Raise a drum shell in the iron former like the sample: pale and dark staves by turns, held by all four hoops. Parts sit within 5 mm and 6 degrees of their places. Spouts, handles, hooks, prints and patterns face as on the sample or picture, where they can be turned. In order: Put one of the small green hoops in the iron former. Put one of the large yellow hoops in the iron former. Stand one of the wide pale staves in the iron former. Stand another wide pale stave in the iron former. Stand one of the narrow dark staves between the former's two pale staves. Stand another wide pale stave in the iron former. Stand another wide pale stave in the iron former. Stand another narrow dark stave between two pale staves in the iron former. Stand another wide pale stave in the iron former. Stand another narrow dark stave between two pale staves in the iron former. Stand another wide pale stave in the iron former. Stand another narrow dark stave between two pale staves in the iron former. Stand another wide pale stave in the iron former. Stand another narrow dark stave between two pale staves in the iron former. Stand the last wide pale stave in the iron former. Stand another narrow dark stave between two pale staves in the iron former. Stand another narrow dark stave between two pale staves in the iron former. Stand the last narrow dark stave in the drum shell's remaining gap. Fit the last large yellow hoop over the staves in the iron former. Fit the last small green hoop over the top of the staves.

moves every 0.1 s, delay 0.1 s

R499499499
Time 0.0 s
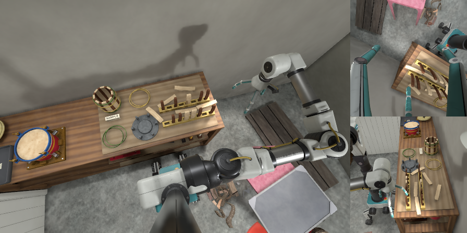C570 R606713356500600500404500474175t500404700i583548700m417548700e638652274

B500504500
B500515500
B500530500
R493495497 B500545500
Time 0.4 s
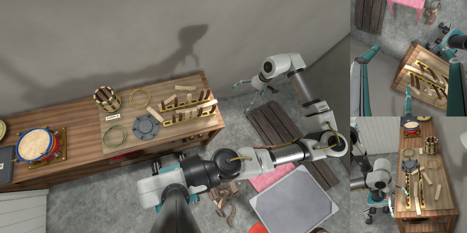C570 R604714356499600500403499474175t500404700i583548700m417548700e636652273

B500555500
B500561500
B500561499
B500556499
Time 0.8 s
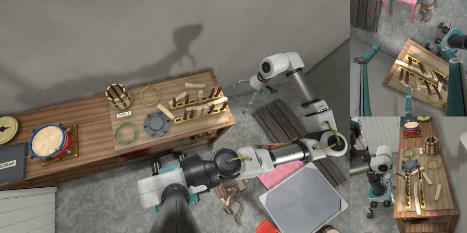C570 R603712355500600500404500474175t500404700i583548700m417548700e639652275

B499546500
B499535500
B500521500
hold
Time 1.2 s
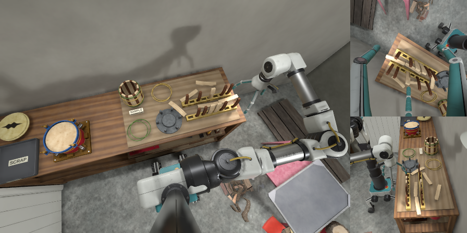C570 R609712357501600500404501474175t500404700i583548700m417548700e644652276

hold
hold
hold
hold
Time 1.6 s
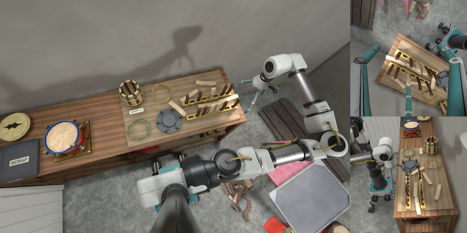C570 R608714357499600500403499474175t500404700i583548700m417548700e638652274

hold
hold
hold
hold
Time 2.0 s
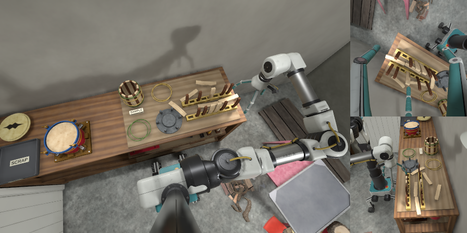C570 R606713356500600500404500474175t500404700i583548700m417548700e638652274

hold
B500500500
R495499499500499500500
R482502502500495500500
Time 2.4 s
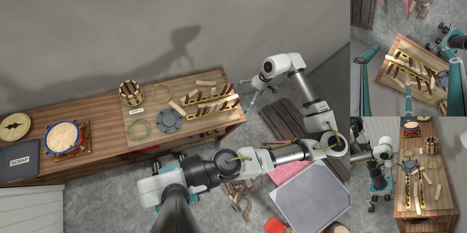C570 R606713356500600500404500474175t500404700i583548700m417548700e638652274

R460507505500489500500
R436512508500482500500
R414516506500475500500
R399517501500470500500
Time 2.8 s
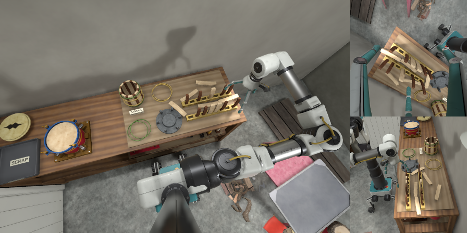C570 R593716358500600500408500461175t500404700i583548700m417548700e637653280

R394516493500468500500
R399514486500469500500
R413511482500472501500
R434508481500478501500e480500535
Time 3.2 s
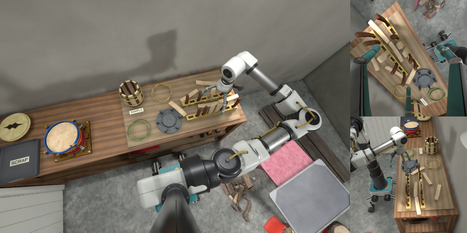C570 R561721357501600500426500433175t500404700i583548700m417548700e630658299

R458504485500486501500
hold
R492499495500497501500
hold
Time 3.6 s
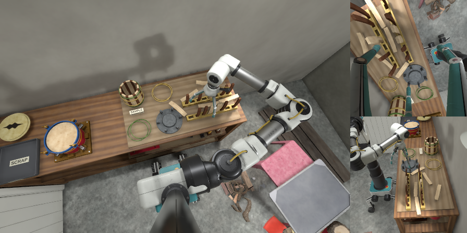C570 R548723353500600500438500421175t500404700i583548700m417548700e624658309

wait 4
R499498498
hold
hold
R499498498
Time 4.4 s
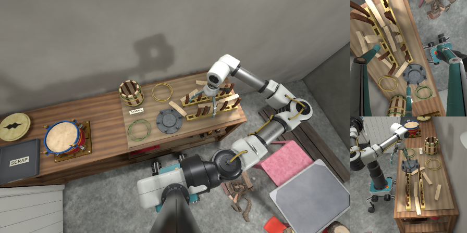C570 R548722353500600500438500421175t500404700i583548700m417548700e624658309

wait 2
R477507498500501500500t500503500i498499500m502499500
R456517498t500507502i491495503m509495503
R438525499499502501500t500502500i499499500m501499500
R432527499t500506501i492495502m508495502
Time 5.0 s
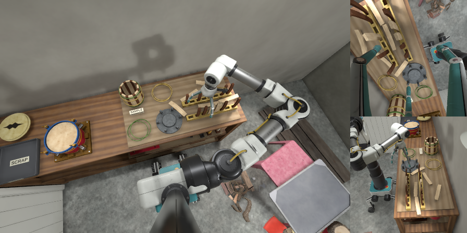C570 R542724353500600500438500422172t500407700i580546700m420546700e621659314

R431527499499502502500t500513503i484491504m516491504
R431527497500502502500t500498499i503502498m497502498
R431528498500502502500i509505497m491505497
R431528498500502502500i512507496m488507496e448516534
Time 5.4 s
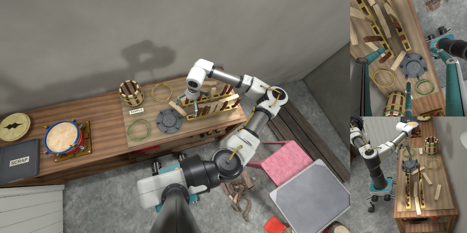C570 R521734353499600498436498423149t500416702i569540703m431540703e606665328

R431528498499502502500
R431527498499502502500t500499500
R431528498499502502500
R431528498500502502500
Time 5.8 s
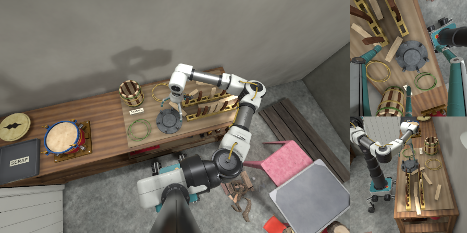C570 R499743353497600497435496424173t500407699i581546700m419546700e588670340

R431528498500502502500
R432527498500502502500
R433529495500502502500
R434531490500502503500
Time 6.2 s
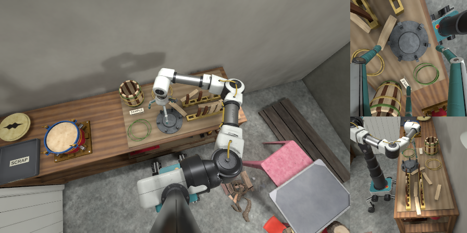C570 R478752352495600496433494426173t500406700i581546700m419546700e569677346

R438533481500503503500
R442535473
R445536467499502502500
R448537463499502502500e453524491
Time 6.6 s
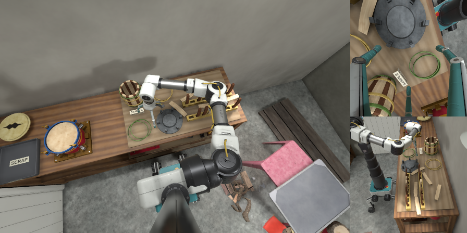C570 R455765347493600496431492428173t500406700i581546700m419546700e547687346

R449537462499502502500e454523489
R453536462499502502500
R465526472
hold
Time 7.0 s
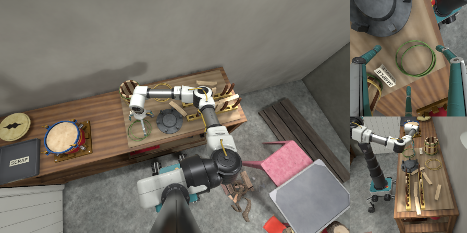C570 R441775337492599494430490429173t500406700i581546700m419546700e535692344

hold
hold
hold
hold
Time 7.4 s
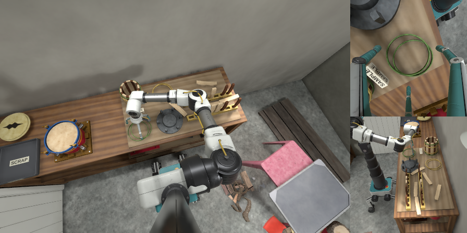C570 R437779333491599494429489430173t500407700i581546700m419546700e531695342

R501510498500502499500
R502520497500503499500
R502527497499503499500
R501525498t500503500i498499500m502499500
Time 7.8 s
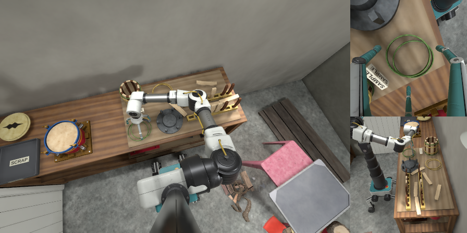C570 R437782333491599494428489431173t500407700i581546700m419546700e531696342

R500517499500500500500t500508500i493496500m507496500
R500509499501498500500t500512500i490494500m510494500
R499503500501496500500t500503501i496498501m504498501
R500500499501496500500t500514502i483490503m517490503
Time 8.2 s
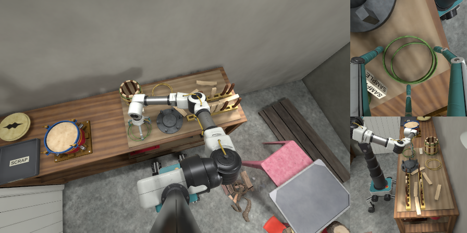C570 R437788333491599494428489432157t500415700i573542700m427542700e531699340

Rt500527503i466481503m533481503
R499499499500498500500t500536501i455474500m545474500
R499499499
Rt500532502
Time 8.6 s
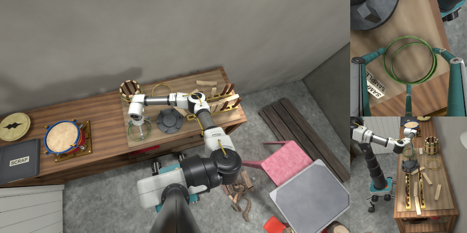C570 R437789333491599494430490429148t500420700i570541701m430541701e531699340

Rt500529502i460475501m540476501
Rt500526503i464478502m536478502
R501492499t500524503i467480502m533480502
R502479499t500523503i469481502m531481502
R508464502501500499500m531482502
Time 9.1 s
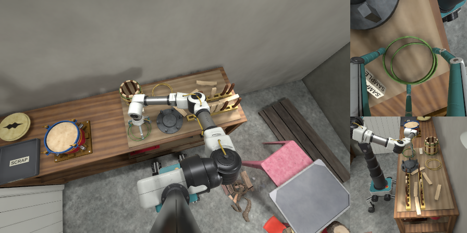C570 R437788333492599493431489429148t500420700i570541701m430541701e531699340

R518452505i468481502m532481502
R530448508502500498500
R540449511502500497500
R549460513502500497500
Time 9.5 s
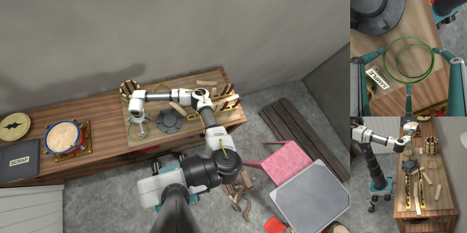C570 R442775334492600495431491429148t500420700i570541701m430541701e536692344

R556474515502500497500
R561489517502500497500
R563501518501500497500
R563508518501500497500e556492495
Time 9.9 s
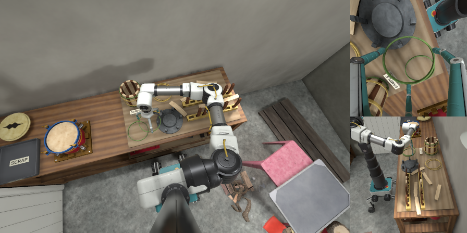C570 R459766339495600497431494428148t500420700i570541701m430541701e552686346

R563511518501500497500
R560513517502500497500
R554515515502500497500
R540518511501500497500
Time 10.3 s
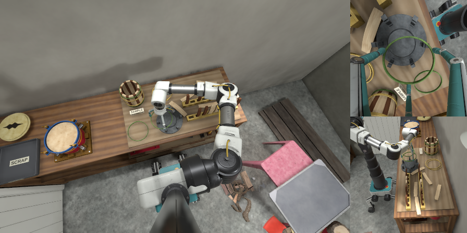C570 R482769346498600499430498428148t500420700i570541701m430541701e573683343

R523521506
R510519502
hold
R500505499
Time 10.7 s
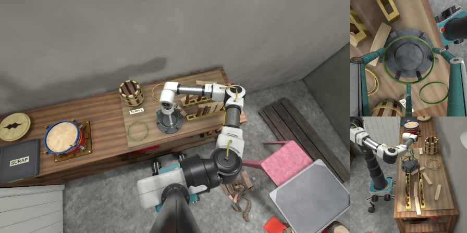C570 R490775348500600499430499428148t500420700i570541701m430541701e576685341

R499501498501500500500
Ri468482502m532482502
hold
hold
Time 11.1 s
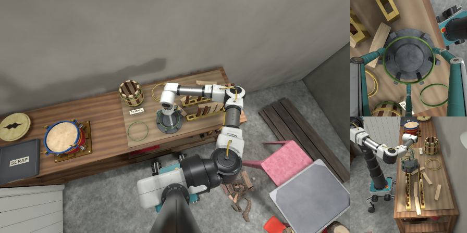C570 R490777348500600500430500428148t500420700i570541700m430541701e576686341

R499501498
R499503498
R499505498
R499506498
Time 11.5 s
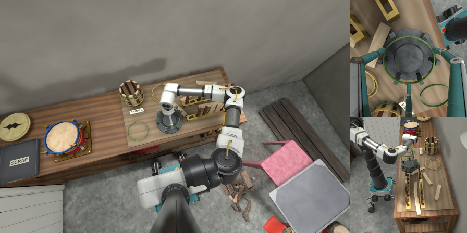C570 R490778348500600500430500428148t500420700i570541700m430541701e576686341

R500506498
R500506499
R500506499
R499506499
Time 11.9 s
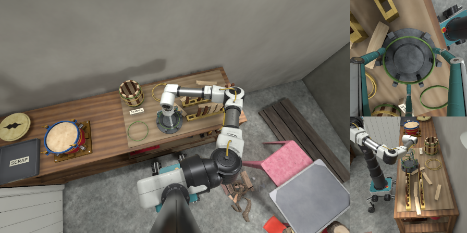C570 R490780348500600500430500428148t500420700i570541700m430541701e576687341

R499506499
R499506499
R500506499
R499506499i468483502m531483502
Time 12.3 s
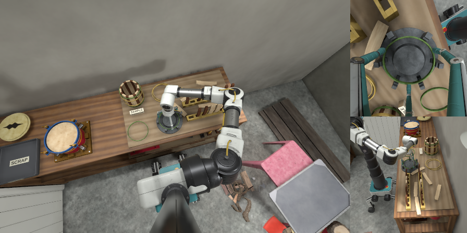C570 R490782348500600500430500428148t500420700i570541700m430541701e576688340

R499506499
R499507499
R500507499i469482502
R500506499t500522503i470483503
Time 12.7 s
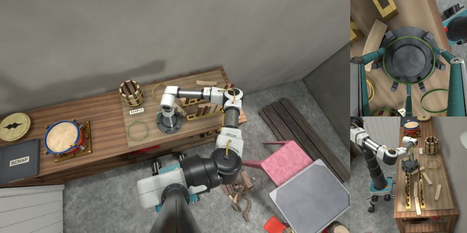C570 R490785348500600500430500428148t500420700i570542700m430541700e576689340

R500504499m530483503
hold
R499500499
Ri469482502m531483502
hold
R500499499
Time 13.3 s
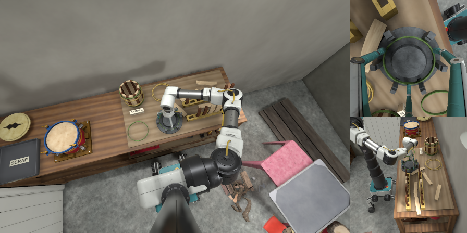C570 R490786348500600500430500428149t500420700i570542700m430542700e575690340

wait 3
R499499499
hold
Rt500511502i484491503m516491503
Rt500501500i499500500m499500500
Rt500499500i501501500
Rt500498500i501501500m499501500
Rt500498500i501501500m499501500
Rt500498500i502501500m498501500
Rt500492500i506503500m493503500
Ri506502500m494502500
hold
hold
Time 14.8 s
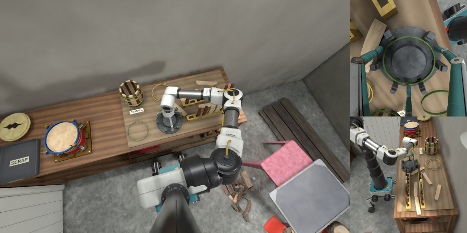C570 R490786348500600500430500428169t500409700i579546700m421546700e575690340

Rt500499500
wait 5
R500481499
R499465501t500497500i503502500m497502500
R495459513t500495500i505502500m495503500
R491468526i504502500
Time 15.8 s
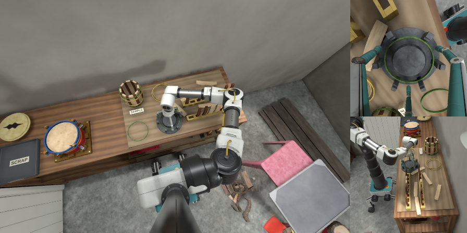C570 R490780349500600500430500428174t500406700i581547700m419547700e576687341

R487483544
R483495555
R482503562500501500500
R481506564
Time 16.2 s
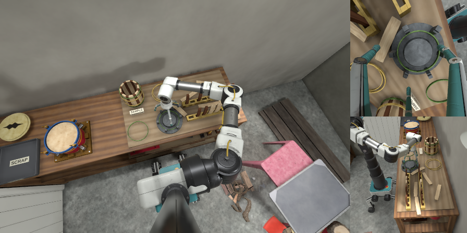C570 R486775363500600500430500428175t500403700i584548700m416549700e570685344

R481506565
R482506565
R482507565
R482507565502501500500
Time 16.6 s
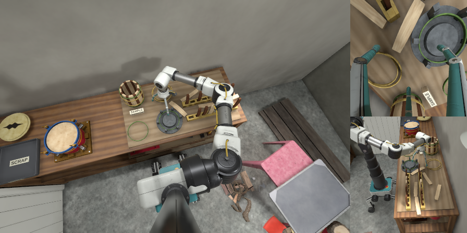C570 R481777381500600499430499429175t500403700i584548700m416549700e560685345

R481507565
R482506561
R487504544
hold
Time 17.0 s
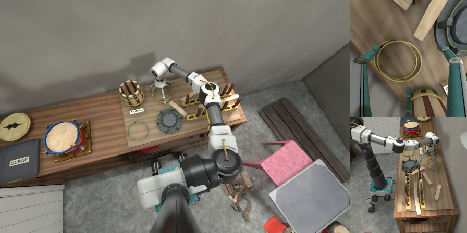C570 R475780404500600499429499429175t500403700i584548700m416549700e537685346

hold
hold
hold
hold
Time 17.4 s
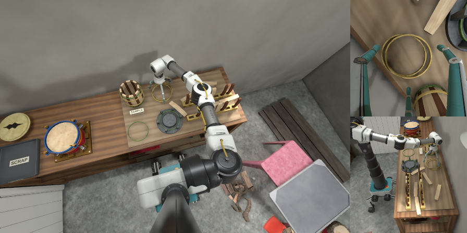C570 R474780409500600500429500429175t500403700i584548700m416549700e535685346

R500508499500502499500
R501517500500503499500
R501524499
R500523499500502500500t500503500i497499500m503498500
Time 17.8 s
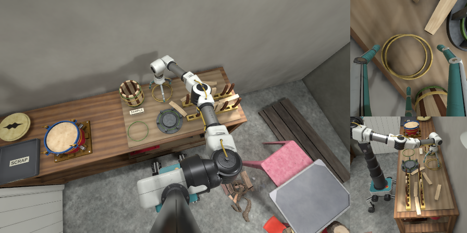C570 R474783409500600500428500431175t500403700i584548700m416549700e532687345

R500516499500500500500t500509500i492496500m507495500
R499508498500498500500t500505500i499499500m501499500
R500502499500496500500t500509502i489493503m511493503
R500499498500496500500t500501500i499499500m501500500
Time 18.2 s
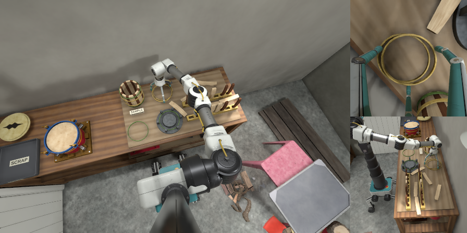C570 R474789409500600500428500431167t500411700i578545700m422545700e530689344

Rt500503499i498499499
Rt500507501i493496502m506497501
Rt500520504i475485505m525486505
Rt500531505i458475505m541476505
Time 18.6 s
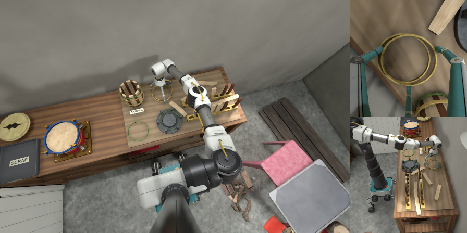C570 R474789409500600500430500429162t500414700i576544700m424544701e530689344

Rt500532504i457475504m542476504
Rm541476504
R500492498i458475504
R500479496i458474504
R502466488
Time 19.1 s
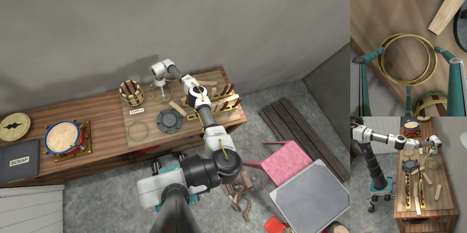C570 R475787409500600500430500428157t500417701i574544701m426543701e531688344

R506457475
R511456460
R514459450500499500500
R516468443
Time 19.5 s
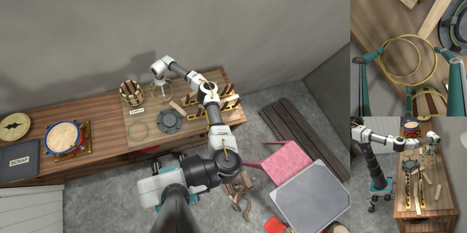C570 R477774399500600501430501428157t500416701i574544701m426543701e548683347

R516478438
R517488435499500500500
R517497434e541500493
R517501433
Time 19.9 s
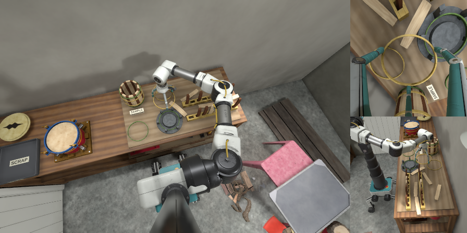C570 R482769380500600501431501428157t500416701i574544701m426543701e564682346

R517503433
R517504433
R517505434
R514508443m542477504
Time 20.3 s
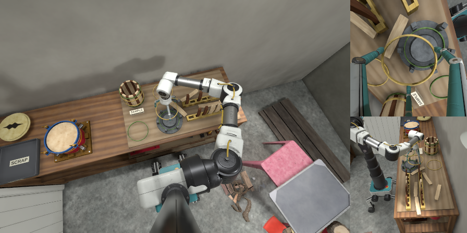C570 R488770359500600501430501428157t500416701i574544701m426543701e574683343

R510513461
R505515478
hold
hold
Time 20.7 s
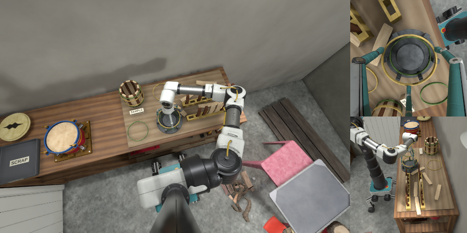C570 R490774349500600500430500428157t500417701i575544701m426544701e577685341

hold
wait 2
R500501498
R500503497
R500504497
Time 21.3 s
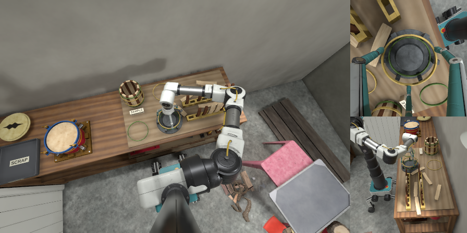C570 R490775349500600500431500428157t500417701i575544701m426544701e577686341

R500504498
R500504499
R499504499
R499504499
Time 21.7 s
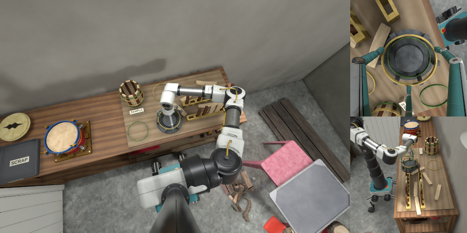C570 R490777348500600500430500428157t500417701i575544701m426544701e577687341

R499504499
hold
hold
R499499499
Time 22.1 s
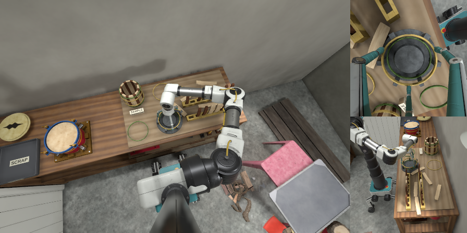C570 R490778348500600500431500428157t500417701i575544701m426544701e577687340

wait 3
R500499499
Ri457475504m541475504
Rt501525504i464479505m535479505
Rt500510502i485491503m515491503
Rt500499500i501500500m500501500
Rt500499500m499501500
Rt500499500i501501500m499501500
Rt500498501i501501501m499501501
Rt500495501i504502501m497501501
Rt500492500i505502500m496502500
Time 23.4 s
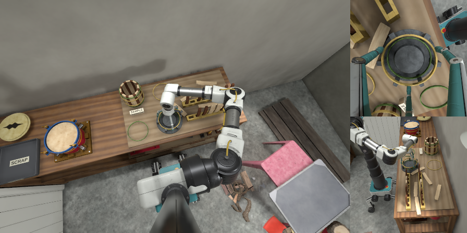C570 R490778348500600500430500428165t500413701i578546701m423546701e577687340

Rt500493499m495502499
Ri502501499
Rt500498499m498501499
Rm499500499
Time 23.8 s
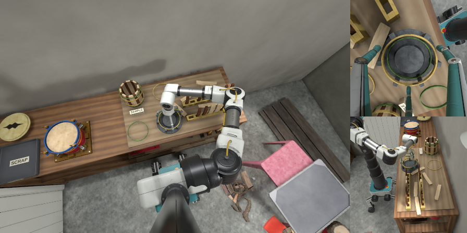C570 R490778348500600500431500428175t500404700i583548700m418548700e577687340

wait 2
R499484499
R500470502
R501458517500501501500
R503456533499502501500t500503500i498499500m502499500
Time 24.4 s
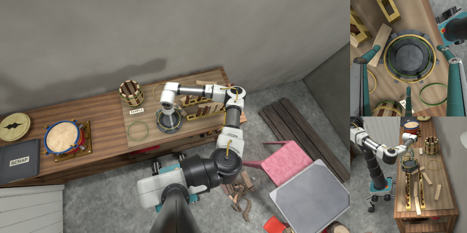C570 R490773349500600500431500428175t500404700i583548700m417548700e577686341

R505456547498503501500t500508500i493496500m507496500
R506457553498503501500t500512500i491495500m509494500
R512458554498504501500t500511499i491495499m509495499
R519460553499504501500t500511499i492495499m509495499
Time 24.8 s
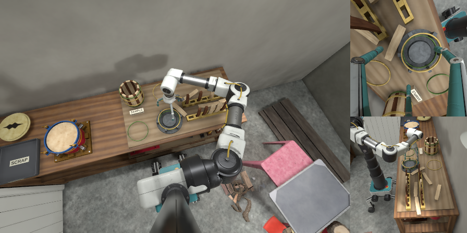C570 R493758365499600498428497431155t500417700i573542700m427542700e579678343

R531464549499504501500t500512500i491495500m509495500
R541469544499503501500t500514501i490494500m511494500
R550474540498503501500t500514500i490494500m511494500
R555478537498503501500t500512500i490494500m510494500
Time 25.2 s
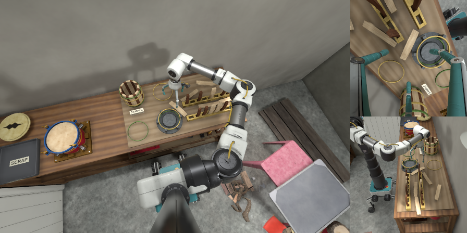C570 R502749379497600496426495433128t500432700i562536700m439536700e583673342

R557480535499504501500t500512500i490494500m511494500
R558481534499503501500t500513500i490494500m511494500
R558485535499503500500t500512500i490494500m510494500
R557490538498503500500t500512500i490494500m510494500
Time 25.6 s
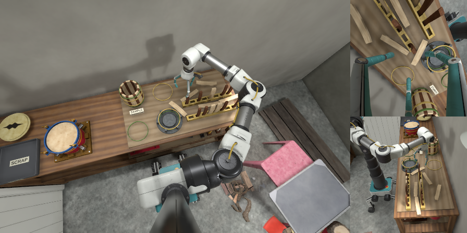C570 R523742392495600494423493436093t500450699i548528700m454527699e593669337

R553499541498504500500t500512500i490494500m510494500
R550508544499504501500t500512500i490494500m510494500
R546517546499504501500t500505500i490494500m510494500
R542522544499503500500t500505500i490495500m504497500
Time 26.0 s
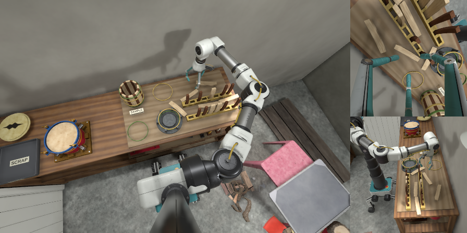C570 R539743406494599492421490440064t500464700i535520700m466520699e593669337

R529518531i495498500m504497500
R515510516t500502500m502499500
R505503505t500506499i493496499m509495499
Rt500500499i499499500m502499500
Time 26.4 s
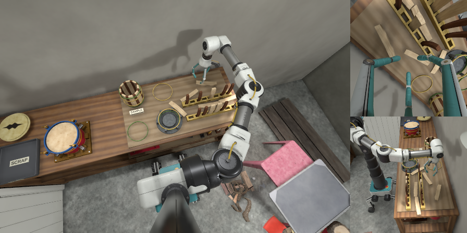C570 R547748414494599491420490441053t500468699i529517699m471517699e588670339

Rt500499500
hold
hold
hold
R499513498
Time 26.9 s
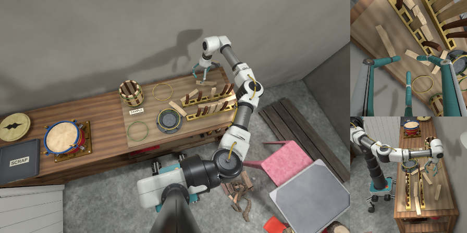C570 R547748414494599491420490441053t500467699i529517700m472516699e588670339

R499528498
R499542498
R500545499
R500547499
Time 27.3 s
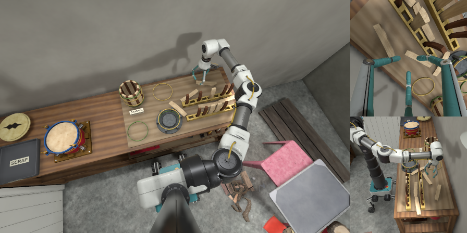C570 R547758414494599491420490441054t500467699i529517700m472516699e586675339

R500546499
R499547498
R499544498
R499532498
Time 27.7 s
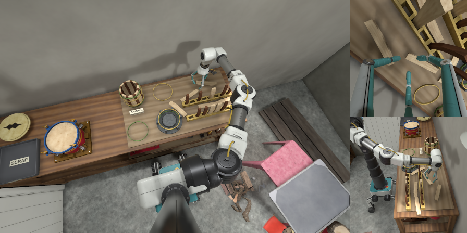C570 R547771415494599491420490441054t500467699i529517700m472516699e584680339

hold
hold
hold
hold
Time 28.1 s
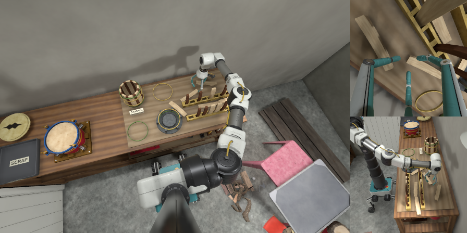C570 R547780415494599491420490441054t500467699i529517700m472516699e581684339

R501506499
R502513500
R502519500
R501519500500501500500
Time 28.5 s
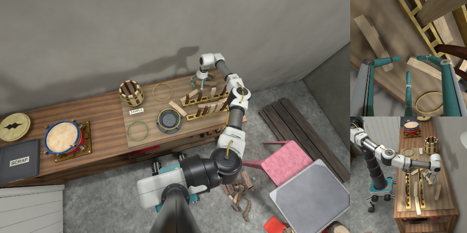C570 R547781415494599491420490441054t500467699i529517700m472516699e580685339

R500519498
R500518497t500502500i498498500m502499500
R499512497t500508500i493496500m507496500
Rt500512500i489494500m510494500
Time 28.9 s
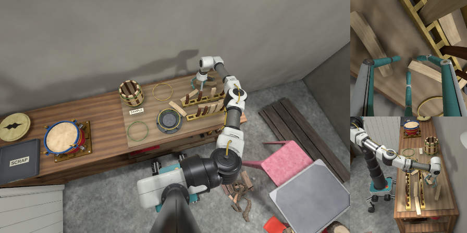C570 R548789415494599491419490442051t500468699i528516700m472516699e577688339

R498501498t500512500i489494500m510494500
R498499497t500501499i497498499m503499499
Rm502500499
R498498497
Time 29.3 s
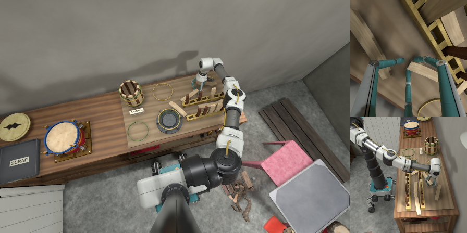C570 R547790415494599491419490442033t500479699i521511700m478511700e576689339

R498498497t500499500
R497498497
R498498497
hold
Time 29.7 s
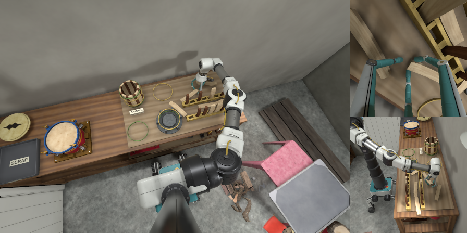C570 R547790414494599491419490442036t500476698i522511699m478511699e577689339

hold
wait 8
R499485498
R499471498
R499459498
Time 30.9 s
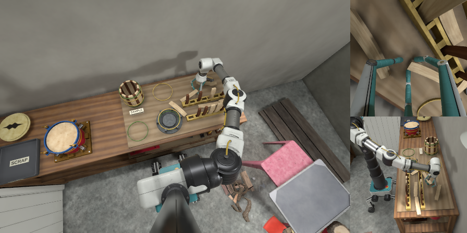C570 R547790414494599491419490442036t500476698i522511699m478511699e577689339

R499455498
R500455498
R499454499
R500454499
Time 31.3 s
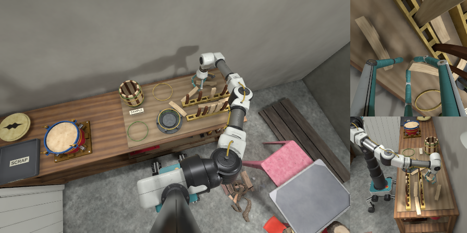C570 R547777414494599491419490442036t500476698i522511699m478511699e583683339

R499454499e506478504
R499455498
R499457498
R499468498
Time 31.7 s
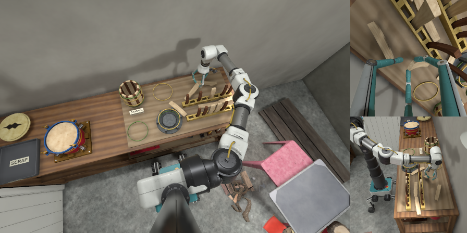C570 R547762414494599491419490442036t500476698i522511699m478511699e587675339

hold
hold
hold
hold
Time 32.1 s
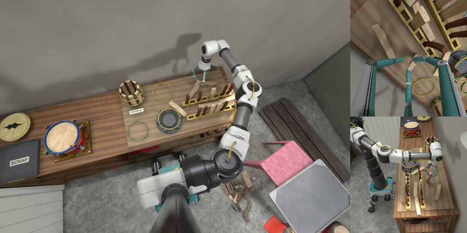C570 R547755414494599491419490442036t500476698i522511699m478511699e588672339

hold
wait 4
R499498498
R499496498t500504499i494497498m506497498
R499494498t500508498i488494496m512494496
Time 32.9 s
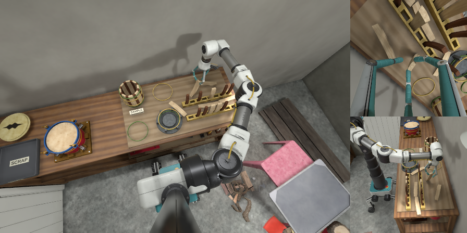C570 R547755414494599491419490442035t500476698i521511699m479511699e588672339

R500493498t500510497i485493495m515493495
R500490498
R499476498
R497462498500498500500t500500501i487497497
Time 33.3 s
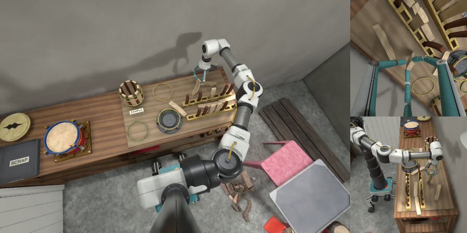C570 R547752414494599491419490442025t500486695i520507698m480507698e588671339

R485456495500489501500t500500501
R471459492501478503500
R455470488502466506500
R444478485503458507500
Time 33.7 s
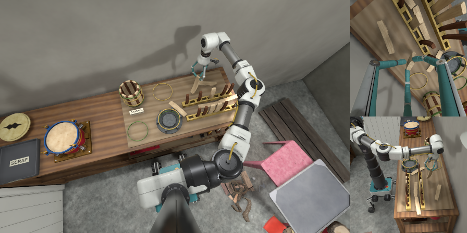C570 R539739412493599491432489428024t500486696i520506698m480507698e587666340

R439485479504452508500
R439487474505449509500
R442490466506448509500
R448492458507448509500
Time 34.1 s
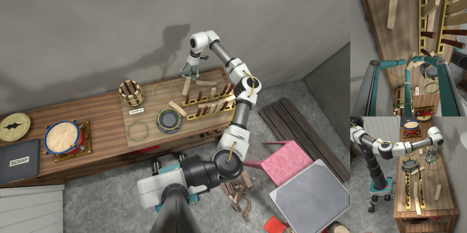C570 R520735405489599491481489402024t500486696i520506698m480507698e584666342

R453494451507448509500
R458495446507449509500
R460495443507450509500
R461496442508450509500
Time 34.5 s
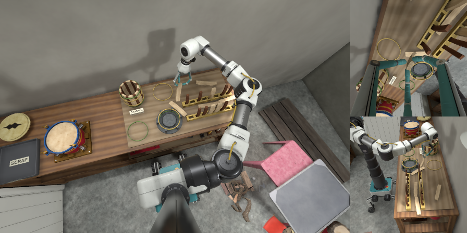C570 R507734392485599492531497405024t500486696i520506698m480507698e586668341

R461496442508450508500
R461496442509450508500
R461496443509450508500
R461497442510451508500
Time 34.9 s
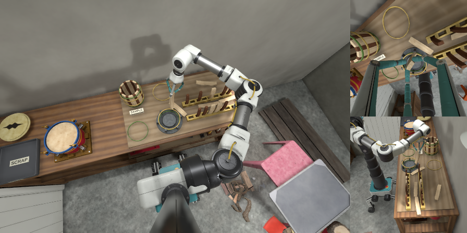C570 R493733372480598492581512442024t500486696i520506698m480507698e587670340

R461497442510451508500
R461496442511451508500e490503504
R461496442511451508500
R464496446511453508500
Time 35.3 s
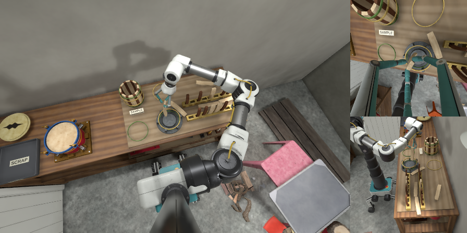C570 R480732354476597492597523494024t500486696i520506698m480507698e583672342

R474497460508466506500
R485498477
hold
R498499497500498501500
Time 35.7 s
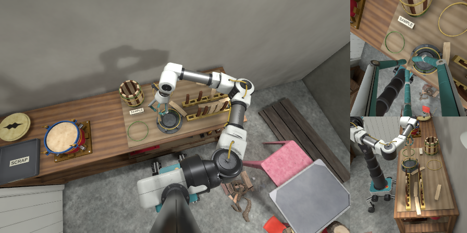C570 R474732344474596492593527525024t500486696i520506698m480507698e580673343

hold
hold
hold
hold
hold
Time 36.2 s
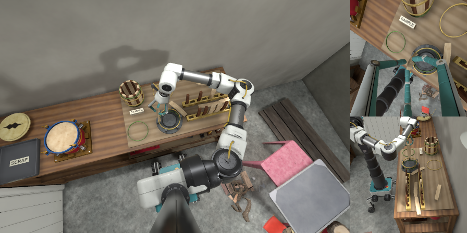C570 R474732344473596491593528525024t500486696i520506698m480507698e580673343

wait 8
R499506497501501498500
R499515496502502496500
R499528496
R499536497
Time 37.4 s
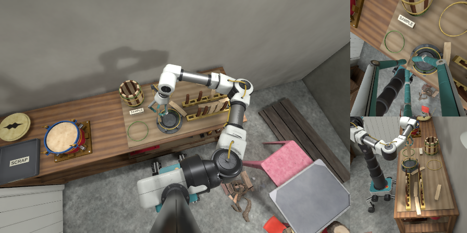C570 R474736344476597493594525524024t500486696i520506698m480507698e579674343

R499535498
R499527498
R498521498
R498516498
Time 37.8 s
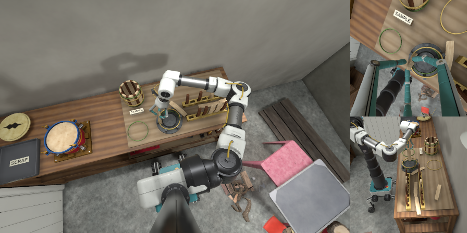C570 R474746343477597493594524524024t500486696i520506698m480507698e579679342

R498511499
hold
hold
hold
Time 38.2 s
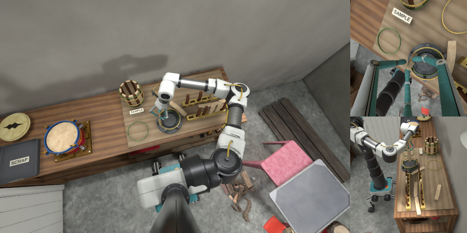C570 R473749344476597493594524524024t500486696i520506698m480507698e579680342

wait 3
Rt500498500i489499497m511498497
Rt500492502i496503500m504503500
Rt500487503i503507501m497506501
Rt500488502i504508501m495507501
Rt500493501i504507501m495506501
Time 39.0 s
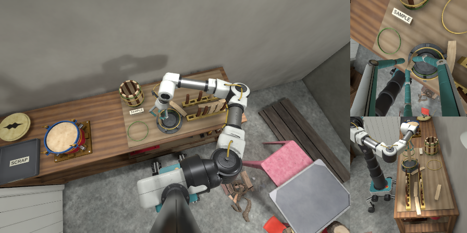C570 R473749344476597493594525524032t500478698i521509699m479509699e579680342

Ri503503501m497503501
Ri501500500m500501500
Ri500499500
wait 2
R505483504500502500500t500497500i502501500m497501500
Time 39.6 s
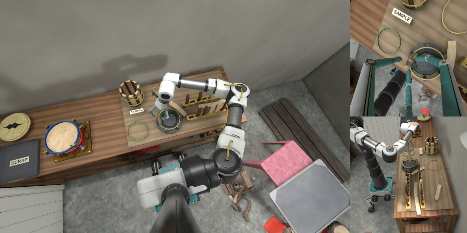C570 R473749344476597493594524524045t500471699i525514699m475515699e579680342

R511472513500506499500
R516478530500516498500i502501500
R519498544500525496500
R519520551499532496500
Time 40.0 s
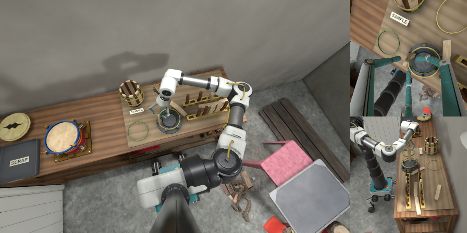C570 R476743348477597495595524518050t500468699i527515699m473516699e581677342

R518536552500534496500
R517546548500534497500
R516550546501534498500
R516552544502534498500
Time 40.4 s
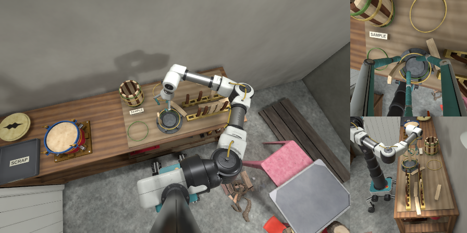C570 R483754366481598502596519478050t500468699i527516699m473516699e582681340

R515553544502534499500
R515553544502534500500e493518497
R515550541502532500500
R511536530502523500500
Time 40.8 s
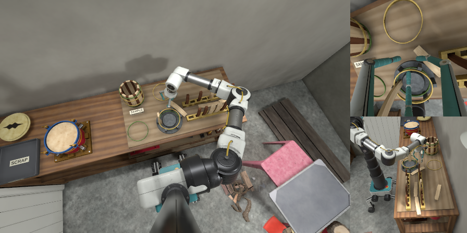C570 R488770380484598509584519448050t500468699i527516699m473516699e581686339

R506520516502513500500
hold
hold
hold
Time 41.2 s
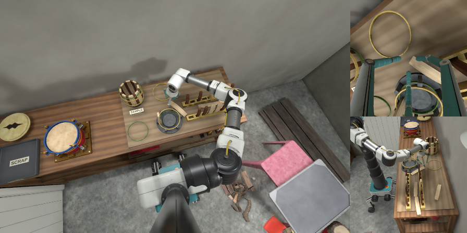C570 R491779388486598513571520433050t500468699i527516699m473516699e579689339

hold
R498506500
R497514500
R497519500
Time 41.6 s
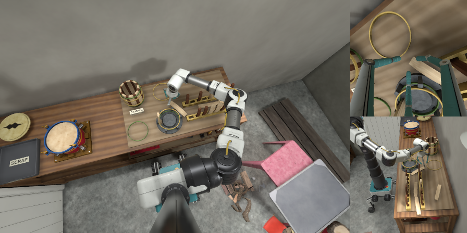C570 R490781388486598514571520433050t500468699i527516699m473516699e578689339

R498520500
R500519500
R500518499
R500513498
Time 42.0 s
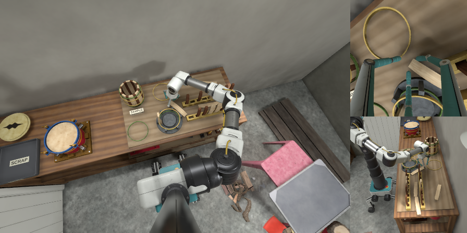C570 R490788388486598514571520433050t500468699i527516699m473516699e577692338

Rt500502500i498499500m502499500
R500501498t500508500i493496500m507496500
R501499498t500511500i490494500m510494500
R501499497t500511500i491495500m510494500
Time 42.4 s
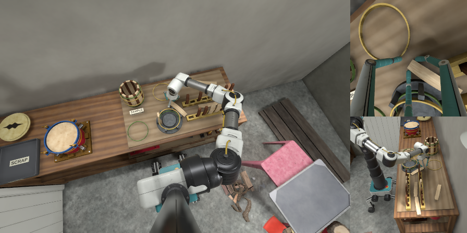C570 R491790388486598514571520433037t500476699i522512700m478512700e576693338

Rt500500499i498499499m502499499
R501499497
hold
R501498498
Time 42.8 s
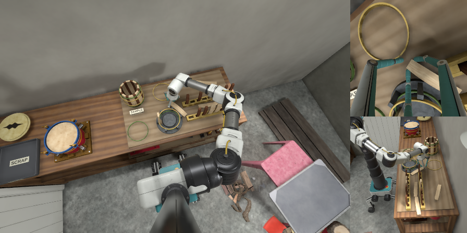C570 R491790388486598514571520433036t500476698i522511699m478511699e577693338

hold
hold
hold
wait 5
R499485499
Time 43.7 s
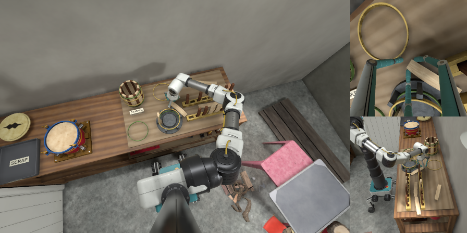C570 R491789388486598514571520433036t500476698i522511699m478512699e577693338

R499471499
R499459499t500499501
R500456498
R500455498
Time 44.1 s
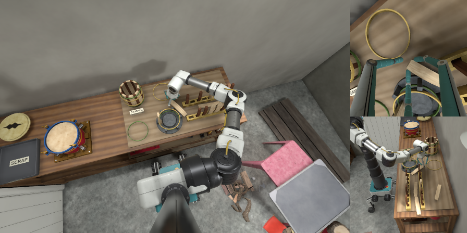C570 R491779388486598514571520433037t500475699i522511699m478512699e580689339

R499454499
R499454499m502501500
R499454499
R500454499
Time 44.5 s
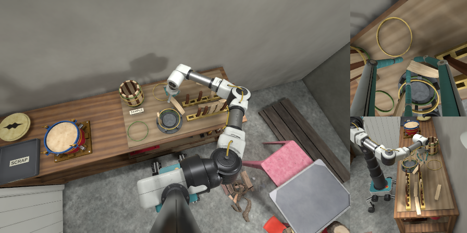C570 R491765388486598514571520433037t500475699i522511699m478512699e582683340

R500457498
R500468499
R499482498
hold
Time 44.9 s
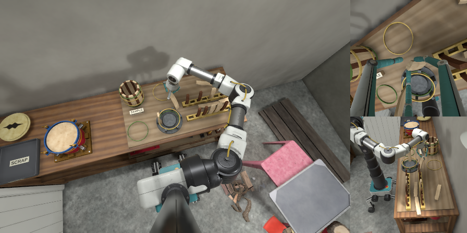C570 R491754388486598514571520433037t500475699i522511699m478513699e582679341

hold
hold
hold
hold
hold
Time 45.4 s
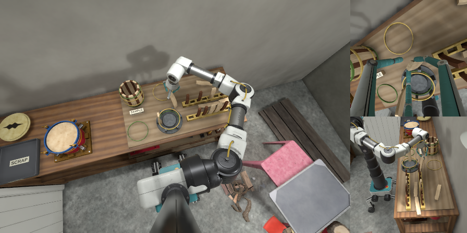C570 R491754387486598514571520433037t500475699i522511699m478513699e582678341

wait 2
R499497499
R499495499t500504498i494497498m506497498
R499493499t500508498i489495497m511494497
R500490498t500507498i489495497m511494497
R500481498t500505499i488496497m512495497
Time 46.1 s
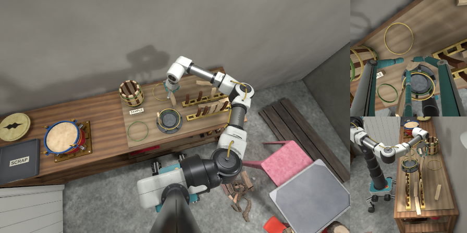C570 R491753388486598514571520433032t500479698i521509698m479511699e582678341

R500471499
R499463499
R498460496501502500500
R497460482502511499500
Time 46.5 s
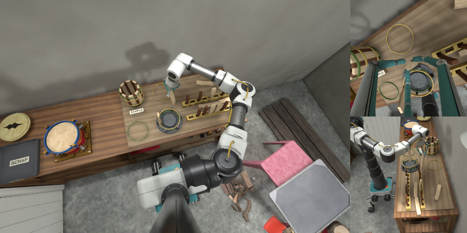C570 R491746388486598514571520433027t500484697i520508698m479508699e583675341

R495461464503523498500
R493468447506535498500e497484504
R491476436508542498500e488488507
R490484430510546500500e478494509
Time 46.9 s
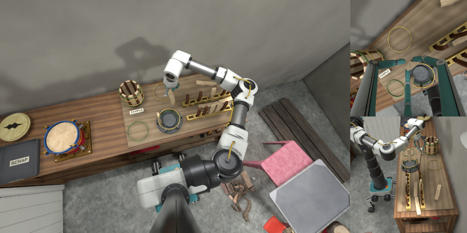C570 R490733377492597521552522418027t500484697i520508698m479508699e581669343

R490488429511548502500e468497512
R490493428513548504500e459489515
R490498428514548505500e446481517
R491505429516547507500e435475516
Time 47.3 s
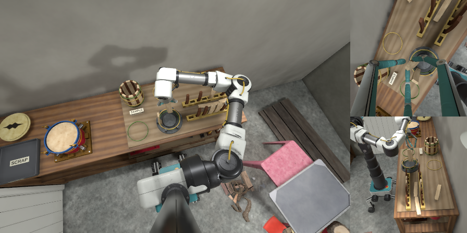C570 R488729358503594533511533406027t500484697i520508698m479508699e573668346

R491511433516544507500e426476513
R495510452512532506500e445485507
Re469491502
hold
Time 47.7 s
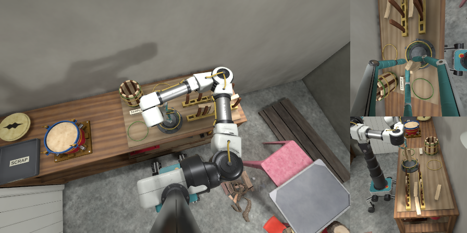C570 R487731338515588545466547419027t500484697i520508698m479508699e551660351

R501500497
R500500498500501500500
hold
hold
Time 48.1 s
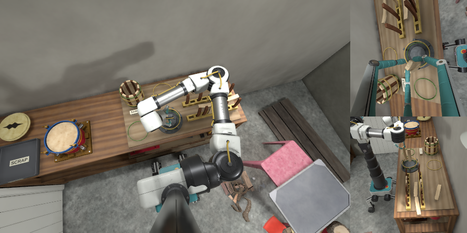C570 R487732336516587546460548422027t500484697i520508698m479508699e548660351

hold
hold
hold
hold
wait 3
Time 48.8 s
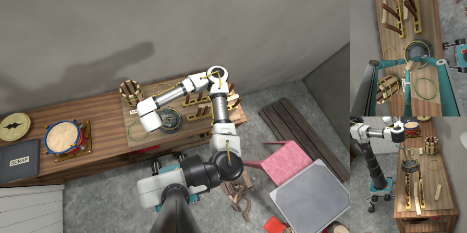C570 R487732336517587546460548422027t500484697i520508698m479508699e548660351

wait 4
R497503498498503501500e501500499
R494506496497506502500e500501500
R491509495496508503500e497498500
R490512495496509503500e495498500
R492523496e495494501
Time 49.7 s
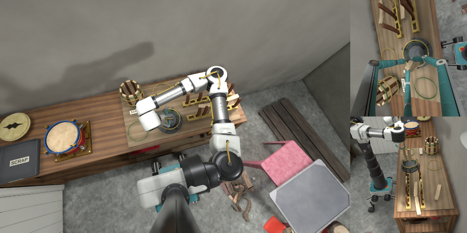C570 R485735335517589542454545423027t500484697i520508698m479508699e546659351

R496533497498504501500e495500500
R498533498e497504500
R499527498
R499520498
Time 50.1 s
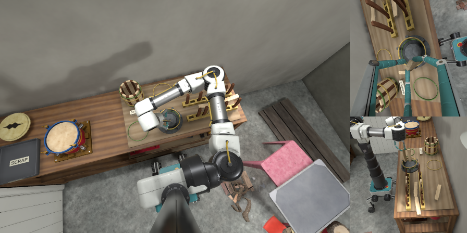C570 R484743334518590539450543425027t500484697i520508698m479508699e544659351

R499516498
R499511498
hold
hold
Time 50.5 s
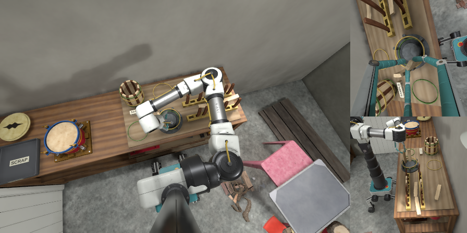C570 R484749334518590539450543425027t500484697i520507698m479508698e544663351

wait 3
Ri490499497m511498497
Rt500496501i494501499m507501499
Rt500491502i501505501m500504500
Rt500489502i504507501m497506501
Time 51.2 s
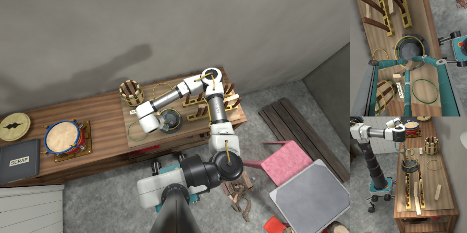C570 R484749334518590539450543425029t500481697i520507698m479508698e544663351

Rt500492502i505508501m497507501
Rm497505501
Rm499501500
Ri500500501
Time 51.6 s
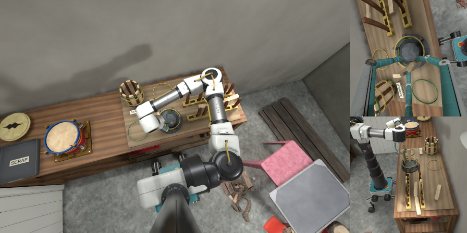C570 R484750334518590539450543425044t500471700i525514699m475514699e544663351

Ri500499500
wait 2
R496483492
R496469489499499500500
R505459501495494499500
R519461520490488498500t500504500i498499500m502499500
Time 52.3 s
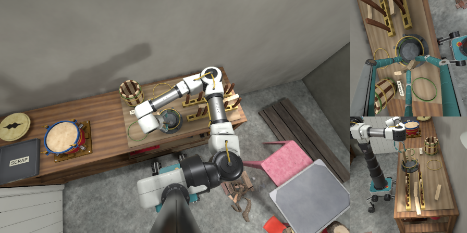C570 R483744332518591539450542424044t500471700i525514699m475514699e543661351

R532468538487484497500t500506500i496498500m504498500
R537477545485481498500t500506500m504498500
R538487547485480498500i496498500m504498500
R537495547485480499500t500503499
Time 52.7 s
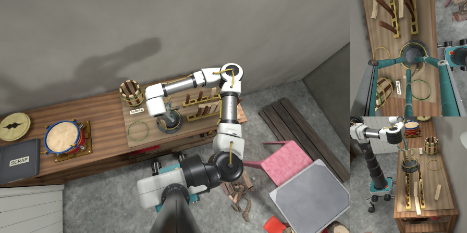C570 R494735345514595526468529410034t500478700i521512699m479512699e568653349

R536503547485480500500t500509497i490494497m510494497e563500480
R536508548486479500500t500501500i499500500m501499500
R537512548486479501500t500497501i501500501
R537513548486479502500i504502502
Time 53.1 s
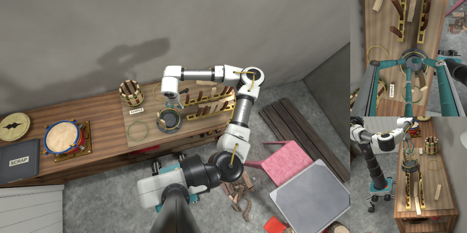C570 R504735357510599514487515402023t500482699i516509698m484509698e582652344

R538514547487479503500
R538514547487479503500
R538513547488479504500
R536513545488480504500
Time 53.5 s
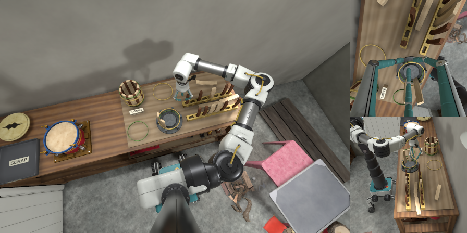C570 R517741374505600498512498401030t500479699i519511700m482511699e593657338

R526509532492485504500
R514505517
R504500505499496501500
hold
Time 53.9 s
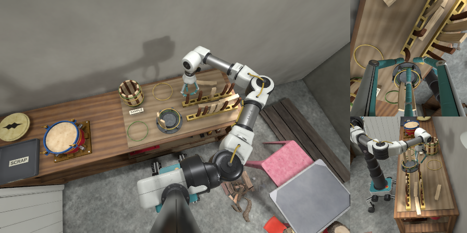C570 R523743381502600491525491404030t500479699i519511700m482511699e594659337

hold
hold
R499509497
R498520496500501499500
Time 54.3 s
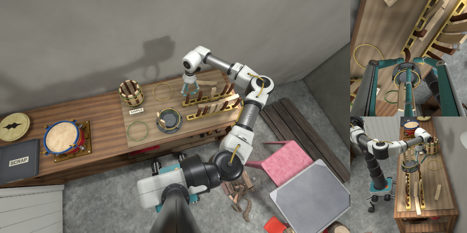C570 R523744381502600491525491404030t500479699i519511700m482511699e594659337

R498527495
R498527496t500503500i497499500m502499500
R499518496t500508500i493496500m506496500
R500510496t500502500i498499500m502499500
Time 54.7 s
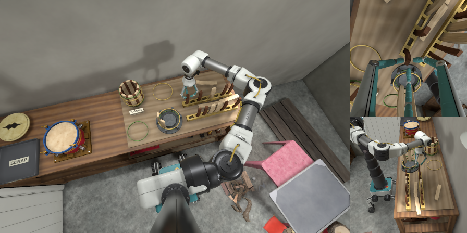C570 R523751380503600491524490404027t500480699i517510700m483510699e593662338

R500502496t500507498i491495497m509495498
R500500496t500511496i486492494m514492495
Rt500516494i481489492m519489492
R500499497t500516494i487491494m513492494
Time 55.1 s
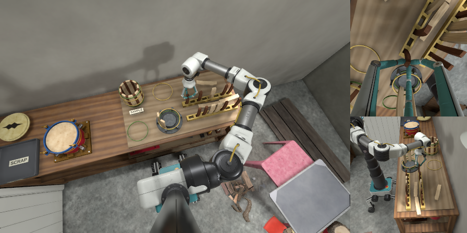C570 R523753380503600491524491403008t500484699i506505696m494505697e594663337

Rt500518494i490490495m510491495
hold
Rt500517495m509490496
Ri491489496
R500488497
R500470497
R496453495500502500500
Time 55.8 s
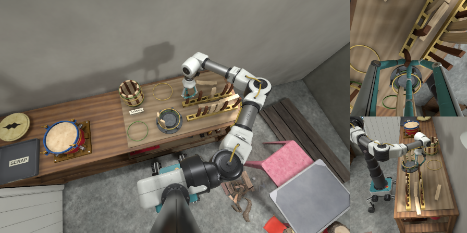C570 R524752379503600491524491404007t500484699i505505697m494505697e594663337

R489444490500505500500t500517494i492487495m508488495
R479444481500509500500
R469447472500514500500
R461450465500518500500e489479507
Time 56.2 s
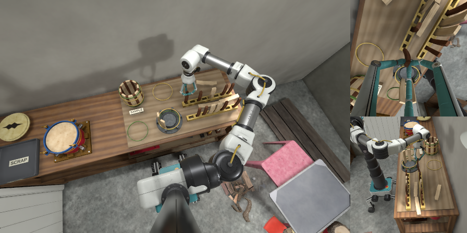C570 R520735376502600491518491402007t500484699i506505697m494505697e595657337

R456454459500520500500
R452458457500521500500i493487495m507488495
R451462455500522500500
R450465454500522500500
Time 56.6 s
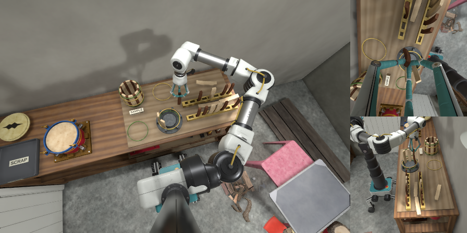C570 R504720363499600492494492401007t500484699i506505697m494505697e588649341

R449467454499522500500
R449467453499521501500t500518494i494486495m506488496
R449468453499521501500e465479510
R449469454499522501500e462478509
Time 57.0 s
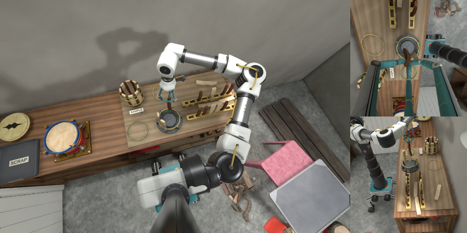C570 R487709348497600492470491405007t500484699i506505697m494505697e577644345

R449473454499522501500
R454486458499523501500i495486496m505488496
R463508465499524501500
R475532476499525501500
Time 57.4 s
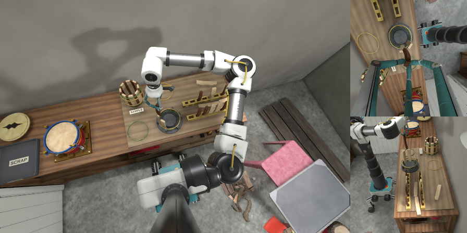C570 R473704335494600493448491415008t500484699i506505697m494504697e564638348

R487553487498524501500m504487496
R495565494498523501500
R499572497498522501500
R500561498499518501500
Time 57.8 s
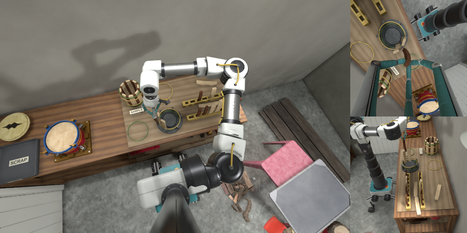C570 R469723332492599492427489432008t500484699i506504697m494504697e563647349

R500539497
hold
hold
hold
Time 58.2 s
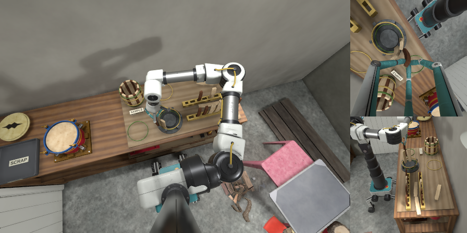C570 R469733332490599493421488439008t500484699i506504697m494504697e563652349

hold
R503501503500501499500
R507502507501502498500
R511504511501503497500
R512506511501502496500
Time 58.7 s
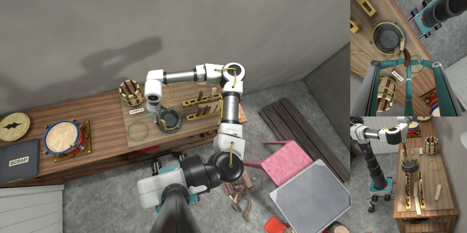C570 R471733333491599493420489440008t500484699i506504697m494504697e564652349

R509512508
R505520504
R502525502e502510500
R501527501
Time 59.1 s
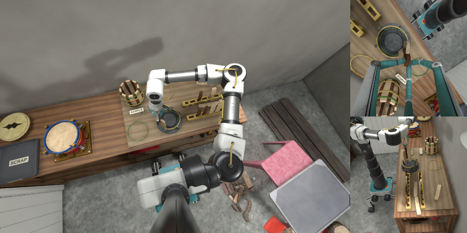C570 R474737336494600494419492441008t500484699i506504697m494504697e565653349

R501524500
R500520499
R501517499
R500515499
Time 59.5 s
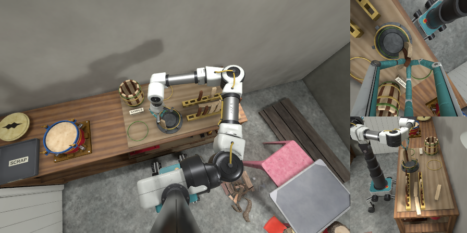C570 R474745337494600494419492441008t500484699i506504697m494504697e565657349

R499511500500499499500
R499506500499498499500
R498502500499498499500
hold
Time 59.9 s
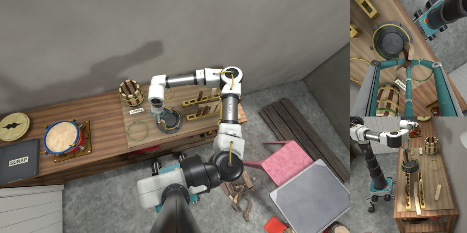C570 R474749337495600493420492441008t500484699i506504697m494504697e564659349

Rt500519493i496486496m503487497
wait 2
Rt500510497i498493498m502494498
Rt500501500i499500500m501500500
Rt500499500i501501500m499501500
Rt500499500i502501500m498501500
Rt500498500i503500500
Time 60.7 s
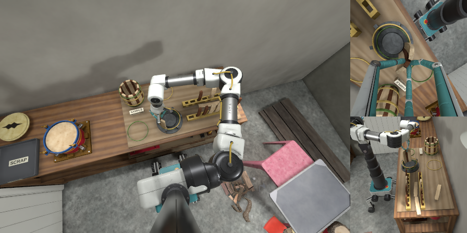C570 R474749337495600493420492440011t500482699i506506697m493506697e564659349

Rt500498500i503501500m497501500
Rt500495500i508504501m492504501
Rt500496500i508504502m492504502
Rt500499500i507503502m493503502
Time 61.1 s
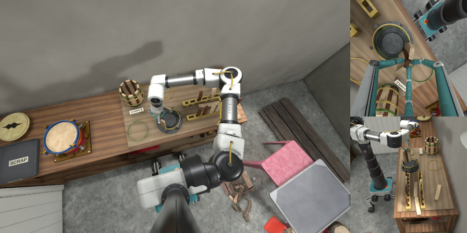C570 R474749337495600493420492440022t500478699i512508698m487508698e564659349

Rt500502500
Rt500502500i502501500m498501500
hold
hold
Ri501500500
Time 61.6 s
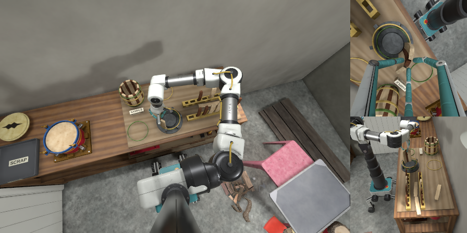C570 R474749337495600493420492440029t500479699i518511699m482511699e564659349

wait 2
R500480500e504487499
R505462503
R521457510500501500500
R541467517500502500500t500497500i503502500m497502500
R557477523500503499500t500491500i508504500m492504500
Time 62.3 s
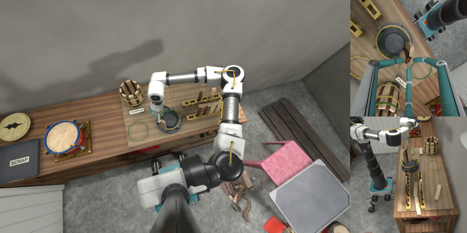C570 R478741339495600493420492440029t500479699i519511699m482511699e571654348

R564481525t500488500i510506500m490506500
R565482525500503499500
R565483525500503500500
R565486526500503499500e557496468
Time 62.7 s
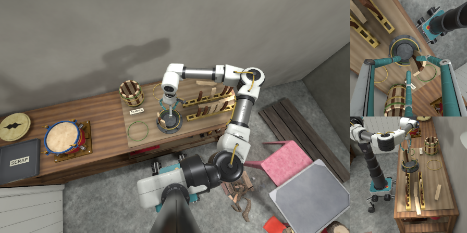C570 R497735347495600493418492443053t500467699i529516699m472516699e590652340

R566489526500503499500e553497466
R566494526500503499500e549500465
R566500526500503499500e547502464
R566504526500503499500
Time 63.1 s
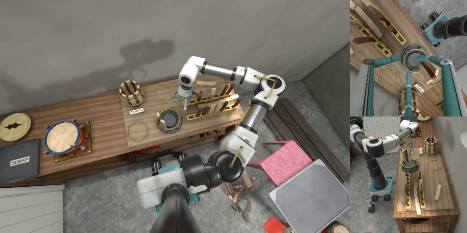C570 R516733355495600493417492445054t500466699i529517699m471517699e603652332

R566505526501503499500
R566506526501503499500
R567506526501504499500
R567507526
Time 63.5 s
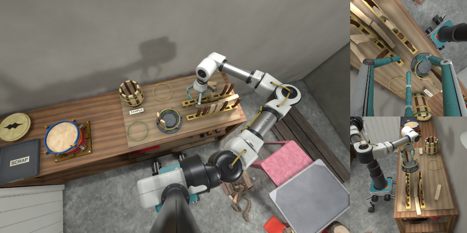C570 R537734364495600493415492448054t500466699i529517699m471517699e615653321

R567507526500503499500
R566507526500503499500
R566506526501504499500
R566507526
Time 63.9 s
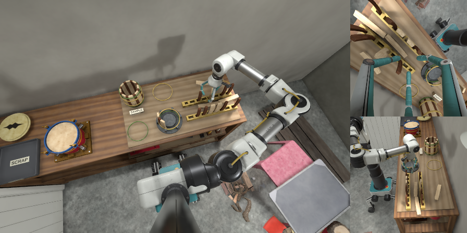C570 R561737374495600493413492452054t500466699i529517699m471517699e623655311

R566506526501503499500e510501487
R566506526501503499500e506500491
R566506526501503499500e503501495
R567506526501503500500e501502499
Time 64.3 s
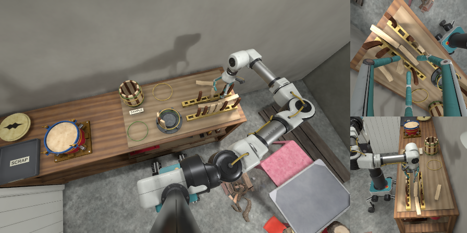C570 R580739382495600494411493454054t500466699i529517699m471517699e625656308

R567507526501503500500e498503504
R567507526501504499500
R566507526
R565509525501504499500
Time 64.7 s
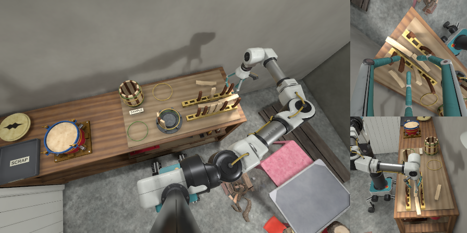C570 R604742392495600494410493458054t500466699i529517699m471517699e624656309

R562514524
R552529520501504499500
R539544515501504499500
R523558509501504499500
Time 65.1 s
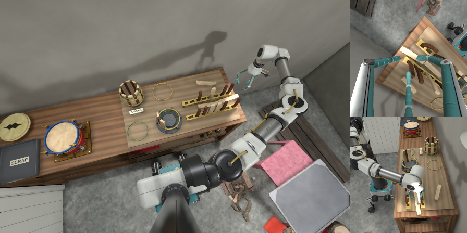C570 R622747399494600494408492461054t500466699i529517699m471517699e620659314

R511566503501503499500
R504569500501503499500
R500567498501503499500
R499549497
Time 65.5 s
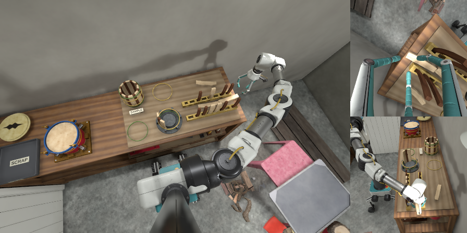C570 R628767401494600494407493465054t500466699i529517699m471517699e613668320

hold
hold
hold
hold
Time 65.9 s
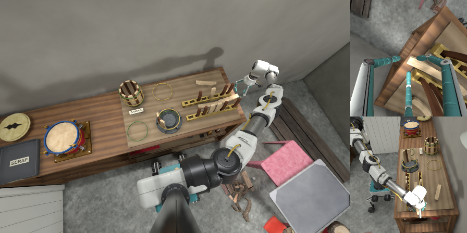C570 R628780401495600495406493466054t500466699i529517699m471517699e610675322

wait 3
R498497497
hold
R498497497
hold
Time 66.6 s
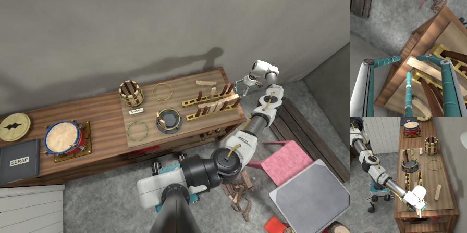C570 R628780401495600495406494466054t500466699i529517699m471517699e610675322

hold
R499504499
R499511500
R499517500499500499500
R499519499
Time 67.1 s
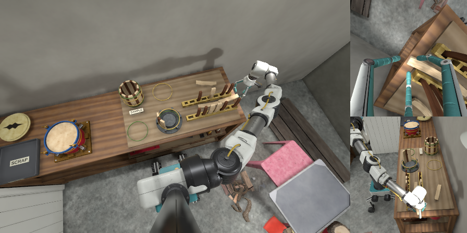C570 R628782402495600495406494466054t500466699i529517699m471517699e609677323

R499518497
R499517496t500503500i498499500m502499500
R498511495t500508500i493496500m507496500
Rt500512500i490494500m510494500
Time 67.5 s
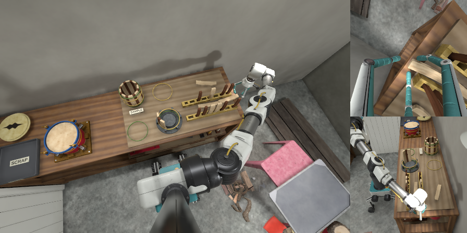C570 R629789402495600494406494467048t500470699i527515699m474515699e602684326

R496500496501500500500t500512500i490494500m510494500
Rt500502500i498499500m502499500
R496497496t500498499i498500499m502500499
R496497496
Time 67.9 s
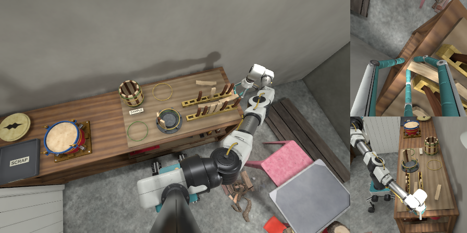C570 R628790402495600495406494466035t500477699i522512700m478512700e603684326

R496497496
R496497495
hold
hold
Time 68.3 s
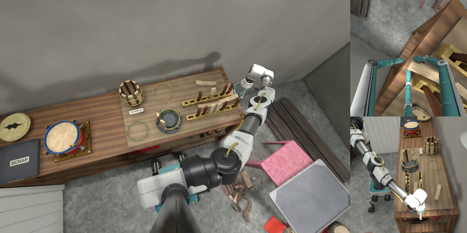C570 R628790401495600495406494466036t500476698i522512699m479512699e604683325

R497497497
hold
hold
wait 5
R498482496
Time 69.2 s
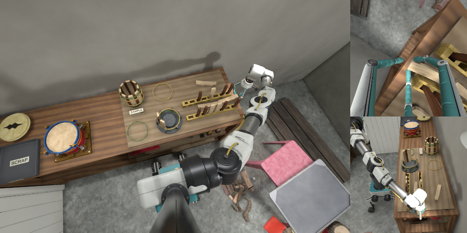C570 R628790401495600495406494466036t500476698i522512699m479512699e604683325

R498468496
R499455497m502500499
R499452496
R499451497
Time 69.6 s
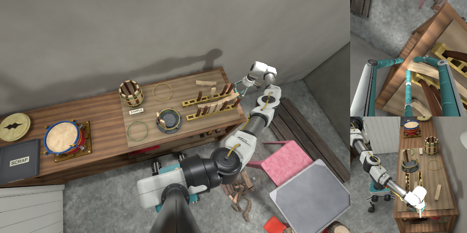C570 R627781401496600495406494466036t500476698i522512699m478512699e609677323

R499451498m501500500
R499451497i498500499e508476498
R498451497e507478496
R499451498i499500500
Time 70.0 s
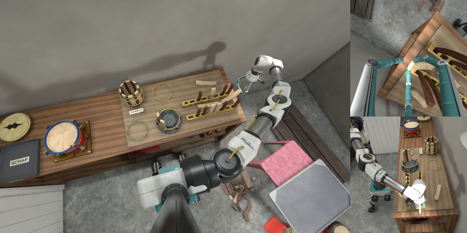C570 R627766401496600495406494466036t500476698i522512699m478512699e614668319

R499453497i499500500
R499465498
Ri498500500m502499500
hold
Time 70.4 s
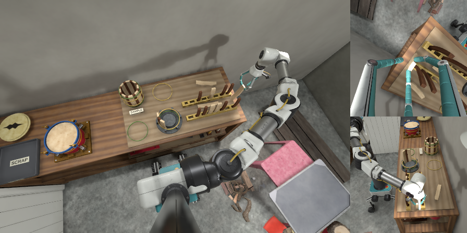C570 R627752401495600495406494466036t500476698i522512699m478512699e617661317

hold
hold
hold
hold
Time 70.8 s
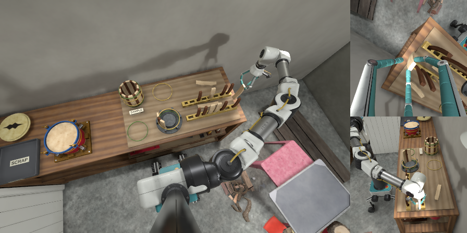C570 R627752401495600495406494466035t500476698i522512699m479511699e617661317

hold
hold
hold
hold
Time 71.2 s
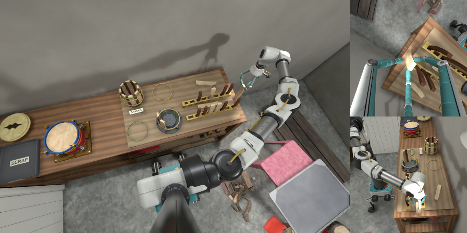C570 R627752401495600495406494466035t500476698i522512699m479511699e617661317

R498496498
R498494498t500504499i493496498m507497498
R498492498t500509498i488493496m512494496
R499489497t500510497i485492495m515492495
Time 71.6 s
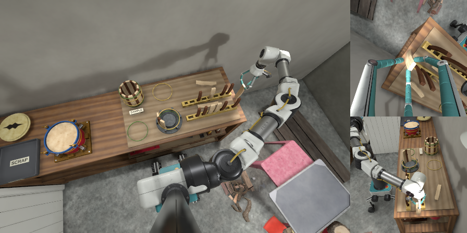C570 R627751401495600495406494466030t500481697i520509699m480509699e617660317

R499476498
R499461496500499500500t500503499m514496496
R500457485500495500500
R501464472501489500500
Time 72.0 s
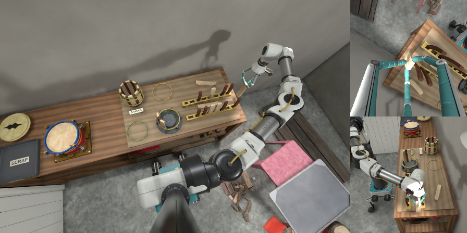C570 R627742400495600495406494465023t500488695i520506698m480506698e619657314

R494477463501483500500
R483487462501479501500
R465493469501476501500
R451495476501475501500
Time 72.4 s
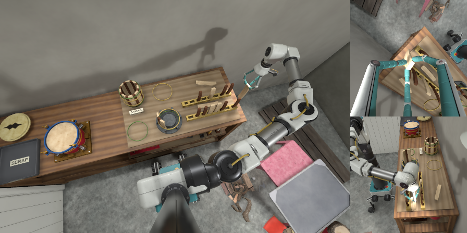C570 R625737391496600496414494449023t500488695i520506698m480506698e626655305

R440495482501475501500
R435495485501475501500
R433495486501475501500
R432496487501475501500e496497509
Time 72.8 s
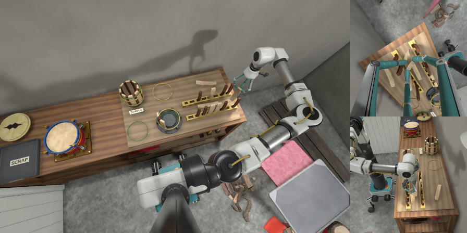C570 R604735385497600496434495425023t500488695i520506698m480506698e628656301

R432496487501476501500e494497512
R432496487501476501500e492497515
R433496487501475502500e491498517
R433495487500475502500e489498519
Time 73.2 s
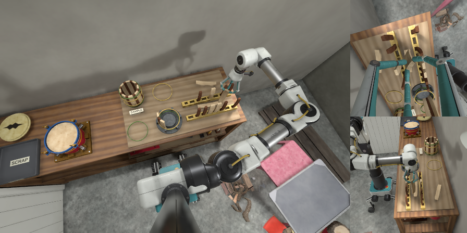C570 R583735382497600497457496410023t500488695i520506698m480506698e626655305

R433495487500475501500e485498522
R433495487501475501500e483497523
R433496487501475501500e481496525
R433496487501475501500
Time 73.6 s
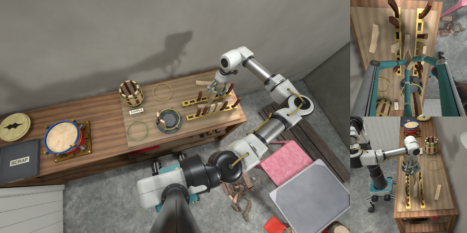C570 R561734378497600497484496401023t500488695i520506698m480506698e621653313

R432496487501476501500
R432496487501476501500
R433496487501476501500
R433496486501475501500
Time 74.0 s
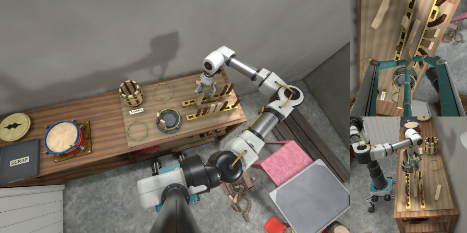C570 R543733375498600497507497400023t500488695i520506698m480506698e615652320

R433496487501475501500e464497531
R433495487501475501500e460495531
R433496485501475501500
R433497484501475500500
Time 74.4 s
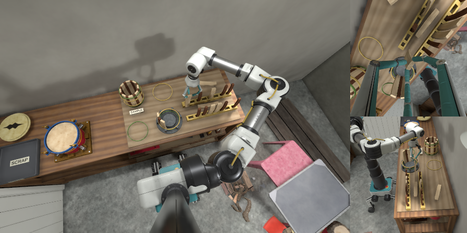C570 R522732371498600497535498406023t500488695i520506698m480506698e603651331

R434497483501475500500
R434498482501475501500
R434498481501476501500
R435499480501476501500e448499521
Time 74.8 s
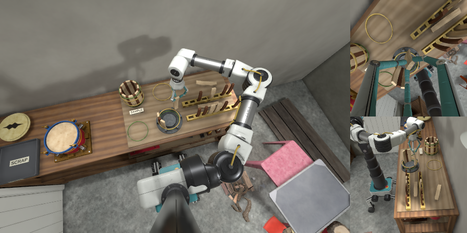C570 R501731366498600498559499420023t500488695i520506698m480506698e588650341

R435499480501476501500e446498518
R438499481501476501500
R455500485501483500500
R474498491501490500500
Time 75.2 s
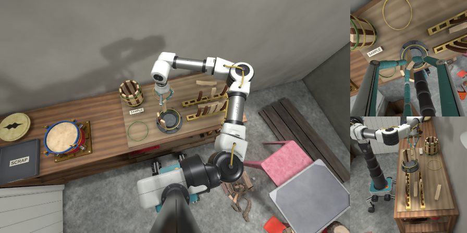C570 R479731360499600498580500440023t500488695i520506698m480506698e567649348

hold
hold
R500499499
hold
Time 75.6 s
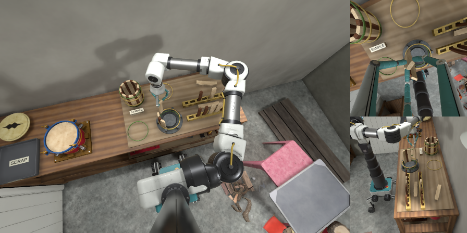C570 R477731359499600499582500443023t500488695i520506698m480506698e565649349

hold
hold
R500500500
hold
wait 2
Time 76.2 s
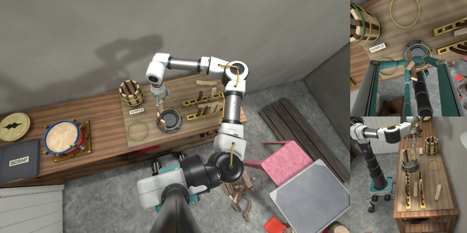C570 R477731360499600499582500443023t500488695i520506698m480506698e566649349

hold
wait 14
R497506496497494498500
R494514494494490497500
R493528494494490497500
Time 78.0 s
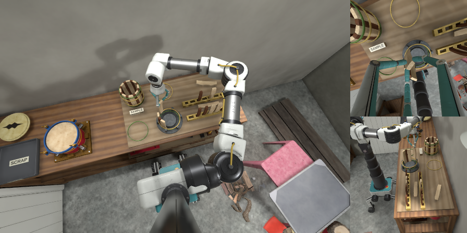C570 R477733359500600496584498446023t500488695i520506698m480506698e563650349

R495536496
R498534497499497499500
R499527498
R499520499
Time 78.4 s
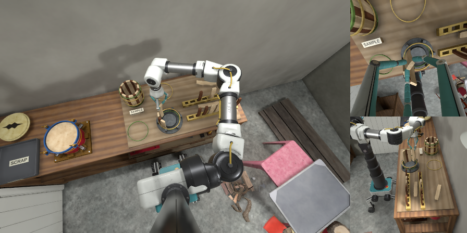C570 R476743358502600493587494451023t500488695i520506698m480506698e561656350

R498516499
R498511499
hold
hold
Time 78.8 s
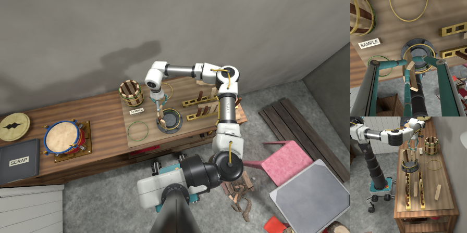C570 R476748358502600493587495451023t500488695i520506698m480506698e560658350

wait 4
Rt500499501i487498497m513498497
Rt500494502i493501499m507501499
Rt500487503i501506500m499506500
Rt500486503i504507501m495508501
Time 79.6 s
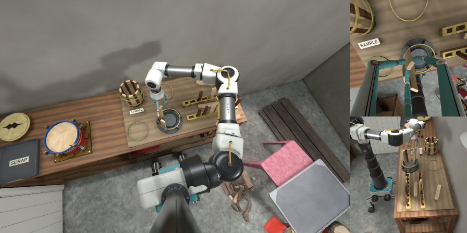C570 R476748358502600493587495451029t500481698i521509699m479508699e560658350

Ri505507501m495507501
hold
Ri501501500m499501500
hold
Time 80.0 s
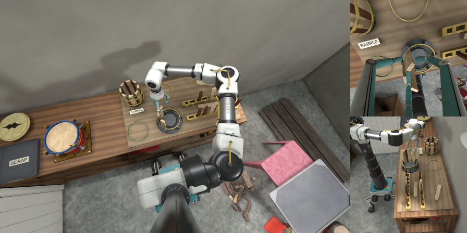C570 R476748358502600493587495451044t500472699i525515699m475515699e560658350

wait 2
R499484500
R502471502500501500500
R519471508500505500500
R540481514500510499500t500503500i498499500m502499500
R557491521500514499500t500505500i496497500m504498500e550493488
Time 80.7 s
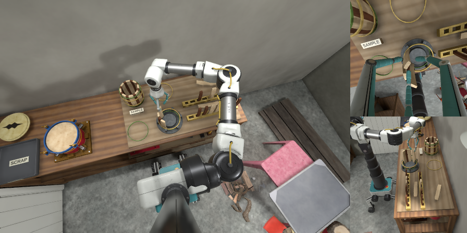C570 R477742359502600493587495450044t500472699i525515699m475515699e562656350

R565495523500515499500t500505500
R566497524500516499500t500504500i497498500m504498500
R566497523500516498500t500501500i499499500m501499500
R565497524500516498500t500507498i491495498m508495498
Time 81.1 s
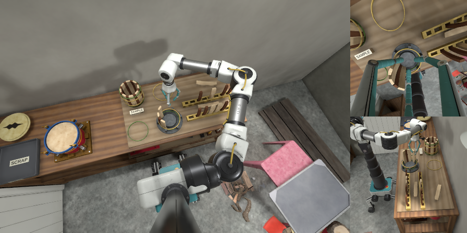C570 R499741367502600493576494435033t500478699i520512699m480512699e583654344

R565497524500516498500t500501500i499499500m501499500
R565497523500516498500t500504499i495497499m505497499
R566497523500515498500t500497501i503502501m498501501e539498477
R566497523501515498500m498501501e536498477
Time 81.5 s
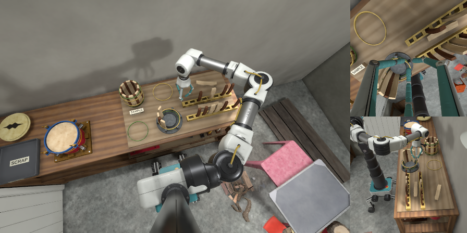C570 R520740375502600492563493423024t500482699i516509698m484509698e596654336

R566498524501516499500t500497501e533497478
R565500523500516499500e530502477
R565501523500516499500e526503480
R565504523500516498500e521504483
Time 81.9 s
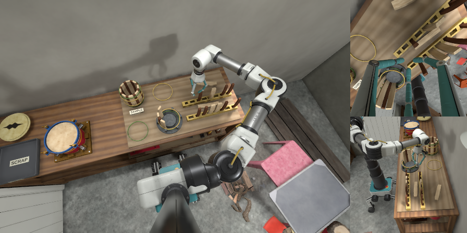C570 R541740383501600492549492413029t500479699i518511699m482511699e606654329

R565507523500516498500
R565510523500516498500
R561511521501515498500
R544508515501511498500
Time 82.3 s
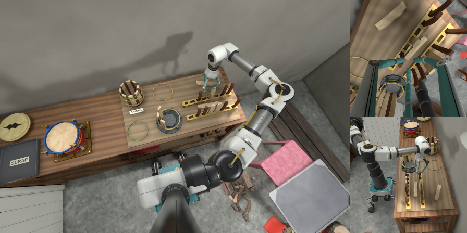C570 R562743391501600491532491406030t500479699i518511699m482511699e611655324

R524503508
hold
hold
hold
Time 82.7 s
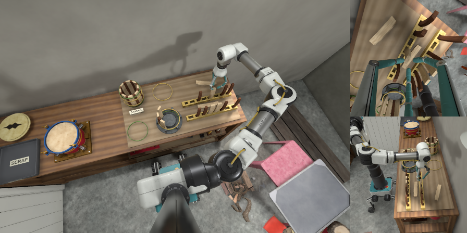C570 R570744394502600491525491404030t500479699i518511699m482511699e612656323

hold
hold
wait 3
R498508497499500500500
R497519496499500499500
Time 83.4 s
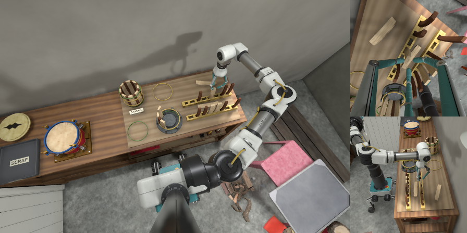C570 R570745394502600491525491404030t500479699i518511699m482511699e612656324

R498526495
R499526496t500503500i499499500m502499500
R499518497t500508500i494496500m507496500
R499510498t500501500i499499500m501499500
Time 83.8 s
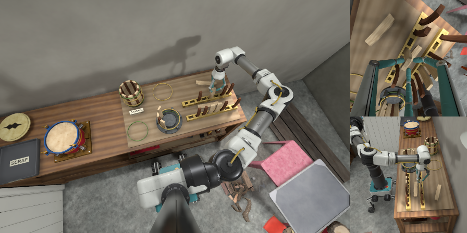C570 R570753393503599490525490404024t500482700i517510699m484509699e611659324

Rt500505498i493496498m507496498
R499500500t500512496i486492495m514492495
Rt500518494i479488492m521488491
Rm517489493
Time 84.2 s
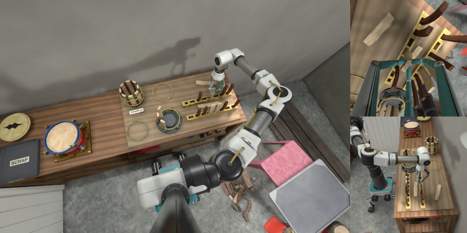C570 R570754394503600490525490404011t500486698i508507697m492507698e610659325

Rt500516495i488489495m514488494
Ri491488495m510488495
Rm509488495
Ri491487495m508487495
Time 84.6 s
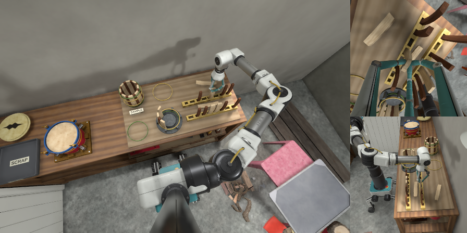C570 R570754394503600491525490404008t500486698i506506697m494507697e610659325

R499490499
R499476499
R499463499i493487495m508486495
R499455498e503485498
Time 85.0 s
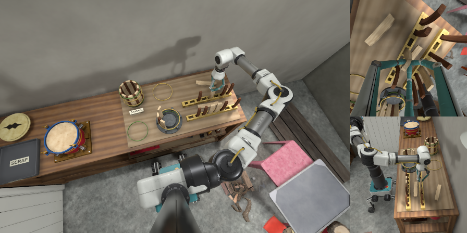C570 R570749394503600491525490404008t500485699i506506697m494506697e611658324

R501459487e510486491
R505471469t500517494i493487495m506486495e521490479
R497483456
R477489455i494487496m505486496
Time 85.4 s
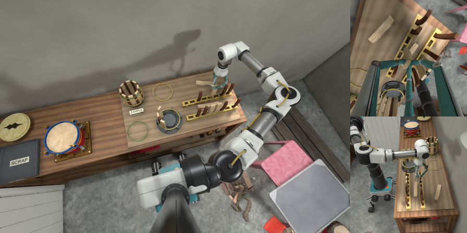C570 R571739387503600491525490404008t500485699i507505697m494505697e616654319

R455490462499500500500
R440490469
R434490473i495486496
R433489474e478495521
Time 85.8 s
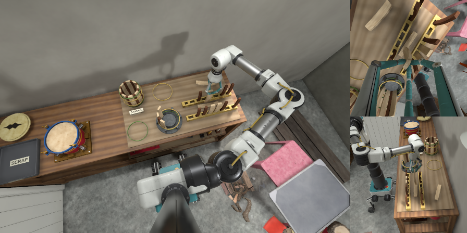C570 R557736377503600491525490404008t500485699i507505697m493505697e616653319

R434489474i496486496m504486496e476495523
R434490475e472495525
R434490476e470494525
R433490476
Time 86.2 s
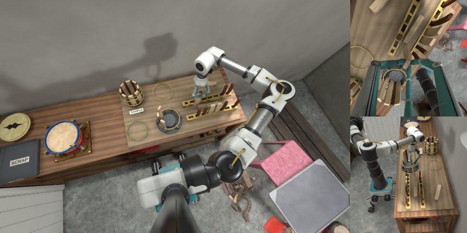C570 R536734370503599490525490404009t500484699i507505697m493505697e608652327

R434490474
R434490473
R437492468499500501500
R442496461
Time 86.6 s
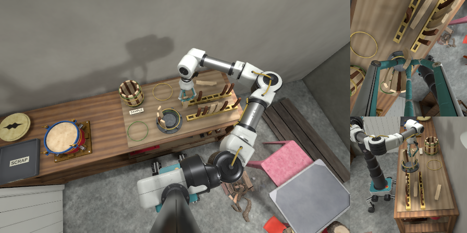C570 R513730361503599490525490404009t500484699i507505697m493505697e593649338

R451500452
R461504444e476500511
R469507438
R474509434
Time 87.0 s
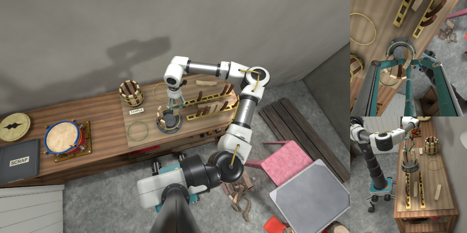C570 R499731345503599490525489404009t500484699i507505697m493505697e584649343

R480508444t500519493i496487496m503487496
R487505463
hold
hold
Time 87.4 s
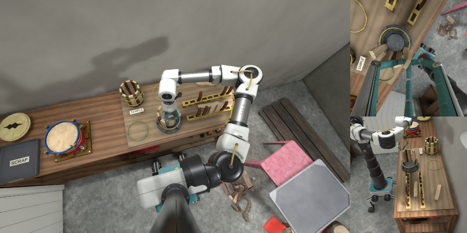C570 R494734331503599490525489404009t500484699i507505697m493505697e580650345

hold
hold
R500503498499500500500
R500510497
R500525498499501499500
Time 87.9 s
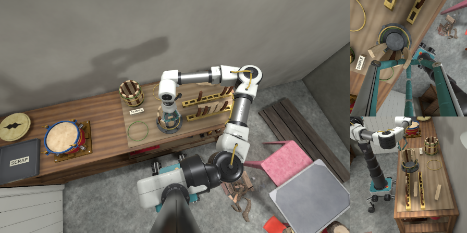C570 R494734331503599489525489404009t500484699i507505697m493505697e580651345

R500539499
R499541500
R499534500501500500500e500516500
R499523500e499508500
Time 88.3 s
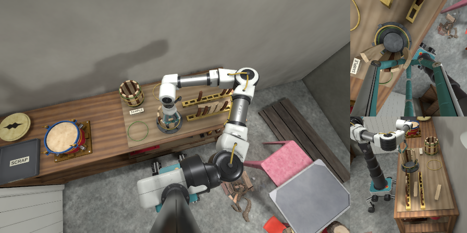C570 R494744330503599488524487404009t500484699i507505697m493505697e579656345

R499514499e500504500
R499508499
hold
hold
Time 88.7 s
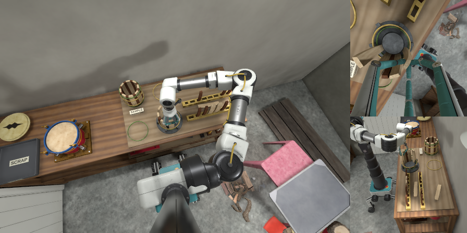C570 R494750331503599489524488404009t500484699i507505697m493505697e578657346

hold
Rt500515495i496492498m504492498
Rt500505498i499497499m501497499
Rt500499500i501500500m499500500
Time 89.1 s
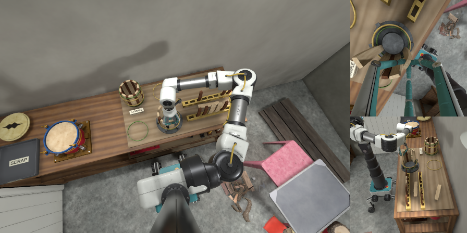C570 R494750331503599489524488404009t500484699i507505698m493505698e578657345

Rt500498500i501500500m499500500
Rt500499500i502501500m498501500
Rt500498500i503501500m497501500
Rt500496500i507503500m493503500
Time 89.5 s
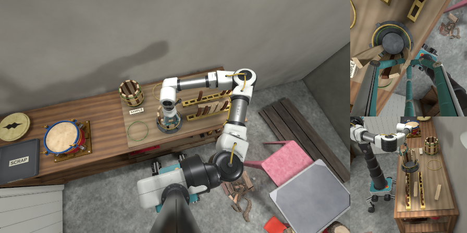C570 R494750331503599489524488404013t500482699i509506698m492506698e578657346

Rt500495500i507503501m492503501
Rt500498500i506503501m493503501
Rt500501500i504502501m496502501
hold
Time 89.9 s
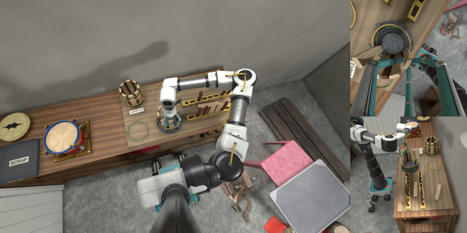C570 R494750331503599489524488404027t500477699i516510698m483510698e578657346

Ri502501501m499501501
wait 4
R500499499
hold
hold
R499490499
R499480500
R498471502
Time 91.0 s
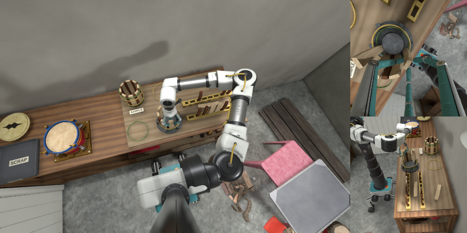C570 R494749331503599489524488404030t500479699i519511699m482511699e578657345

R502470503
R518479510
R537490518
R552499524501500500500
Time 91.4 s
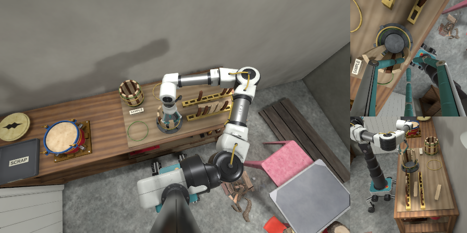C570 R496741332503599489525489404030t500479699i519511699m482511699e581653345

R559502527e557499470
R561503528
R560503528501500500500
R560503528
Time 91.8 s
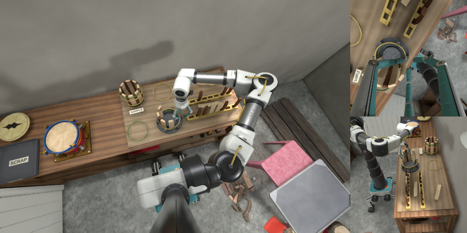C570 R513741341502599490525489404030t500479699i519511699m482511699e597653336

R560503528501499500500
R560503527
R557503526e534501467
R541502518501500500500
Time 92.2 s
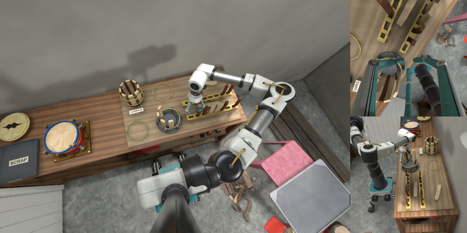C570 R535742351502600490525490404030t500479699i519511699m482511699e614654322

R523500510
hold
R501499500501500499500
hold
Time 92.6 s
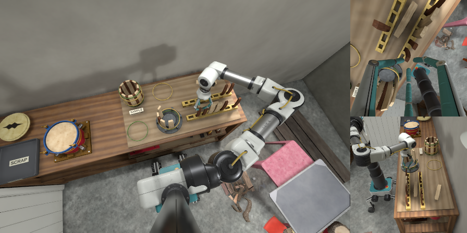C570 R542743355501600491525491404030t500479699i519511699m482511699e617654318

hold
hold
R498509498
R498519496500501499500
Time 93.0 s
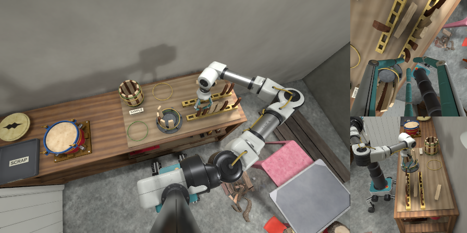C570 R543743355502600491525491404030t500479699i519511699m482511699e617654319

R499527495
R499526496t500502500i498499500m502498500
R500519496t500507500i493496500m507496500
R500509496t500500501i498499499m502499499
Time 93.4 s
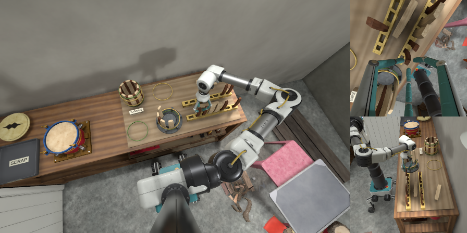C570 R542750354503600491524491403029t500479699i518511699m482510699e616656320

R500503496t500505499i493496498m507496498
Rt500511497i486492495m514492495
Rt500518494i479488492m521488492
Ri484490493m516490493
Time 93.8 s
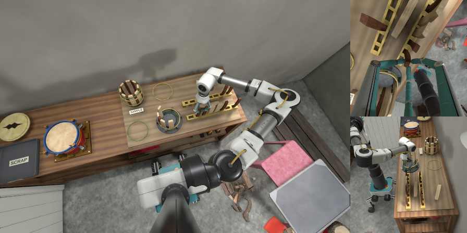C570 R543753354503600491524491403013t500484699i510506698m491506698e616657320

Rt500518494i489490495m512490494
Ri490490495
Rt500517494m511489494
Ri491489495
R500488497
R500471498i491488495m510488494
R497453497
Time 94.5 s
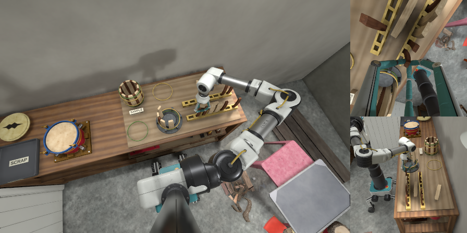C570 R543752353503600491524491403007t500484699i505505697m495505697e616657319

R492443495500501500500
R485437492500503500500i492487495m509487495
R479436488499505500500e495480504
R473435484499506499500e491478509
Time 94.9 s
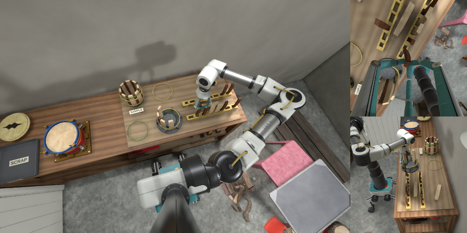C570 R540734352502600491523491403007t500484699i506505697m495505697e617653318

R468436481499506499500e486477513
R462440479499507499500e482475516
R456447475499507500500i493487496m508486495
R449457471499507500500
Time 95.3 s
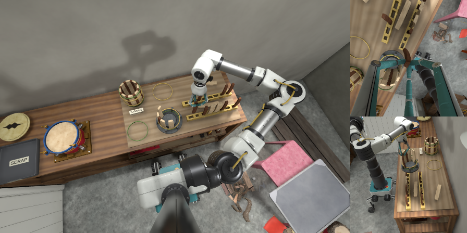C570 R530715347502600491515490402007t500484699i506505697m495505697e612646323

R443468467499507500500
R440477465499507500500
R438481464499507500500
R437485464499507500500t500518494i494487496m507486495e450480526
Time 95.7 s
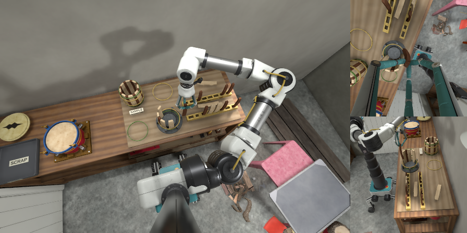C570 R512704337502599490508490401007t500484699i506504697m494504697e600638331

R436487463499507501500
R441500466500508501500
R451520471500508501500
R465542479499509501500i495487496m506486495
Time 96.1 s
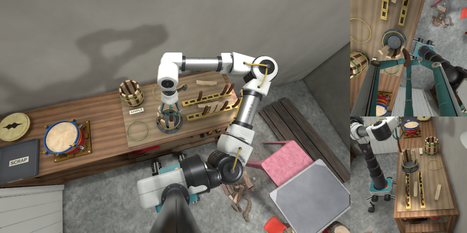C570 R493702326501599489499489401007t500484699i506504697m494504697e582632340

R480558488499508501500
R492567494499508501500
R498571497499507501500e499534506
R500560497499506500500e501529505
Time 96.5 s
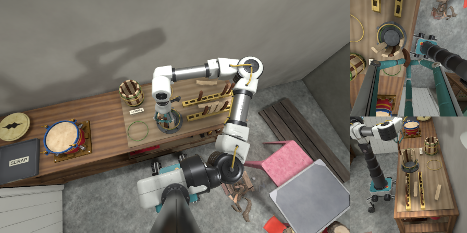C570 R487723322499599488489488401007t500484699i506504697m494504697e574641346

R500538498
hold
hold
hold
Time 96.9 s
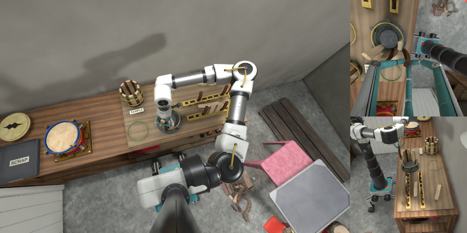C570 R487734322499599487486487402007t500484699i506504697m494504697e573646347

hold
R499501505501500499500
R499503511502501498500
R499504515502502498500
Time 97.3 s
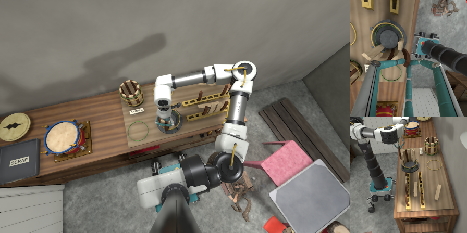C570 R487734323499599488486488402007t500484699i506504697m494504697e573646347

R499506516502502498500
R500512512
R500520507
R499525503
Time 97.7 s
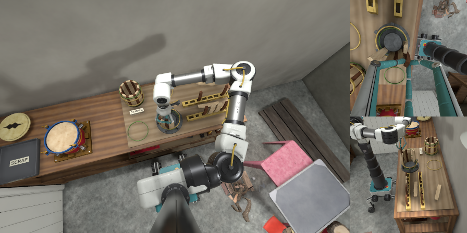C570 R487737328501599490484490402007t500484699i506504697m494504697e572647347

R499528501
R499525500
R500521500
R500518500
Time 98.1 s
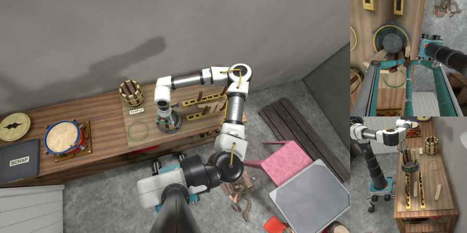C570 R487746329501599490484490402007t500484699i506504697m494504697e571652348

R500515500
R499511500
R499505499
hold
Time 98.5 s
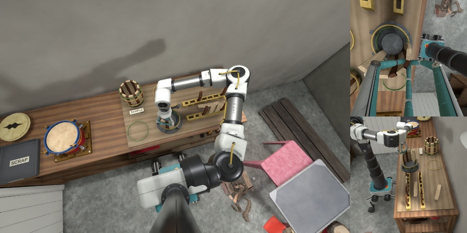C570 R487751329501599490484490402007t500484699i506504697m494504697e570655348

hold
R500500499500500499500t500514495i496492497m505491497
Rt500505499i499497499m501496499
R499499499t500499500i501500500m499500500
Rt500499500i501500500m499500500
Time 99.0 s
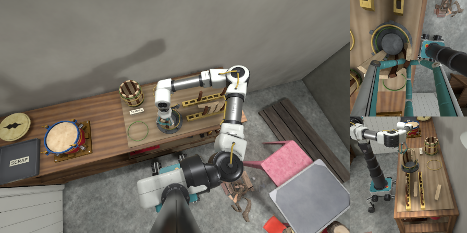C570 R487751330502599490484490402009t500483699i506505697m494504697e570655348

Rt500499500i502501500m498501500
Rt500498500i503501500m497501500
Rt500496500i507503501m493504501
Rt500495500i509504501m491504501
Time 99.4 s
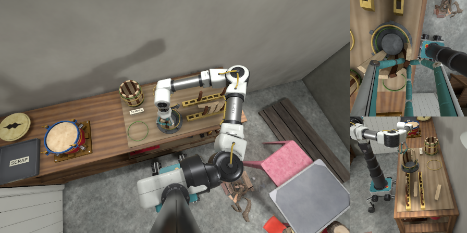C570 R487751329502599490484490402013t500481699i508506697m492506697e570655348

Rt500498500i508504501m492504501
Rt500501500i505503501m495502501
hold
hold
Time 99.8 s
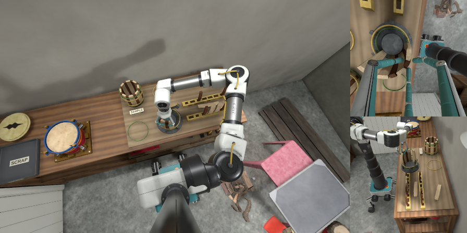C570 R487751329502599490484490402029t500478699i518510699m482510699e570655348

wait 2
R499489500
R499480501e505487499
R499471502
R502470503
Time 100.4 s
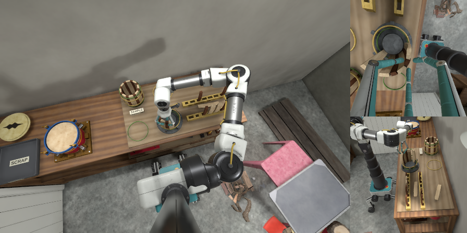C570 R487746330502599490484490402029t500478699i518511699m482510699e570652348

R518477508500497500500
R538486515500494501500
R554493520500492501500
R561496523500491501500
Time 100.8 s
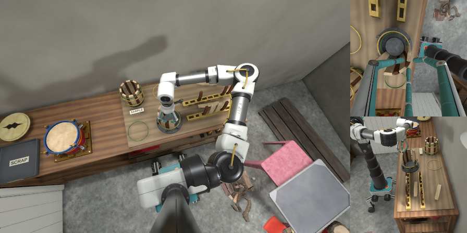C570 R494740333502599490488490401029t500478699i518511699m482510699e577649346

R562497523500491500500e560500470
R562498523500491500500
R561498523500491500500
R561498523501490500500
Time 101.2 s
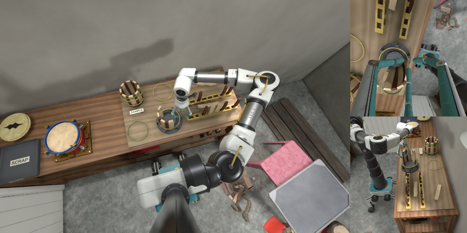C570 R516741342501599490499490401029t500478699i518511699m482510699e600651334

R561497523501490500500
R561497523501490500500
R561498523500491500500
R562501523500491500500
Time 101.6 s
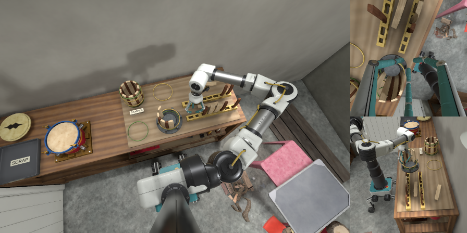C570 R533741349502600490509490401029t500478699i518511699m482510699e611652325

R562504523500490500500
R561507523501490500500
R561510523501490500500
R557511521501491500500
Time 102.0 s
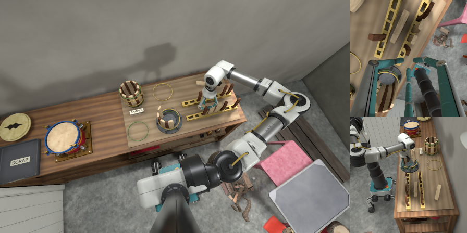C570 R555743358502600491521490403029t500478699i518511699m482510699e623655311

R542508515
R523504508500496500500
hold
hold
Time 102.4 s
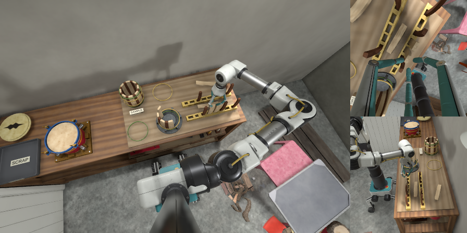C570 R566746362502600491526490404029t500478699i518511699m482510699e625656307

hold
hold
R498509497500501499500
R498519495500502499500
R498527495
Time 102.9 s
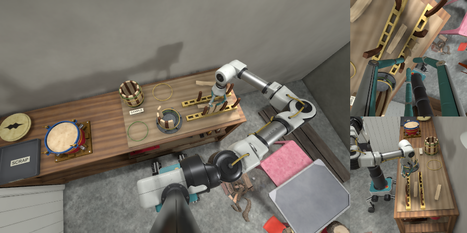C570 R566746362502600491526490404029t500478699i518511699m482510699e625656307

R499527495t500502500i499499500m501499500
R499519497t500508500i494496500m506497500
Rt500501500i499499500m501500500
R499502500t500505498i493496498m507496498
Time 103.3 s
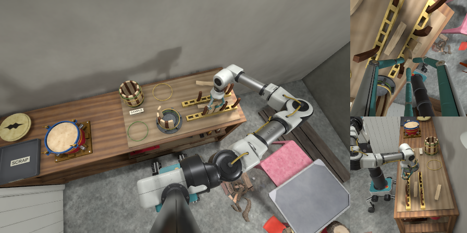C570 R566755361503599490525490404021t500483699i515508699m485508699e624658308

Rt500502500i499500500m501499500
Ri497499501m502498501
Rt500498501i501500501m499501501
R499499499t500504498i492495497m508495497
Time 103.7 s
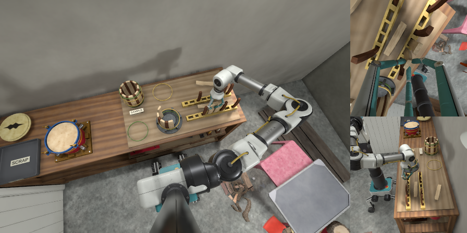C570 R566755361503600490525490404017t500484699i513508699m487508699e624658308

Rt500511495i485491493m515491493
Rt500517494i480488492m520488492
Rt500517495i486489494m515489494
R499488499i490489495m512489495
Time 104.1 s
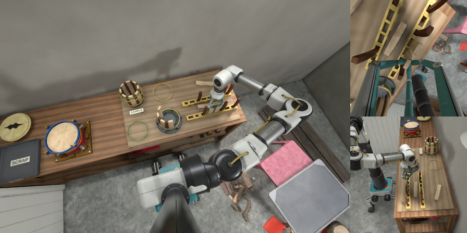C570 R566755361503600490525490404008t500485698i505506697m495506697e624658308

R499470499i491488495m510489495
R499457505500494500500t500515495m510488495
R499455515501483502500
R493464524501468503500i491487495m509487495
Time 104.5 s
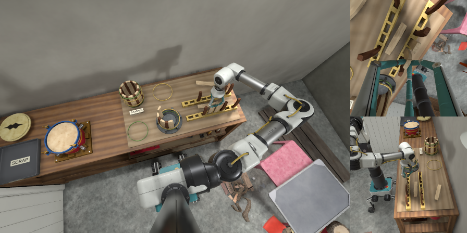C570 R566747362503600491528490404008t500485699i506506697m495506697e625656308

R484476528502453504500e488493518
R470485523502443505500e484494523
R455488513503437505500i492487495m508486495e480495525
R443489501503435504500e479496526
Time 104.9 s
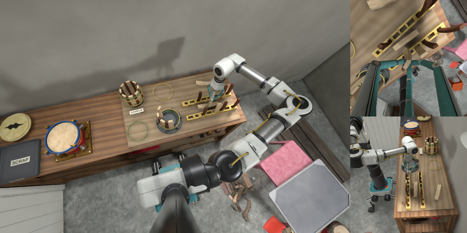C570 R560740371502600494571494430007t500485699i506505697m495505697e620654314

R436488493504434503500e476495527
R432487489504433503500e473493528
R431487488504433503500t500517494i493487495m507486495
R431488487504434502500
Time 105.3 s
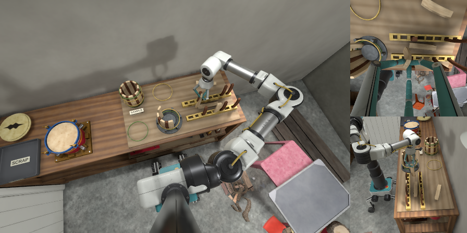C570 R540736370501600499600499496007t500484699i506505697m494505697e611652324

R431488487504434501500
R431489487504434500500i494487496m506486495
R431490488504434499500e455495531
R431494490504434498500e452494530
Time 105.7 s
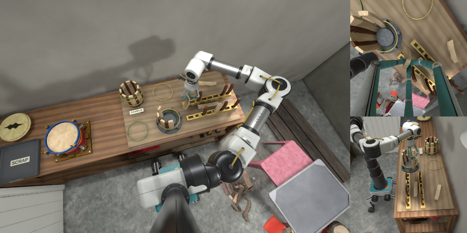C570 R518732367500600503577498564008t500484699i506504697m494504697e598650335

R430498493505434498500i495487496m506486495e450494528
R431505495505434497500
R431509497505434497500
R443510499504445497500i496487496m505486496
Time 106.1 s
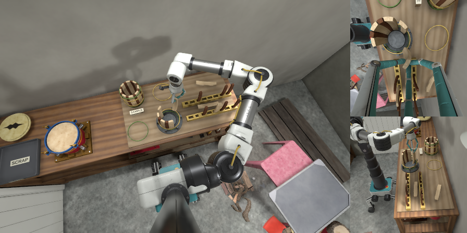C570 R496732366499600508514493599008t500484699i506504697m494504697e581648344

R463507499503465498500
R483503499502483499500
R495500498
hold
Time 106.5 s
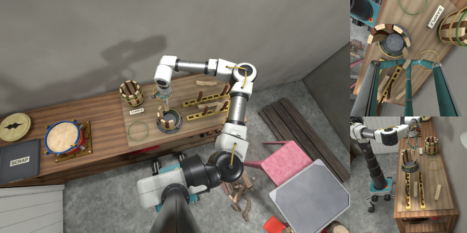C570 R485735366498600510475490596008t500483699i506504697m494504698e574649347

hold
R501502499501501501500
R502509499502502501500
R503525499
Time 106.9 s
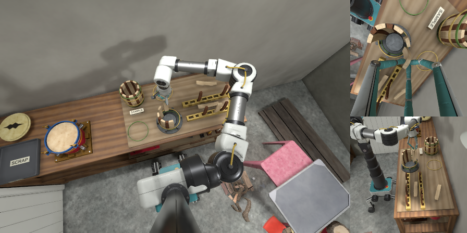C570 R485735366497599510474489596008t500483699i506504697m494504698e574650347

R502539498
R501541497
R500534497
R500522497
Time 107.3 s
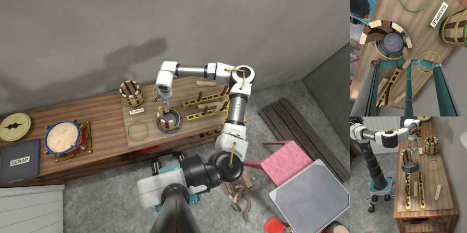C570 R486747366497599511476488596008t500483699i506504697m494504698e574656347

R499514497
R499507498
hold
hold
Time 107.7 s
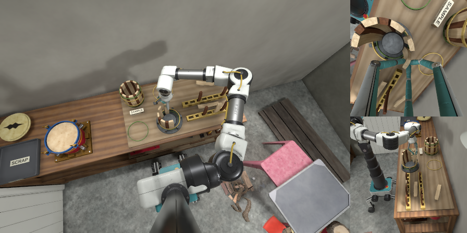C570 R486752365497599512476488596008t500483699i506504697m494504698e573658347

Rt500519493m504486495
hold
hold
R500499499500500499500t500510497i498493498m502493498
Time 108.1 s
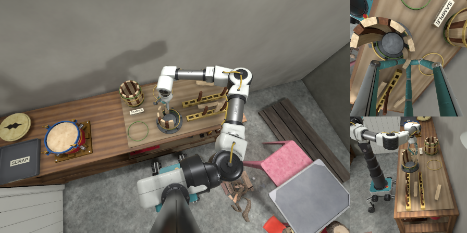C570 R486752365497599512476488596008t500483699i506504697m494504697e573658347

Rt500500501i500500501m500500501
Rt500499500i501500500m499500500
R499499499t500499500i502501500m499501500
Rt500498499i502501499m498501499
Rt500498500i503501500m497501500
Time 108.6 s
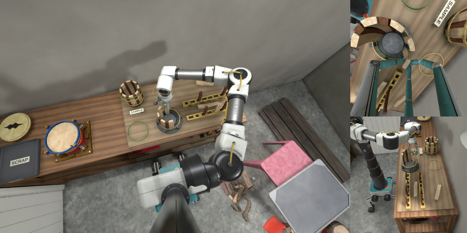C570 R486752365498599512476488596012t500481699i507505698m493505698e573658347

Rt500495500i509504501m491504501
Rm491504502
Rt500499500i507504501m493504501
Rt500502500i504502501
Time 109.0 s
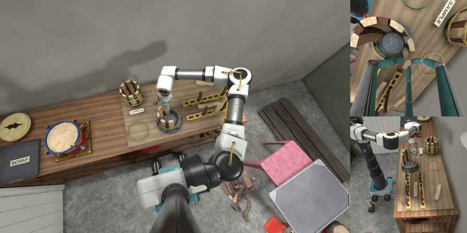C570 R486752365498599512476488596027t500476699i516509698m484509699e573658347

Rm498501500
hold
hold
hold
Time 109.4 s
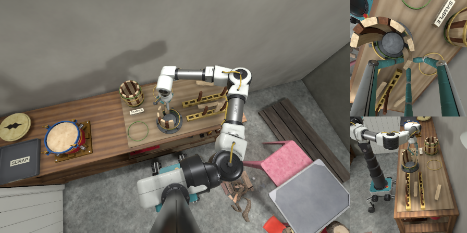C570 R486752365498599512476488596029t500478699i518510699m482510699e573658347

R500480496
R503463495500503500500
R515462501499521502500
R529475508497542504500
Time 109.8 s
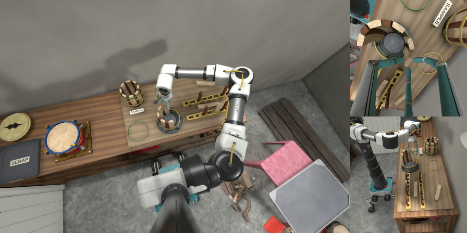C570 R487745365498599512477488597030t500478699i518510699m482510699e574656347

R541489515495559505500
R546495519494567505500e537498485
R547497519494570504500
R547497519495570503500
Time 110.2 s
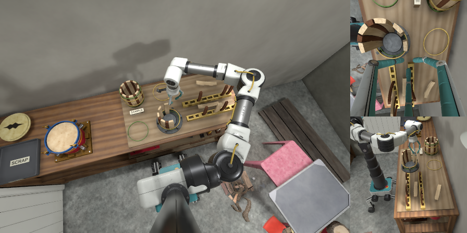C570 R499741369498600507539494592030t500478699i518510699m482510699e584654343

R547497518495570502500
R547497519496570502500
R547497519496570501500e527501484
R547498519496571500500e524499485
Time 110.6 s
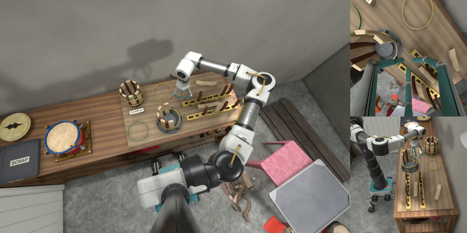C570 R516741376499600502596500529030t500478699i518510699m482510699e596654337

R547499518496571499500
R546501518496570498500
R546504518496570497500
R546507518496570496500
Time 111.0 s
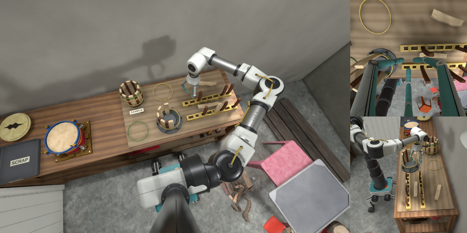C570 R531741382500600497588498453030t500478699i518510699m482510699e602654332

R546509518497570495500
R543510517497567494500e508503494
R531508512498549495500
hold
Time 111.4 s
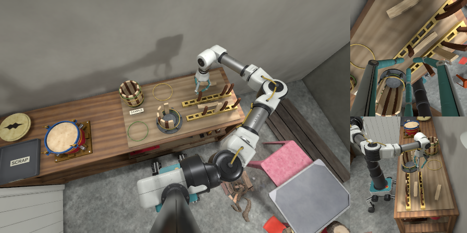C570 R544744387501600492540492409030t500478699i518510699m482510699e605656330

hold
hold
hold
hold
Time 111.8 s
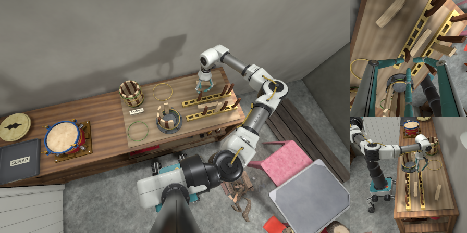C570 R547745388502600492525491404030t500478699i518510699m482510699e605656330

R499509498
R499519496
R500527495500501500500
R500527495t500502500i498499500m501499500
R500518496t500507500i493496500m506497500
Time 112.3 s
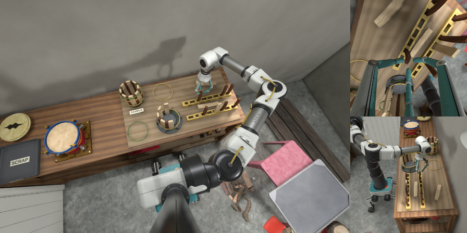C570 R547750388502600491525491404030t500478699i518510699m482510699e605657330

R500509496t500500501i499500500m501500500
R500502497t500505499i493496498m507496498
R500500496t500510496i488493495m513493495
Rt500518494i479488492m520488492
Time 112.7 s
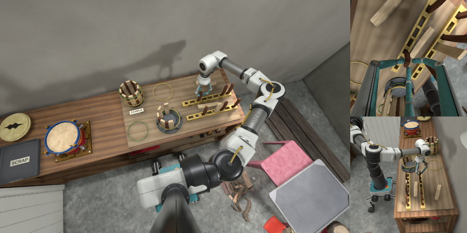C570 R547755387502600491525491404022t500481699i514508699m485509698e605659330

Ri484491494
Rt500517494i489491495m510492496
Ri492491496m509491497
Rt500516495
Ri492490496m508491496
R500488498
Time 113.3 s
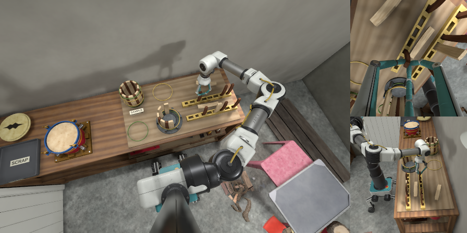C570 R547755386502600492525492403007t500484698i505505696m495505697e605659330

R500470498
R494456498501493500500t500517494i492489495m508490495
R484453498501482502500
R471463498501467503500i492488495m507489495
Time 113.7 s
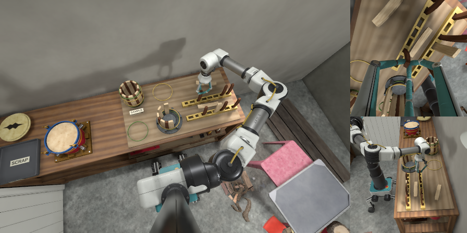C570 R546747386502600492528492404007t500484698i505505697m495505696e606656329

R459475499501452504500e483492513
R451486499502442504500e478495516
R447491499503437505500t500516495i493488496m506488496e475496518
R446494499503435505500
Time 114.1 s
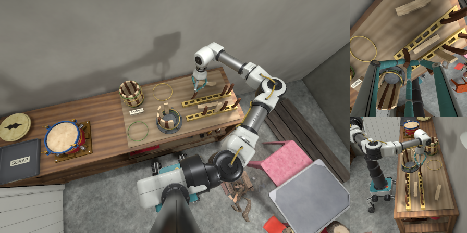C570 R536739387501600494566495425007t500484698i505504697m494505696e601654332

R446494499503434504500
R446494499504434504500i494488495
R446494499505434503500
R446494499505434503500i495487495m505488496
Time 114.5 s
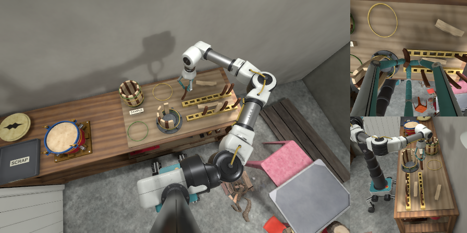C570 R519737387499600498599500487007t500483699i505504697m494504696e592653338

R446494498505434502500e466499516
R447494497505434501500
R448494494506433501500
R450495488506433500500t500517494i496487496
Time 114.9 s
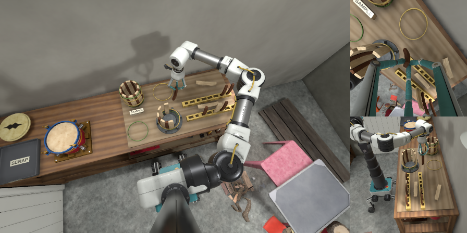C570 R500736387497600502577501564007t500483699i505504697m494504696e579653345

R454496482506434499500
R457497474507434499500
R461497467507434498500i497487496m504488496
R464498461507434497500e485497504
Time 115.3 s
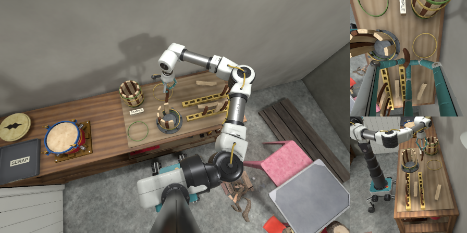C570 R485735382495600506513495599007t500483699i506503697m494504696e572653347

R465498458507434496500e484496504
R471498464506445497500e486494504
R481499475504465498500t500518494i497488497m503488497e492497502
Re497501500
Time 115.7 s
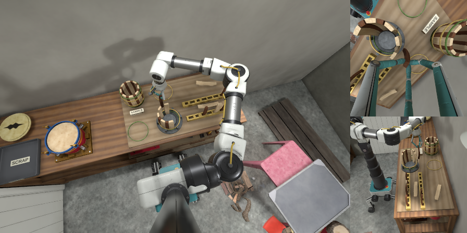C570 R476735372493599509453489587008t500483699i506503697m494503696e567653349

hold
R499499498500498500500
hold
hold
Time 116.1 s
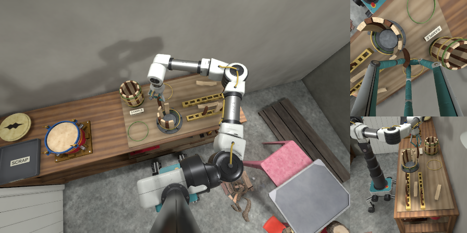C570 R474735369493599510440488579008t500483699i506503697m494503697e566652349

hold
R504500494499500499500
R508502489
R511504485498500498500
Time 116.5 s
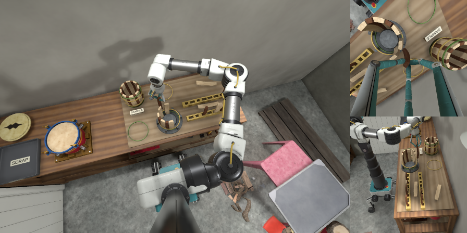C570 R475736368493599509440489579008t500483699i506503697m494503697e567652349

R512506484
R509512488
R505520492
R502525495
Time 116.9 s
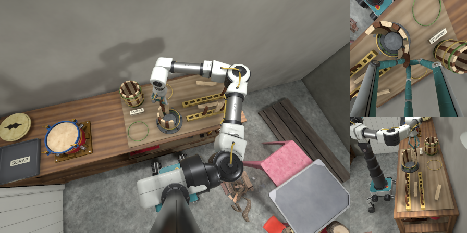C570 R478738364494600508440490579008t500483699i506503697m494503697e569653348

R500527496
R500525497
R500521498
R500518497
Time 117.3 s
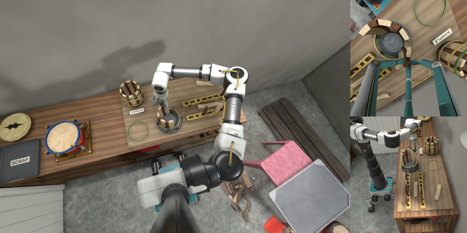C570 R479747363494600508440491579008t500483699i506503697m494503697e569657348

R500515498
R500510498
hold
hold
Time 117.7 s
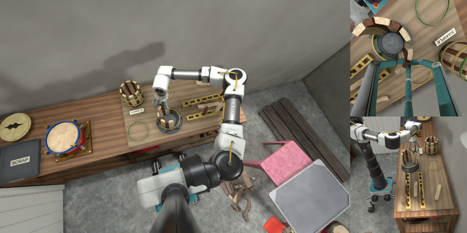C570 R479752363494600508440491579008t500483699i506503697m494503697e569661348

R499500498
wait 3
Rt500514496i497492498m503492498
Rt500505498i499497499m501497499
R499499499t500499500i501500500m499500500
Rt500499500i501500500m499500500
Rt500499500i502501500m498501500
Rt500498500i503501500m497501500
Rt500497500i504502500m496502500
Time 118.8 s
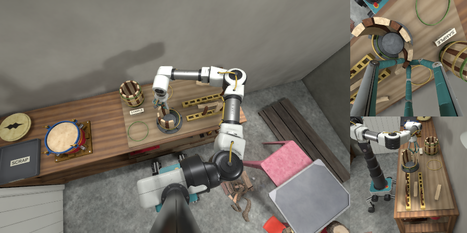C570 R479752363494600508440491579011t500480699i507505697m493505697e569661348

Rt500497500i503501500
Rt500499500i506503501m494503501
Rt500501500i507504502m494503502
Ri506504502m494503502
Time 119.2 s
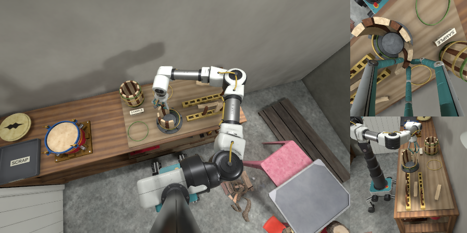C570 R479752363494600508440491579020t500477699i511506697m488507697e569661348

Ri504502501
Rm498502501
hold
hold
R500489498
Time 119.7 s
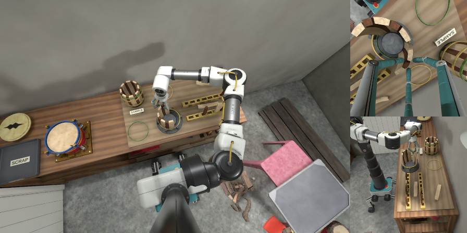C570 R479752363494600508440491579029t500479699i518510699m482511699e569661348

R501479497
R501471497e506483499
R504469499500502500500
R515473514500514500500
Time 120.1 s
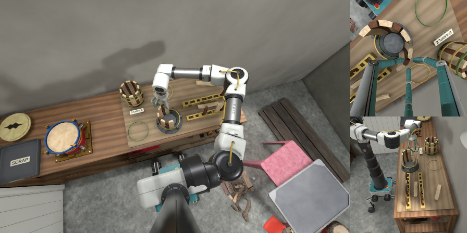C570 R479746363494600508440490579029t500479699i518510699m482511699e570658348

R529478531500527501500t500502500i498499500m502499500
R540486545500539502500t500507500i494497500m507496500
R545494550500544503500t500511500i491495500m510494500
R545505550500547504500t500502499i497498499m504497499
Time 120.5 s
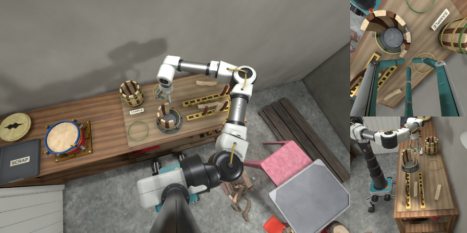C570 R490740375495599509472490595016t500486699i513507699m488507699e578654346

R544515549501547504500t500513496i483490494m516490493
R543526548501547504500t500503501i498499501m502499501
R541532546501546503500t500500502i500500502m499501502
R540536545502545504500t500497502i502502502m498502502
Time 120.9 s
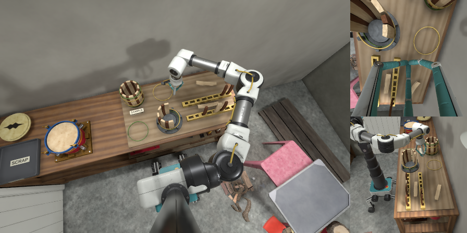C570 R502745389496599511518490598002t500492699i506503698m494503698e584657343

R540537544502545504500t500500501m499501500e507517496
R540538544503545505500t500501500e503517498
R540538544503545505500t500501500
R539538544503544505500i501500500
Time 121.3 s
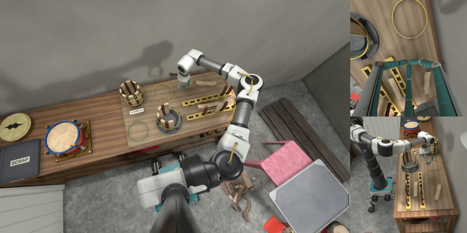C570 R515757404498599514563491577005t500490700i508504699m492505699e586662342

R539538544503544505500
R539538544503544506500
R540538544503545506500
R540537544503545507500
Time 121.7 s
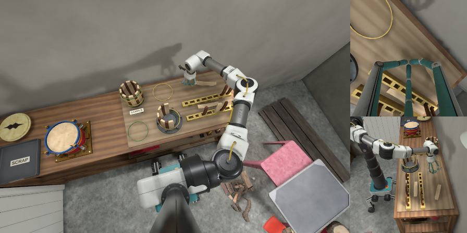C570 R530772420500599517595495531006t500490700i508505699m492505699e583671342

R538535541504542506500
R528525529503531504500
R515514515
hold
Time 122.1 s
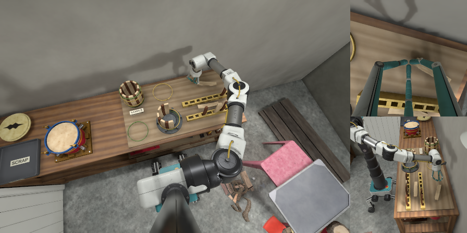C570 R540781431501598519600500495006t500490700i508505699m492505699e578677342

hold
R499498499501500500500
hold
R499501498
R499508497
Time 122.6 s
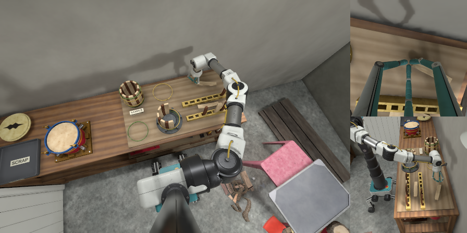C570 R540782432501598519600500492006t500490700i508505699m492505699e577678343

R499516497
R499523497
R501522498
R504514498
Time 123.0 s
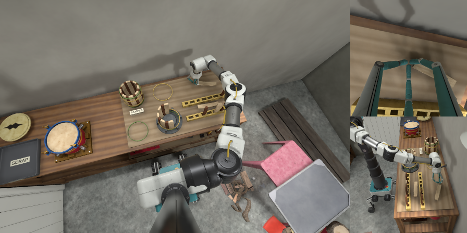C570 R540788432501598519600500492006t500490700i508505699m492505699e575682342

R507505496
R510500492
R511499488
R511498486
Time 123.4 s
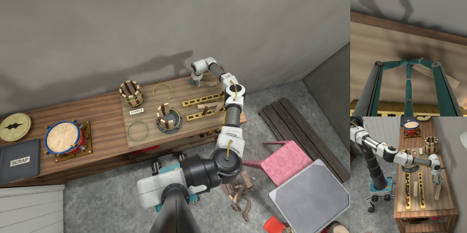C570 R543790431501598520600500492006t500490700i508504699m492505699e576683342

R511498485
R510498485
R508498487
R502498492
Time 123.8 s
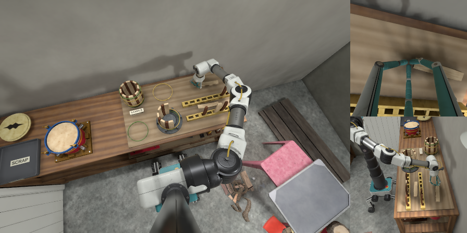C570 R546790426501598520600500492006t500490700i508504699m492505699e582681340

R499488496
R497469498
R498462498
R499469498
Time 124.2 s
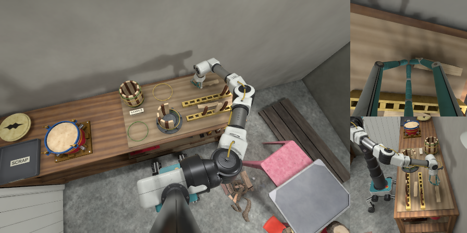C570 R546786425501598520600500492006t500490700i508504699m492505699e585679339

hold
hold
hold
hold
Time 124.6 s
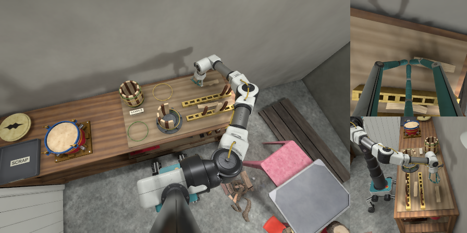C570 R546780425501598520600500492006t500490700i508504699m492505699e587676339

hold
hold
R502499501496495497500t500494500i505503500m495503500
R504499504492490495500t500489500i510506500m490506500
R505499506489485493500t500484500i513508501m486508501
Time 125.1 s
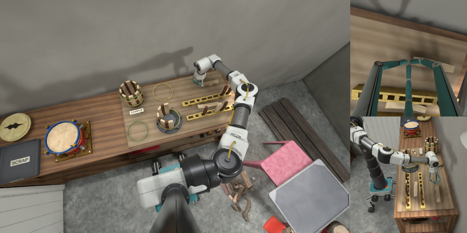C570 R547780426502598518600499494012t500487700i511506699m490506699e587676339

R505499507488484493500t500483500i515509501m485509501
R506499507487483493500t500487500i511507500m488507500
R506499506487484494500
R504499503490488496500
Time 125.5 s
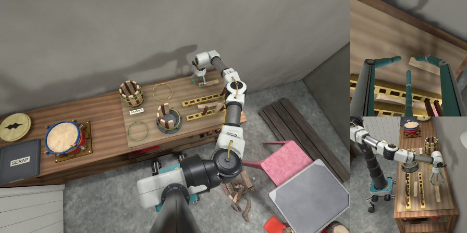C570 R550781428508600503599492515053t500467700i528516700m472517700e570678345

Rm499500500
hold
hold
hold
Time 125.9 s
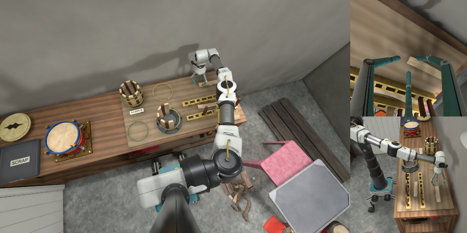C570 R551781428510600498597491521054t500466700i529517700m471517699e565680346

hold
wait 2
R500497497
hold
R500496497
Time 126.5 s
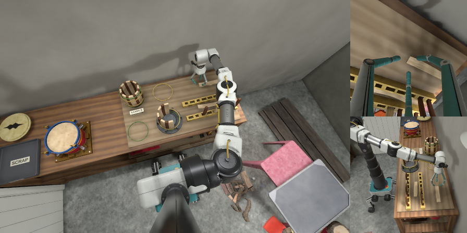C570 R551781428510600499597491521054t500466700i529517700m471517700e565679346

hold
R499497497
hold
hold
R498506498500500499500
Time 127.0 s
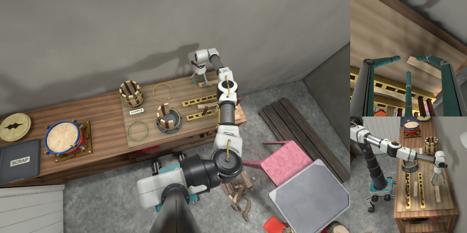C570 R551780428510600499597491521054t500466700i529517700m471517700e565679346

R496514498499500499500
R496519497
R496520497
R499519496
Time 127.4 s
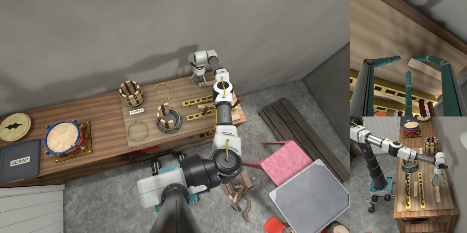C570 R550785428510599497597490521054t500466700i529517700m471517700e561682346

R500517496t500503500i498498500m502499500
R500512496t500509500i493496500m507496500
Rt500513500i490494500m510494500
R500500497t500512500i490494500m510494500
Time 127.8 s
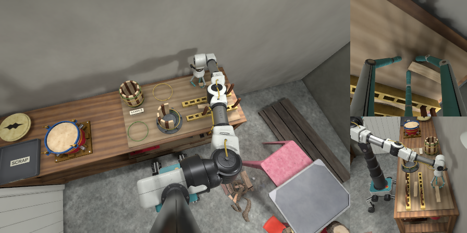C570 R550791427510599497597490521043t500472700i524514700m475514700e554686345

R502498497t500503499i497498499m503498499
Ri497499499m503500499
R502497497
hold
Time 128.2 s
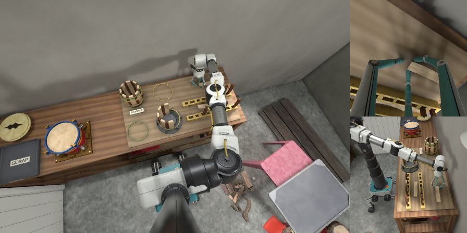C570 R551791428510599497597490521034t500478699i521511699m478511699e553687345

R501497496
Ri497500499
hold
hold
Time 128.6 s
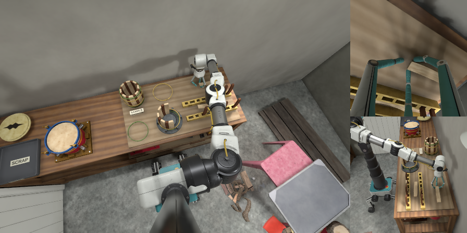C570 R551791428511599498597490521034t500478699i522511699m478512699e552687345

R500497496
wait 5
R499484496
R500470496m502500499
R500458496i498500499
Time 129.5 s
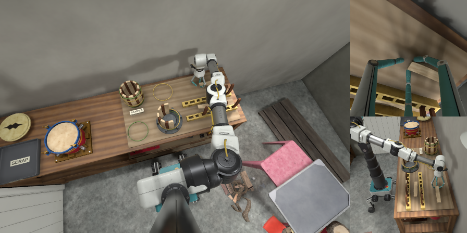C570 R551790428511599498597490521034t500478699i522511699m478512699e554687345

R500454496
R499454496i498500500
R499454497
R500455497
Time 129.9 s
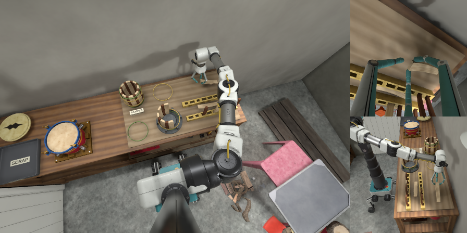C570 R551774427511599498597490521035t500478699i522511699m478512699e568676346

R500454498
R499454498
R499457498
R499468498
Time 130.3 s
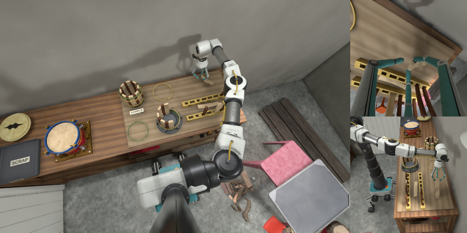C570 R551760428511599498597490521034t500478699i522511699m478512699e573668346

hold
hold
hold
hold
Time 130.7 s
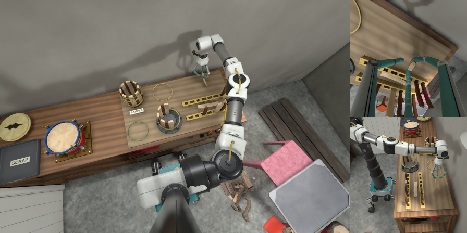C570 R551756427511599498597490521034t500478699i521511699m478512699e574666346

hold
hold
R499498498
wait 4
R499496498t500501500i496499499m504499499
R499494498t500505498i491496497m509495497
R500493498t500510497i485493495m515492496
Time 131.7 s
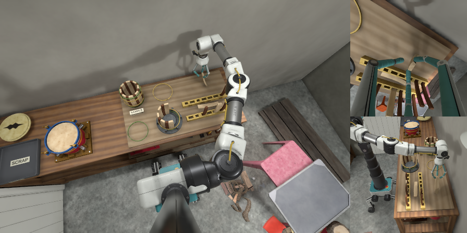C570 R551756427511599498597490521034t500478699i521511699m478512699e574666346

R500489498i485493495
R499476498i486495496m514495496
R497461496500502500500
R490456486502513499500
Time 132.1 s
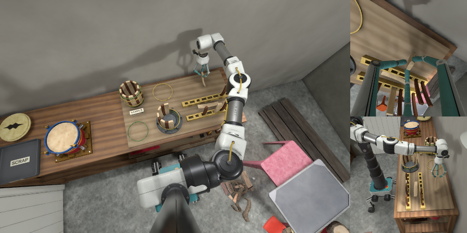C570 R551753427511599498597490521023t500488696i520506698m480506698e574664346

R481460472505526499500e526476491
R472472458508539499500
R465481449511548500500
R461488444511553501500
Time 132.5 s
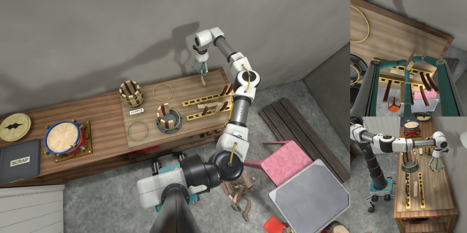C570 R545740420511599501599489492023t500488696i520506698m480506698e585656342

R459489443512556502500
R459490442512557503500
R458490442512557503500
R459490442512557504500
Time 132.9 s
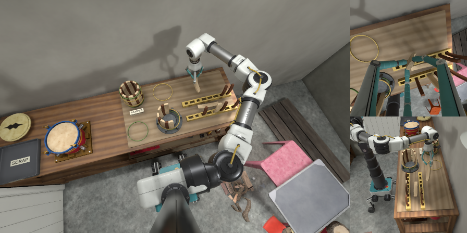C570 R532737402512599508577496436023t500488696i520506698m480506698e591653339

R459490443512557505500
R459491443513557506500e495497503
R459492443513556507500e490497505
R459494442513556508500e485496507
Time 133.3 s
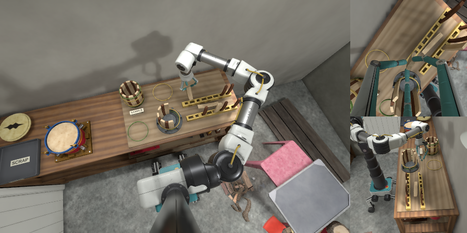C570 R519734385514598514525511404023t500488696i520506698m480506698e589652340

R459495443513556509500
R459497442513556510500
R461497446513553511500
R472499460509539508500
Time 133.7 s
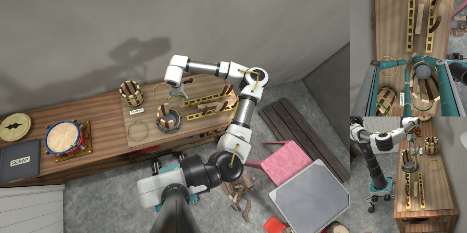C570 R508733370515597520471523407023t500488696i520506698m480506698e584651343

R484499477505522505500
hold
hold
hold
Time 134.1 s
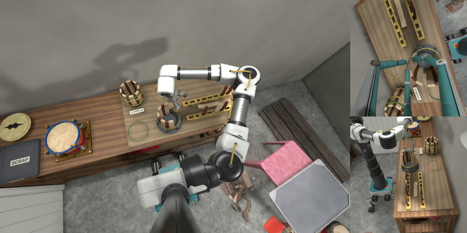C570 R501733360515596523440527424023t500488696i520506698m480506698e578652345

hold
hold
hold
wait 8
R497502500500496501500
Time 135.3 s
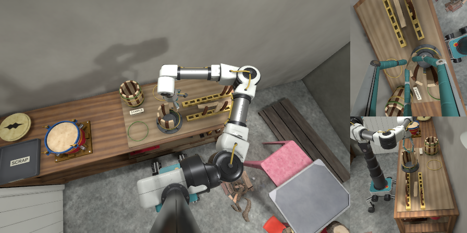C570 R501733360515596523440527424023t500488696i520506698m480506698e578652345

R496506501499492501500
R495509502498488502500
R495512502498488502500
R496522502499491501500
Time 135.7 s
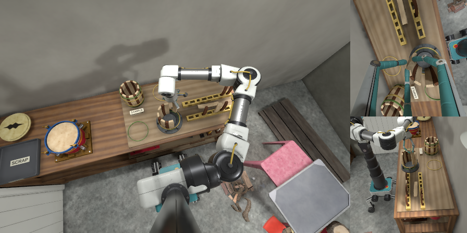C570 R500735361511597522447525419023t500488696i520506698m480506698e579653345

R497532501499495501500
R498533500
R499527500500499500500
R500520499e502508499
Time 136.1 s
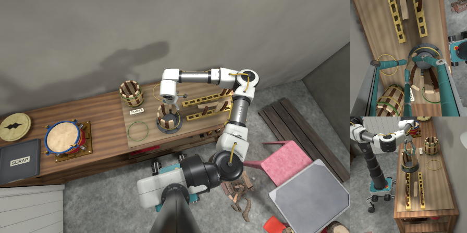C570 R499744362509597521451523416023t500488696i520506698m480506698e580658345

R500516499e502506499
R500511498e503504499
Re503503499
hold
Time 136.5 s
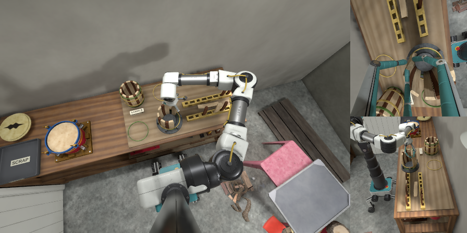C570 R499750362509597522452524416023t500488696i520506698m480506698e579661345

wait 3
R499499500
R498500500
hold
hold
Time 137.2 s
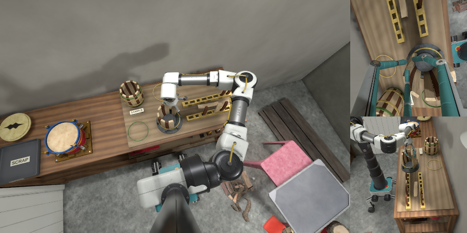C570 R499750362509597522452524416023t500488696i520506698m480506698e579661345

hold
R500499499
hold
hold
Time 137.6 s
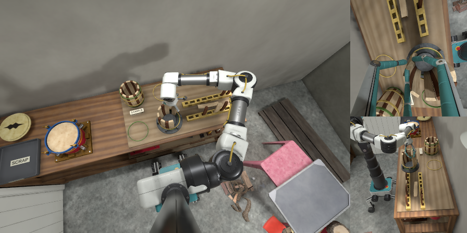C570 R499750362509597522452524416023t500488696i520506698m480506698e579661345

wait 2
Rt500496501i491500498m509500498
Rt500489502i499505500m501505500
Rt500485503i504508501m496508501
R499499499t500488502i505508501m496508501
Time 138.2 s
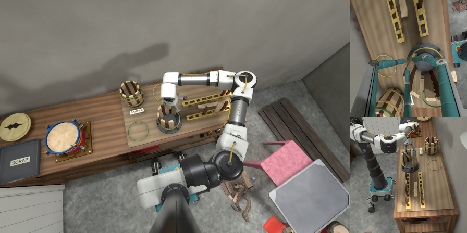C570 R499750362509597522452524416034t500477698i521510698m478510698e579661345

Ri504506501m496506501
Rt500498501i502502501m498502501
Rm499500501
Ri500499500m500499500
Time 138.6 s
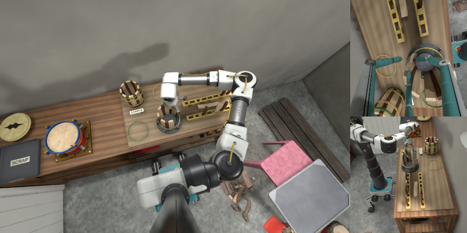C570 R499750362509597522452524416046t500471700i525515700m475515700e579661345

hold
hold
R498484495
R500470492500499500500
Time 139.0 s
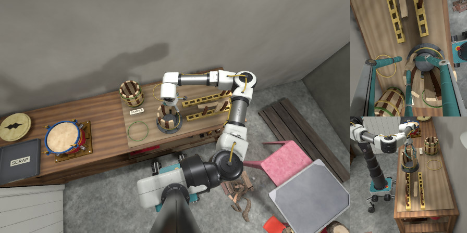C570 R499750362509597522452524416045t500471700i525514699m475514699e579661345

R515465493497493499500
R533472495493486498500t500504500i498499500m502499500
R549481498490481498500t500506500i496498500m504498500
R556489499489479499500t500506500
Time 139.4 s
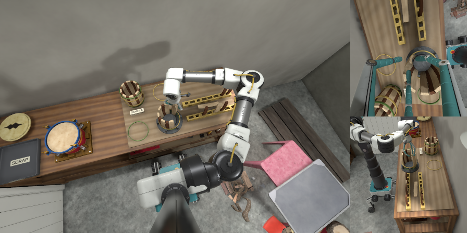C570 R507740360508598518462519409040t500475700i523514699m477514699e589657341

R558495499489478499500i496498500m504498500e558497465
R558501500490477499500t500504499i496498499m504498499e552498464
R558505500490477500500t500510497i488493497m511493497
R558508500490477500500t500502500i498499500m501499500
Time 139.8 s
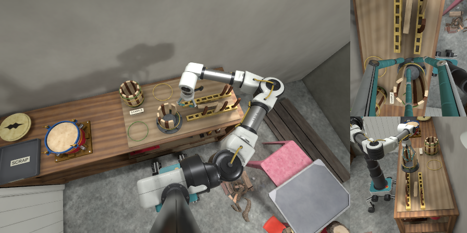C570 R523740360506599509483510402030t500480699i519511699m481511699e602656333

R559510499490477501500t500497501i502501501
R559510499490477502500
R559510499490477502500
R556509499491478502500t500499500
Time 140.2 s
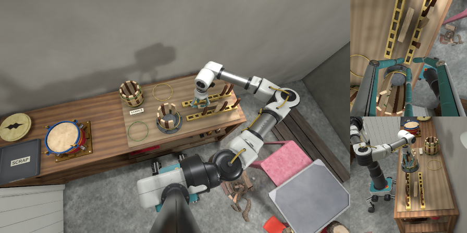C570 R544744360503600497511497401029t500479699i518511699m482511699e618658318

R540506499493484502500
hold
hold
R500499499
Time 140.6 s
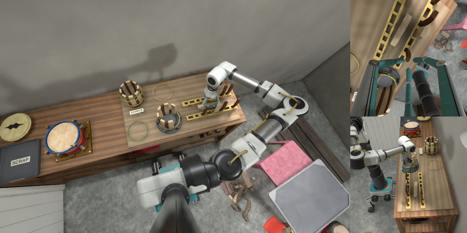C570 R554746359501600491525491404029t500479699i518511699m482511699e622659312

hold
hold
R499509497500500499500e501508499
R498520495
R499527494
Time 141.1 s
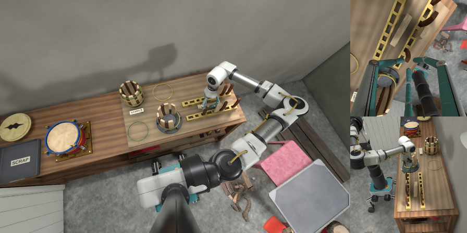C570 R554746359502600491525491404030t500479699i518511699m482511699e622659312

R499526495t500503500i498499500m502499500
R500518496500501500500t500508500i493496500m506496500
R500510497t500501500i498499500m501499500
R500503497t500506498i492495498m508495498
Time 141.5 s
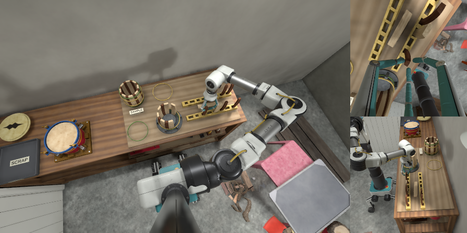C570 R554753357503600491525490404024t500482699i516510699m484509699e622661312

R500500496t500511495i487492494m514492494
Rt500517494i480488492m520489492
Rt500517495i486491494m515491494
Rt500517494i491491496m509492496
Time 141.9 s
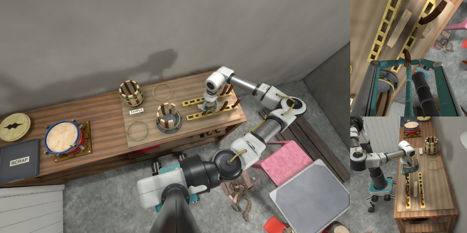C570 R554754357502600491524491403008t500484698i505505696m494505696e622661312

Rt500516495m507491496
Ri492491496
Ri492490496m507490496
R499488498
R499470498
R494457501500494500500t500517494i493489496m507489496
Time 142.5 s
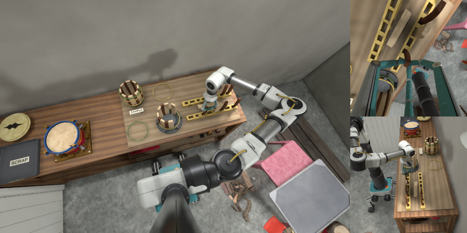C570 R554751357502600491524491403008t500484698i506505697m494505696e622660311

R486454506501483501500
R474462514501468502500
R463474521502453503500i494488496m506488496e477494528
R455484527503443503500e472494533
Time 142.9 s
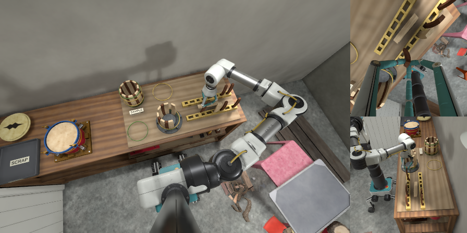C570 R550740360503600493544492411008t500484698i506505697m494505696e621658314

R450490528503437503500e466495536
R449492529504435503500i495488496m505488496e465497534
R449492529504435502500e463497533
R449493529504435501500
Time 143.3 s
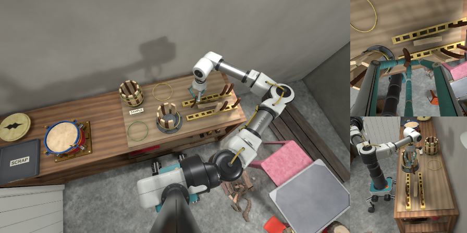C570 R533737371503600498594497467008t500484698i506505697m494504696e607656328

R449493528504434500500i496488496m504488497
R448493523504434499500
R448493516504434498500
R448495505504434498500
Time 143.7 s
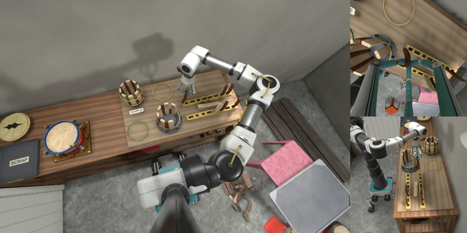C570 R519734379503600503595497530008t500484698i506505697m494504697e597655335

R448496495504435497500i497488497m503488497e468495517
R447497485504435496500
R447498477504435495500
R455498478504445495500
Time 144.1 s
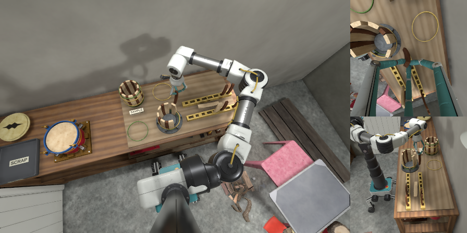C570 R500733377502600510543491590008t500484698i506504697m493504697e583653343

R471499484503465497500
R487499492501483498500
hold
hold
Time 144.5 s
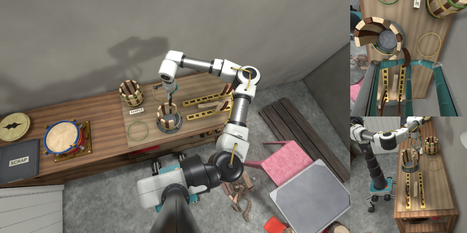C570 R493733374502599512513488598008t500484698i506504697m493504697e578652345

hold
R499500491
R499502485
R499503479
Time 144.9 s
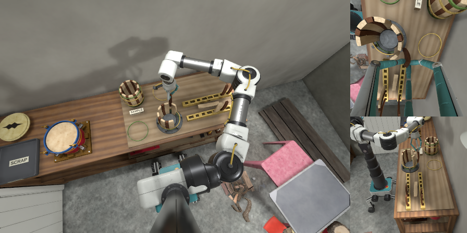C570 R493733372501599512513488598008t500484698i506504697m493504697e578653345

R499505478499500499500
R499512483
R499520489
R499526494
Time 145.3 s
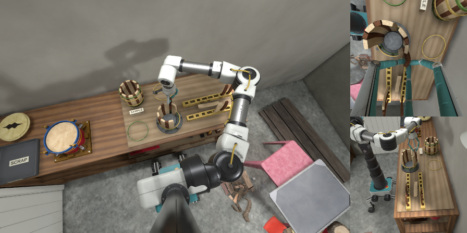C570 R493737367502599511513489598008t500484698i506504697m493504697e578654345

R499527496
R499524497
R499520497
R499518497
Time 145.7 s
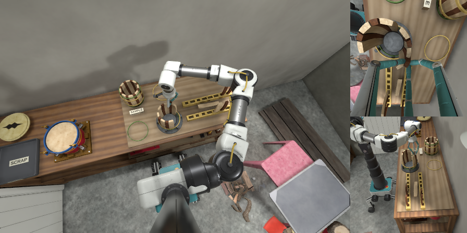C570 R493745366502599511513489599008t500484698i506504697m493504697e578657345

R499516497
R499511498
Rt500518493i498487497m502488497
hold
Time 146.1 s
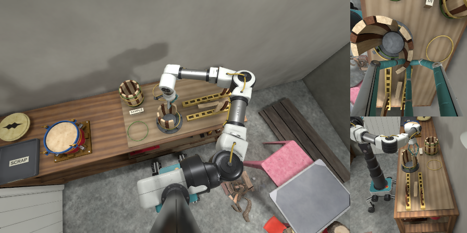C570 R493750366502599511513489599008t500484698i506504697m493504697e577660345

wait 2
Rt500510497i499494499m501494499
Rt500501500i499500500m500500501
Rt500499500i501500500m499500500
Rt500498500i502501500m498501500
Rt500498500i503501500
Rt500498500i503501500m497501500
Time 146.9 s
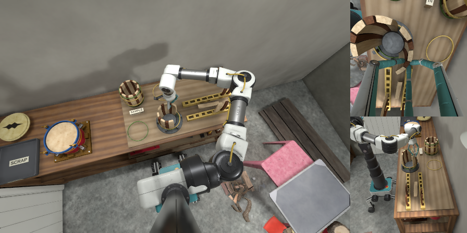C570 R493750366502599511513489599012t500481699i507506697m492505697e577661345

Ri503501500m497501500
Ri506503501m494503501
Ri507503501m493504501
Ri506503502m494503502
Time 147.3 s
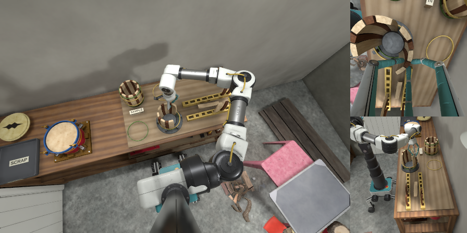C570 R493750366502599511513489599021t500479699i513508698m487508698e577661345

Ri504502501m496502501
Rt500500501i502501501m498501501
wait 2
Ri501500500
hold
Rm499500500
hold
R500496498
R500480497
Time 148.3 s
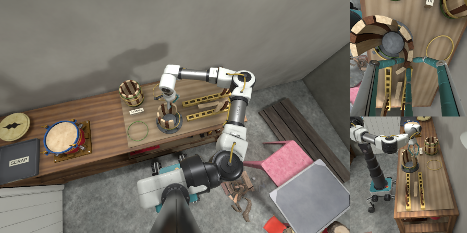C570 R493750366502599511513489599029t500479700i519510699m482510699e577661345

R504464497501501500500
R519455503501505501500e523477491
R537458511502510502500t500497499i502502500m498502500
R553470518502514503500t500492499i507504500m493504500
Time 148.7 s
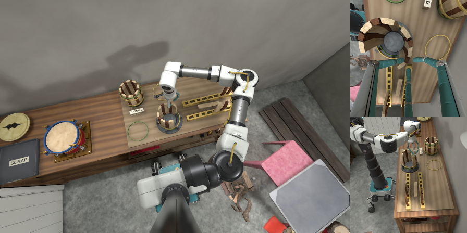C570 R496740366502599512516488598030t500479700i519510699m481510699e584655343

R561484522502517504500t500487500i511507500m489507500
R562503523502517504500t500484500i514508500m486508500
R560520522502517504500t500483500i515509500m485509500
R557533521502517503500t500483500i515509500m485509500
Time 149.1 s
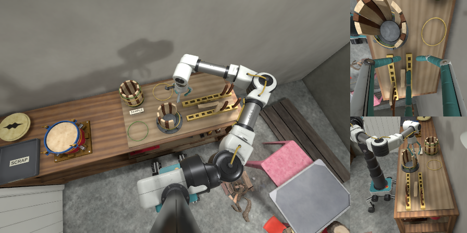C570 R512736373500599514531487594056t500465699i529517699m470517699e597654337

R555540520502516503500t500483500i515509500m485509500
R554543519502516503500t500483500i515509500m485509500
R554544519502516503500t500483500i516509500m485509500e527513475
R553544519502516504500t500483500i516509500m485509500e523511477
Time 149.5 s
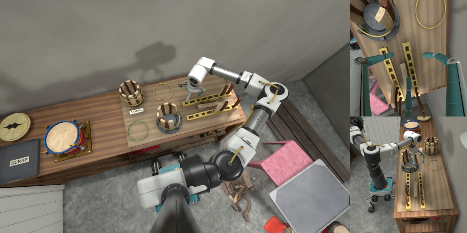C570 R530747380499599515548487587101t500443699i549528699m451528700e608660327

R553544520502516504500t500483500i515508500m485509500
R553545520502515504500t500483500i515508500m485508500
R554545519502515504500t500484500i515508500m485508500
R554544519502516504500t500484500i515509500m485508500
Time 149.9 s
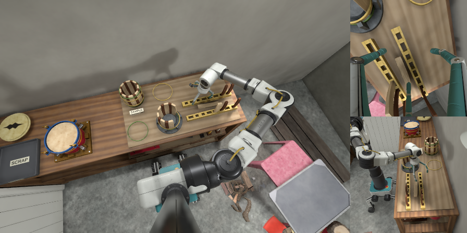C570 R549765387497598517565489575153t500417699i572541700m429541700e616665319

R551542518502515504500
R537529513502511503500
R520516506
hold
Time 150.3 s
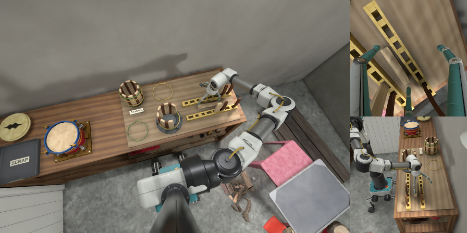C570 R564777393496598519576491564175t500404699i584549700m416548700e618668316

hold
hold
hold
Rt500498499i501500499m499501499
R499498499t500491496i507504495m493504495
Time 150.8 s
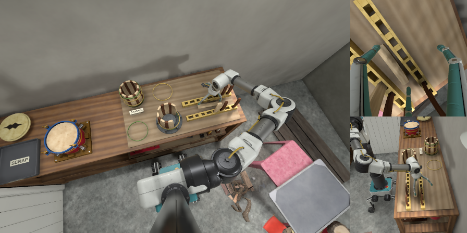C570 R565778393496598520577491563175t500403699i584549700m416548700e618668316

Rt500482490i516509489m484509489
Rt500477486i520512485m479512485
Rt500482488i517510487m483510487
Rt500490493
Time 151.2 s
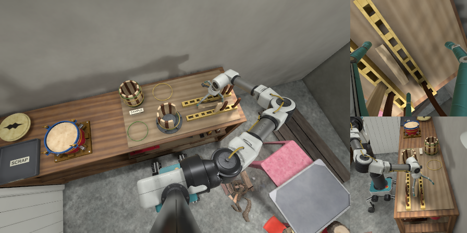C570 R565778394496598520577491563175t500379685i604560685m396560685e618668316

hold
hold
hold
R497506498t500507503i494497503m506497503
R496513498t500512507i489494507m511494507
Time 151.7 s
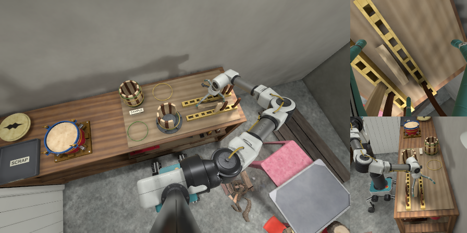C570 R565778394496598520577491563175t500377684i607562683m394561683e618668316

R496518498500500499500t500503501i497498502m503498502
R497519499t500507502i491495504m509495504
R498518499t500504502i497498503m503498503
R499516498t500508504i494496503m506497503
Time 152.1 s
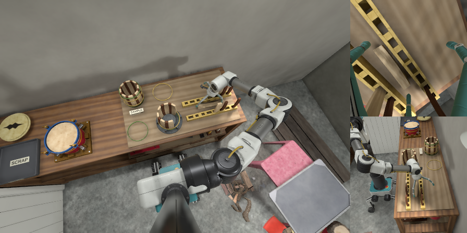C570 R564785394496598520577490563175t500388688i596556688m404556689e616671318

R499511498500500500500t500498500i502501500m497501500
R499505498t500502503i498499503m502499503
R499500499t500507506i494496506m506496506
R499497499t500512508i490494508m511494508
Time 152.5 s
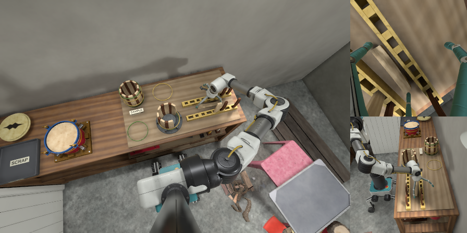C570 R564788393496598520577490563175t500389691i596556691m404556691e615672318

Rt500505503i496498503m504498503
Rt500505501i494497502m507496503
Rt500509502i489494503m513491504
Rt500513504i485491505m517488506
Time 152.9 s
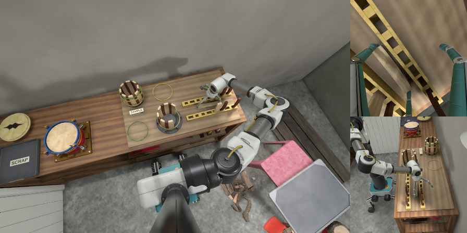C570 R564787393496598520577490563175t500397695i584549697m412554695e615672318

Rm513487505
Rt500516506i491495504m514484507
R499495499m513483507
R499490499m513482507
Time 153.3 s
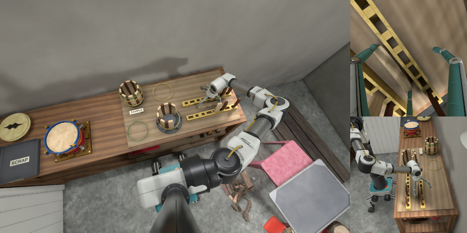C570 R564787393496598520577490563175t500399696i572542702m413555695e615672318

R499483499
R499477498
R498468506
R496456518501500500500e500486503
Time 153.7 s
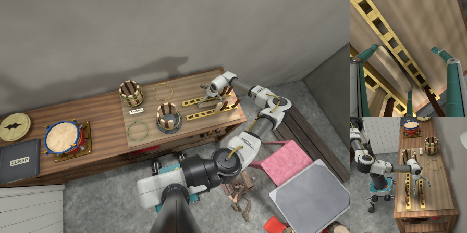C570 R564782394496598520577490563175t500400697i570540703m412555695e616671317

R491457536502500501500t501513505m515480508
R488472551503500501500
R486495560503500501500
R486515563504500500500
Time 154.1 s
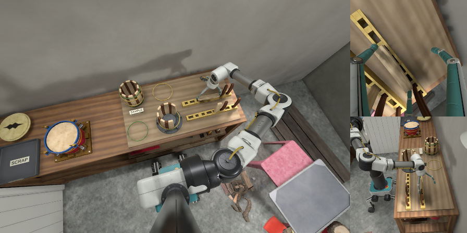C570 R561771408495597522577490563175t500399697i570540703m412555696e611668323

R488529555
R491537540503500500500
R495536524t501514504m514480506
R498528511
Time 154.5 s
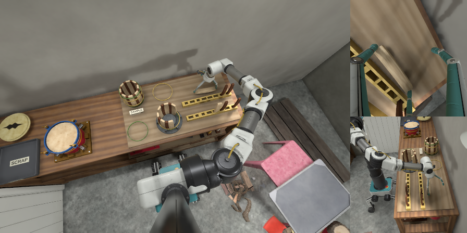C570 R558780423495597524577489563175t500399697i570540703m412555696e601674331

R499517503
hold
R499502498
hold
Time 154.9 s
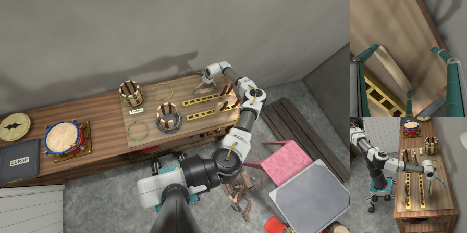C570 R558786425495597525577488563175t500399696i570540703m411554695e596678333

hold
hold
Rt501507502m507490504
Rt500501500m499500500
Rt500499499i501501500m499500499
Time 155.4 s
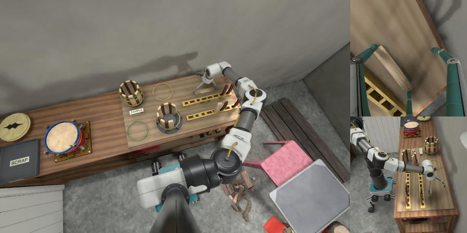C570 R558786425495597525577488563175t500398696i570540703m411554695e597678333

Rt500499499i502501500m499500499
Rt500498499i503501500m499500499
Rt500497498i503501500m498501498
Rt500490493i514508494m492503493
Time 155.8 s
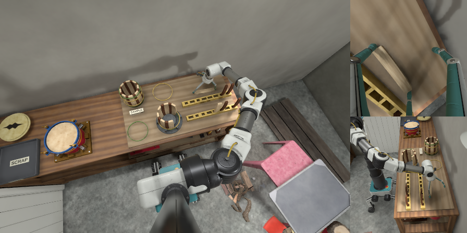C570 R558787425495597525577488563175t500396695i572542703m409556694e597678333

Rt500490493i521513488m492503493
Rt500494496i520512488m495501496
Rt500500501m500499501
Ri505503497
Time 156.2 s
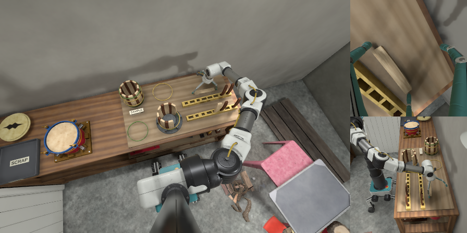C570 R558786425495597525577488563175t500386688i594554691m401558687e597678333

Rt500501501
hold
Rm500499500
hold
R499497499
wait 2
Ri501500499
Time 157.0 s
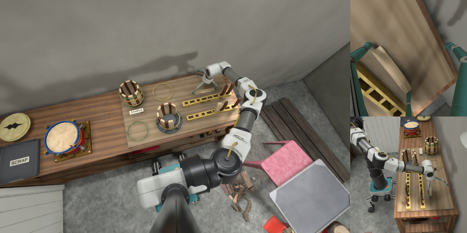C570 R558786425495597525577488563175t500388689i597556690m403556689e597678333

hold
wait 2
R499484498
R497471496499502500500
R486467489495510499500
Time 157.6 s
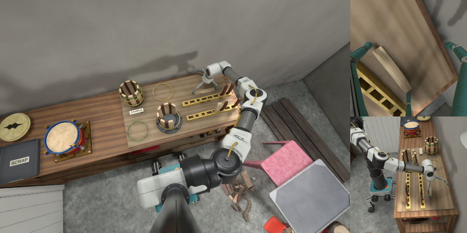C570 R558784425495597525577488563175t500388689i597556689m403556689e597678332

R473474479490519498500t500503503i498499502m502499502
R462484472487526496500t500509506i493496506m506496506e473489520
R458492470485530495500t500513508i490494508m510494508
R459501469485531493500t500514507i489494508m511494508
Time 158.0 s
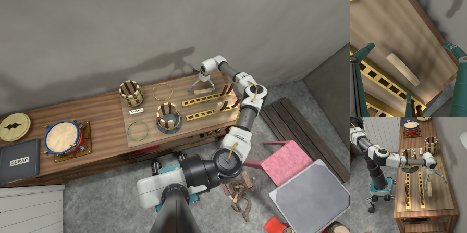C570 R550777418501599515588492547175t500394694i594554693m406554693e595673335

R462508472486530493500t500512504i489494505m512494505
R473508479490522494500t500510502i489494503m511494503
Rt500511500i491495501m509495501
Rt500512500i491495500m510494500
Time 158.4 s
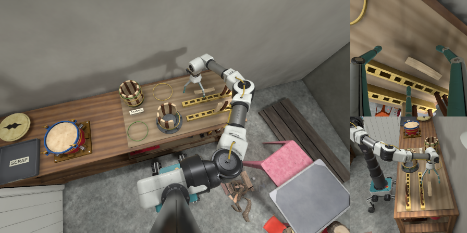C570 R540779409510600500597490520168t500410700i579546699m422546700e583673341

R499499497t500512500i490494500m510494500
Rt500512500i490494500m510494500
R499499499t500512500i489494500m510494500
Rt500512500i489494500m510494500
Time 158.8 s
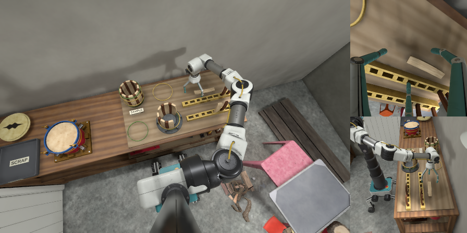C570 R540779408511599498598490518138t500426699i566538699m434538700e581673342

Rt500512500i489494500m510494500
Rt500512500i489494500m510494500
Rt500512500i489494500m510494500
Rt500512500i489494500m510494500
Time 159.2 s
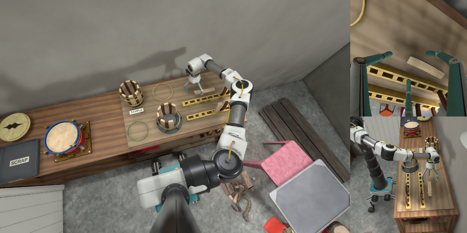C570 R540779409511599498598490518106t500442699i552530699m447530700e581674342

Rt500512500i490494500m510494500
Rt500512500i490494500m510494500
Rt500512500i490494500m510494500
Rt500510500i490494500m510494500
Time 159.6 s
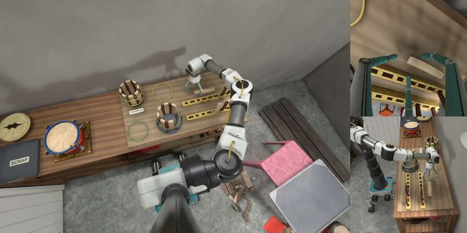C570 R540779409511599498598490518076t500458699i539523699m460523700e581674342

Rt500505500i492495500m509495500
Rt500503500i496497500m505498500
Ri499499500
Rt500507499i493496499m507496499
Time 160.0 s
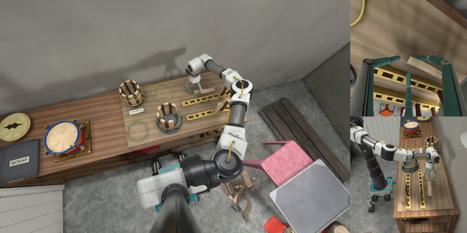C570 R540779409511599498598490518057t500466700i531517699m469518700e581674342

Rt500501500i499499500m502499500
Rt500498500
hold
Ri501501500
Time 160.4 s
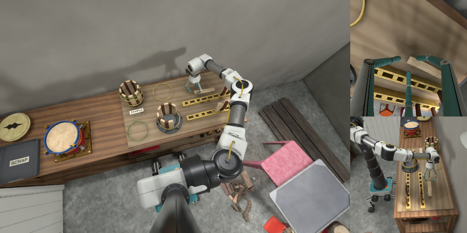C570 R540779409511599498598490518053t500467699i529516699m472517700e581674342

R499500499m499500500
R498506499499500500500
R497514498
R497519498
R498520498
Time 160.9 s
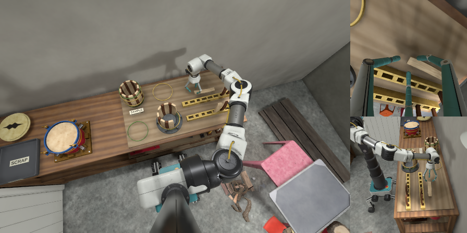C570 R539781409511599498598490518054t500466699i529517699m471517700e579675343

R499519498500500500500
R500517497t500502500i498499500m503498500
R500513497t500508500i493496500m507496500
R501506499t500512500i490494500m511494500
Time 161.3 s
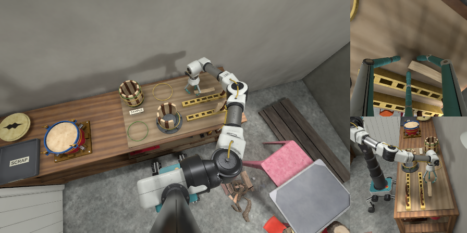C570 R539789408511599497598490519052t500467699i528516699m473516700e577679342

Rt500512500i490494500m511494500
R502499499t500501499i498499499m503498499
Rt500498500i498500499m502499499
R502499499t500497500
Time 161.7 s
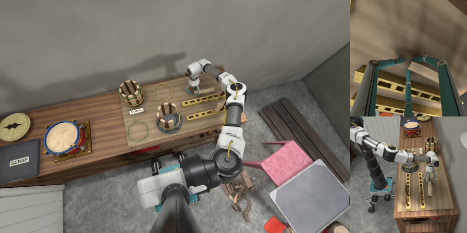C570 R539790408511599497598490519033t500479699i522511700m479511700e577680342

Rm502500499
R502498499
hold
hold
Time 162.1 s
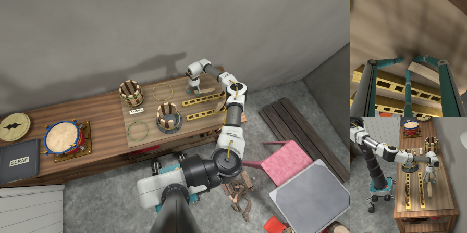C570 R540790408511599497598490519036t500476699i523512699m479511699e577680342

hold
hold
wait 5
R499485498
R499471498
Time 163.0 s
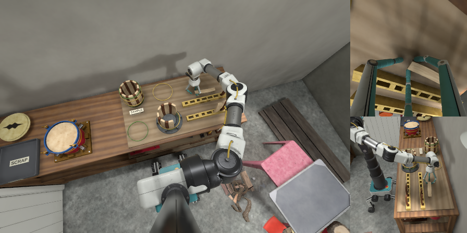C570 R540789408511599497598490519036t500476699i523512699m479511699e578679342

R499459499
R499455499
R500455499
R499455499
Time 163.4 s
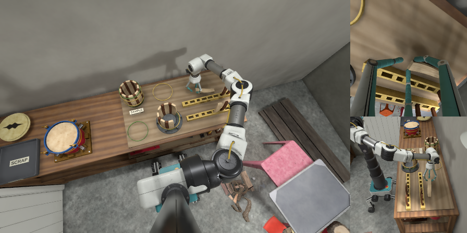C570 R540778409510599498598490518036t500476699i523512699m479511699e581674342

R499454499
R499454498
R499454498
R500457499
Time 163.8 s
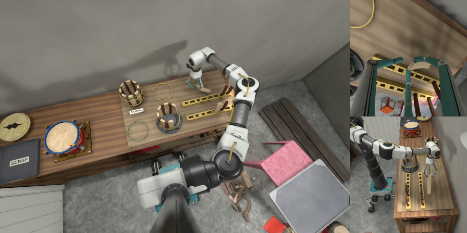C570 R540762409510599498598490519036t500476699i522512699m479511699e585666341

R500469498
R499482498
R499492498t500499500
hold
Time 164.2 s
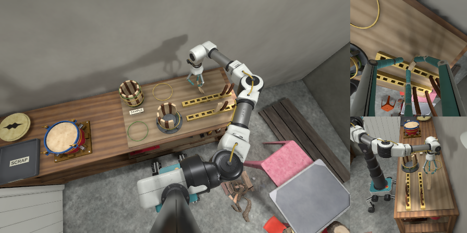C570 R540755408510599497598490519036t500476699i522512699m479511699e586663341

hold
hold
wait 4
R499497499
R499495499t500504499i493497498m506497498
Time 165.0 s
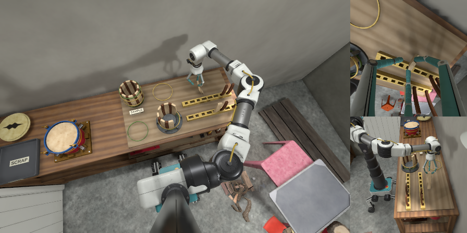C570 R540755408511599497598490519036t500475699i522512699m479511699e586662341

R499493499t500509497i488494496m512494496
R499489498t500510497i485492495m515493495
R499475498t500507498i486494496
R498460496500498500500e504482499
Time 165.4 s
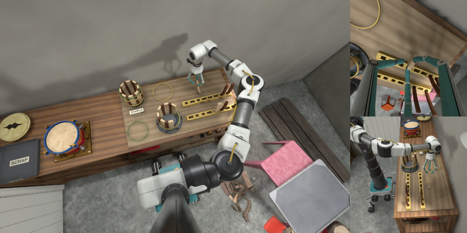C570 R540752408511599497598490519026t500484696i521508698m481507698e587661341

R493456486498486500500m513497497e506479498
R486461473495472499500
R479473460493458499500
R474482453491449499500
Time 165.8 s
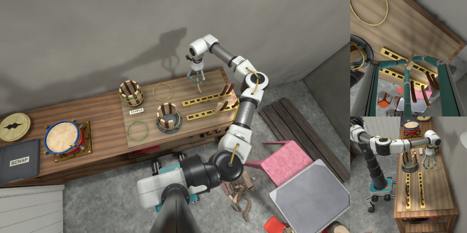C570 R539741405511599497595491530024t500486696i521507698m480505698e588656340

R472487448490444500500
R471489447489442500500
R471490446489442501500
R471491446488442501500
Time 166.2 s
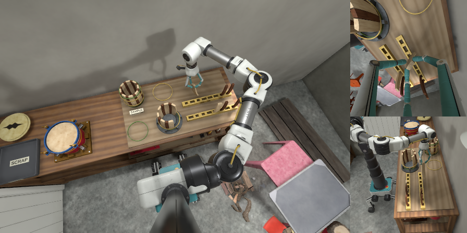C570 R529736388514599494555497584024t500486696i521507698m480505698e590653340

R471491446487443502500e495496503
R471490446487443502500e492496505
R471491446486443502500e490496505
R471492446486442503500
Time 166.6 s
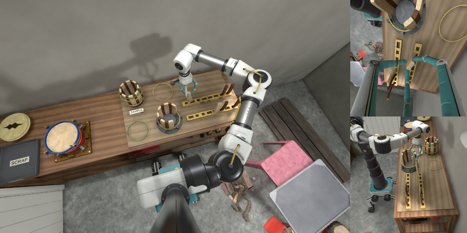C570 R520734371517598492494510599024t500486696i521507698m480505698e587652341

R471494445486442503500
R471495446486443504500
R471497445485443504500
R472498448485446504500
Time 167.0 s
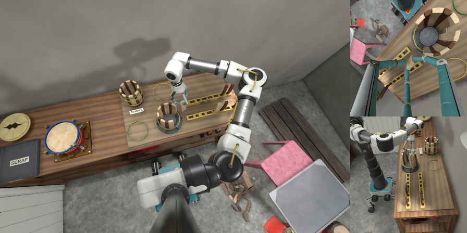C570 R511732354520597489436522573024t500486696i521507698m480505698e582652344

R480499462489461503500
R488499479493478502500
hold
R499499497499497500500
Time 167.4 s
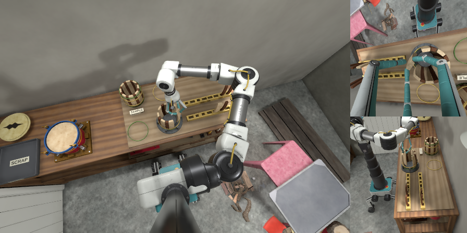C570 R506732343522597487411526538024t500486696i521507698m480505698e577654346

hold
hold
Re503496499
hold
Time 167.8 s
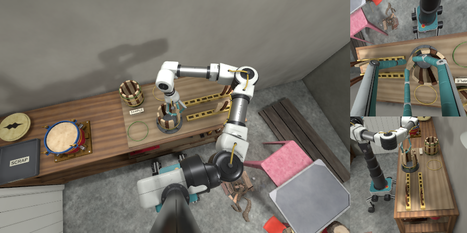C570 R506732342523596486411526536024t500486696i521507698m480505698e577654346

hold
hold
hold
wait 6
R498502497500503501500
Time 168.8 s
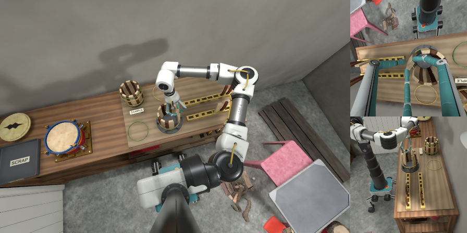C570 R506732342523596486411526536024t500486696i521507698m480505698e577653346

R498506496500506502500
R498509495500509502500
R498512495501509502500
R498522496
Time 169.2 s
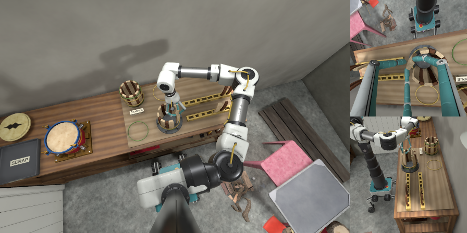C570 R505735341520597485413524543024t500486696i521507698m480505698e578655345

R499532497
R500533498500501501500
R500527499
R500520499
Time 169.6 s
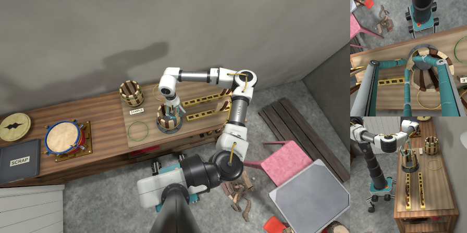C570 R505745341518597485414523546024t500486696i521507698m480505698e579660345

R500517498
R500511498
hold
hold
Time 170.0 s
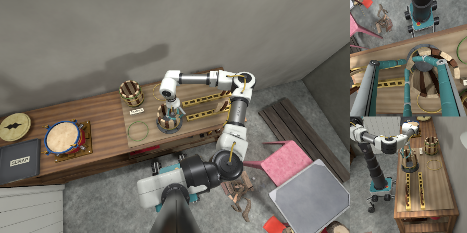C570 R505749341518597485414523546024t500486696i521507698m480505698e579663345

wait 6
Rt500499500i488498497m512499497
Rt500494502i494501499m506503499
Rt500488503i501505501m498507501
Rt500487503i504507501m495509501
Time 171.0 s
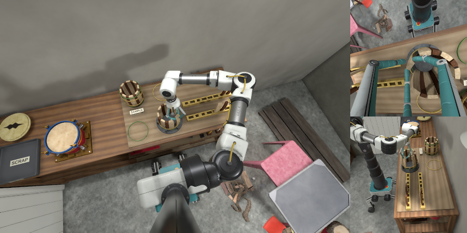C570 R505749341518597485414523546028t500482697i521508698m480507698e579663345

Ri504507501m495508501
Rm496504501
Ri501501500m499501500
Rm500499500
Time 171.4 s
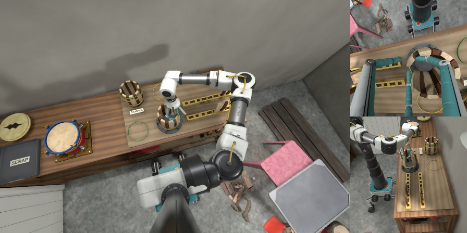C570 R505750341518597485414523546045t500471699i525515699m475515699e579663345

hold
hold
R496484501
R497471504501504499500
R511467508504522497500
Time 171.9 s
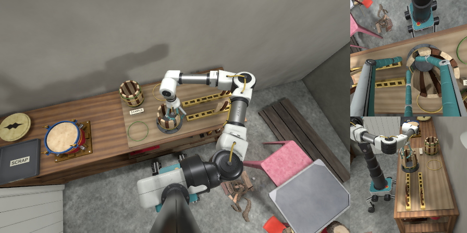C570 R504746341518597485414523546044t500471699i525515699m475514699e579661345

R529474511508542495500t500502500i498499500m502499500e536483486
R545482513511559494500t500505500i497498500m504498500
R553487514512566493500i497498500
R554490514512569493500t500505500i497498500m504498500
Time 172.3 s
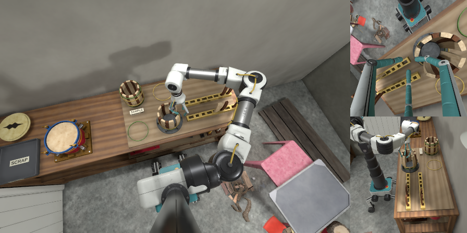C570 R516738346515598486452520586037t500476699i522513699m478513699e591656340

R554493514511570493500i497498500m503498500
R553497514511570493500e548496466
R554500515510570493500t500510497i488493496m512493496
R554503515510570493500t500501500i499499500m501499500
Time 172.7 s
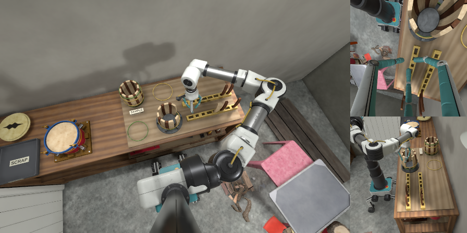C570 R531737350512598487518511598030t500479699i519511699m482511699e603655332

R554504515509570493500t500498501m498501501
R554505514508570494500
R554505514508570494500i502501501
R554506515508570494500t500499500e530502464
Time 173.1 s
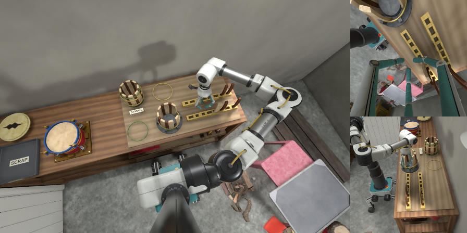C570 R548739355509599488582500557029t500479700i518510699m482510699e615655320

R555506515507571494500e527500465
R554506515506571494500
R554505515506571495500
R554505515506570495500
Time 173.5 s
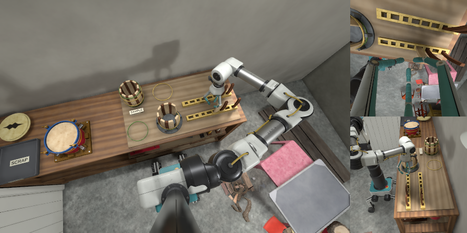C570 R565741361506599489598492482030t500479700i519511699m482510699e624656309

R554505515505570495500
R555505514504571495500
R552505513503567496500
R537503510503549497500
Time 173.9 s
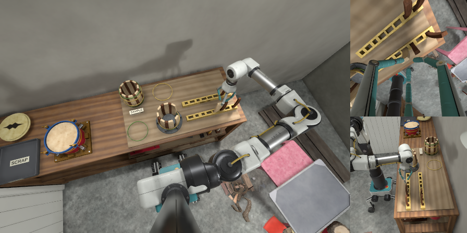C570 R585744367502599490548490413030t500479700i519511699m482510699e630657299

R520501505502528498500
hold
hold
hold
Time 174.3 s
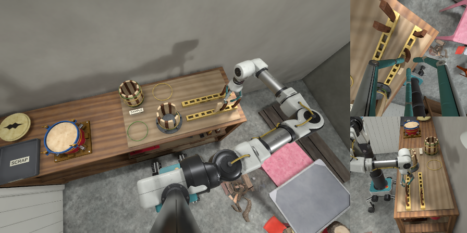C570 R590744368502600491525491404030t500479700i519511699m482510699e631657297

hold
R499509497
R498519495499501499500
R498527494
R499527495t500503500i498499500m502499500
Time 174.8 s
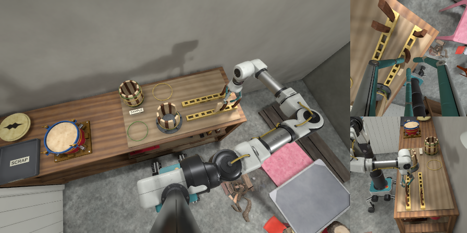C570 R590748368502600491524491403030t500479700i519511699m482510699e630658298

R499518496t500509500i493496500m507496500
R500509496t500502500i498499500m502499500
Rt500506498i491495497m508495497
R500500496t500511495i486492494m514492494
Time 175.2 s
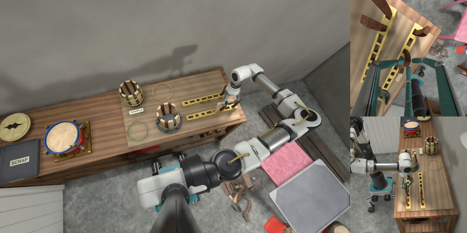C570 R590754367502600490524490403019t500483700i514508699m486508699e630659298

Rt500516494i481489492m518489492
Ri487492495m514491495
Rt500517494i491491496
Rm509491496
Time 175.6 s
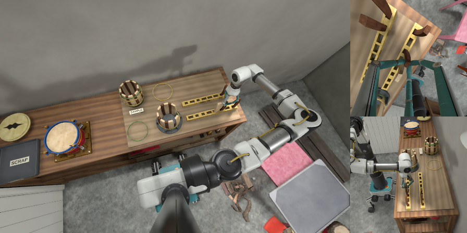C570 R590754366502600491524490403008t500484698i505505696m494505697e630659298

Rt500516495i493491496m509490495
Ri493490496
R500489497
R500471497i493490496m508489495
R502457491
R505454481500498500500t500517494i493489496m508488495
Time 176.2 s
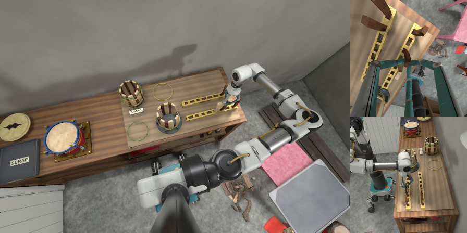C570 R590750366502600490524490403008t500484699i506505696m494505697e631659297

R498464468500495499500
R483476458500492499500
R462486458499491499500i494488496m507488495
R444491465499491500500
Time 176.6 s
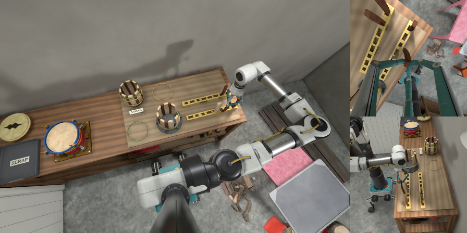C570 R588739357504600491529491405008t500484698i506505696m494505697e634657290

R433493473498491500500
R429493478499492500500i495488497m506487496
R427493479499492500500
R427493479499492500500
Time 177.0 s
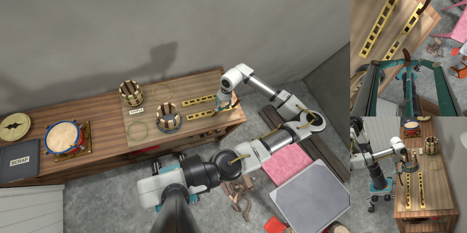C570 R568737348505599491538490408008t500484699i506504697m494504697e632657295

R427494479499492500500
R427494480499492501500i496488496m505487495e467488550
R427494479499492501500
R428493479499492501500
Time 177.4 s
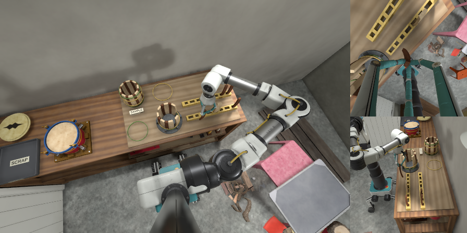C570 R542735341506599490547489413008t500484699i506504697m494504697e619656316

R429494476499492500500i497488496m505487496
R429496474499492500500
R430497471499492500500e443499545
R431498469499492500500i498488497m504487496e438498542
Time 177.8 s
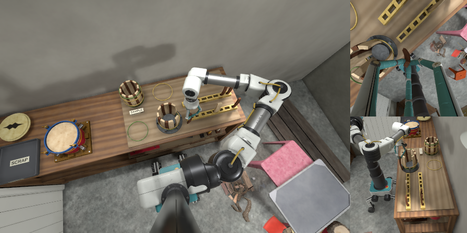C570 R522734335507599490554488417008t500484699i506504697m494504697e606654329

R443498473499493501500
R463499482
R483499491
hold
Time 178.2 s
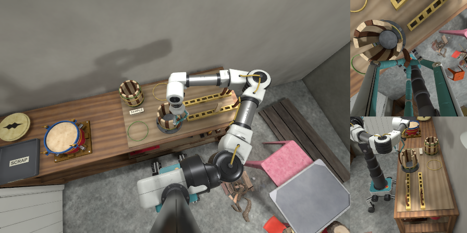C570 R506733327508599489560487421008t500484699i506504697m494504697e588653341

hold
hold
R495500503501501500500
R491502508501502499500
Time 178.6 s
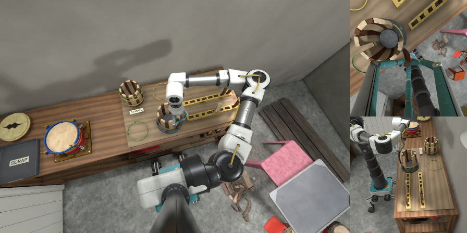C570 R506734327507599489560487421008t500484699i506504697m494504697e588653341

R487503512502502499500
R486506513502502499500
R489512509
R493520505
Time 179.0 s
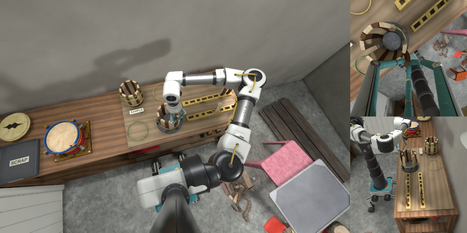C570 R502736332508599491558488419008t500484699i506504697m494504697e584654343

R497525502
R498528501
R498525500
R498521499
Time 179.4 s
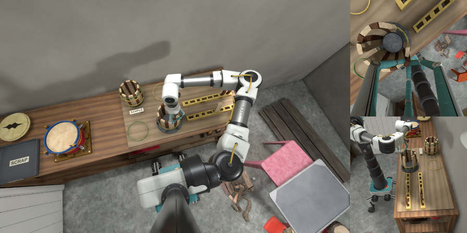C570 R501744333508599491558488419008t500484699i506504697m494504697e582659344

R499518499
R499515500
R499511499
hold
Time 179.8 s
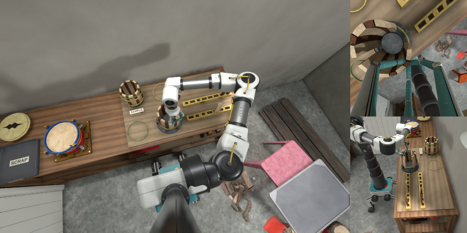C570 R501750333508599491558488419008t500484699i506504697m494504697e582661344

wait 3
Rt500509497i499494499m502494498
R499499499t500499500i500500501m500500501
Ri501500500m499500500
Rt500499500i502501500m498501500
Rt500499500
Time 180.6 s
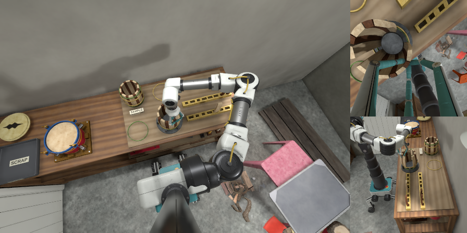C570 R501750333508599491558488419011t500481699i507505697m493505697e582662344

Rt500498500i503501500m497501500
Rt500497500i503501500m497501500
Rt500498500i503501500m497501500
Ri506503501m494503501
Rt500501500i506504502m494504502
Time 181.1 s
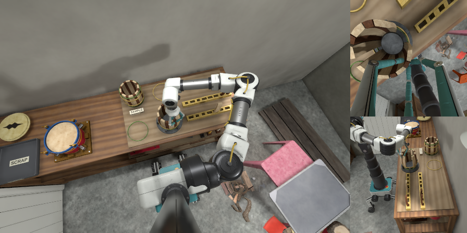C570 R501750333508599491558488419018t500478699i510506697m489506697e582662344

Ri506503502m494503502
hold
Ri502501501m498501501
hold
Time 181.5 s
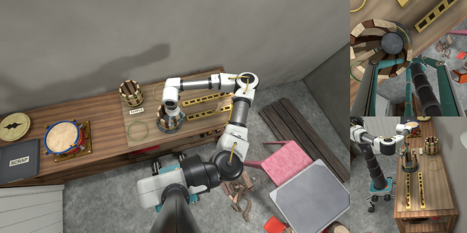C570 R501750333508599491558488419029t500479699i518510700m482510699e582662344

hold
R498480501e502489499
R499463503e506479498
R513456508501502500500
R530465513501505500500
R547481518500507500500
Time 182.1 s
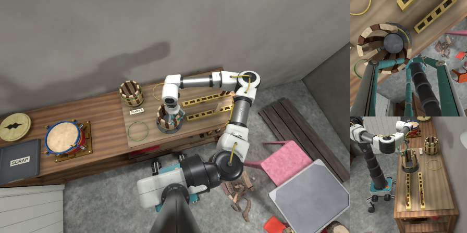C570 R503743335508599492557489419029t500479699i518510700m482510700e587657342

R557494521500508500500
R561502522500508500500
R562506523501508500500
R562507523501508500500
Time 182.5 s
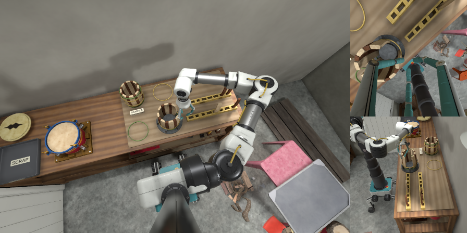C570 R518740341506599491551489414029t500479699i518510700m482510700e600657335

R561507523501508500500
R561507523501508500500
R562507523501508501500
R562507523501508501500
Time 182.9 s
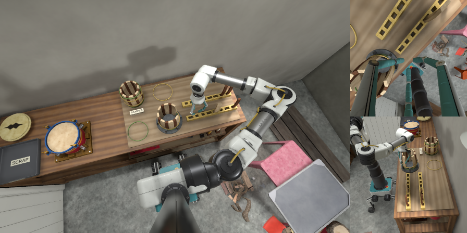C570 R539743350505600491542490410029t500479699i518510700m482510700e617658318

R563506523501508500500
R562505523501508500500
R562503523501508500500
R562501523501508500500
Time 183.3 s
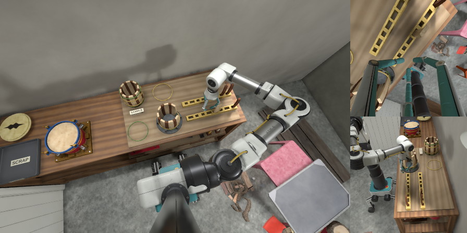C570 R557745357503600491535491407029t500479699i518510700m482510700e624659309

R559499522500508500500
R543499515
R524499508
R508499502501501500500
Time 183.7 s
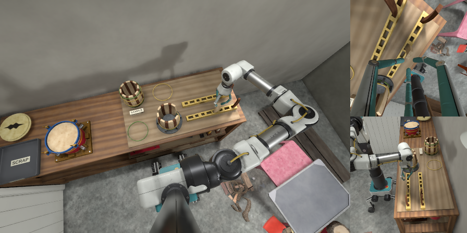C570 R577746364501600491526491404029t500479699i518510700m482510700e629658301

R501498500
hold
hold
R498509498500501499500e499509501
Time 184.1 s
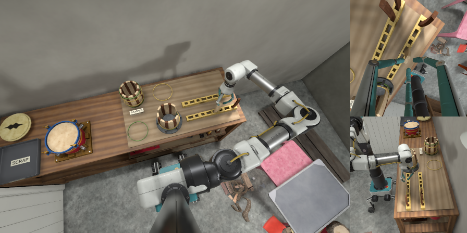C570 R578746365501600492526492404029t500479699i518510700m482510700e629658300

R497519497e498509504
R498527496
R499526497500500499500t500501501i497498500m503499500
R499518497t500507501i495497500m507496500
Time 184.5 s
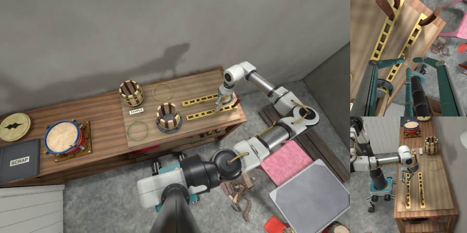C570 R578750364502600491525491404029t500479699i518510700m482510700e629659301

R499509498t500510500m504497500
R498503500t500506500i495497500m504497500
R499500500t500502499i498499499m501499499
Rt500507497i491494496m509494496
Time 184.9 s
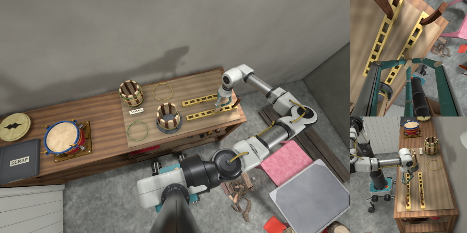C570 R578754364503600492525491404017t500486700i513508700m487508700e628660302

Rt500513495i484490493m517490493
Rt500517493i480487491m521488491
Ri482488492m518488492
Rt500517494i488488494m513487493
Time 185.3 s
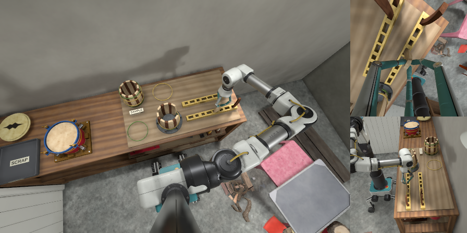C570 R578754364503600491525491404010t500487699i507507698m492507698e628660302

Rt500516495i489487494m509486495
R499491499i490486494
R499477499
R499463499m508485494
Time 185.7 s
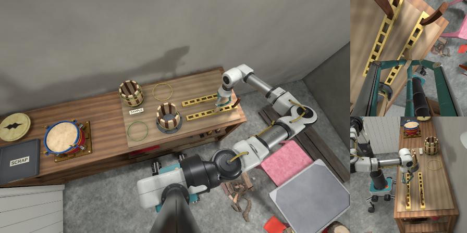C570 R578754364503600491525491404008t500486699i507507698m495507697e628660302

R499455499
R486459496500493500500t500517494i491486495m507485495
R464471492501479500500
R443483489501465500500
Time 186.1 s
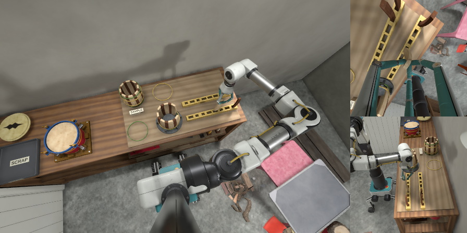C570 R576741364503600492528492404008t500486699i507506698m494506697e628658302

R429490487501457501500i493486495m507485495
R425492486501454501500e473499539
R424493485500454500500
R424493485501454500500t500519493i494486495m505485495
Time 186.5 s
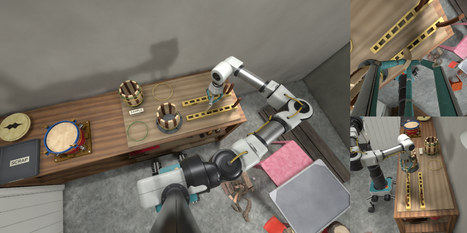C570 R557738361505600495563493423008t500485699i507505698m494505697e623658310

R424494485500454500500
R425494486500453500500
R425493485500453499500i495486495m504485495e448498544
R425493485500453498500e443497543
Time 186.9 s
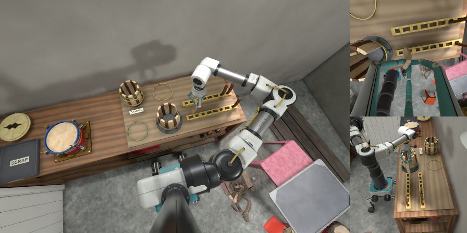C570 R534736357507600498593493464008t500485699i507505698m494505697e610658326

R424493485500454498500e437496541
R437495487499462498500e446495532
R460496491500476499500e466498518
R482497495500488500500
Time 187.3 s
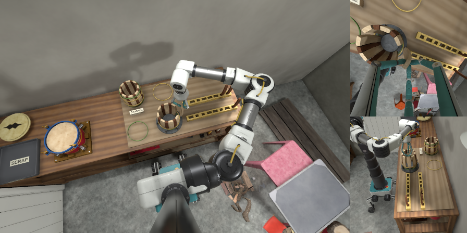C570 R509734353510599502598489518008t500485699i507505698m494505697e588656341

Ri496486496m504486496
hold
hold
R501503498500499500500
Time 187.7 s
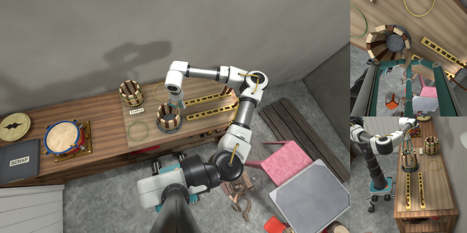C570 R507734353510599503596490524008t500485699i507505698m494505697e587656342

R502509497499498500500
R502525497
R500539498
R499542498
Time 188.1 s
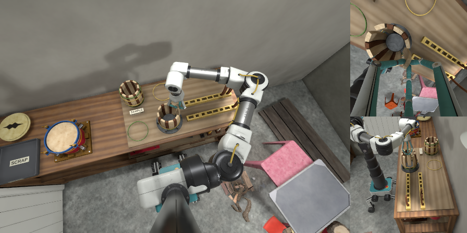C570 R507738353510600502596490526008t500485699i507505698m494505697e588659341

R498534498
R498522498501500500500
R498514499
hold
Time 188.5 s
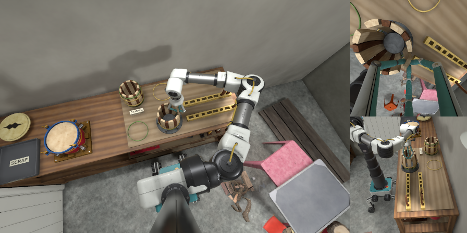C570 R507749352510599502596490526009t500485699i507505698m494505697e587664341

R499503499
hold
hold
Rt500515494i495492497m505492497
Rt500505498i499496499m501496499
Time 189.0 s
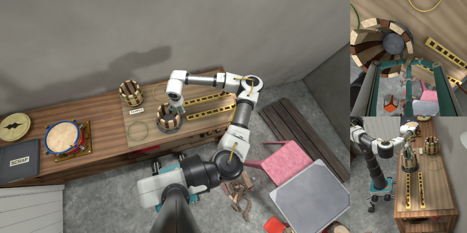C570 R507751352510599503596490526010t500483699i508505698m493505697e587664341

Rt500499500i501500500m499500500
Rt500499500i501500500m499500500
Rt500499500i502501500m498501500
Rt500498500i502501500m497501500
Rt500495500i507504500m492504500
Rt500495500i508504501m492504501
Rt500498500i507503501m493503501
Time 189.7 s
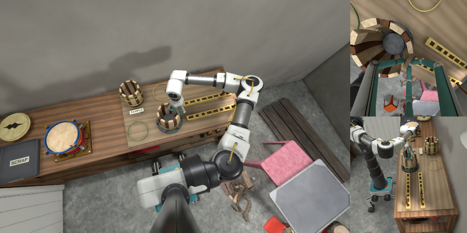C570 R507751352510599503596490526018t500480699i511507698m489507698e587664341

Rt500501500i504501501m496501501
Rm498501501
hold
Rm499500501
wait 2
R497480498
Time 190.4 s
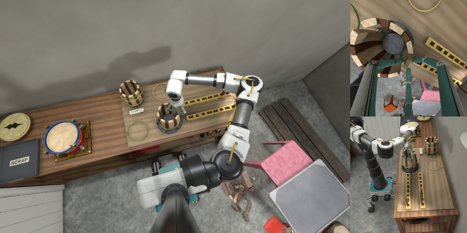C570 R507751352510599503596490526029t500479699i518510699m481511700e587664341

R498463499500502500500
R512455507500512501500
R529461516500523501500e530481485
R547476524500530501500
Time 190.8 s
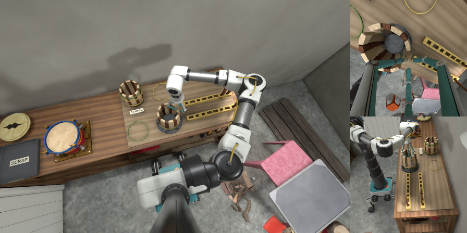C570 R510740354509600502598491516029t500479699i518510699m481510700e591659340

R557488530501531502500
R561497532501531502500
R562500533501530501500
R562501534500530501500
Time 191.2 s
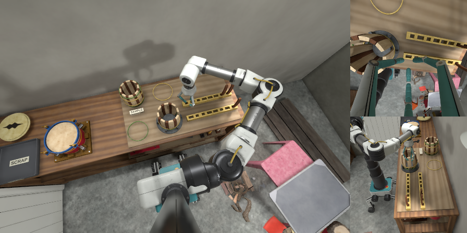C570 R528737364507600499598493482029t500479699i518510699m481510700e605658331

R562502534500530500500
R562502533500530500500
R562502533500531500500e523498478
R562502533500530500500
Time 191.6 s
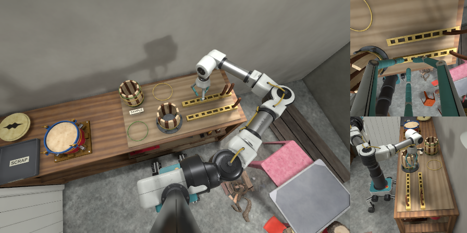C570 R548738375506600496586493450029t500479699i518510699m481510700e613658322

R562502534500530500500
R562503533500530500500
R562505533500530499500
R562507533500530499500
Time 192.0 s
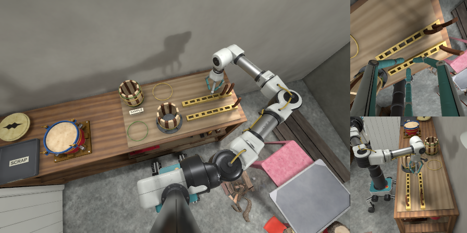C570 R568739386504600494565493424029t500479699i518510699m481510700e617657318

R561508533500530499500
R561510533500530499500
R558510531500529499500
R542507522500521499500
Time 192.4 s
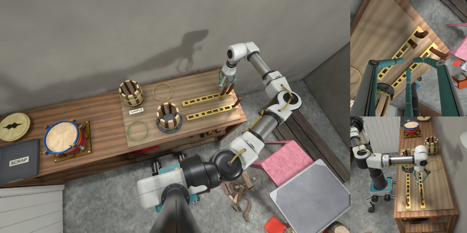C570 R588742397502600492536492407029t500479699i518510699m481510700e616659319

R523504511
hold
hold
hold
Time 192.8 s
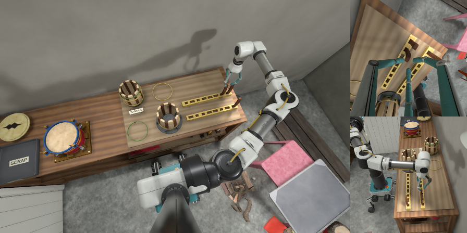C570 R594743400501600491527491404029t500479699i518510699m481510700e615660320

hold
R499509498500501499500
R498519496500502498500
R499526496
R499526496t500502501i499499501m503499500
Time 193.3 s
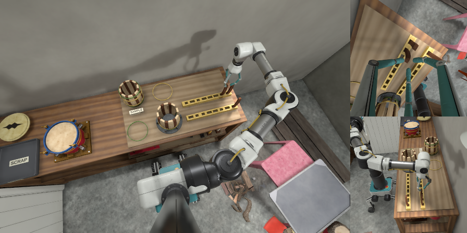C570 R594747400503600491525491404029t500479699i518510699m481510700e615661320

R500518496500501500500t500507501i494496501m508496500
R499509496t500510500i492495500m505497500
R499502496t500506500i495497500m505497500
R500500496t500503499i497499499m502498499
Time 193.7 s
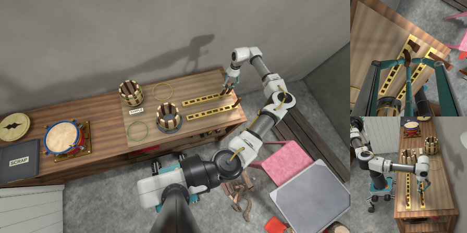C570 R594753399503600491524491403017t500484700i513507700m487508700e614663320

Rt500509496i491495496m510494496
Rt500516494i484490493m517490493
R500499497t500519493i483489492m518489492
Rt500519493i487489493m513489493
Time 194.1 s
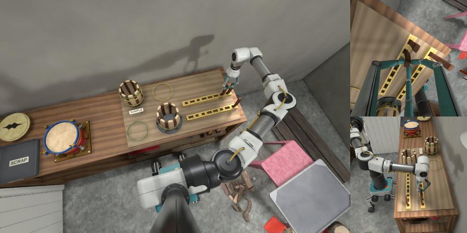C570 R594753399503600492524491403010t500485699i508506698m493506698e615663320

Rt500518494i489489494m510489494
hold
R500490497i491488495m509488495
R500476497
R499462497
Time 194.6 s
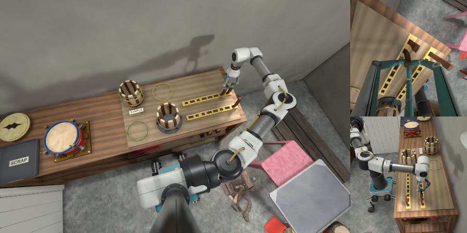C570 R594752398503600491524491403008t500485699i506505698m495505698e615663319

R499454498i491487494m509487494
R489460492500496500500
R473472481500489500500i492486495m508486495
R457484470500482500500
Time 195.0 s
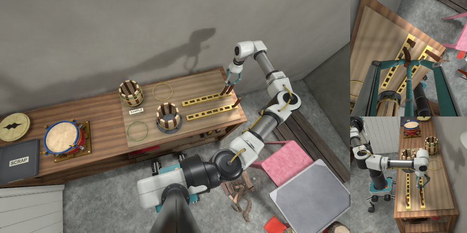C570 R593740398503600492526491404008t500485699i506505697m494505698e616659318

R448491463500479499500
R445494461500477499500
R444495460500477500500t500518493i493486495m506486495e502497498
R444495460499477500500
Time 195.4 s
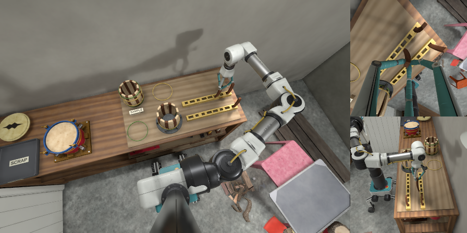C570 R575737386506600494550491414008t500485699i506505698m494505698e619658315

R445495460499477500500
R444495460499477500500t500519493i494486495m506486495
R444495460499476500500
R444495460499476500500i495486495m505486495
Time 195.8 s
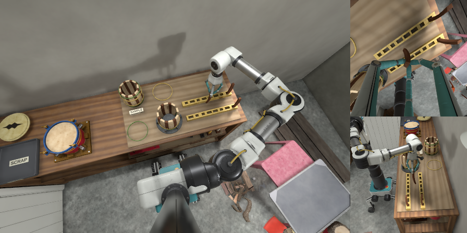C570 R557736373508600495571491430008t500484699i507504698m494505698e617657318

R445495461499477500500
R445496461499477500500e481499519
R445496461499477499500e479499521
R444495460499477499500e474499524
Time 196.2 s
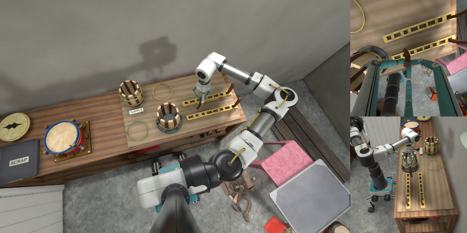C570 R542735363509599496585490448008t500484699i507504697m494504697e613658322

R444495460499477499500e470498526
R444495460499477499500
R445495460498477499500
R454496467498481499500
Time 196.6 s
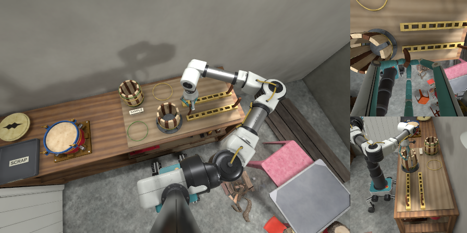C570 R522733349512599498596488475008t500484699i507504697m494504697e600657334

R471497478499487500500
hold
R496499495
hold
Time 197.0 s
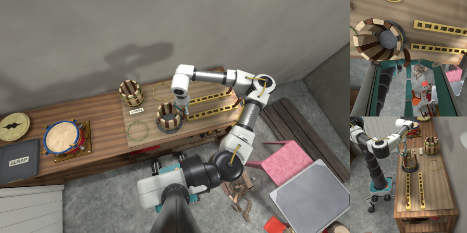C570 R516733344512599499598488486008t500484699i507504697m494504697e595657338

Rt500520493i496487496m504486496
R498499499
R493500499500501500500
R487502500500501501500
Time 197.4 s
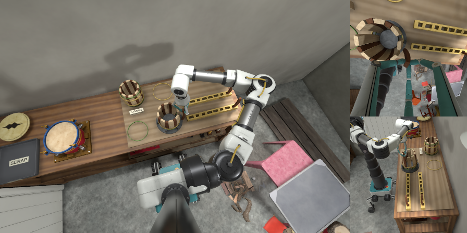C570 R515733344512599499598488486008t500484699i507504698m494504698e594657338

R481504501
R480506501500501502500
R484512500
R490519499
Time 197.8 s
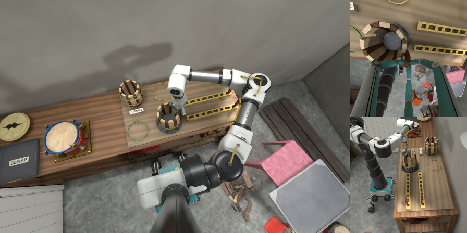C570 R510735345511599498598489485008t500484699i507504698m494504698e591658340

R495525499
R497528499
R497525499
R498521499
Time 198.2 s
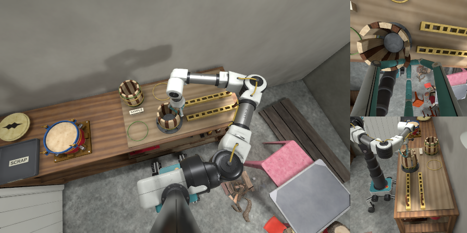C570 R508744345510599498598490484008t500484699i507504698m494504698e588663341

R498517499
R498515499
R498511498
hold
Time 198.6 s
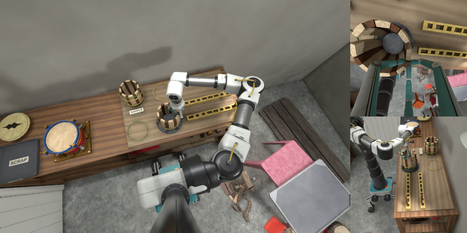C570 R508749345510599498598490484008t500484699i507504698m494504698e588665341

hold
hold
hold
hold
Rt500511496i498493498m502493498
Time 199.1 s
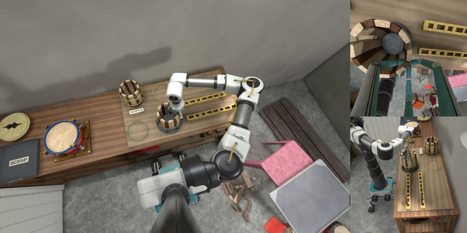C570 R508750345510599498598490484008t500484699i507504698m494504698e588665341

Rt500501500i500500501m500500501
Rt500499500i501500500m499500500
Rt500498500i502501500m498501500
Rt500498500
Rt500498500i503501500m497501500
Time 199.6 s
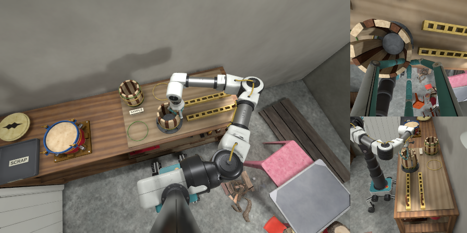C570 R508750345510599498598490484012t500481699i508506698m493506698e588665341

Rt500495500i508504501m492504501
Rt500496500i508504501m491504501
Rt500499500
Rt500502500i503502501m496502501
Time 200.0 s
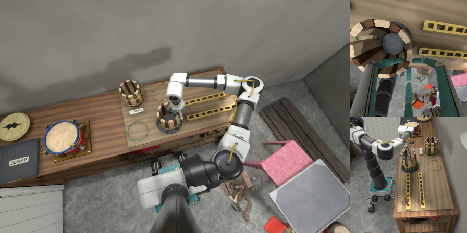C570 R508750345510599498598490484028t500477699i516510699m484510699e588665341

Ri502501501
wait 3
R497479499e502489500
R498462500501502500500e502481500
R512455504501508500500e516477493
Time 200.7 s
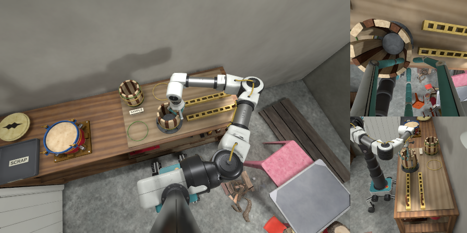C570 R508749345510599498598490484029t500479699i518511700m482511700e588665341

R530463507501515500500
R549477512500519501500
R561490515500521501500
R567499517500520501500
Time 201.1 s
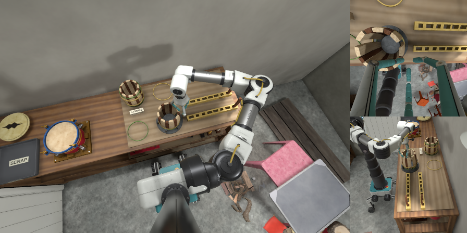C570 R515737347509600498596491472029t500479699i518511700m482511700e596659337

R568503517501520501500
R568504517501520500500
R568504517501520500500
R568503517500520500500
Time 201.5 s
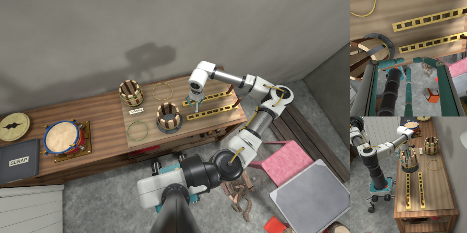C570 R539737354507600496586492449029t500479699i518511700m482511700e616659319

R568504518500520500500e534497457
R568504517500520500500e530495459
R568504517500521500500
R568503517500520500500
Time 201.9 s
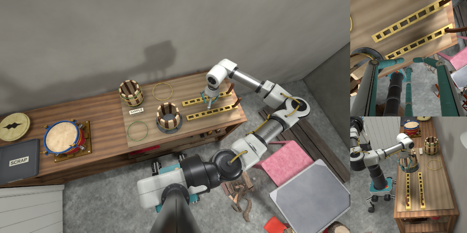C570 R560739360505600495572492431029t500479699i518511700m482511700e626658306

R568503517500520500500
R568504518500520500500
R568504517500520499500
R568504517500520499500
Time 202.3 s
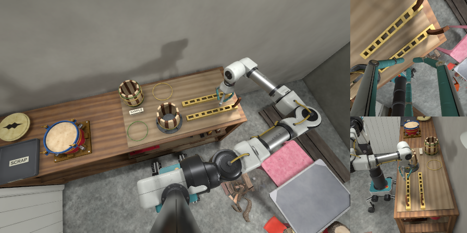C570 R582741366503600493555492417029t500479699i518511700m482511700e631658297

R568503517500520499500
R568503517500520499500
R565503516500519499500
R547502511500514499500
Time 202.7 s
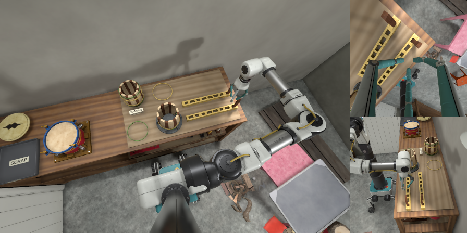C570 R602742371502600492537491408029t500479699i518511700m482511700e632658294

hold
hold
hold
hold
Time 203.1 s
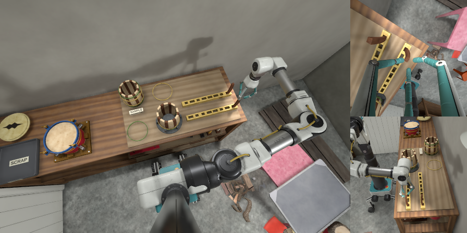C570 R613743374501600491526491404029t500479699i518511700m482511700e632658293

hold
R498509498500501499500
R498519498
R498527497500501499500
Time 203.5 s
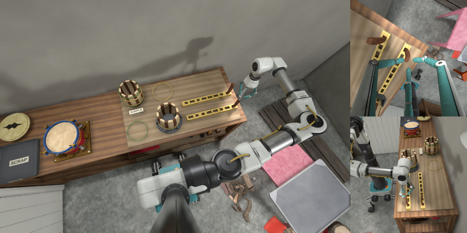C570 R613745374502600491525491404029t500479699i518511700m482511700e632658294

R499526497t500502500i497498500m502498500
R499518496t500508500i496497500m507496500
R500509496t500510500i495497500m504497500
R500502496t500505500i495497500m504497500
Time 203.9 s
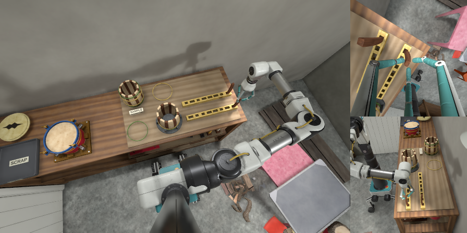C570 R613753373503600491524491403020t500484699i515508700m486508700e632659294

R500500495t500499500i495498500m504498500
Rt500505498i495497498m505497498
Rt500513496i489493495m512493495
Rt500520493i483490491m518490491
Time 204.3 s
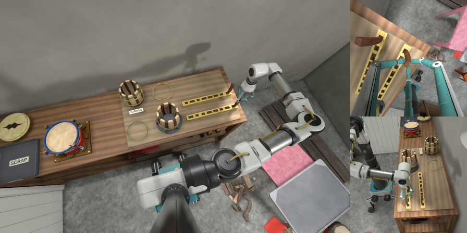C570 R613753373503600492524491403013t500483700i509506699m490506699e632659294

Rt500520493m516490493
Ri488490494m512490494
Ri490490495m511489495
R500488497i490489495
R500470497
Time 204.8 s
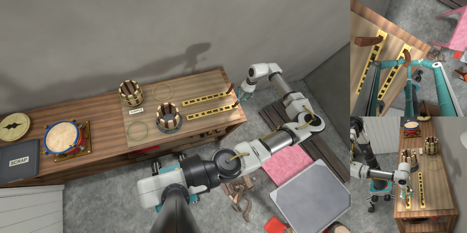C570 R613753372503600492524491403007t500485699i505505697m495505697e632659293

R493455497500496500500i490489495m510488494
R479452497500489500500
R460460496501480501500i490488495m510487494
R443472494501471501500
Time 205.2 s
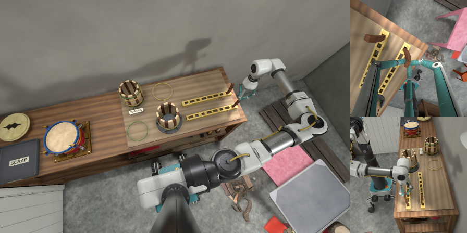C570 R610741372503600492531491405007t500485699i506506697m495506697e632657293

R432481493501464501500
R426486491501460501500i491487494m509486494e491498521
R423488492501459501500e489497525
R423489491501459501500
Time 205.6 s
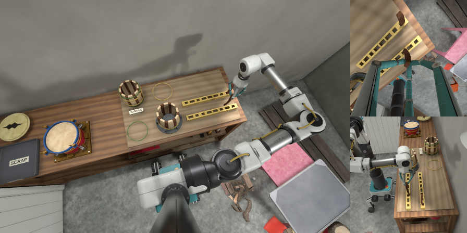C570 R592735371505600494560493420007t500485699i505505697m495505697e631657296

R423489491501459500500i492487495m508486494
R424489491501459500500
R424489491501459499500
R424490491501459499500e471497540
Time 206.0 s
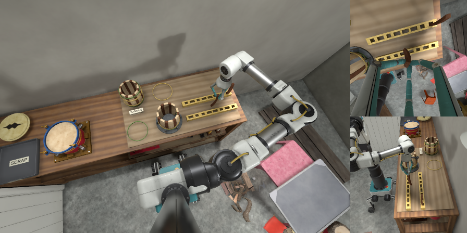C570 R565732369507600499592494460007t500485699i505505697m495505697e623657310

R423490491500459499500i493487495m507486495
R423489491500459499500
R424489491500459498500
R424489491500459498500t500520493i494487496
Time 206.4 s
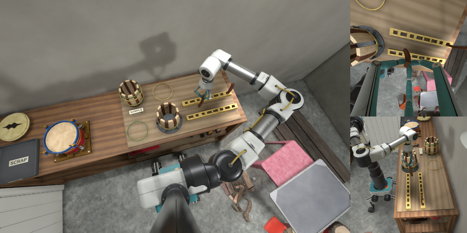C570 R544729367508600502600492500007t500485699i506505697m494505697e615655321

R424489491500459498500
R423489491500459497500
R436491492500466497500m506485495
R459494494500478498500
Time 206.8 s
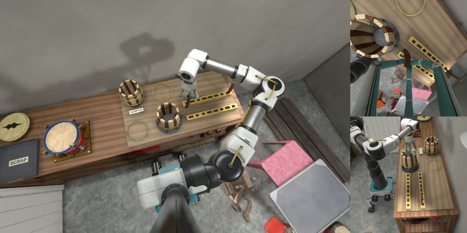C570 R520726365509599506589490544007t500485699i506505697m495505697e598654335

R481496496
Ri495486496m505485496
hold
hold
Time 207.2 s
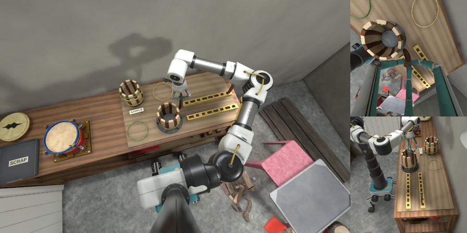C570 R511724364510599507579488560007t500485699i506505697m494505698e590653340

R497504497e500499499
R494508494
R492512492500501500500
R491515490
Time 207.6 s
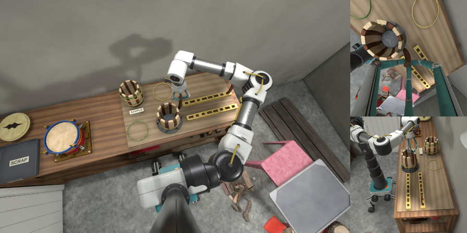C570 R510727363509599507579488560008t500485699i506505698m494505698e590655340

R491514490501501501500
R491514490
R491514490501501501500
R491515491
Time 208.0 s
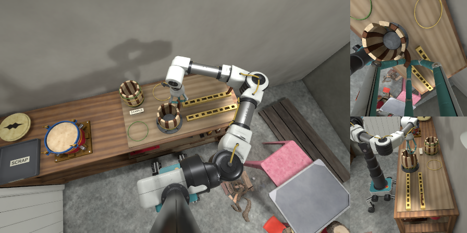C570 R507733361509599508580488559008t500485699i506505698m494505698e587658341

R493519493
R495523495
R497527497
R498527497
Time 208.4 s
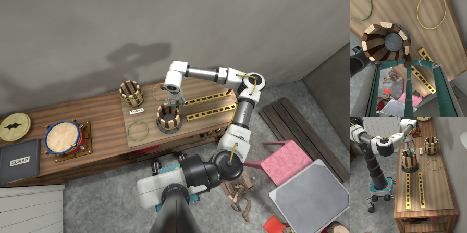C570 R505739359508599508580489559008t500485699i506505698m494505698e586660342

R498525498
R498521498
R498518498
R498515498
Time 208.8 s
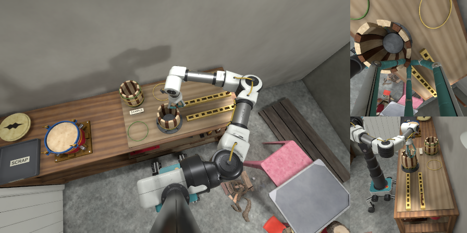C570 R505747359508599508580489559008t500485699i506505698m494505698e585664342

R498510498
hold
hold
Rt500521492i496486496
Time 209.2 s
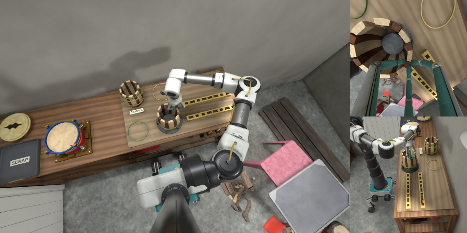C570 R504752358508599508580489559008t500485699i506505698m494505698e585666342

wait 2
Rt500511496i498493498m503493498
Rt500500501i499500500m500500501
Rt500499500i501500500m499500500
Rt500499500i502501500m498501500
Rt500499499i503501500m498501499
Rt500498500i503501500m497501500
Rt500494500i509504501m490504501
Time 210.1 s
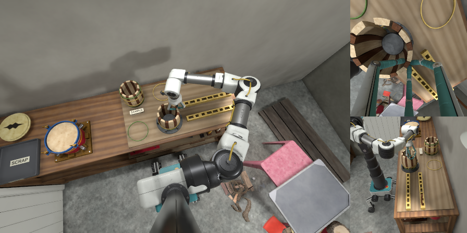C570 R504752358508599508580489559013t500482699i508507698m492507698e585666342

Rt500495500
Rt500499500i507503501m493503501
Rm497501501
Ri502500501
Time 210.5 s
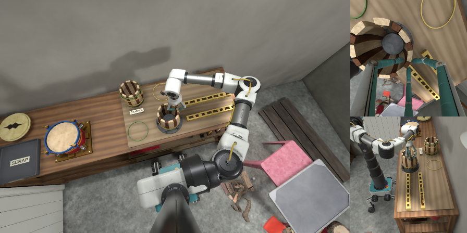C570 R504752358508599508580489559028t500478699i517511699m483510699e585666342

hold
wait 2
R499489498
R498479497
R497471496
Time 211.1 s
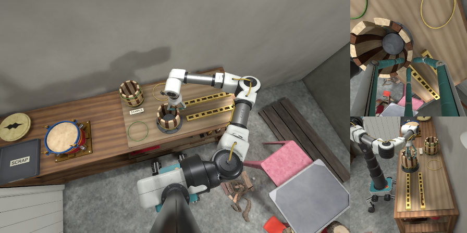C570 R504750358508599508580489559029t500479700i518511700m482511700e585666342

R500469497500502500500
R516470506500511501500
R536472516500521502500e535486483
R552475523500529503500e547486475
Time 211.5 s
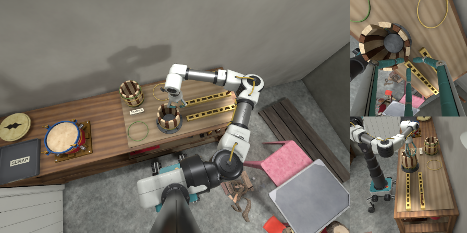C570 R508740360508599507585489551029t500479700i518511700m482511700e590661340

R561477526500533503500
R563481527500535503500
R563486528499535502500
R564494528499535502500
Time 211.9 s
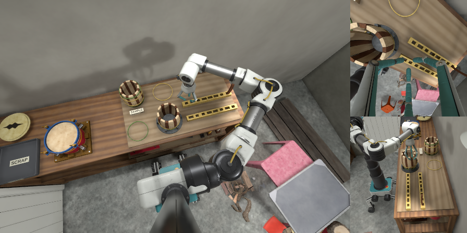C570 R528733369506600504598493516029t500479700i518511700m482511700e604658331

R564500528499535502500
R564505528500535501500
R564508528500535501500
R564509528500534501500
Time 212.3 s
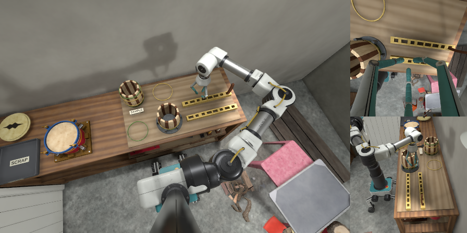C570 R545734377505600501598495482029t500479700i518511700m482511700e612658324

R564510528499534501500
R564510528499534500500
R564509528499535500500e508500491
R564510528499535499500
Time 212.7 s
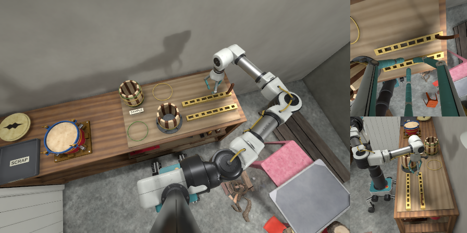C570 R568738387504600497582495442029t500479700i518511700m482511700e618660317

R565510528499535499500
R564510528499534499500
R564510528499534499500
R564509528499534498500
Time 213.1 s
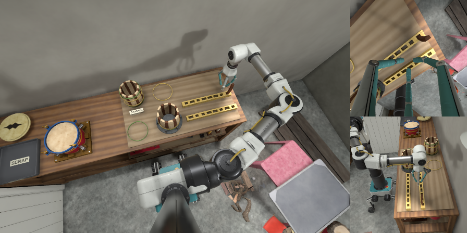C570 R589742396502600494554493416029t500479700i518511700m482511700e618660317

R560509526499532498500
R544506518499524498500
hold
R508499502501505499500
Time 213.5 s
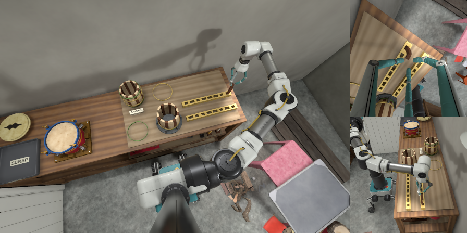C570 R605745403501600491527491404029t500479700i518511700m482511700e614662320

hold
hold
hold
R498509498500501499500
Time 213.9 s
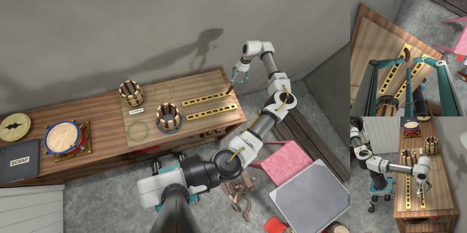C570 R606745403501600492526492404029t500479700i518511700m482511700e615662320

R497519497
R498526496500501498500
R499526496t500503500i497498500m502498500
R499518496t500508500i495497500m507496500
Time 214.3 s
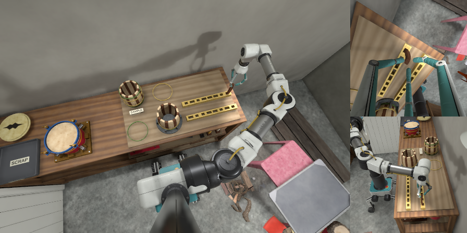C570 R605752403503600492524491403028t500479700i518510700m482510700e614664320

R499509496500500500500t500506500m504497500
R499502496t500505500i495497500m505498500
Rt500499500i495497500m504498500
R500499496t500505498i495497498m506497498
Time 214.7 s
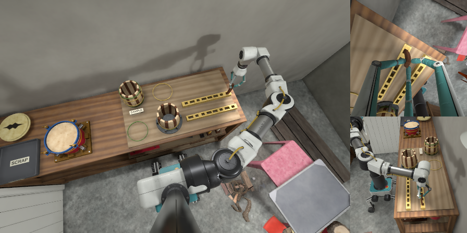C570 R606754402503600492524491403016t500483700i512507700m489507700e614665320

Rt500512496i489494495m512493495
Rt500519493i484491492m517490491
Rt500519493i486490493m515490493
Rt500520493i489490495m512489494
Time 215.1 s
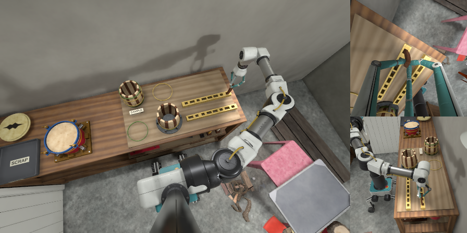C570 R606755402503600492525491403007t500485699i505505697m495505697e614665320

Rt500518494i490489495
R500488497m511488494
R500470497i491489495
R494454497500503500500
R485447496500506499500i491488495m510487494
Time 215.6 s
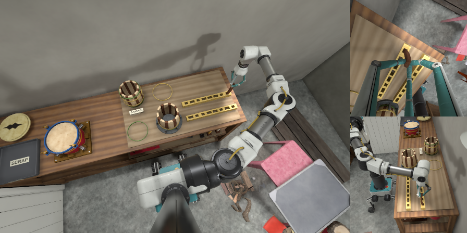C570 R606750402503600492524491403007t500485699i506505697m495505697e615664319

R472451493500512499500e500484502
R459459491500517498500e498486503
R450465488500522498500i492487495m509486495
R444468488500524498500
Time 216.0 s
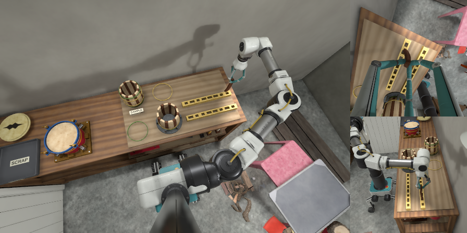C570 R597735400503600492511491401007t500485699i506505697m495505697e616659319

R443470487500525498500
R443470487501525498500
R453475489501522498500t500519493i493487495m508485494
R469483492500514499500
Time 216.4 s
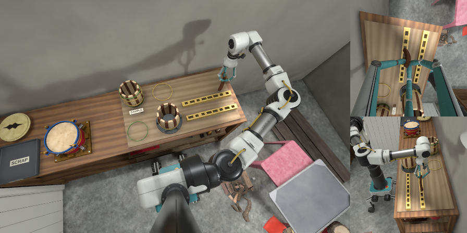C570 R579726397503600492484492402007t500485699i506505697m495505698e614656321

hold
Ri494487496
hold
hold
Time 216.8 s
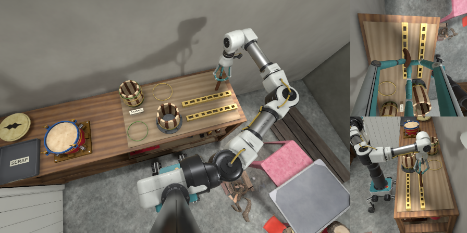C570 R574723396503600491475492404007t500484699i506505697m495505697e613655322

Ri495487496m507485495 B500501500
B500509500
B500523500
Rm506484495 B500539500
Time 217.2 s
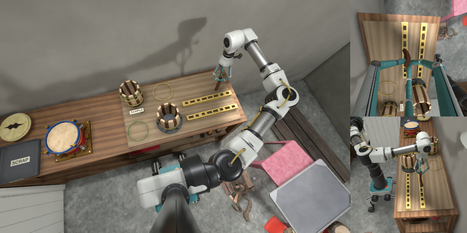C570 R572724395502600491475492404008t500484699i506505698m495505697e611655322

B500551499
B501557499
Rt500520493i496487496m506485495 B501556500
B500548500
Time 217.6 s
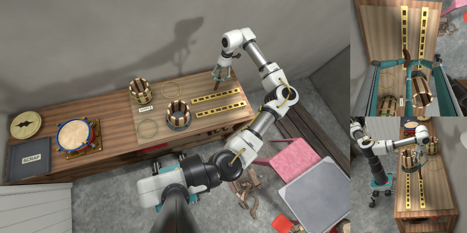C570 R571723395503600491475492403008t500484699i506504697m494504698e611655323

B500535500
B500519500
hold
hold
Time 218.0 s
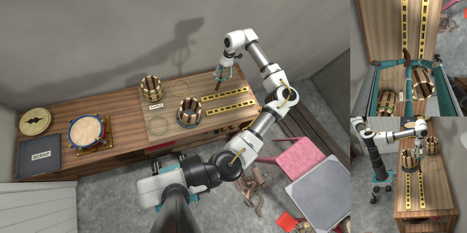C570 R578722397504600491475493403008t500484699i506504697m494504698e619655324

hold
hold
hold
hold
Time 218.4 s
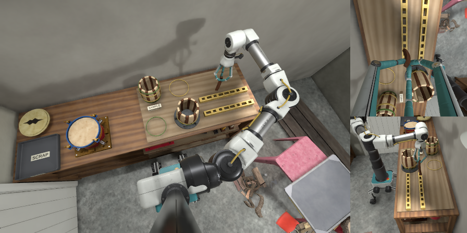C570 R575724396502600491475492404008t500484699i506504697m494504698e612655322

hold
hold
hold
hold
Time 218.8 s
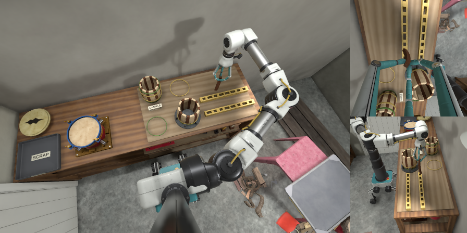C570 R574723396503600491475492404008t500484699i506504697m494504698e613655323

R479499495501509500500 B500500500
R456500491502517500500
R437500488502524500500
R430500487502526501500
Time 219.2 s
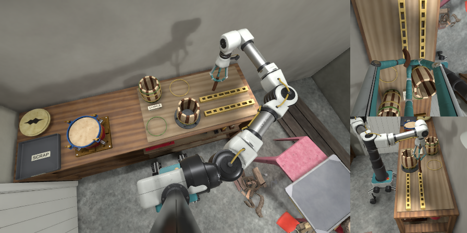C570 R566724394502600492465493407008t500484699i506504697m494504698e611655323

R430500486501527501500
R430501486501528502500
R430501486501528502500
R431501486501528502500e476502518
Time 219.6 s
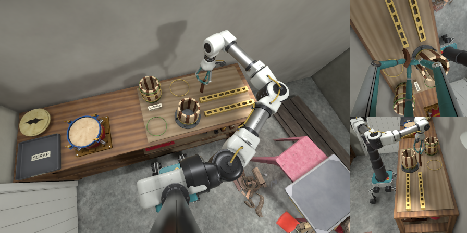C570 R544724391499600493439494421008t500484699i506504697m494504698e606657329

R431501486501528502500e473502519
R431501486501528502500e470500520
R430501486500528502500
R430501486500528502500
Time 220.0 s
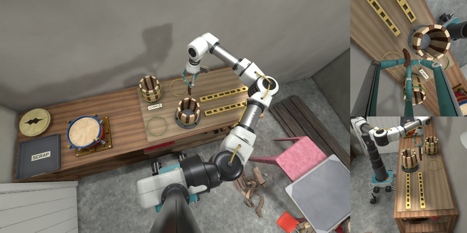C570 R522725387496600495418494444008t500484699i506504697m494504698e597657336

R431500485500529503500
R435501480500530503500
R450501467499533503500
R469500452499536503500
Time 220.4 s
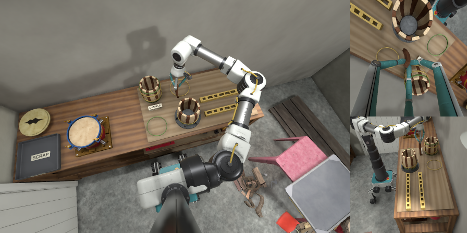C570 R500725382492600497404492473008t500484699i506504697m494504698e586658342

R494499441498535503500
R511499439498531504500
R515499454498521503500
Rt500521492
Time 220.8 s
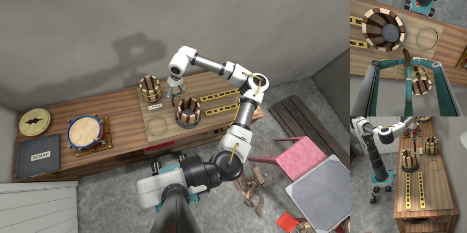C570 R498726365488599500401488509008t500484699i506504697m494504698e589659341

R503499490
hold
hold
hold
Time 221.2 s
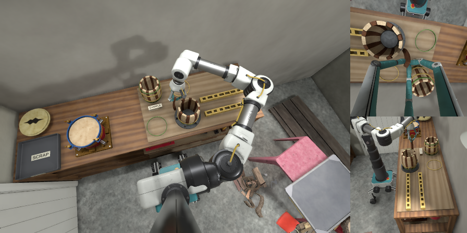C570 R499726361487599499402487515008t500484699i506504697m494505698e593659338

R502499498500501499500t500533486i487481492m515479490
R505500497500501498500t500535484i484479490m518477488
R508500497500501497500t500531486m518477487
R509501496500500497500t500531487i484479489
R509507497500500497500m517476487
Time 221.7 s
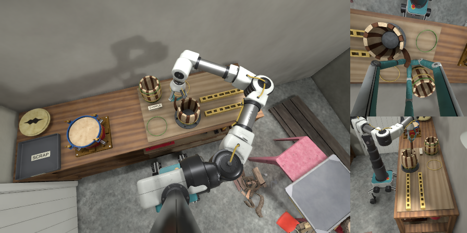C570 R501726361489599499402489516007t500485698i506505698m495505697e594659338

R508513497i485479490m517476488
R507518498
R506520498
R506521498i486479490m516475488
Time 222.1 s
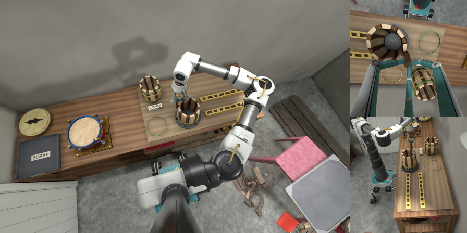C570 R504730361491600499402491516007t500485698i506504698m495505697e595660337

R506520498
R504514498
R502507498
Ri487479490m515475488
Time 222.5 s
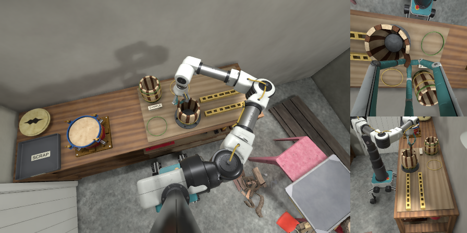C570 R506737360491600499402491516007t500485698i506504698m495505697e597663336

hold
hold
R499502498500501501500
R500505499500501502500
R500508499500501503500i488478491m514475489e509501494
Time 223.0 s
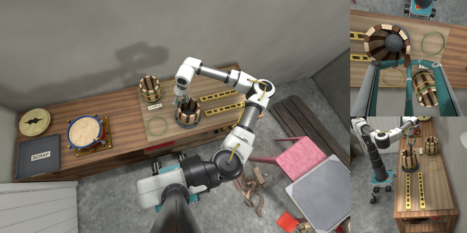C570 R506737360491600499402491517007t500485698i506504697m495505697e598664335

R501509499500501503500e508502494
R500511498
R500513498
R500514498
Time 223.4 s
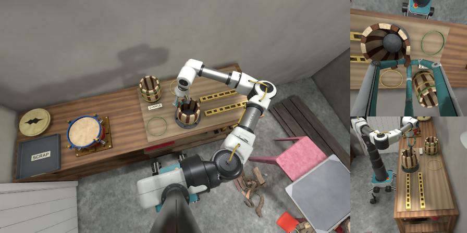C570 R506741360488599499402488518007t500485698i506504698m495505697e599665334

R501514499
R501513498
R500512499
R499510499
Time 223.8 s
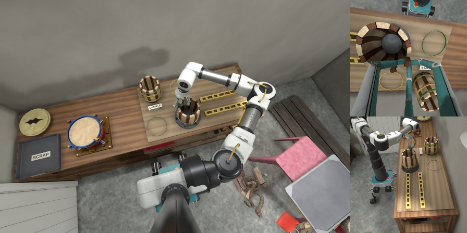C570 R506746360488599499402488518007t500485698i506504698m495505697e599667334

R499510499
R499510498
R499509498
R499506498
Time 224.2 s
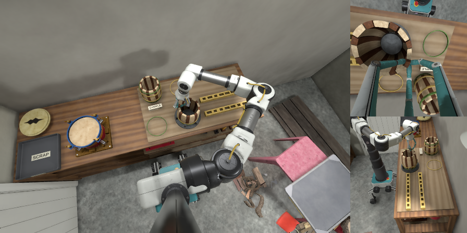C570 R506749360488599499402488518007t500485698i506504698m495505697e599668334

hold
hold
hold
Rt500524491i491483494m513487493
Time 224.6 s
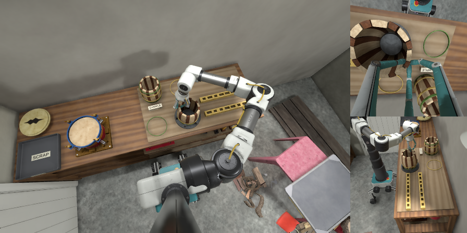C570 R506751360487599499402488518007t500485698i506504698m495505697e599669334

Rt500508497i497494498m503493498
Rt500499500i501500500m499500500
Rt500498500i501500500m498500500
Rt500499500i502501500m498501500
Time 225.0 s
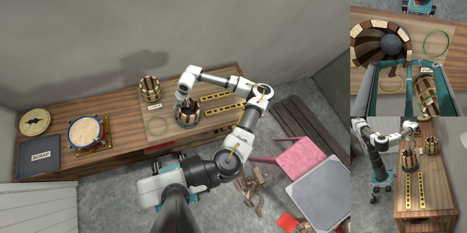C570 R506751360488599499402488518010t500482699i507505698m494506698e599669334

Rt500499500i502501500m498501500
Rt500496500i507503500m493503500
Rt500494500i509504501m490504501
Rt500496500m491503501
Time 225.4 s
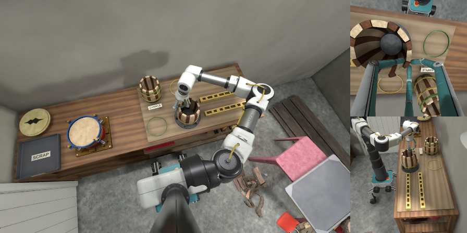C570 R506751360488599499402488518022t500478699i514508698m488509698e599669334

Rt500500501i504502501m494502502
Rt500503501i502501501m497501501
hold
Rt500501500
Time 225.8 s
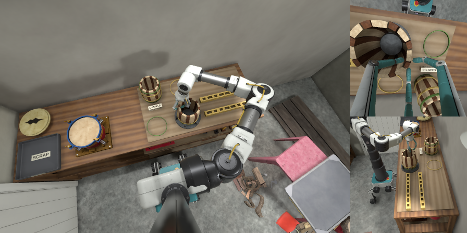C570 R506751360488599499402488518029t500478700i518510699m482511699e599669334

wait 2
R502480500
R504463504
R504452520
R504457537500500498500t500497500i503501500m498501500
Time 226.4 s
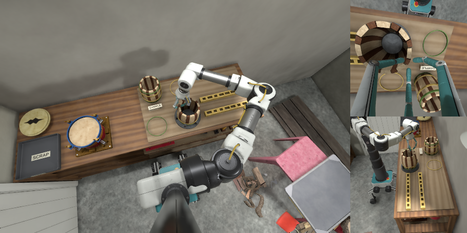C570 R507745361487599499402488518029t500479700i518510700m482511699e600667333

R503474554500499497500t500492500i507504500m493504500
R501495562500499496500t500487500i512507500m488506500e475495516
R501519560501499496500t500484500i514509500m485508500
R501537555501499496500t500483500i515509500m485509500
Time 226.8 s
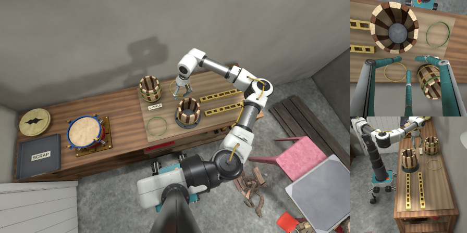C570 R508739380491600499402491517056t500465700i530517700m470517699e593664338

R501548551502499496500t500483500i515509500m485509500
R501553549501499497500t500483500i515509500m485509500
R501554548502499497500t500484500i515509500m485509500
R502554547502499497500t500484500i515509500m485509500
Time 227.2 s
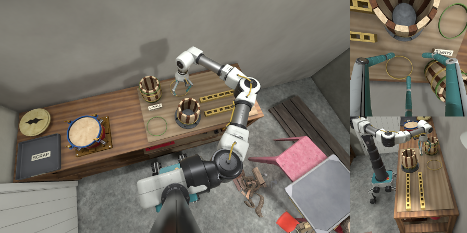C570 R509753395494600499401494516095t500445700i546527700m453527700e585668341

R501554547502499497500t500483500i515509500m485509500
R501554548502499496500t500483500i515508500m485509500
R501554547501499496500t500483500i515508500m485508500
R501550545t500484500i515508500m485508500
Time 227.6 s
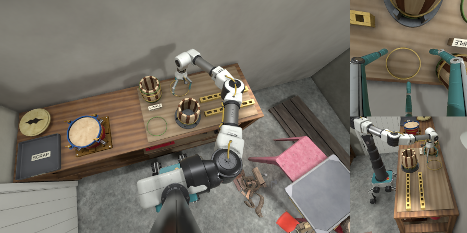C570 R510771411498600499401498515141t500423700i566538700m434539700e571676345

R501537532501499498500t500484499i515509499m485508499
hold
Rt500495500m496503500
R500500500i501500500
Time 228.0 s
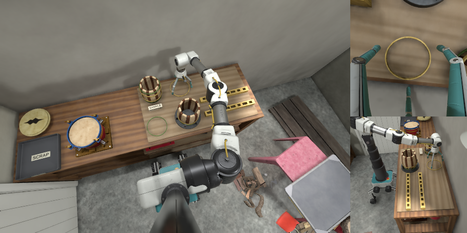C570 R511782421500600499401500514175t500404699i583548699m416548699e553683346

hold
hold
hold
hold
hold
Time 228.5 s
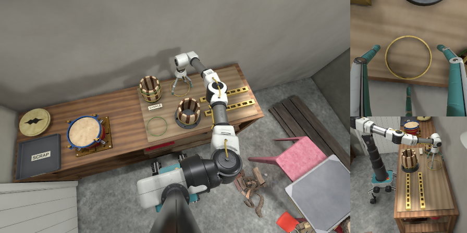C570 R511783421500600499401500514175t500404700i584548699m417548700e553683347

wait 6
R499508500501502499500
R499517501501503499500
R498524500
R498523500t500503500i497499500m502498500
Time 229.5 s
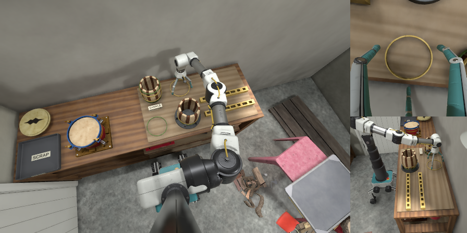C570 R511786422500600500401500516175t500404700i584548699m417548700e550686346

R499516499500499500500t500508500i492496500m507496500
R499507498500498500500t500505501i498499501m501499501
R500502498500497500500t500510503i487492504m513492504
R500499498500496500500t500501500i498499500m501499500
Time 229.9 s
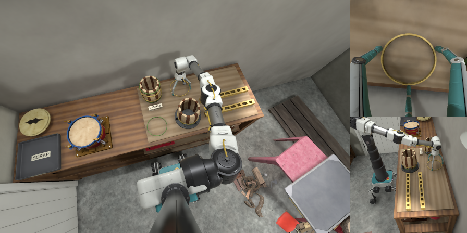C570 R511791422501600500401501515168t500410700i578545700m421545700e546688345

Rt500501499m503499499
Rt500505501i492495502m509496502
Rt500521504i472483506m529484506
Rt500536505i453473505m548473506
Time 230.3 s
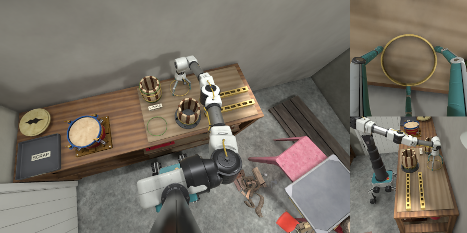C570 R511791422500600500401500512163t500413700i576544700m423544700e546688345

Rt500536504i452472503m549473504
Ri453472503
R500491497
R500477496m548472504
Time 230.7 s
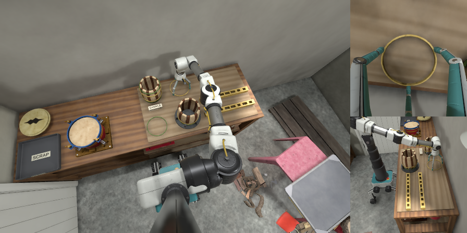C570 R511791423500600500401500512158t500416701i574543701m425543701e546688346

R500459492
R503445485
R504436479
R506432475
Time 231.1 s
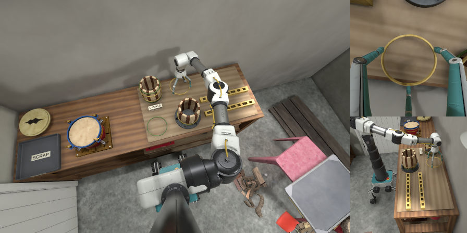C570 R511779420501600500401501512158t500416701i574543701m425543701e555683347

R505431473
R505431473
R506433470
R507435466
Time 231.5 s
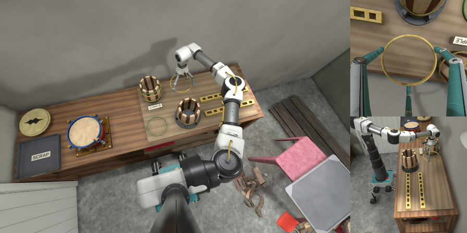C570 R513758412500600501401500512158t500416701i574543701m425543701e570672346

R509444457e540473488
R511455448
R514467439
R515477433
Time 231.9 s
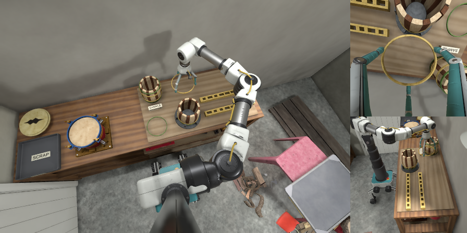C570 R517739396500600501401500512158t500416701i574543701m425543701e587661341

R515485431
R515492429
R515499429
R515506429
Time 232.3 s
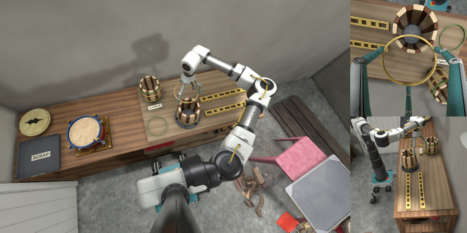C570 R521736374501600501401500512158t500416701i574543701m425543701e600660334

R513513438
R509518455e521504483
R505518473i452473503
R502512487
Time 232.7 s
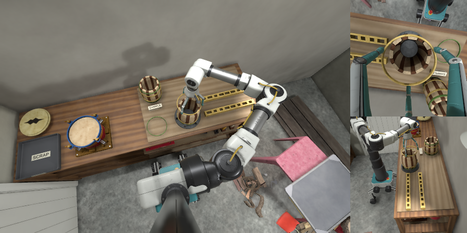C570 R525741358501600500401501512158t500416701i574544701m425543701e607661328

R500505494
hold
hold
hold
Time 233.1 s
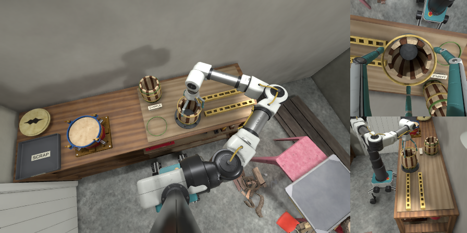C570 R525742357500600500401501512158t500416701i573544701m425543701e608662328

R499502499
R498506499
R498509499
R498510499501500500500
R499513499i453472503m548473504
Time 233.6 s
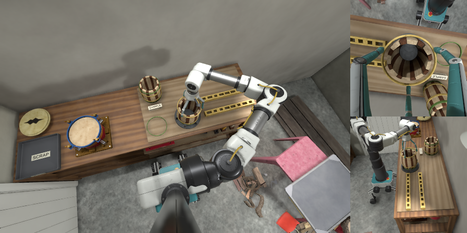C570 R525744357501600499401501512158t500416701i573544701m425543701e607663328

R500516499
R501519499
R501519499
R500517499
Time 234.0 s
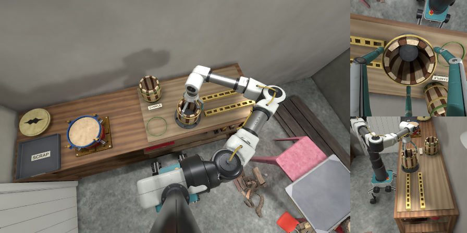C570 R525749357501600500401500512158t500416701i574544701m425543701e607664328

R500515499
R500514499
R500512499
R500512498
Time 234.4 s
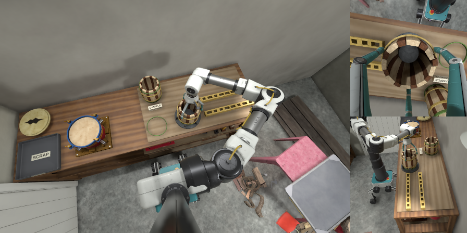C570 R525754357501600500401501512158t500416701i574544701m425543701e607666328

R500512497
R499512497
R499511498
R499509497
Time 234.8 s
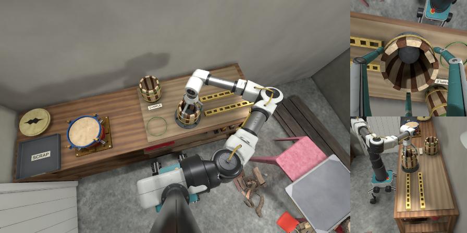C570 R525757358500600500401500512158t500416701i573544701m425543701e607668328

hold
hold
hold
R499499499500500500500
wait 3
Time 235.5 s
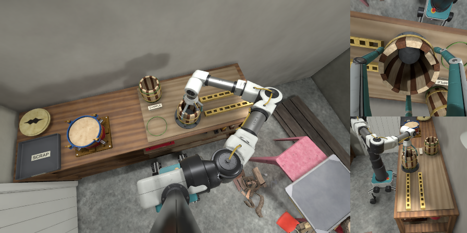C570 R525758358501600501401501512158t500416701i574544701m425543701e606668328

R499499499
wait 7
Rt500528504i462478504m539479505
R499501498t500510502i486492503m514492503
R499503497t500499500i501500500m499500500
R499504497t500499500i501501500m499500500
Rt500499500i501501500m499501500
Rt500499501i502501501m499501501
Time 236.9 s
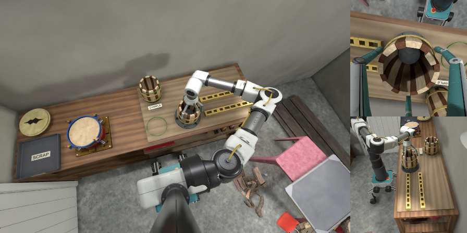C570 R525759357501600501401501512164t500413701i575545701m422545700e607668328

Rt500495501i504502501m499501501
Rt500493500i505502500m497502500
Rt500494499i504501499m497502499
hold
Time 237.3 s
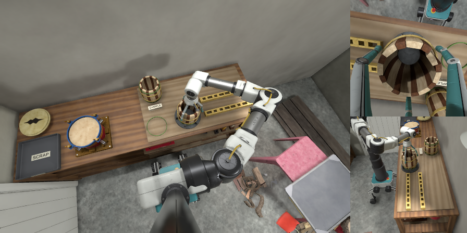C570 R525759357501600501401501512175t500406701i581547701m419547701e607668328

Rt500498499i502501499
Rm499501499
hold
Ri501500499
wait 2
R498498499501500499500
R496498499503500499500
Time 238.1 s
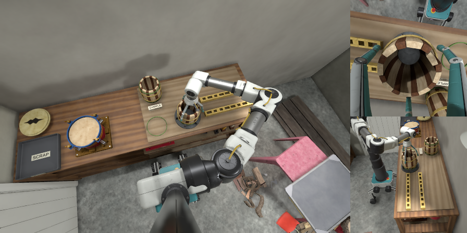C570 R525759357501600501401501512175t500404700i583548699m417548699e607668328

R496496499
R497494499t500502500i497499500m503498500
R499494499501499499500t500508500i492496500m507495500
Rt500505501i498499501m502499501
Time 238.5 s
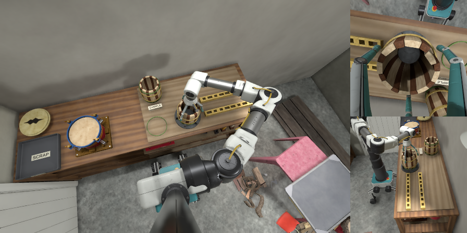C570 R525758357501600503401501512175t500406700i581547700m419547700e606668328

R499497498500498500500t500510503i487492504m513493504
R499498498500498500500t500500499i498499500m502499500
Rt500498499i503501499
Rt500509502i488493503m512493503
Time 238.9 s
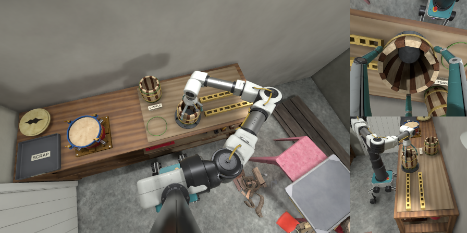C570 R525758357502600503400501510164t500411700i577544700m424544700e606668328

Rt500525505i467481506m532482506
Rt500540503i448470502m550471502
hold
Rm550471501
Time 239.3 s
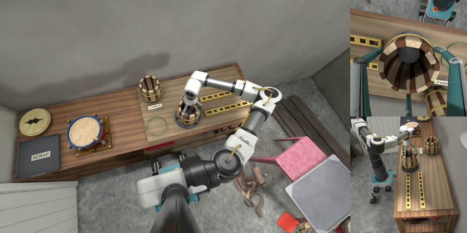C570 R525758357502600503400501510158t500416700i574544701m426543701e606668328

hold
R500500499t500535504i452470502m548472502
R500501499499500501500i453471502m547473502
R501502500498500501500
R501502500497500502500
R501502500t500534504i454472502m546474502
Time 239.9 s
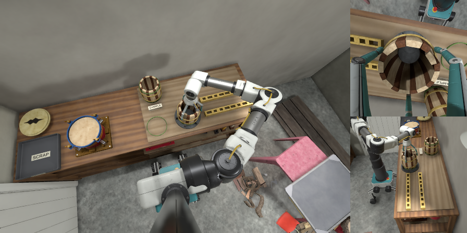C570 R525758358501600502400501510158t500415700i574544701m426543701e606668328

hold
hold
Rt500532504i456472503m545475503
Ri457473503m544476503
hold
R499499499500500500500
Rt500531504
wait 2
Rt500527504i463477504m538479504
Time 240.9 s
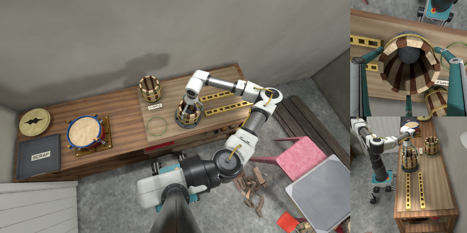C570 R525758358500600501400500510159t500415700i575544700m426543701e607668328

R499500498t500511502i485491503m516491503
R499501498t500499500i501500500m499500500
Rt500499500i501500500m499501500
Rt500499500i501501500m499501500
R500500498t500499501i501501501m499501501
Rt500496501i504502501m497502501
Rt500492500i505502500m495503500
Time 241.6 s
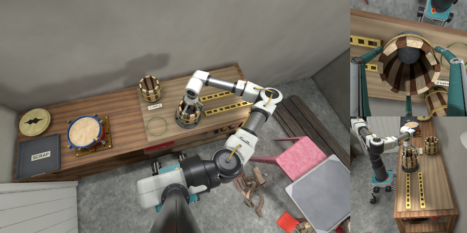C570 R525759358500600501400500510164t500412700i577546700m423545701e607668328

Ri504501499m496502499
Rm497501499
Ri502500499
hold
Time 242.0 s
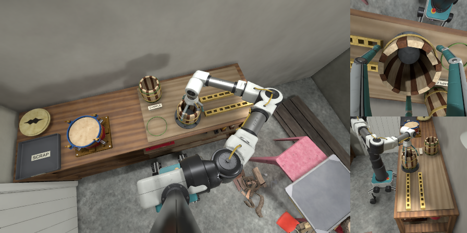C570 R525759358500600501400500510175t500404700i583548700m418547700e607668327

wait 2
R499480499m499501499
R498462498
R496447498
R492443496500499500500t500502500i498499500m502499500
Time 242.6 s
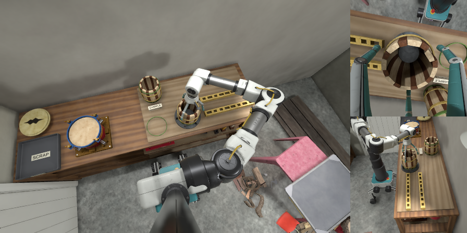C570 R525752357500600501400499510175t500404700i583548700m417548699e608667327

R477448491500497500500t500504501i495497502m506497502
R460456485500495500500t500512503i484491505m516491505e474487521
R444468480500493500500t500501500i498499501m502499501e462490529
R436479477500492499500t500506501i491495502m509495502e450493534
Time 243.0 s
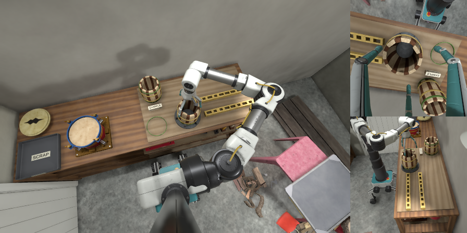C570 R517736355499600501400499506158t500413702i573542703m427542703e604662330

R433492475500492499500t500494497i509505496m492505496
R433502475500492500500t500496498i507504497m493504497
R434513476500492500500
R437523477500492500500
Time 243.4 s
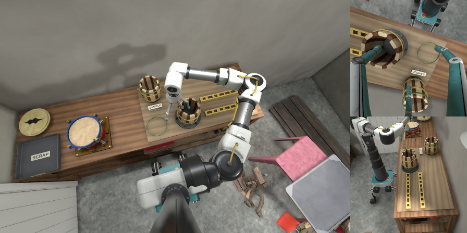C570 R497733348500600501400500497171t500408699i580546700m421546700e587660341

R445536479500492500500
R454548482500492500500
R464557486500492501500
R471563488500492501500
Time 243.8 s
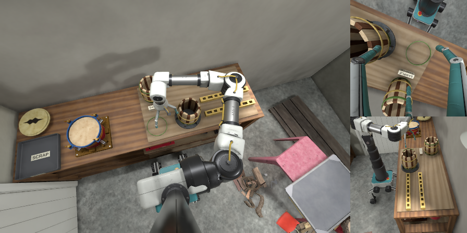C570 R479748341501600500401501487173t500407699i581546700m419547699e566669348

R475566490500492501500
R477567491500492500500e475534496
R477567491501492500500e475534494
R478564491501493501500e475531493
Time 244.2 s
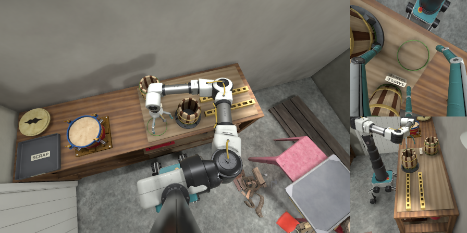C570 R472767339500600500402500480173t500407699i581546700m419547699e559678348

R484547493501495501500
hold
hold
R499501498
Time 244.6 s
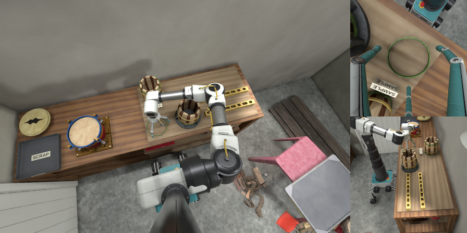C570 R467782337500600500403500474173t500407699i581546700m419547699e552687346

hold
hold
R499508500500502499500
R498518501499503499500
R498524501
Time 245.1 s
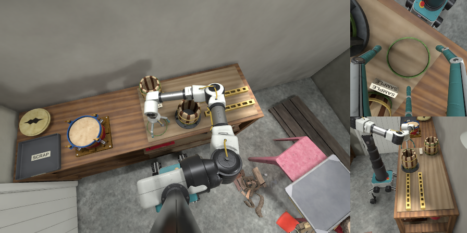C570 R467783338500600500403500475173t500407699i581546700m419547699e552688346

R498524501t500503500i498499500m502498500
R499517500500499500500t500509500i493496500m507496500
R499509499501498500500t500512500i490495500m510494500
R499503499501497500500t500502500i499500500m502499500
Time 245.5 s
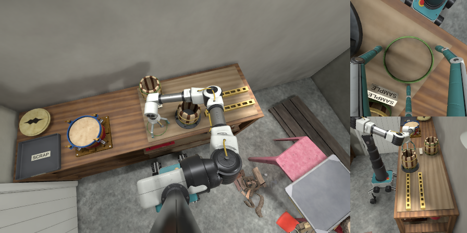C570 R467791338501600499403501476161t500414699i576543700m424544700e551691344

R499500498500496500500t500511502i487493503m514492503
Rt500525503i469482504m531482504
R500499499500498500500t500539501i451472500m548472500
Rt500539501i450470499m551471499
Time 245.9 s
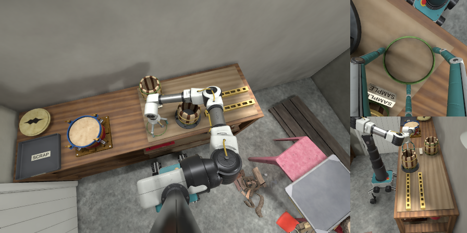C570 R467791338501600500404500473149t500421700i571542701m429541700e551691345

Rt500535501i454471500m549472500
Rt500530502i460474501m542476501
Rt500525502i465477502m536478502
R500491499t500521502i471480502m531482502
R501478499t500520503i473482503m528483503
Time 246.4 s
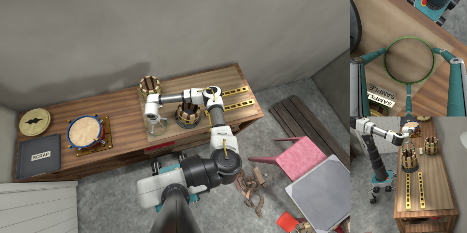C570 R467791338500600500404500472149t500421700i570542701m429541700e551691345

R504460501t500519503i474484503m526484503
R510446503t500518503i475485503m524485503
R515436504t500519503i473485503m526485503
R518432505t500522503i471483503m529483503e526463508
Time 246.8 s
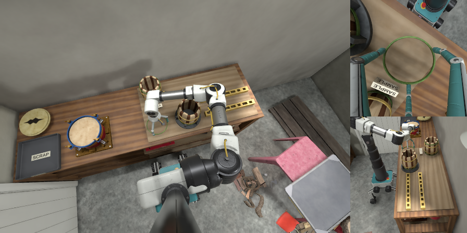C570 R469779339500600500404500473149t500420700i571541700m430541700e554687346

R520431505t500523502i469482502m530482502e526462506
R520431506t500524502i467481502m532481502e526463504
R521432505e527463502
R523433506i469482503m531482503
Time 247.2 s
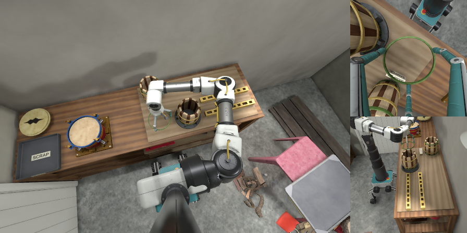C570 R475757341500600500404500473149t500421700i571542700m430541700e562675348

R531440509t500521503i471483503m529483503
R542452513t500520503i473483503m527484503
R553468516500500500500t500519502i474484503
R561484519t500520502i473484503m528484503
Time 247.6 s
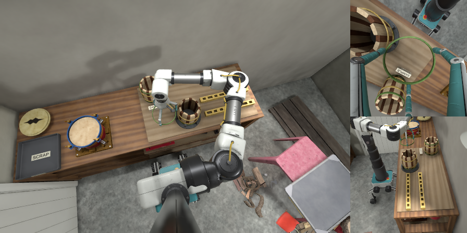C570 R488738345500600500404500472149t500420700i571541700m429541700e577663346

R565496520t500522503i471483503m529483503
R567503521
R567505521t500521503i472484503m528484503
R567506521e556496463
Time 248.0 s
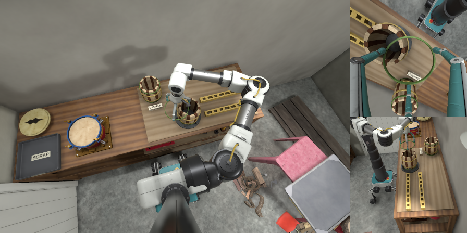C570 R509737352500600500404500472149t500421700i571542700m429541700e596662336

R558508517t500522503i470483503m530483503
R543513513
R525514507t500523502i469482502m531482502
R511510503501500499500i469481503m532482502
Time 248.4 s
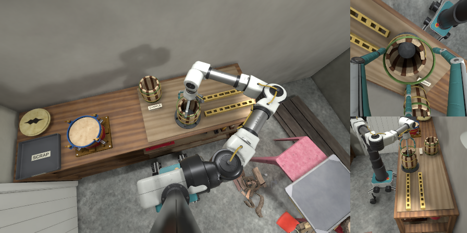C570 R524741357500600500404500472149t500421700i571542700m429541700e607662328

Rt500524502
Rt500523503i470482503m530483503
Rt500521503i471483503m529483503
Rt500520502i472483503m527484503
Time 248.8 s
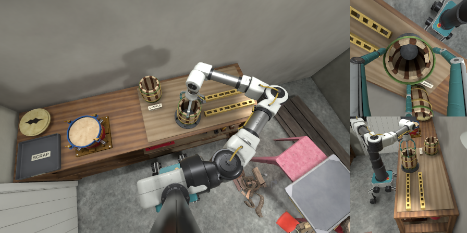C570 R526743358500600501404500472149t500421700i571542700m429541700e608662327

R499500499i472484503
R498503499t500521502i471483503m529483503
R497507499i472483503m529484503
R497509499i473484503m527485503
R498510499
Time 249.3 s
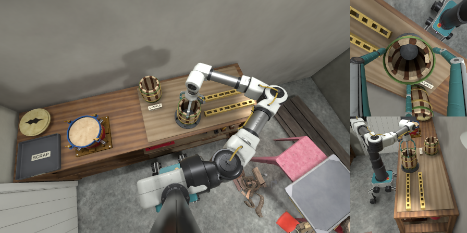C570 R525745358500600501404501472149t500421700i571542700m430541700e608663327

R499510499t500519502i474485503m526485503
R500509499
R500508499t500518502i475485503m525486503
R500510499m524486502
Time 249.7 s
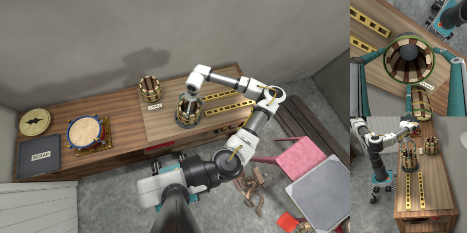C570 R525747358500600501404500472149t500421700i571542700m430541700e608664328

R500511499i476486503m523486503
R500511499t500517502
R500509499t500516502i477487503m521487503
Rt500515502i478488503m520488503
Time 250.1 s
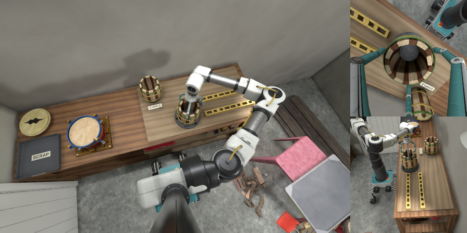C570 R525750358500600501404500472150t500421699i572542700m430541700e608665328

Rt500514502i479489503m519488503
R500504499t500513502m517489503
Ri480490503
Rm516489503
R500504499t500512502i481491503
R500505499
R500506499m515490503
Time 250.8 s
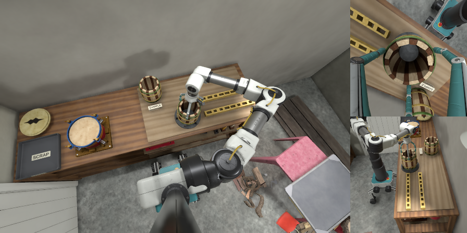C570 R525750358500600500404500472150t500421700i571543700m429542700e608665328

Rt500511502m516490503
R500504499
hold
Ri481489504m517489503
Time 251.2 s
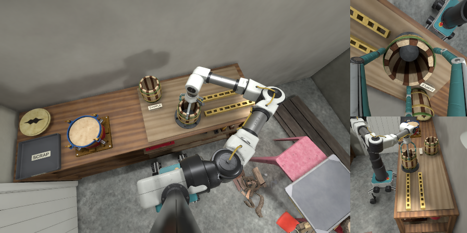C570 R525751358500600501404500472150t500421700i571543699m429542700e608666328

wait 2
R500499499500500500500
hold
Rt500512502i480488503m518489503
hold
R499499499
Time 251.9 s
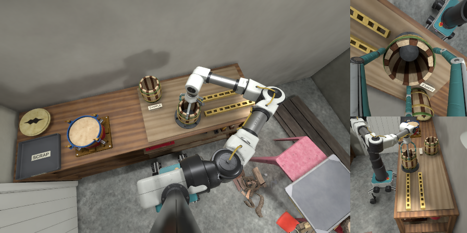C570 R525751358500600501404500472150t500421700i571542700m429541700e608666328

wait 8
R500500499t500507501i489494502m510495502
R500503499t500501500i499499500m501500500
R501504499t500499500i501500500m499500500
Rt500498500i501501500m499500500
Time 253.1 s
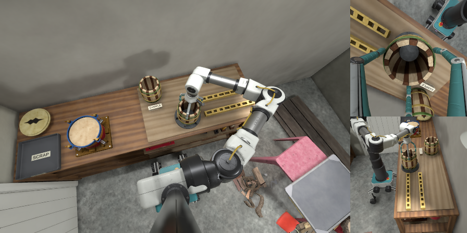C570 R525751358500600501404500472152t500420699i572543699m428542700e608666328

Rt500498500i501501500m498500500
Rt500497500i501501500m498501500
Rt500491500i506503500m493504500
Ri506503500m495503500
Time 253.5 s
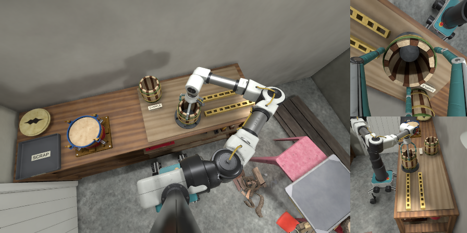C570 R526752358500600501404500472157t500417699i574544699m426543699e608666327

Ri504501500
Ri500499500
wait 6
Rt500495500i504502500m496502500
hold
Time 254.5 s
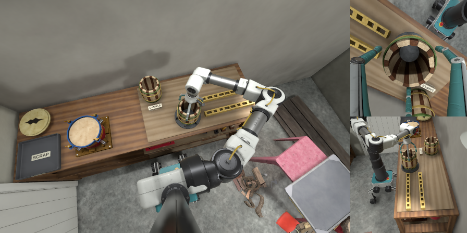C570 R526752358500600501404500472170t500409699i579546699m421546699e608666327

hold
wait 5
R497500497501500499500
R496503496502500499500
R495512496
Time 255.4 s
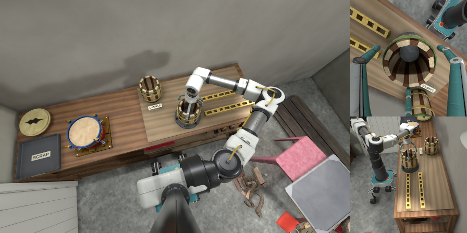C570 R525752358500600501404501472175t500404699i583548699m417548699e607666327

R497519497t500503500i497498500m503498500
R499517498t500509500i492495500m508496500
R499510499t500504501i496497501m504497501
Rt500516504i481489505m519489505
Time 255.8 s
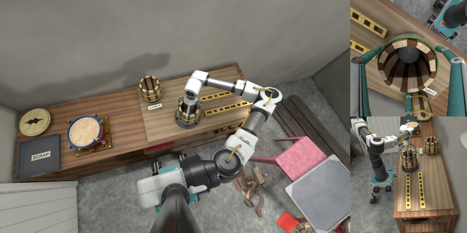C570 R525757357501600503404502472165t500411700i577544700m423545700e606668328

R499500499500499500500t500504500i497498500m503498500
Rt500499500i499500500m500500499
R499499499t500513503i481488504m519489504
Rt500530505i461477505m539477505
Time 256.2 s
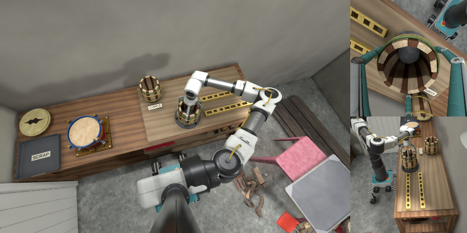C570 R525758357501600503404502472162t500412700i575544700m425543700e606668328

Rt500539504i451471503m549472503
hold
Ri451471502m549471502
hold
R499500499499500500500
R500502499498500500500
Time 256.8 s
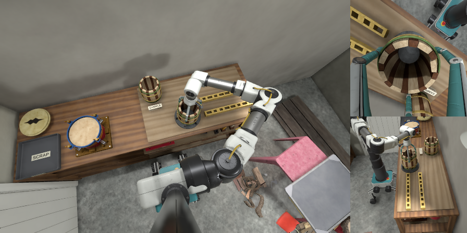C570 R525758357501600502404501472157t500415701i574543701m427543701e606668328

R500503500
R500503500497500500500t500535504m548472503
R500504500
R500505499497500501500t500534504i453471503
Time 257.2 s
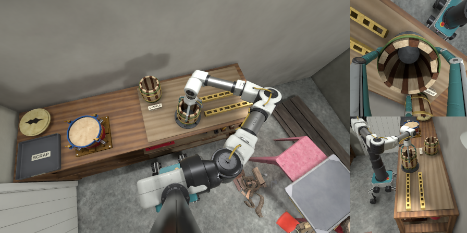C570 R525758358501600500404501472157t500415701i573543701m426543701e606669328

R500506499497500501500
hold
R501504500498500500500
hold
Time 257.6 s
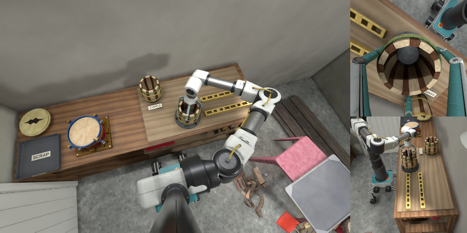C570 R525759358500600498404499472157t500415701i574543701m427543701e606669329

hold
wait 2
R501503499499500501500i453472503m546472503
hold
R502504499
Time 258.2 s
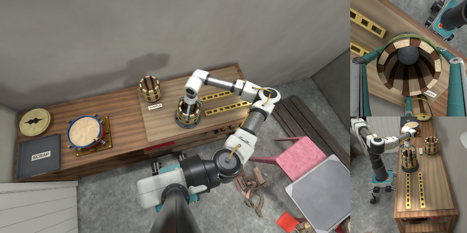C570 R525759358500600497404499472157t500415701i574543701m427543701e606669329

R502504499499500501500
hold
hold
Rt500532504i454472503
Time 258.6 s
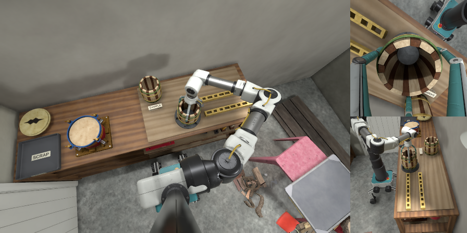C570 R525760358500600497404499471157t500416701i574544701m426544701e607669328

hold
hold
R500499499500500500500
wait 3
R499499499
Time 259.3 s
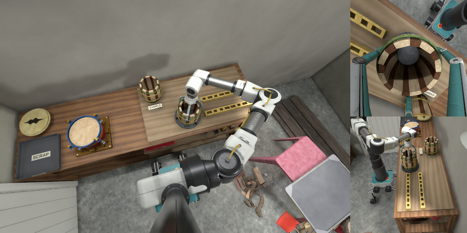C570 R525759358500600497404499471157t500416701i574544701m427543701e607669328

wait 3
Rt500522503i468480504m532481504
R500501499t500506501i491494502m509495502
R501503499500500501500t500499500i501500500m499500500
Ri501501500m499501500
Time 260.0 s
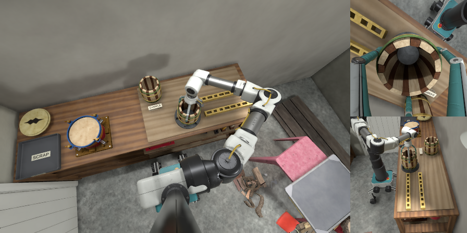C570 R525760358499600497404498471160t500414700i575544700m425544700e607669328

Rt500499501i501501501m499501501
Rt500498501i501501501m499500501
Rt500493500i505502500m495502500
Rt500493499i505502499m494502499
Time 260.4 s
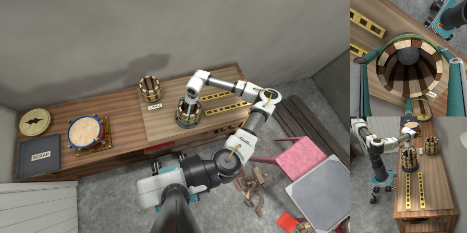C570 R526760358499600497404498471166t500412701i577546701m423546701e607670327

Rt500495499
Rt500498499i502501499
hold
Rt500499500i501500500
Rt500499500
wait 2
R499481499
R499463499
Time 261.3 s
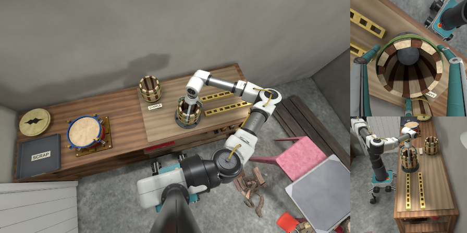C570 R526760358499600497404498471175t500404700i583548700m418547700e607669327

R499447499
R499443498
R499441498
R498442498
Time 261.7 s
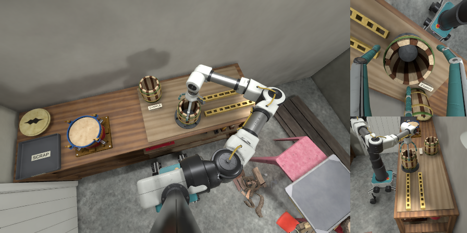C570 R525745358498600497404498472175t500404700i583548700m418547700e608664327

R498441498
R498444498e500479501
R499459498
hold
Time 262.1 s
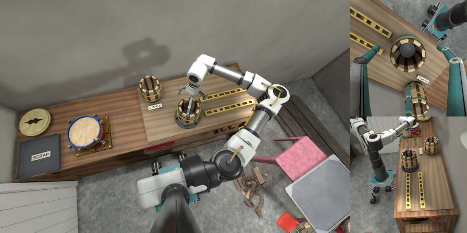C570 R525729358498600497404498472175t500404700i583548700m418547700e608659327

hold
R499497499
hold
hold
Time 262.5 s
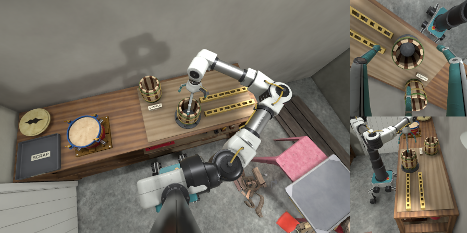C570 R525723358499600497404498471175t500404700i583548700m418547700e608656327

hold
hold
hold
hold
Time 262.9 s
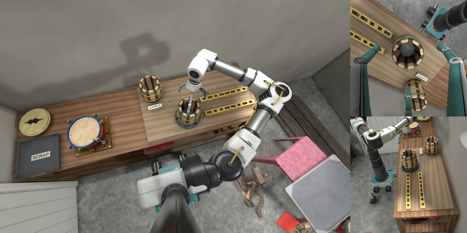C570 R525723358499600497404498471175t500404700i583548700m418547700e608656328

hold
hold
hold
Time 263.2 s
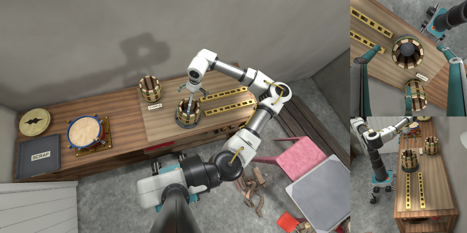C570 R525723358499600497404498471175t500404700i583548700m418547700e608656328

hold
hold
hold
hold
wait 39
done
